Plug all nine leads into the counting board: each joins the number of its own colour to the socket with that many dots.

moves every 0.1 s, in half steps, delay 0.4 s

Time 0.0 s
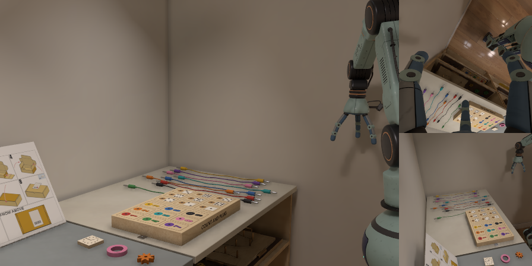C509 R646565638500600500452500412142t500418647i571541647m429541647e634463561

hold
R501500498
R503500495 B502499500
R505500491 B504498500
R506500490 B506497500
R510500487 B508496500
R512500484 B510495500
R514500480 B512495500
R515500478 B513494499
R516500477 B513494499
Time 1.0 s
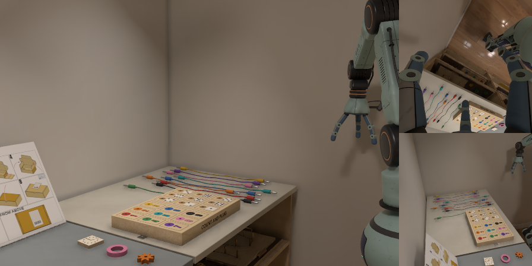C509 R646565638500600500452500412142t500418647i571541647m429541647e633462561

R518500476 B513494500
R517500475 B514493500
R515500474 B514493500
R516500477 B514494500
R516500477 B513494500
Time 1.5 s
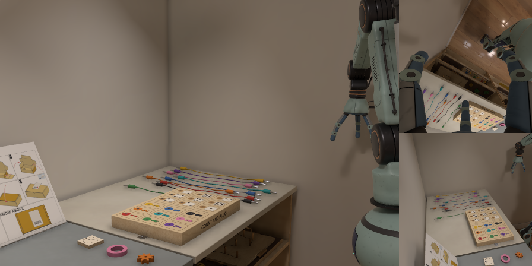C509 R646565638500600501452500412142t500418647i571541647m429541647e630461563

R516500477 B512494499
R515500478 B511494499
R513500482 B510495500
R511500485 B509496500
R508500491 B507498500
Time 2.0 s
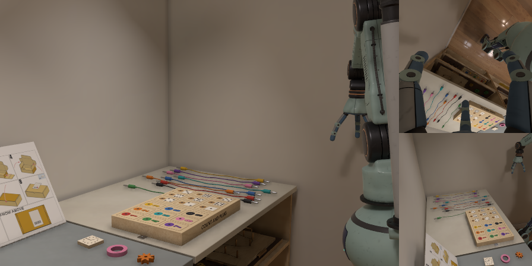C509 R645565638500600501452500412142t500418647i571541647m429541647e625460565

R504500493 B504498500
R503500495
hold
hold
hold
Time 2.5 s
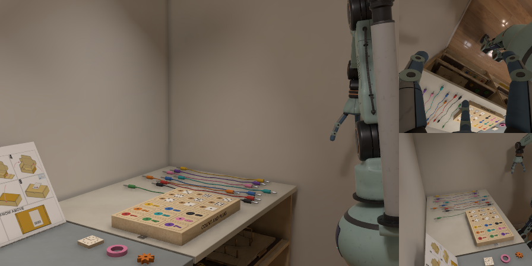C509 R645565638500600500452500412142t500418647i571541647m429541647e621459566

hold
hold
hold
B504498500
B514493500
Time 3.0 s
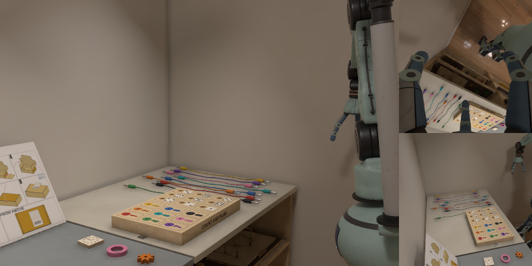C509 R646565638500600500452500412142t500418647i571541647m429541647e621459566

B528486500
B541480500
B548477500
B548477499
B541480499
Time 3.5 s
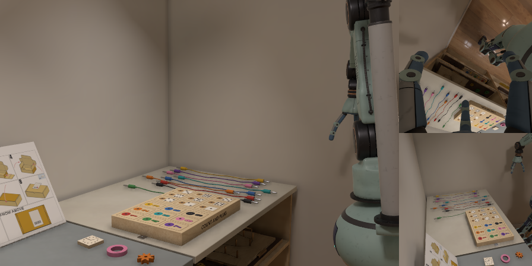C509 R644564641499600501452500412142t500418647i571541647m429541647e620459568

B531485500
B516492500
hold
hold
hold
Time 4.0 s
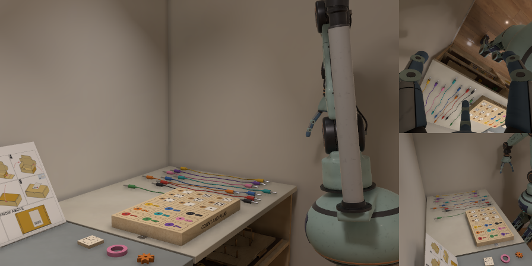C509 R628565663500600500452500412142t500418647i571541647m429541647e605459590

hold
hold
hold
hold
R470512499500502500500t500507500i494497500m506497500
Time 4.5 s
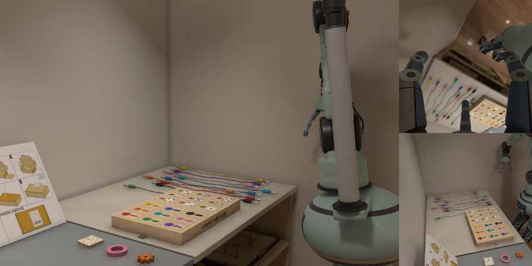C509 R627565665500600501452500412142t500418647i571541647m429541647e602459593

R436524500499506497500t500512500i490494500m510494500
R416532498500518491500t500511500i490494500m510494500
R409534499502530485500t500509499i491495499m509495499
R411532498502538480500t500506500i491495500m509495500
R418532499501544478500t500505500i490495500m510495500
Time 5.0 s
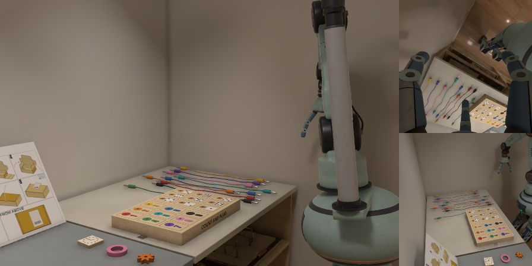C509 R623567665500600500451500413139t500422647i567539647m433539647e602459593

R417532501501546478500t500505500i490494500m510494500
R414532502501550478500t500507500i490494500m510494500
R410534500502552476500t500508500i490494500m510494500
R408536500502554476500t500508500i490494500m510494500
R408536500500554475500t500508500i490494500m510494500
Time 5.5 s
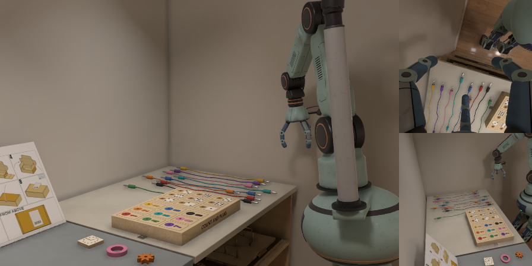C509 R599575664518598498427512433107t500436647i552530647m448530647e597460595

R408536500500554475500t500508500i490494500m510494500
R408536500500554475500t500509500i489494500m511494500
R409536501501554473500t500511500i489494500m511494500
R409538501503554474500t500512500i489494500m511494500
R409538501502552476500t500512500i490494500m509494500
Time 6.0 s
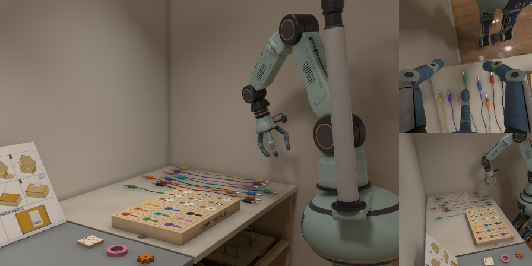C509 R575584663537592486409533474076t500447647i537521647m463521647e583469612

R409536501500552475500t500512500i495497500m505497500
R409536501500554475500t500513500i497498500m504498500
R412538501502554476500t500504499i495497498m506497498
R412540501502554476500t500513494i481489490m519489490
R411542498501550478500t500504499i495497498m504497498
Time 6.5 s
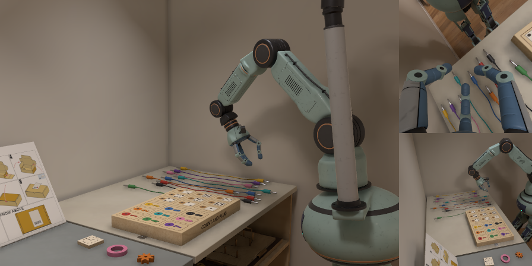C509 R550594662548581466419556519042t500464647i522513647m478513647e564488628

R414548497500544479500t500513496i487493493m512493493
R429554492501530487500t500498503i510506505m490506505
R446558485499518493500
R473554482
R496548484t500498501m495503502
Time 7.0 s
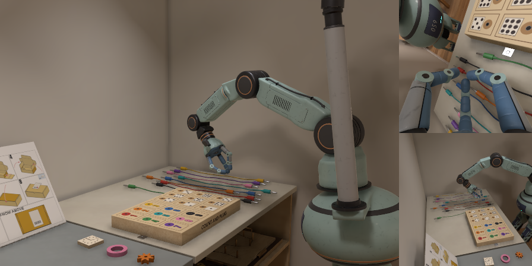C509 R526604661544570444452571551014t500479644i510506642m490506642e550516639

R503526490
R502508497
Ri501500500
hold
R503502499
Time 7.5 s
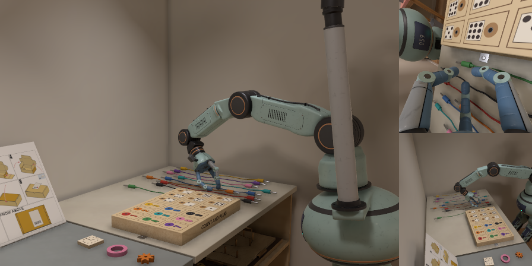C509 R516618657542568439462574556028t500477646i519511646m481511646e544534640

R512510484
R522520466500498500500
R524528463
R520532470502498501500
R513532482
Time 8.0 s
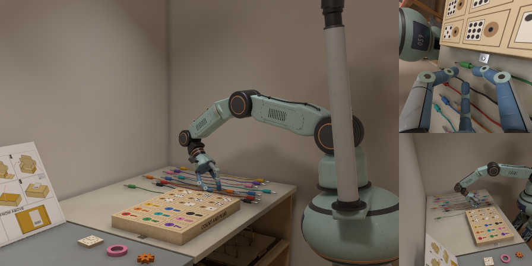C509 R517619656541568439462573556029t500477647i520511647m481511647e544534640

R504526493
R502516504
R505508507
R508506509m499503501
R507504511i501506501m497504501
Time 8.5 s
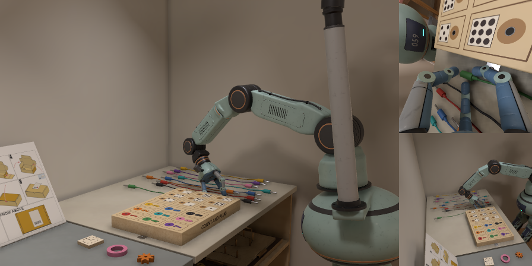C509 R522627649542568440461573556028t500477647i519510646m481511647e543529638

R507504511i501507502m496505502
R508504509m496506502
R508504507i500508502m495507502
hold
Ri499509501m494507503
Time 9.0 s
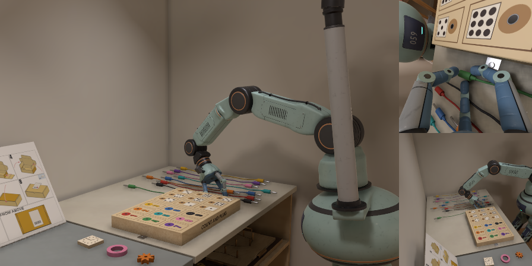C509 R523627651542569440461573556026t500477647i520507646m483508645e544530639

Rm494507503
Ri498510501m494508503
Ri498510501m493508503
R501506503500498500500i497511501m493508504
R500506500500486500500i497512501m493509504
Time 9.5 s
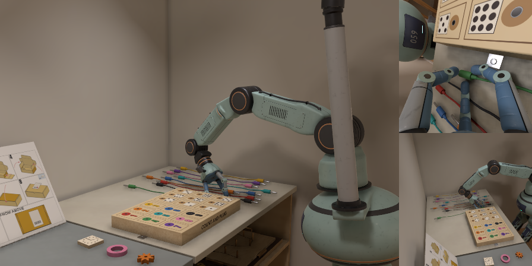C509 R524627652542568440461573556028t500477647i522508646m482509645e545530640

R500506496501472498500m493509504
R501508494501466498500i498511501m493509503
R501510494501466498500i500506501m498505501
R502510497500478500500t500504499i498499500m505499499
R502512497t500506498i496497499m509497497
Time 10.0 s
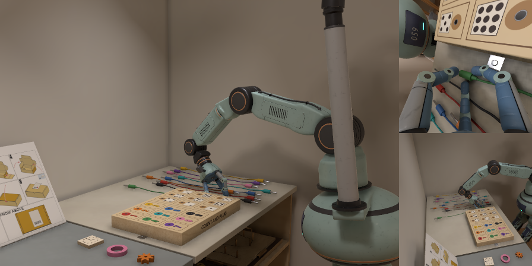C509 R524627651546568443457573553028t500477647i520510646m481510647e544530639

Rt500507498i494496498m511497496
Rt500505498i494498498m509498497
Rt500504498i494499498m508499497
Rt500503499
hold
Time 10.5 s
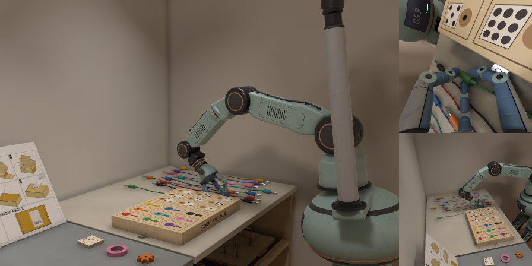C509 R524628651555569453447573544018t500481645i515507644m484506645e540530635

hold
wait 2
R500494500
R500486500
R498476503
R493470508
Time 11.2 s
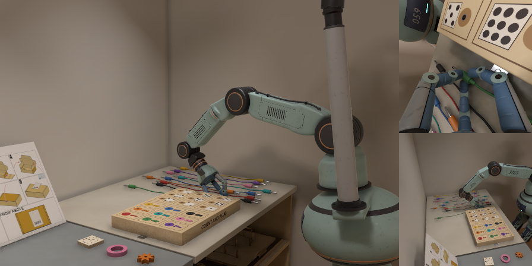C509 R524628651556569453447573544013t500486644i514505644m485505645e540531635

R490464510
R491464508
R493476505
hold
hold
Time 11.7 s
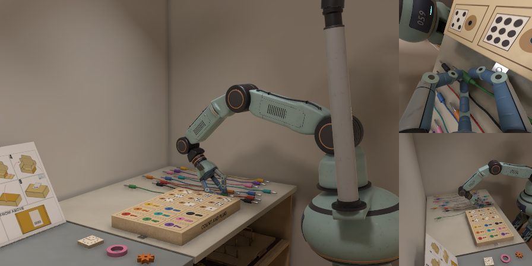C509 R523623652556569453447573544013t500487644i514506644m486505645e541528635

hold
R500472500502500501500
R497440498502498504500
R478422490503494511500
R463422481501490519500
R455440479491482532500
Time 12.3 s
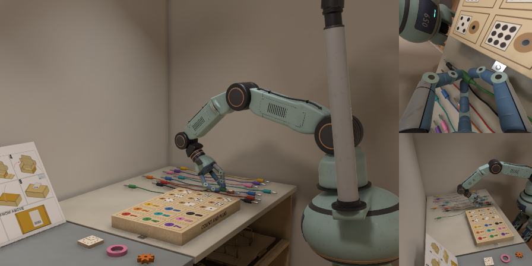C509 R522618652556569453447573544013t500487644i514506644m486505645e541526634

R456464480480476544500
R460482482473476547500
R461488484473474547500
R459494483477474549500
R459496483478474550500
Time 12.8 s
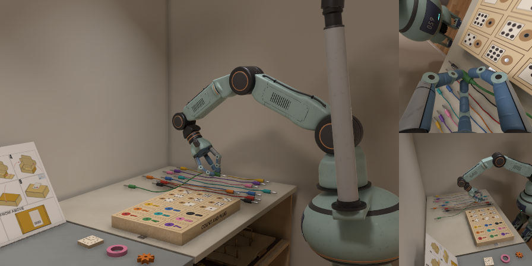C509 R515601649548576457433564538013t500487644i514506644m486505645e543511628

R460498482480472551500
R460500482483472550500
R458500481485472551500
R457500482486472552500
R455500481490474554500
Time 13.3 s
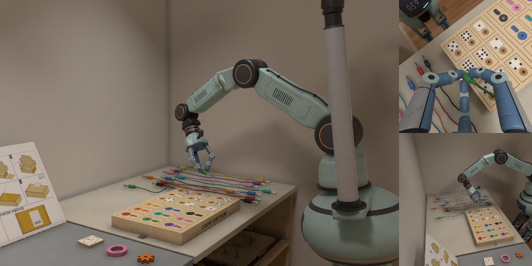C509 R503598644524581447406532506013t500487644i514506644m486505645e546505627

R456502480493474553500
R455502479494474554500
R454502480496474555500
R453504478501474556500
R449506476504476553500
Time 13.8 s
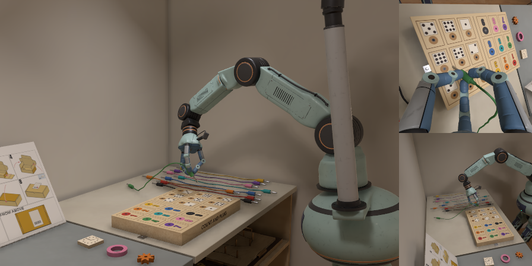C509 R491598638500580439404484479013t500487644i514506644m486505645e547504627

R443512475506478542500
R441522474505482531500
R455532481502488517500
R475536491
R490524497
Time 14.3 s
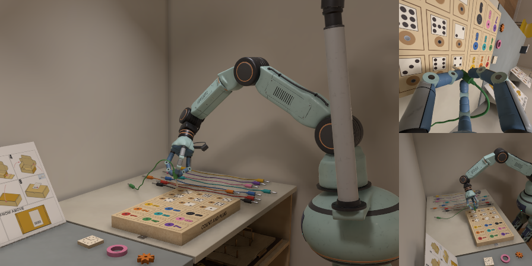C509 R477598632477573435431441458013t500487644i514506644m486505645e547504626

R498508499500500500500
hold
hold
R500500500
hold
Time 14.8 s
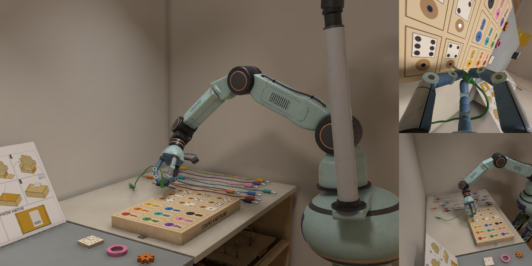C509 R467606628473570434445433451013t500487644i514506644m486505645e541512626

R501504498503500502500
R499508497506500501500
R498512499
R500514500
R500514500
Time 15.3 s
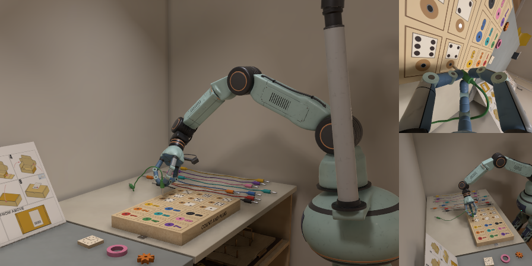C509 R467606628473570434445433451013t500487644i514506644m486505645e541512626

R500512500
hold
hold
hold
hold
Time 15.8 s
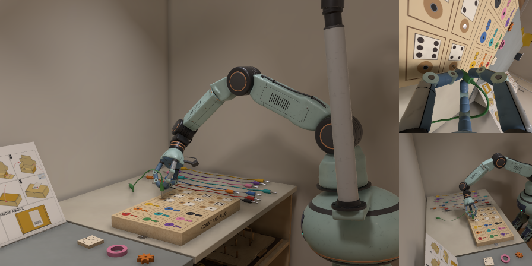C509 R467609628473572436445434449013t500487644i514506644m486505645e541512626

R500506500
R500510500
R500510500
R500508500
Rt500498501i497500499m504500499
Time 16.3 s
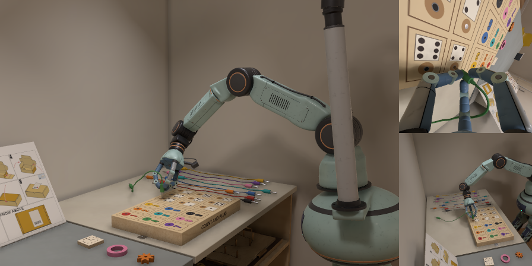C509 R467610628473572436445434449013t500487644i514506644m486505645e540513626

Rt500494502i502503501m498503501
Rt500491503i505505502m495505502
Rm494505502
Ri504503501
R500500500503500499500i502501501
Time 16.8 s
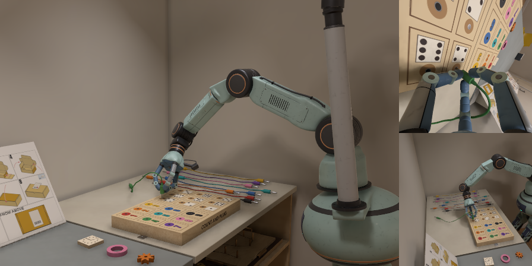C509 R467611628473572436445434449014t500486644i515507644m486506645e540514626

R499496497519500490500
R497490494538500482500
R495482493548500481500
R495482493549500479500
R495480493547500478500
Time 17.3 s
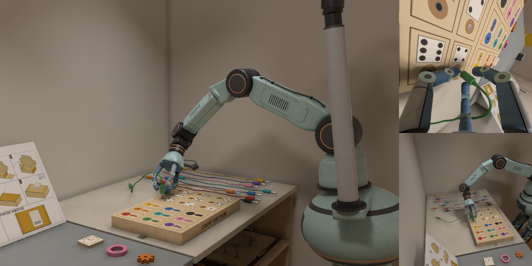C509 R468612628473574438444435448029t500478647i520512646m480511647e540514626

R492478493547500478500t500503500i496498500m504498500
R492476493547500478500t500504499i495497498m505497498
R493478492546500480500t500503500i497498500m503498500
R494484494530500487500t500503499i496498498m504498498
Rt500499500i501501500m499501500
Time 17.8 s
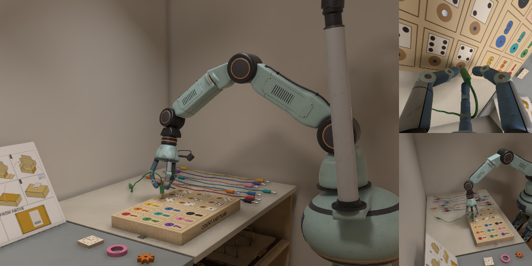C509 R467608627489596474436474428030t500478647i520511647m480512647e539501613

Rt500500501i501500501m499501501
Rt500499501i501501501m499501501
hold
hold
R497500498
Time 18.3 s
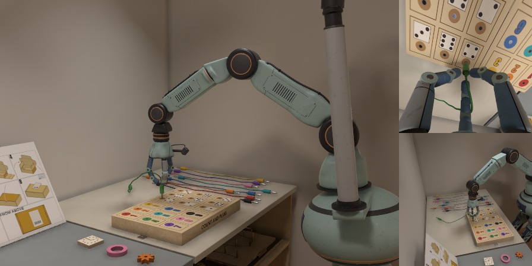C509 R466604626500600500434500424021t500481646i516509645m484509646e537498602

R495500497t500506500i496497500m504498500
hold
Rt500506500i496497500m504498500
Rt500504500i496498500m504497500
Rt500502499i499499499m501499499
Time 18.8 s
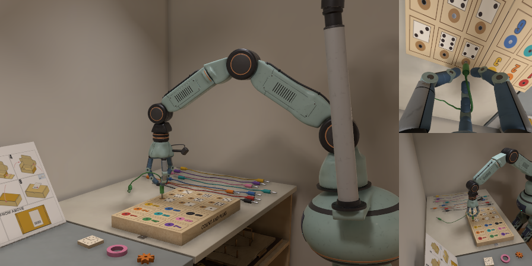C509 R465604626500600500435500424022t500481647i516510646m484510646e537498602

Rt500508496i491495495m509495495
R500502500t500501500i498499500m502499500
R501512498t500506498i493496497m507496497
R503522499t500503499i496498498m504498498
R504528500t500505498i494497497m506497497
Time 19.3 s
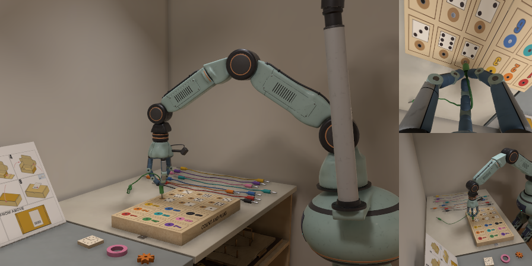C509 R465604626500600500435500424008t500489646i511506646m489506646e537498602

R504534500t500505498i493496497m507496497
R500538500t500506497i492496496m508496496
R500538500t500504498i495498498m504498498
R497530501m505498498
Rm504498498
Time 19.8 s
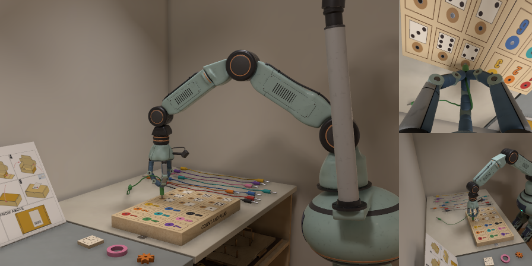C509 R466608626500600500434500424002t500492646i508505644m492505645e536499603

hold
R498518499
hold
R497522501
R497526501
hold
Rm504499499
hold
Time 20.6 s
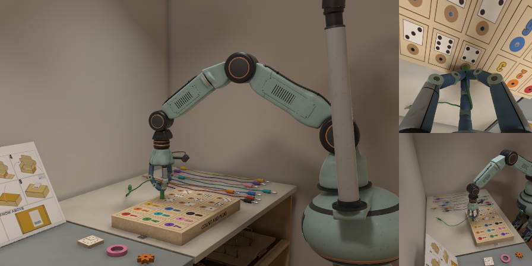C509 R466611626500600500434500424002t500491646i509504644m492504644e535501603

hold
R497514501t500503499i496499500m502499500
R498500499t500497500i502503501m497503501
R498478499501500503500t500489500i509506502m490506502
R499454502503500506500t500487501i510507502m489507502
R500426504504500509500
R495410509507498511500m495503501
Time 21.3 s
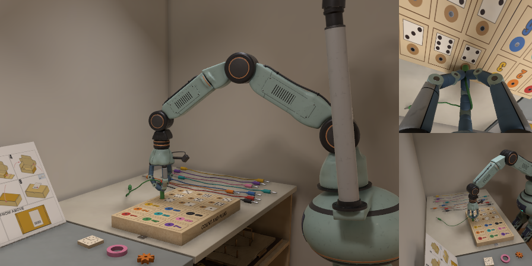C509 R466611626500600500434500424003t500490646i509504644m492504644e535501603

R485412526518490513500t500499500
R475428543531480511500i501501500
R468464553541472505500
R467500555547466499500
R464522555549460495500
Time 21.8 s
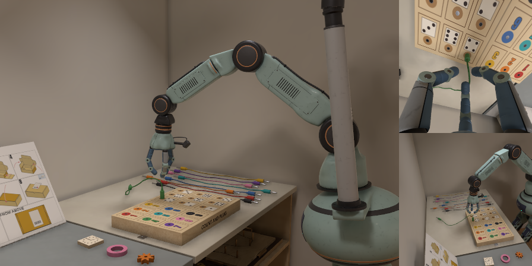C509 R465594628492600505436499423028t500477647i519511646m481511647e542492601

R464530555545460493500
R466534556544458491500
R467538557544456491500
R466542556543454490500
R467544557541454489500
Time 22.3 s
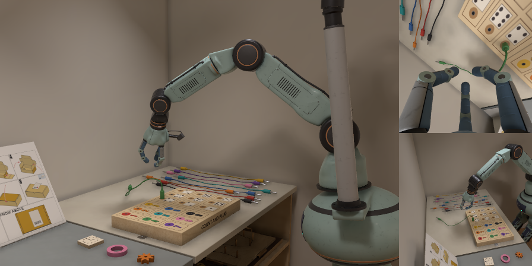C509 R456589643483591538461529413029t500477647i520511646m480511647e541491598

R466546559537454487500
R467548562536452486500
R466550564536450486500
R464552563533454487500
R465558561527464490500
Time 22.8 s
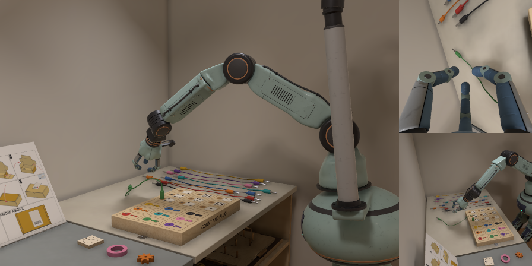C509 R446599659470574561501564423029t500477647i520512646m480511647e534502601

R468558556519476495500
R474554542511490501500
R479548532
R488528516
R497510505502500501500
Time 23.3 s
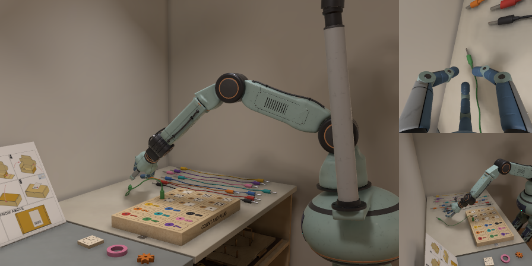C509 R436612675453560565534580450029t500477647i520512646m480511647e529518609

hold
hold
R487508515
R474516529
R473526531
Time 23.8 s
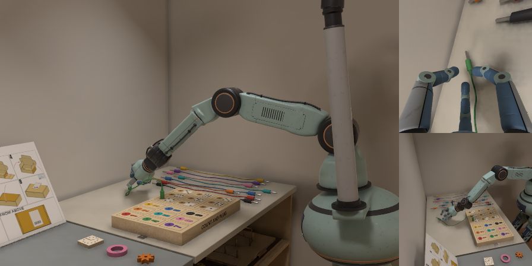C509 R432619681451558566535582454029t500477647i520512646m480511647e526530613

R479528525
R489528515
R497524505
R503514502
R508506502
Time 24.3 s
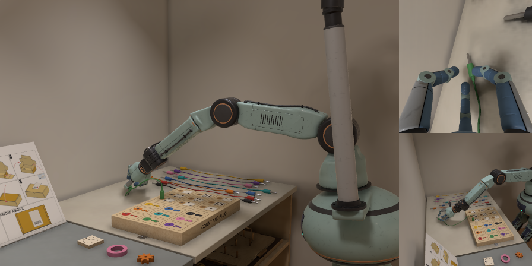C509 R427623686451558566535582454029t500477647i520512646m480511647e525539615

R511504504
R514504503i501502501m501503500
R514504503
R511504504
R508504502i502503502m501504501
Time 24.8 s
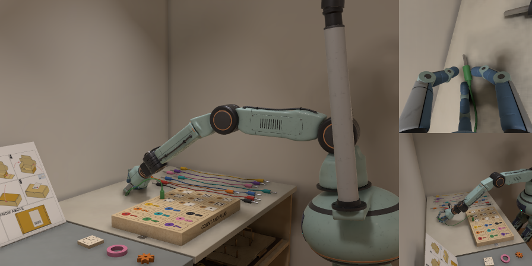C509 R427627688451557566534582454028t500477647i519510646m480509646e525545616

hold
Ri503504502m501505501
R502504501
Ri503505501m501506501
R498504503500508500500i504505501
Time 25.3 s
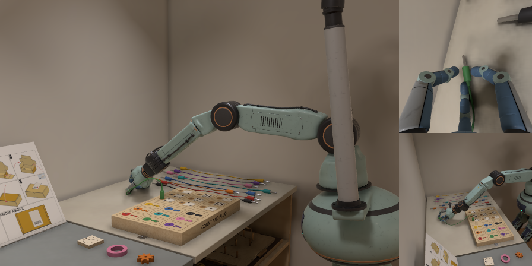C509 R430627689451557566534582454027t500477647i518510646m480509646e526542617

R495506504500516500500
R492508502500520500500
R491510504500520500500t500501500i501501500m501501500
R495512501499514497500t500504498i494498498m504497498
R497512501t500506498i491497497m506496497
Rt500507498i490497497m507496497
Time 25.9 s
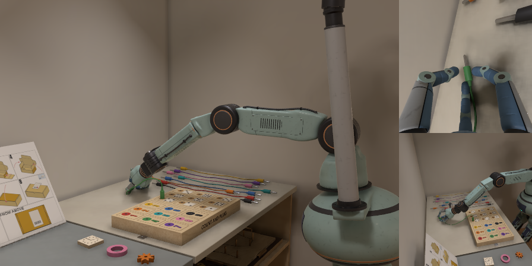C509 R429627689455557569530582452028t500477647i520511647m482511647e525545616

Rm506498498
R500504500t500504499i493499498m506498498
Ri493499498m507499498
hold
hold
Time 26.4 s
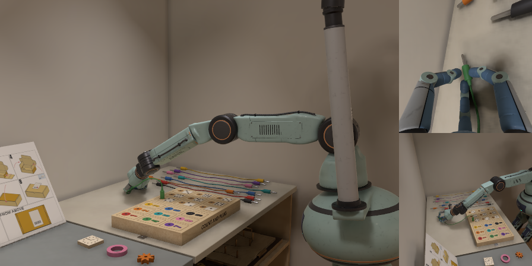C509 R428628689462558572527582449016t500484645i515506644m486506644e524553614

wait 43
R500500500
R500494500
R500486500
R502474497
R505468491
R507464488
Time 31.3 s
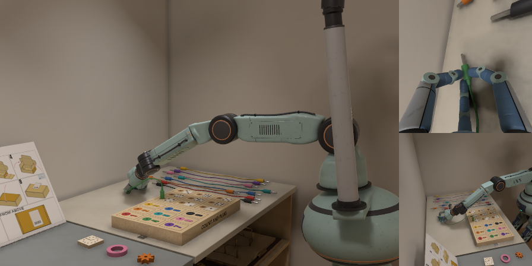C509 R428628689462558572527582449013t500487644i515505645m486505644e524553614

R508464486
R505476491
R502492497500500500500
hold
hold
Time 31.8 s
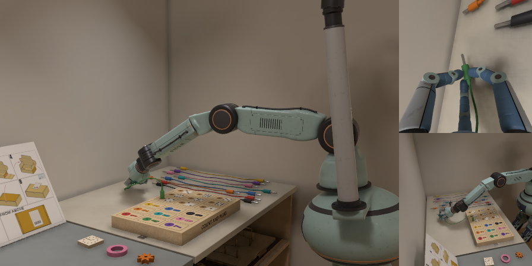C509 R429620688462557572527582449013t500487644i515506645m486505645e524544613

hold
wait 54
R504488477498498496500
R510474450495496493500
R517460427491498488500
R520456412486500485500
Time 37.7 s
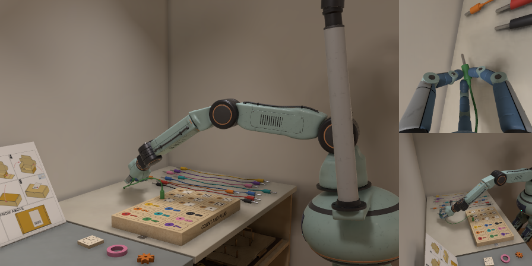C509 R430618687462557572527582449013t500487644i515506645m486505645e524540613

R521450402480504482500
R524446394474508481500
R523444391465508480500
R523446391461506480500
R523448391455502481500
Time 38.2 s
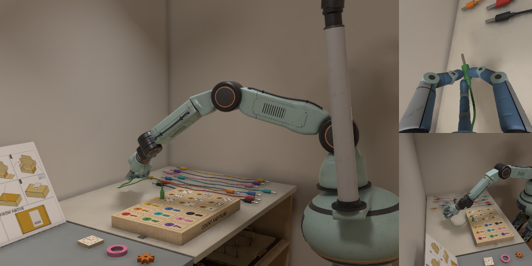C509 R434610670466566567535575444013t500487644i515506645m486505645e525525607

R524454389450496483500
R525462388444492484500
R524470389443488486500
R524480394442486488500
R523486398440484491500
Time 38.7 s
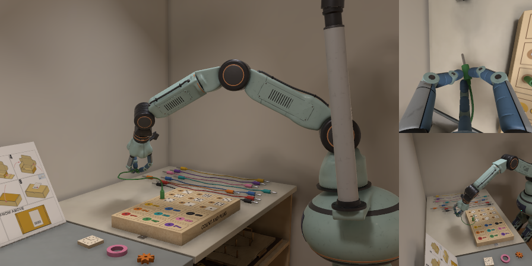C509 R441596640482589542543545422013t500487644i515506645m486505645e530507597

R520492403441482494500
R520498408440482496500
R519502410441484499500
R519506410440484500500
R519514410444484501500
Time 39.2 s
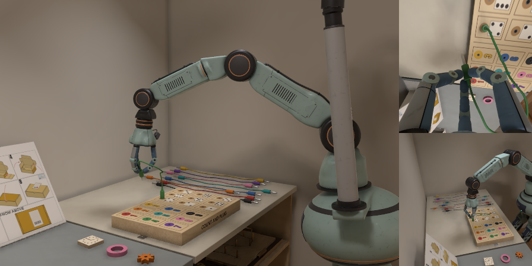C509 R449590610491599492556498417013t500487644i515506645m486505645e534499596

R518524411452486500500
R515538426467490497500
R510550446483492493500
R505552471491496492500
R501544489494498494500
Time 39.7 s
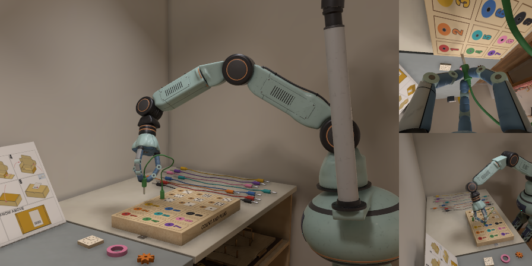C509 R455592584497583444567460438013t500487644i515506645m486505645e533503599

R501526498
hold
hold
R500500500
hold
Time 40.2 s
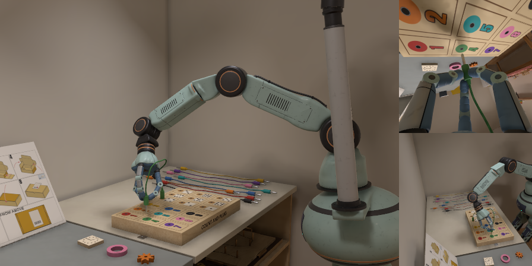C509 R457603574505575434567449447013t500487644i515506645m486505645e528512599

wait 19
R501506498
R503510495501500503500
R503510495
R501508498
R500508500
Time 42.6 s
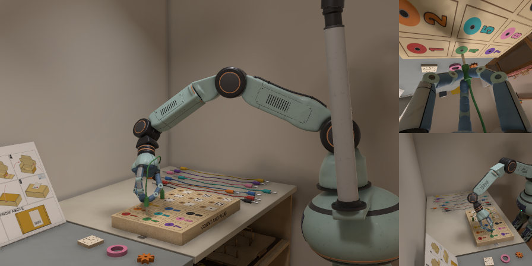C509 R457604574505575434567449447013t500487644i515506645m486505645e527513599

R499508502
R500508500
R500510500
hold
hold
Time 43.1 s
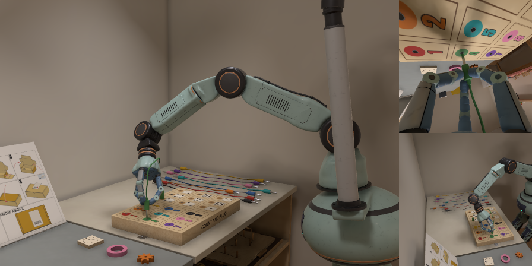C509 R457606573504575434568450447013t500487644i515506645m486505645e527513598

hold
hold
hold
hold
hold
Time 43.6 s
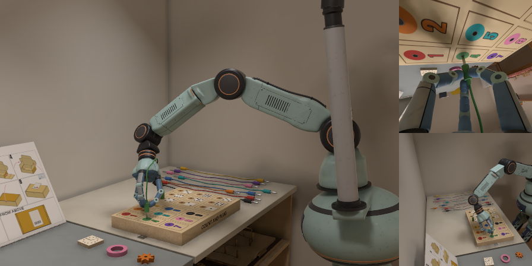C509 R457608573504575434568450447013t500487644i515506645m486505645e527514598

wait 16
R500506500
R500512500
R500510500
R500506500
Rt500498501i496500499m504501499
Rt500494502i501503501m499503501
Rt500491503i505505502m495505502
hold
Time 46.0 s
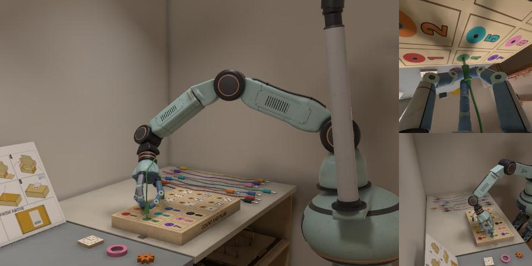C509 R457609573504575434568450447013t500487644i515506645m486505645e526515599

Rt500496501i505504501m496504501
R498500499504500500500i502501500m498502500
R499496497521500500500
R501492494538500501500
R502488492547500502500
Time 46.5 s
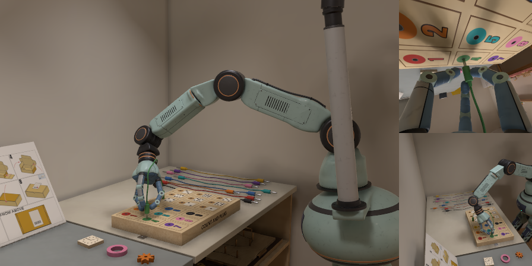C509 R457610573504575434568450447025t500479647i518510646m482510646e526515599

R502486492547500502500
R502484492549500503500
R502482492549500503500t500503500i497498500m503498500
R503480490549500503500t500504499i496498499m504498499
R501480489547500502500t500503500i497499500m503498500
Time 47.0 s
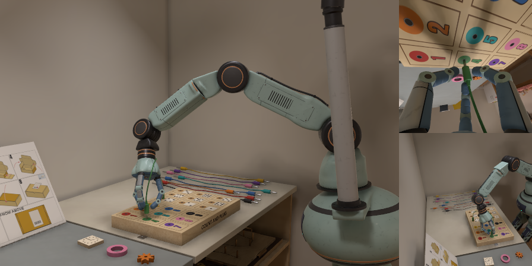C509 R458609573503588453568464436029t500478647i520511646m480512646e528507592

R500486491530500501500t500503499i497498499m503498499
R502496497512500500500t500499500i501500500m499500500
Rt500499500i500500501m500500501
hold
R498500499
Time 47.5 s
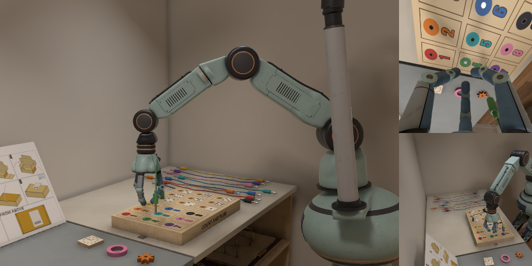C509 R458605572500600494569496427023t500481646i517510646m483510646e533497579

hold
hold
hold
hold
hold
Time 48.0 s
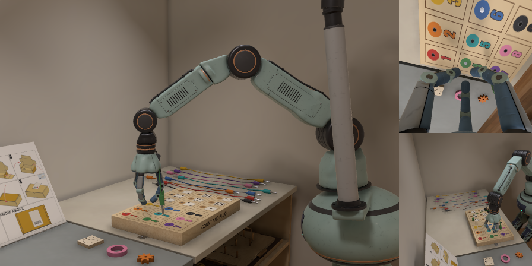C509 R458604572500600499569500427022t500481646i517510647m483510647e533497577

hold
hold
hold
hold
hold
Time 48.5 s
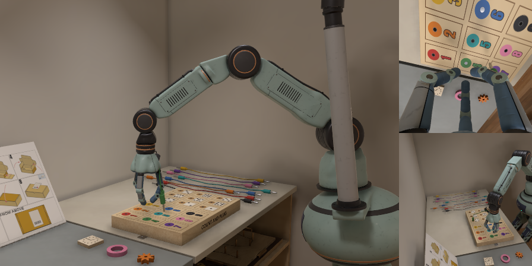C509 R458604572500600499569500427022t500481646i517510647m483510647e533497577

hold
hold
hold
hold
hold
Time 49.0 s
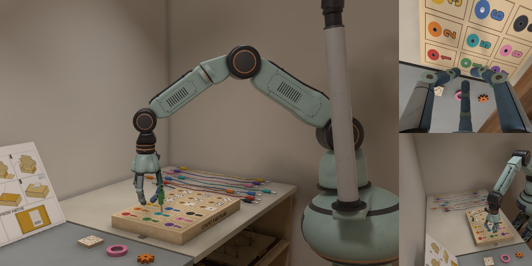C509 R458604572500600499569500427022t500481646i517510647m483510647e533497577

hold
hold
R506502510
R510502519
R512502523
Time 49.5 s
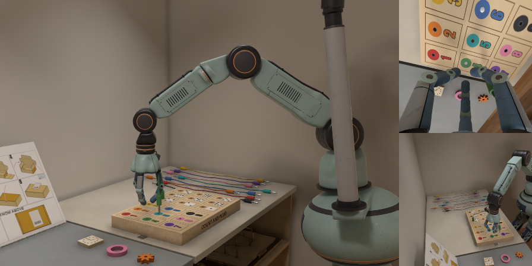C509 R458604572500600499569500427022t500481646i517510647m483510647e533497577

R510502522
R506502513
hold
R500500500
Rt500504501i495497500m505497500
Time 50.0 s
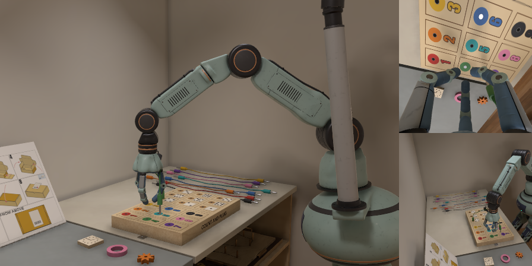C509 R460605575500600499569500427022t500481646i517510647m483510647e534496579

hold
Rt500505500i495497499m505497499
Rt500506499i496497499m504497499
Rt500508496i490494495m510494495
Rt500503500i498499500m502499500
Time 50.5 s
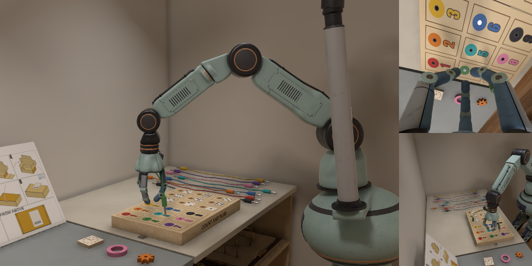C509 R461605577500600499569500427021t500481647i516509647m484509647e534496580

Rt500507496i490495494m510495494
Rt500499502i502502502m498502502
Rt500504498i493496496m507496496
R497500494t500497502i503502502m497502502
R494500487t500499501
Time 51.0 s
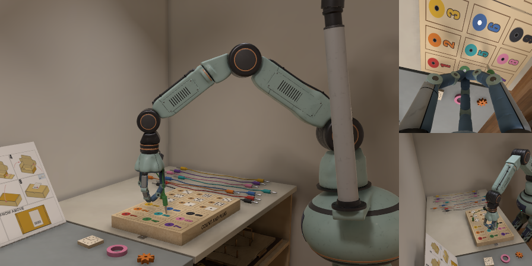C509 R461605577500600499569500427001t500490645i507504645m493504645e534496580

R494500483
R496500484i501501501m499501501
R495500485
R495502485
R496508491
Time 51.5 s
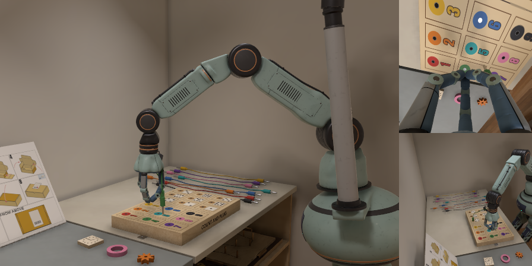C509 R460605575500600499569500427003t500490646i508504646m492504646e534496579

R498514496
R498518499
R500518500
R500518500
R500518500
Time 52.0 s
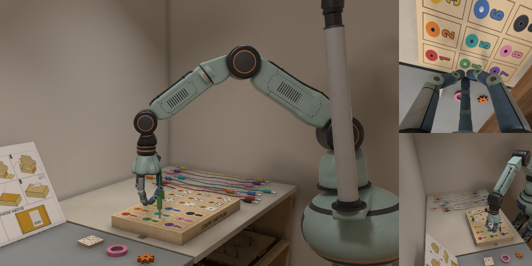C509 R459606571500600499569500427005t500490647i509505647m491505647e533497577

R500518500
R500516500
R500510500
hold
hold
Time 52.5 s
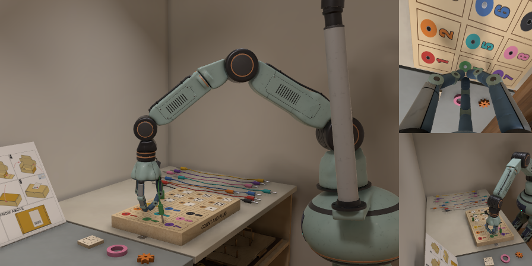C509 R459611571500600499569500427005t500490647i509505647m491505647e531500577

hold
Rt500490500i509505500m492505500
hold
Ri507504500
Rm496502500
Rt500499500
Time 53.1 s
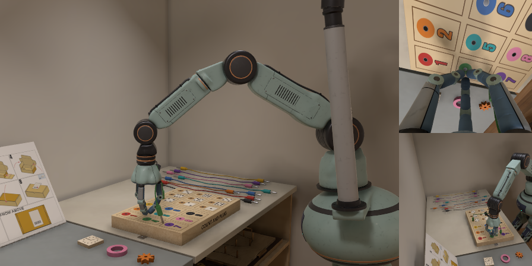C509 R459613571500600499569500427005t500490647i509505647m491505647e530501577

hold
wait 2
R500496500
R500488500
R500482500
R500480500
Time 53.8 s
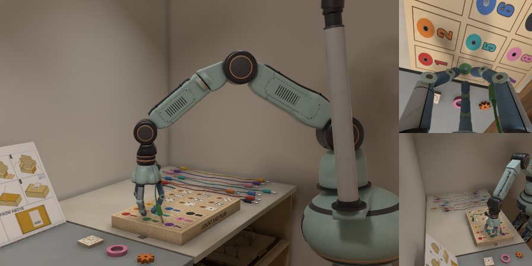C509 R459613571500600499569500427024t500480647i517510647m482510647e530501577

R499480502
R499480502
R499480502
R500480500
R500484500
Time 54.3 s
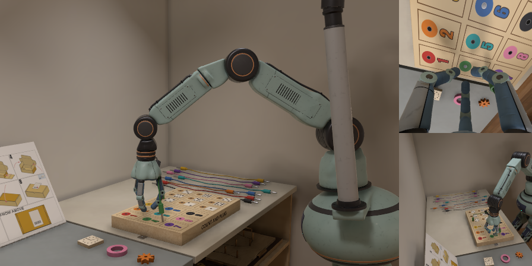C509 R459609571500600499569500427025t500480647i517510647m482510647e531499577

hold
hold
hold
hold
hold
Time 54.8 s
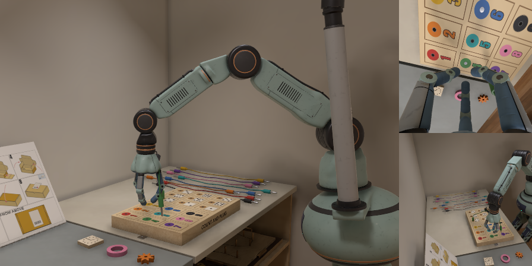C509 R458604572500600499569500427025t500480647i517510647m482510647e533497577

hold
hold
hold
hold
hold
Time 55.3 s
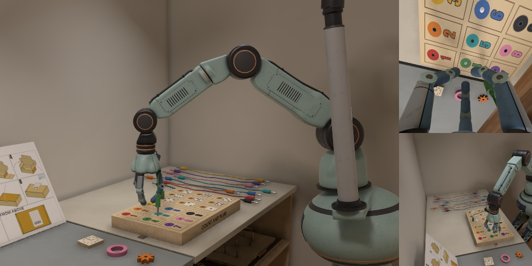C509 R458604572500600499569500427025t500480647i517510647m482510647e533497577

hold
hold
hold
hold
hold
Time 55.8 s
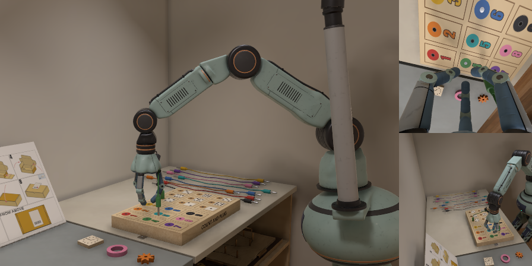C509 R458604572500600499569500427025t500480647i517510647m482510647e533497577

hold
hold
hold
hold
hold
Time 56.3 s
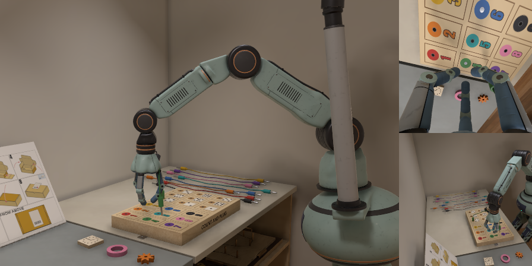C509 R458604572500600499569500427025t500480647i517510647m482510647e533497577

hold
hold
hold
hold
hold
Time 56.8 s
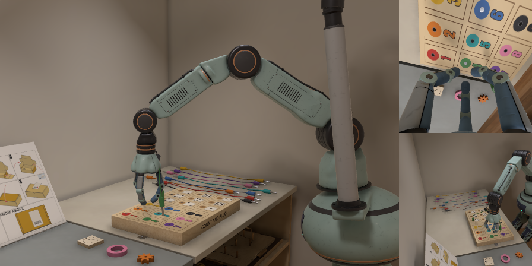C509 R458604572500600499569500427025t500480647i517510647m482510647e533497577

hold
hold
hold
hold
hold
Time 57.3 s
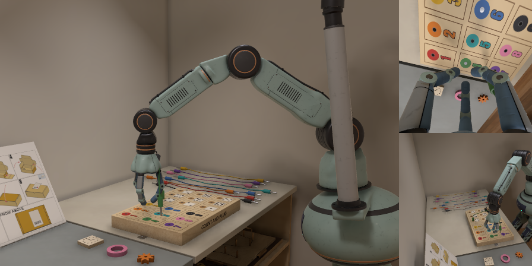C509 R458604572500600499569500427025t500480647i517510647m482510647e533497577

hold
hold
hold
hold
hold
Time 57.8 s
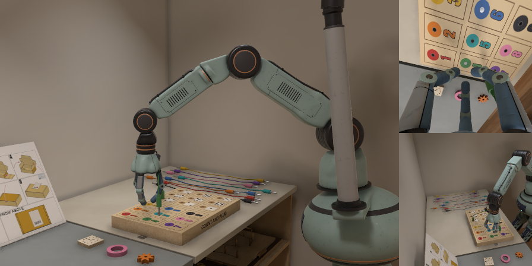C509 R458604572500600499569500427025t500480647i517510647m482510647e533497577

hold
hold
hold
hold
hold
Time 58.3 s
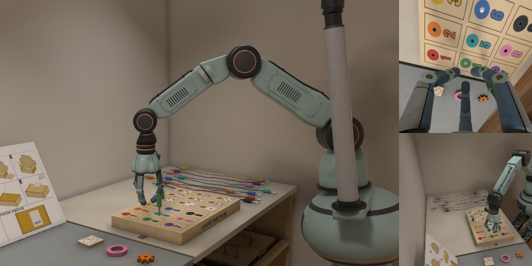C509 R458604572500600499569500427025t500480647i517510647m482510647e533497577

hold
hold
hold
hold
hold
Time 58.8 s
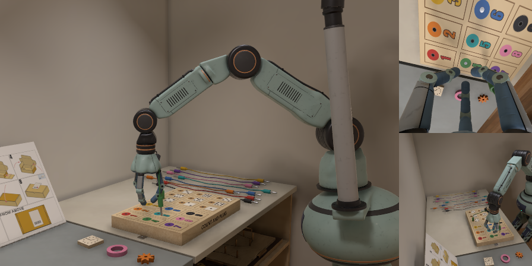C509 R458604572500600499569500427025t500480647i517510647m482510647e533497577

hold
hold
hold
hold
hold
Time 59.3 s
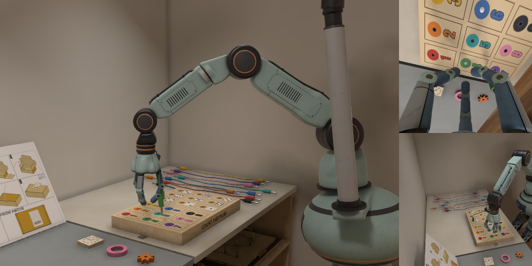C509 R458604572500600499569500427025t500480647i517510647m482510647e533497577

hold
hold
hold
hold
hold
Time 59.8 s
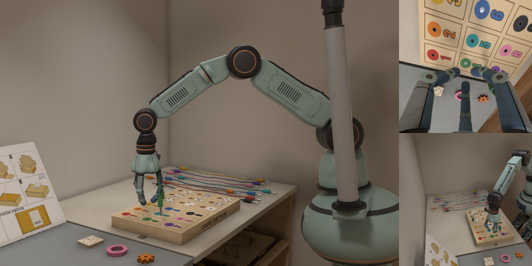C509 R458604572500600499569500427025t500480647i517510647m482510647e533497577

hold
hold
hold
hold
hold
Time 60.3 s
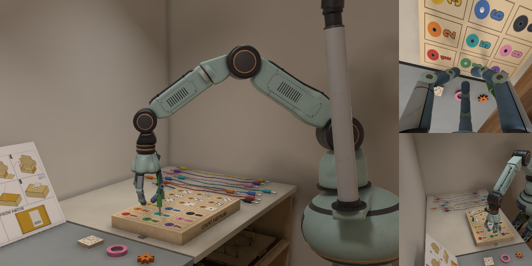C509 R458604572500600499569500427025t500480647i517510647m482510647e533497577

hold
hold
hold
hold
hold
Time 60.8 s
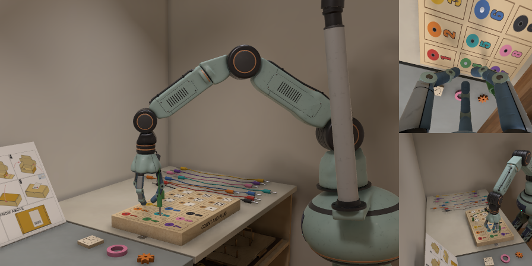C509 R458604572500600499569500427025t500480647i517510647m482510647e533497577

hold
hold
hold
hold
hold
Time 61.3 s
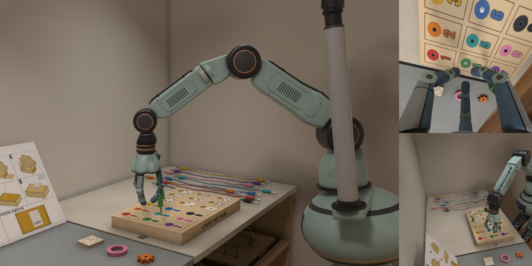C509 R458604572500600499569500427025t500480647i517510647m482510647e533497577

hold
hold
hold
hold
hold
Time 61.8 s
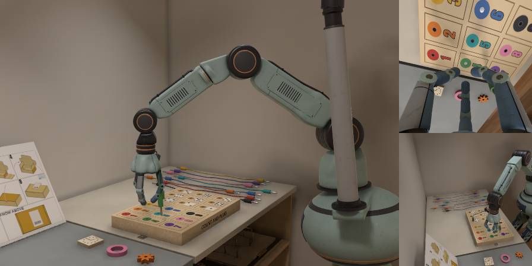C509 R458604572500600499569500427025t500480647i517510647m482510647e533497577

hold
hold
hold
R495500501503508499500t500497500i502501500m498501500
R489498503503518499500
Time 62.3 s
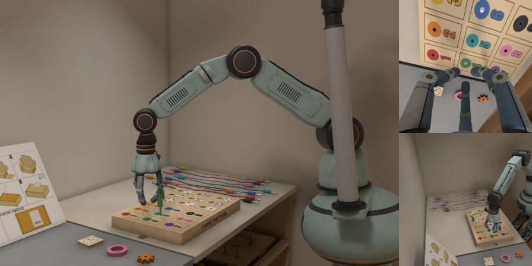C509 R458604572500600499569500427025t500480647i517510647m482510647e533497577

R483498506500534500500t500498500
R472496512499548502500
R465494517501560503500
R458494522500568504500
R455494527499570506500
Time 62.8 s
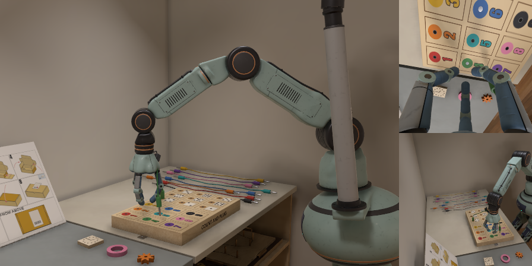C509 R457604572500600500562500421028t500477647i519511647m481511647e532498577

R455496530499570506500
R454496532499568506500
R455494534498568508500
R459494536496568511500
R456492537497566514500
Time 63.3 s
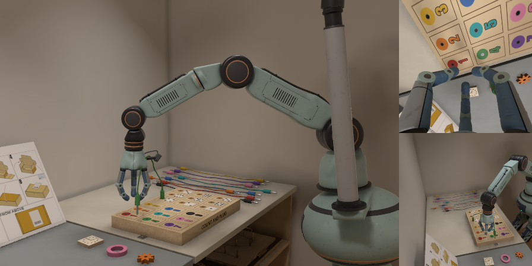C509 R446603578497600500507500400029t500477647i519511647m480511647e528505579

R447490541494566519500
R438486545491564527500
R433484549489562535500
R431482553486560540500
R433482554482558540500
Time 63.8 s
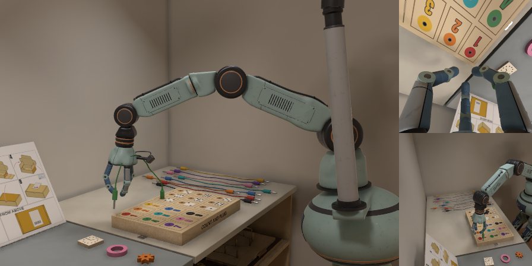C509 R433601587487599501447493416029t500477647i519511647m480511647e525512583

R437486554478554538500
R442492554476550537500
R448500555476548535500
R450508559472546533500
R452516565471546532500
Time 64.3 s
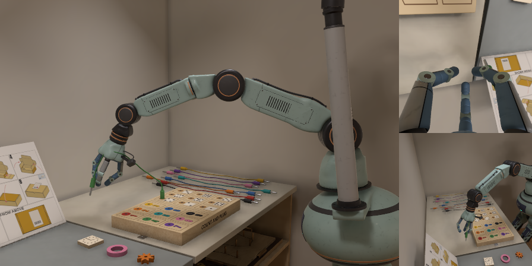C509 R414597601457590502417461460029t500477647i519511647m480511647e524515589

R456524565473544531500
R463528562477538528500
R473530551483528522500
R482534543490520517500
R489534531496512511500
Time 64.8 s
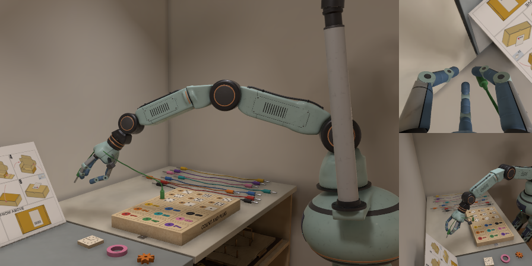C509 R399598617433574506427433511029t500477647i519511647m480511647e523523596

R494536522501506505500
R496538519504504505500
R500542516504504505500
R502540513503504502500
R502534508
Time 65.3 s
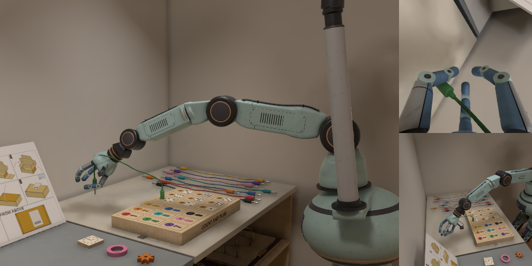C509 R393606629424564512443425533029t500477647i519511647m480511647e521536601

R502524504503502499500
R502514501
R501508498
hold
hold
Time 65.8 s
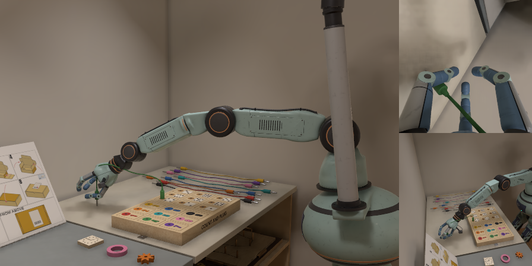C509 R393616633423562516445423532029t500477647i519511647m480511647e520545602

hold
R507502499499500497500
R515504497499500495500
R524504495497500489500
R529506494496500486500
R531506495496500484500
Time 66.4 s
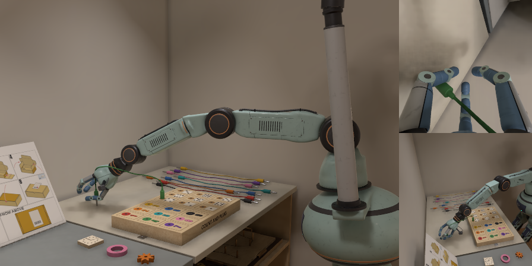C509 R393618633423562517445423532029t500477647i519511647m480511647e520547601

R535506495497500482500
R536506497497500482500
R534504501497500485500
R530506503498500487500
R523504504496500491500
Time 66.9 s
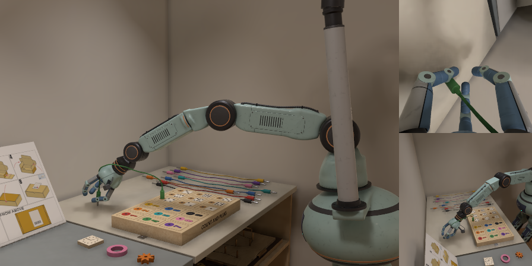C509 R400619632430570515438430534029t500477647i519511647m480511647e520539602

R512504502497500494500
hold
hold
hold
R496492500t500501500i499499500m501499500
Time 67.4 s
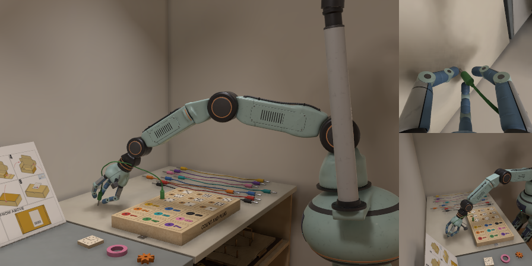C509 R409621632439578513429439536029t500477647i519511647m480511647e522533603

R491486500t500504499i494497498m506497498
R493490501t500505500i495497500m505497500
Ri496498500m504498500
Rt500504501i497498501m503498501
R500500500t500505500i496498500m504498500
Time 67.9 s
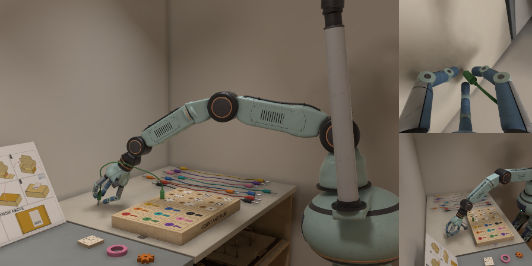C509 R409620632440579513429440536029t500477647i519511647m480511647e522533603

Rt500505500i495497500m505497500
Rt500505500i499500500m500500499
Rt500501500i497499499m503499499
Rt500505498i492496496m508496497
Rt500508496i488493494m512493495
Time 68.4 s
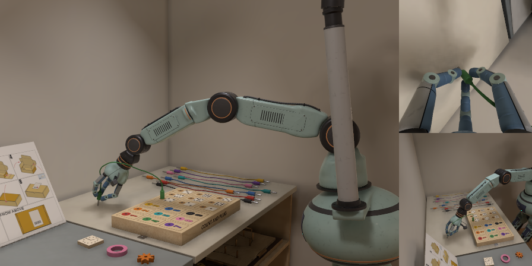C509 R408619632440579513429440536016t500484647i514508647m486508647e522533603

R500498500i487493494m513493494
R500492500t500508496
R500484500i488494494
R503478499
R505474499
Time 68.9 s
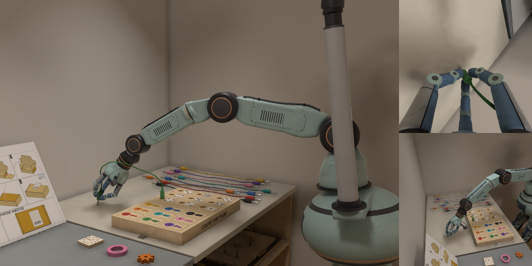C509 R408619632440579513429440536012t500487647i513507647m487507647e522533603

R508472498
R509474496
R505484499
R503494499
hold
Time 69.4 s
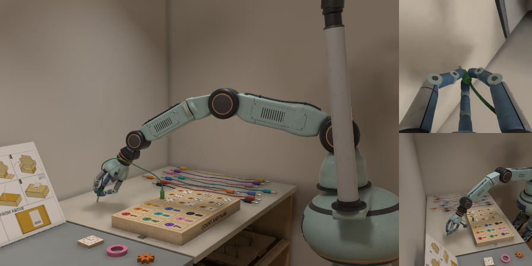C509 R408615632440579513429440536011t500487647i512506647m487507647e522530602

R500500500
R500500500503498499500
R500500500510488499500
R500500500521472496500
R500500500535452490500
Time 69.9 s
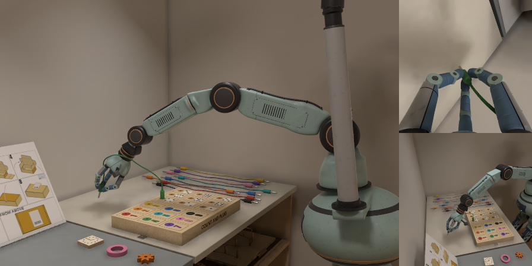C509 R410611631440579513429440536011t500487647i512506647m487507647e524525602

R501498498549434487500
R502498497555426488500
R502496497558424487500
R504496498558424487500
R505494496559424485500
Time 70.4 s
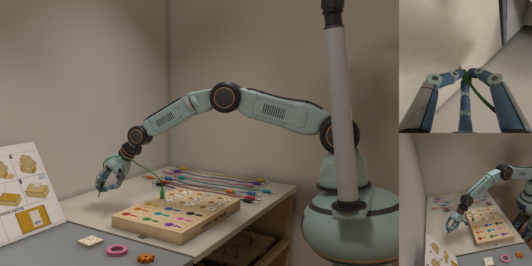C509 R410611632440579513422439510011t500487647i512506647m487507647e524525602

R506492494559424485500
R504492493559422485500
R506492494556424486500
R507492492556424486500
R508490491556424486500
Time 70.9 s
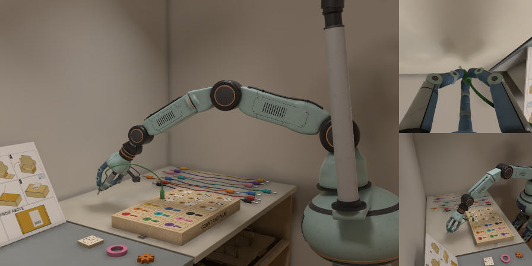C509 R411610631440579514438465430011t500487647i512506647m487507647e524523602

R510488490559422485500
R510488490558424487500
R510488490554428487500
R508490491543444490500
R504494493529462494500
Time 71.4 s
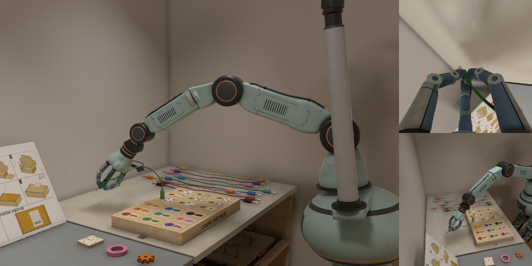C509 R412608628440579513502518402011t500487647i512506647m487507647e525519601

R502496497514480496500
hold
hold
hold
hold
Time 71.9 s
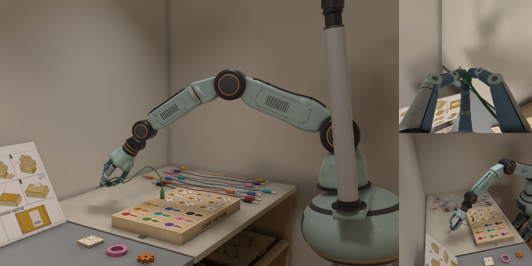C509 R414605626440579513554553435011t500487647i512506647m487507647e527514599

hold
R514486483499498497500
R529470461500494491500
R542456443500488479500
R551452430500482468500
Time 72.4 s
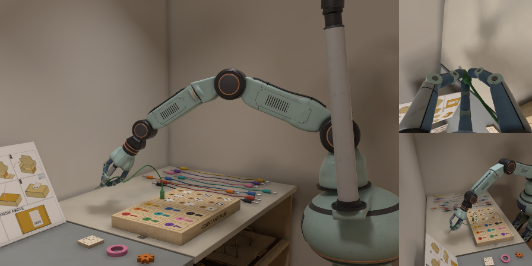C509 R415605626440579513557553437011t500487647i512506647m487507647e527514599

R558454423501478457500
R562460416501474450500
R564470412502472448500
R562478411503474446500
R561488413503474446500
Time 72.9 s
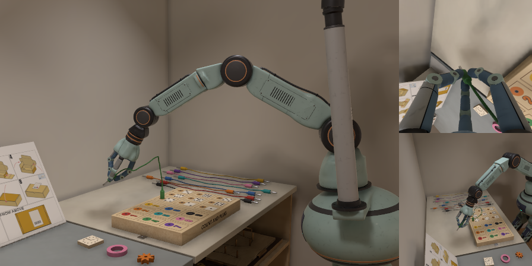C509 R425596612454588508572542445011t500487647i512506647m487507647e531504595

R561498413503474446500
R559512416505476447500
R554524421505478450500
R543542437504482461500
R532554456501490473500
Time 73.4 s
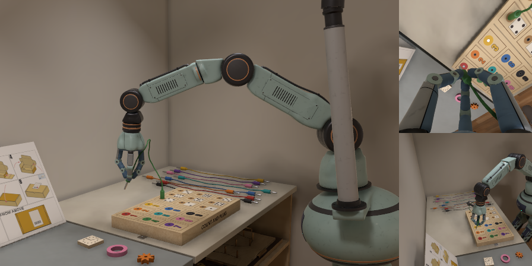C509 R444590589497600505594504466011t500487647i512506647m487507647e530503584

R517556478500496484500
R507546492500498491500
R501528498
hold
hold
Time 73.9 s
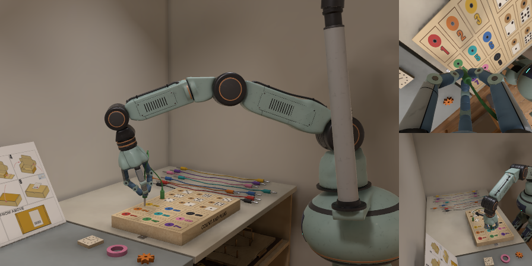C509 R457599573530595511594472480011t500487647i512506647m487507647e522517573

hold
R504506498499500502500
R506514494498500503500
R506514494
R501508498
R498508499
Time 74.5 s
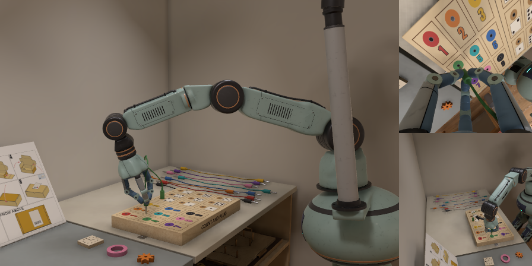C509 R457604572533594511593470481011t500487647i512506647m487507647e520523572

R500508500
R500508500
R500508500
R500506500
hold
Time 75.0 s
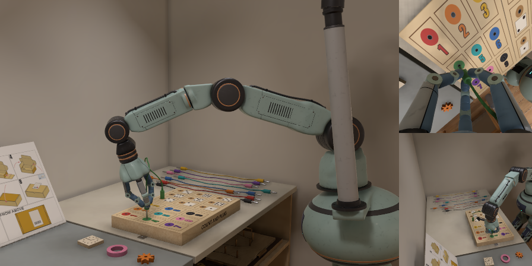C509 R458607572531594511594471481011t500487647i512506647m487507647e521522572

hold
R500506500
R500512500
R500512500
R500508500
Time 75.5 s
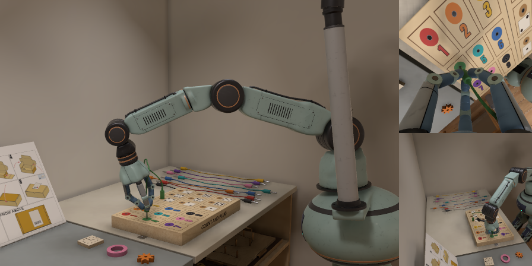C509 R458609572531594511594471481011t500487647i512506647m487507647e520522572

Rt500504497i492496495m508496495
Rt500497499i500501498m501500498
Rt500492500i505504499m495503499
Rt500492501i506504500m495504500
Rt500494501i506504501m495504500
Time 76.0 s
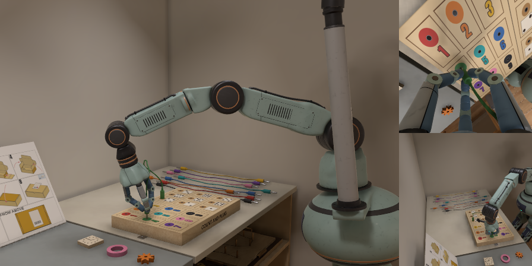C509 R458611572531594511594471481011t500488646i512506647m487507647e520523572

Rt500498500i503502500m498502500
Ri501500500m499500500
R500498500501500503500
R500494500498500512500
R504490500492500523500
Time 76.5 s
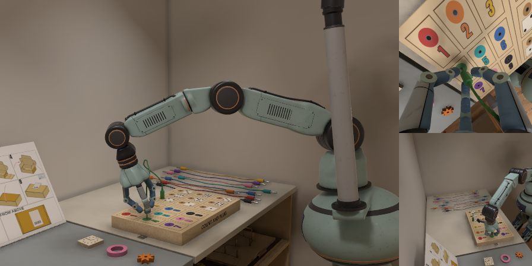C509 R458611572531594511594471481026t500479647i518510647m482511646e520524572

R506482501489500528500
R506478501490500529500
R507474499491500527500t500503499i496498498m504498498
R507474499491500525500t500502500i498499500m502499500
R504482500495500518500t500502499i497499499m503498499
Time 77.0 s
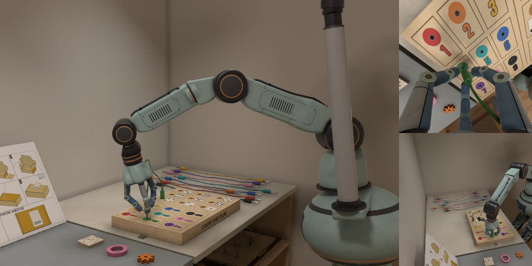C509 R458610571520598507597481482026t500479646i519510646m481511646e523515574

Rt500505498i494497497m506496497
R498500499t500501500i499500500m501500500
Rt500503500i497498499m503498499
Rt500504499i495497498m505497498
Rt500498501i503502502m497502502
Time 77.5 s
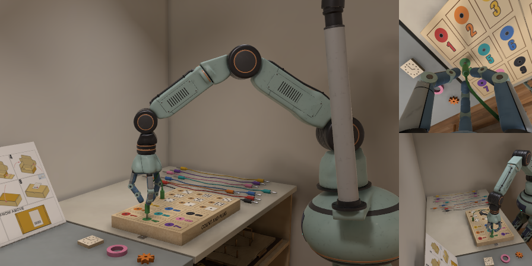C509 R459604571499600500598501483021t500481646i516509645m484509646e533497577

R503500499
R505500499t500501502i501500503m500501503
hold
R503500499t500505500i496498500m504497500
hold
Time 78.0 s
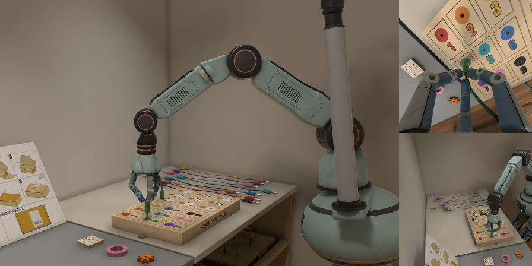C509 R459604571500600500598500483014t500484645i513507645m487507645e533497577

Rt500508497i490494495m510494495
Rt500502500i497498500m502499500
Rt500508496i490494494m510495494
Rt500513493i484491489m517491489
R500502500i485491490m516491490
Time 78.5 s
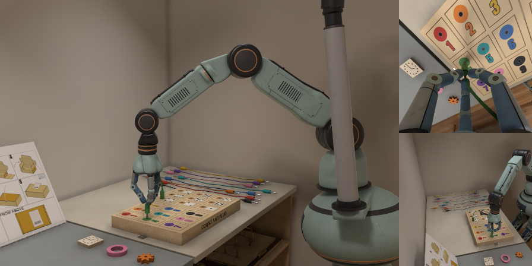C509 R460604571500600500598500483010t500488646i512507646m489506647e534496577

R497512501t500510495i487493492m513493492
R496522502
R497528501
R498532499
R500534500
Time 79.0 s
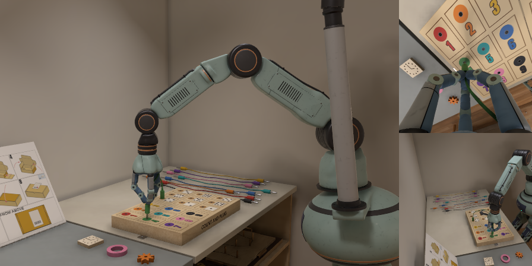C509 R459605571500600500598500483001t500491645i508504645m493504645e534496577

R500538500
R500530500
Rt500510495i486492492m514492492
Rt500511494i485491491m515492491
Rt500512493i484491490m516491490
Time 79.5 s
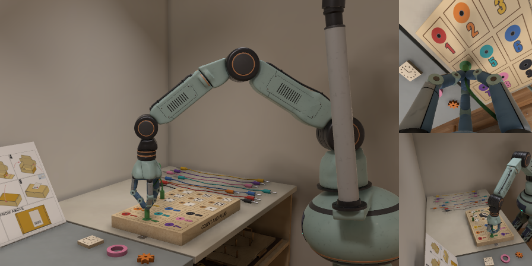C509 R459610571499600500598501483001t500491645i508504645m493504645e532499577

R501518498t500512494
R501510498t500506496i490495494m509495494
R501498498t500495500i502502500m497502500
R500480500t500487501i511507502m488507502
R500456500t500486502i512508503m487508503
R500428500i510506502
R502412501t500496501m496503501
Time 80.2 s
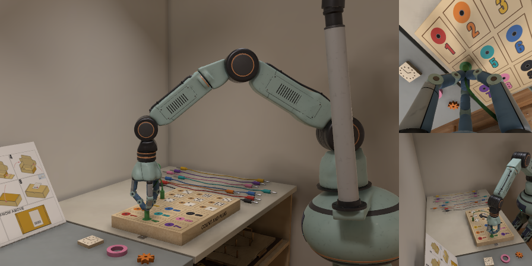C509 R459610571499600500598501483001t500491645i508504644m493504644e531500577

R502396501i501501500
R506386506499502497500t500501500
R522392526501506494500
R542408552501514489500
R562446572502524480500
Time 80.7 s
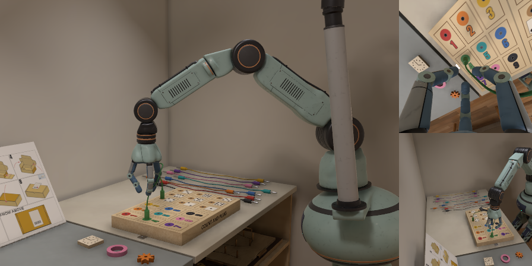C509 R459593571499600500598501483030t500476647i520512647m480511647e536493577

R575480586503532474500
R578500593503536470500
R581506597504540468500
R581508599504542468500
R581506597504540468500
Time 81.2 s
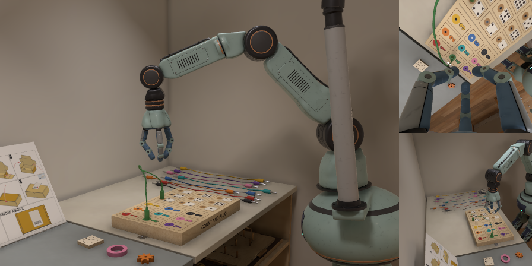C509 R470571584510600501595491469029t500477647i520512647m481511647e546483581

R582508598504540465500
R582508598505540466500
R582510598504540468500
R582510598504540468500
R582514598504540468500
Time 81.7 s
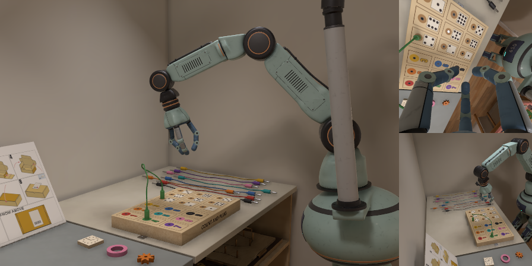C509 R492571610536593495572469438029t500477647i520512647m481511647e548482593

R581522597504540468500
R576544589504538468500
R568566583504538468500
R553588565504538468500
R541606549503538470500
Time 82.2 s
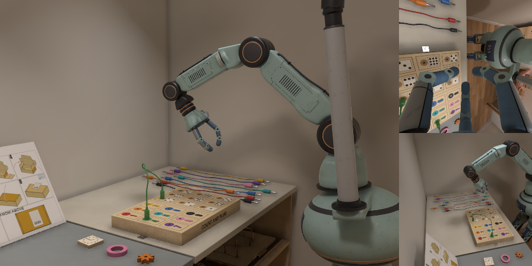C509 R514574636557580480532456416029t500477647i520512647m481511647e548488608

R532612532503532474500
R529610521505524480500
R529598510502516488500
R525580500500508496500
R523562492
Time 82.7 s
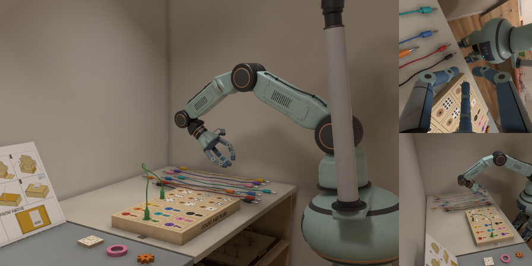C509 R530595654567562459487456411029t500477647i520512647m481511647e545509629

R520548489
R514526492502498501500
hold
hold
hold
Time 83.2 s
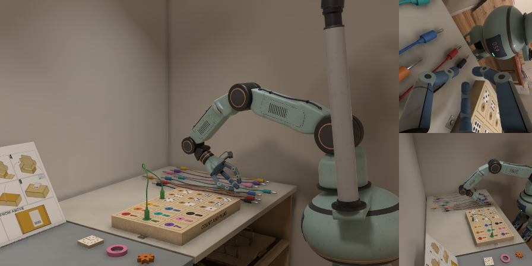C509 R537617655567557452474458413029t500477647i520512647m481511647e543527637

R518508485
R535516471
R539520467500498500500
R535526471
R522528482
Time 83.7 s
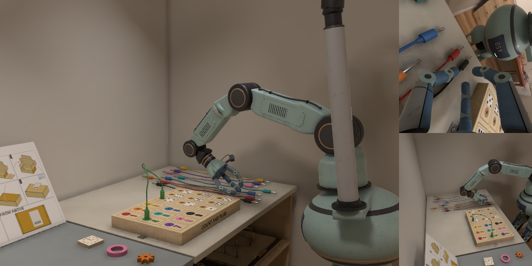C509 R538620654567557453474459413029t500477647i520512647m481511647e543527637

R510526494t500501500i499499500m501499500
R503520499t500504499i495497498m505497498
R500514500t500506498i491494496m509494496
R499512497t500505498i490494496m509493496
Rt500503499
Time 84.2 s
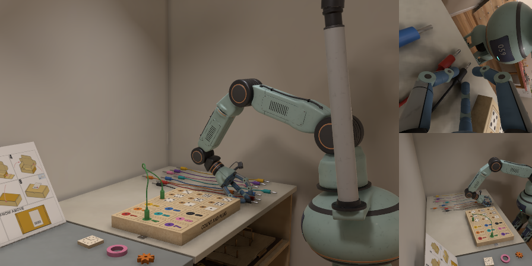C509 R547626647568557454475459412029t500477647i520512647m481511647e544523636

R499502497
R499496497t500502500m505494497
R496484500
R494474503m504495498
R492466507t500501500i503502502m500497500
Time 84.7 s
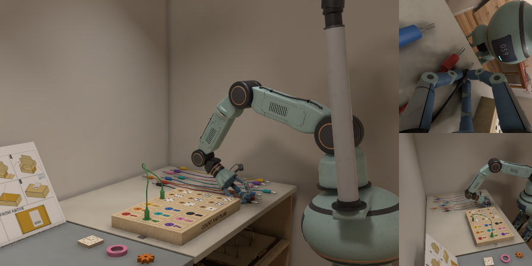C509 R547628647568557454475459412011t500485643i509505643m487510645e544525637

R488460509i504502502m499498500
R489468507t500501500i504502502
R494486503i502501501m501498500
hold
R500500500m502498499
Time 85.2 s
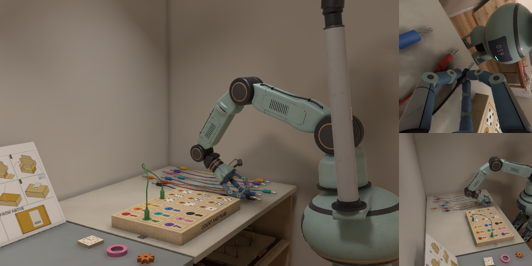C509 R546622648568557454475459412013t500483645i510506643m488509645e544522636

hold
R494486499502502501500
R484462496506504501500
R476444493518510505500
R473440491533520512500
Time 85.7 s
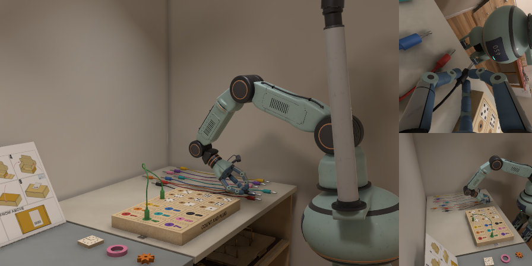C509 R544619649568557454475459412015t500483646i512507645m487509646e545520635

R473442491545528514500
R473446491548532516500
R472452489548532516500
R469456489548530516500
R466458490548530516500
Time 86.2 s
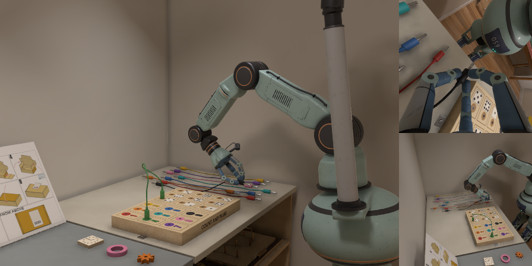C509 R539607647559569458467473409015t500483646i512507645m487509645e547508631

R463462488548532516500
R458468485548532516500
R456474484550532517500
R453480485550530517500
R450486483548530516500
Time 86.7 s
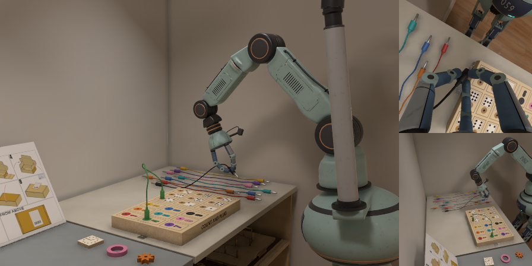C509 R530595645537591482443507418015t500483646i512507645m488509645e558484616

R447494484548532516500
R447502484550532517500
R449508485550532517500t500502499
R447516484548532516500
R449532485542528515500
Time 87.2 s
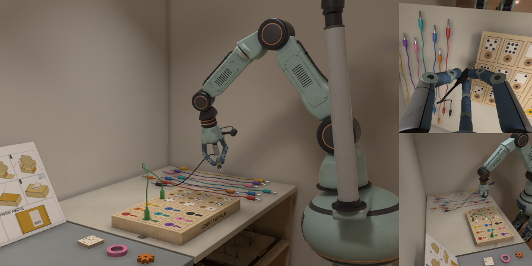C509 R517590641522596517420528447015t500483646i512507645m488509645e563474601

R457552487533520512500
R470558492518512508500i499500500m502498499
R486554497t500502500
R497538501502500501500
R500518500
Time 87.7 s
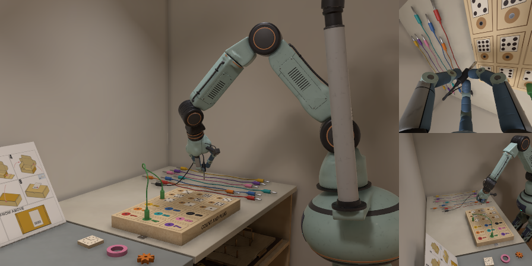C509 R503595638518584550406530483015t500483645i512507645m488509645e553479594

hold
Rt500503499
hold
hold
R503506499511500497500
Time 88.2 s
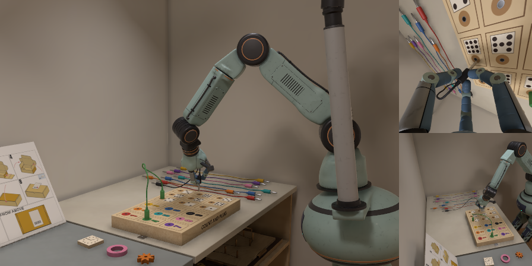C509 R500605637518582555405529488014t500483646i512507645m488510645e544487593

R501512498523500497500
R499514497528500495500
R500512500525500496500
R500510500515500497500
R500508500
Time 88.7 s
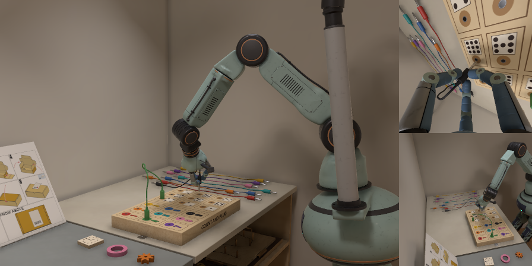C509 R501606637519579559405530490014t500484646i512507645m488510645e543488593

R500506500
R500508500
R500510500
R500510500
Ri499499500m502497499
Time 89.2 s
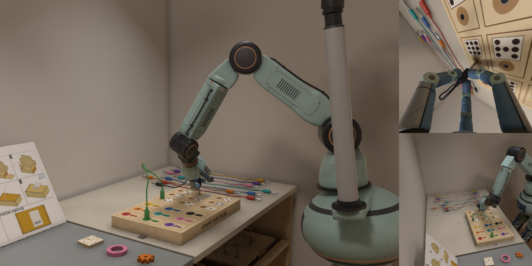C509 R500608638520569570406534495014t500484646i512507645m488510645e537494590

Rt500504498i498499499m503496498
Ri497498499m504495498
hold
R500502500
R500506500i497499499m504496498
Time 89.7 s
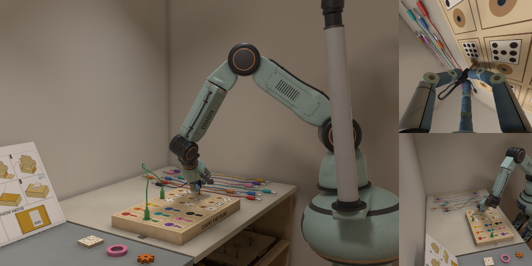C509 R500610637520569570406534494014t500484646i512507645m488510645e536495590

R500510500
R502510501
R502508501t500503499i498499499m503497498
Rt500501500i499500500m501499500
Rt500499500i502501500m499501500
Rt500497500i504502501m497502500
Rt500497500
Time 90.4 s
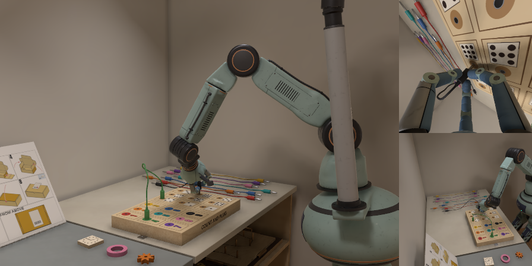C509 R500612637520569569406533494013t500484646i511507645m488509646e535496590

hold
R500500500497500501500i503502500m498500500
R501496503478500506500t500499500i503502501m498500501
R503490506459500511500t500498500i503502501m497500501
R504484509450500515500i503501501
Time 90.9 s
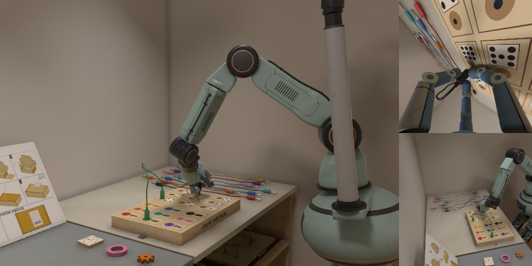C509 R501612638521569570406534495019t500481646i513508645m486511646e535496590

R504482509447500516500
R501480510447502516500m499500500
R501478510447502516500m500499500
R503476511447500516500t500503499i496498498m504497498
R500476512450498515500t500502500i498499500m502499500
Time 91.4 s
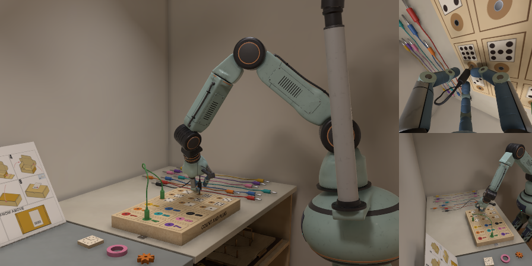C509 R501611638515585550404525487025t500479646i517510646m483511646e543489595

R498486508468498512500t500502500i497498499m503498499
R499496502488500505500t500504499i494497498m506496498
Rt500501500i499500500m501499500
Rt500503499i496498499m504498498
R500500500t500498501i504502502m496502502
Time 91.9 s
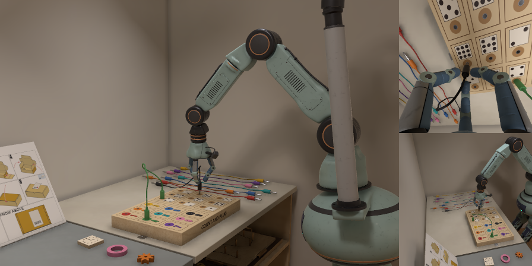C509 R501605640502600505402503481021t500481646i516509645m484509646e554482606

hold
Rt500502501i499499502m501500502
hold
Rt500504500m504498500
Rt500504501i495497500m504497500
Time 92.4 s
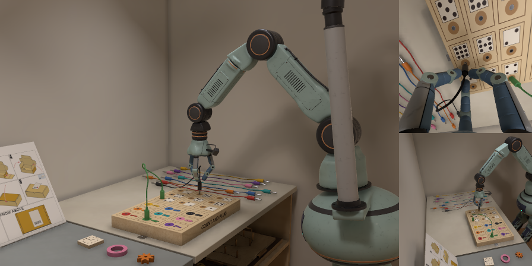C509 R501605640500600500402500481015t500483645i513508645m487507645e555482608

Rt500504501m503498500
Rt500503498i494497497m505497497
Rt500511494i485492491m515492491
Rt500501500i501500500m500500501
R500506500t500499501i501501501m499501501
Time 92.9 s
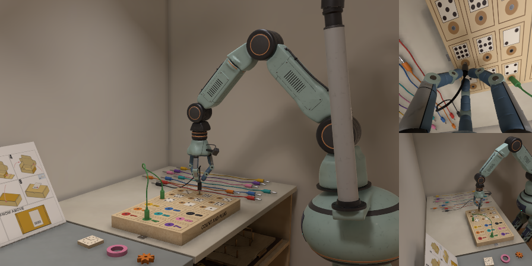C509 R501605640500600500402500481011t500486646i512507647m488507647e555482608

R500516500t500503499i495497498m505498498
R499524502t500505497i493496496m507496496
R499528502t500506497i492495496m508495496
R502528501t500506497i491495495m508495495
R502534501t500504498i494497497m505497497
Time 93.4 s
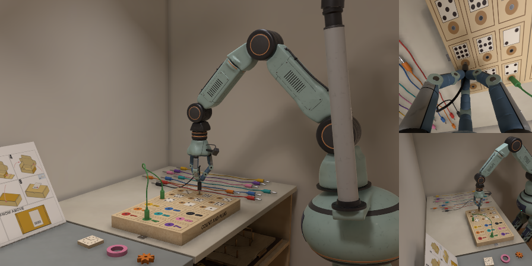C509 R501605640500600500402500481003t500489646i508505646m492505646e555482608

R499528502
R501520503
hold
hold
hold
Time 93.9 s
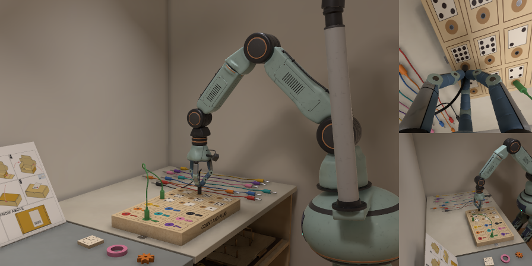C509 R500610640500600500402500481002t500489646i508504645m493504645e552485609

R501510503t500503499i495498499m504499499
R501498503t500497500i502502501m497502501
R501480503502500501500t500491500i509506501m490506501
R502458501503500506500t500489501i511507501m488507501
R502434501506500510500i510506501
R501420503506502513500
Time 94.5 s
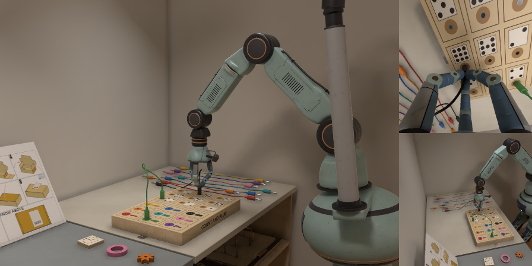C509 R500610640500600500402500481003t500489646i508504645m493504645e552485609

R495412513503510518500
R489414528498518524500
R482442543489530528500
R478474554481538529500
R475492560478540531500
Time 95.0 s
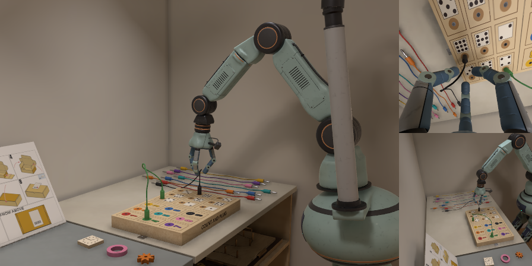C509 R500595641491600504402492482029t500478647i520511647m481511646e560477605

R474496559478540531500
R475500560479542532500
R475504560479542532500
R473508560479542532500
R472514562479542532500
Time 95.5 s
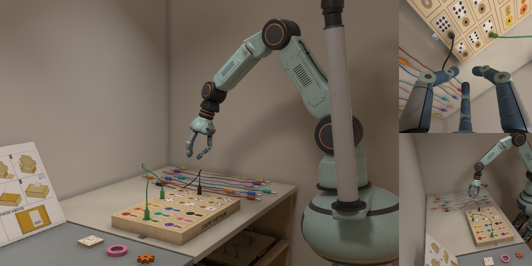C509 R494584654466594497407466516029t500477647i520511647m480511646e568473608

R473522560480544530500
R473530560480544530500
R472540558481546529500
R473550556482548527500
R473556551483548525500
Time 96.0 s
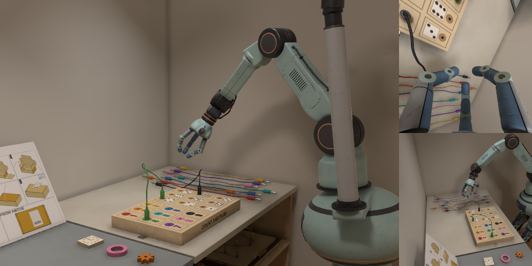C509 R486586670440580499434451557029t500477647i520512647m480511646e567479618

R474562550484548523500
R471568548486548520500
R470570545488546516500
R469570538491534511500
R469564531496518507500
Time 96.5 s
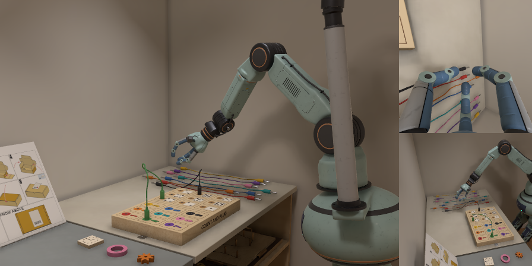C509 R478597686425564516478453585029t500477647i520512647m480511646e561491629

R469554522500506504500
R474542513
R485524505502500501500
R496508500
hold
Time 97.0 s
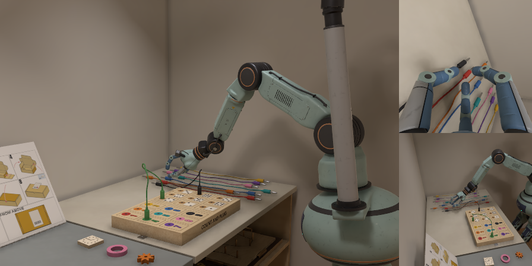C509 R470615697426558533509460591029t500477647i520512647m480511646e552508636

hold
R486510508500498500500
R474520517
R469526522500496500500
R472522521
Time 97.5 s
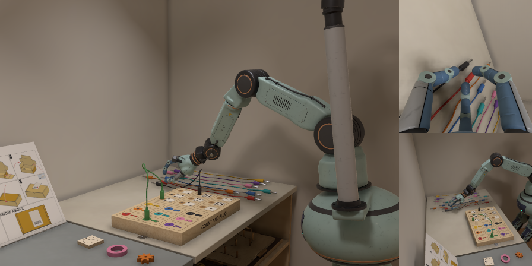C509 R467620698425557534509459591029t500477647i520512647m480511646e549515637

R483524513500498500500
R491522504
R488516505
R484510507t500501500i499500500
R487512506t500503499i495497498m502496499
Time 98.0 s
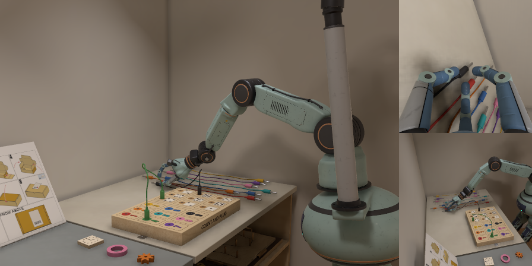C509 R461625703425557532507459591029t500477647i520512647m481512646e547523640

R494516503t500506498i491495496m506494497
Rt500504499i493496497m504495498
Rt500503499i494496497m504494498
Rt500503499i495497498
R500502500m503494499
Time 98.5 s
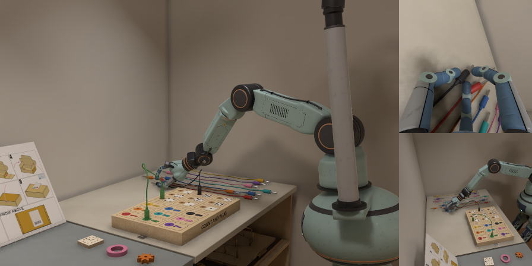C509 R458627704424557532507459591022t500482645i518510646m485512645e546528640

R500492500
R504480498t500503499
R509470496t500503500i500500501m501495499
R512464495t500501501i503502503m499497500
R512462495i504503502m498497500
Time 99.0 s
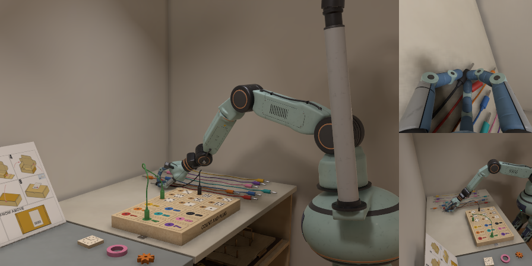C509 R458628704424557532507459591011t500485644i509505642m490511644e546528640

R509476496t500501500i503502502
Rt500503499i500500501m501497500
hold
Rm503498499
Rm504497498
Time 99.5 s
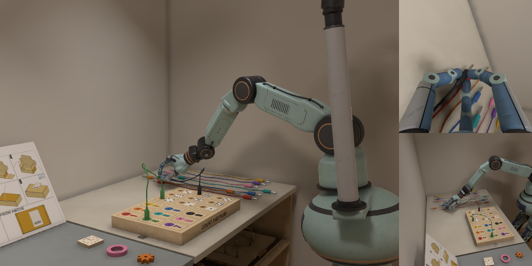C509 R461619703424557532507459591014t500484646i511507644m487509645e547521639

R500496496
R505482480498498499500
R510466462497496498500
R514448443491492500500
R517438429487486502500
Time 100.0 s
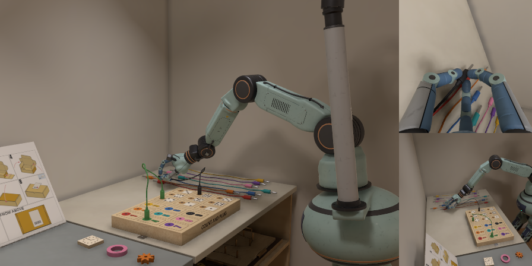C509 R461619703424557531507459591013t500484646i511506645m487510646e548520639

R520432420480480503500t500504499i499499499m504496498
R522430413474474501500i498498499m505496498
R524436405467468497500t500505498i497498498m506495497
R525444399466464492500t500506497i496498498m506494496
R526456393466462483500i496498498m506493496
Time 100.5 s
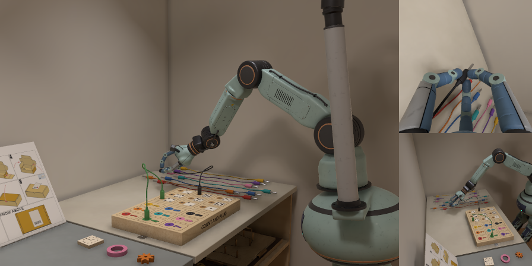C509 R464607689422559521500466594013t500484646i511506645m488510646e551507634

R526468390469462473500t500506497
R523480391471462465500m505492496
R523490396477464459500
R521496399485466454500
R520498401493466452500
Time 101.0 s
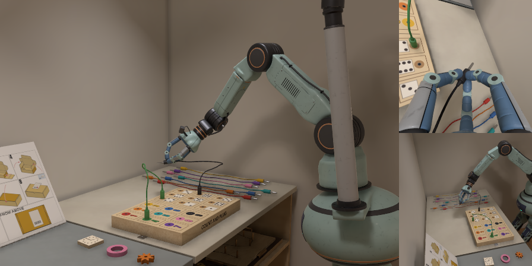C509 R471592661427565481470494595008t500485646i507504643m490510645e558492627

R517500406500468452500
R517500410507470451500
R516498412514470451500m504491496
R514498416521472452500
R513500417526474455500
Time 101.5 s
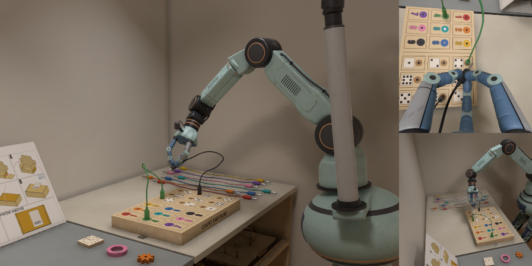C509 R478590633466582454446523581008t500485646i506504643m490510645e555488618

R512500419531476458500
R513500420535476462500
R513506420538476466500
R516516415536476470500t500504499i502502501m501492498
R516528415531476474500
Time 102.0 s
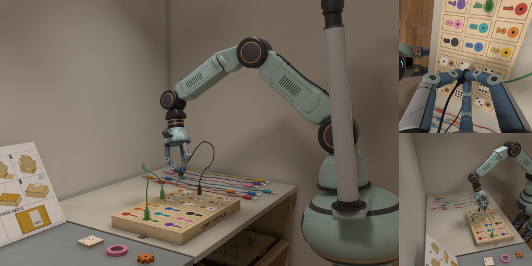C509 R484590610516593468440535572008t500485646i506503643m490510645e546489605

R513542434518482480500i502501501
R508552454508488486500t500503498i503502501m500496499
R504554477501494489500i503501501
R500546491499498493500
R501528498
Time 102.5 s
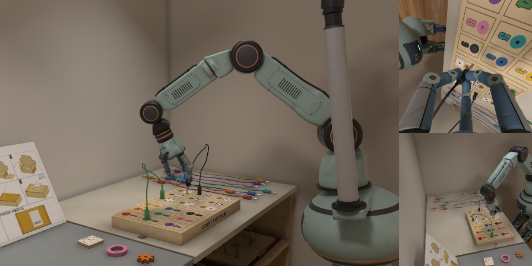C509 R489594589545589505433530568010t500484647i508505643m488508645e537493585

hold
hold
hold
hold
hold
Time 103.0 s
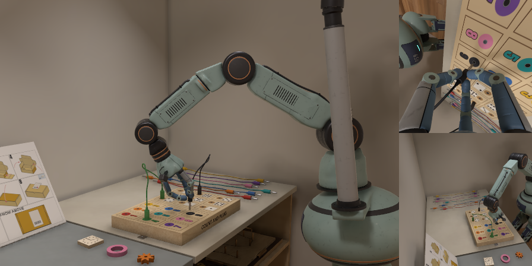C509 R490605584551586509433533566013t500484646i510506644m487509646e530502581

hold
hold
hold
hold
hold
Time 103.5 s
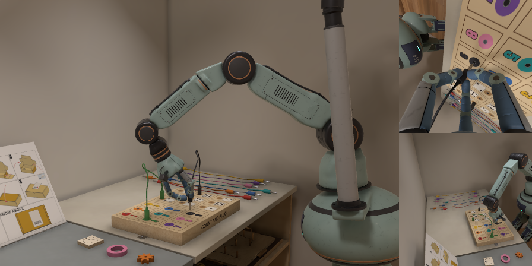C509 R491605584551586508433533566013t500484646i510506644m487509646e530502581

hold
Rt500503499m503496498
hold
hold
hold
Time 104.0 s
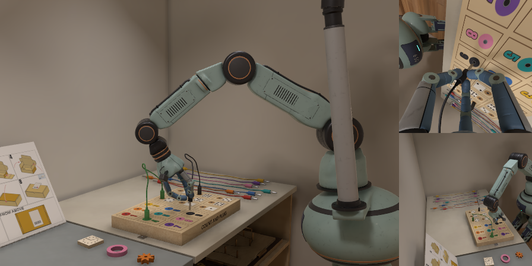C509 R491605584551586508433533566013t500484646i510506644m487509646e530502581

R500508500504500493500
R500514500509500489500
R498516499507500492500
R500514500
R502514501
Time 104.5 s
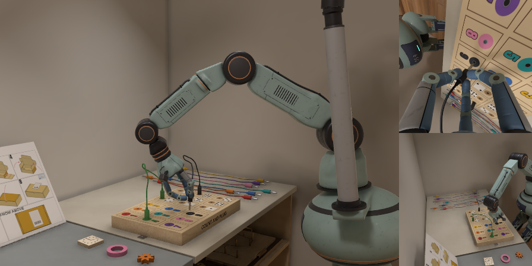C509 R491605585551586509433533566013t500484646i510506644m487509645e530502581

R500512500
hold
R500502500
hold
hold
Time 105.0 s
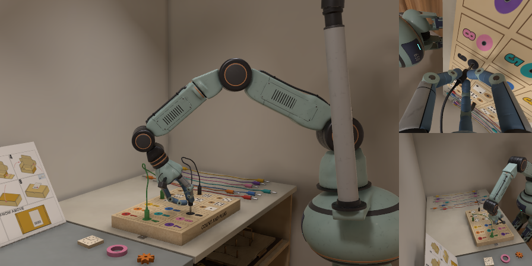C509 R491609585555583512434534567013t500484646i510506644m487509645e527507580

hold
R500506500m503497498
R500510500
R500510500
R500508500t500502499m502498499
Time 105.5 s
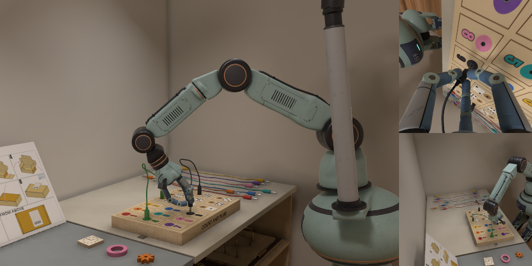C509 R491610585555583512434534567013t500484646i510506644m487509645e527507580

Rt500501500m500499500
Rt500499500i501501500m499501500
Rt500497500i503502500m497502500
Rt500497500
hold
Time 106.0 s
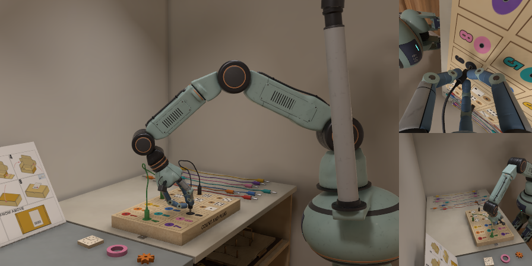C509 R491612585555583512434534567012t500484646i510506644m488509645e526508580

R500498500499500502500t500498500i503502501m498500501
R503492502495500520500i504502502m498500501
R508488502492500542500i504502502m497500501
R512480502489500551500
R514476503489500551500m499499501
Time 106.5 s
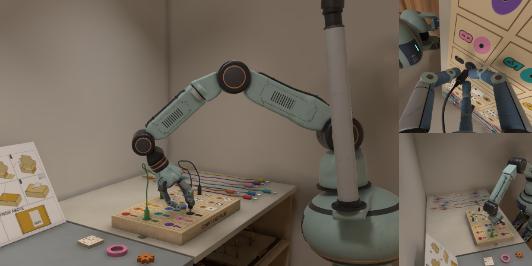C509 R491612585555583512434534567019t500481646i513508644m485511645e526508580

R515472506489500551500t500504499i496498499m504497499
R514472508490500550500t500499500i500501500m499500500
R509480505494500531500t500503499i496498499m503498498
Rt500500501i501501501m499500501
hold
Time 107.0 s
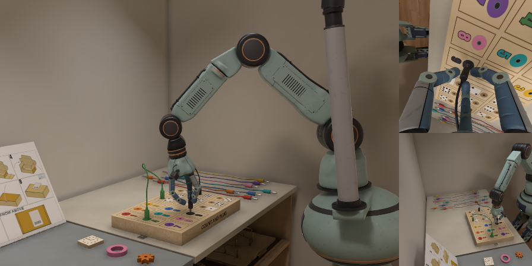C509 R492608585519598504425512565024t500480646i517510646m483511646e541488583

R497502501500500500500i502501501
hold
hold
hold
hold
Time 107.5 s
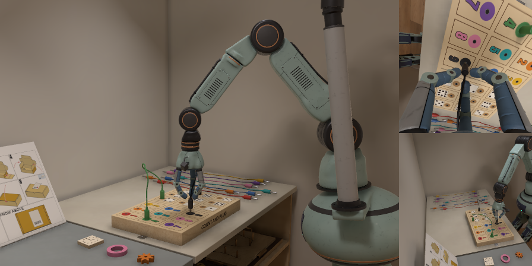C509 R493605586500600500424500565021t500481647i516509646m484509647e552478585

Rt500506500i496497500m505497500
hold
Rt500506500i496497500m505497500
Rt500504500i495497500m504498500
Rt500507497i492495496m509495496
Rt500501500i497499500m502499500
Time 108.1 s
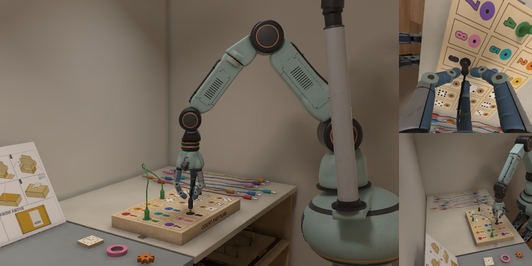C509 R493605586500600500424500565020t500482647i516509647m484509647e552478585

R500502500
R500510500
R500520500
R500526500
R502528501
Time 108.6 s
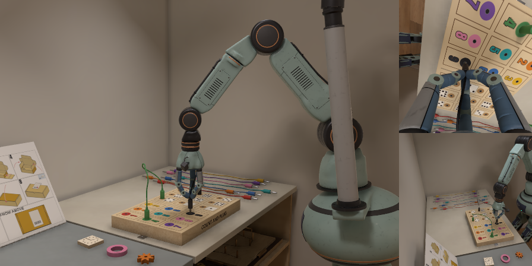C509 R493605586500600500424500565003t500490646i509505645m492505646e552478585

R500528500
R500530500
R500524500
hold
Rt500501500
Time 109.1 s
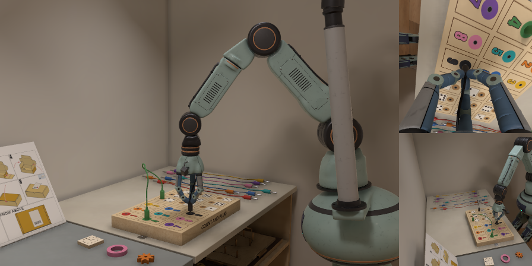C509 R493609586500600500424500565005t500489647i509505647m491505647e549480585

hold
Rt500494500i506503501m494503500
R502508501t500486499i513507500m487507499
R501498503t500484499i515508500m486508499
R499474502t500489500i513507500m490506500
R500450500t500498501i503502500m498502501
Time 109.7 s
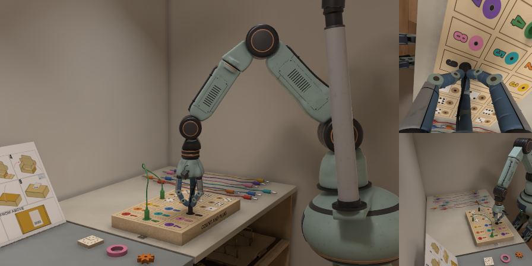C509 R493611586500600500424500565005t500489647i509505646m491505647e548481585

R501432498t500503501i498499500m501499501
R500416500m502499501
R499400502m502499500
R501388505
R509390528498500496500
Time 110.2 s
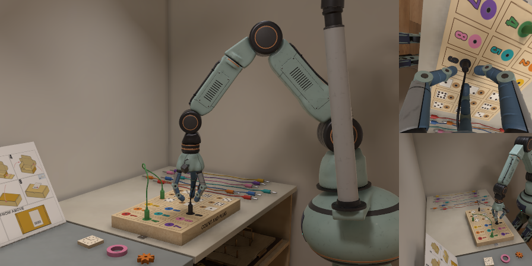C509 R493605586500600500424500565036t500474646i523513646m478513646e551479585

R517404556495500493500
R524440587491498488500
R530476609488496484500
R531498619486496480500
R533506620486496480500
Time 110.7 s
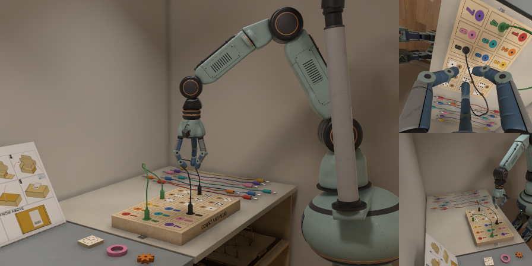C509 R494577590501600499424501565030t500477647i520511646m480512647e566469585

R534508618488496481500
R536508619489496480500
R535512621487496479500
R533520620486496480500
R530532616488496481500
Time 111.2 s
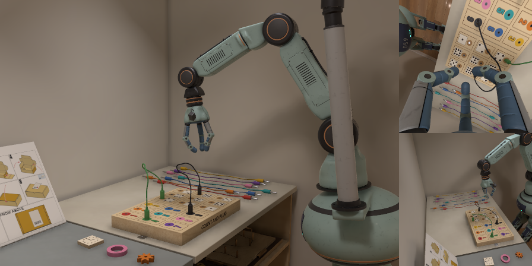C509 R503572620516598487424521561030t500477647i520511646m480512646e565471595

R531544612488496481500
R529558606488496481500
R527570598488496481500
R526578588488496481500
R523582577489496482500
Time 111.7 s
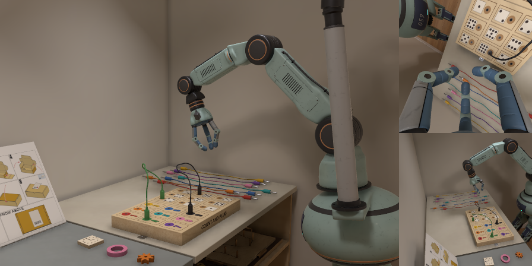C509 R512577652534591475427542554030t500477647i520511646m480512646e555486615

R521582565490498485500
R522582554493498489500
R523578541497498494500
R522572526499498497500
R520560509
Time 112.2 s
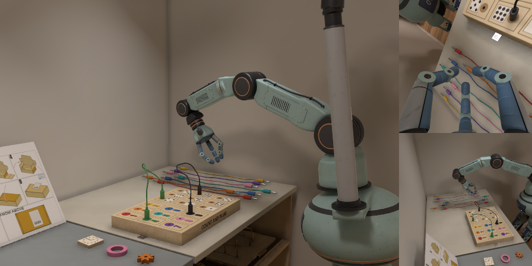C509 R519596676549580466434560546030t500477647i520511646m480512646e547517636

R517548498
R508526498500500500500
hold
R500500500
hold
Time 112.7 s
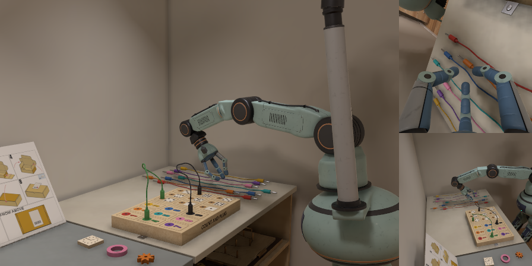C509 R525615683553577464436564543030t500477647i520511646m480512646e547540644

hold
R515514490500496500500
R530528480500494500500
R532532477500494500500
R530534480500494500500
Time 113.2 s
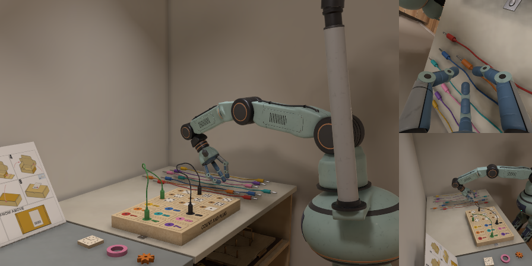C509 R526617683553577464437564543030t500477647i520511646m480512646e547541645

R518532489
R506528497t500502500i498499501m502499500
R500522500t500503499i497498499m504497499
R501516498t500502500i498499500m501500500
R502512497500500500500t500503499i496500499m504501500
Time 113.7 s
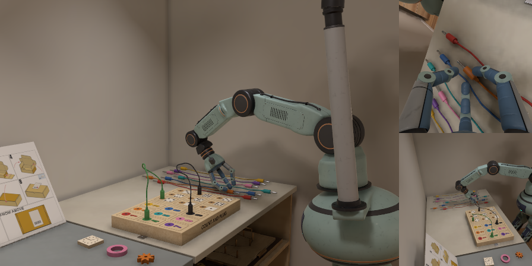C509 R533625679555576466435565540030t500477647i520511646m480512646e547533643

Rt500506498i493499498m507501498
Rt500507497i492498497m509500497
Rm508501498
Ri495499498
Rt500503499
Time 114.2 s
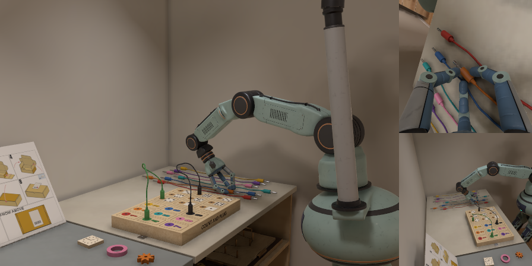C509 R533628679555577467434564540021t500481646i517507645m483505644e547534644

R501502498
R501496498
R498488499m506501499
R495478501
R493468505t500501500
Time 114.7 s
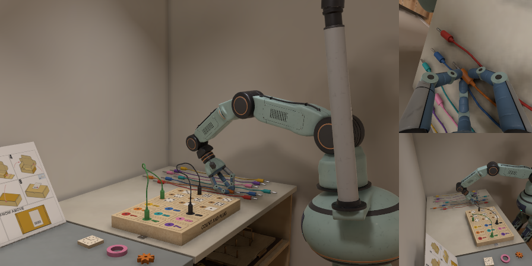C509 R533628679555577467435564540013t500485644i513506644m486503643e547535644

R490462506
R487462506i495498498
R493476505
hold
R499500502
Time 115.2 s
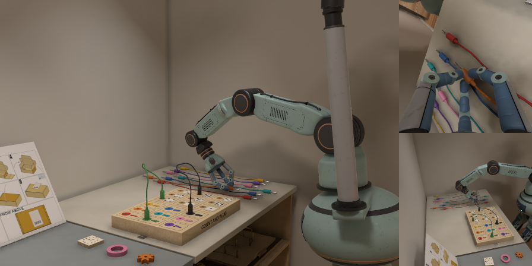C509 R532623679555577467434564540012t500487644i514507644m486505644e547532643

hold
hold
R492478486
R482456471500496504500
R474436460499488518500
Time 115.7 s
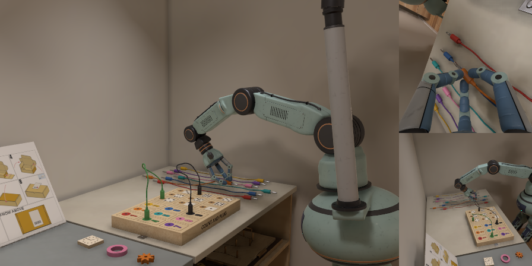C509 R530618680555577467434564540012t500487644i514506644m486505644e547531643

R472428456497482530500i494499498
R472426456496476539500
R474430457495472545500
R475432456496470548500
R473436455495470550500
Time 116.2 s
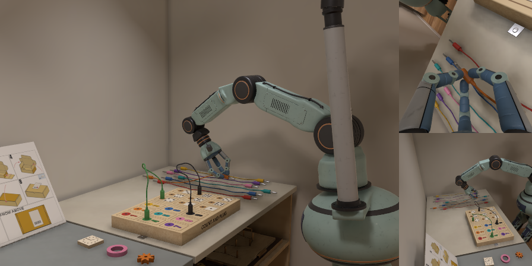C509 R526608674550581469427558535012t500487644i514506644m486505644e547520638

R470440451495470550500i494498498
R468444447495470550500
R466452442496470548500
R466462439494470547500
R461472434493468549500
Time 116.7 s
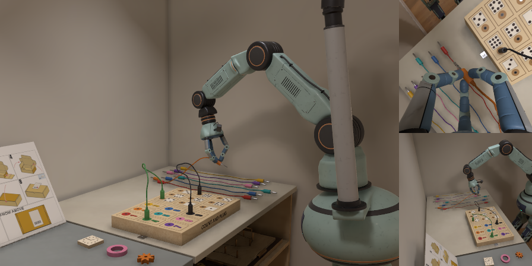C509 R518591661518595475403521510012t500487644i514507644m486505644e558490624

R460482433495470550500
R458490432495470550500
R459496431495468550500
R459500431495468550500
R459508431495470550500
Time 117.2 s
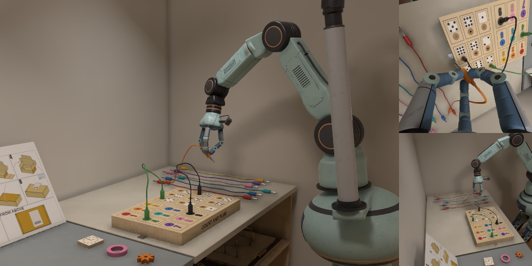C509 R507580645482594471405476481012t500487644i513507645m486505644e569475612

R460530433494472547500
R464556442495474541500
R478582467496484528500
R491600488498492512500
R496594495
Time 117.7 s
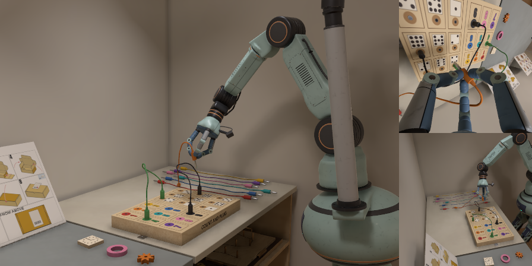C509 R496580625453577458434437459012t500487644i513507645m486505644e572472607

R492576493
R480548486
R470522483
R479504488
R494500494
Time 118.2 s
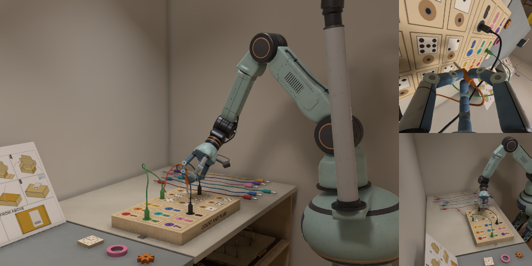C509 R491602618446568450449427455012t500487644i513507645m486505644e559484617

R500500500
hold
hold
R499504502
R500508504
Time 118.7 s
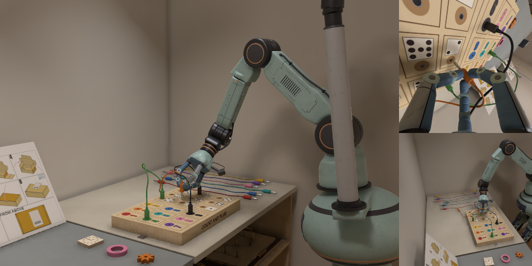C509 R487606616446568451449427455012t500487644i513507645m486505644e554488618

R500512504
R499514502
R500512500
R500510500
R500506500
hold
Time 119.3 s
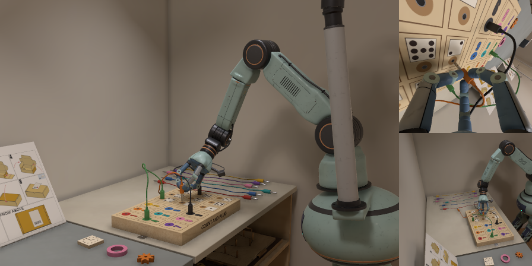C509 R487608616446568451449427455012t500487644i513507645m486505644e554490619

hold
R500506500
R500512500
R500512500
R500508500i495498498
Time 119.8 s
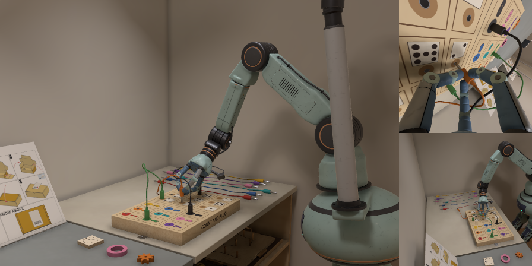C509 R487610616446568451449427455012t500487644i513507645m486505644e553491620

Rt500498501i498499499m503501499
Rt500494502i502502501m498503501
Rt500491503i505504502m495505502
Rt500492502i505504502m495505502
Ri505503501
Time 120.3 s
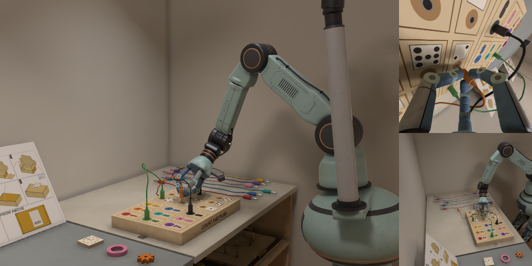C509 R487612616446568450449427455012t500488644i513507645m486506644e552493620

R500498500502500497500i502501500
R499494497514500483500m499500500
R497490494528500467500
R495486493536500461500
R492482493538500457500
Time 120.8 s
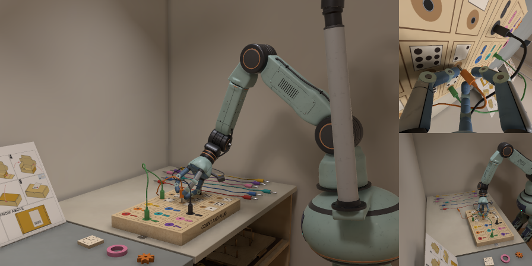C509 R487612616446568451449427455027t500478647i519511647m482511646e552493621

R491478495537500459500
R490478494537500459500t500503500i497498500m503498500
R490476494537500459500t500503499i496498499m504498499
R490476497536500461500t500503500i498499500m502499500
R494486499524502474500t500503499i497498499m503498499
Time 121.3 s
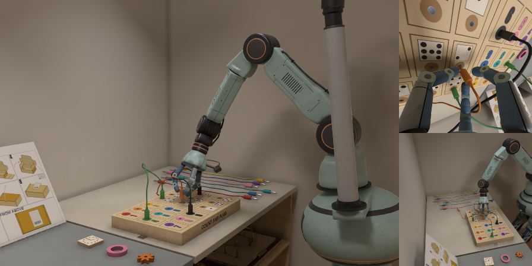C509 R487610615468590470433456440028t500478647i519511646m481511646e552484608

Rt500499500i501500500m499501500
R502500501502500497500t500502499i496498499m504498499
Rt500499501i501500501m499501501
Rt500500501
Ri502501501
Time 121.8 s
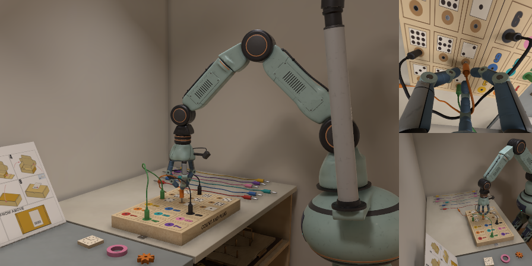C509 R485604615499600499425498433021t500481646i516510646m484509646e548484597

hold
R499500497
R497500494
R497500494t500505500i496498500m504498500
hold
Rt500506500i495498500m505498500
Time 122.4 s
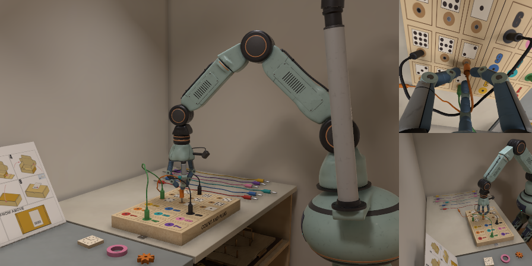C509 R485604615500600500425500433022t500481647i516509647m484509647e548484597

Rt500505500i495497500m505498500
Rt500504498i495497498m505498498
Rt500512494i485491491m515491491
R500506500t500505498i494497497m506497497
R502516501t500508496i490494494m509495495
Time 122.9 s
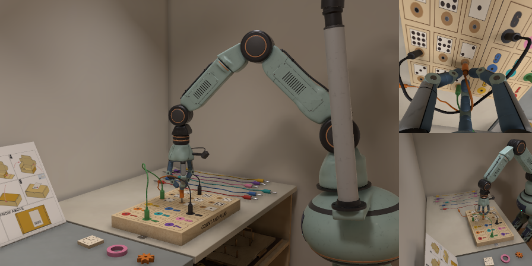C509 R484604614500600500425500433013t500486647i513508647m487507647e547484597

R501526503t500506497i491494495m507496496
R502532501t500507496i490494494m508495495
R500530500t500508496i489493493m509494494
R500536500t500509496i488493493m510494494
R500534500t500510496i487492493m511493494
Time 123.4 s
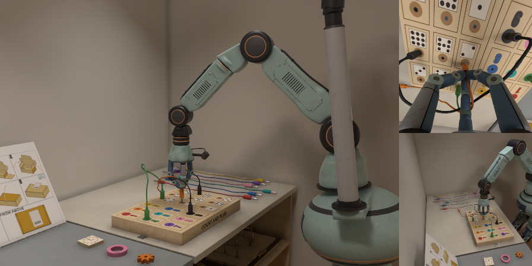C509 R484605614500600500425500433001t500491645i508505645m494504644e547485597

Rt500511495i486492492m512493493
Ri485491491m512493492
Rt500512493i484491490m513492491
R500520500t500513493i483490489m514491490
R500514500t500510494i486492491m512493492
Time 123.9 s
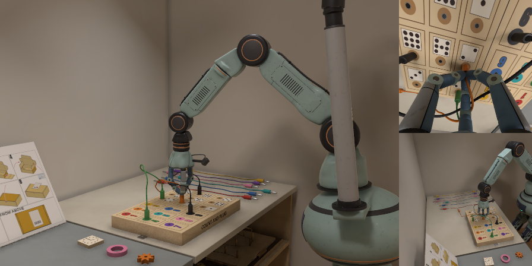C509 R485610614500600500425500433001t500491645i508505644m494504643e545487598

R500504500t500501498i496497497m502499498
R500490500500500500500t500490501i507504501m491505502
R500470500501500505500t500486502i511507502m486508503
R502442501503500511500t500487503i513507503m485509504
R501418503504502514500t500494501i508504502m488507503
R501414510502512517500i503502500m492505501
R500426521496530523500m499501500
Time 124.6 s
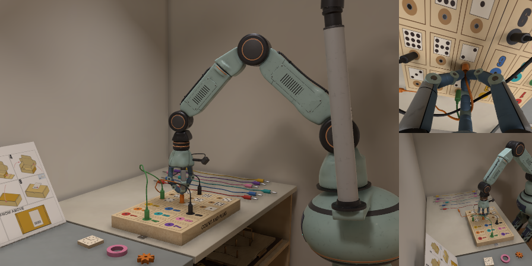C509 R484609614500600500425500433008t500486645i510506644m491505644e545487598

R499448530491544527500m502499500
R499464534488550525500m504498499
R496478535486552524500
R495486536486552524500i500500501m502499500
R497492537487554523500
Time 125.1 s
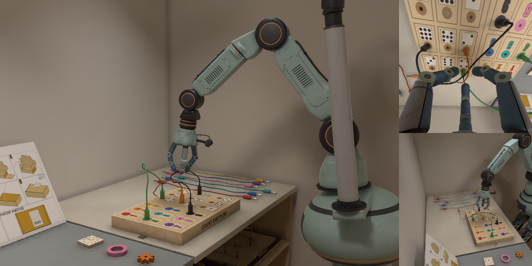C509 R484589618482598502417486446032t500477646i520512646m477513647e559475595

R497494537488554521500
R497498537488552521500
R497500537488552521500
R496502539488554521500
R495502541488554521500
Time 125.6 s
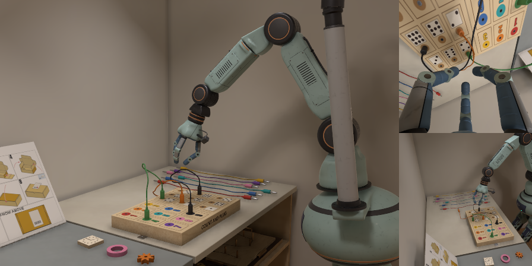C509 R483584628462592504408462494030t500477646i520512647m480512647e567470597

R495502541488554521500
R493502540491554520500
R494502538491554520500
R493502540491554520500
R494502543491554520500
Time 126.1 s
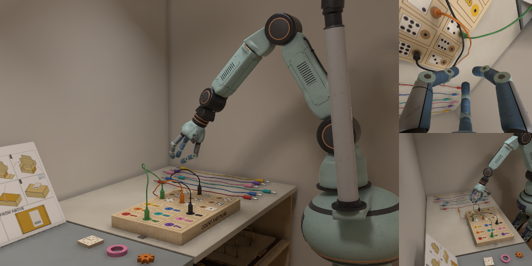C509 R481584639449585516426448543029t500477646i520512647m480511647e568470599

R494504543493554521500
R492508542493554521500
R491510541493554521500
R492514542494556519500
R493518540495556520500
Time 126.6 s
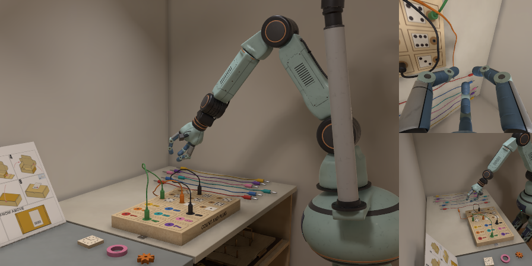C509 R479584651447577535469444576029t500477646i520512647m480511647e566472600

R493528533495556520500
R493536528495556518500
R493542521495554518500
R494548510495556518500
R497552505497556517500
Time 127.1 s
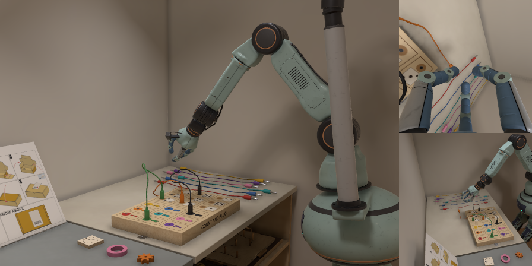C509 R478588663457571556522448583029t500477646i520512647m480511647e558478602

R496556502498556515500
R496560507499550513500
R497570514500540509500
R497568521500526504500
R499556522500514500500
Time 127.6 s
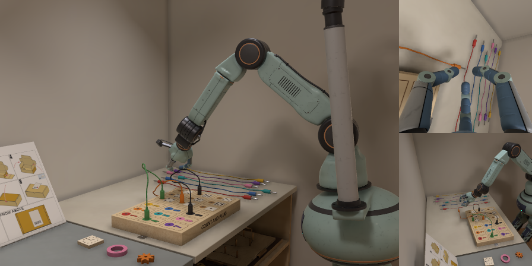C509 R477601667479569570568459561029t500477646i520512647m480511647e544490604

R499538518
R500516509
hold
hold
hold
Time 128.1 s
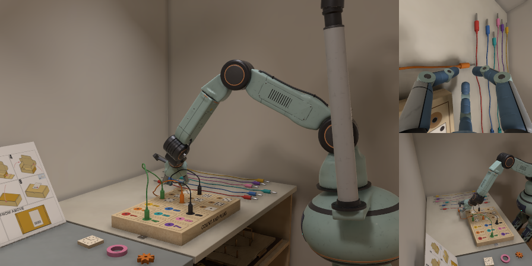C509 R477617671496568573584463539029t500477646i520512647m480511647e533507606

R500512521500506500500
R501522539502510501500
R499530543501510503500
R499534534499510502500
R501532519
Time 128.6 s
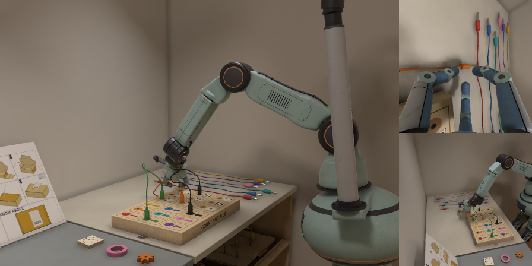C509 R477618673496568573585463539029t500477646i520512647m481511647e532509607

R501526507501502498500
R504514500
R511510497
R515508495m498499500
R515508495t500496502
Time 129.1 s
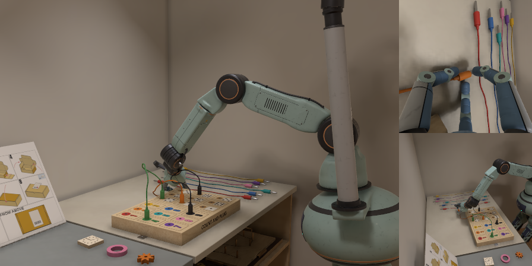C509 R477626681501568573588464532029t500478646i520512647m481511647e530519612

R515508495m497500500
R516508496
Rt500495503m497501501
Rm497500501
Rt500495502m497500501
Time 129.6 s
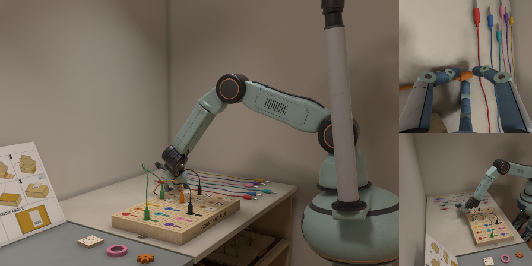C509 R479627680501568574588464532027t500480645i520512647m482511646e530518612

Rt500494502m497500501
hold
R502510504499510497500t500494502
R503510506499520497500
R501508510499524497500t500493502
R500510512498522499500t500497501i499499499m499500500
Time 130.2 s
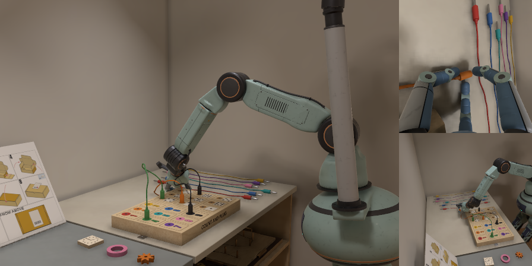C509 R480626680501568574588464532028t500479646i520512647m481511646e530517612

R501510507498514499500t500503499i494496497m504497498
R502512504t500506498i490494496m508495497
Rt500506498i491495496m509494496
R503506502
R503498502t500502500i497498499
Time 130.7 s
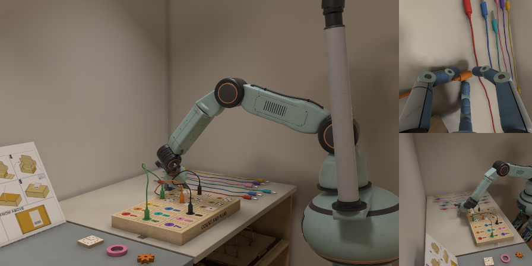C509 R480627681513568572592464517028t500479646i519511646m481512646e528522612

R503488499
R500478496i500500501m502497499
R496470491t500501500i503502502m499498501
R496462486m498499501
R497462485m499498501
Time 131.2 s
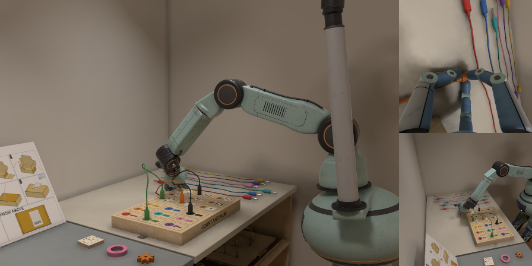C509 R481627681515568571592464516013t500483645i510506642m487509644e528523612

R499476490m501498500
hold
hold
Rm502499499
R500496500t500502500
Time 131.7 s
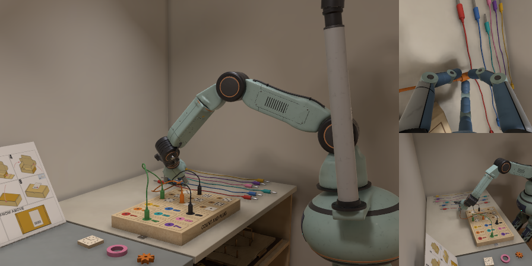C509 R480618678514568572592464516016t500483645i512507644m485509646e530517610

R500472500501500503500
R500444500501500505500
R503416499504500509500i499500500m502498499
R503398499505498512500t500502499
R501384498502492524500
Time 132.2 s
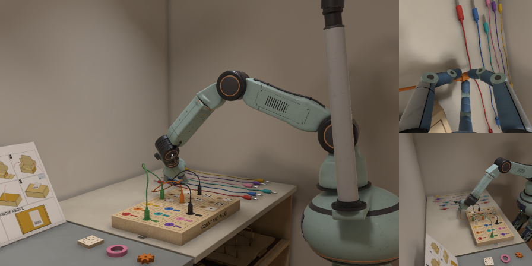C509 R480617678515568572592464516016t500483645i512507644m486509646e530516610

R502382497498486536500
R500388488493480544500t500502499i499499500m502497499
R494402474487474548500
R486420453480470546500
R477438436475468543500t500503499i499499500m503497499
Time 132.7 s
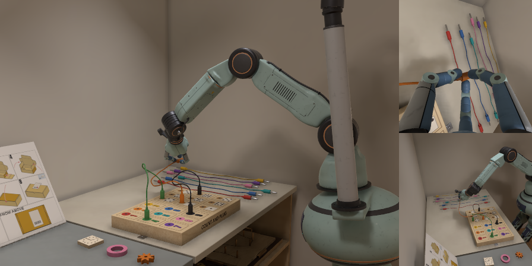C509 R480591678500568573596478519015t500484645i512507644m486509645e539497607

R469460420469466538500t500504498i498499499m504497498
R464480417466466531500t500505498m505496497
R470494432471472523500i497498498m505495497
R479502451477480512500t500505498i496498498m506494497
R483504461479484509500i497498499
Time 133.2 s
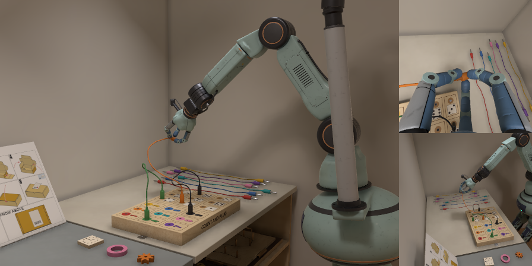C509 R475569666454569555587524543013t500484645i510506644m486508646e563473600

R485504462478484506500i499500500m505495497
R481502457475482507500t500504499i502501502m503496498
R471500438467474509500i502501501m503495498
R462500421459466507500i501500500
R458502412455462502500t500504498i498499499m504494497
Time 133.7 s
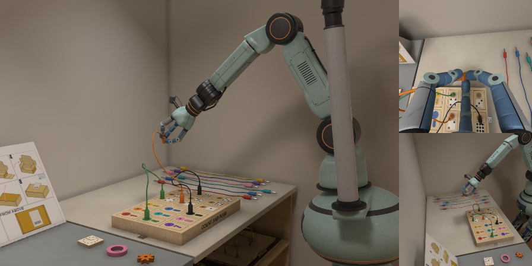C509 R468567649434570527571548551010t500485645i508505643m487508646e569470599

R456500411454460497500t500505497i497498498m506494496
R456500411456458493500t500506497
R457502413460456489500
R455504412465452485500i498499499m506493496
R457514418471454479500m504495498
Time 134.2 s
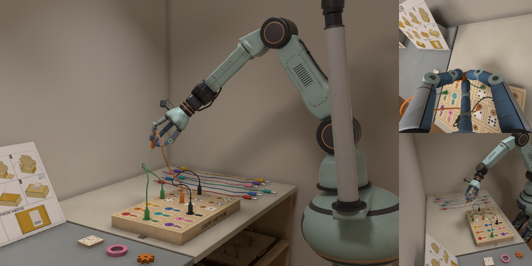C509 R459567628430569483555568549010t500486645i508505643m487508646e565473602

R464548434477460475500t500501500i498499500m503499499
R476580454482470476500t500494503i506504504m495505504
R485600478486484480500t500498503i503502504m498503504
R494606494490494485500i501501503m499502503
R500596500493498492500t500503501m502499501
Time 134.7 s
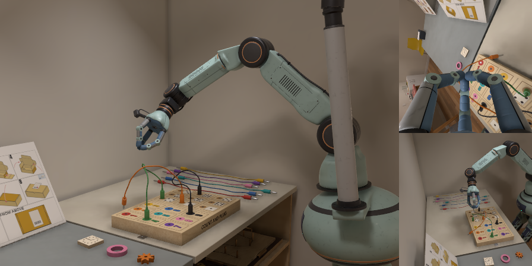C509 R449570604458566438548575546001t500490643i506504642m492503643e548488608

R500580500497500494500t500504500i497498500m504498500
R500554500498502496500t500504500i496498500m504498500
R500524500t500504500i496498500m504498500
R500504500500500500500t500504500i496498500m504498500
Rt500505500i495497500m505497500
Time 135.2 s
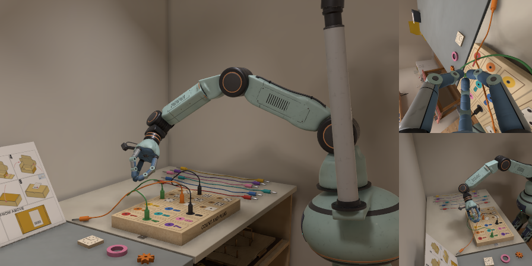C509 R447595599476564427554571545005t500489646i509505646m490505646e533513613

Rt500506499i494496499m506497499
R496498500501500503500t500495499i505502498m496503498
R475486500501504510500t500484499i513507498m487507498
R454478499501510519500t500485499i513507498
R442486497497526526500
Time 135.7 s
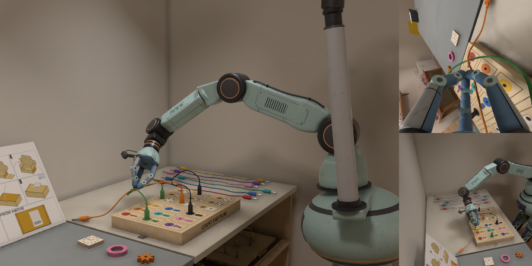C509 R447600599476564427555571544000t500493648i506504648m493504648e531518614

R437500497495542529500
R435512497499550527500
R433526496505554524500
R434542495512556516500
R438554495517554507500
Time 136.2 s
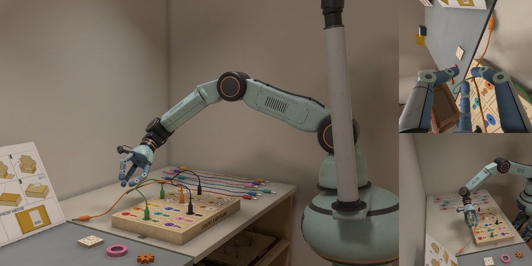C509 R436597599457558430549579536027t500478647i518511646m481511647e531516612

R452564496517544498500
R467570497513532494500
R480564498507518495500
R490552497
R496528500
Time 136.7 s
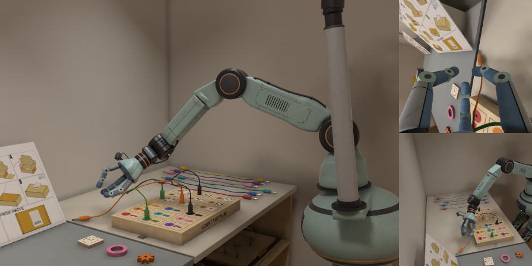C509 R418607598424554464550584520029t500477647i520511646m480511647e528514604

R498510499
hold
hold
R483510486501514489500
R469522473504530481500
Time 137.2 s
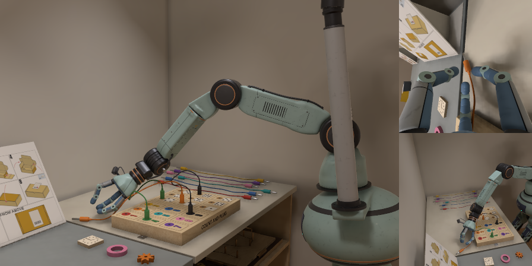C509 R414619598422557475555582518029t500477647i520511646m480511647e524523600

R465526473504530481500
R468526484502524485500
R469522494502514492500
R474514497t500501500i499500500m501500500
R485510498500502500500t500505498i495497498m506497498
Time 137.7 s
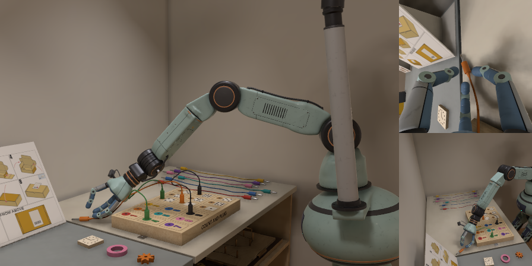C509 R410623595425564486563577511029t500477647i520511646m480511647e522524595

R496512500500502500500t500506497i493497497m508497497
Rt500507497i492496496m509496496
Rt500505498i494498497
Ri495499498
Ri495499499
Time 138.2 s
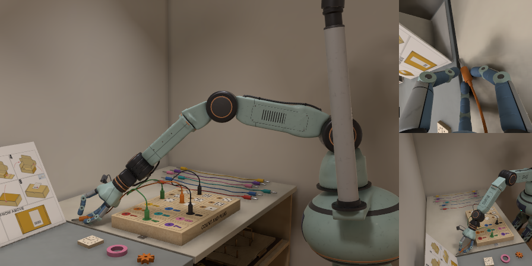C509 R404627593427568493568573506022t500480646i517508645m483508645e519532590

R500494500t500502500
R500486500
R504476500
R509468500i494499498m505499499
R513462501
R515464502m505499498
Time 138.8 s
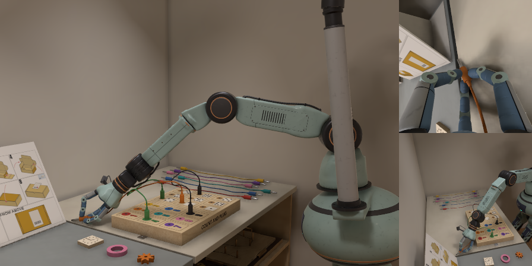C509 R404628593427568493568573506014t500485644i514506644m487506644e519532590

R511476501
hold
hold
hold
R509476500
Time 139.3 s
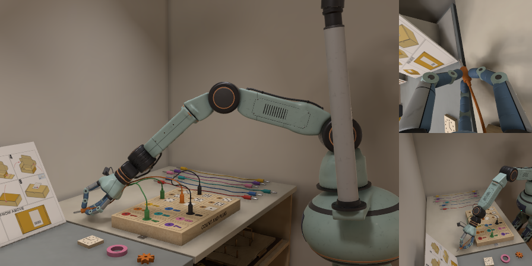C509 R407619594427568493568573506014t500485644i514507644m487506644e521524590

R521448500i494498497
R531426502500498500500
R536418502502492501500
R531424502504474500500
R527438501510456499500
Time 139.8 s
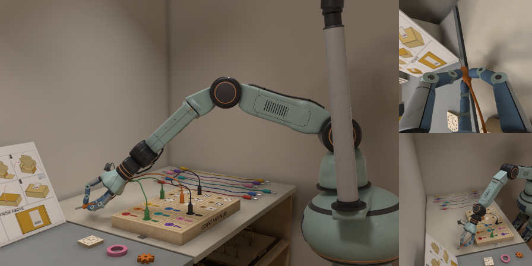C509 R408615594427568493568573506014t500485644i514507644m487506644e522521590

R525452505512448495500m506500498
R522456506516444493500
R522460506520446489500
R523462504524450486500
R525464505529454482500i494499498m505499498
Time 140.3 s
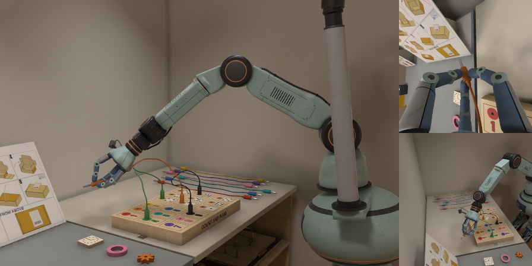C509 R416595594430568481564573525013t500485644i514506644m487506644e531504593

R527466506531458478500
R528470507533462478500
R528474507537466475500i493499497
R531480506541472473500
R533488507543476469500
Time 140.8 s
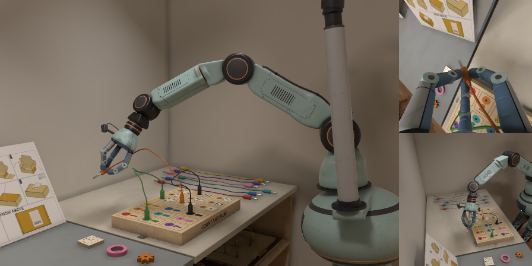C509 R423585595452582469550555567014t500486644i514506644m487507644e533502597

R533496507544480467500
R531504506544484467500
R529510502546488468500
R525520500546490468500
R521536500547492469500
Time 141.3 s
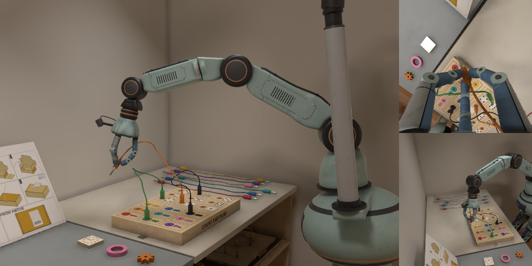C509 R433580598481598492536515592013t500486644i514507644m487507644e530504591

R516552500546496471500
R509576496531498478500
R504592493512500486500t500503499i494498498m506497498
R509586492502498488500
R517564482501496487500
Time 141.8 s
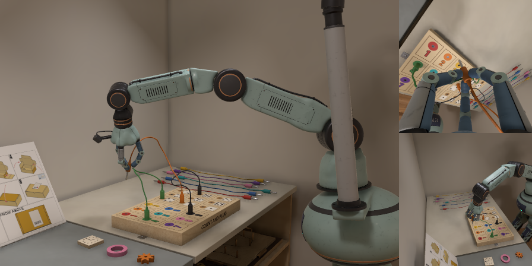C509 R441585601507594533524466591013t500486644i514507644m487507644e523515581

R524534474500494488500i493497497m507498497
R528514472499494490500t500503499
R518502480
R507500492499500497500m507497497
Ri492498497
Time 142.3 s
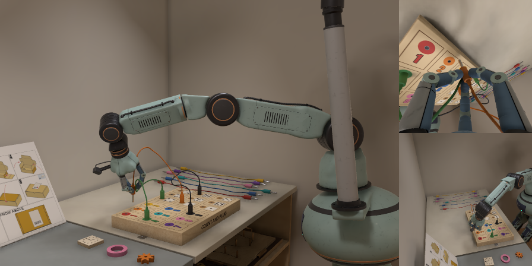C509 R444604598519588543517454587013t500486644i514506645m487506645e518533575

hold
hold
hold
hold
R502504501498500503500
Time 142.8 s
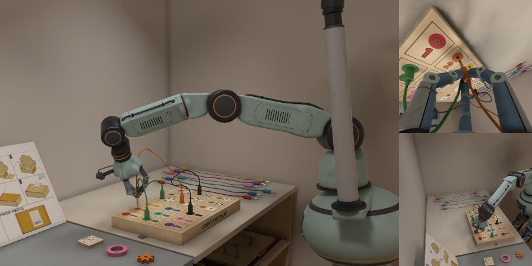C509 R447605595522588543513454588012t500487644i514506645m487506645e518530573

R503508499496500507500
R504508498
R503508499
R500508500
R500508500
R500510500
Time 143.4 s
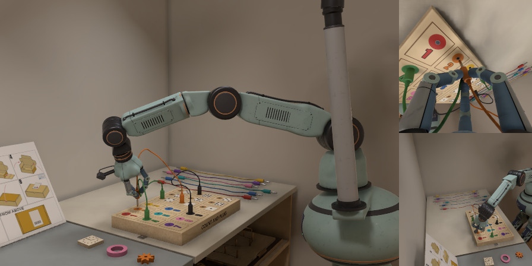C509 R448606595519589542514455588012t500487644i514506645m487506645e519527574

R500510500
hold
hold
R500500500
hold
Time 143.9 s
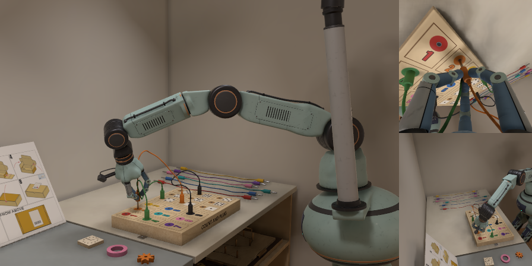C509 R448608595519589541515456589012t500487644i514506645m487506645e519527574

hold
R500506500
R500510500
R500510500
R500506500
Rt500501500i495499498m504499499
Rt500495501i501502500m498502500
Rt500492502i504504501m495504501
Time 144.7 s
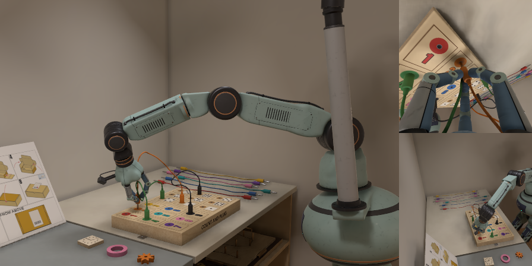C509 R448610595519589541515456589012t500487644i514506645m487506645e519528574

Rt500491502i505504501m494504501
R500502500t500495502m495504502
R500500500496500502500t500498501i502501501m498502501
R501494503484500507500
R503488506471500514500
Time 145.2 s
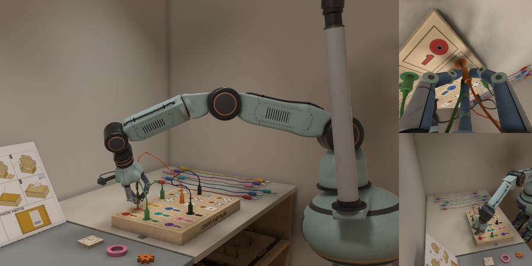C509 R448611595519589541515456589018t500483645i515508645m485508645e519528574

R505484507464500519500
R505478507461500519500t500501500i499500500
R503474506461500517500t500505498i495497498m504497498
R501474507463500516500t500503500i498499500m502498500
R501484505478500510500t500503499i496498499m504498499
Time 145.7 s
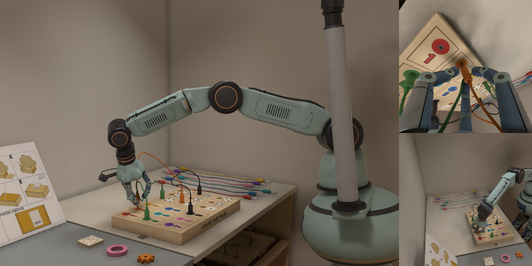C509 R448610595514594531517467593028t500478647i519511647m481511647e521521578

R501494503491500504500t500500501i500500501m500500501
hold
hold
hold
R499502502
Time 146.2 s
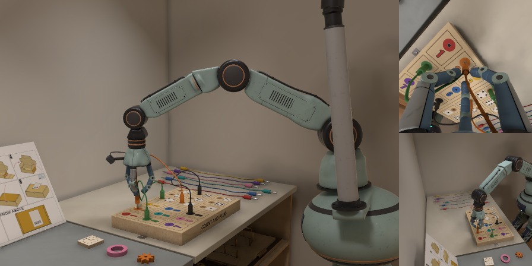C509 R448604596500600501519499598021t500481646i516509646m484509646e528507588

Rt500506500i495497500m504498500
R499500502
Rt500506500i495497500m504497500
Rt500504500i496497500m504497500
Rt500502499i498499499m501499499
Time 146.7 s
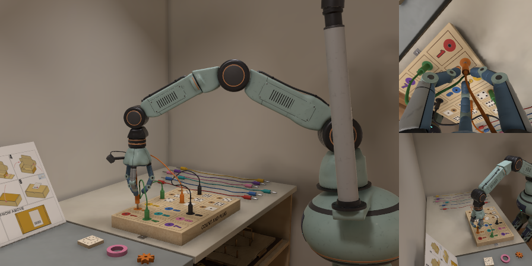C509 R448604596500600500519500598022t500481647i516509647m483510647e528507588

Rt500507497i492495496m508496496
R500502500t500501500i499499500m502499500
R501512498t500502499i497498498m502499499
R502522497t500506497i492495495m506497497
R501528498t500509495i488493493m509495494
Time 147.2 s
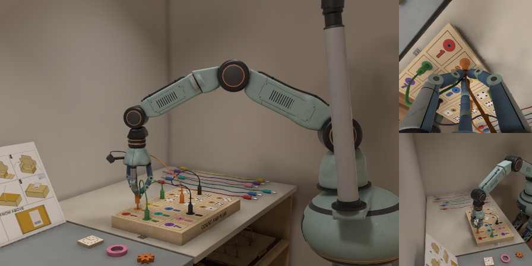C509 R448604597500600500519500598008t500489647i510506647m489506646e528508588

R501530498t500509496i489493494m510495495
R501530498t500510496i488492493m511494494
R503534499t500510495i487491492m512493493
R502530501
Rt500508496i489492494m510494495
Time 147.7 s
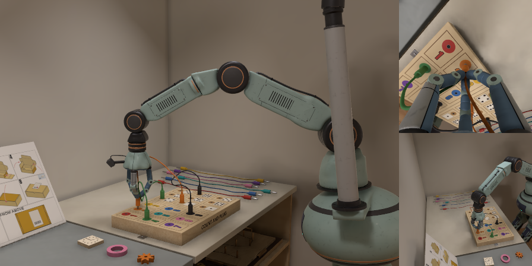C509 R448608596499600500519500598003t500491646i508506645m491505645e527509588

R503516499t500507496i490493494m509495495
Ri490493495
R503514499t500507497i491494495m508496496
R503508499t500502498i495497497m503498497
R503498499t500493500i504502500m495503500
R503478499500500500500t500487501i511505501m489506501
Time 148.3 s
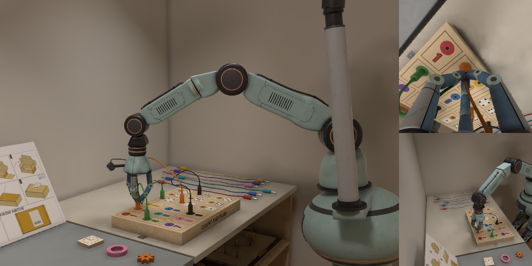C509 R448611596499600500519500598003t500491646i508505646m491505645e526510588

R502454501500500504500t500487501i512506501m489507502
R500428500501500507500t500492501i509505501
R502414501501500510500i504502500
R500396500502500513500
R502384504501500514500
R509382521497504517500
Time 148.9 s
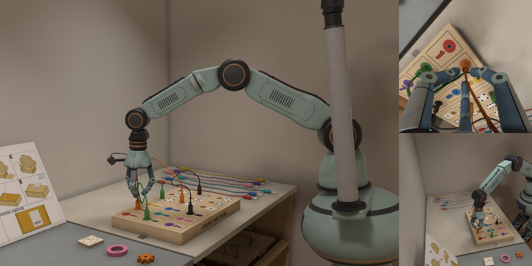C509 R448604596497600500519500598026t500478646i518510646m482510646e528507588

R515394543492512518500
R524430576480522519500
R529466602470530517500
R532494610464536519500
R532504610462540522500
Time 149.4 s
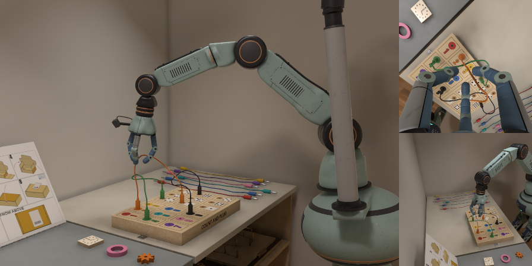C509 R449575599483599500521504598030t500477647i520511646m480512646e540489588

R533508604466542524500
R533508604470544524500
R533510604473544524500
R530512605474546525500
R531516603478548527500
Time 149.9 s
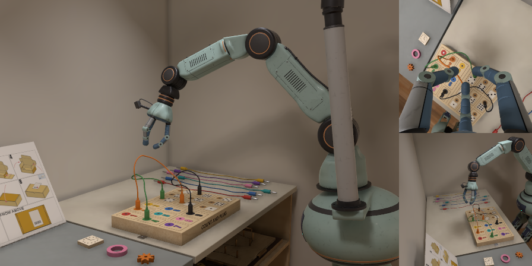C509 R456568626462590480546537580030t500477647i520511646m480512646e553482602

R531522603482550524500
R531532603483552522500
R530542605484554521500
R531554603487556518500
R528562601489556515500
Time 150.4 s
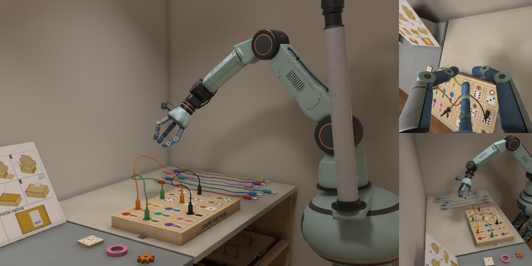C509 R464571655434573483562566544030t500477647i520511646m480512646e561481614

R526568595490554510500
R524572594491554508500
R524574594493552508500
R523574593494550506500
R517572588495544504500
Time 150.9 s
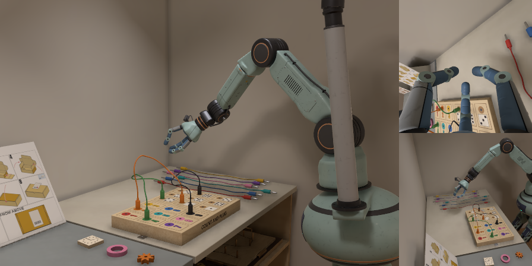C509 R472585684421561511561579502030t500477647i520511646m480512646e562487625

R511572582496536502500
R502568570499522502500
R493562556503512502500
R485552538
R480542523503502502500
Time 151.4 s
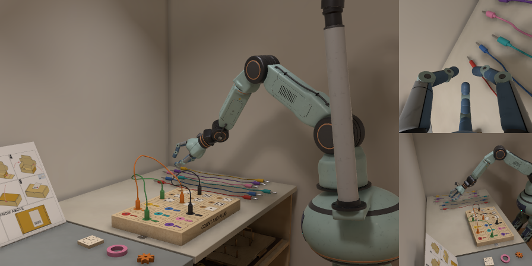C509 R478605710430559540551581470030t500477647i520511646m480512646e557502636

R484524512
R494508503
hold
hold
hold
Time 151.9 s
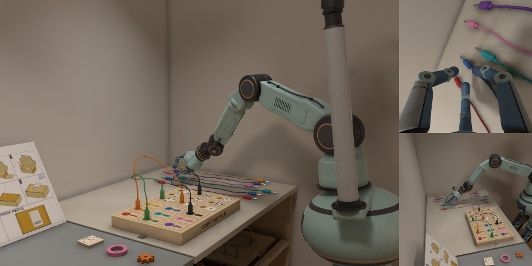C509 R476620721433558546548582467030t500477647i520511646m480512646e553519644

hold
R493508505500496500500
R490518510500494500500
R488524514500494500500
R489522512500494500500
R492524507
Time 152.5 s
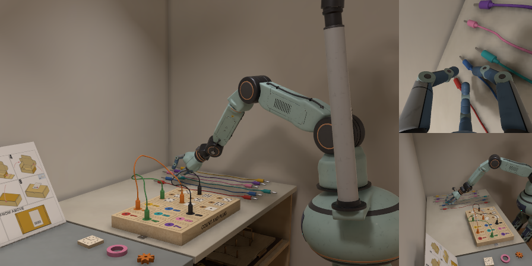C509 R475620722433557547547582467030t500477647i520511646m480512646e553521644

R494522503
R490514506
R487506511
R484504512
R482502511i500501501
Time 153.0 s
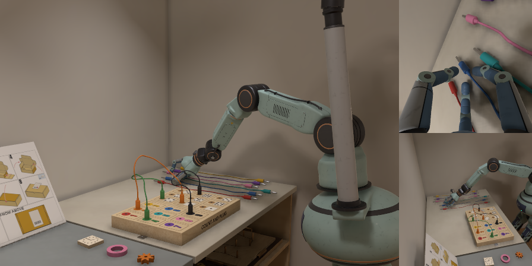C509 R473626724431558543549582470030t500477647i520511646m480512646e552528646

R482502511
R485504510t500501500
R489508507t500504499i496499499m504499499
R495510504t500508497i492497497m508497497
R497510501t500508497i491496496m509496497
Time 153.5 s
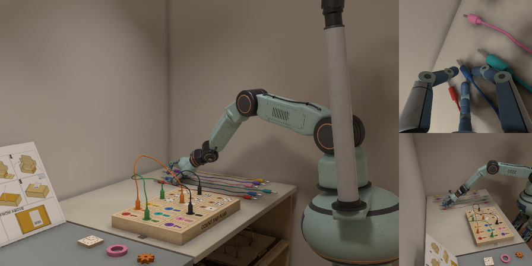C509 R469627727431558543549582470029t500477647i520510646m481510646e551533647

R500508500t500506498m507497498
R500504500t500496502i504504503m496505503
Rt500499503i504506503
Rt500500502i504505502m496505502
Rt500503501i503504502
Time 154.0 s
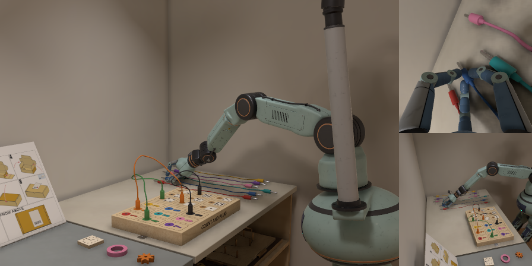C509 R467628728431558543549582470014t500485644i514506644m486506644e551536647

Rt500505500
Rt500505500
Rt500505500
Rt500505500
Rt500502498i499502500m501502500
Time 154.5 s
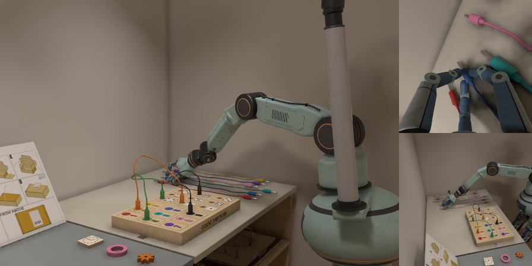C509 R467628728431557544549582470016t500485647i516507645m484507645e551536647

Rt500505496i495499498m505499498
Ri494499498
R500504500t500505498m505499499
R500496500t500505498i495499499m505499499
R501488498t500506497i494498498m506498498
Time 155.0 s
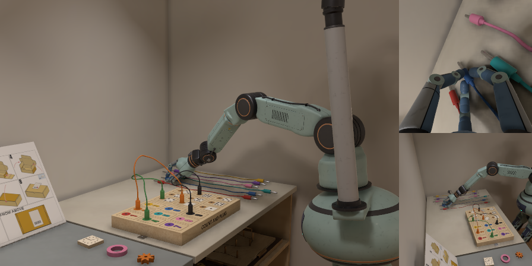C509 R467628728431557544549582470014t500489647i516507645m484507645e551536647

R504478498t500506497i493497497m507497497
R507470495t500504498i492496496
R511462493t500503499
R514464492
R510476494m507497496
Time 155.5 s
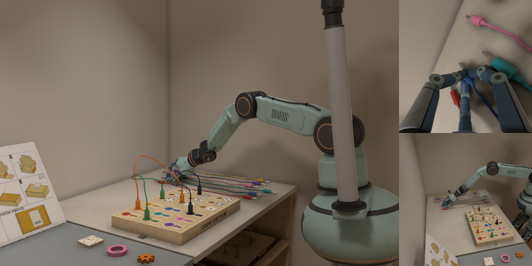C509 R467626728431557543549582470010t500493645i514507645m486507645e551535647

hold
hold
Rm507497497
hold
R499500502
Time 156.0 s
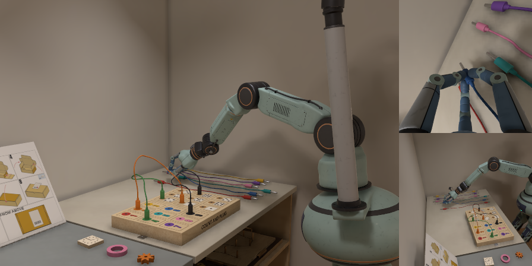C509 R470618726431557543549582470009t500493645i514507645m486507645e552526646

R496510502
R494522503t500502499
R493528505
R493526505
R493526505i492497496
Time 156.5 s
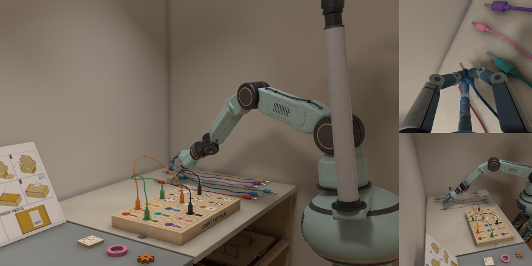C509 R469619726431557543549582470009t500493645i514506645m486507645e552526646

R493522505
R496516502m508497497
hold
hold
hold
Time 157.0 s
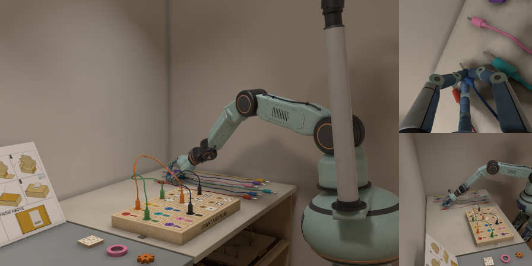C509 R467626728431558543549582470009t500493645i514506645m486506645e551533647

hold
Rt500501500i496499498m504499498
Rt500501500i499500500m501500500
Rt500498500i502501500m498501500
Rt500496500i503502500m496502500
Rt500487500i507504500m493504500
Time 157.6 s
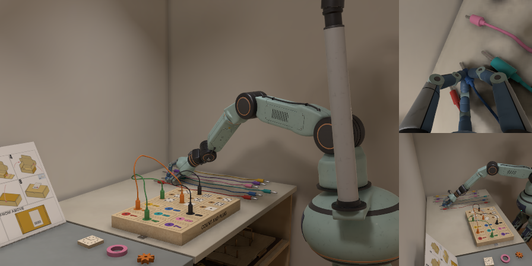C509 R467627728431557543549582470009t500492645i514506645m486506645e551535647

Rt500487501i507505501m493505501
Ri503503501m498503501
Ri500501501
R508492493
R526474483i499501501m501501501
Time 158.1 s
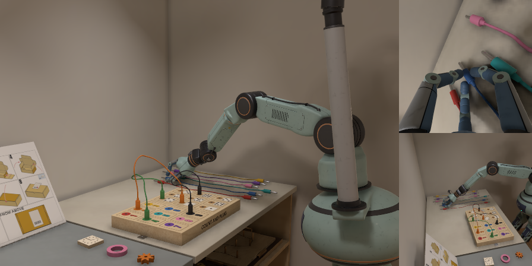C509 R467627728431557543549582470022t500484645i519509645m481509645e551535647

R539458476
R545454473
R535468479
R516484488
hold
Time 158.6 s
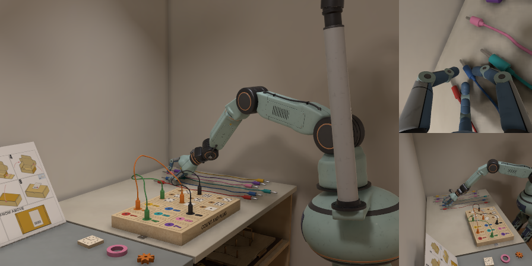C509 R471623725431557544549582470029t500478646i520511647m480512647e552531646

hold
hold
R490514506
R479526513500502500500
R475532516
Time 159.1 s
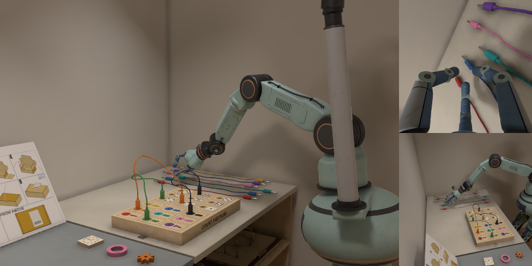C509 R476617722431557543549582470029t500478646i520512647m480512647e555519645

R478530515500502500500
R487528511
R493524505
R490516506
R485506510
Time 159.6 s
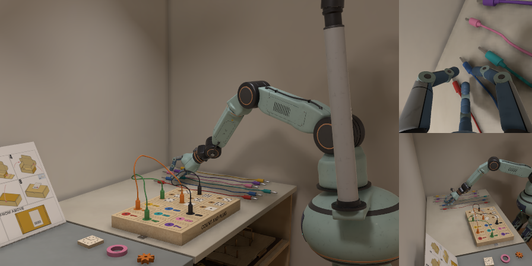C509 R472623724431558544549582469029t500478646i520512647m480512647e553525646

R483504513i500501500
R484504512i499500500m501500500
R489508507t500503499i495498498m505498498
R494510503t500506498i491496497m509496497
R498510499t500507497i491496496m509496496
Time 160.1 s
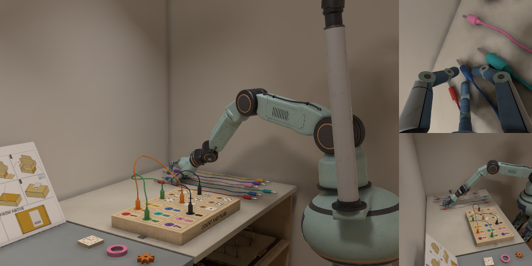C509 R469627727431558544548582469028t500478646i519510647m481510647e551533647

Rt500505498i493498497m507498497
Rt500497502i504505502m496506502
R500502500t500499503i504506503m496506503
Ri503505503m497505503
Rt500503501i502504502m498504502
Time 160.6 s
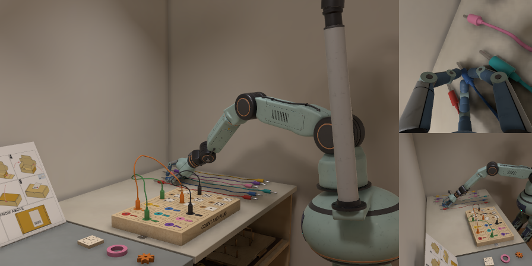C509 R467628728431558544548582469015t500484644i514505644m486505644e551536647

Rt500505500
Rt500505500
Rt500505500
Rt500505500
Rt500501500i501503501m499503501
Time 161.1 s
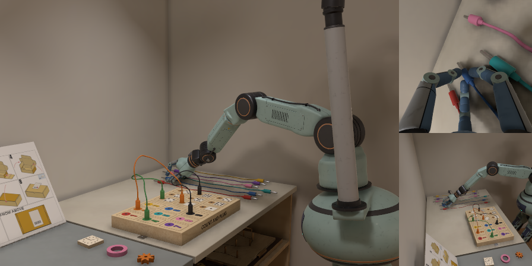C509 R467628728431557544548582469017t500484647i516507645m485507645e551536647

Rt500503498i496500499m504500499
Rt500505497i494498498m506498498
R500504500
R500498500t500506497i494498498m507498498
R501488498t500507497i493498497m507498497
R504478498i492497496m508497496
R507468495t500504498
R511462493i491496496m508496496
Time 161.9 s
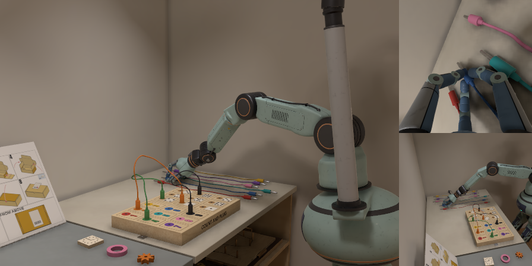C509 R467628728431557544548582469011t500489646i514506645m486506645e551536647

R512464491
R507476495
Ri492497496
Rt500503498m509497496
R500500500
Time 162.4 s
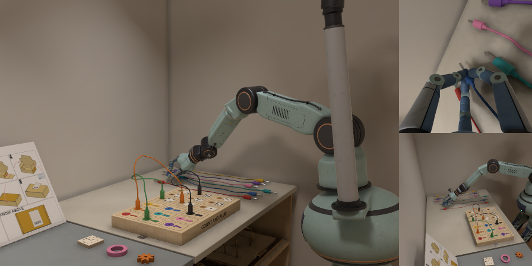C509 R469621727431557544548582469009t500492645i514507645m487506645e551529646

R500502500
R497510501t500503499
R494522503
R493526505m509498496
R493528505i491497496
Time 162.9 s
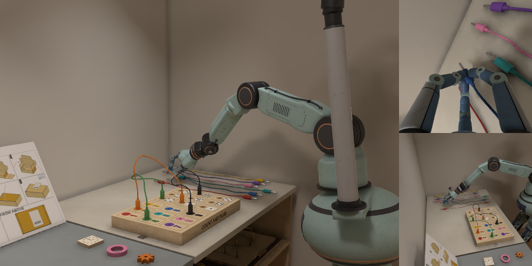C509 R469618726431558544549582469009t500492645i514506645m486506645e552526645

R493526505
R493524505
R496514502m509497496
hold
R500500500
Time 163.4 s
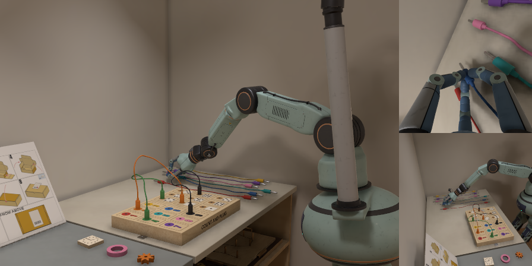C509 R468624727431558544549582469009t500492645i514506645m487506645e551531646

Rt500502499i491498496
Ri493498497m507498497
Rt500501500i498499499m502499499
Rt500499500i501500500m499501500
Rt500497500i503502500m497502500
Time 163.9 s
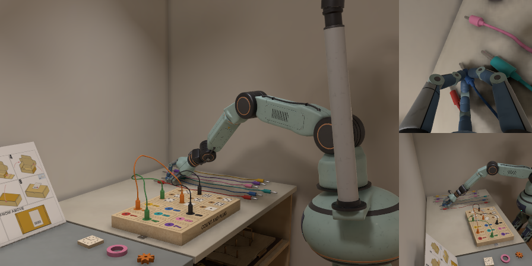C509 R467627728431558544548582469009t500492645i514506645m487506645e551535647

Rt500495500i504503500m496503500
Rt500487500i507505500m493505500
Rt500489501i504504501m496503501
Rt500492501i501502501m499502501
R504498498m500501501
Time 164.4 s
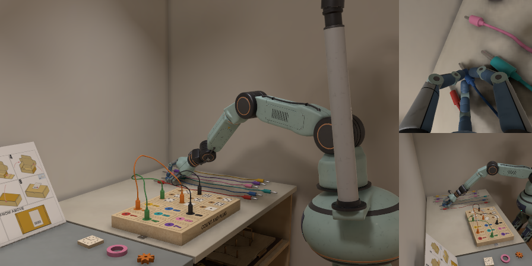C509 R467627728431558544548582469014t500490645i516507645m484508645e551535647

R518484489
R533466478t500499500m500501501
R542456471
R541458473
R525474484
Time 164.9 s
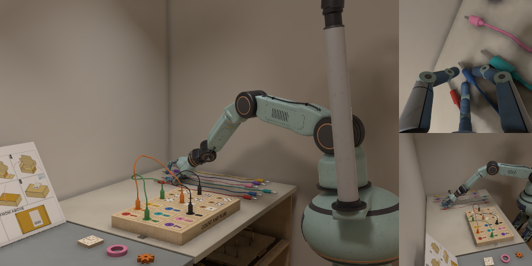C509 R468627727431558544549582469028t500478647i520511646m480511646e551535647

hold
R500502500500500500500
R500502500
hold
R500500500498500499500
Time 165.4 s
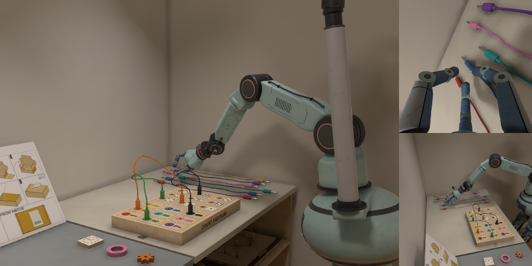C509 R477617722431557545548582469029t500477646i519511646m480512647e554519644

R497502501493500492500
R495502501488500484500
R492504502488500484500
R494504506493500489500
R497502505497500494500
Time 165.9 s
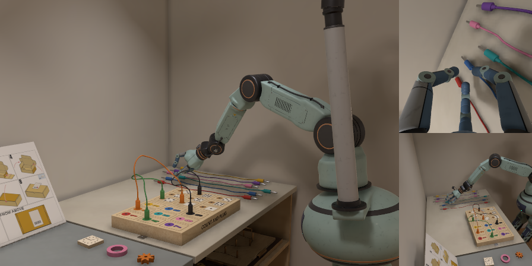C509 R477618722432559544549581468029t500477646i519511646m480512647e554519644

hold
hold
hold
R489516507500498500500
R475532516
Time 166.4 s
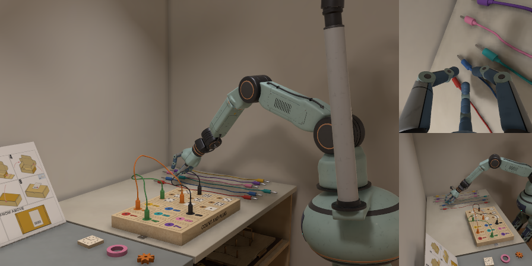C509 R475619723438568540557573463029t500477646i519511646m480512647e553520644

R470538520500498500500
R471532518500498500500
R475522516500498500500
R481514512m502499499
R489510507t500504498i495497498m506496497
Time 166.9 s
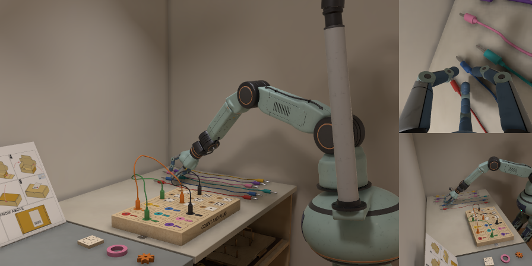C509 R472623725438568539558573463029t500477646i519511646m480512647e552525645

R495512501t500507497i492496496m509495496
Rt500507497i492496496m509496496
R500506500i494498498m506498498
Rt500502500
Rt500499501i498502500m502501500
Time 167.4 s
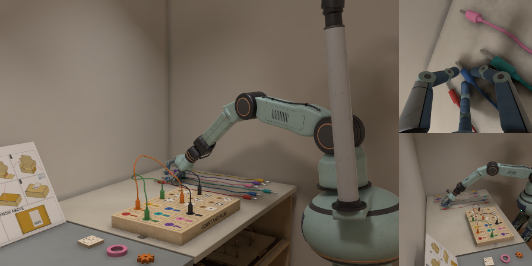C509 R467627728438568538558573464022t500479646i517508645m484508645e550536647

Rt500500501i496501499m504500499
Rt500501500i495500499m505500499
R500494500m505500498
R500486500
R503476499
R507470495
R511462493
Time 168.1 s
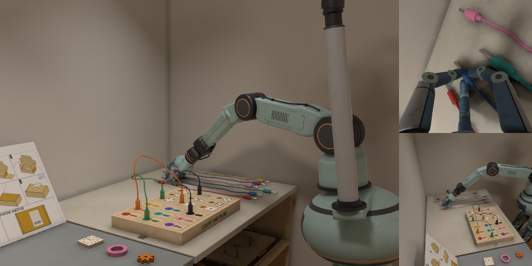C509 R467628728438568538558573464014t500485644i514505644m486505644e550537647

R512462491
R508476493
hold
hold
hold
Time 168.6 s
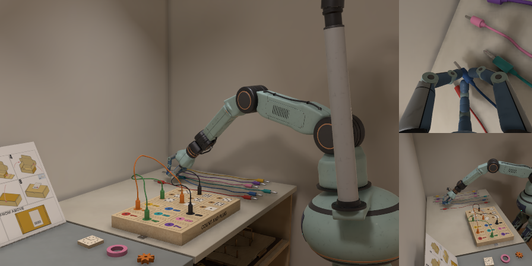C509 R468620727438568539558573464014t500485644i515506644m487505644e551530646

R501484478498496496500
R502468453497492494500
R503456435501480487500
R505454427507468479500
R505454427511460472500
R505456431515454469500
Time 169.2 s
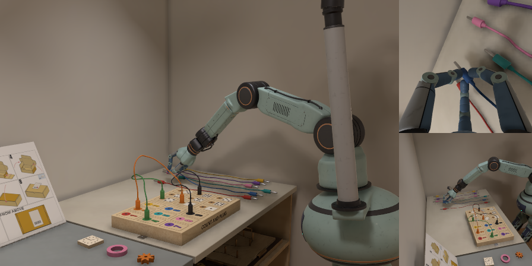C509 R469617724438569537559572464014t500485644i515506644m487505644e552524644

R503458435516452468500
R503458437519454467500
R503460437522456466500
R501460438523456464500
R500462440523458464500
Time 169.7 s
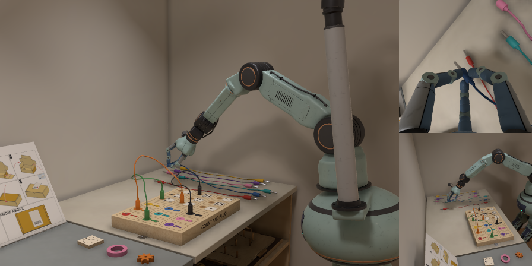C509 R470605706443578526579561491014t500485644i515506644m486505644e553507636

R500462440525458464500
R501466438527460465500
R502468436527460465500
R502472436529460466500
R501476438529462466500
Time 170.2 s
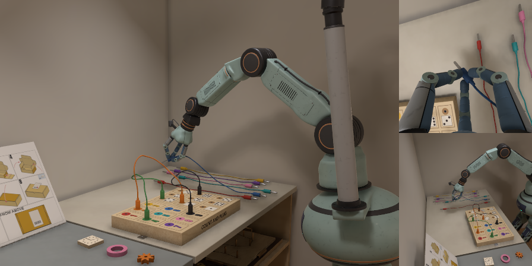C509 R471595689459588522588531536014t500485644i515506644m486505644e552495624

R501480438530462467500
R502484436532462468500
R502488436531462469500
R502492436531460469500
R501496438532460472500
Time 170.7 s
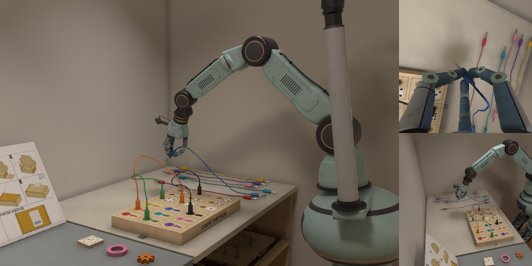C509 R473586672477591535571491570014t500485644i515506644m486505644e551487611

R502500436532460472500
R503504435534458473500
R503512437531458474500
R504540445523466476500
R501570454516474477500
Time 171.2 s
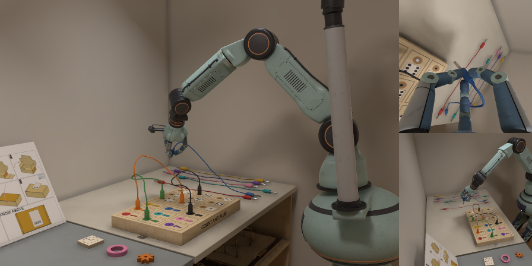C509 R474583655485582555535452581014t500485644i515506644m486505644e551482598

R499582474506484481500
R498578492501494487500
R499560493498498492500
R501542487497498494500t500502500i493498498m507498498
R501522489
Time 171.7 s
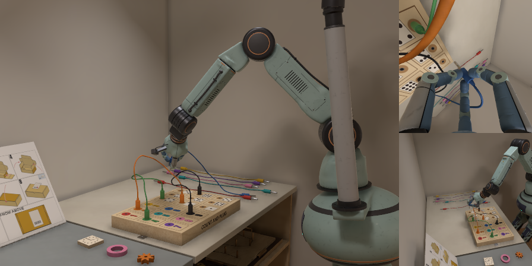C509 R475591640481571568494430571014t500485644i515506644m486505644e546484590

hold
Rt500502499i492498497m508498497
Rt500502499
hold
hold
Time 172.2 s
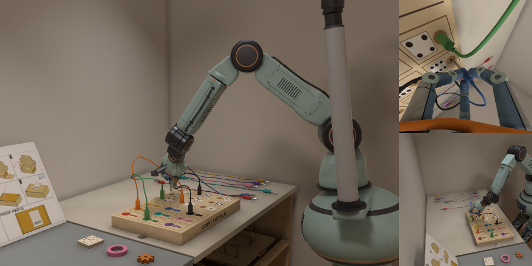C509 R475606637485572567486431571013t500486644i514506645m487505644e538492590

R503504499499500495500
R504508498498500492500
R503508499499500495500
R502508501
R502508501
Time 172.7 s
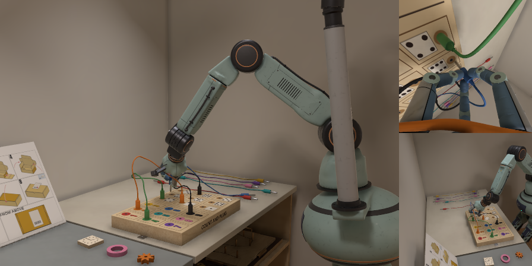C509 R475606637485573567486431571011t500488644i514506645m487505645e538492590

R500508500
R498510499
R500510500
R500506500
hold
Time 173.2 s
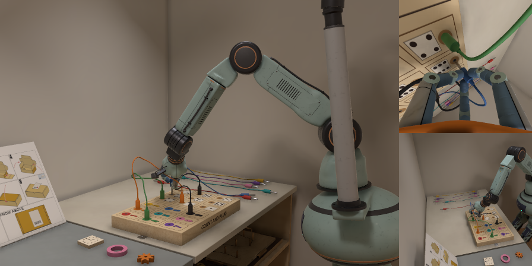C509 R475608637488574566483433572011t500488644i514506645m487505645e537494590

hold
R500506500
R500510500
R500510500
R500506500
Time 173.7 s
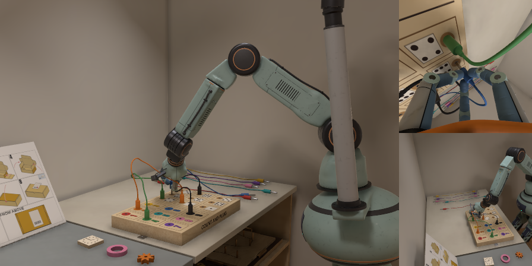C509 R475610637488574566483433572011t500488644i514506645m487505645e536495590

R500504500t500499501i495500498m505500499
Rt500494502i500503500m499504501
Rt500491503i504505502m495506502
Rt500492502i505504501m494505501
Ri504504501m495505501
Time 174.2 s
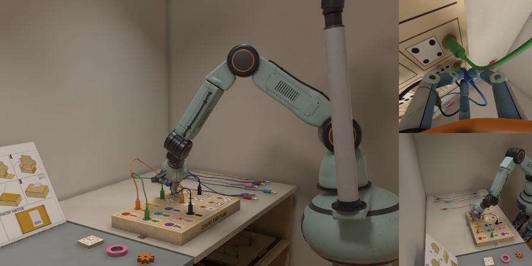C509 R475611637488574566483433572011t500488643i514506645m487505645e535496590

R502500501498500499500i502501500m498502500
R501496503480500495500
R501492505461500492500t500499500m500499500
R500486509452500491500
R500484509451500493500
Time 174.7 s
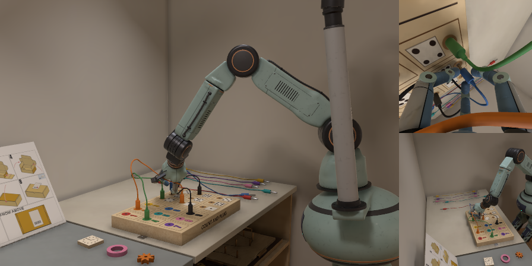C509 R475612637488574566483433572026t500479646i519511646m481511646e535496590

R497482510451500493500
R497480510449500492500t500501500
R499478511449500492500t500503499i496498498m505498498
R498478508453500494500t500503500i497499500m503499500
R498486503470500497500t500502499i497498499m503498499
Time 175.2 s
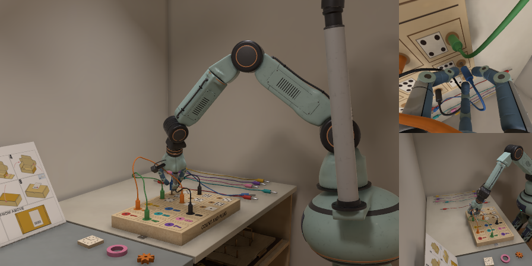C509 R476610637494592540480460589028t500478646i519511646m481511646e540492597

Rt500501501i500500501m500500501
R501500498498500499500t500502499i498499499m503498499
Rt500498501i501501501m499501501
Rt500502499i496498499m504498499
Rt500500501i501500501m498501501
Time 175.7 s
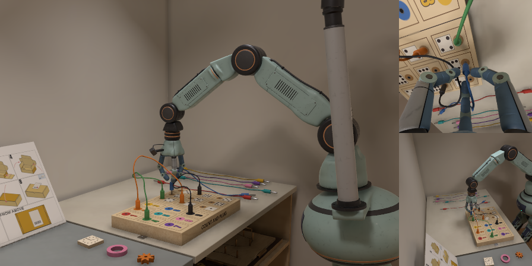C509 R475605639499600501479499598022t500481646i516510646m484509646e542495608

R498500503
R496500507t500503501i498498501m503498501
Rt500505500m504498500
Rt500505500i496498500m505497500
Rt500505500i495498500m504498500
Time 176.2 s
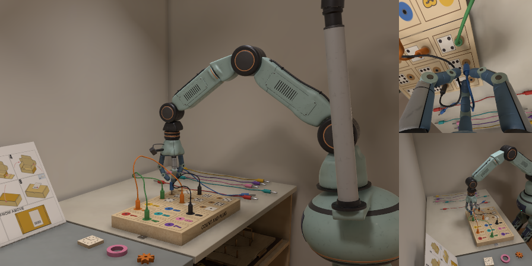C509 R475604638500600500479500598019t500482646i515509646m485509646e542495608

Rt500506497i491496496m508495496
Rt500517490i478487485m522487485
R500502500t500505497i493496496m507496496
R498510499t500503499i497498498m504498498
R501520498
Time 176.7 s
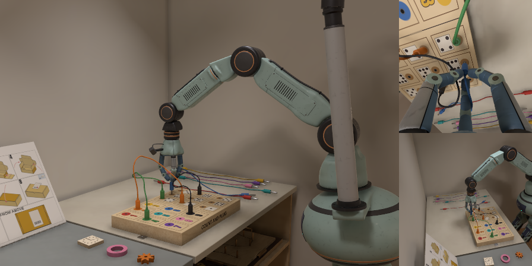C509 R474604639500600500479500598009t500488647i511506647m489506647e541496608

R501528498
R501530498
R501534498
R500534500
R500524500
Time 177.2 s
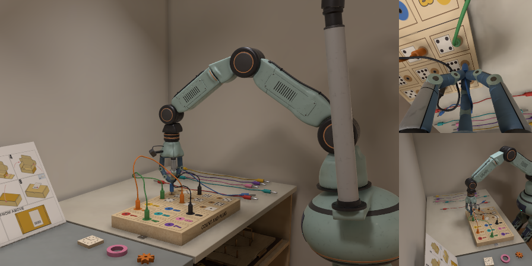C509 R474607639500600500479500598001t500490645i507504644m493504645e541497609

Rt500505498i495497498m505497498
Rm506497498
Rt500506497i493496497m507496497
hold
R500510500t500502499i498498499m502499499
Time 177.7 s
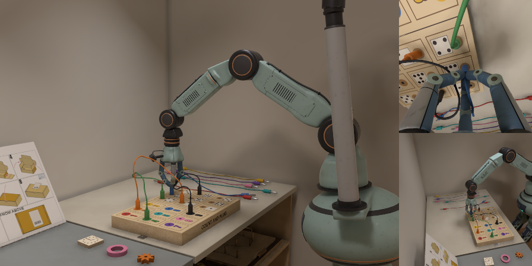C509 R474611639499600501479499598002t500490645i508505644m493504644e539499609

R500498500t500494500i506503501m494504501
R500480500t500488501i512506502m488507502
R500460500t500488501i512507502m487507502
R502434501i508505502m491505502
R505416503498498499500t500497501m496502501
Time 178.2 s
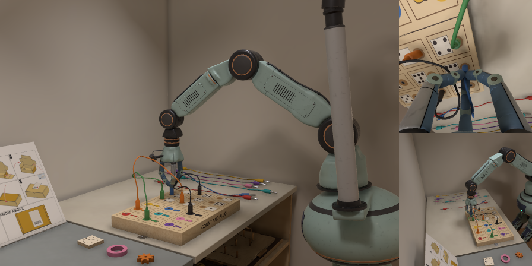C509 R474611639500600500478500598002t500489645i508505644m493504644e540499609

R522408510494490494500
R537412519491482488500
R556440527484470479500
R568474534481462473500
R570494538477458471500
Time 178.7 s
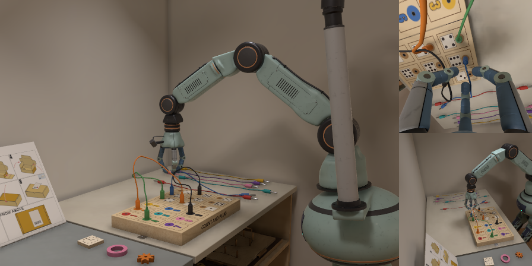C509 R475595639500600499477501597030t500477646i520511646m480511647e544492607

R570500538476456470500
R571504536478454469500
R571510536478454469500
R569520532477456471500
R567530531477458471500
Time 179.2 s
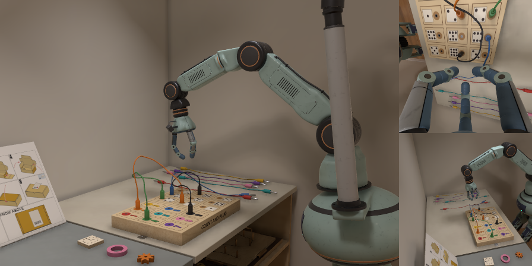C509 R492584648523597487450523583030t500477647i520512647m480511647e548491612

R561538530480456470500
R558550528480456470500
R552560523478456469500
R545566521477456471500
R543570518479456472500
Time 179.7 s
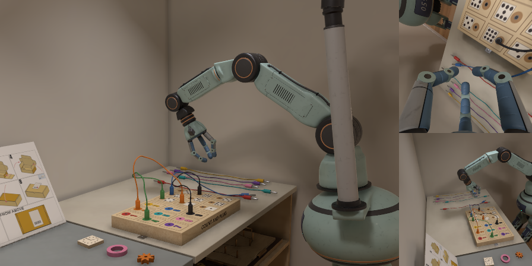C509 R512588657553583485432553550030t500477647i520512647m480511647e544501620

R542572515481458473500
R541570512486470480500
R541566509493482489500
R535554506
R527542501500498500500
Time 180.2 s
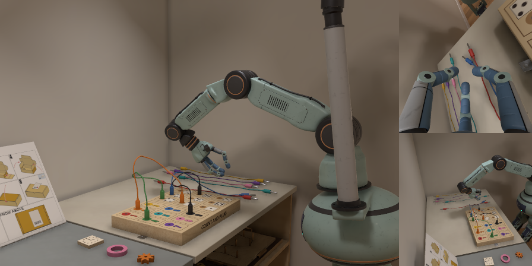C509 R526605663577563498437577509030t500477647i520512647m480511647e538515624

R516524500
R504508500
hold
hold
R493508508500510509500
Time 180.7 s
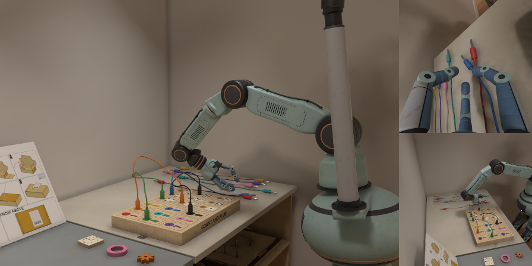C509 R535619665582557504443582497030t500477647i520512647m480511647e536524626

R488516514500522516500
R486520517501526519500
R486522513502524517500
R493524508501516510500
R502524501500506504500
R513516498
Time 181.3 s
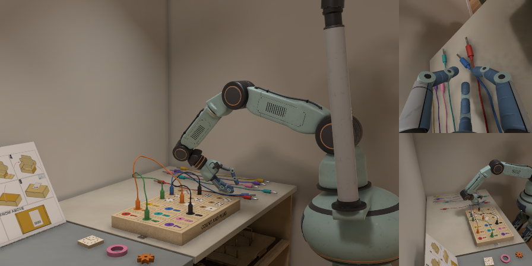C509 R534621667579562498438579502030t500477647i520512647m480511647e537525629

R523506497
R530504496
R530502496
R528502495m499503501
R528502495i501503501m499503501
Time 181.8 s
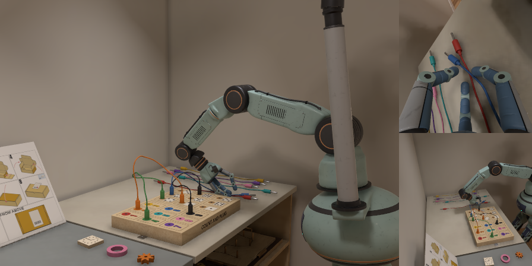C509 R533627668572568489433573510028t500477647i519510646m480510646e539528633

R529502494
R529502494i502503502m499504501
R528502495i502504502
R527504497t500501500i501502501m500502501
R518508497t500505498i496499498m504498498
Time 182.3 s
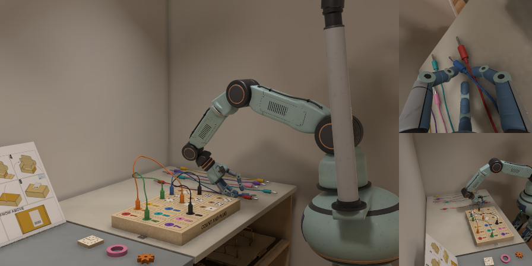C509 R540627667572568489432573510028t500477647i519510646m481510646e541523633

R508512498t500508497i492496497m508496497
Rt500508497i491496497m509496497
hold
Rt500501500i495501499m505501499
Ri495501499m505501499
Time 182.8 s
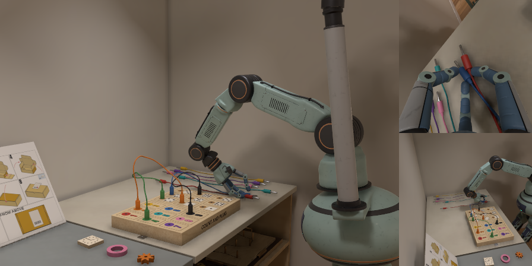C509 R546627666572568489432573510025t500478646i518509646m482509646e543519634

hold
R502496501t500501500
R502486501
R497476501i494500498
R490470501t500501500m505499499
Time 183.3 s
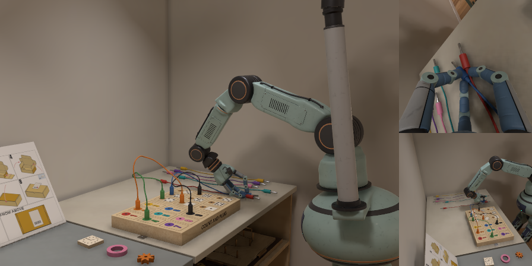C509 R546628666572568489432573510016t500485644i516505645m485505644e543520634

R486464501t500502499i493498497m506498498
R486462501t500501500i495498498m504499499
R490476501t500502500i497498499m503499499
Rt500502500i497498499m503499499
Rt500500502i502501503m499501503
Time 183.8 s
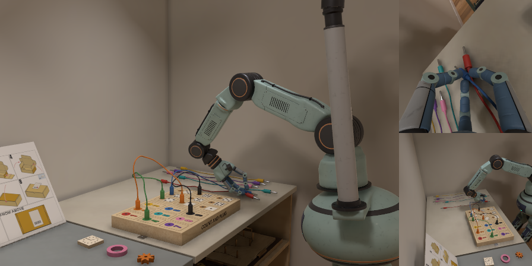C509 R546624666572568489432573510014t500486644i514507645m487506645e544517633

Rt500500503i502502504
Rt500501502i502501503m499501503
Rt500504501i498499501m502499501
Rt500505500i496498500m504498500
Rt500505500i496498500m504497500
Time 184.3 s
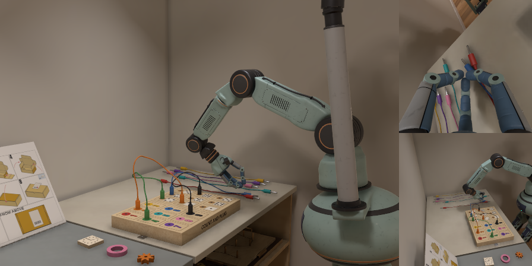C509 R544619667572568489432573510004t500488644i508505643m492505644e544515632

Rt500505500i496498500m504497500
R503506499i496497500m504497500
R505516499t500503498i497498498m503498498
R508524498t500506497i494496497m507496496
R510526499
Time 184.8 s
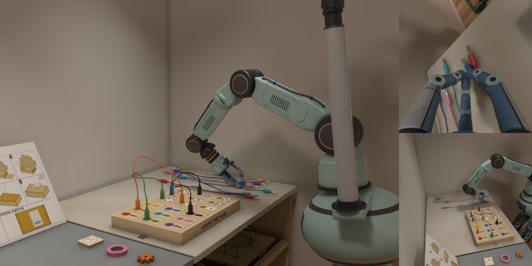C509 R544619667572568489433573510001t500492647i508505646m493505647e544515632

R510526499
R510526499
R507520499
Rm505501498
R503512499t500508496i494498497m505503499
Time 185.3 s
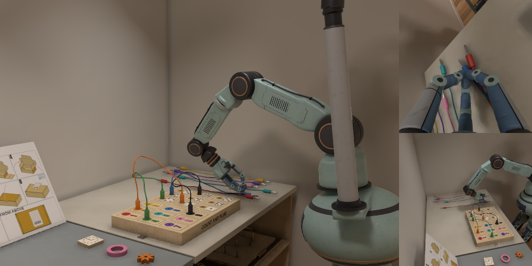C509 R545623666572568489433573510000t500493647i507504647m494504647e544517633

Rt500508496
Rm505504499
Rt500508496
Rt500505497i496500498m502504500
Rt500497498i503504499m494509501
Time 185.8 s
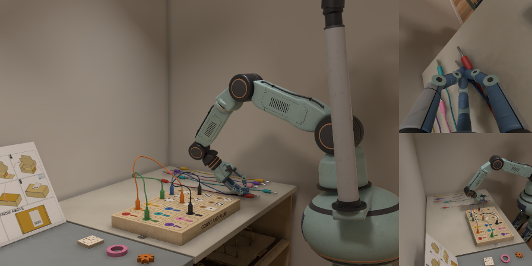C509 R546626666573568489433573510000t500490649i507502647m494498645e543519633

Rt500488498i510508500m486513502
Rt500486499i513509501m484515503
Ri514509502m485519505
Rt500496500i512508502m488520505
Ri511508502m495511502
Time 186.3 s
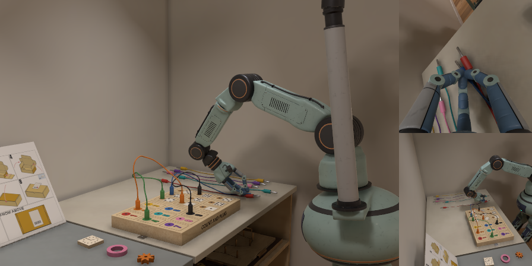C509 R547626666573568489433573510002t500488648i507502646m493497644e543519633

Rt500501500i509507502m500503501
R489490503i503503501m501502501
R471472506t500501500
R458454506i498499500m501499500
R453450506i496498500m501498500
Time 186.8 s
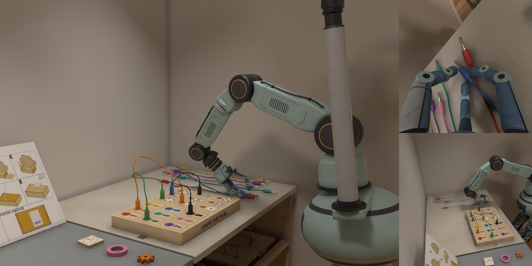C509 R547627666572568489433573510033t500475647i521511646m478512646e543519634

R465460505t500501500i496497500m501498500
R484482504
R497496501m501499500
hold
hold
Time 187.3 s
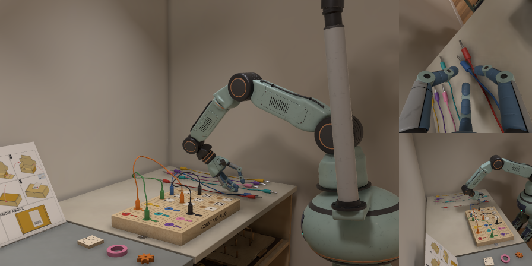C509 R539618667572568489432573510033t500476647i522513647m479513647e542518631

R524516498499502493500
R548532497499506486500
R555538497498506483500
R549538495497504485500
R532536497497502489500
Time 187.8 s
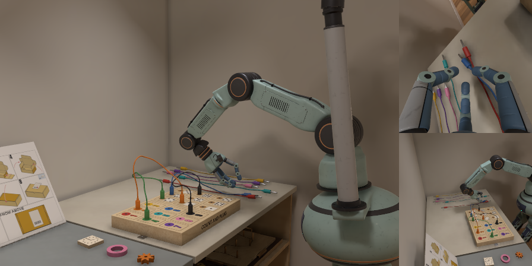C509 R537616668573568489433573510029t500477647i520511647m480511647e542517631

R512532500t500501500i498499500m501499500
R503524499499500497500t500504499i494497498m505497498
R501516498t500508497i492497497m510494496
Rt500508497i492498497m510496496
R502506501t500499501i504507503m498504502
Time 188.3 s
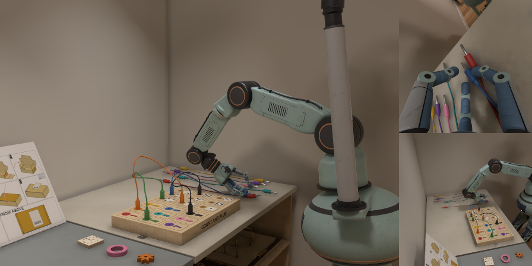C509 R549626667580558485443582511028t500477647i518509646m480511647e542525635

Rt500500502i504508503
Rt500500502i503507503
Rt500503501
Rt500504500
Rt500505500
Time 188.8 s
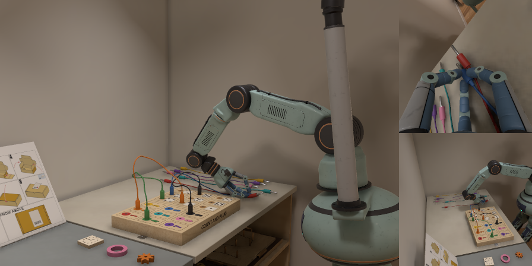C509 R549628667581557485444582511015t500483645i514503644m485505644e541529636

Rt500505500
Rt500503500
Rt500503498i498504501m503501500
Rt500507496i494501499m507499498
Rt500508496i492500498m509498497
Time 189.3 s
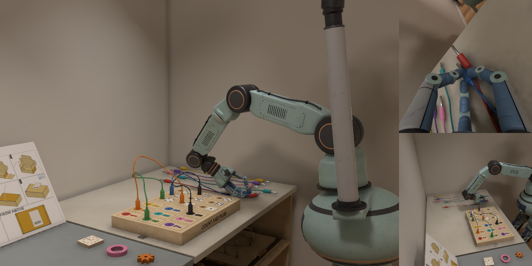C509 R549628667581557485444582511013t500487647i514503644m485506645e541529636

R500502500
R500496500
R500488500m508498497
R496478502
R492470502
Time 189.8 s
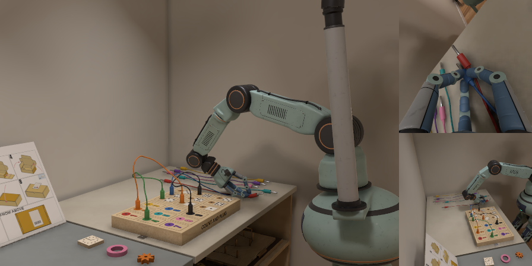C509 R549628667581557484444582511010t500489646i513503644m486505645e541529636

R487462502t500504498
R485462503
R490476501
hold
hold
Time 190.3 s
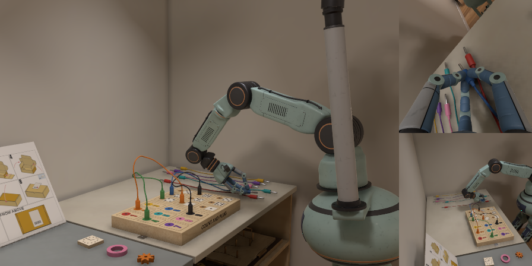C509 R548623667581557485444582511008t500493645i513505645m486507645e542526635

hold
hold
hold
hold
R503512499m509496496
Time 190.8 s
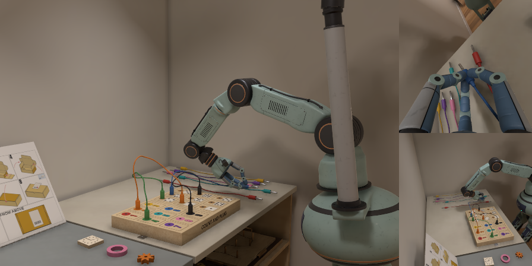C509 R546618667581557485444582511008t500493645i513505645m486507645e542523634

R507522499
R510526499
R508526498i492498497
R508526498
R508524498
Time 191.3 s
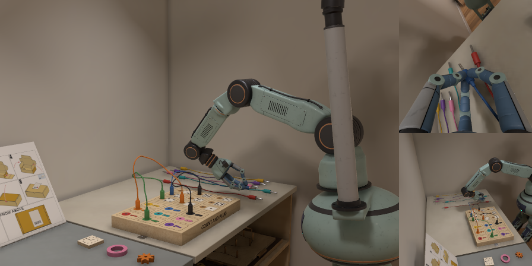C509 R547620667581557485444582511008t500493645i513505645m486507645e542523634

R505514499
hold
hold
hold
hold
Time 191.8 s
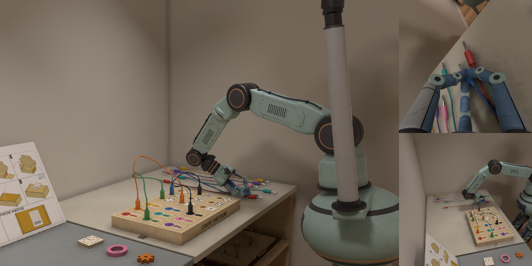C509 R549627667581557485444582511008t500493645i513505645m486507646e542527636

Rt500499499i496500498m505498497
Rt500490501i502503500m499502500
Rt500485502i506506501m495504501
Rt500487502i506506501m494505501
Ri506506502
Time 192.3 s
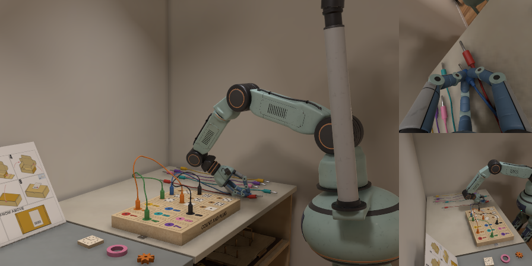C509 R549627667581557485444582511008t500493645i513505645m486507646e542527636

R500502500i506505502
Rt500499500i505505502
R497500501i505506502
R479484504i506506503m499501501
R458466508i505506502
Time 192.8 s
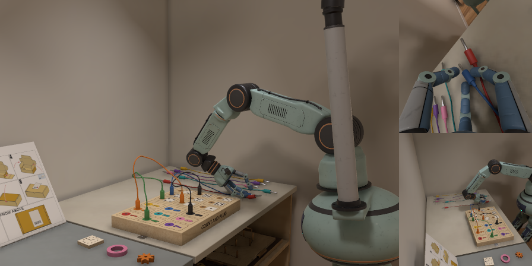C509 R549627667581557485444582511026t500478646i518509645m481511646e542527636

R448458510i501502501
R453460510i498498499m501500500
R474476506i497497499
R492492502
hold
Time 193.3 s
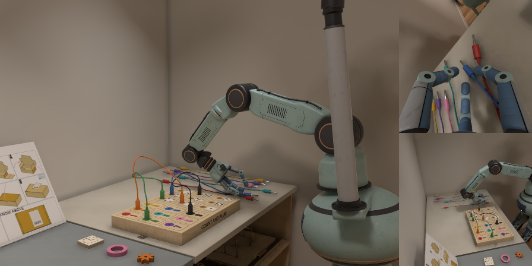C509 R543622668581557485444582511033t500477646i523514648m479512647e541527635

hold
R505498499504500516500
R511498497507500532500
R516496496507500536500
R516498496505500531500
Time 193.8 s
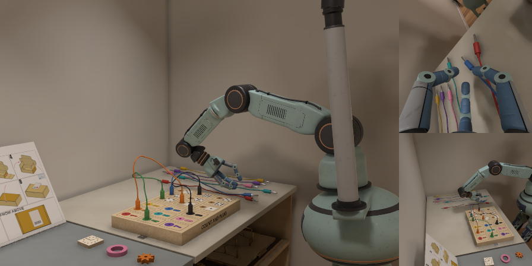C509 R538618669581557485444582511030t500477646i520512647m480512647e540528634

R510498499503500518500
hold
hold
hold
R489508499500492500500
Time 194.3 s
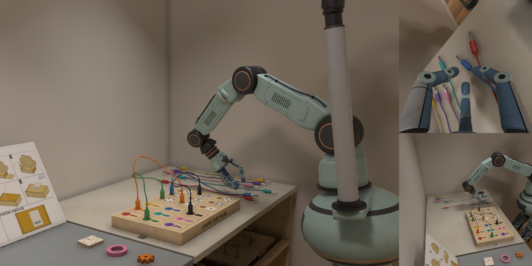C509 R541618668564576488425565514030t500477646i520512647m480512647e546512632

R479518497500486500500
R473522494500482500500
R473522494500480500500
R473520494500482500500
R475522495500484500500
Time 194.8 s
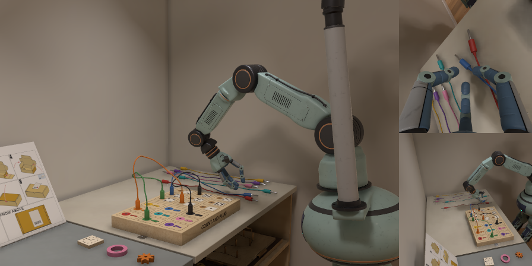C509 R540619668563577491424564512030t500477646i520512647m480512647e546510631

R488524498500488500500
R501524498
R513514501
R522506501
R528504500
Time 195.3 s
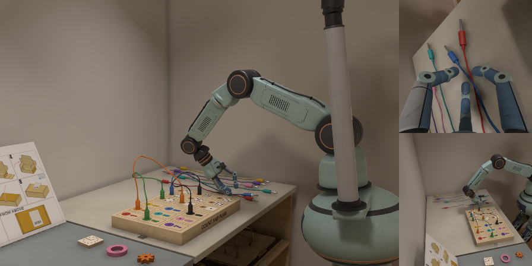C509 R533625667564577501423564499030t500477646i520512647m480512647e541515628

R528504500i501502501m498502501
R527504501i501503501
R530504501m497503501
R530504501
R528504500i503504502m497504502
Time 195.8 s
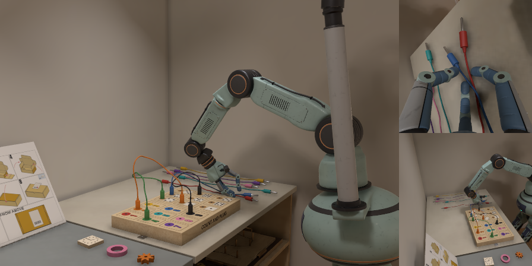C509 R537627667564577502423564498027t500477646i519510646m482510646e541515629

R528504500m497504502
R530504501m497504502
R531504499i504505502m496505502
R528504500i502503502m498503502
R519508499t500503499i497499499m503499499
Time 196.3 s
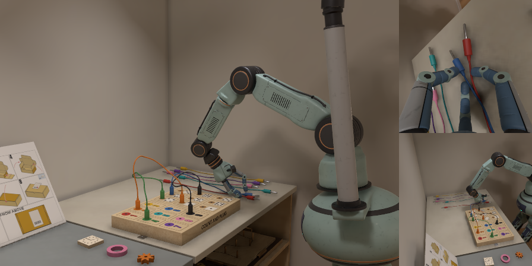C509 R544627667564577502423564498027t500477646i518510645m481510646e544512630

R509512500t500505498i494497498m506497498
R504512500t500507498i493497497m508497497
Ri494498498m507499498
Rt500502500i497501500m503501500
R503502499
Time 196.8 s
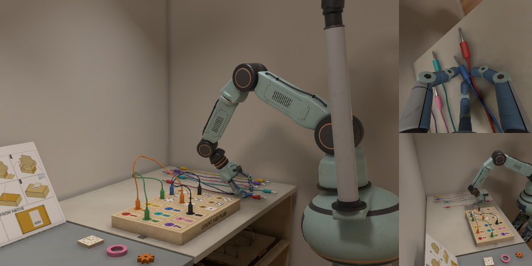C509 R549628667564577502423564498023t500479646i517508645m482508645e546509631

R503496499t500502499m503501500
R502488501t500503499
R497478501t500503499i496499499m504499499
R491468500t500500501i498500500m502500500
R487462499i499500500m501501500
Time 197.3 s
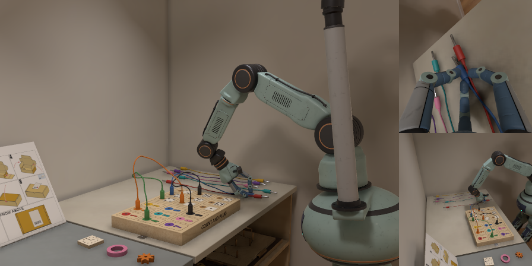C509 R549628667564577502423564498016t500482645i514506644m485506644e546510631

R486462501m501501500
R491478500t500501500i497499499m503500500
Rt500502499i496498499m503499499
R500500500t500503499i496498499m504498499
Rt500502501i500500502m500500502
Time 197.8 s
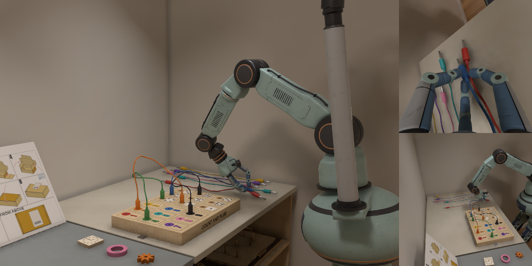C509 R547621667564577502423564498015t500484645i514508645m486507645e547506629

Rt500501502i500500503
Rt500501502i499500502m500500502
Rt500504501i497498501m503498501
Rt500505500i495497500m504498500
Rt500506500i495497500m504497500
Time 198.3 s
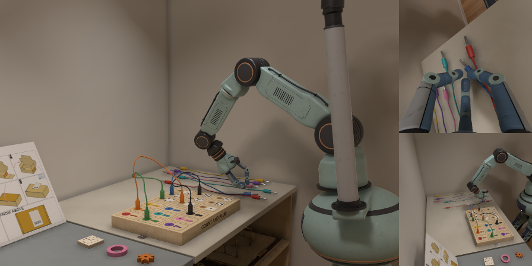C509 R547619667564577501423564498010t500486645i511506645m489506645e548504628

Rt500506500i495497500m505497500
Rt500505500
Rt500504498i495497497m504498498
Rt500506497i493495496m506496496
Ri493496496
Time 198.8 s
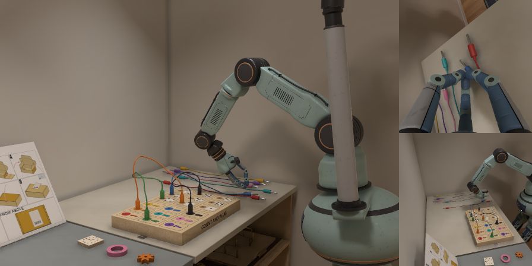C509 R547619667564577501423564498001t500492647i507504647m492505647e548504628

Ri493495496m506496497
hold
hold
hold
Ri493496496
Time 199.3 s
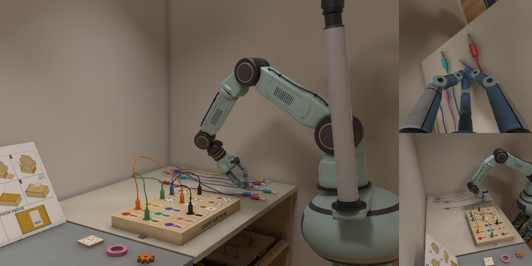C509 R547619667564577501423564498000t500493647i506504648m493504647e548504628

hold
hold
hold
R503510499
R507522499t500505497i494496496
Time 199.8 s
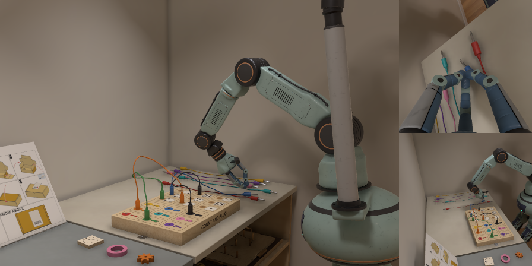C509 R547619667564577501423564498000t500493647i506504648m493504647e548504628

R509522500
R504512500i494497496
hold
Ri494497497
R500500500t500504498m506497497
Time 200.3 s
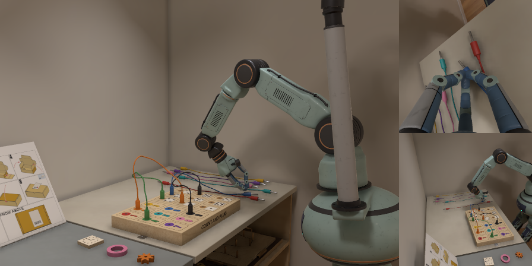C509 R548622667564577501423564498000t500493647i506504648m493504647e547506629

Rt500498499i500500498m501500498
Rt500489499i509505499m492505499
Rt500484499i514509499m487507499
Rt500486500m488507500
Ri508505501
Rt500498500
Ri501500500
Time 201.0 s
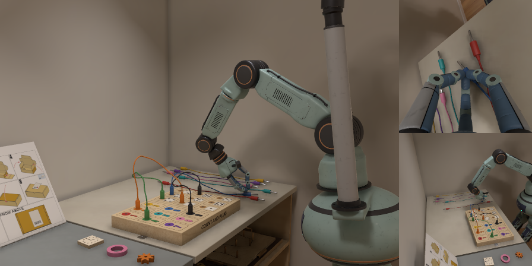C509 R548623667564577501423564498008t500487646i510506646m490506646e547506629

R497496501
R484484500i500499499
R473472499i500499500
R466468499
R469470501
R481480501
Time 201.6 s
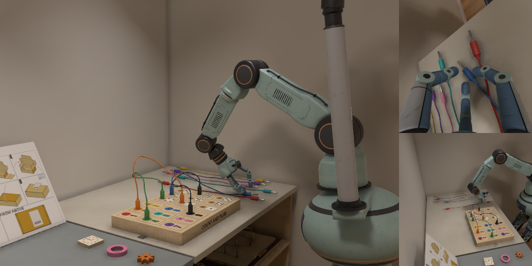C509 R548622667564577501423564498030t500477646i520512647m480512646e547506629

R496494500
hold
hold
R519518504500496500500
R537534507500490500500
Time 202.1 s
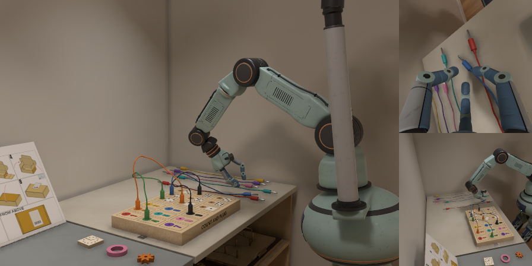C509 R541615667564577502423564498030t500477646i520511647m480512646e546505627

R542542508500488500500
R535542506500488500500
R521538503
R508532502t500503500i498499500m502499500
R500522500t500502499i496498498m504498498
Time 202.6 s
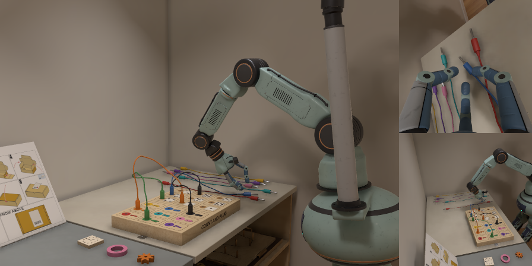C509 R546620668564577504424564495030t500477646i520511647m480512646e547505628

R500514500t500502500i498500500m501499500
Rt500502500i496501500m503500500
Rt500505499i494500499m506500499
Rt500506498i492499498m507499498
Rt500506498i492499498m507499498
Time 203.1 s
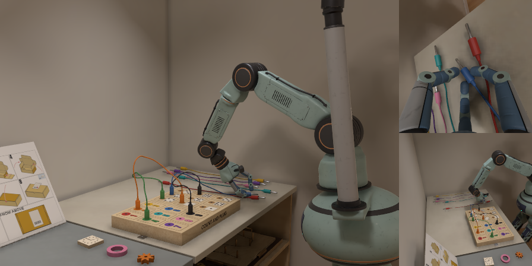C509 R549628669564577507424564492023t500479646i518507645m483508645e546509630

hold
hold
R500498500t500504499i493499498m507499498
R500492500
R498482499
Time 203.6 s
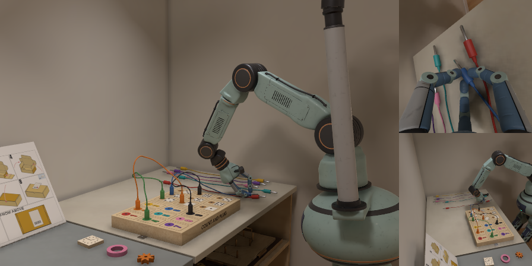C509 R550628669564577507424564492015t500483645i514505644m486505644e546509630

R494472499t500503499i492498497m508498498
R489466499i491498497m508498497
R485462498
R487468499
hold
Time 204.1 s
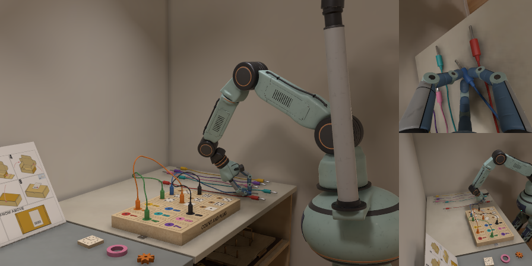C509 R549626669564577507424564492013t500486644i514505645m486506645e547508630

hold
hold
R500500500
hold
R498496496
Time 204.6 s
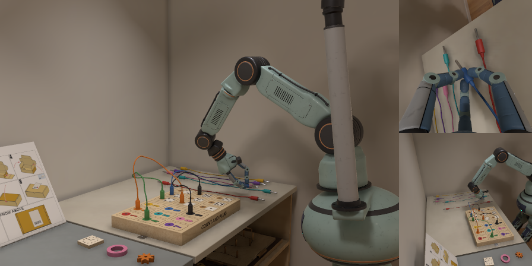C509 R547619669564577507424564492012t500488644i514505646m486506645e548503627

R487478486
R475456474502502504500
R462436462507508511500
R456424452511514520500i491498496
R450416446519522531500
R448416443526528540500
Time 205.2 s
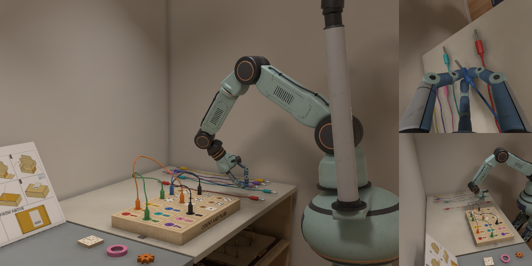C509 R546617668564577507424564492012t500488644i514505646m486506645e548502626

R443426438527530541500
R436436431526530543500
R430454425526530543500
R427466422528530544500
R425480418527530545500
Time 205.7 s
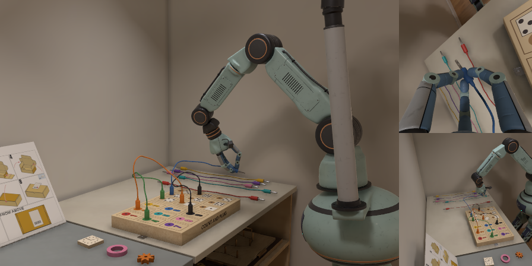C509 R533597655546588511411545513012t500488644i514505646m486506645e556483611

R424490420525530544500
R426498423525530542500
R428502424524528539500
R430502425524526539500
R433502427524526539500
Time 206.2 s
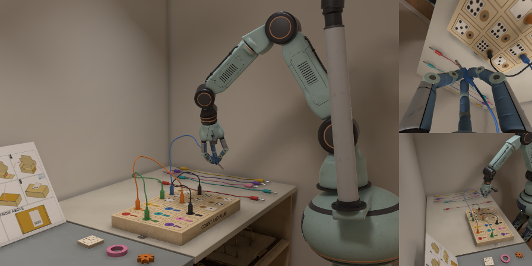C509 R513585634513595527410499544012t500488644i514505646m486506645e568469594

R430506425523526541500
R428512424523526541500
R429532427522526538500
R435552436519522531500
R457566455513514521500
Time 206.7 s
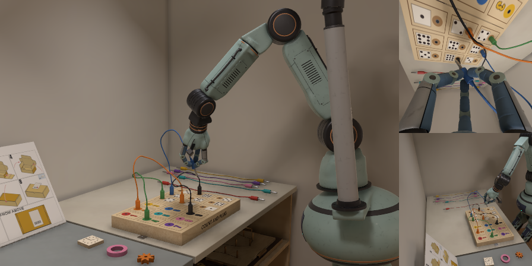C509 R494585614488587548432458560012t500488644i514505646m486506645e563470583

R477570475506506510500
R491562492
R498550499499500502500
R500528500
hold
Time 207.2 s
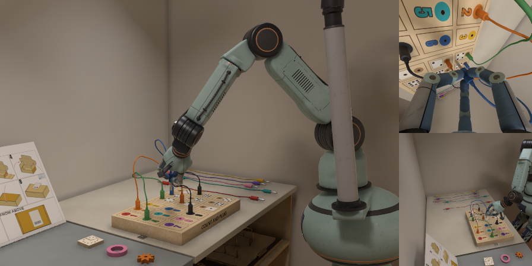C509 R477595596477571566461431561012t500488644i514505646m486506645e545483570

R500500500
hold
hold
hold
hold
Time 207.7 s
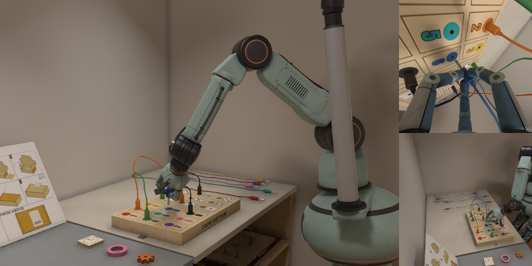C509 R475605595476571567463430561012t500488644i514505646m486505645e539490568

hold
hold
hold
R503506499
R504514500
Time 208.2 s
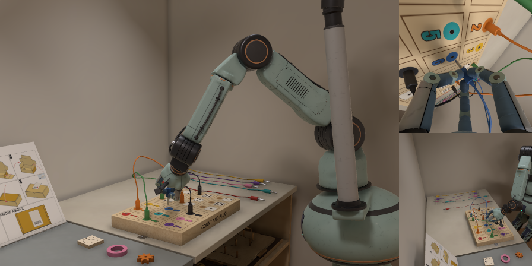C509 R475605595476571567463430561012t500488644i514505646m486505645e539490568

R504516500
R502514501
R500514500
R500512500
R500506500
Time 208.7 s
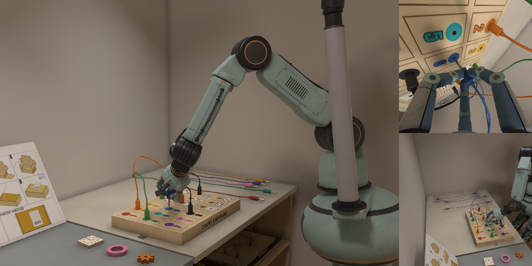C509 R476607595476571567463430561012t500488644i514505646m486505645e538491568

R500502500
hold
hold
hold
hold
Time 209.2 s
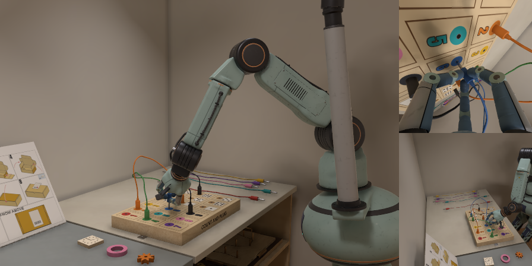C509 R476610595476571567463430561012t500488644i514505646m486505645e537493568

R500506500
R500510500
R500510500
R500508500t500501500i493499497m506499498
Rt500500501i498499499m502500499
Rt500498500i501500500m499500500
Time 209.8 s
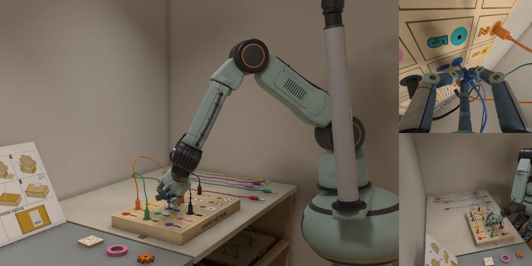C509 R476611595476571567463430561012t500488644i514505646m486505645e536493568

Rt500496500i503501500m498501500
hold
hold
R500500500498500499500i502501500m499501500
R501496503479500493500t500499501i501501500
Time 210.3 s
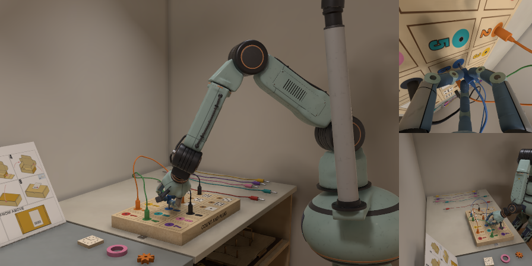C509 R476612595476571567463430561014t500487644i515506646m485506645e536494568

R501490507460500486500
R499484511453500482500t500498501i500501500m499501500
R497482510451500481500t500497501i500502501m499502501
R496480507450500483500t500497501m499502501
R495478509450500483500
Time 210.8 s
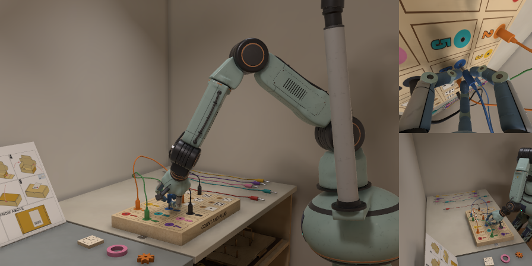C509 R476612595479578559460438568019t500484645i518507646m483507645e537493570

R496476511448500482500t500502500i495498498m504499499
R497478510452500484500t500499501i499500500m500501500
R498486503469500489500t500502499i495498498m504498498
R498496499t500499501i501501501m499501501
hold
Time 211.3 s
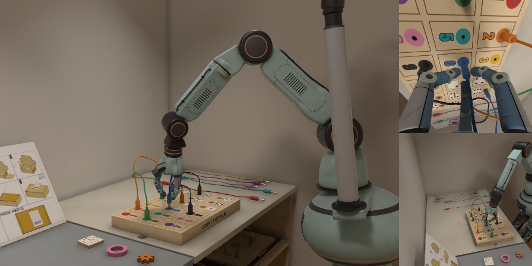C509 R476607597494598519454481587023t500481646i518509647m483509646e543486583

Rt500499501
hold
R501500503
R501500503t500505500i496498500m504497500
R501500503
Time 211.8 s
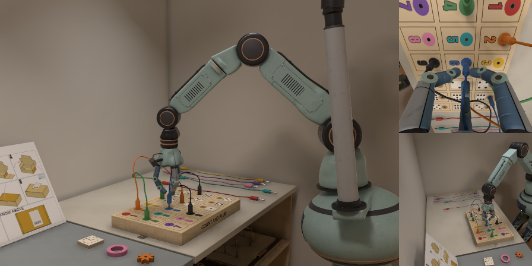C509 R475604597500600500453500588021t500481647i516509646m484510647e542487589

Rt500505500i495497500m505497500
Rt500505500i495497500m505497500
Rt500508496i491495495m509495495
Rt500503500i498499500m503499500
R500502500t500506497i492495496m508496496
R498510499t500509496i488492493m511494494
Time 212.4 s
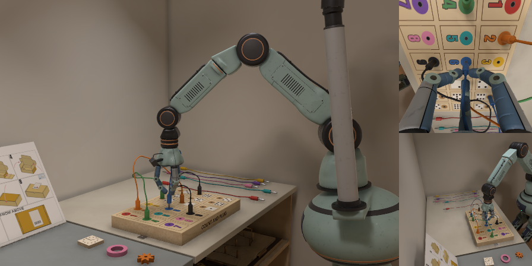C509 R475604598500600500453500588013t500486647i513507647m487507647e542487590

R497520498t500508496i489493494m509495495
R497528498t500507497i491494495m507496496
R498532499
R500532500t500506497
R500534500i492495495
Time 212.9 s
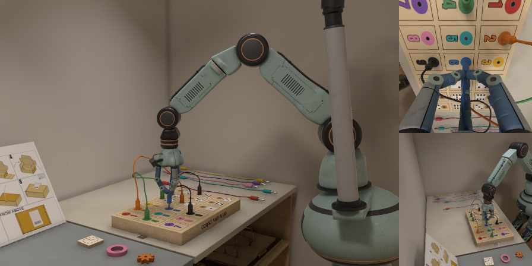C509 R475605598500600500453500588001t500490646i508505646m494504645e542488590

R500524500t500505497i493495496m506497497
R503520499498500499500t500506497i493495496m506497497
Rt500509496i489493494m509495495
Rt500512494i486491491m513493492
R501518498i485491491
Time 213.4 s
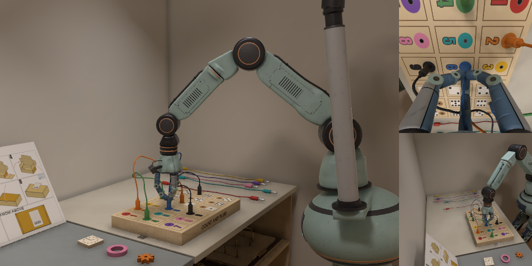C509 R475610597500600501453499588001t500490646i507505645m493503644e539491590

R500510500t500506496i491495494m507496495
R500498500t500495500i503501500m496503501
R501478498501500503500t500488501i511506502m488507502
R503454499501500505500t500487502i513507502m486508503
R503430499501500510500i510506502
R500414500502500513500i505503501m495503501
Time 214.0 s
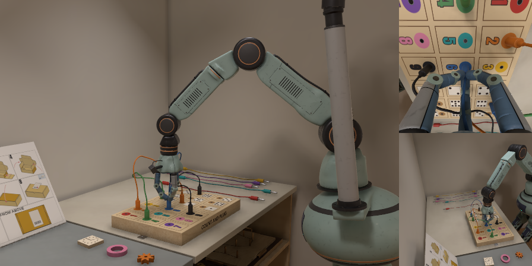C509 R475610598500600500453500588001t500490645i508505644m494503644e540491590

R502396501504500516500t500499500
R502386504503500520500
R505386519499508522500
R506396542494520522500
R506430566486532517500
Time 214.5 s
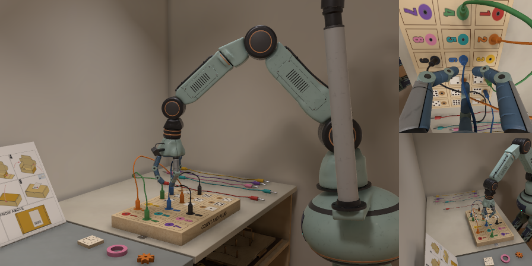C509 R475594597491600501453495588030t500477647i520512647m480511647e548482589

R506466582476542514500
R505490588471548514500
R506500586471548514500
R508506583470548515500
R508506583470548515500
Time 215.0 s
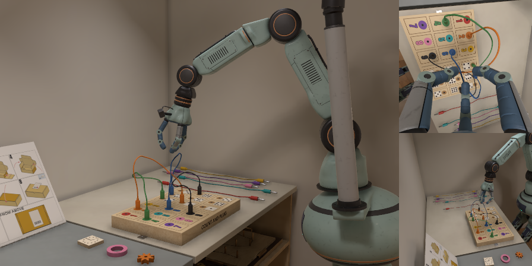C509 R476568608473596498471494596030t500477647i520512647m480511647e567469589

R508506583472548516500
R507506585472550516500
R507508585473550519500
R507508585475548520500
R509510586475548520500
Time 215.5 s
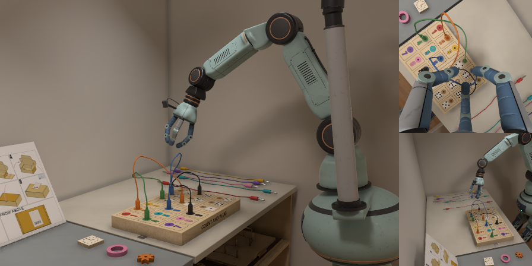C509 R477568631457589488515521597030t500477647i520512647m480511647e569470599

R510514588475548520500
R508520587476548521500
R506528586476550521500
R506540582476550518500
R506550579474550517500
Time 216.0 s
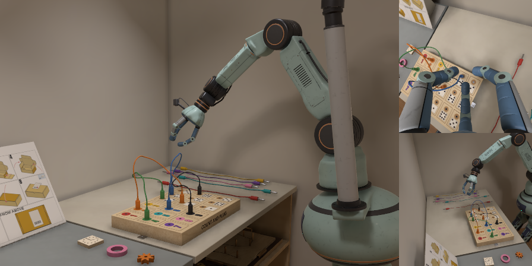C509 R478570655437577491549549572030t500477647i520512647m480511647e569473609

R506562575474548517500
R505572572474550517500
R503580568475550516500
R500586564476550514500
R498592561480546511500
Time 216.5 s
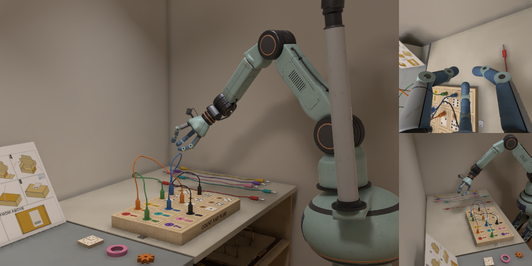C509 R479580678424565506563571530030t500477647i520512647m480511647e567481621

R495592557482538511500
R488582549489524507500
R483572538495514504500
R477560524
R476546514502500501500
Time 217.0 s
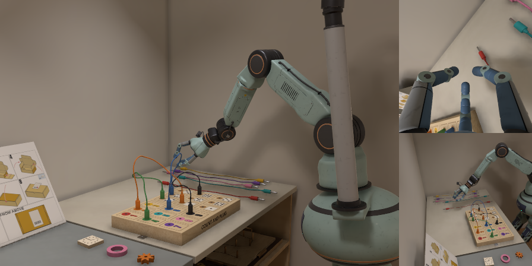C509 R480603697423559526557581486030t500477647i520512647m480511647e560497634

R485526505
R495508501
hold
hold
R484514504500498500500
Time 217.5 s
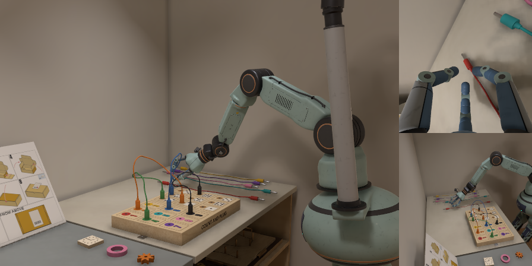C509 R475619705424557530553582478030t500477647i520512647m480511647e554514642

R468528512
R462534515500498500500
R464528514
R472520512
R479512509t500501500i499499500m501499500
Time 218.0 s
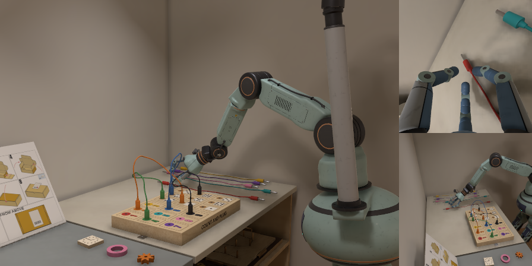C509 R473622706424557530553582479030t500477647i520512647m480511647e553517642

R488510505t500504499i495497498m505497498
R495512501t500508497i491495496m509495496
R500510500t500508497i490496496m510496496
hold
R500502500t500496502i503505503m496505503
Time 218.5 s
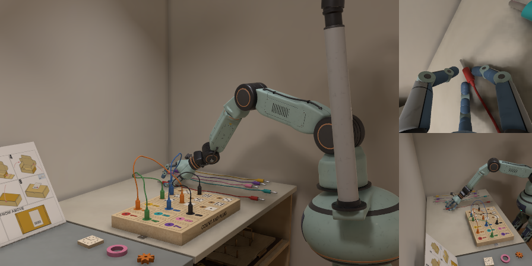C509 R465627709423557530553582479028t500477647i519510646m481510646e550527644

Rt500499503i504506503
hold
Rt500503501
Rt500505500
Rt500505500
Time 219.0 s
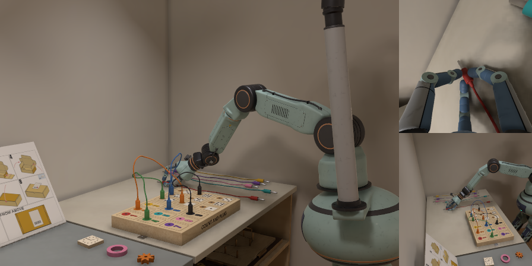C509 R464628709424557530553582479017t500483645i515506645m485506645e549529644

Rt500505500
Rt500505500
Rt500502498i499502500m501502500
Rt500505496i495499498m505499498
Ri494499498
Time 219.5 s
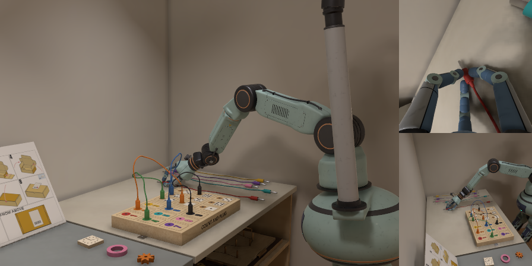C509 R464628709423557530553582479014t500488647i516506645m485507645e549528644

Rt500505498m505499499
R501496498t500505498i494499498m506499498
R503488499t500506498i493498498m507498498
R505476499i493497497m507497497
R509468496
R512464495t500503498
R513464494
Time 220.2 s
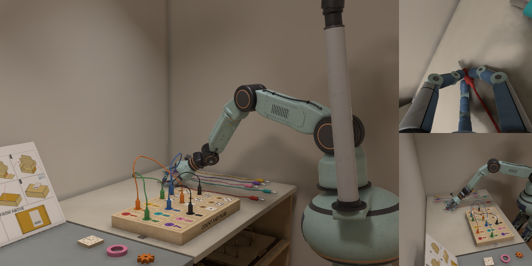C509 R464628709423557530553582479011t500490646i514507645m486507645e549528644

R509474496i492497496
Rt500502499
Rm507497496
hold
R500502500
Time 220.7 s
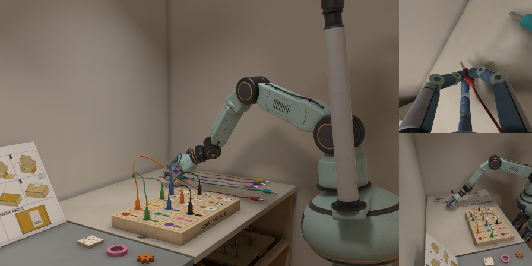C509 R467619708423557530553582479010t500492645i514507645m486507645e551520642

R496512502
R494522503
R491526504
R492526502
R492524502
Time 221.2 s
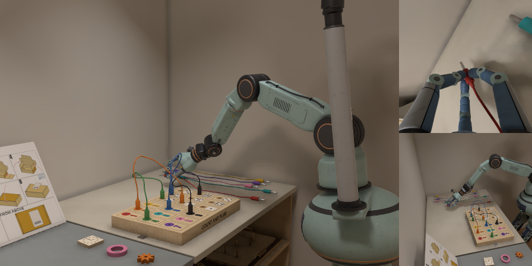C509 R467618707424557530553582479009t500492645i514507645m486506645e552519642

R492524502
R495516501
Rt500502499i492496496
hold
hold
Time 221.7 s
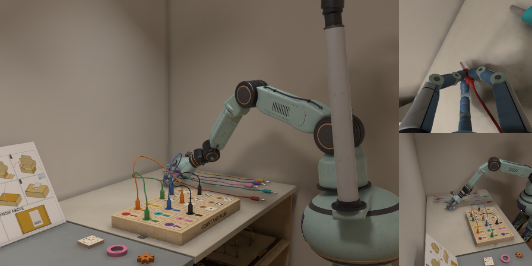C509 R465625708424557530553582479009t500492645i514507645m486506645e550525643

Rt500501499i496499498m504499498
Rt500501500i500501500m500500501
Rt500498500i502502500m498501500
Rt500496500i503502500m496502500
Rt500488500i506504500m493504500
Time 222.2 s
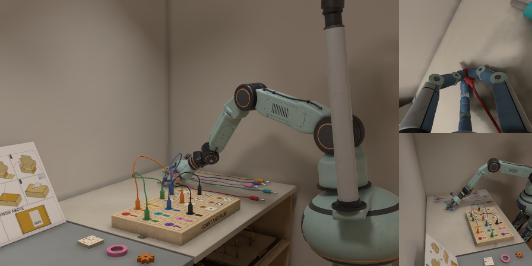C509 R465627708423557530553582479009t500492645i514506645m486506644e549527644

Rt500488501i505504501m494504501
Ri502502501m498502501
Rt500496501i500501501m501501501
R511490497
R529474489m501501501
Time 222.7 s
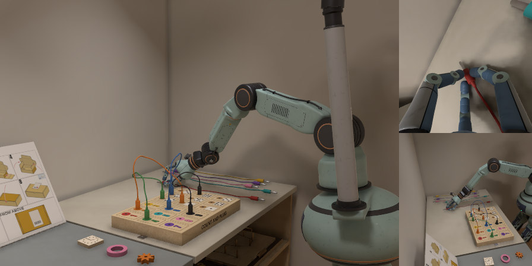C509 R464627708424557530553582479019t500487645i517509645m482508645e549527644

R544460484
R549456482
R538466485t500499500
R517484491
hold
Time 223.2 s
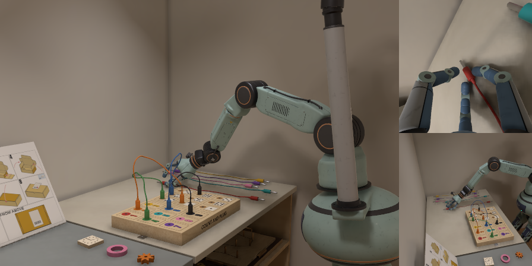C509 R467624707424557530553582479028t500478646i520511646m481511646e551523643

hold
hold
R483518506499500495500
R467536513497500489500
R459542516495500488500
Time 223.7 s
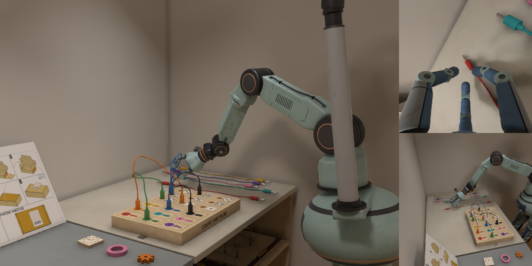C509 R475617704423557530553582479029t500477646i520511646m481512647e555514642

R463538513496502491500
R469526510499502495500
R476516509m501499499
R486514504t500503499i496498499m505497498
R495516501t500506498i492497497m508496497
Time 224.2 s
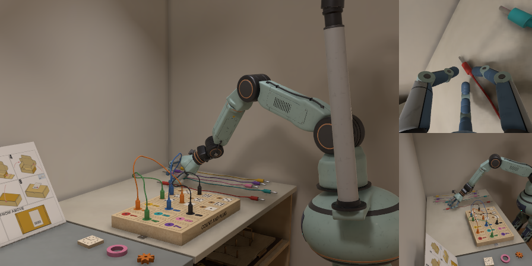C509 R469624707427562528558578477029t500477646i520511646m481512647e551520642

Rt500507497i492498497m509497497
Rt500506498i493499498
hold
Rt500499501i497502500m503502500
Rt500501500i495501499m505501499
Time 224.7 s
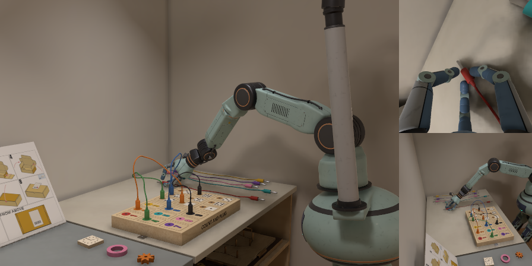C509 R464628708429564528560577476020t500480645i517506644m485506644e549527643

hold
hold
R500498500
R500490500
R504478498
R509468496
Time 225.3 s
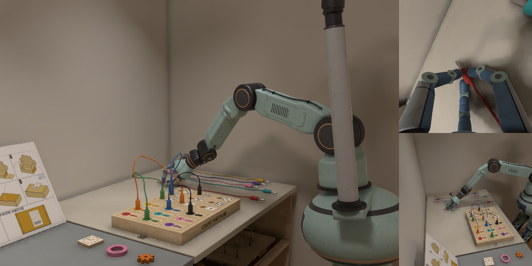C509 R464628708429564529560577476013t500485644i515504644m487504644e548528643

R513462494m505499498
R513462494
R509476496
hold
hold
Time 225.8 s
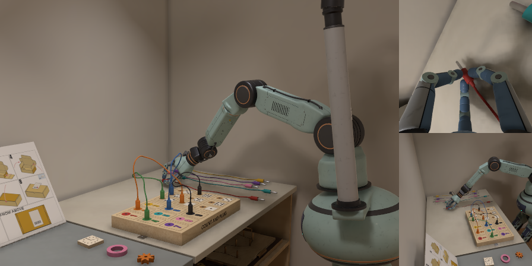C509 R465624708429564529560577476013t500486644i515505644m487505644e549523642

hold
hold
hold
hold
hold
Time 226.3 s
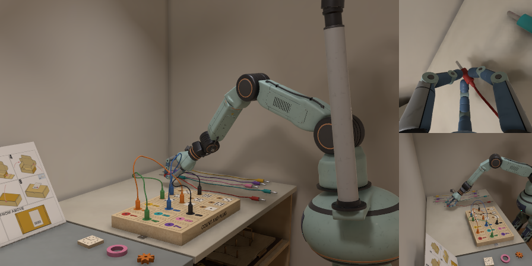C509 R467619707429564528560577476013t500486644i515505644m487505644e551518641

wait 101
R503478486498498499500
R510452471
R515432458499492497500
R517422450501486494500
R518410444505476491500
R522400437508468486500
R523398435510462483500
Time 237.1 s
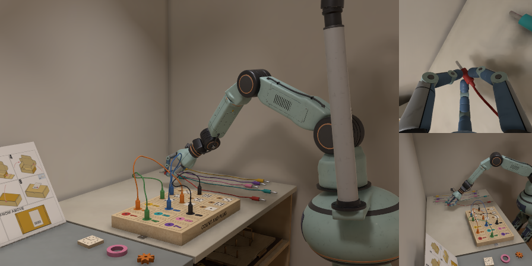C509 R468614704429565527560576476013t500486644i515505644m487505644e552513639

R522400432512460479500
R525406424515460474500
R529416417517462470500
R532432408517462466500
R533448397517460462500
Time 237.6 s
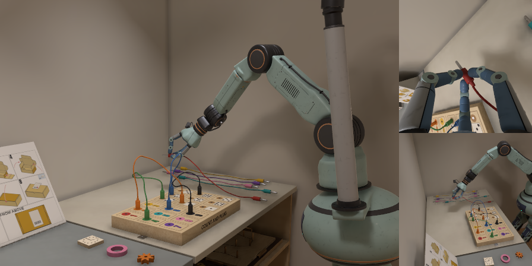C509 R473590689430570515570571496013t500486644i515506644m487505644e560491627

R534468393521462459500
R534482393521462459500
R532492396523462460500
R531496400526462462500
R530498402530462464500
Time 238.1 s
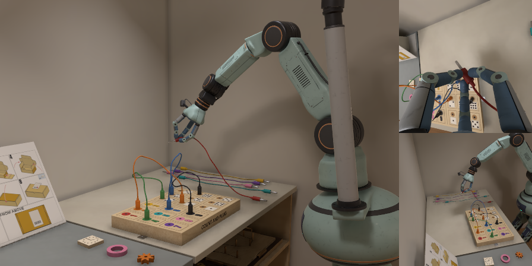C509 R482570665448585505581548534013t500486644i515506644m487505644e569473609

R529500404530462467500
R526500409530462471500
R525500411533460475500
R526506414533460478500
R526514418534458480500
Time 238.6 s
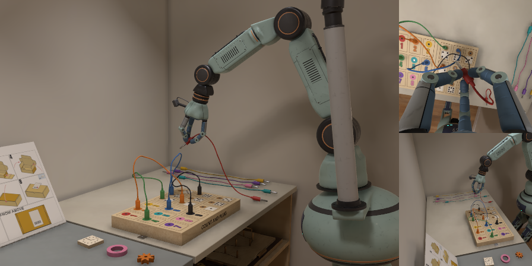C509 R492567637476596515573507568013t500486644i515506644m487505644e575466594

R524526426534458480500
R521540436532458479500
R516558447531458478500
R512572459531462478500
R507586472527468476500
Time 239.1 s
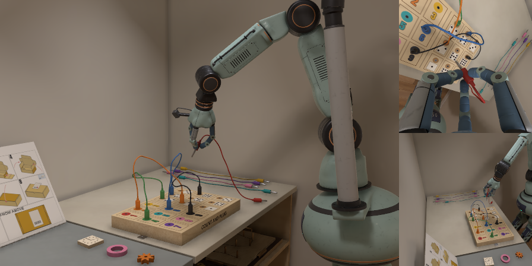C509 R500569614487591539541469586013t500486644i515506644m487505644e579463584

R502594485523474476500
R500588496514484480500
R501576498506494485500
R500562500502500488500
R500548500501500489500
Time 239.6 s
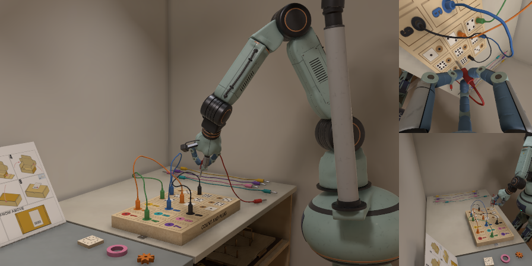C509 R504585601486579560500440580013t500486644i515506644m487505644e566468577

R500526500
hold
hold
hold
hold
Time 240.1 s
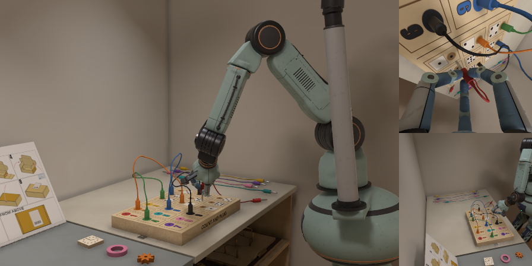C509 R504604601493575565485435574013t500486644i515506644m487505644e548481572

hold
R502508501501500498500
R502514501504500498500
R500516500
R498514499501500498500
R500514500
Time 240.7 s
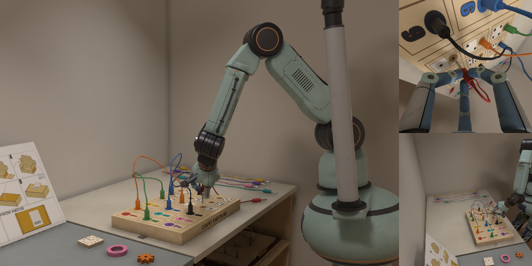C509 R504605601494576565485435574013t500486644i515506644m487505644e547481572

R500512500
hold
hold
hold
R500506500
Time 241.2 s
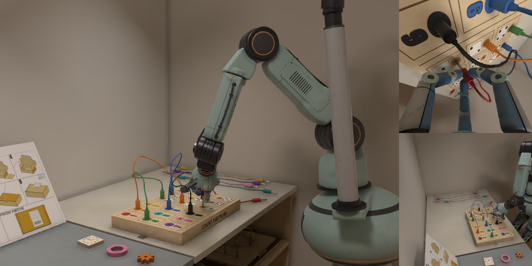C509 R505609601495575566484434573013t500486644i515506644m487505644e544485571

R500510500
R500510500
R500506500
R500504500t500498501i497501499m503501499
Rt500494502i502503501m497504501
Rt500492503i505504502m494505502
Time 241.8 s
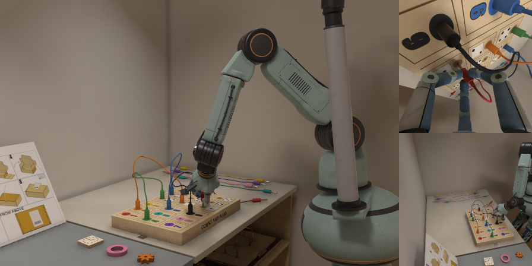C509 R505611601495575566484434573013t500486644i515506644m487505644e543486571

Ri505504502m494505502
hold
R502500501497500501500
R501496503480500498500
R501490505461500496500
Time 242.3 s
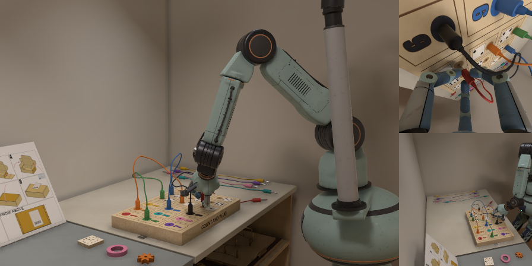C509 R505612601495575566484434573021t500481645i516509645m484508645e542486571

R501486510452500496500
R501482510451500497500
R500480509451500497500
R500478509451500497500t500503500i497498500m503498500
R499476511452500496500t500504499i496498499m504498499
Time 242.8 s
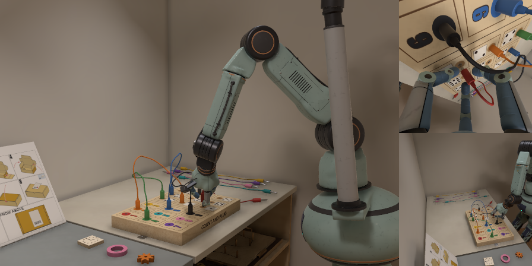C509 R505612601496583555483445582029t500478647i520511646m480512646e546482576

R500476509454500497500t500503500i497498500m503498500
R498486503469500498500t500503499i497498499m503498499
Rt500499500i501500500m499500500
Rt500499500i500500501m500500501
hold
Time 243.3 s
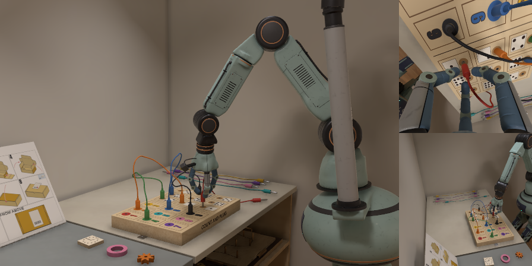C509 R505606603499599513482487598025t500480647i518510646m482511646e557475588

hold
R499500502
R496500502t500504500i495497499m505497499
R496500502
Rt500504501i495497500m505497500
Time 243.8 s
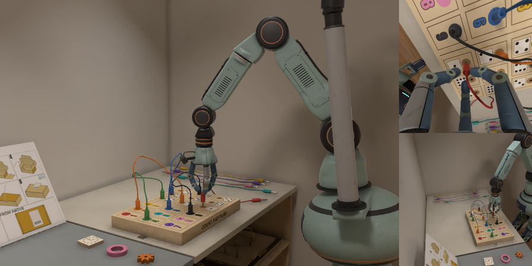C509 R504604603500600500482500598023t500481646i517509647m483510647e558474592

Rt500504500i496498500m504498500
Rt500505500m503498500
Rt500504498i495497497m505497497
Rt500510495i486492492m513492492
Rt500503499i495498498m504498498
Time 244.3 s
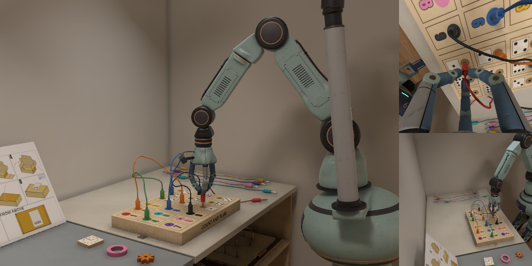C509 R504604603500600500482500598012t500485647i512507647m488507647e558475592

Rt500503499i496498498m505498498
hold
R500502500
R501512498
R501522498
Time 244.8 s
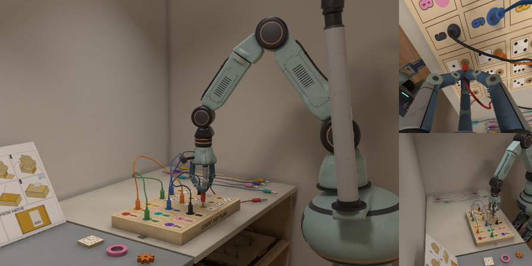C509 R504604603500600500482500598002t500490645i507504645m492504645e558475592

R501528498t500504498i495497497m505497497
R501530498i494497497m506497497
R501532498t500505498i493496497m507496497
R500534500t500506498i492495496m508495496
R502524501t500507497i491495495m509495495
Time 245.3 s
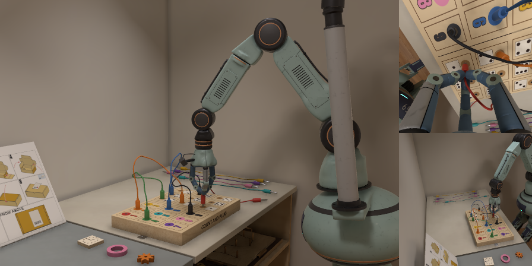C509 R504607603500600500482500598002t500490645i507504645m493504645e557475592

Rt500508496i490494494m510494494
Rt500509496i489494494m511494494
Ri488493493m512493493
R503516499t500509495
R503510499t500504497i493496496m507496496
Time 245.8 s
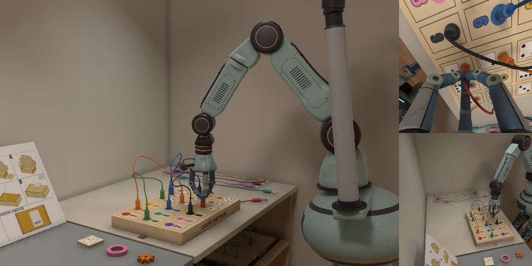C509 R504611603499600500482500598001t500490645i507504644m493504644e554478593

R503498499t500494500i504503500m496502500
R503478499t500488502i512507503m488507502
R503454499t500487503i513508503m487508503
R501426503t500492501m490506502
R505410507498498499500t500497500i504502501m496502501
R521408528493488492500
R537420549488474484500
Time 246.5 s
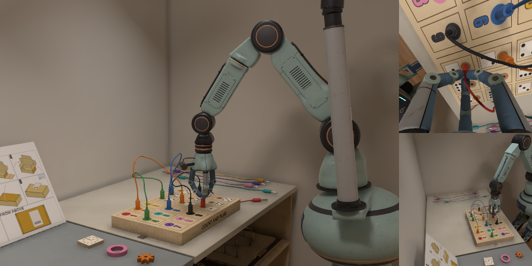C509 R504609603500600500482500598010t500485645i511506644m490506644e556476592

R546448565482462478500
R551478573478456474500
R552496574476452470500
R556502576476450470500
R556506576476450470500
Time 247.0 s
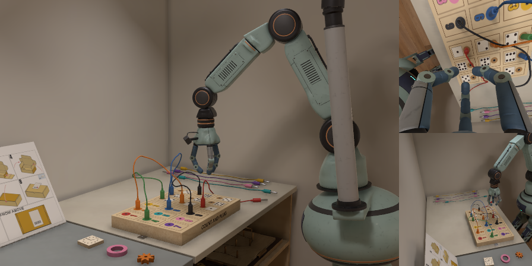C509 R509587608505600496473505596029t500477646i520511647m480511647e569468591

R555510573476452470500
R553522572476452470500
R551536568476450470500
R542552559477450471500
R537568549477450471500
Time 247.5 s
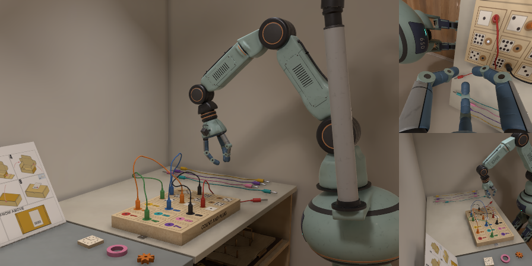C509 R524584628535592484440535572029t500477646i520511647m480511647e563475603

R529584535477450471500
R524592523478452474500
R525588517484464479500
R530582512491478488500
R529568505496490495500
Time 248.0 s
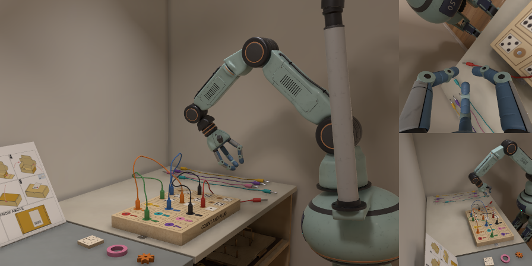C509 R537594645564576487430565530029t500477646i520511647m480511647e551490615

R525550500
R516528500
hold
hold
hold
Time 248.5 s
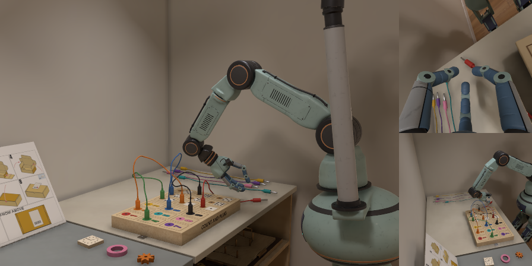C509 R544616649578563498437578501029t500477646i520511647m480511647e540508621

R514516499
R531530499
R535534499
R532530500
R528522500
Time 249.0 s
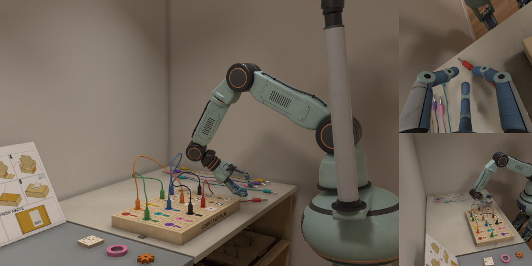C509 R546619649578563498437578502029t500477646i520511647m480511647e540509622

R523514499i499500500
R514512499t500503499i495498498m505498498
R505514499t500507498i491497497m508497497
R503512499t500505498i494499498m506499498
Rt500505498i494500498m506500498
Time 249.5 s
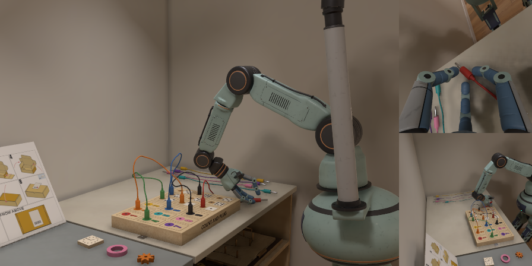C509 R555627649578563498437578502029t500477646i520510647m481511646e540512625

Rm506501499
R500504500t500503499i494501499m506501499
hold
hold
R500502500
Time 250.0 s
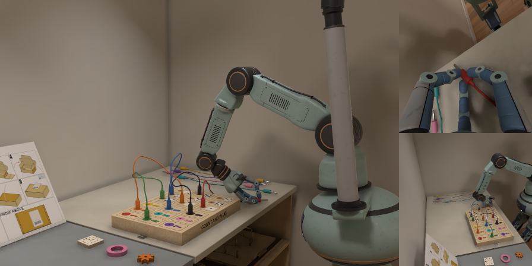C509 R556629649578563498437578502015t500483644i514503643m485504643e540512626

R502496501t500501500
R500486500
R496476500
R488470500
R486464501m506500498
R486462501
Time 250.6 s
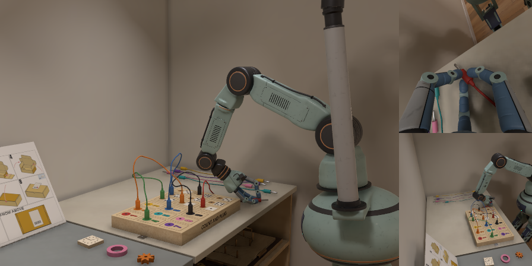C509 R557628649578563498437578502013t500486644i514504644m486504644e540512625

R491476500
hold
hold
hold
hold
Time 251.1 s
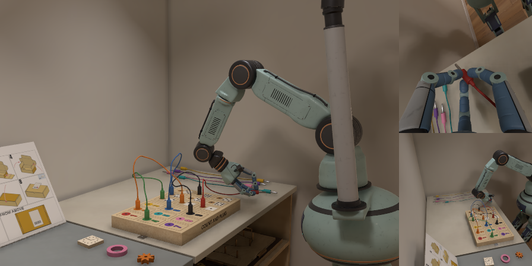C509 R554619649577563498437577502013t500486644i514505644m486505644e542507623

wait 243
R495478485
R488454468
R480434454504504505500
R474424444509508508500
R468418431514516512500
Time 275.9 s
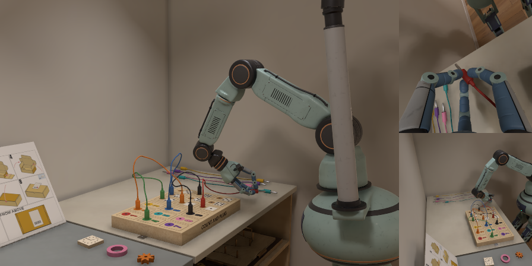C509 R553619649578563498437578502013t500486644i514505644m486505644e542506623

R459420422519522520500
R450428414523528525500
R445440411526530527500
R437452409528530528500
R432462406527532529500
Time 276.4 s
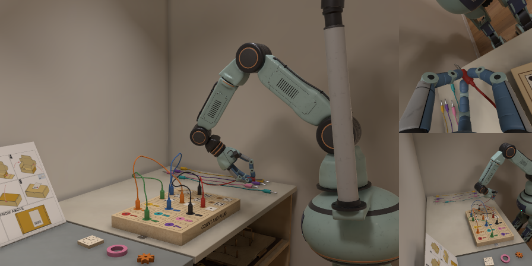C509 R548602636573568498433573510013t500486644i514505644m486505644e548490611

R428468404527532529500
R426470403527532529500
R425472402527532529500
R425472405527532529500
R427466406526530531500
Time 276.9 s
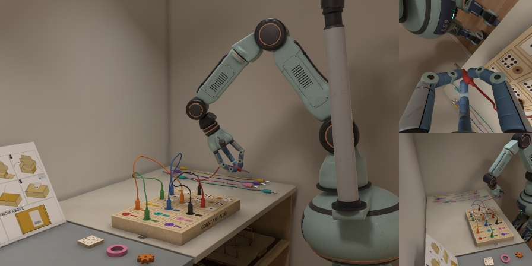C509 R532587611553585500424548545013t500486644i514505644m486505644e559474594

R426462412526530531500
R411466447527532529500
R392476484527532529500
R381488503527530529500
R377496506529530530500
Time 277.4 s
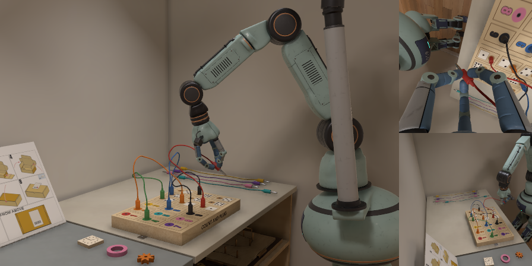C509 R512579586530595512433512574013t500486644i514505644m486505644e564469581

R377502506529530530500
R374504507529530530500
R379506507529528530500
R381514506530528528500
R390538507528526528500
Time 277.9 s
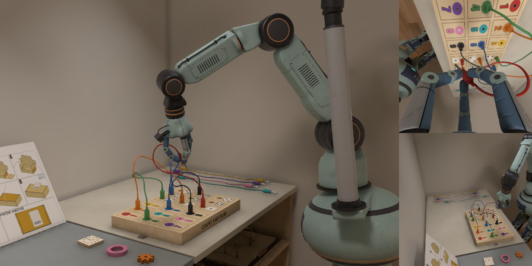C509 R483573579511595530459476588013t500486644i514505644m486505644e554476574

R403564505525524526500
R431584504520518521500
R459596504514512515500
R482592503509506508500
R494580503
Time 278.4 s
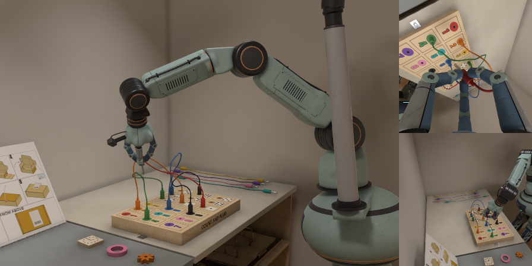C509 R451576581499585552494448585013t500486644i514505644m486505644e533498566

R498564503
R499550502
R500530500
R500510500499500502500
hold
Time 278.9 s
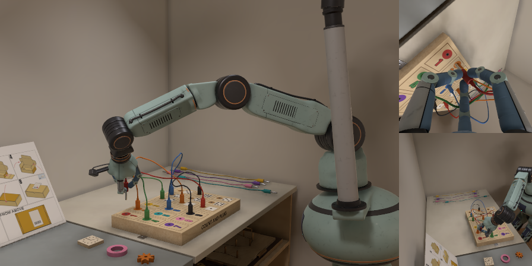C509 R440598581496578562509438578013t500486644i514505644m486505644e522520561

hold
hold
hold
hold
hold
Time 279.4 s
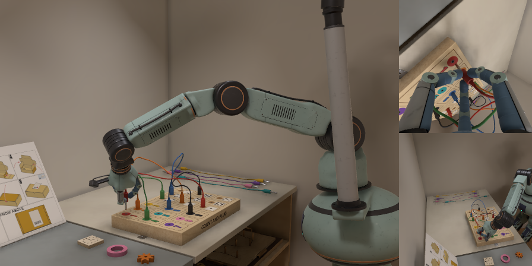C509 R440605581495579562509439579013t500486644i514505644m486505644e521523561

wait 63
R500508500498500499500
R500514500
R500516500498500499500
R500514500
R500514500
R500512500
hold
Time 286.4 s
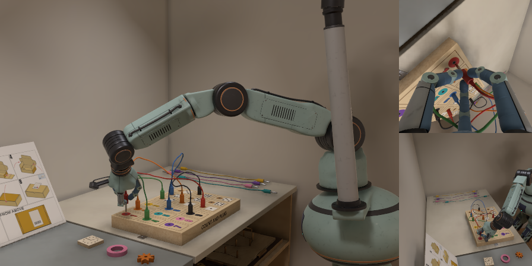C509 R440607581496579561509439579013t500486644i514505644m486505644e521524561

hold
hold
hold
hold
hold
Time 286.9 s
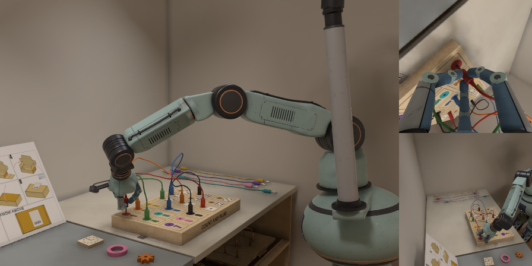C509 R440610582496579561509440579013t500486644i514505644m486505644e520526561

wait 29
R500506500
R500512500
R500512500
R500506500
R500504500t500498501i497501499m503501499
Rt500494502i502504501m498504501
Rt500492503i505505502m495506502
Ri506505502m495505502
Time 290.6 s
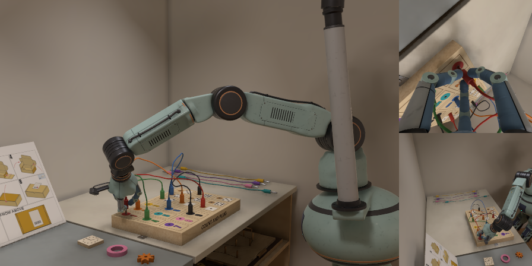C509 R440612581496579561509440579013t500486644i514505644m486505644e520527561

Rm496503501
R500498500496500500500
R500494504476500498500i501500500
R502486508454500497500
R502480513442500497500
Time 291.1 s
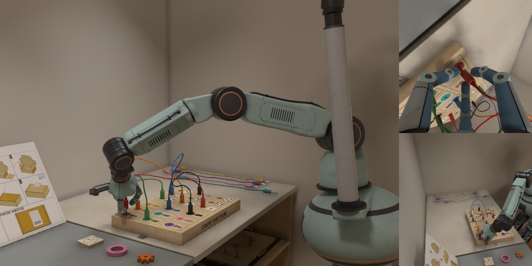C509 R440612581496579561509440579027t500478647i519511646m482511646e520527561

R502476513442500497500t500503500i496498500m503498500
R502472513442500497500t500504498i496498498m504498498
R502470513444500498500t500503500i497499500m503498500
R500478509464500498500t500503499i497498499m503498499
R498492503485500498500t500500501i500500501m500500501
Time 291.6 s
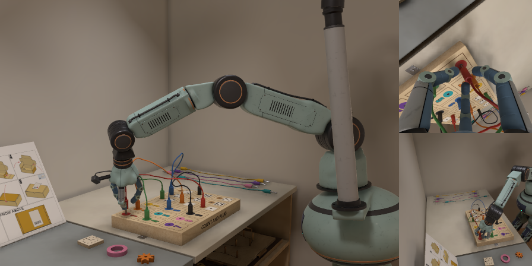C509 R440610582498595532508469595029t500478647i520511647m480511646e522519570

Rt500502499i497498499m503499499
Rt500499501i501500501m499501501
hold
R501500503i501501501
R498500503t500505500i496498500m503498500
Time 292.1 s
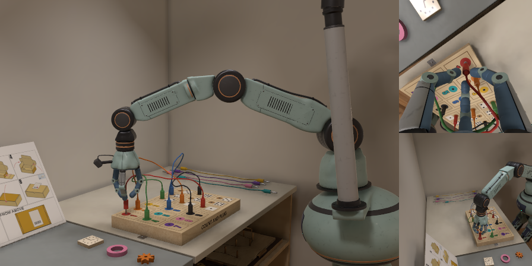C509 R440605583500600500507500600021t500482646i516509646m484509646e523515582

Rt500506500
Rt500506500i495497500m504498500
Rt500505500i495498500m504498500
Rm504498500
Rt500503498i496498498m503498498
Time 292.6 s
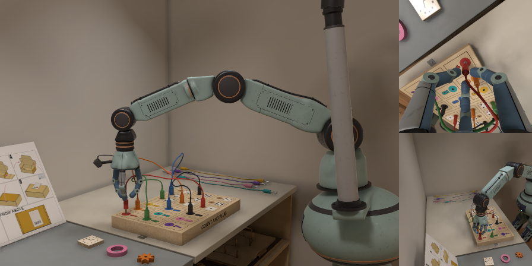C509 R440605584500600500507500600018t500483647i515508647m485509646e523516582

R500502500t500500499i499499500m502499500
R501512498
R501522498i500499500m499500500
R501526498t500505498i494496496m505497497
R501526498i493496496
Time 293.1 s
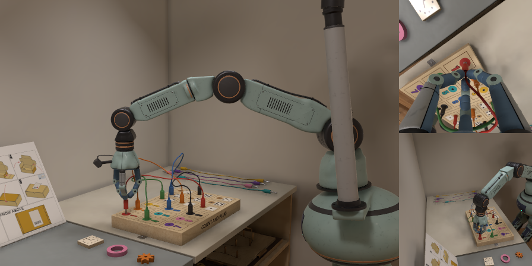C509 R440605584500600500507500600005t500490646i509505646m490506646e523516582

R501528498
R503532499
R503528499
hold
hold
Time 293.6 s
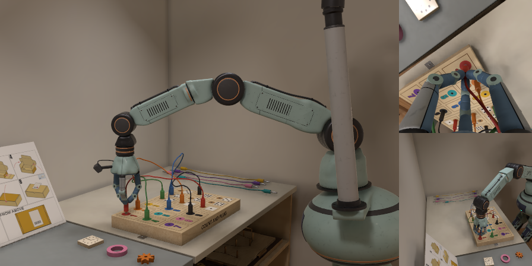C509 R440609583500600500507500600004t500490646i508505646m491505645e522518582

R503508499t500503499i496497498m503498498
R503498499t500497500i502501500m498501500
R503482499t500490501i509505501m491505501
R502464501t500488501i511506501m489506502
R500442500i510505501
R500428500
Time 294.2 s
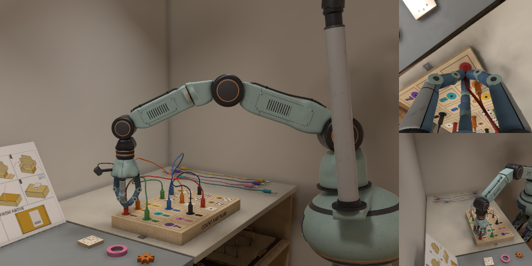C509 R440611583500600500507500600004t500490646i508505646m491505645e522519582

R500414500i502501500
R500404500
R500404500
R500414500
R500426500
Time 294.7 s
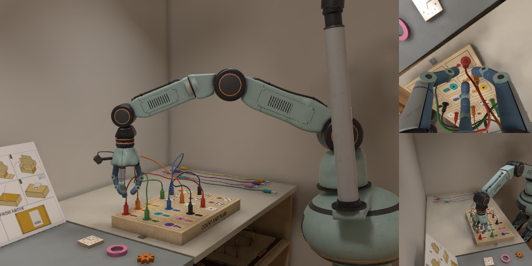C509 R440600583500600500507500600028t500478647i519511647m481511647e524513582

R501440498
R500466500
hold
R500500500
hold
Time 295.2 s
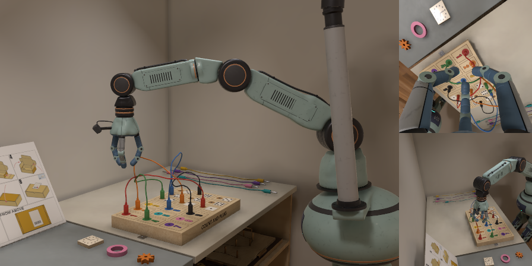C509 R440576583500600500507500600029t500478647i520511647m480511647e527507581

hold
B500496500
B499488500
R501500503 B498480500
B497474500
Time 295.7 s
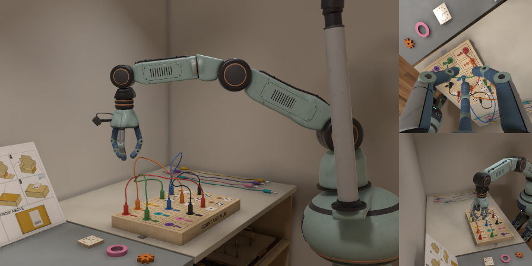C509 R440571583500600500507500600029t500478647i520511647m480511647e527507581

B497470500
B497469500
B498470500
B498473500
B498478500
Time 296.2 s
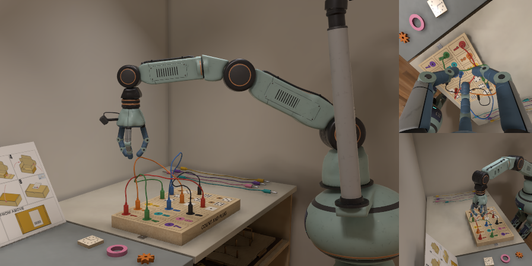C509 R446571591500600500507500600029t500478647i520511647m480511647e531507587

B498486500
hold
hold
hold
hold
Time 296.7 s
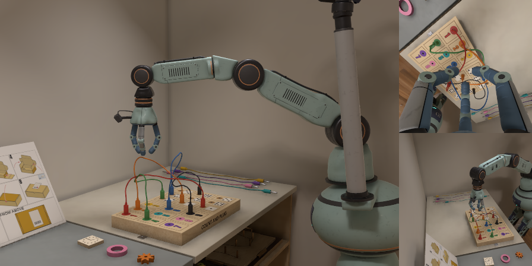C509 R454571603500600499507501600029t500478647i520511647m480511647e540507600

hold
hold
hold
R523500520501502494500
R550500542500502488500
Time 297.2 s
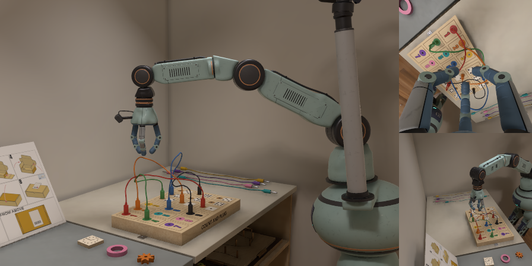C509 R454571603500600500507500600029t500478647i520511647m480511647e541507601

R570498558500496484500
R583498568499488481500
R590500572498476478500
R595500575495468476500
R596500578492464477500
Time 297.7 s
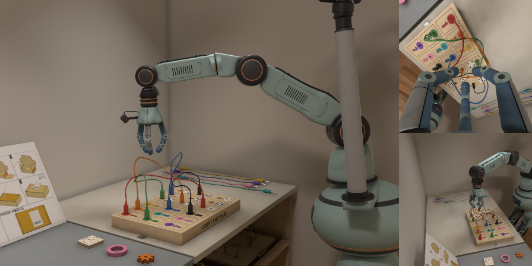C509 R461571609506600500508500600029t500477647i520511647m480511647e543503603

R595500580490462481500
R595500580489464480500
R594502577486466480500
R594508577483468481500
R593516579481470480500
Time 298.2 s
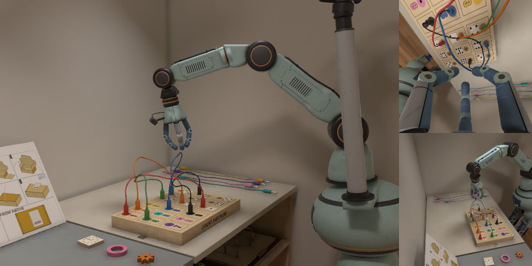C509 R486571630524597500482504598029t500477647i520511647m480511647e553491612

R592528578477470480500
R589540574474470481500
R584552571471472481500
R582560570470474480500
R579566568468474484500
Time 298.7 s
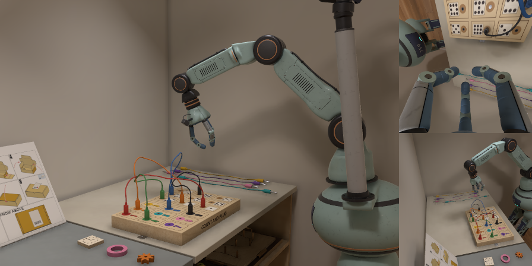C509 R512574651541591495456524586029t500477647i520511647m480511647e561486622

R578570565466476487500
R578572565464478491500
R577574562463480493500
R574574556467484493500
R569572549473492494500
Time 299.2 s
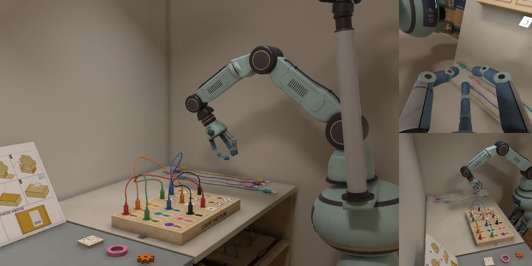C509 R535589670557580483442554561029t500477647i520511647m480511647e561494636

R559566534482500495500
R551562520487504495500
R538554506490504494500
R527544497494502494500
R515526495498500496500
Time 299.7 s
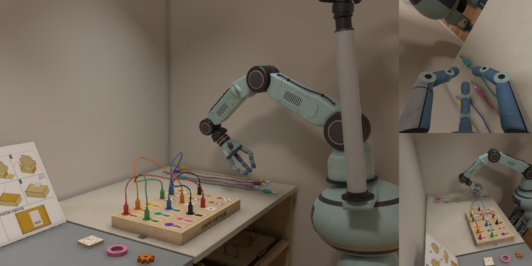C509 R555608685565569468441573535029t500477647i520511647m480511647e562511654

hold
hold
hold
R514516492
R528530484500502500500
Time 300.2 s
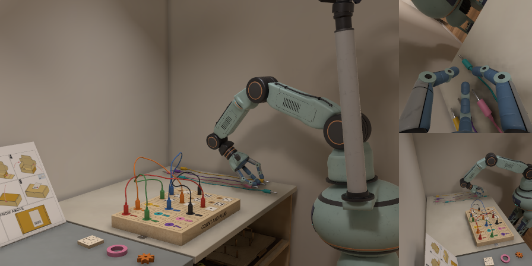C509 R563619686568563462445578531029t500477647i520511647m480511647e563521661

R533534482
R530530483
R524522486
R519514488t500502499i499500499m502499499
R511512493t500505498i495498498m506498498
R506514497t500508497i492497497m509497496
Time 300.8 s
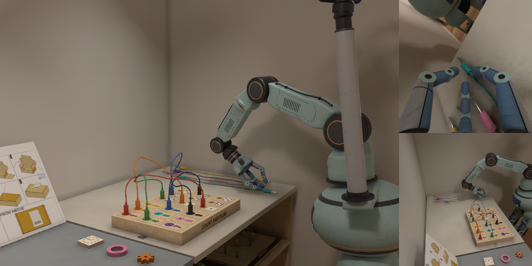C509 R568624683567563461445578531029t500477647i520511647m480511647e563521661

R503512499i492498498m509498497
Ri495501500m505501499
Rt500502499i495502499m505501499
R500500500m505502499
R501492498
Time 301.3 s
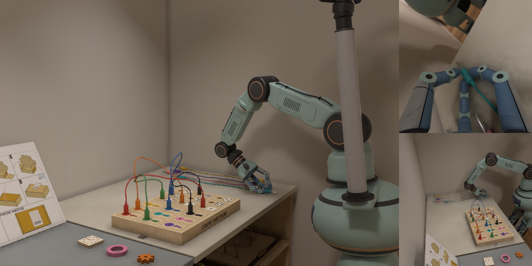C509 R572628681567563461445577531017t500482645i515505644m485505644e564521662

R499482502
R494472503
R490466506
R486462508
R489470507
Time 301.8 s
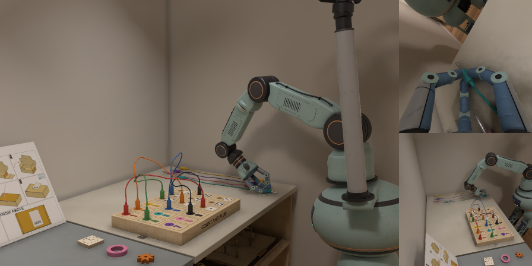C509 R572628680567563461445578531013t500486644i514506644m486505644e564521662

R494484503
hold
R500500500
hold
hold
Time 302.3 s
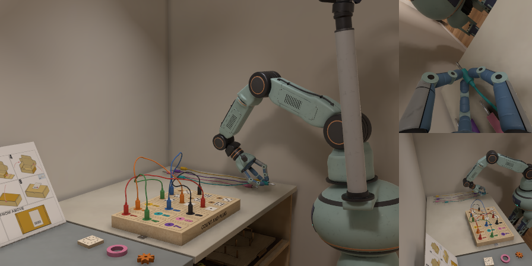C509 R570619682567563462445577531013t500486643i514506644m486505644e565516660

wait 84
R498498496
R485488482
R469474466500496504500
R460464454498488520500
R455460449496480535500
R457460450496476544500
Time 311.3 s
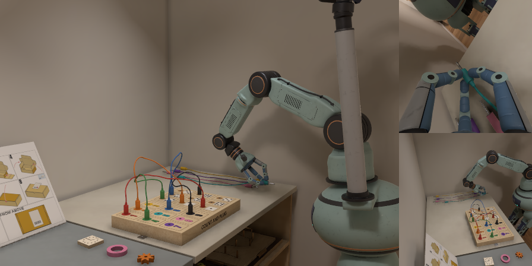C509 R569619681567563461445578531013t500486643i514506644m486505644e565516660

R460462452496474548500
R461464455495472550500
R463464456494472547500
R463464456494472547500
R461466455495472550500
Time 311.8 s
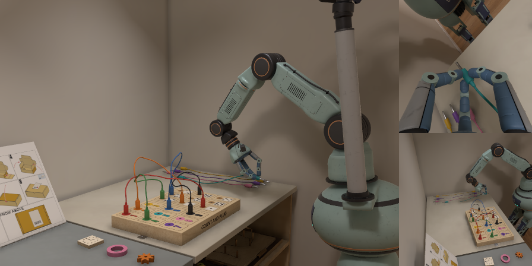C509 R558610669554579470422560519013t500486643i514506644m486505644e565499648

R461466455495472550500
R463466456496472548500
R463468456495472550500
R463472456493472549500
R461474455493472549500
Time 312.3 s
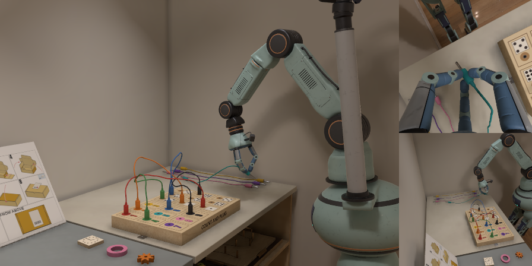C509 R546601657521595475402519492013t500486643i514506644m486505644e576479633

R460476454495472550500
R458482453495472550500
R456490452495472550500
R456506452494472547500
R458526453494474543500
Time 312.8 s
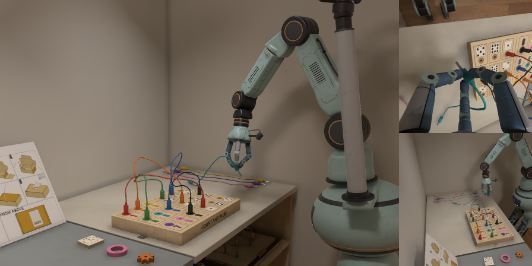C509 R535593644484594471409474467013t500486643i514506644m486505644e587469624

R469548466497482530500
R480562479497492517500
R491558492498498508500
R498548496
R501528498
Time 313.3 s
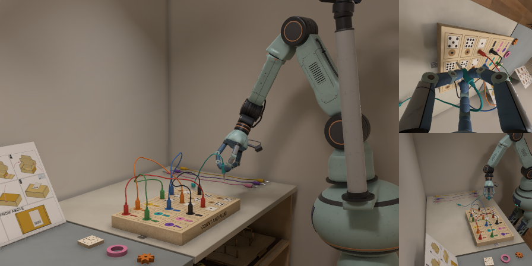C509 R524594631456580460437441449013t500486643i514506644m486505644e587469624

hold
R500500500
hold
hold
hold
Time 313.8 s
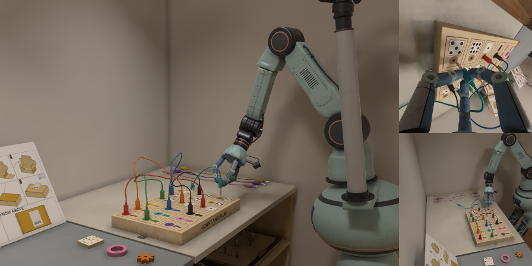C509 R522606629453578458442437449013t500486643i514506644m486505644e577478631

hold
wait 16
R497506501502500501500
R496512502502500504500
R496512502502498504500
R499510502
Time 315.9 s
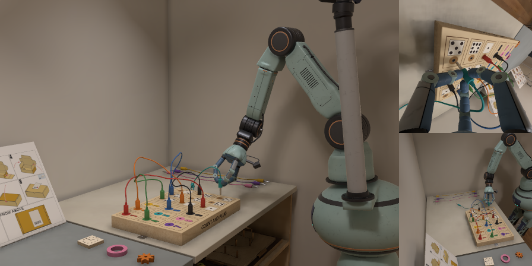C509 R522606629453578458442437449013t500486643i514506644m486505644e577478631

R500508500
R500508500
R500508500
R500510500
hold
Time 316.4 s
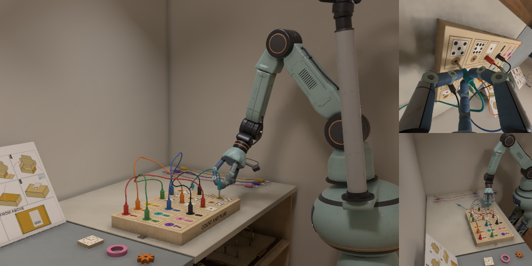C509 R521608630452577459443437447013t500486643i514506644m486505644e576479633

hold
hold
hold
hold
hold
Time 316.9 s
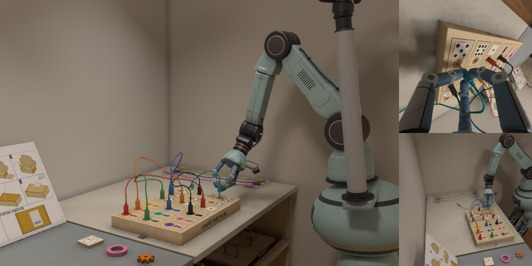C509 R521610630452577459443437447013t500486643i514506644m486505644e575481634

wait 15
R500506500
R500510500
R500510500
R500506500
Rt500498501i498500500m502501500
R500504500t500494502i502502501m498503501
Rt500492503i505504502m494504502
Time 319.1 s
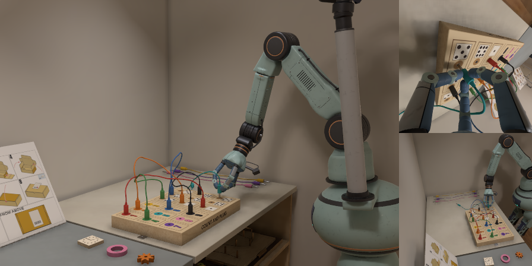C509 R521611630452577459443437447013t500486643i514506644m486506644e574481634

Rt500493502i505504502m494504502
Ri504503502
R498498499502500497500
R498496496512500484500
R498492496523500472500
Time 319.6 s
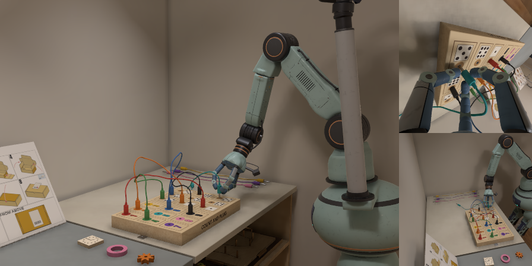C509 R521612630452577459443437447023t500480646i517510645m483509645e573482635

R496486495529500466500
R494482494530500464500
R493480496529500466500
R493478496529500466500t500504500i497498500m504498500
R493478496529502466500t500502499i496498498m504498498
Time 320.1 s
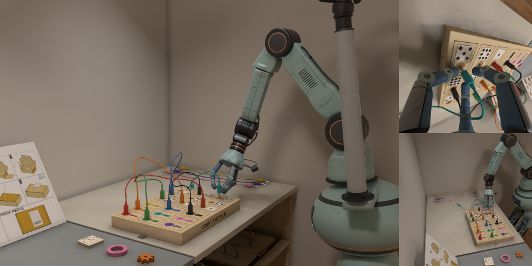C509 R521611629464588468435452441030t500477646i520512647m480511647e574479629

R492476498529502466500t500503500i497498500m503499500
R496484500520502477500t500502500i497498499m503499499
Rt500501501i500500501m500500501
Rt500502499i497498499m503499499
R501500503t500500501i501500501m499500501
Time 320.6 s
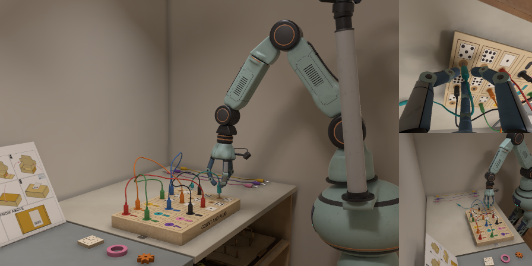C509 R520606628493600493426490433024t500480646i517510646m483509646e574474617

hold
R497500498t500499501
R492500498t500505500i496498500m504498500
R492500498t500506500i495498500
Rt500506500i495497500m505498500
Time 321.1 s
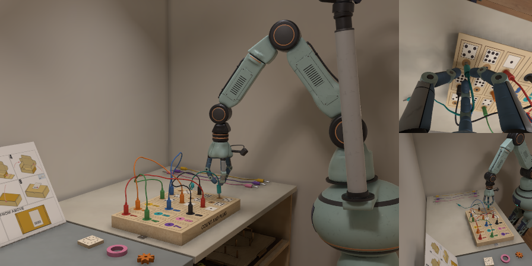C509 R520604629500600500426499433020t500481646i516509646m484509646e573474614

Rt500505500i495497500m504498500
Rt500507497i492495496m508496497
Rt500502500i498499500m502499500
R500502500
R503510499t500499501
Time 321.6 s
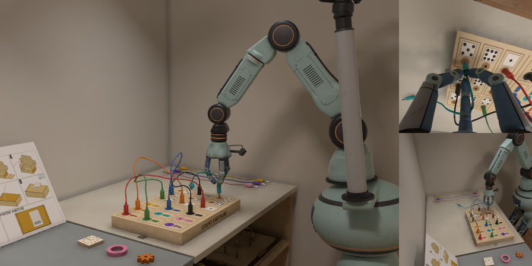C509 R518604628500600500426500433011t500487647i512507647m488507647e572475614

R504520500
R504526500
R504530500
R502534501m501500500
R500532500i499500500
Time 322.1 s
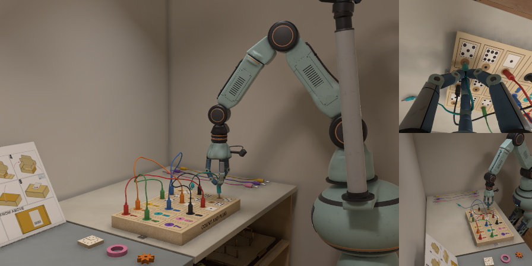C509 R519606628500600500426499433006t500489647i510506647m490505647e572475614

R500532500i499499500
hold
hold
R498506499t500494500i503502500m496502500
R498498499t500485500i511506500m489507500
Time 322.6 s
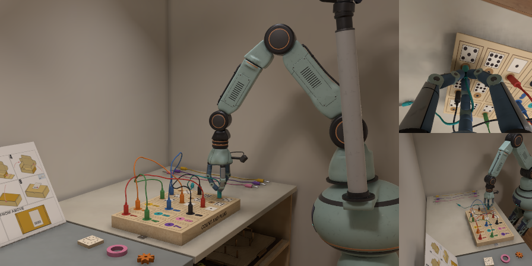C509 R519611628500600500426499433006t500489647i510506647m490505647e569477615

R500480500t500484499i513507500m487508500
R499456502t500490500i510506500m489507500
R499432502t500499500i503502500m492505500
R497416505501498498500t500503500i499500500
R491408520507494495500t500503500m499500500
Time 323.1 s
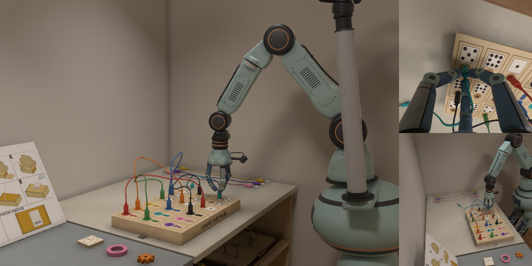C509 R519611628500600500426500433020t500480647i515509646m485509646e568478615

R480410539514488492500m504498500
R466438568526478487500
R455472592535470483500m504498500
R450498600539466481500
R449510602541464480500
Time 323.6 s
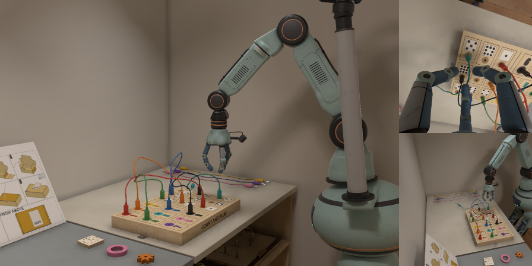C509 R518590631501600503428503431034t500477646i520512646m476514646e579470612

R451528599543462481500
R454544593543462481500
R459564585543464481500
R461580577543464481500
R467590566540464482500
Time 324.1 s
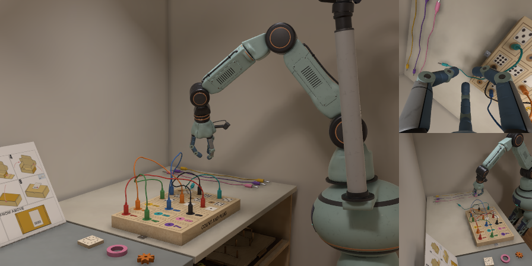C509 R506585657511592537454538420030t500477646i520512646m480512646e570476614

R473592560537466484500
R482584552525476489500
R489576544515486495500
R495562536
R500550528
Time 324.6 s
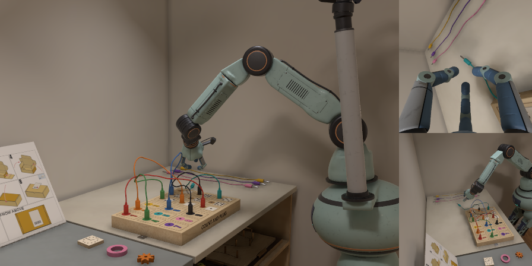C509 R495603679508570571488571431030t500477646i520512646m480512646e552495619

R502528513
hold
hold
R500500500
R499502502
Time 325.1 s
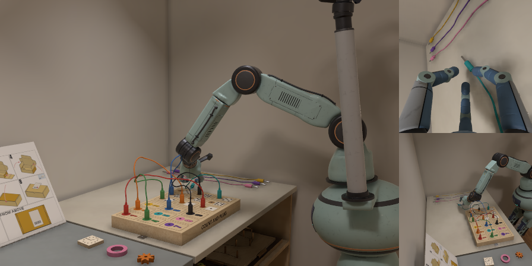C509 R493619690504563578497578437030t500477646i520512646m480512646e543511624

R499516513498502499500
R500530525498506499500
R501534531500506500500
R500532528500506500500
R501522523500504500500
R501514519502504501500
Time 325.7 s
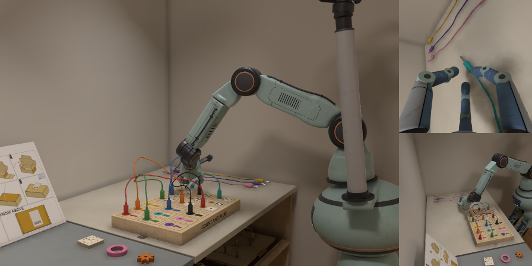C509 R493620691505563577496578437030t500477646i520512646m480512646e543514625

R500512512t500503499i496498499m504498499
R502514504500500500500t500507498i492497497m507497497
R502512501t500507497i491497497m508497497
Rt500506498m507499498
Ri495500499
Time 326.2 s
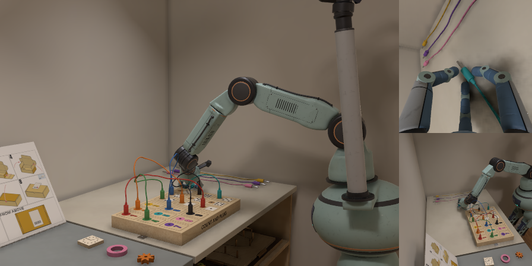C509 R493627698509563577493578437028t500477646i519510646m481510646e541522629

Rt500500501i498502501m502502501
Rt500501500i495501499m505501499
hold
R502496501
R500488500
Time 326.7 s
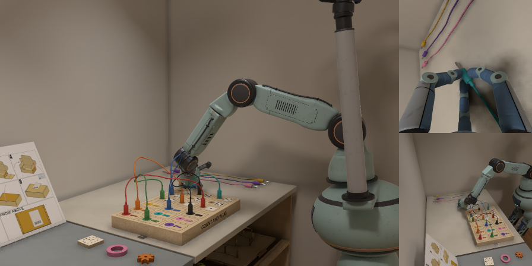C509 R493628698509563577493578438013t500485644i514504644m486504644e541523630

R500478496
R499470490
R498462487
R497462485
R499476490
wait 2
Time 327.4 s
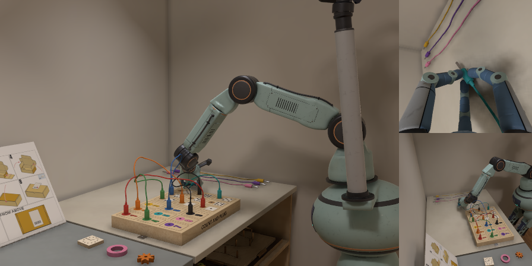C509 R493624697509563577493578437013t500486644i514505644m486506644e542519629

hold
R500498500
hold
hold
hold
hold
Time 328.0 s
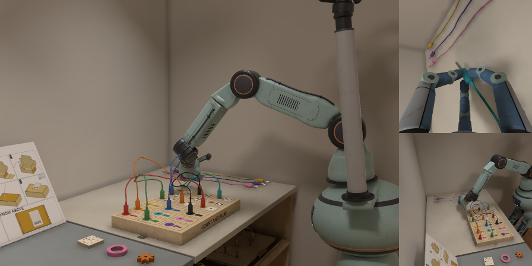C509 R493619695509563577493578437013t500486644i514505644m486506644e543515627

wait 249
R514478492
R529454482499502502500
R539434472499506506500
R548424465499510511500
R555420453495520520500
R558420439493530528500
R560426426492536534500
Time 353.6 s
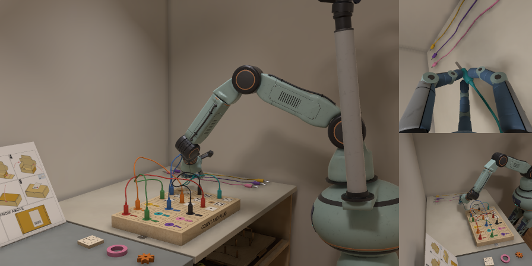C509 R496614693508563577492578437013t500486644i514505644m486506644e545509626

R561436417492540539500
R556448410491542541500
R553458403491542541500
R553464399491542541500
R554468397491542541500
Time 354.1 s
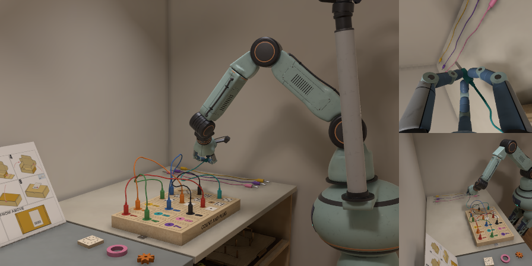C509 R511594679509569572463570438013t500486644i514505644m486506644e560485618

R549468394491540541500
R541468392491540541500
R524470389488542541500
R507472387488542541500
R481476388491542541500
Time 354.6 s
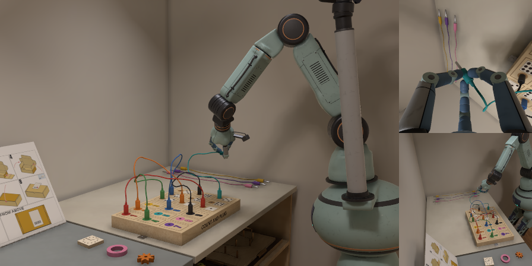C509 R526582653506577563421542456013t500486644i514506644m486506644e579469607

R458482391491540541500
R438486398490540542500
R427488406490540542500
R421494409490540542500
R416500413490540542500
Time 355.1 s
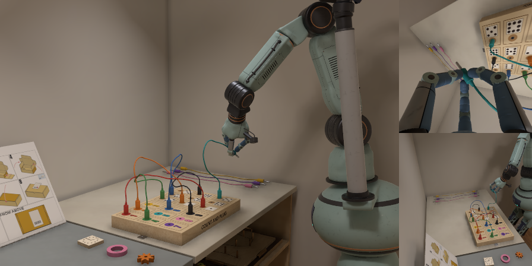C509 R530574624497583556401504488013t500486644i514506644m486506644e594462600

R410508423490540542500
R402516433490540542500
R395530445491540543500
R393540457491538543500
R393552469492534542500
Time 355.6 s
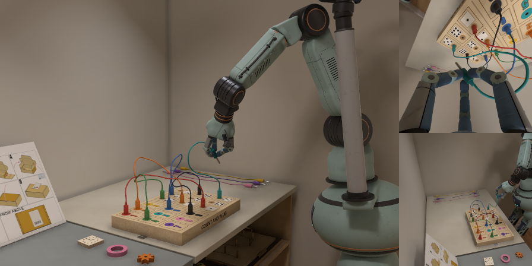C509 R512572598485584552409467526013t500486644i514506644m486506644e585466592

R397560478494530535500
R410572483494522527500
R427580486496514519500
R457580491499508511500
R480572498
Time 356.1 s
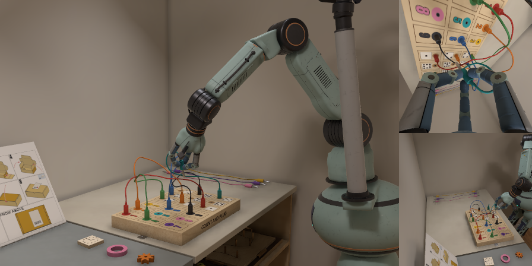C509 R484580584473580553443442558013t500486644i514506644m486506644e565479582

R492560507
R493544512499498502500
R495524509
R498508503t500502500i493499498m507499498
hold
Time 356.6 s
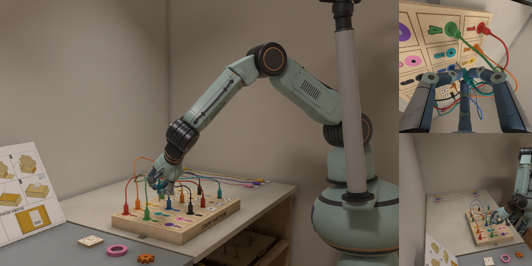C509 R469600581469578555459437566013t500486644i514506644m486506644e550497575

hold
Rt500502499i492498497m507498497
Rt500502500m508498497
hold
R500502500494500499500
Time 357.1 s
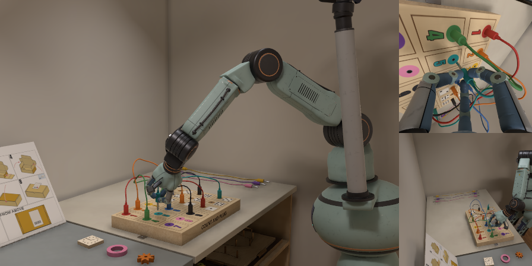C509 R468606583468578554459437566012t500488644i514506645m486505644e547500576

R502506501489500496500i491498497
R502508501490500497500t500502499
R500508500m509498497
R501508498
R500508500
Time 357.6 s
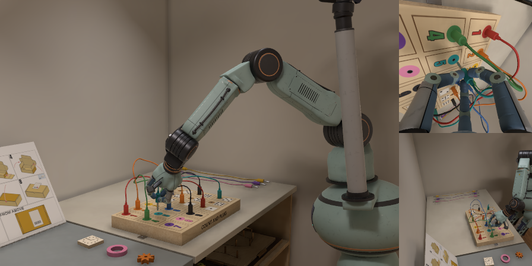C509 R468606583468579553459439567011t500489644i514505645m486505645e548499576

R500508500i491497496
R498508499
R498506499
R500504500
hold
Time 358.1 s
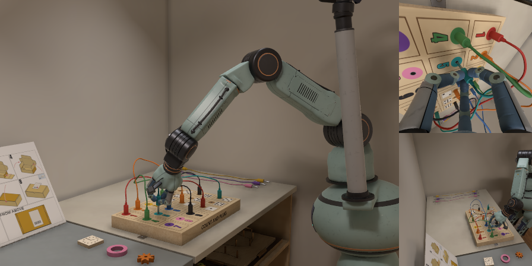C509 R468608583470581549458442570010t500490644i514505646m487505645e547500577

hold
R500504500
R500510500
R500510500
R500506500
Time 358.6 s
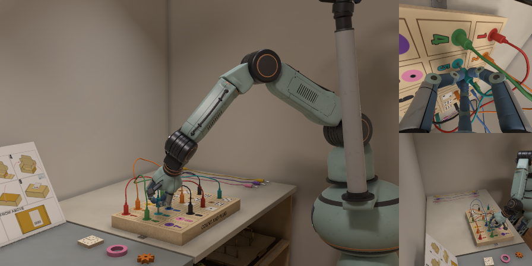C509 R468610583469581549458442570010t500490644i514505646m487505645e547500577

Rt500498501i494500498m506499498
Rt500493503i500503500m500503500
Rt500489503i504505501m496505501
Ri504505501m495505501
Ri504504501m495504501
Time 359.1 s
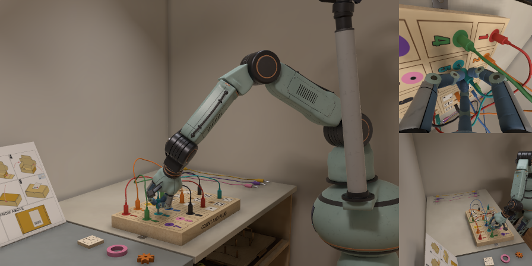C509 R468611583469581549458442570010t500490643i514505646m487505645e546501577

R499500502497500498500i502502500m498502500
R500496504482500487500
R498488508463500476500m500499500
R496480511454502472500i499500500
R494476510451502472500i499500500m499500500
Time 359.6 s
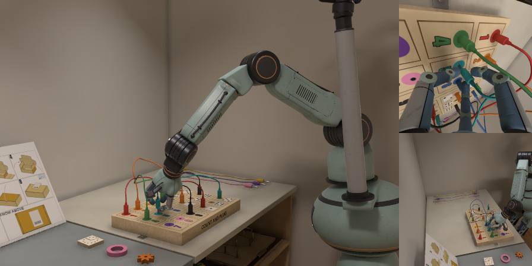C509 R468611583469581549458442570025t500480646i518510647m482510646e546501577

R494474510451500472500t500503499i495497498m504498498
R494474510453498473500t500499500i500499500m501500500
R496484507470498483500t500503499i496498499m504498499
R496494502488500493500t500506498i494496497m507496497
Rt500507497i492495496m508495496
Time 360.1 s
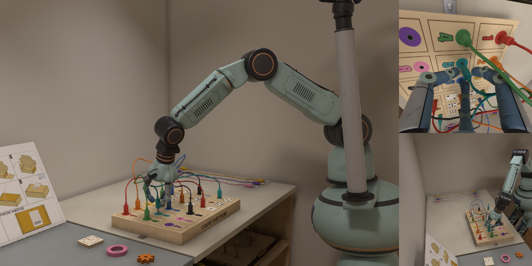C509 R468608584487597522451474583026t500479646i518511647m481510646e546499587

Rt500497501i502501501m498502501
R500500500t500496502i505503503m495503503
R497500498
R494500494t500503501i498499501m501499501
Rm503498501
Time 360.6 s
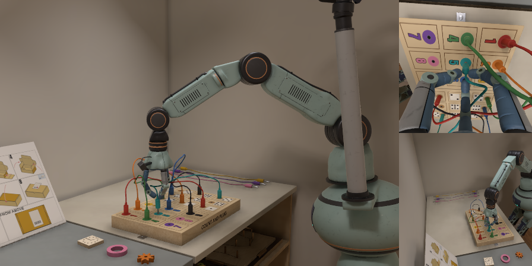C509 R467605584500600500448500586011t500485644i511507644m488507643e544502594

Rt500504500i496498500
Rt500505500i496498500m504498500
Rt500505500m504497500
Rt500507497i491495495m510494495
Rt500502500i498499500m502499500
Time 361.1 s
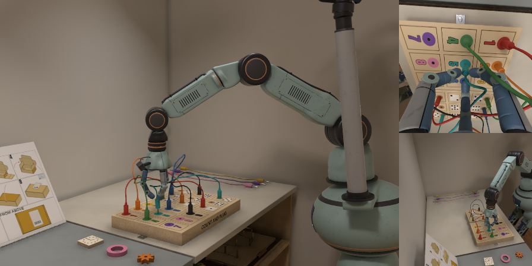C509 R466605584500600500449500586016t500484647i514508646m486508646e543503593

Rt500505498i494496497m506497497
Rt500508496i490493494m509495495
Rt500507497i491494495m507496496
R500502500
R502510501i493495496m505497497
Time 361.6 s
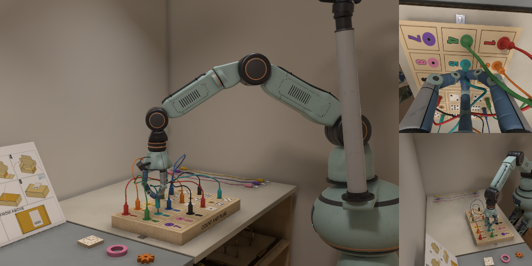C509 R466605584500600500449500586003t500490646i509506645m493504645e543503593

R504520505t500505498i494496497m504498498
R504528505t500504498
R502534504m503498498
R500534500i495496497
R502538501
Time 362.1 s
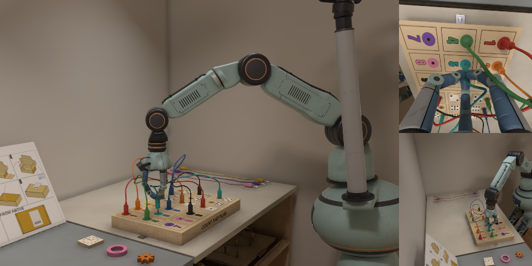C509 R466605584500600500449500586001t500491646i508505646m494504645e543503593

R500532500t500507497i492494496m507496497
Ri491494495m508496496
Rt500508496i490493495
Rt500509496i489493494m509495495
Rm510495495
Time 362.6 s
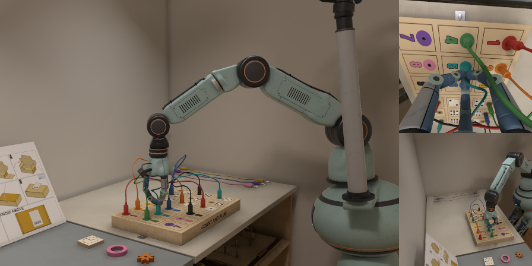C509 R467610585500600500449500586002t500490646i508506645m493504644e542505593

R502510501t500504497i494496496m504498497
R502502501t500494500i504501500m495504501
R500500500t500487501i511505502m487507502
R500496500t500487501i512506502m486508502
R500478500i510505502m490506502
R500454500i504502501m496503501
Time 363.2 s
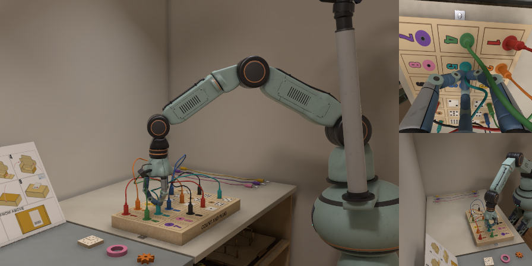C509 R467610585500600500448500586002t500490645i508506645m493504644e542505593

R500432500
R500416500t500501500
R502398504t500501500
R507390511
R525402537498496496500
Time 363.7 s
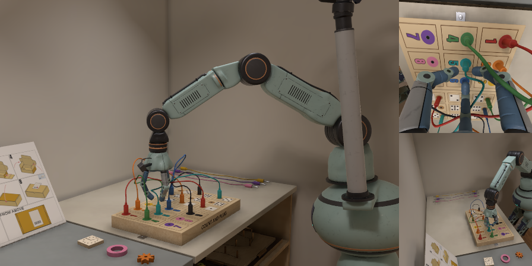C509 R467604585500600500448500586030t500477646i520511647m480512647e543502594

R542424568495494493500
R556456592492490491500
R564486601489486487500
R565502604488484484500
R565504604488484484500
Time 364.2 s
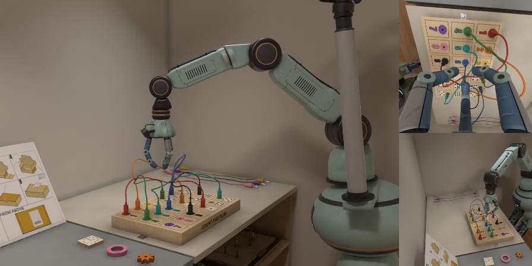C509 R471577590501600499447502585029t500478646i520511647m480512647e552491596

R567506605488484484500
R564504606487484486500
R566504607487484486500
R567506605488484484500
R565512604488484484500
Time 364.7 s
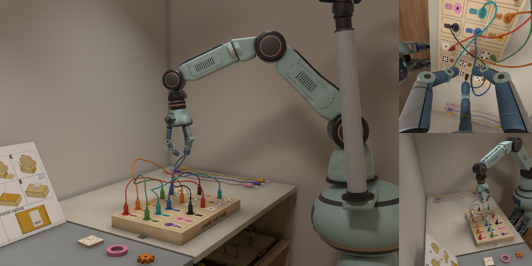C509 R488574618514598489437517576029t500478646i520511647m480512647e560484609

R564518606488484484500
R564524606490484485500
R564532601490484485500
R562542597488484484500
R560550596488484484500
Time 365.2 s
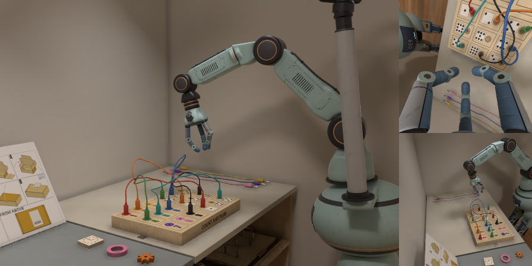C509 R506576647529594481430534563029t500478646i520511647m480512647e562486623

R558556595490484485500
R558558593489484487500
R558560593489484487500
R557560590490486485500
R556562583491488488500
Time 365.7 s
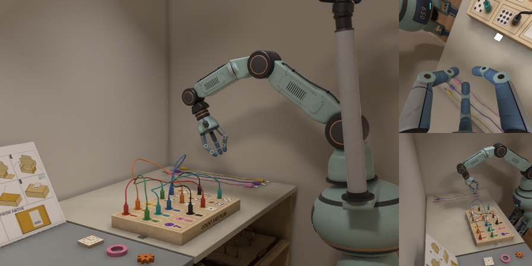C509 R523586674544586476428550547029t500478646i520511647m480512647e560498640

R555564573493490492500
R549564556499492495500
R540560534
R531554515
R521546503500500500500
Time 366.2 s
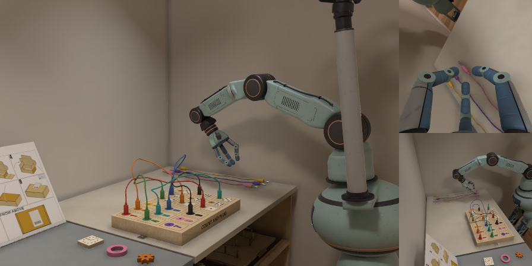C509 R539603698557578474429563532029t500478646i520511647m480512647e559519656

R512526500
R503508499
hold
hold
R510518494500498500500
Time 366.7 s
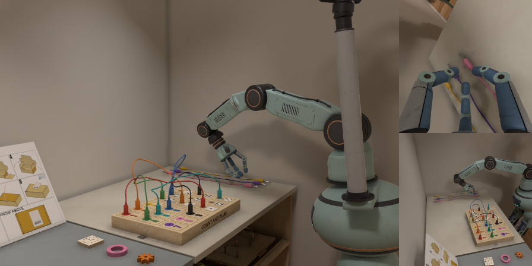C509 R548617705559576474430564530029t500478646i520511647m480512647e561529663

R520536489500496500500
R526542487500494500500
R523536488
R520526489
R518516492i498499499
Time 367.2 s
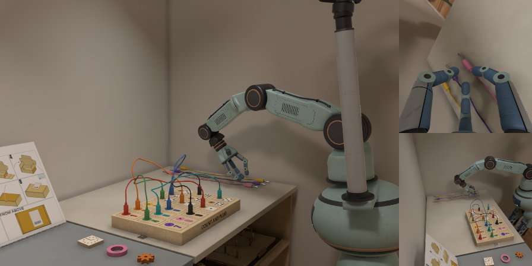C509 R549620704559577475429564529029t500478646i520511647m480512647e561529663

R512512495t500503499i494497498m505497498
R505514499t500506498i491496496m508496497
Rt500507498i491496497m508496497
R500508500t500505498i493498498m507498498
Rt500503499
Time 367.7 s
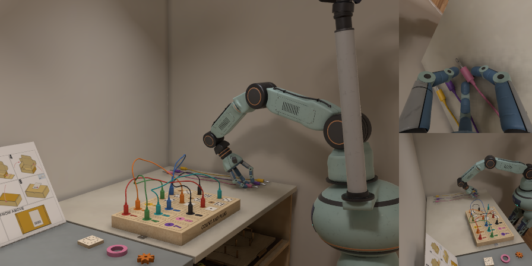C509 R555627701560577477429564528027t500478646i518509646m481510646e562527663

hold
R501502498i494500498
R501496498
R500488500
R496478502m507499497
R491470504m506499498
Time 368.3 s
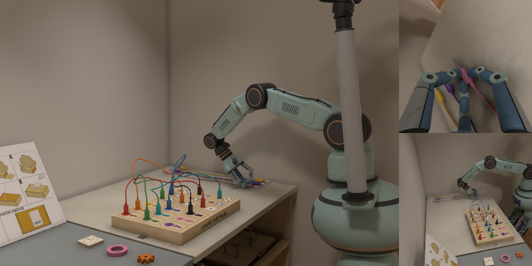C509 R555628701560577477429564528015t500483645i513505644m485505644e562528663

R486462504
R486462504
R491476504
R496492502
hold
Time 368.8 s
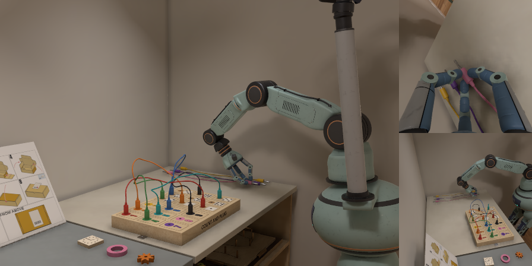C509 R554623702560577476429564528014t500485644i514505644m485506644e563525662

hold
R491486479
R481470457503500502500
R472456440509504508500
R469450429517508514500
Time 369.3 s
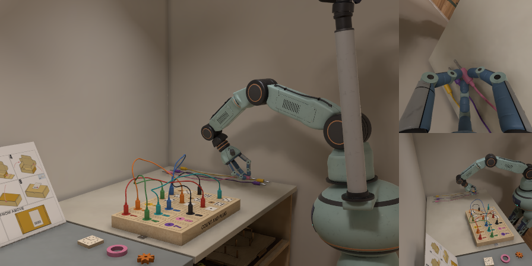C509 R552619702560577476429564528014t500485644i514505644m485506645e562524662

R469446425524512523500
R468444422530514528500
R468442419534516533500
R465440416536518534500
R464438410539518536500
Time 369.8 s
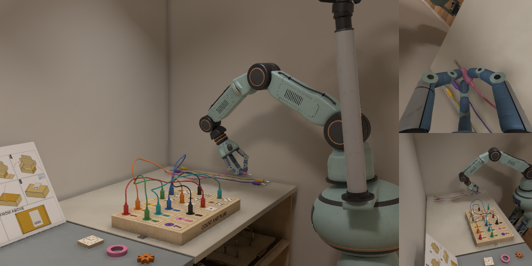C509 R546609688553583482425555536014t500485644i514505644m485506645e562508653

R463438408539518536500
R465444409538518535500
R464452410538518535500
R463462415534516533500
R465470420531516531500
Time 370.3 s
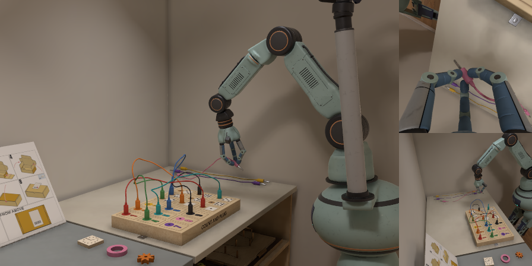C509 R536594666522597508421513560014t500485644i514505644m485506645e575478628

R466480426528516528500
R468486427529514526500
R466492426528514528500
R463498419529514530500
R459506410532516529500
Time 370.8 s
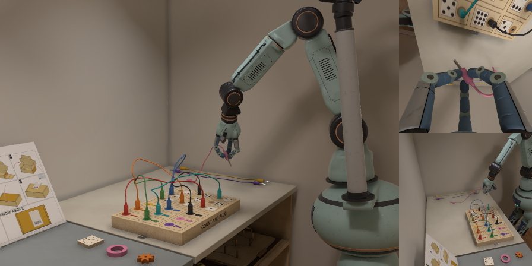C509 R526582643496592538434469569014t500485644i514505644m485506645e590464608

R457518406533516530500
R465550427525512526500
R480580459514506515500
R493586484505502507500
R499580497
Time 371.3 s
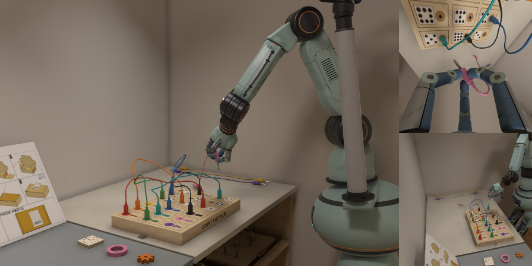C509 R516581622481575564455436562014t500485644i514505644m485506645e584466598

R502564501
R502548501
R500526500
hold
R502500501
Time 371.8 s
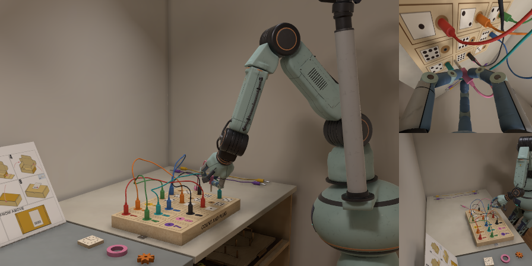C509 R513601614477566571465426557014t500485644i514505644m485506645e563480586

hold
hold
hold
R500506500
R503512499
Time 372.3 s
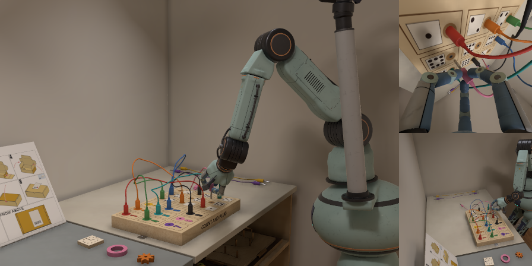C509 R513606614477566571465426558014t500485644i514505644m485506645e558484585

R503516499
R500516500
R498514499
R500510500
R500506500
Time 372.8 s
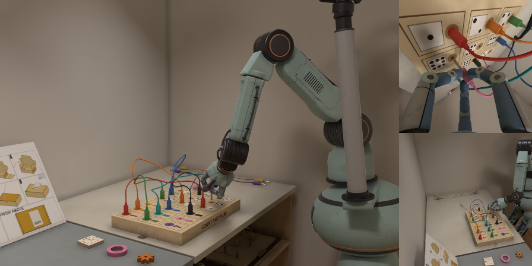C509 R513607614477566571465426558014t500485644i514505644m485506645e558485585

hold
R500500500
hold
hold
R500506500
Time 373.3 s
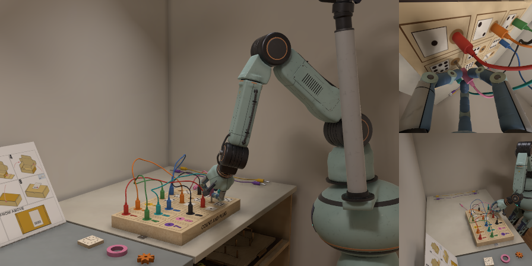C509 R513610614477566571465426558014t500485644i514505644m485506645e555487584

R500510500
R500510500
R500506500i495499498m504499498
R500504500i499499499m501499499
Rt500498500i501500500m499500500
Rt500497500i502501500m498501500
hold
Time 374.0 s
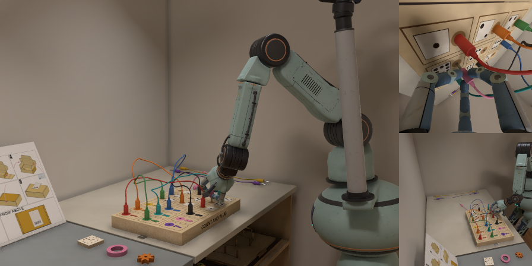C509 R513612614477566571465426558014t500485644i513505644m486506645e554489584

Rt500499500
R500500500497500498500i501500500
R500496504479500493500t500498502i503502501m499502501
R501490507458502485500t500496502i503504501m498503501
R501484510447502484500t500496502i503504502m498503502
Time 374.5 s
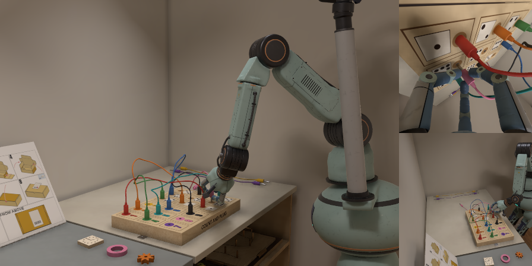C509 R513612614477566571465426558018t500483644i515506645m483507645e554489584

R500482509445500483500t500497501
R498480508447500484500
R495478509447500484500t500502500i498499500m502499500
R496478511447500484500i496498498m504498498
R497478510449500485500i498499500m502499500
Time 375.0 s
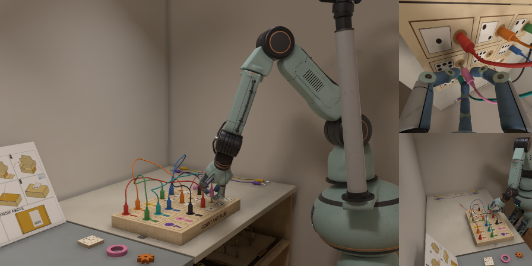C509 R513611614484584552460447574025t500479646i518510646m482510646e561481593

R498484503465498489500i497498499m504498499
R498494499484498496500t500501501i500500501m500500501
Rt500502499i498499499m502499499
Rt500500501i501501501m499501501
hold
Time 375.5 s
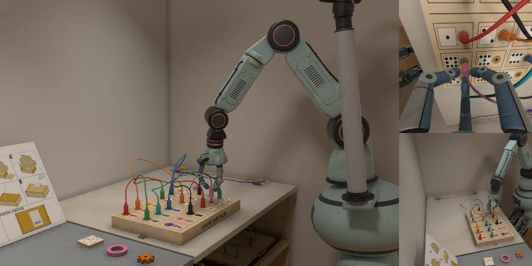C509 R513605616498600507455493589022t500480646i516509646m483509646e569476607

Rt500499501
R497500501
R495500504t500505500i497498500m503498500
R494500506t500506500i496498500m505497500
R498500503t500506500i496498500
Rt500505500i495497500m505497500
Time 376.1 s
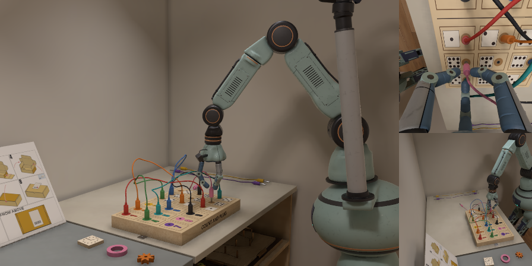C509 R512604616500600500455500589022t500481647i516509647m484509647e569476609

Rt500503499i497498499m503498499
Rt500510495i488493493m512493493
Rt500501500i498499500m501499500
R501510498i502501501m498501501
R502520497t500503498i496498498m504498498
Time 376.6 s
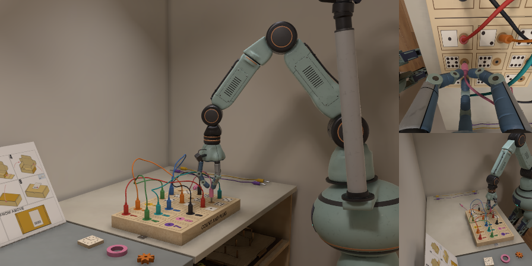C509 R512604616500600500455500589009t500488647i511507647m489506647e568476609

R502526497t500509495i489494494m511494494
R501528498t500506497i493496496m507496496
R500530500t500505498i494496497
R501532498t500506497i492496496m507496496
R500530500t500507497i491495496m508496496
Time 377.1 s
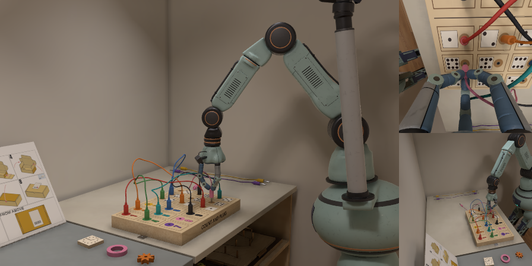C509 R512607616500600500455500589004t500490646i509506646m491505646e567477609

Rt500508496i490495495m510495495
Rt500509496i489494495m511495495
Rt500510496i488494494m512494494
Rt500510495i488493493m512494493
R500510500t500506496i491496495m508496495
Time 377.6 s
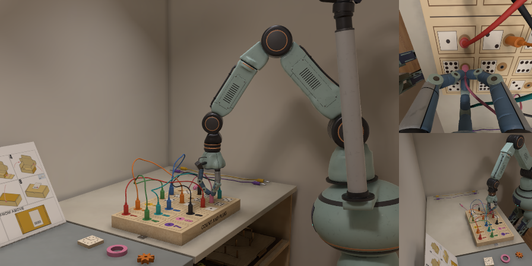C509 R512611616499600501455499589003t500490646i509505645m492504645e564479609

R500500500t500497499i501501499m498502499
R502482501499500502500t500489501i509506501m490507501
R502460501501500507500t500487501i511507502m488508502
R502434501502500513500i510506502
R500416504503502515500t500496500i505503501m495503501
R496410519501510523500
R493416537497522530500
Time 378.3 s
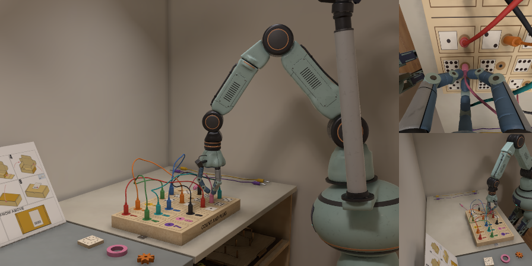C509 R512608616498600500455499589014t500484646i513508645m487507645e566478609

R491440552492534534500
R488470558491542536500
R483490562494546535500
R482496564496548532500
R482498568500548532500
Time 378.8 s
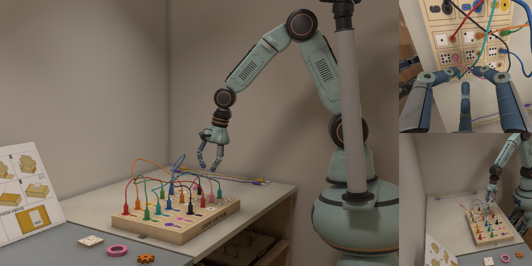C509 R510587621477597501467491594030t500477646i520512647m480512647e585467608

R480500571505550531500
R479502573512550528500
R478504570516548521500
R478510570517550514500
R476518571519552511500
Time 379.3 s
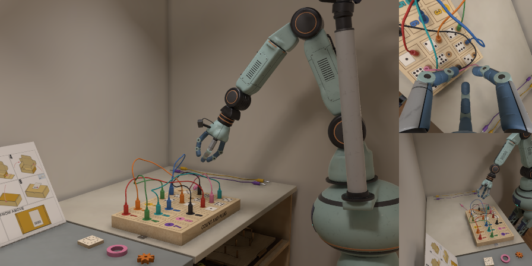C509 R505584639450586514513492599030t500477646i520512647m480512647e590465610

R472528569522554506500
R472538565523554499500
R476550555522556494500
R478562543518556489500
R481570533514556487500
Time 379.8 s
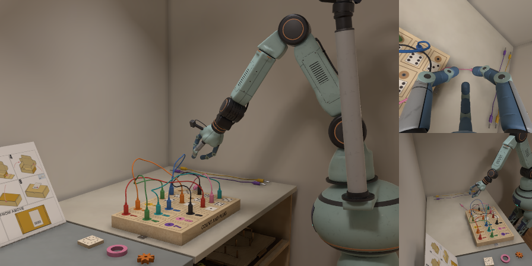C509 R499586661453573550558484579030t500477646i520512647m480512647e580470613

R483576530510556487500
R489578528506546490500
R495578529502534492500
R499566530501522494500
R502554529502512497500
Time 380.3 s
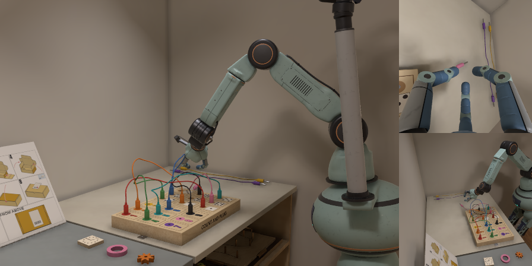C509 R495601675493565576587467536030t500477646i520512647m480512647e555490616

R503534520
R502516508
R500502500
hold
hold
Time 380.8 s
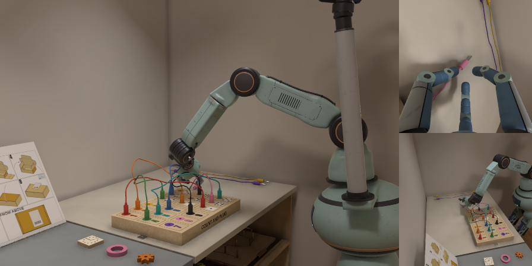C509 R495618682516563576591461513030t500477646i520512647m480512647e541513620

hold
R504514514
R508528530
R511534536
R512530535
R509520528
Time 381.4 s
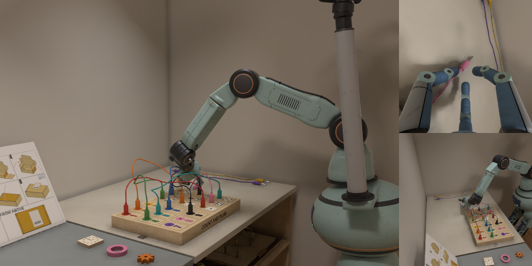C509 R495619683516563576591461513030t500477646i520512647m480512647e541514621

R506514522i499499500m501499500
R503512511t500503499i495497498m505497498
R502514504t500505499i491494496m508494497
R503514502t500505498i490494495m508494496
Rm506495497
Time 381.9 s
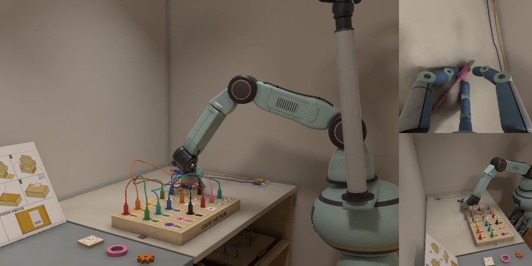C509 R497626691516563576591461513029t500478646i520512647m480512647e540520626

Rt500502500
R503500499i498499500
R503492499m504495498
R500480496
R498468492t500502500i501501502m501496500
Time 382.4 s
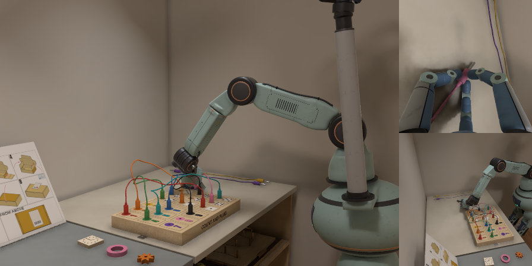C509 R497628692515563577591462513012t500485643i510506642m487510644e540521627

R496462486t500501500i504502502m498498501
R497462485
R499478490t500502500i502501501m501498500
R499492497
hold
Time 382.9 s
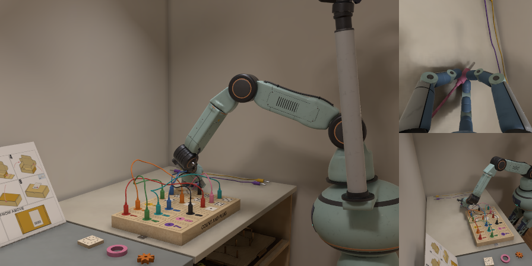C509 R498624692515563576591461513012t500483645i509505643m488509645e541518626

Rt500503499i499499500m503497499
R499496497
R500476488499498502500
R497450477498492503500i499500500
R498426467497482505500
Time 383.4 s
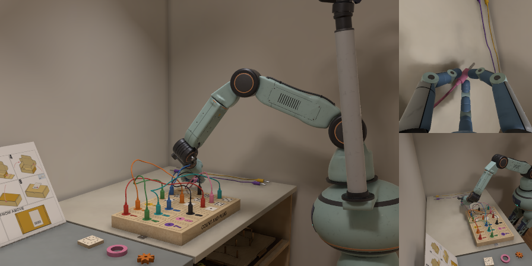C509 R497619690516563576591461513015t500483646i512507645m486509646e542514625

R498414460495472509500
R499410458490460513500t500504499i499499500m503497498
R500412459486454517500t500504498i498499499m504496497
R500418459483450518500t500505498i497498499m505496497
R500424456483448518500i497498498m506495497
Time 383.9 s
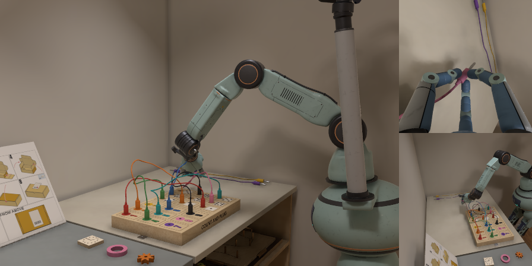C509 R497609685509564576591464520014t500484646i511506645m486509646e547504622

R498432446482448515500t500506497i497498498
R497438436480446511500t500507497i497498498m507493496
R495450428480444507500
R492462424480444503500i498499500
R489476422480444498500i499500500
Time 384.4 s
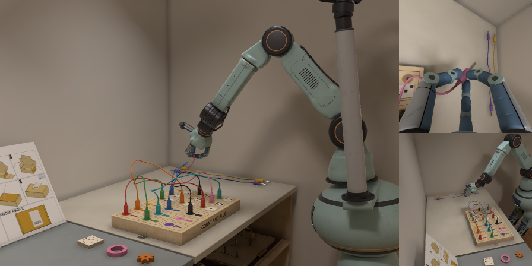C509 R495586673468571563578482560011t500484646i509505644m487509646e570477616

R489486422481446494500
R488494420481446489500
R487498421484446484500
R484500424485444482500m507492496
R484500427489446480500
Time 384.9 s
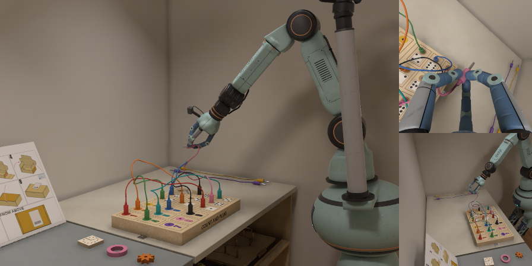C509 R493574652441577525538499592010t500485645i507504643m487509646e588466612

R484500427491446479500
R486500428493446475500
R485500429498446476500m507491495
R484500431500448475500
R485500429504450472500t500505497i501501501m505491496
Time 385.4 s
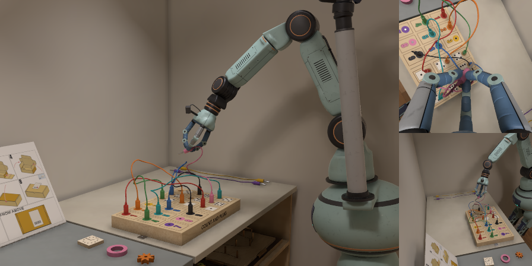C509 R491573630450586486489510599010t500485645i507504643m487509646e586467613

R485500429509450473500t500505498i503502502m504492497
R485500429512450475500
R486500428516452472500t500504498i501501500m502495498
R487502426520454472500t500503499i501500500m501496499
R485504425523456472500m502496498
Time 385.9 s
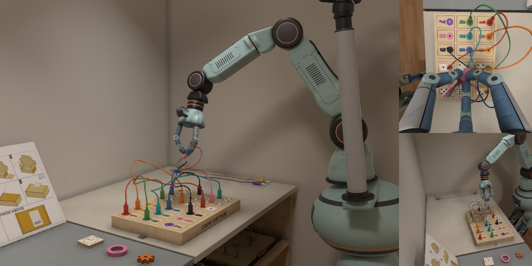C509 R488573610484594469447518583010t500485645i507504643m487509646e573474611

R486510423528458472500
R489520427532462472500t500504498i499500500m503495498
R489536430536466472500t500505498i498499499m504494498
R489552434536472472500t500506497i497499498m505494497
R491572447534478476500i497498498m506493496
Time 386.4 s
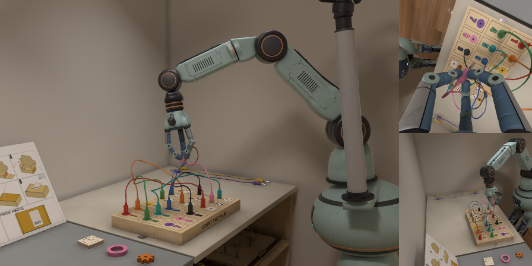C509 R486574590520597487421524556013t500484646i510505645m486509646e556486600

R494586462530486480500t500507497m507492496
R497586480521492484500i497499499
R499578493510498490500t500504498i501501501m504494497
R500562500503500495500i503502502m503494498
R500550500500500496500i502501501m504494497
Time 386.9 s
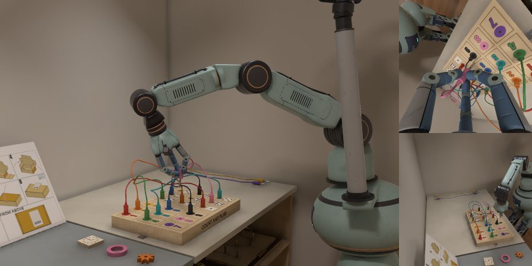C509 R484585573542587526413530540010t500485645i508504643m487509646e540512579

R500528500t500503499i502501501m502496499
R500510500
hold
hold
R498506499505500503500
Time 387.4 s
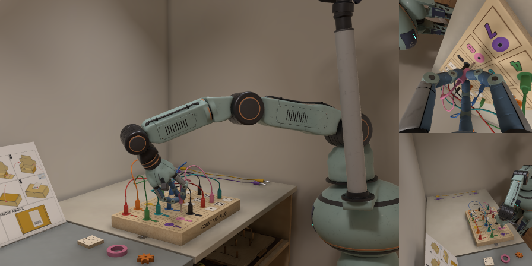C509 R484604571549579536415534540011t500485646i509505644m487509646e534533573

R498514499509500505500
R498516499
R498514499
R500514500
R500512500
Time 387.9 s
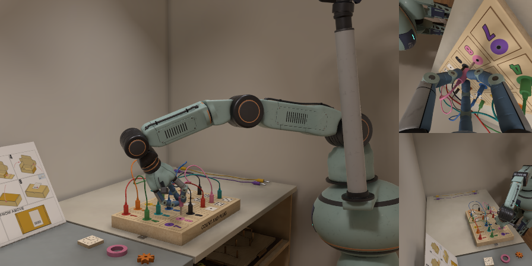C509 R484605571548579537415533541012t500484646i509506644m486509647e534534572

R500506500
R500502500
hold
hold
R500506500
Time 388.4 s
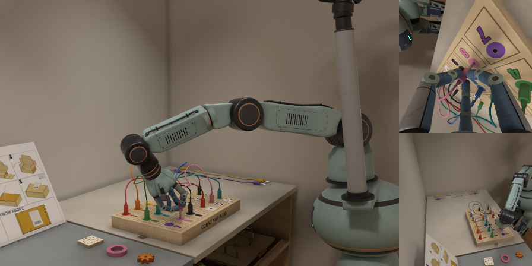C509 R484609571547579539414531541012t500484646i509506644m486509647e534536572

R500510500
R500510500
R500506500t500502499m502497498
Rt500501500m501499500
R500504500t500499500i501501500m499501500
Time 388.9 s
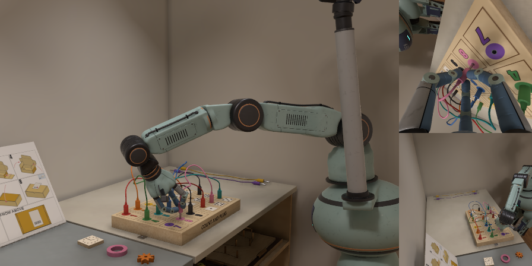C509 R484610571547579539414531541012t500484646i509506644m486509647e534537572

Rt500497500i503502500m498502500
Rt500496500i504502500m497502500
hold
Rt500499500i504502501m498501500
Rt500499500i504502501
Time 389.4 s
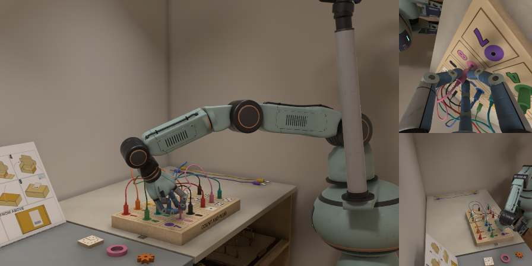C509 R484611571547579539414531541014t500483646i510506645m485509647e534538572

R499498502498500503500i504502502m499500500
R501494503488500516500
R504490505477500528500i502501501
R508484507469500538500
R509480508465500542500
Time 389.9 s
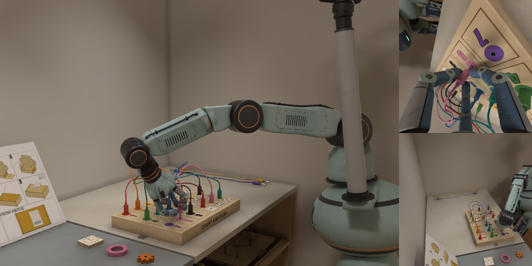C509 R484612571547579539414531541023t500480646i515509645m482511647e534538572

R511474509463500545500t500501500i497499499m503498499
R512472511463500545500t500504499i493496497m507495497
R510476510470500536500t500501500i498499499m502498499
R506488506486500517500t500503499i496497498m505497498
Rt500499501i503502502m497502502
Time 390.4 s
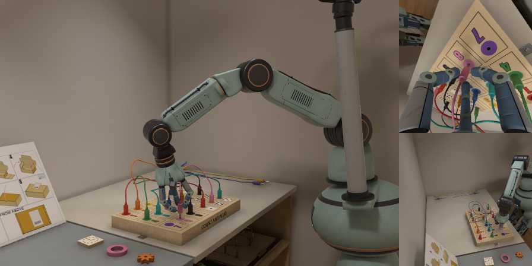C509 R484608572520596517408513536025t500479646i518510646m482511647e542507580

hold
hold
hold
Rt500505500i496498500m505497500
hold
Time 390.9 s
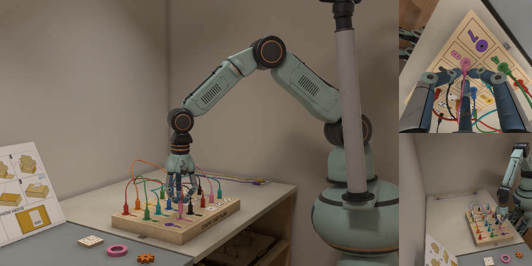C509 R485604573500600501406500535018t500482646i514508645m486508646e553489589

Rt500505500i496497500
Rt500505500i496497500m504498500
Rt500507497i491495495m510494495
Rt500502500i497499500m502499500
R500502500t500506497i491495495m509495495
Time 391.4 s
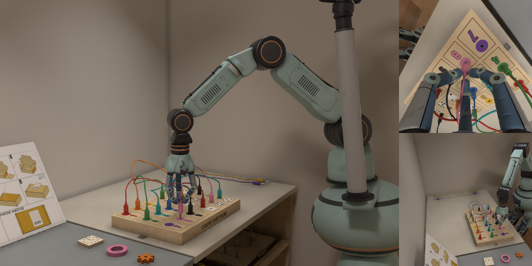C509 R485604573500600501406500535013t500485647i513508647m487507647e553490589

R500512500t500510495i487492492m512493492
R500522500t500506497i493495496m507496496
R502526501i493495496
R502530501498500499500t500507497i492495495m507496496
R502532501i490494494m508495495
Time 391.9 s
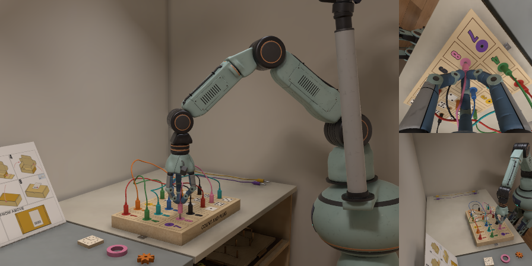C509 R485605573500600501406500535002t500490646i508505646m494504645e553490589

R500536500t500509496i489493494m510494494
R500526500t500510495i488492493m511494493
Ri487493493
Ri487492493m512494493
Rt500511494i486492492m513493492
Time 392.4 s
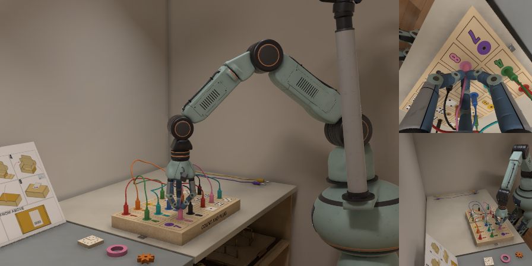C509 R485610573500600500406500535001t500490645i508505645m494503644e551492589

R500518500
R500510500t500506497i492495496m507497496
R501498498t500495500i503502500m495503501
R501478498t500488501i511506502m487508502
R500454500t500487501i513507502m486508502
R502428501i510505502
R502412501t500497500m495503501
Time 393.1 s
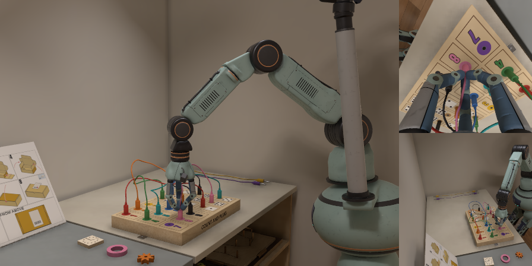C509 R485610573500600500406500535001t500490645i508505645m494503644e550493589

R499394502i501500500
R503384506500498500500
R515388530498494499500
R527404557494488499500
R540442587488476498500
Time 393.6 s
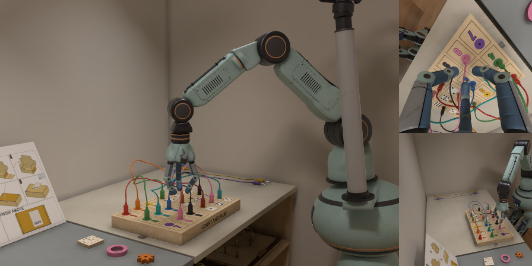C509 R485593573500600500406500535030t500477646i520511647m480511646e556486590

R549478608484466496500
R553498618480458495500
R553504618478452494500
R554506619478450494500
R553508618477450496500
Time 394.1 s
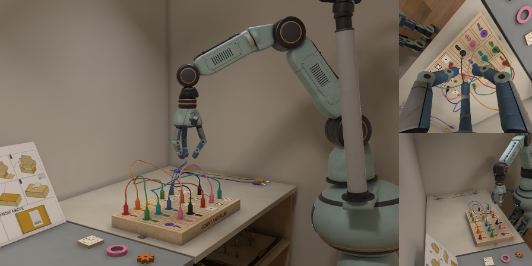C509 R492570588501600493402502521030t500477646i520511647m480511646e570474597

R553508618477450496500
R554508616478450494500
R554512616478450494500
R552516615478450494500
R552524615478450494500
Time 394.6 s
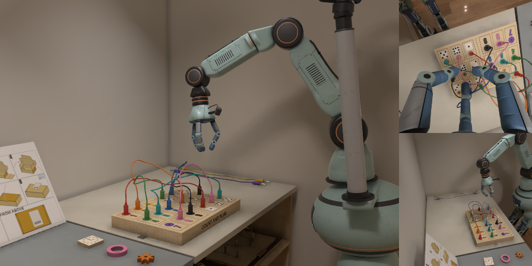C509 R506571619512596475403506477030t500477646i520511647m480511646e575473612

R549532613477452496500
R548540610477450496500
R550548609478450494500
R548554606480450495500
R547556603480450495500
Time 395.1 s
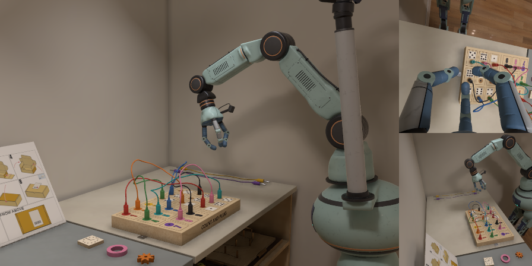C509 R521575651530588464424499435030t500477646i520511647m480511646e569482629

R546558602478450494500
R546560602477450496500
R546560602479450497500
R546560602480452495500
R545562595484460496500
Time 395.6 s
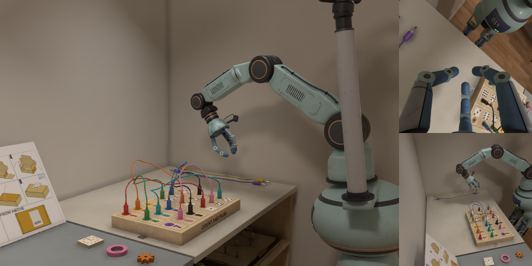C509 R535588680550579463460484410030t500477646i520511647m480511646e563502647

R546566586489470499500
R541562565494480499500
R539562545498488499500
R531556522
R522546506
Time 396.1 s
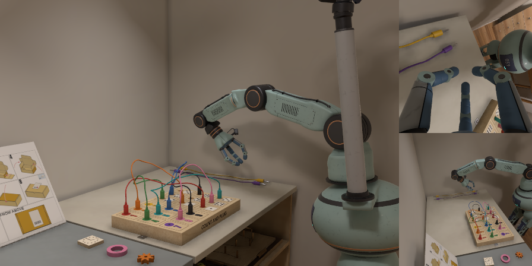C509 R548604707565570472496466406030t500477646i520511647m480511646e561529662

R512528500
hold
hold
R498500499
hold
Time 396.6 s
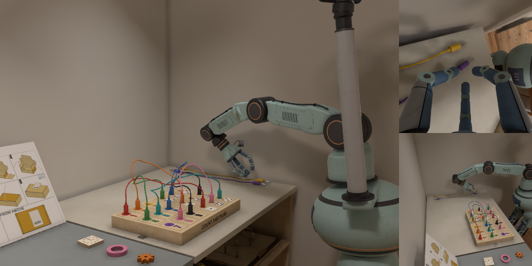C509 R557618716567569475503464407030t500477646i520511647m480511646e564542668

hold
R513518494
R526534487
R530538483
R528534484
R523524488
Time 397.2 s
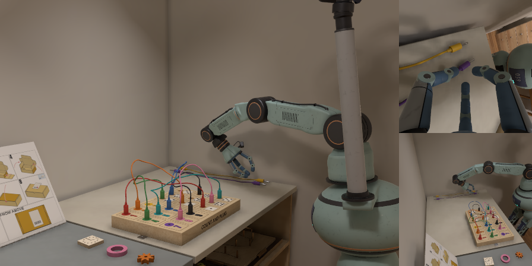C509 R557618716567570475503464407030t500477646i520511647m480511646e564542668

R518514492
R512514495t500501500i495497498m504497499
R506516497t500504499i491495496m507495497
R504516498i490495496m507494497
Rt500502500i493496497m505495497
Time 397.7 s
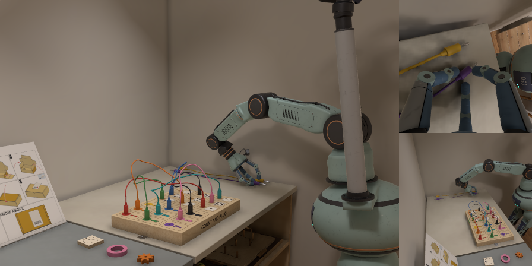C509 R564627712567570475503464407029t500478646i520511647m480512646e565537668

R502506497
R502498497m504494498
R498486499
R495476501
R489466503t500502500i501501501m500497500
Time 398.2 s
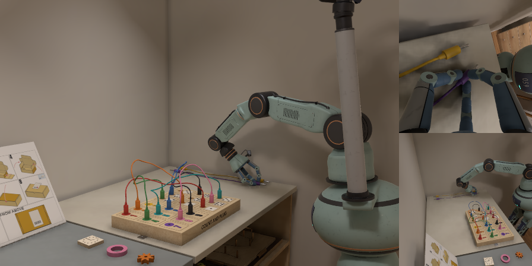C509 R565628712567570476503465406014t500485643i512507643m487511644e566537668

R485460505t500501500i504502502m497499501
R485468505m497499501
R495484501498500499500i502501502
Rm501498500
Rt500501500
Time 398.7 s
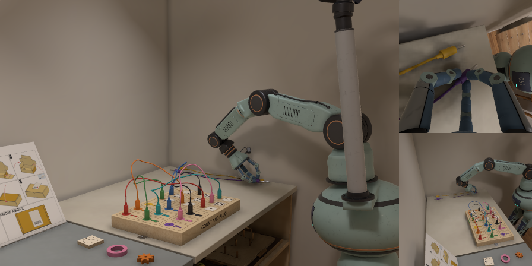C509 R564623712567570475503464407013t500483645i510505642m488509644e566534668

hold
R492494491t500502500i499500500m502499499
R478480474
R465464457
R454452444t500502499m502498499
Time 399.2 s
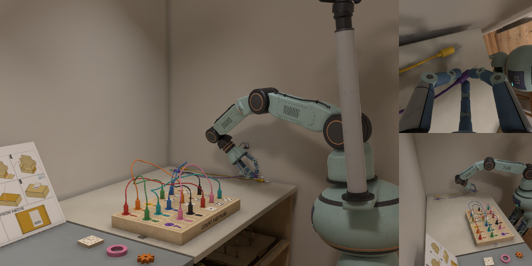C509 R562619712567569475503464407017t500483645i513507645m485509646e566533667

R448444434507502504500
R441438425516508509500
R441436422524516514500t500503499i499499499
R441436422535522520500i498498499m503497499
R442436423542526524500t500504498i497498498m504496498
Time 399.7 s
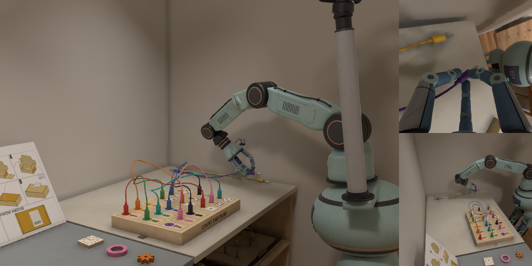C509 R556612704568569475503464407016t500483645i512507645m486509646e562525662

R443436422543526525500t500504498i496498498m505496497
R444438424543526525500t500505498i496498498m506495497
R442436423543526525500t500504499i498499500m504496498
R442440423542526524500t500503499i501500501m503496499
R440444420543526525500
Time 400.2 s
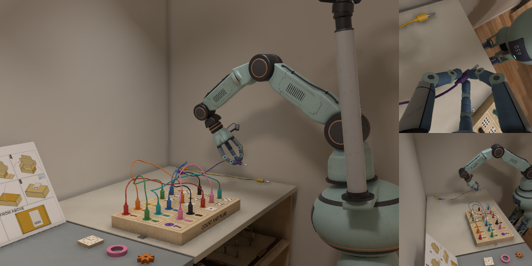C509 R539595683553584487492490401014t500484645i511506644m486509646e563497643

R436452418543526525500t500504498i500500501m504495498
R436460415543526525500t500502499i502501501m501496499
R434470414543526525500
R432478413543526525500
R430490409543526525500
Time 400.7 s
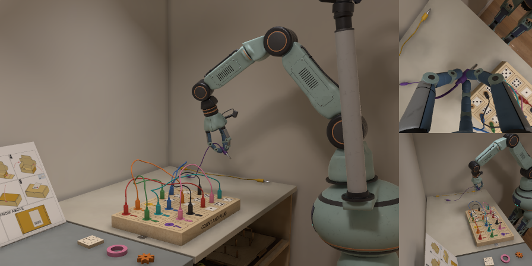C509 R523579662532594514467525409012t500485645i509505644m487510646e572477621

R430500409543526525500
R436522418540524523500
R448558434535520520500t500503499i499500499
R466586458526514515500i499500500m502497499
R487598483513508510500
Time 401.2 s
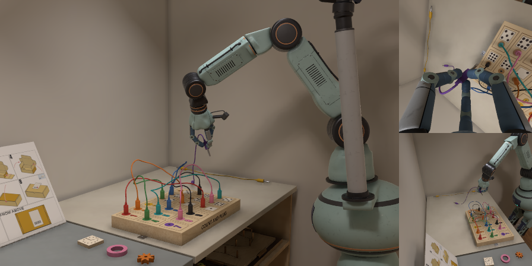C509 R505572639518587546439547436014t500484645i511506645m486509646e570475605

R497594498
R501582503i499499500m504496498
R502568501500500500500i498499499m505495497
R501554498i499499500m504496498
R500538500t500502500i501500500
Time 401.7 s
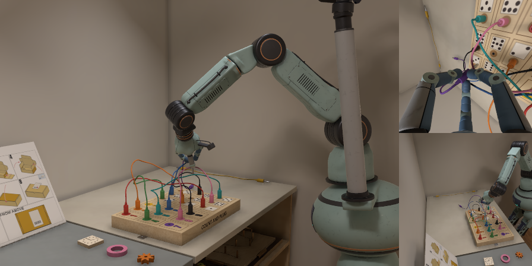C509 R494588624514574566423550461013t500484645i510506645m486510646e553489594

R500516500
Ri501501500
hold
hold
hold
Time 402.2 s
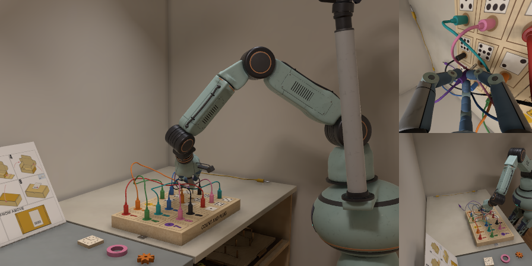C509 R494605624514573566423550461012t500484646i509505644m487509646e546498593

R500504500501500505500
R499508497506500510500
R499508497509498512500
R499508497507498511500
R498508499505500507500
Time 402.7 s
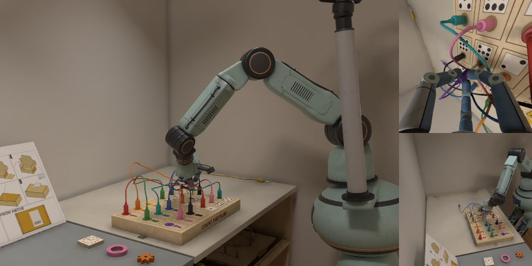C509 R494605624514574566423550461013t500484646i510506644m488509646e546498593

R499508502
R499508502
R500508500
R500510500
R500510500
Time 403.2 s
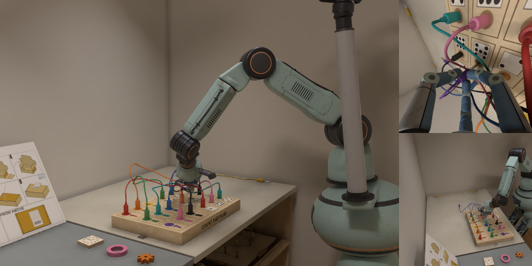C509 R494607624507571570419545463013t500484646i510506644m488509646e546498592

R500508500
hold
hold
hold
R500504500
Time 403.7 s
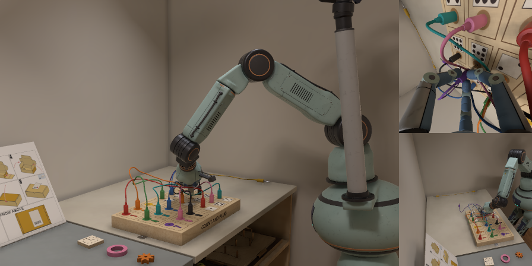C509 R493609624507571570418545463013t500484646i510506644m488509646e545500592

R500508500
R500510500
R500506500
R500504500t500501499i502501501m501498499
Rt500498500i505503502m497500500
Rt500496500i508505502m495502500
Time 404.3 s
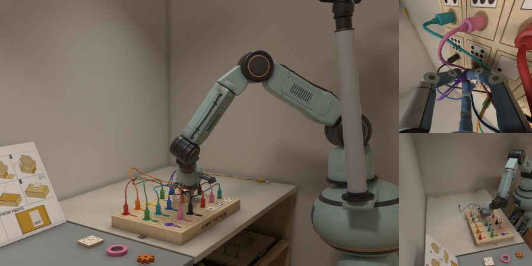C509 R493611624507571570418545463013t500484646i510506644m488509646e544500591

Rt500496500i508505502m495502501
Ri507504501
R500500500497500501500t500499500i505504501
R501496503478500502500
R501492507459500504500
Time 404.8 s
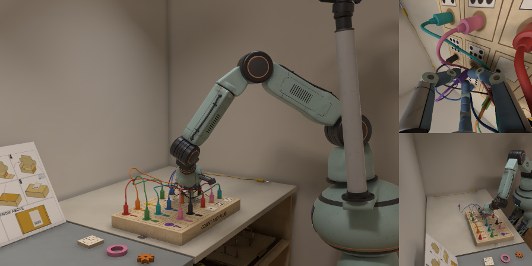C509 R493611624507571570418545463018t500481646i513507645m485509646e544501591

R501486510449500505500i501502501
R501484510448500507500
R500482509446502506500i499499500
R500482512447500504500m501500499
R499478513446500506500t500503499i494496498m505497498
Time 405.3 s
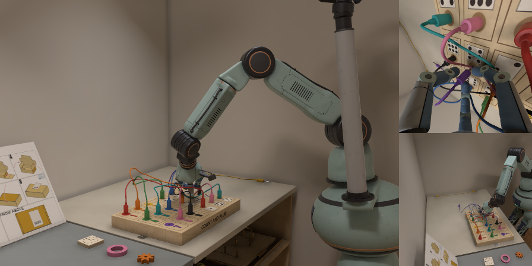C509 R493611625506581559418537457027t500479646i520511647m482510647e548496596

R499480513450500506500t500502500i497498500m502499500
R498486508470500504500t500503499i496498498m503498499
Rt500499501i500500501m499501501
Rt500500501
Ri501500501
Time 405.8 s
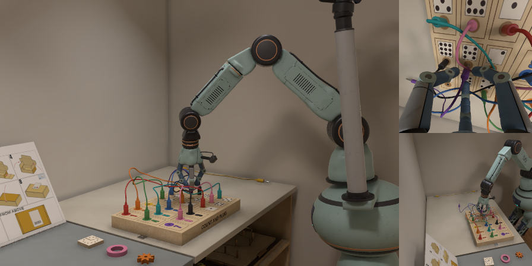C509 R493606626501599513416509446025t500479646i519511647m483510646e557486610

hold
hold
R499500502
R495500504t500506500i495497500m504498500
hold
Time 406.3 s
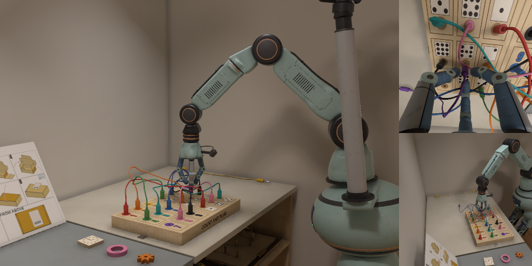C509 R493605627500600500416500445022t500481647i517510647m484509646e558486613

Rt500506500i495497500m504497500
Rt500504499i495498499m504497500
Rt500504498i494497497m504497498
Rt500511495i487493493m512493493
R500502500t500503499i496498498m504498498
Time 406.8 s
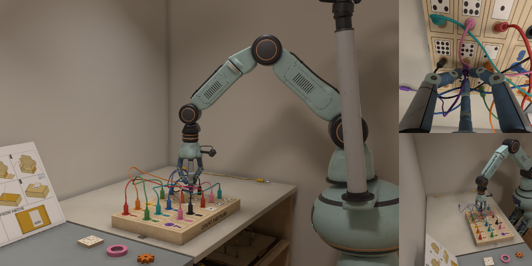C509 R492605627500600500416500445013t500486647i513507647m487508646e558486614

R500512500t500506497i492495495m507496496
R501520498t500508496i490493494m509494495
R501528498t500509495i489493493m510494494
R501532498t500510495i487492492m511493493
R503534499498500499500t500511494i486491491m513493492
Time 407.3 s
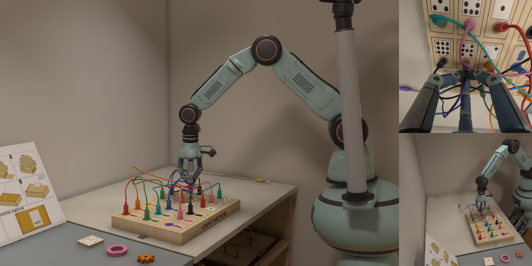C509 R492605627500600501416500445002t500491646i508505645m493505645e558486614

R500538500t500512494i484490490m514492491
R499528502t500512493
Rt500513493i483490489m515491490
Rm516491490
Rt500514492i482489487m517490488
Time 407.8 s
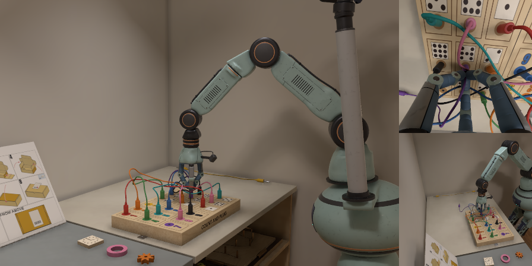C509 R493610627500600500416500445001t500491645i507505645m493504644e556489614

R500518500
R500510500t500508495i488493492m510494493
R500498500t500496500i502500499m497501500
R500480500t500487502i511506502m488507503
R500458500t500486502i513507502m486508503
R500434500
R500418504t500496500i505503501m495503501
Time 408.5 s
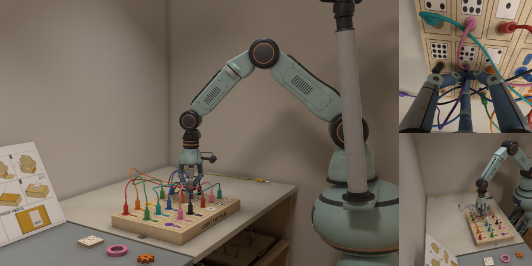C509 R493610627500600500416500445001t500491645i508505644m493504644e555489614

R494406522505496496500
R489404544511494488500
R483432573519490479500
R478462600528484472500
R474490614532482468500
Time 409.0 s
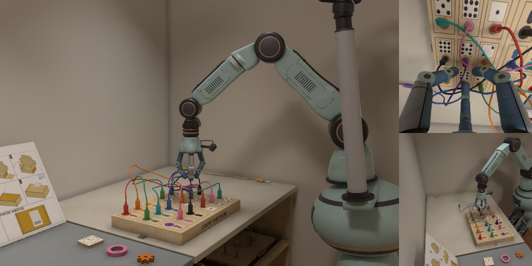C509 R493597627500600500416500445030t500477646i520511646m480511646e561483613

R475504617532482468500
R476520615532482468500
R478536612532482468500
R480564597533480466500
R482588580535480467500
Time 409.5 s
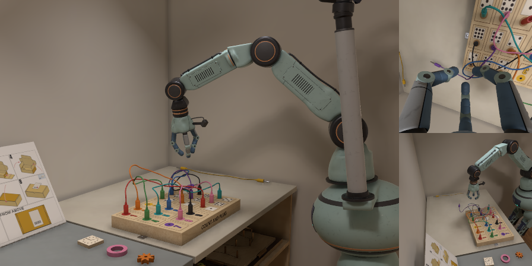C509 R488581649518596520426527438030t500477646i520511646m480511646e555490616

R488604558533482470500t500501500
R495608541528484475500
R503598532519488483500
R507584527510492490500
R511564525
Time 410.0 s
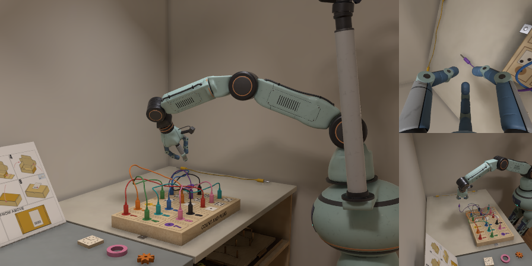C509 R483593677539578550450563441030t500477646i520512646m480511646e539520622

R511548520
R507526511
R502510504
hold
hold
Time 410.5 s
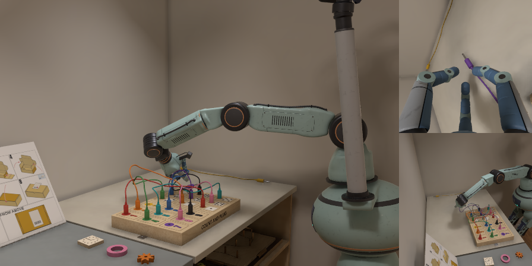C509 R484616686544563564465578447029t500478646i520512646m480511646e534544624

R509516512
R517530526500498500500
R520534530
R518528529502498501500
R516522525
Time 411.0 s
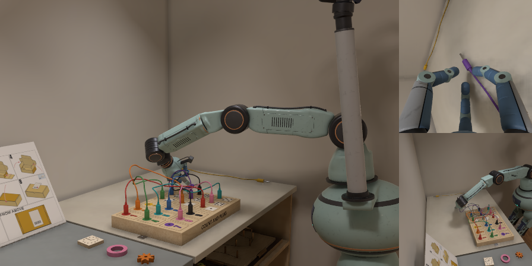C509 R485620688543563564465577447029t500478646i520512646m480511646e534546624

R512514519
R507512508t500503499i496498498m504498498
R502514504t500506498i492497497m508496497
R501512503t500507498i491497497m509497497
Rt500505498m507499498
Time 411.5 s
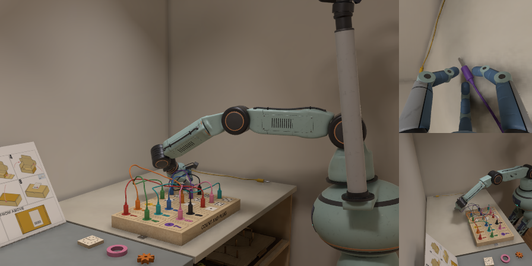C509 R490627696542563565465578448029t500478646i520510646m480511646e535547628

Rt500503499i495500499m506500499
Rt500500501i497502500m503502500
Rt500501500i495501499m505501499
Rm505500499
hold
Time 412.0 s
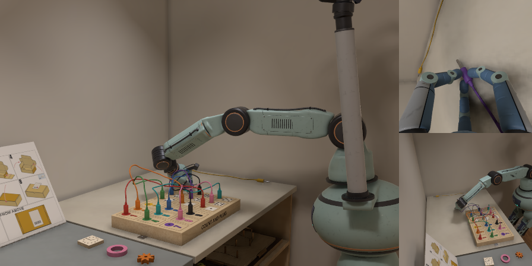C509 R490628696542563565465578448014t500485644i514505643m486505643e536549629

hold
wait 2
R502496501
R502488501
R498476496t500501500i495500498
R494468490
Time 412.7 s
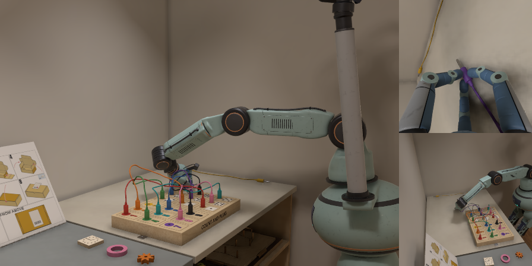C509 R490628696542563565465578448013t500486644i514505644m486504644e536549629

R494464487
R493464489
R493476492
R498492496
hold
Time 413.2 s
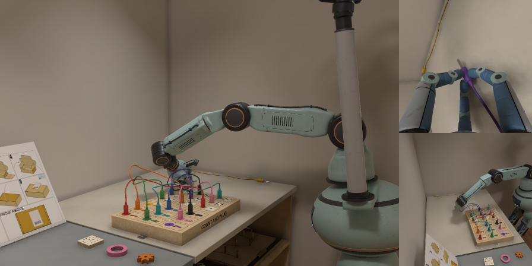C509 R489623695542563565465578448013t500487644i514506644m486505644e536544629

hold
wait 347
R506478485
R516454468499502502500
R523434456501506505500
R528422447505512512500
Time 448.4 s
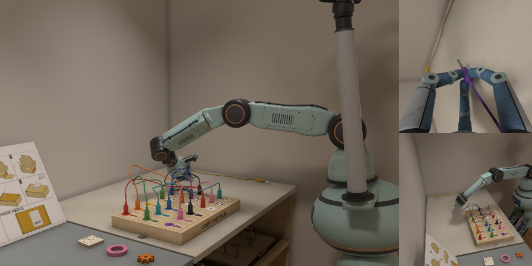C509 R489619694542563565465578448013t500487644i514506644m486505644e536541628

R528414438508524523500
R531410433510532531500
R533414427511538536500
R533422418514542540500
R533432413514542540500
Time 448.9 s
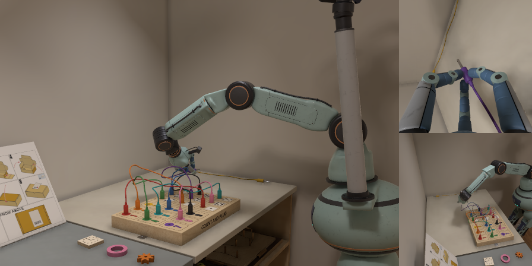C509 R493606685542564565459577450013t500487644i514506644m486505644e539522623

R534442409512542539500
R532452403512542539500
R530460399514542540500
R524468394514542540500
R517476390512540539500
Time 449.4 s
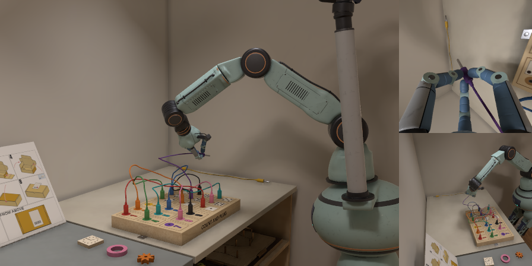C509 R502585664539571559423560478013t500487644i514506644m486505644e551495614

R503484386511542541500
R491490387513542542500
R476500389514542540500
R465508392512540539500
R455514396512540539500
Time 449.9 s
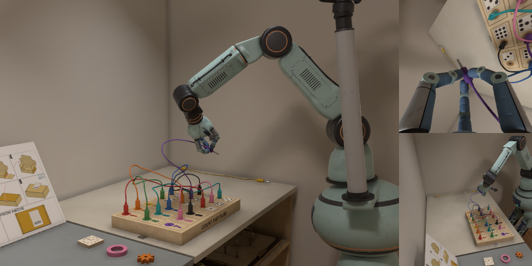C509 R509575637532578554405527517013t500487644i514506644m486505644e563480603

R452516399513540542500
R449518400513540542500
R448518401514540540500
R448518401514538540500
R448520401513538542500
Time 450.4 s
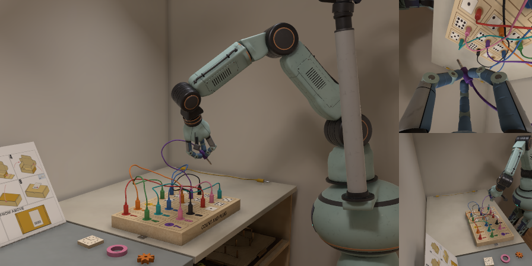C509 R503575607522581554416487553013t500487644i514506644m486505644e562480591

R449526400513538542500
R451536405511536536500
R456552415508528530500
R463568431508520523500
R475574456505512512500
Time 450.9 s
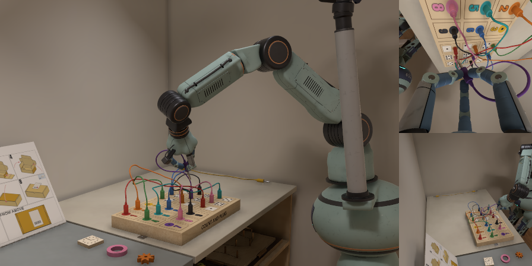C509 R489580580511580558452453574013t500487644i514506644m486505644e553492575

R487572479501504505500
R495562493
R499548497
R500526500
hold
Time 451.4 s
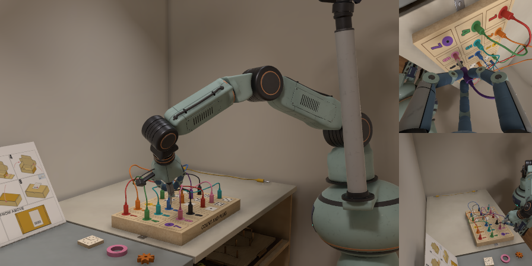C509 R478595559507578562484439578013t500487644i514506644m486505644e544515560

hold
hold
R502508501502500501500
R502514501504500500500
R502516501
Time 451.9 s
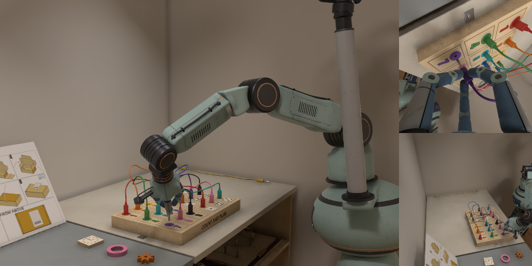C509 R478605558506578563484439578013t500487644i514506644m486505644e543521559

R500514500
R499514502
R500512500
R500506500
hold
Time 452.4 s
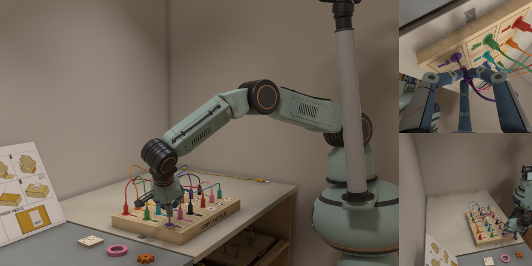C509 R478607558506577564484438577013t500487644i514506644m486505644e542523558

hold
R500506500
R500510500
R500510500
R500508500
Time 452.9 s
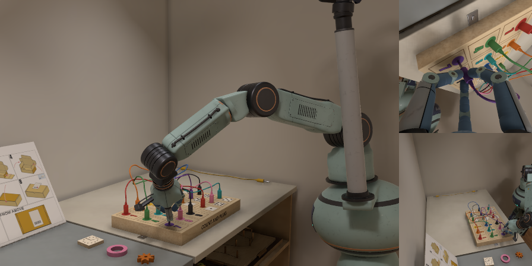C509 R478610558506577564484437576013t500487644i514506644m486505644e542524558

Rt500498501i497501500m503501499
Rt500494502i502503502m498504501
Rt500491503i505505503m495505502
Ri506504502m495505502
Rm496503501
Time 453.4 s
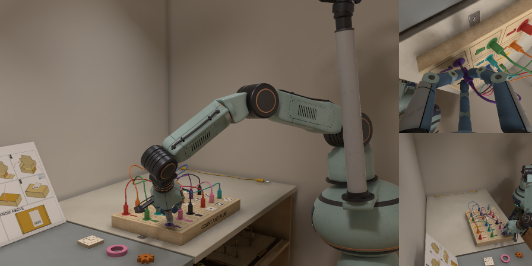C509 R478611558506577564484437576013t500487644i514506644m486506644e542525558

R500498500497500501500i502501500
R501494503480500503500
R501490505463500504500
R502486508456500505500
R500484509453500506500
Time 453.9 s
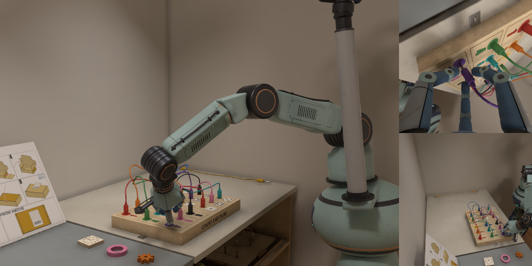C509 R478612558506577564484437576028t500478647i519511647m481511646e541525558

R500482509451500505500
R500480509452500503500t500503500i497498500m503498500
R501478510454500504500t500504498i496498498m504498498
R500478509456500505500t500503500i497498500m503498500
R500486504473500503500t500503499i497498499m503498499
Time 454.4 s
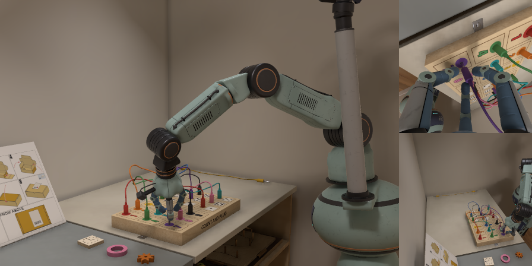C509 R478610559503593538486463592029t500477647i520511647m480512646e544509568

R499494502t500500501i500500501m500500501
R500500500498500499500t500503499i497498499m503498499
Rt500499501i501501501m499500501
hold
hold
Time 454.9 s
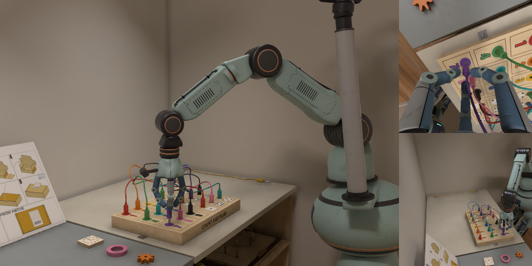C509 R478604560500600501487499599021t500481646i516509646m484510646e548496582

R501500503t500499500
R501500505t500506500i496497500m504498500
R501500505
Rt500506500i495497500m505498500
Rt500504500i495497500m505498500
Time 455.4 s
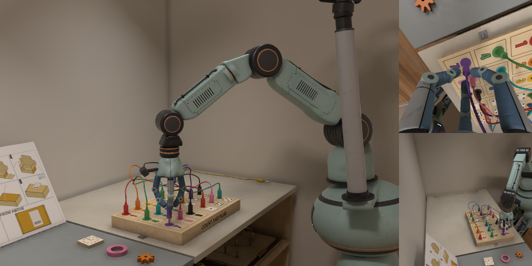C509 R478604560500600500487500599022t500481647i516510647m484509647e548496582

Rt500504498i495498498m504498498
Rt500511494i487493492m513492492
R500502500t500501500i499500500m501499500
R499512497t500501500i498499500m501499500
R499522497t500506497i492495495m508495496
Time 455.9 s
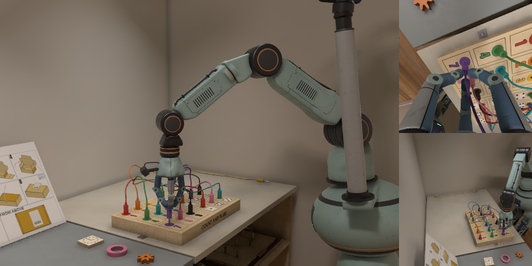C509 R478604561500600500487500599008t500488647i511506647m489507647e549496583

R499528497t500512493i484491490m515491490
R499530497t500511494i486492491m513493491
R501532498t500509495i487492492m512493492
R503536499m512493493
R503528499t500510495m513493492
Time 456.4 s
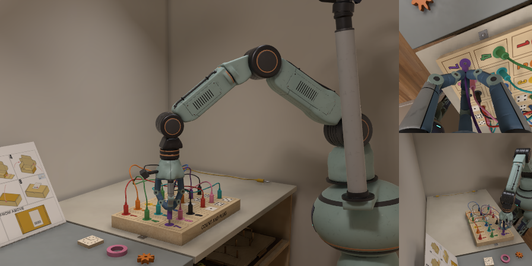C509 R478607560500600500487500599003t500491646i509505646m491505645e548497582

hold
Rt500511494i485491491m515492491
hold
Rm514492491
R502508501t500505497i491495495m509496495
R502498501t500494500i502501499m498502499
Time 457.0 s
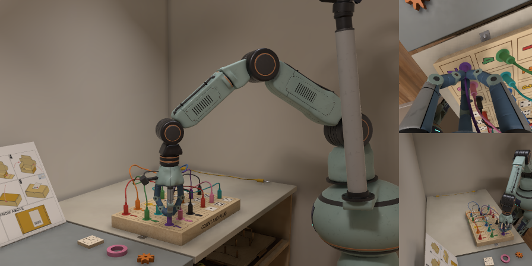C509 R478611560499600500487500599003t500491645i508505645m491505645e546499582

R503478499t500487501i510506501m490506501
R503454499t500486502i512507502m488507502
R502432501t500491501
R499418502i505503501m496503501
R501402505i501501500
R509394517
R524406546498496496500
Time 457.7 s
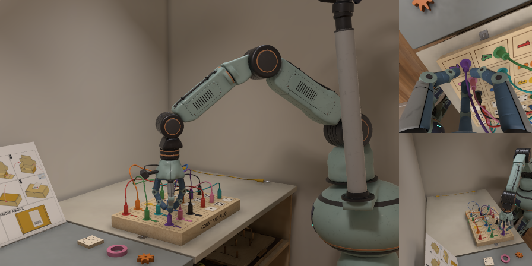C509 R478604560500600500487500599025t500478647i517510646m483510646e548497582

R537432576496490495500
R546462597492486493500
R551488608492482491500
R554502611490480490500
R554504611488478489500
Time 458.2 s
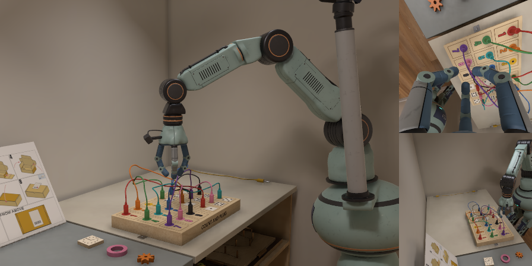C509 R481579567501600499484501599030t500477646i520512647m481512647e557485587

R556502612488476489500
R554502611490476490500
R554504611490478490500
R553504609490478490500
R552502610488476489500
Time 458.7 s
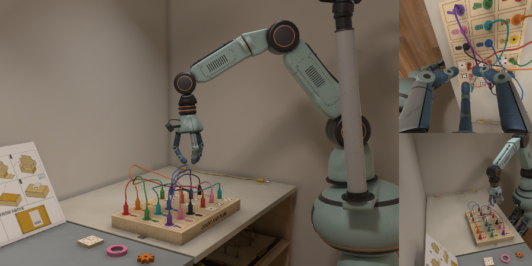C509 R495577596510599490467513594030t500477646i520512647m481512647e567477601

R552504610489476487500
R552506610491476488500
R554510611490476490500
R553516609490476490500
R551522608490476490500
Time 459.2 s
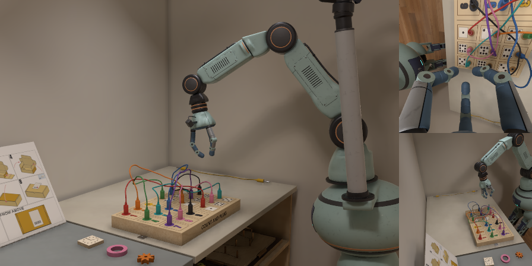C509 R510577626521596482450526582030t500477646i520512647m481512647e570476614

R550526607490476490500
R551532608491476488500
R551536605491476488500
R550538602490478490500
R551542605490476490500
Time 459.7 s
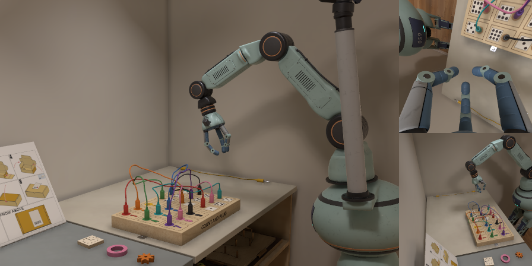C509 R524581656534591479436540566030t500477646i520512647m481512647e568482628

R549542604490476490500
R549542604490476490500
R550540602490476490500
R550542602490478490500
R550542602492480491500
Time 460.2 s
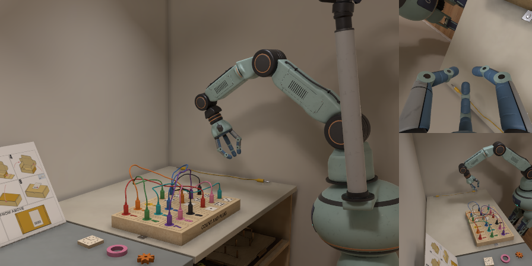C509 R538591685548585478428552546030t500477646i520512647m481512647e565496645

R548546594495484493500
R546548581496488495500
R542552563499492497500
R537554544501496498500
R528552523
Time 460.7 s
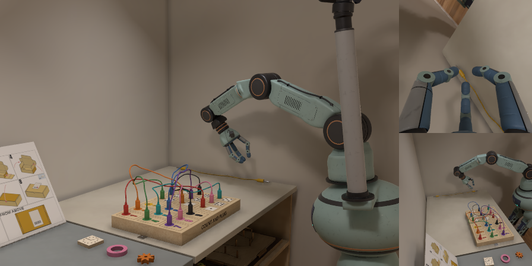C509 R552602713559578480426562526030t500477646i520512647m481512647e565518662

R521544507
R512526500
hold
hold
hold
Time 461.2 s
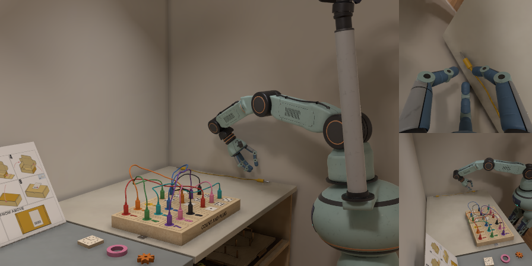C509 R562615726562577481427564521030t500477646i520512647m481512647e569536671

R497502498499484493500
R492506493498470487500
R488508489498468487500
R490508490498472487500
R494504494498482492500
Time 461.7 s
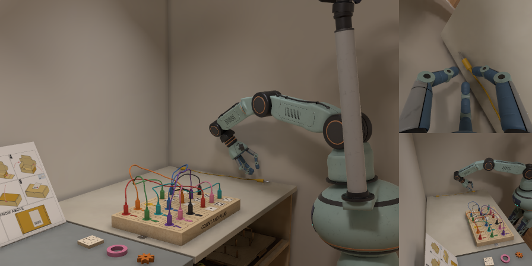C509 R563617726562576483427565521030t500477646i520512647m481512647e569536671

hold
hold
hold
R519510499
R539522499
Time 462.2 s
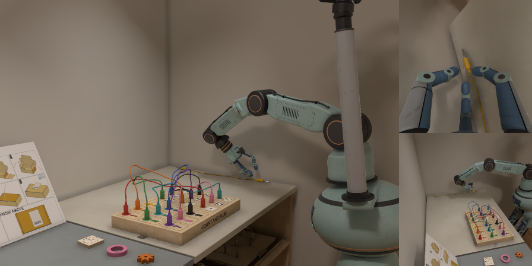C509 R561619725572569497431572503030t500477646i520512647m481512647e564534666

R541530500
R534532501
R518532501
R504526500
R499516495
R499508490
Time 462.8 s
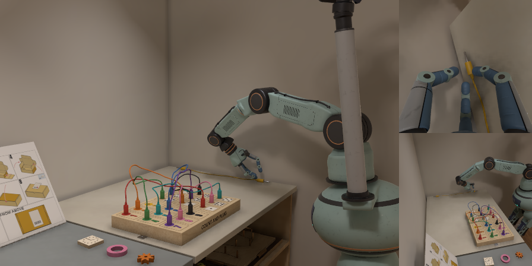C509 R568623725572569497431572503030t500477646i520512647m481512647e566533668

R497506489m500504501
R496506486i503505502m500505501
R495504485i504506502m500506501
R496504486i505507502
R498504492i506508503m500507502
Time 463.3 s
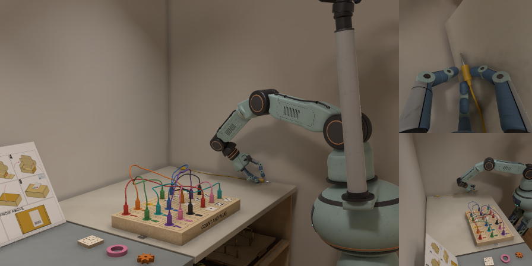C509 R570628724572569497431572503026t500477646i517508645m480507646e566534668

Rm501508501
Ri507509503
R499506497i507509503m502509501
Ri508510503m502510501
Ri508510504m502510502
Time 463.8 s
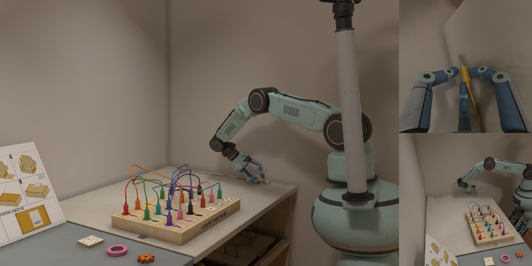C509 R569628721572569497431572503027t500477646i517508645m479508646e565532667

Ri508510504m502511502
Ri508511504
Ri508511503m502511501
R501508498500510500500i509511503m502512501
R503508499500522500500
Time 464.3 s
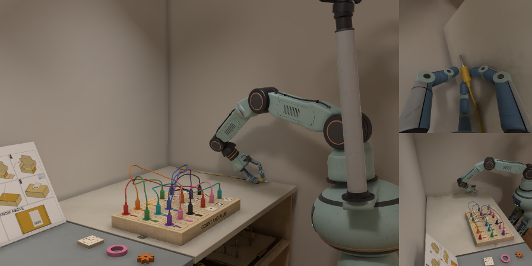C509 R569627721572569497431572503027t500477646i518509645m480509646e565532667

R502510501499528502500i508511503m501512501
R503512502497530501500i507511503
R506512501497530501500
R507512499498530499500i505512503
R507512499500528500500m497510503
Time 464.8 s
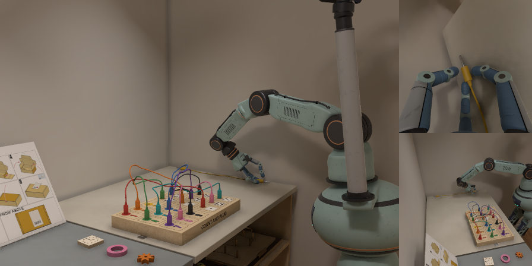C509 R569627722571569491431572511029t500477646i521510646m481511646e566535668

R508512502499528502500t500503500i499506502m498504503
R506514501497518501500t500503499i495501499m499498500
R504516500498508499500t500505498i491498497m502495499
Rt500506498i488497496m505495498
Rt500506498
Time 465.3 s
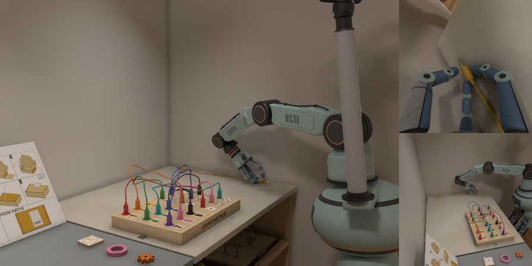C509 R570627722566570472436572528029t500477646i522510647m485513645e570545673

Ri493500498m504499499
Rm505500499
hold
hold
R503496499
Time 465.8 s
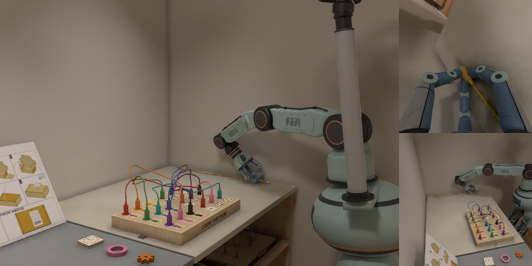C509 R570628722564570468438572531014t500485644i515504644m487505643e572551674

R502488501
R496478502
R492470502
R488464505
R487462506
R493476505
R497492501
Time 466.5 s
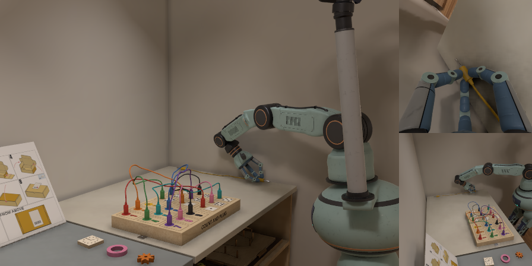C509 R570626722564569468438572531013t500486643i515505644m487505644e572549674

hold
R500500500
R498498499
R483490486
R464480470
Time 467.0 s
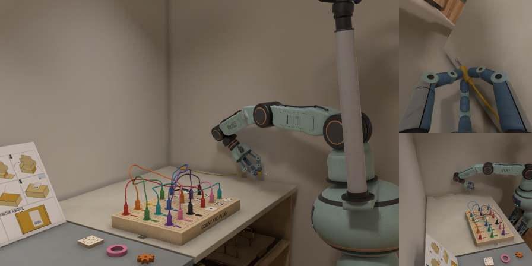C509 R568619723564570468438572531013t500486643i515505644m487505644e572547674

R445468455
R432460445501500503500
R428458441501494514500
R429456439501488526500
R434456442501482535500
R438458444503478543500
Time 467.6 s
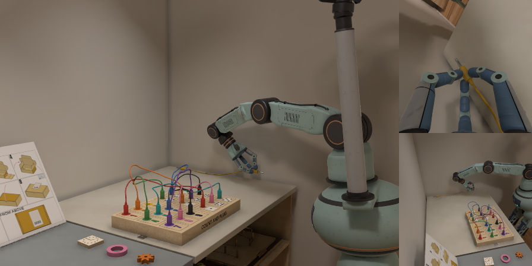C509 R561615717564569468438572531013t500486643i515505644m487505644e568542671

R439460445503476548500
R436456443503474552500
R434458442503474552500
R434456442503476552500
R436458443503476552500
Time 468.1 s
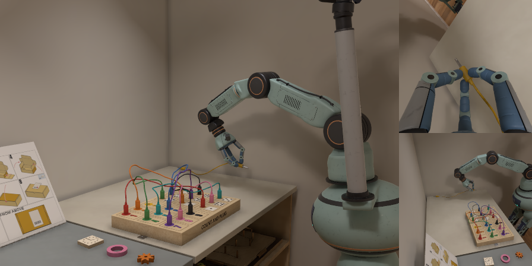C509 R542604701549584477419553523013t500486643i515505644m487506644e564513658

R436460443503474552500
R436460443503472552500
R434460442503474552500
R433462444503474552500
R429464446503474552500
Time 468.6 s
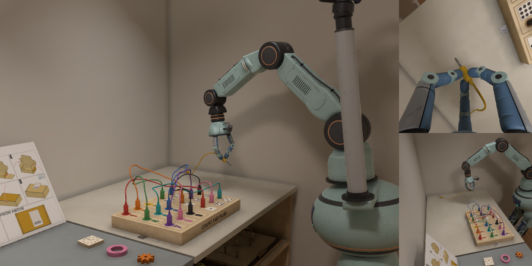C509 R523593685508599486400508501013t500486643i515505644m487506644e572487641

R424470448502472554500
R422480451500472553500
R427518463501476547500
R434558474502482538500
R457588487501490523500
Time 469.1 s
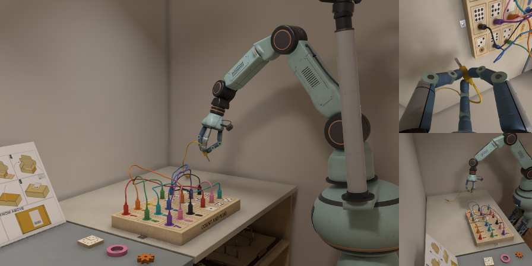C509 R504582670465593486410462477013t500486643i515506644m487505644e580476630

R481600496
R494588490
R496568479
R493540468t500502500i493499498m506499498
R491516460
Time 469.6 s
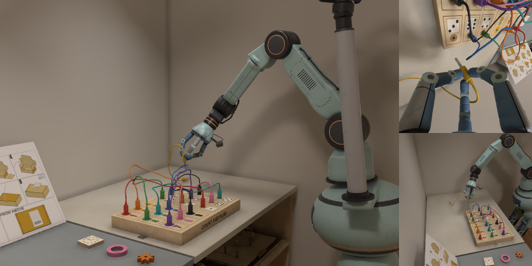C509 R487590660438575478435435461013t500486643i515506644m487505644e573482634

R493502473
R497500489t500502500i493499498m507498498
Ri492499497m507498497
Rm508498497
Rt500502500i492498497
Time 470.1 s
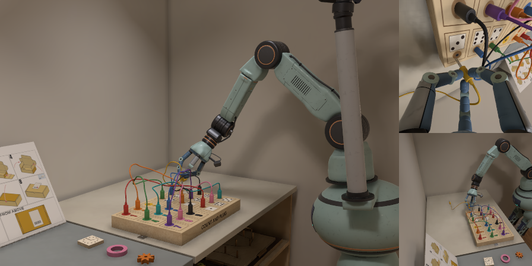C509 R485605654437574478436434461013t500487644i515505644m487506645e566489636

Rt500502499m508498497
R499502502503500502500i491498497
R498506503509500505500t500502499m509497497
R497508501
R498508499
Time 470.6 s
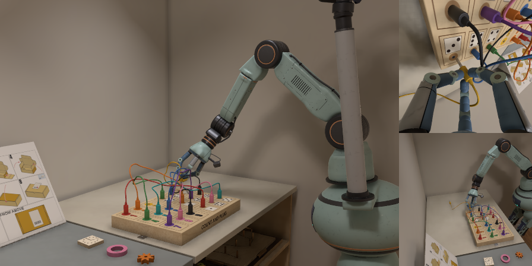C509 R484605652437574478436434461012t500488644i514505645m487505645e566489635

R500508500
R500508500t500502500
R500510500
R500510500i490498496
Rt500502499m510497495
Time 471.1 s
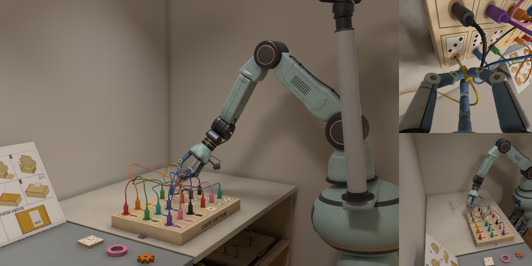C509 R484606653436574480437434459011t500489644i514505645m487505646e565489635

R500502500i490497496
Rt500503499
hold
Rm510497496
R499504502
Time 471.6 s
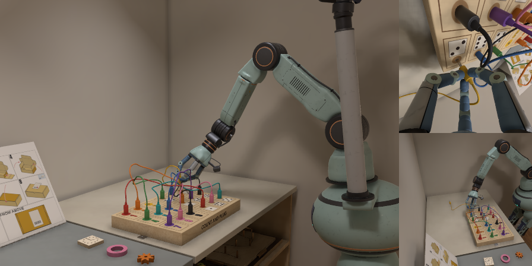C509 R484609653436574480437434459010t500489644i514505645m487505646e564491636

R499508502
R500510500i489497496
R500508500
Rt500499500i492499497m507498497
R498504499t500494501i499502499m501502499
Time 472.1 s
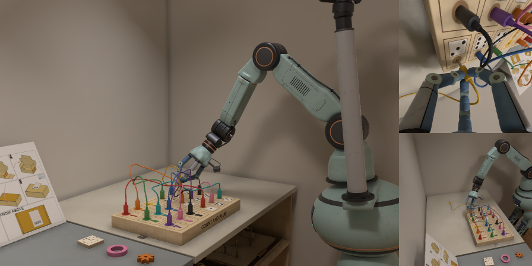C509 R484609653436574480437434459010t500490644i514505646m487505646e564491636

Rt500489502i504504500m496505500
Rt500490502i504505500m495505500
Ri504504501m496505501
R500500500502500497500i503504501m498502501
R499498497505498482500
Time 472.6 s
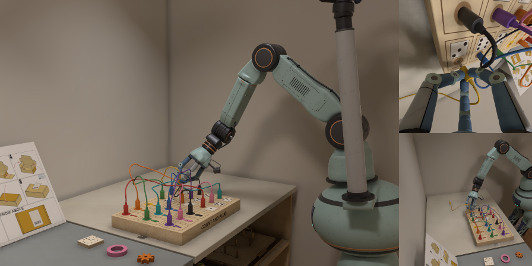C509 R484610653435574480437434459012t500489644i514506646m486506646e564492637

R496494495510498466500i502502501
R493490496511500460500
R492486498511502460500
R494486499512500459500i501500500
R494486499514500455500
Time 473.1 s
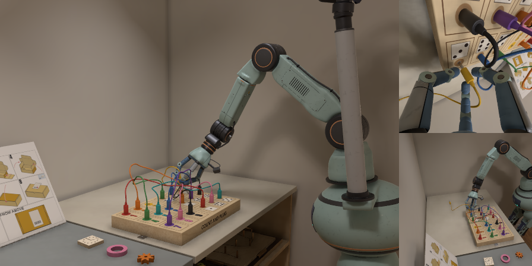C509 R484611653440578481434438457027t500479646i518511646m482511647e563491636

R494484499515502453500t500501500i498499499m502498499
R491482500516502452500t500504498i493496497m507496497
R494484499514500460500t500501500i499499499m502499499
R496492500507500476500t500503499i496498498m504498498
R500498500502502492500t500505498i494497497m507496497
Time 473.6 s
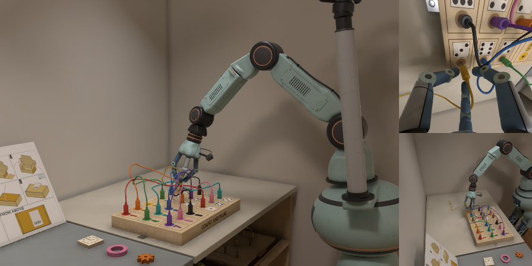C509 R483607652473596491417472451027t500479646i520511647m482511647e559491628

Rt500500501i501501502m498501502
Rt500499501i502501502m499501501
Rt500497502i504502503m495503502
Ri502502502m497502501
R498500499i502502501
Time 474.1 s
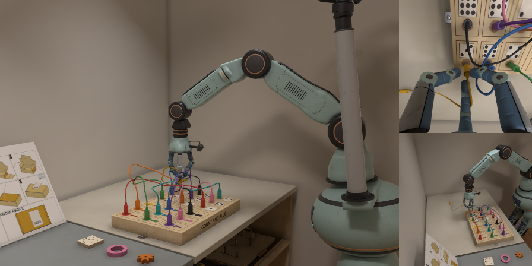C509 R482604652500600500413500451015t500483645i514508644m488507644e552498625

R490500497
R486500497t500505500i496498500m504498500
hold
Rt500505500i495497500m504498500
Rt500505500i495497500m504498500
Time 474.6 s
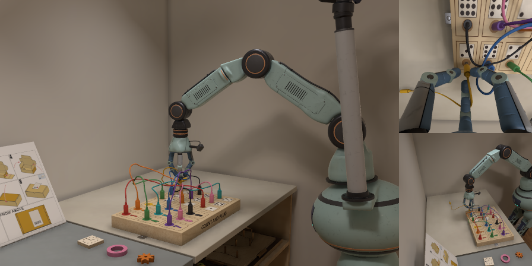C509 R482604652500600500413500451021t500481646i516509647m484509646e552497625

Rt500505497i493496496m507496496
Rt500502500i498499500m502499500
R500504500t500506497i492496496m507496496
R504514500t500510495i487492492m511493493
R509524500t500515492i481489487m517490488
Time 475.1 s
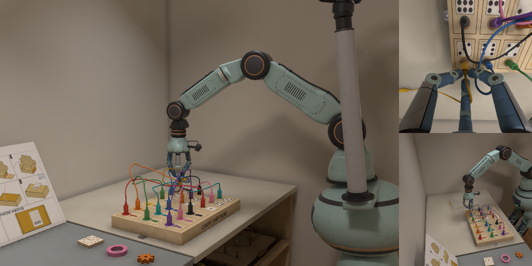C509 R480604651500600500413500451010t500487647i511506647m488507647e551499625

R509532500t500514492
R504538500i482489487m516491489
R500536500
R500540500t500514492i481488487m516490489
Rt500515492i481488486m517490488
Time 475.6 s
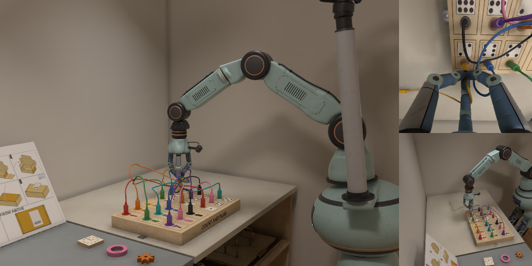C509 R481606651499600500413500451001t500491645i507505645m494504644e551499625

R500520500t500516491i479487485m518489487
Ri479487484m519489486
hold
R500516500t500515492i480488486m517490488
R500508500t500506496i490494493m508495494
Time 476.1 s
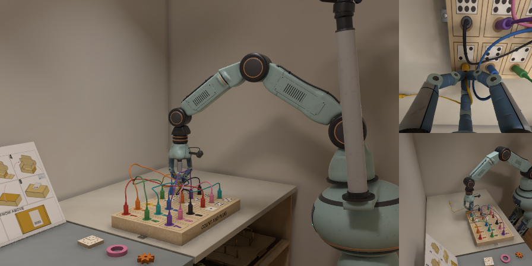C509 R482610651499600500413500451000t500491644i507505645m494504643e550501626

R500494500t500493501i505502500m494503501
R500476500t500486502i512506502m487508503
R499452502t500486502i513507502m485509503
R501428503t500491502m489506503
R499416513501496498500t500498500i505503501m496502501
R496412535508492493500
R496428555515484486500t500501500i500500501
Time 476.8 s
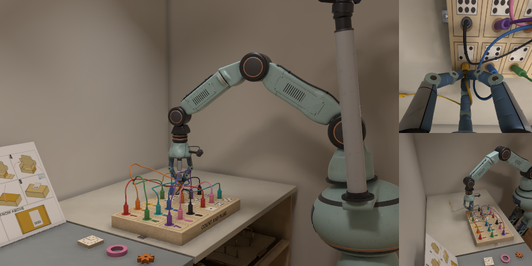C509 R482608652500600500413500451010t500485645i511506644m490506644e551500625

R496470576525474480500
R494512587531468474500i499500500
R493534588534466473500
R495544585535466474500
R497548581536464472500
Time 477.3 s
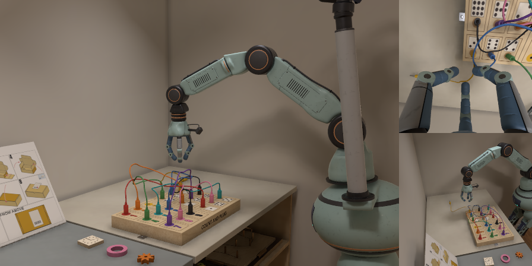C509 R481587659504600506416507445030t500477646i521512647m480511647e554495625

R496552580536464472500
R496554580536464472500
R497556579535464474500
R499560578535464474500
R500562573532468477500
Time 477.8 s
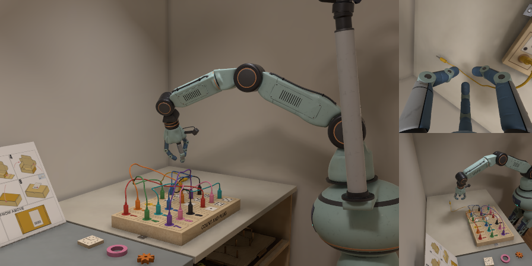C509 R481594683520590539442543431029t500477647i520512647m480511647e545511628

R503560564521478484500
R505556551511488493500
R505550540
R504538525
R503520511
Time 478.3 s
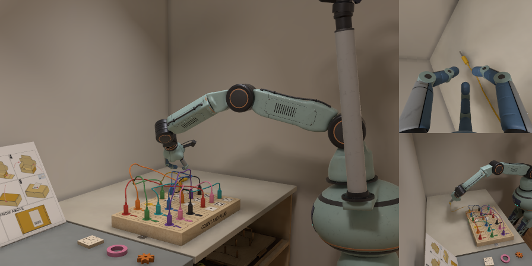C509 R480608705522567571478574436029t500477647i520512647m480511647e539529631

hold
hold
hold
R503510520
R506520538500498500500
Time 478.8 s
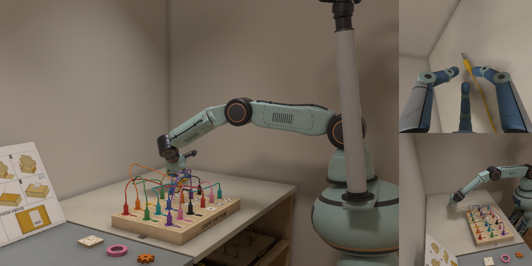C509 R481619714520563575484578439029t500477647i520512647m480511647e539541635

R507528541
R505530531
R504530516
R501526505
R504514498
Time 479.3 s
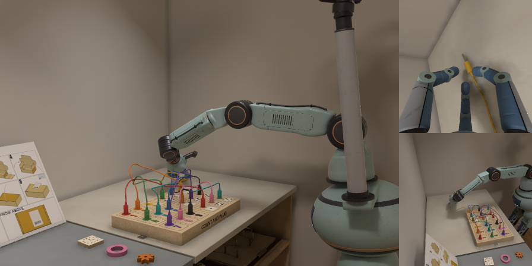C509 R481621718520563575484578439029t500477647i520512647m480511647e539544637

R510508494
R513506494m500503501
R516504493m501504501
R514504492i503505502m501505501
R514504492m501506501
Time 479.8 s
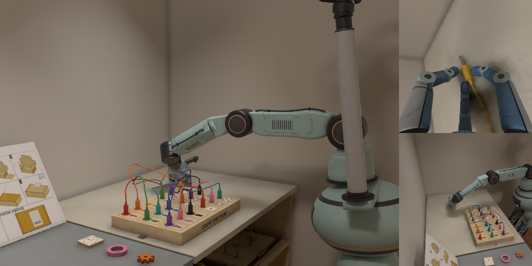C509 R482627722519563575484578439027t500477647i519509646m480509646e540551639

R514506492i504506502
R514506492m502507501
R514506492i505506502
R516506493i505507503m502507501
Rm502508501
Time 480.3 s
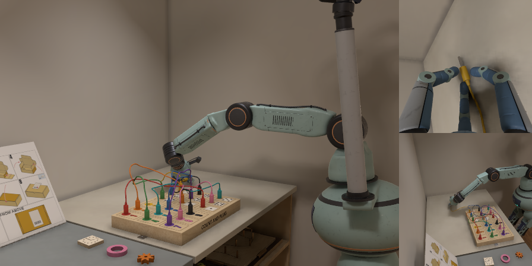C509 R485627720519563575484578439027t500477647i518509646m479508646e540544639

Ri505507502m502508500
Ri505507502
Ri506507502m502508500
hold
R503508499i506508502
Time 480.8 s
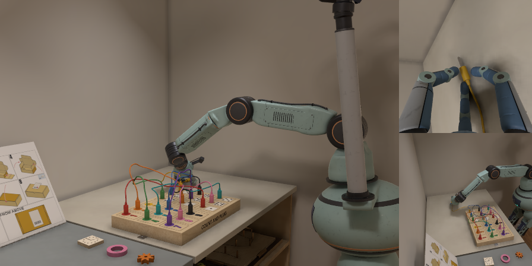C509 R488627719519563575484578439028t500477647i518510646m480510647e541540639

R500510504501506498500
R500510509501514498500
R498512512498518499500
R499514513498518499500t500501499i502504501m498503501
R501516510t500504499i495499499m500498500
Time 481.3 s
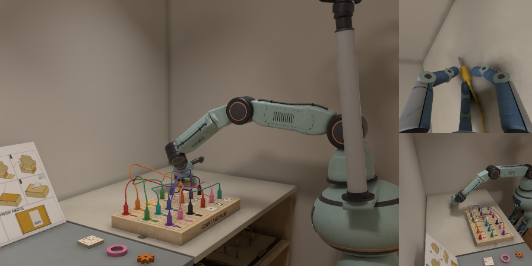C509 R488627719519563575484578439028t500477647i519511646m481511646e541540639

R503516506500504500500t500506498i491497497m502496499
Rt500507498i490498497m504496499
Rt500506498i492499498m505498499
R501506503i494500499m504499499
Rt500503499i495500499m504500499
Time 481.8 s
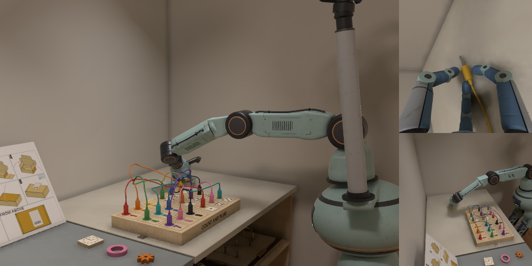C509 R487627721529563572477578441026t500479646i522509646m485510644e540553639

Rt500503499i494500499m504500499
R502502501m505500499
R502496501
R500488500
R498476496t500501500m506499498
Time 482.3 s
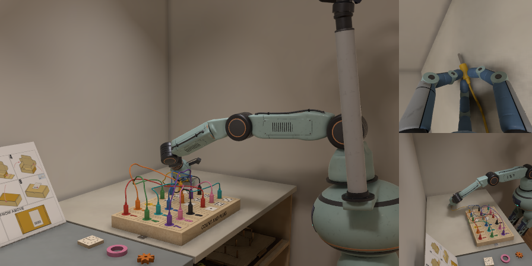C509 R488628721529563572476578442012t500486644i514504643m487505643e540555639

R496468491m505499498
R496464486
R496464486
R496476491
hold
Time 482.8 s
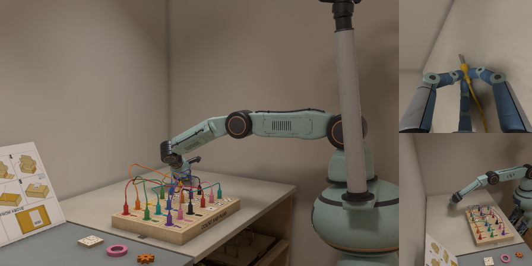C509 R488626721529563572476578442010t500488643i514505644m487506644e540552639

hold
hold
hold
hold
hold
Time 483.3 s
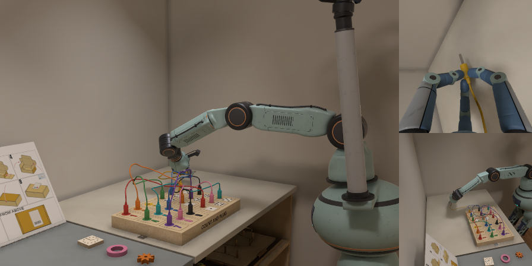C509 R487619719529563572476578442010t500488644i514505644m487505644e540545638

R514502499500494500500
R529506498500488500500
R539506497500482500500
R543510497500478500500
R546518496500474500500
R547526494498474499500
R538530494498482499500
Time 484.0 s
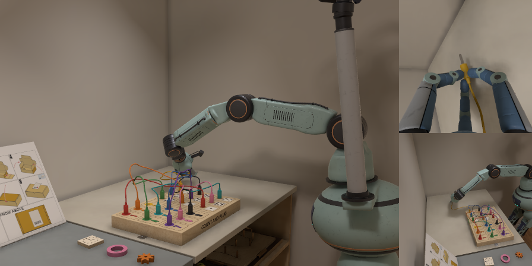C509 R491620719525563574480578441010t500488644i514505644m487505644e541537638

R525526496
R512516500t500498501i498501499m502501499
R504506500t500493502i502504501m497504501
Rt500489503i506506502m493506502
Ri506505502m493505502
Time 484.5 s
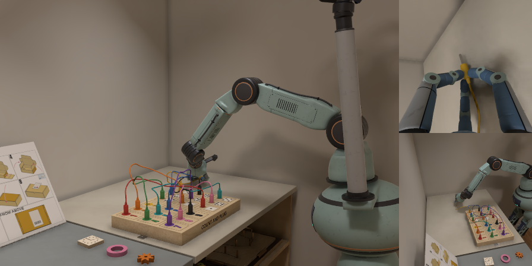C509 R501626717510563577492578438010t500488644i514505644m487505644e546522640

hold
Ri502501501m498501501
hold
Rm499501501
hold
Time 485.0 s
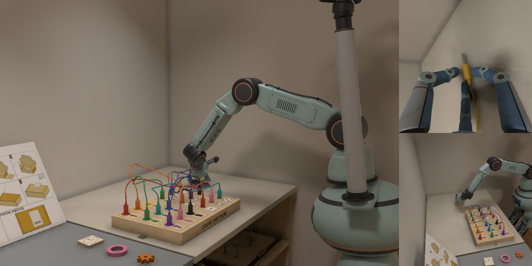C509 R502627717510563577492578438027t500478647i519511646m481511646e546522640

hold
Ri501501501
hold
Ri501502500
Rm499502501
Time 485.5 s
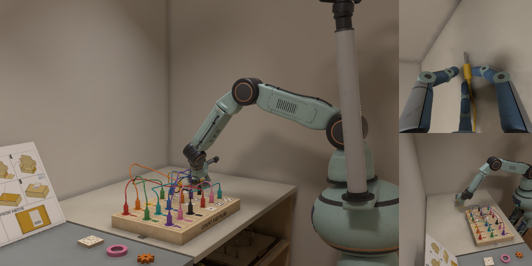C509 R502627717510563577492578438028t500477647i519511647m481511646e546522640

hold
hold
R500502504505518496500
R501502507508538493500
R500504504507542495500m499502500
R500504504504540498500i500500501
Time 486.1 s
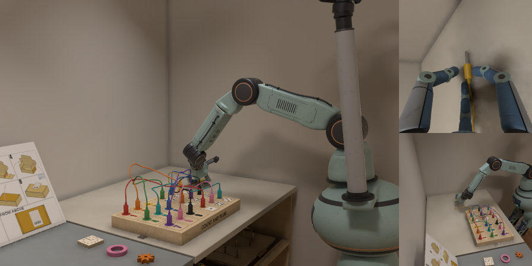C509 R502627717510563577492578438029t500477647i520511646m481511647e546522640

R500502504500538500500
R500502504498536503500
R501504505497532505500i500501500
R501504505496528507500
R502502504497518505500m498503501
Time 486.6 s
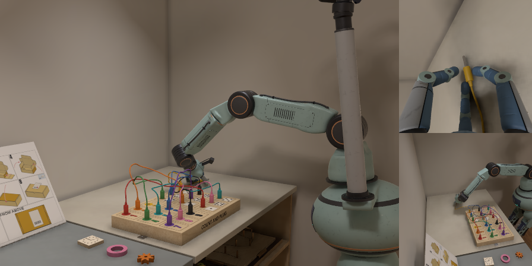C509 R503627719534559574478581445029t500477647i520511647m481510646e542536640

Ri500502500
hold
Ri500502500
R502504501
R501508503i500503500
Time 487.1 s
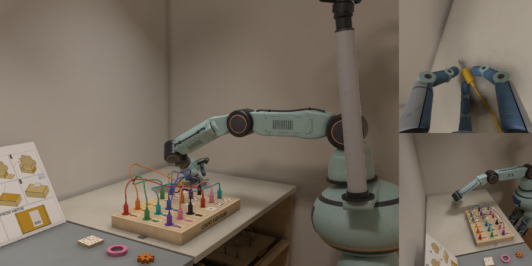C509 R503627719549563561460578451029t500477647i520510647m481511646e542552642

R500512504498502499500t500501500i500502500m499502501
R501512505t500504499i495499499m504499499
R501512505t500506498i492498498m506499498
Rt500507497i491498497m508498497
Rt500506498i492499498m507499498
Rt500505499m506500499
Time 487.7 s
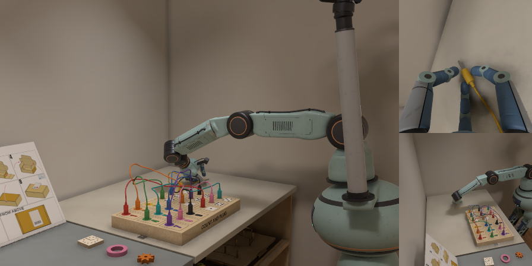C509 R503627719549563560460578451028t500477647i520509646m481509646e542554642

R502504501t500503499
hold
hold
R502496501m506501498
R502488501t500501500
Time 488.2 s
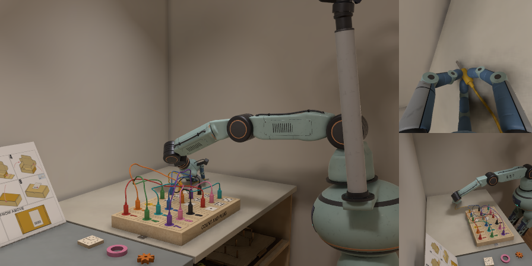C509 R503628720550563560460578451013t500486644i514504644m485504644e542557643

R498476499
R494468494
R490462490
R490462490
R495478493
R498492496
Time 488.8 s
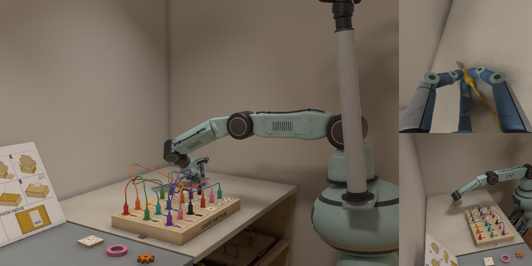C509 R503626720550563560460578451012t500487644i514505645m486506644e542553642

hold
R500500500
hold
R499496497
R497480485502500501500
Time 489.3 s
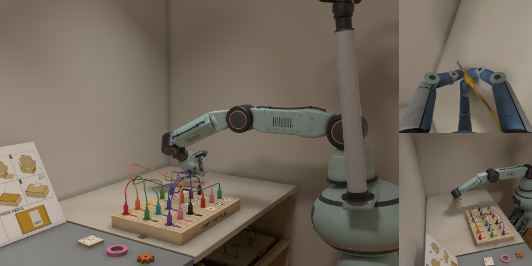C509 R502619718550563560460578451012t500487644i514505645m486506644e541548641

R494458467501502503500
R491438451504508509500
R491426442507518516500
R491420439511528525500
R489420438513536533500
R490426437516540537500
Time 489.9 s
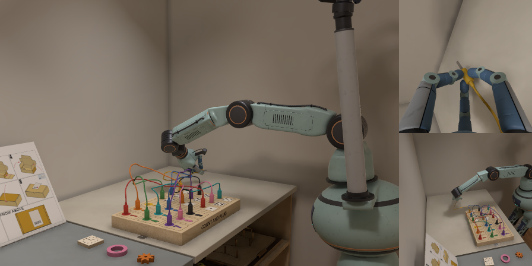C509 R501615714549563560459578452012t500487644i514505645m486506644e541541639

R490432437516540537500
R489438434515540538500
R489442430515540538500
R490446428516540537500
R489450422518540538500
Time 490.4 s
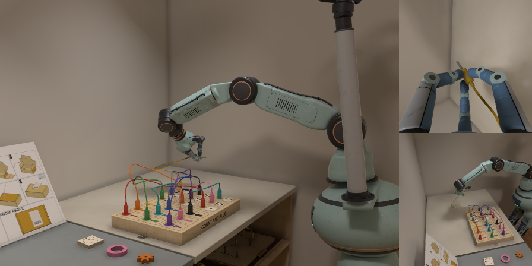C509 R498594698548569554431568475012t500487644i514505645m486506644e543519632

R488458420516540537500
R489464418516540537500
R486470416517540539500
R481474416517540539500
R472480415515542538500
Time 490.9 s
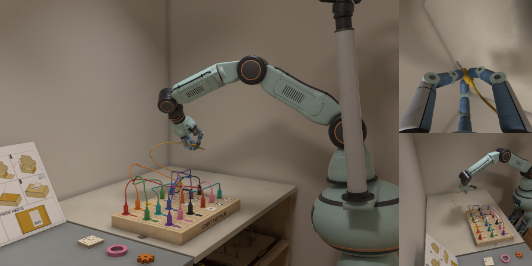C509 R496579678540577549409539514012t500487644i514505645m486506644e548501622

R466486418516540537500
R458494421516540537500
R452500422515540538500
R445508427517540539500
R440514431518540538500
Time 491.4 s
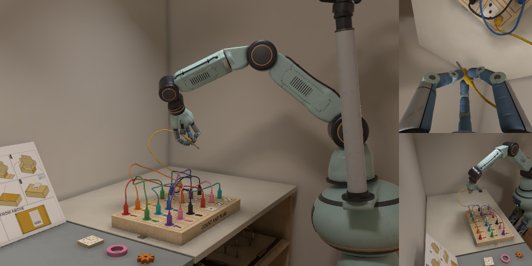C509 R491571655529583548414500551012t500487644i514505645m486506644e553491611

R436516434518540538500
R435518436517538539500
R435522436517538539500
R437528437517538539500
R440552440515534534500
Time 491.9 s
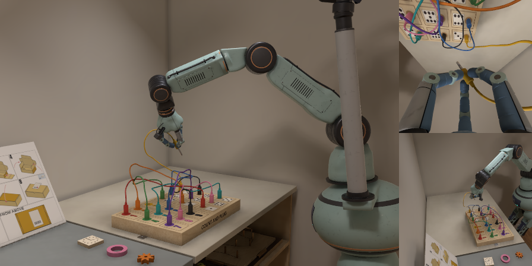C509 R477572634519583552445465576012t500487644i514505645m486506644e549494601

R448576450512528528500
R467594470506516517500
R486600488503506506500
R497590494501500503500
R499572490t500502499i492498497m507498498
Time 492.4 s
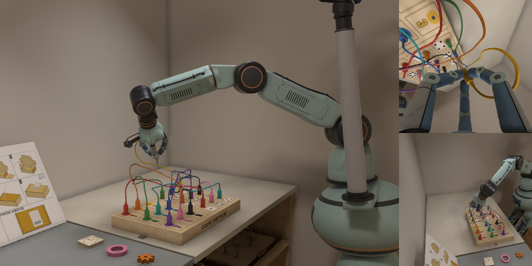C509 R460580617510580559490442581012t500487644i514505645m486506644e538512590

R499544477
R501520466
R500506475
Rt500501500
R500500500
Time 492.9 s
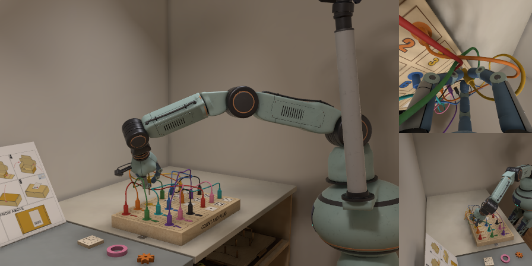C509 R456603612508579561501439579012t500488644i514505645m486506644e533529586

hold
Rt500501500m508498497
hold
R503504499496500502500
R504508500493500505500t500502499
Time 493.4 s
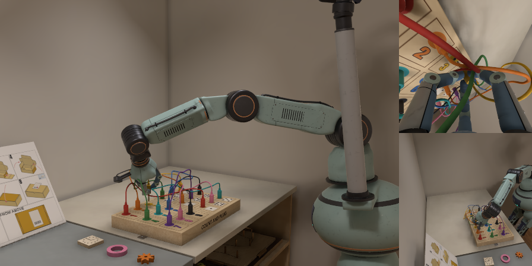C509 R456606607508579561501439579011t500489643i514505645m486505645e532531584

R502508501i491498496
R502508501497500501500
R500508500t500501500
R500508500
R500510500
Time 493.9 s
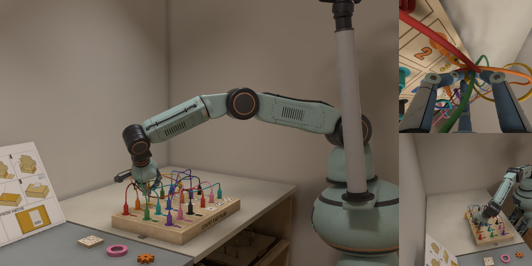C509 R456607607507581559502441581011t500489644i514505645m486505645e533528585

R500510500t500502499
hold
hold
hold
hold
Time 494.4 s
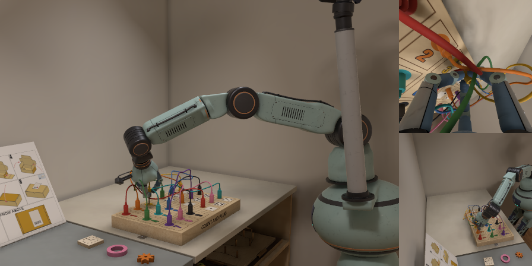C509 R456609607507581558502442581010t500489644i514505645m486505645e533529585

R500506500
R500512500
R500512500
R500508500t500501500i491498497
Rt500498501i494499498m505499498
Rt500493502i500502500m500502500
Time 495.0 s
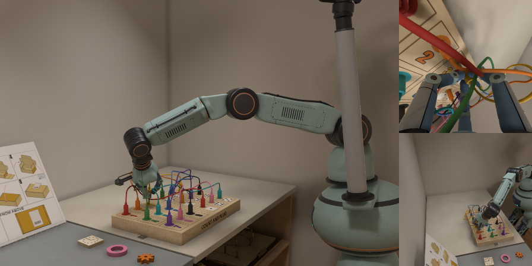C509 R456610607506581558502442581010t500490644i514505645m486505645e533529585

Rt500489503i504504501m496504502
Rt500490503i504504501m496504502
Rt500492502i504504501m496504502
R499500502497500501500i502502500m498502500
R500494504477500503500
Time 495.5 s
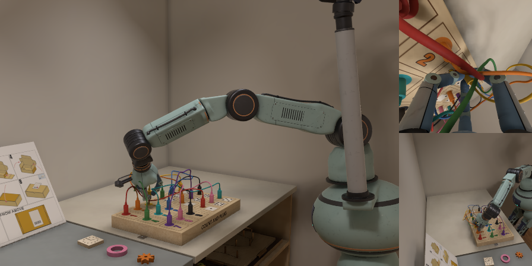C509 R456611607506581558502442581012t500488644i514506646m486506645e532530585

R501488507456500505500i499500500
R503480511446500506500
R503476511445500508500t500502499i500499500
R501470510443500507500t500505498i496497498m504497498
R499468511446500506500t500504500i498499500m502499500
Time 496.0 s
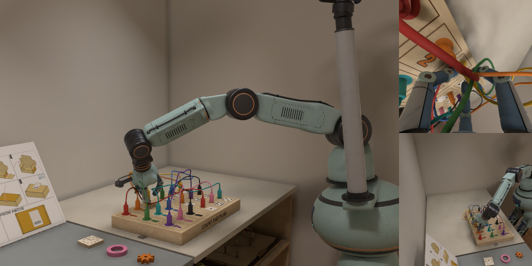C509 R456612607506585552502447585028t500477647i519511646m482511646e533528587

R498478508466500504500t500502499i496498499m503498499
Rt500505498i493496497m506496497
Rt500501500i499499500m501499500
Rt500503500i497498499m503498499
Rt500497501i503502502m496502502
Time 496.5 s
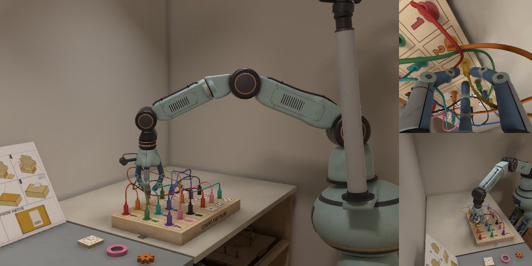C509 R456606608501600505504495600022t500480646i516509646m484509645e538513603

Rt500498501i504502502m497502502
hold
hold
hold
hold
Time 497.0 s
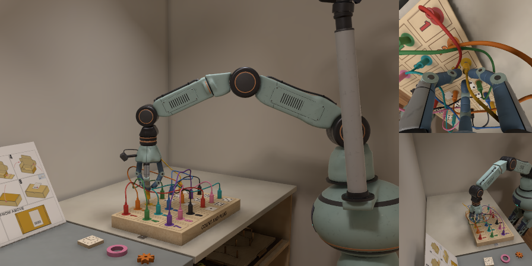C509 R456604609500600500504500600015t500483645i513507645m487507645e538513604

R495500504
R492500507t500505500i495498500m504498500
hold
Rt500505500i495497500m504497500
Rt500505500i495497500m504497500
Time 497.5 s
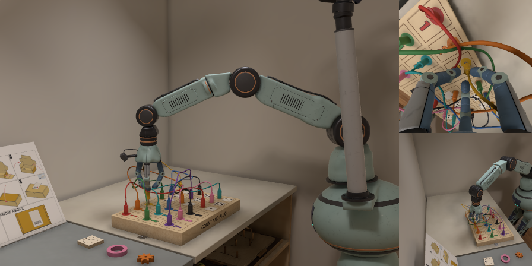C509 R456604609500600500504500600021t500481646i517509647m484509647e538513604

Rt500504498i494497497m505497497
Rt500512494i483490490m516491490
R500502500t500502499i496497498m504498498
R503510499t500505498i493496496m506497497
R505520499t500509495i487493492m512494493
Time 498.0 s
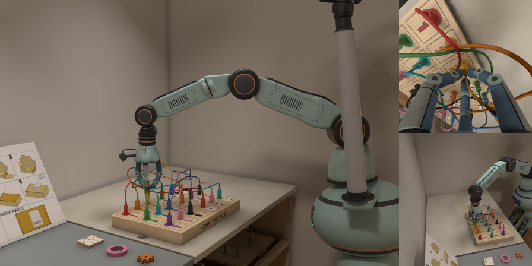C509 R455604609500600500504500600008t500488646i511506647m489506647e537515605

R505528496t500512493i484491489m516492490
R504534498t500513493i483490488m517491489
R503532499t500514492i481489486m519490487
R503538499t500516491i479488485m520489486
R500532500i479487484m521488485
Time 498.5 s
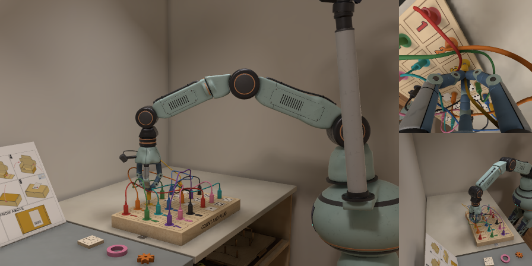C509 R456607609500600500504500600001t500491645i507504645m492504644e537514605

R502520501i478487484
Rt500516491
Rm522488485
Rm521489485
R503510499t500508495i487492491m513493492
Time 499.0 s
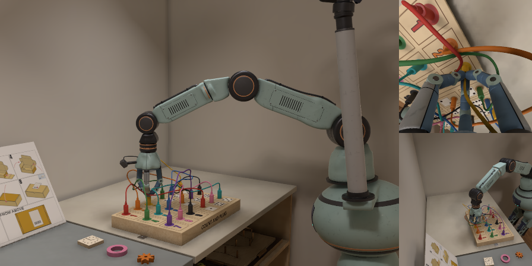C509 R456610609500600500504500600001t500491644i507504644m492504644e537516605

R503498499t500491500i505503499m496503500
R503480499t500480502i518510502m483510502
R503456499t500478503i520512503m480512503
R500428500t500486502i516509502
R500410500i507504501m493504501
R500396500
R500388500
R500394500
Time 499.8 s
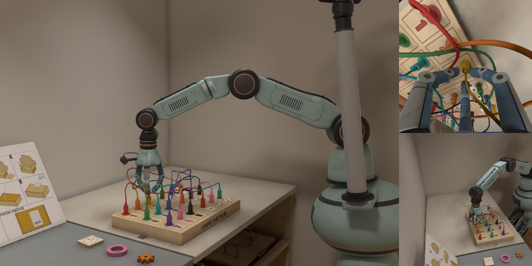C509 R456606609500600500504500600031t500475646i520511646m480511646e538514604

R500406500
R500424500
R500438500i499500500
R500464500
hold
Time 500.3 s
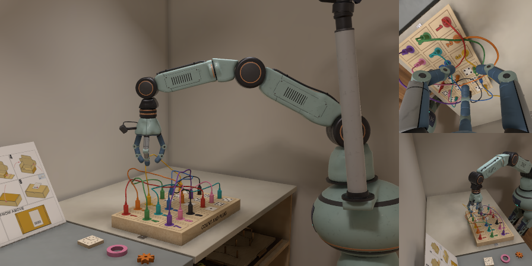C509 R456578609500600500504500600045t500470647i527515647m474515647e542505604

hold
hold
hold
hold
hold
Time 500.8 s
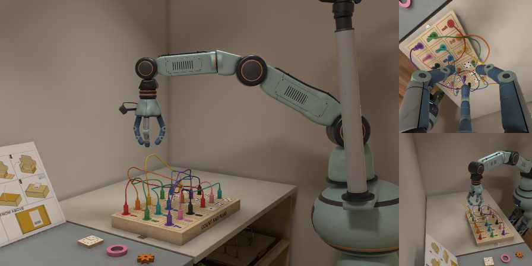C509 R456565609500600500504500600044t500469647i526515647m474515647e543504604

hold
hold
hold
hold
hold
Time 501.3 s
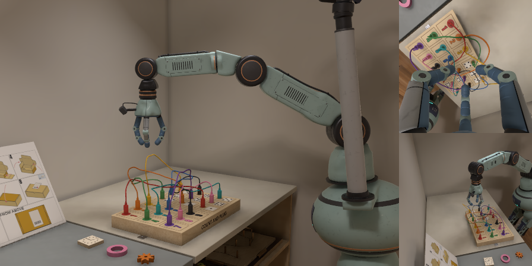C509 R456565609500600500504500600044t500469647i526515647m474515647e543504604

hold
hold
hold
hold
hold
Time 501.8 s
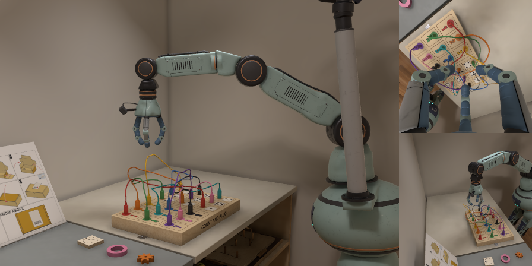C509 R456565609500600500504500600044t500469647i526515647m474515647e543504604

done
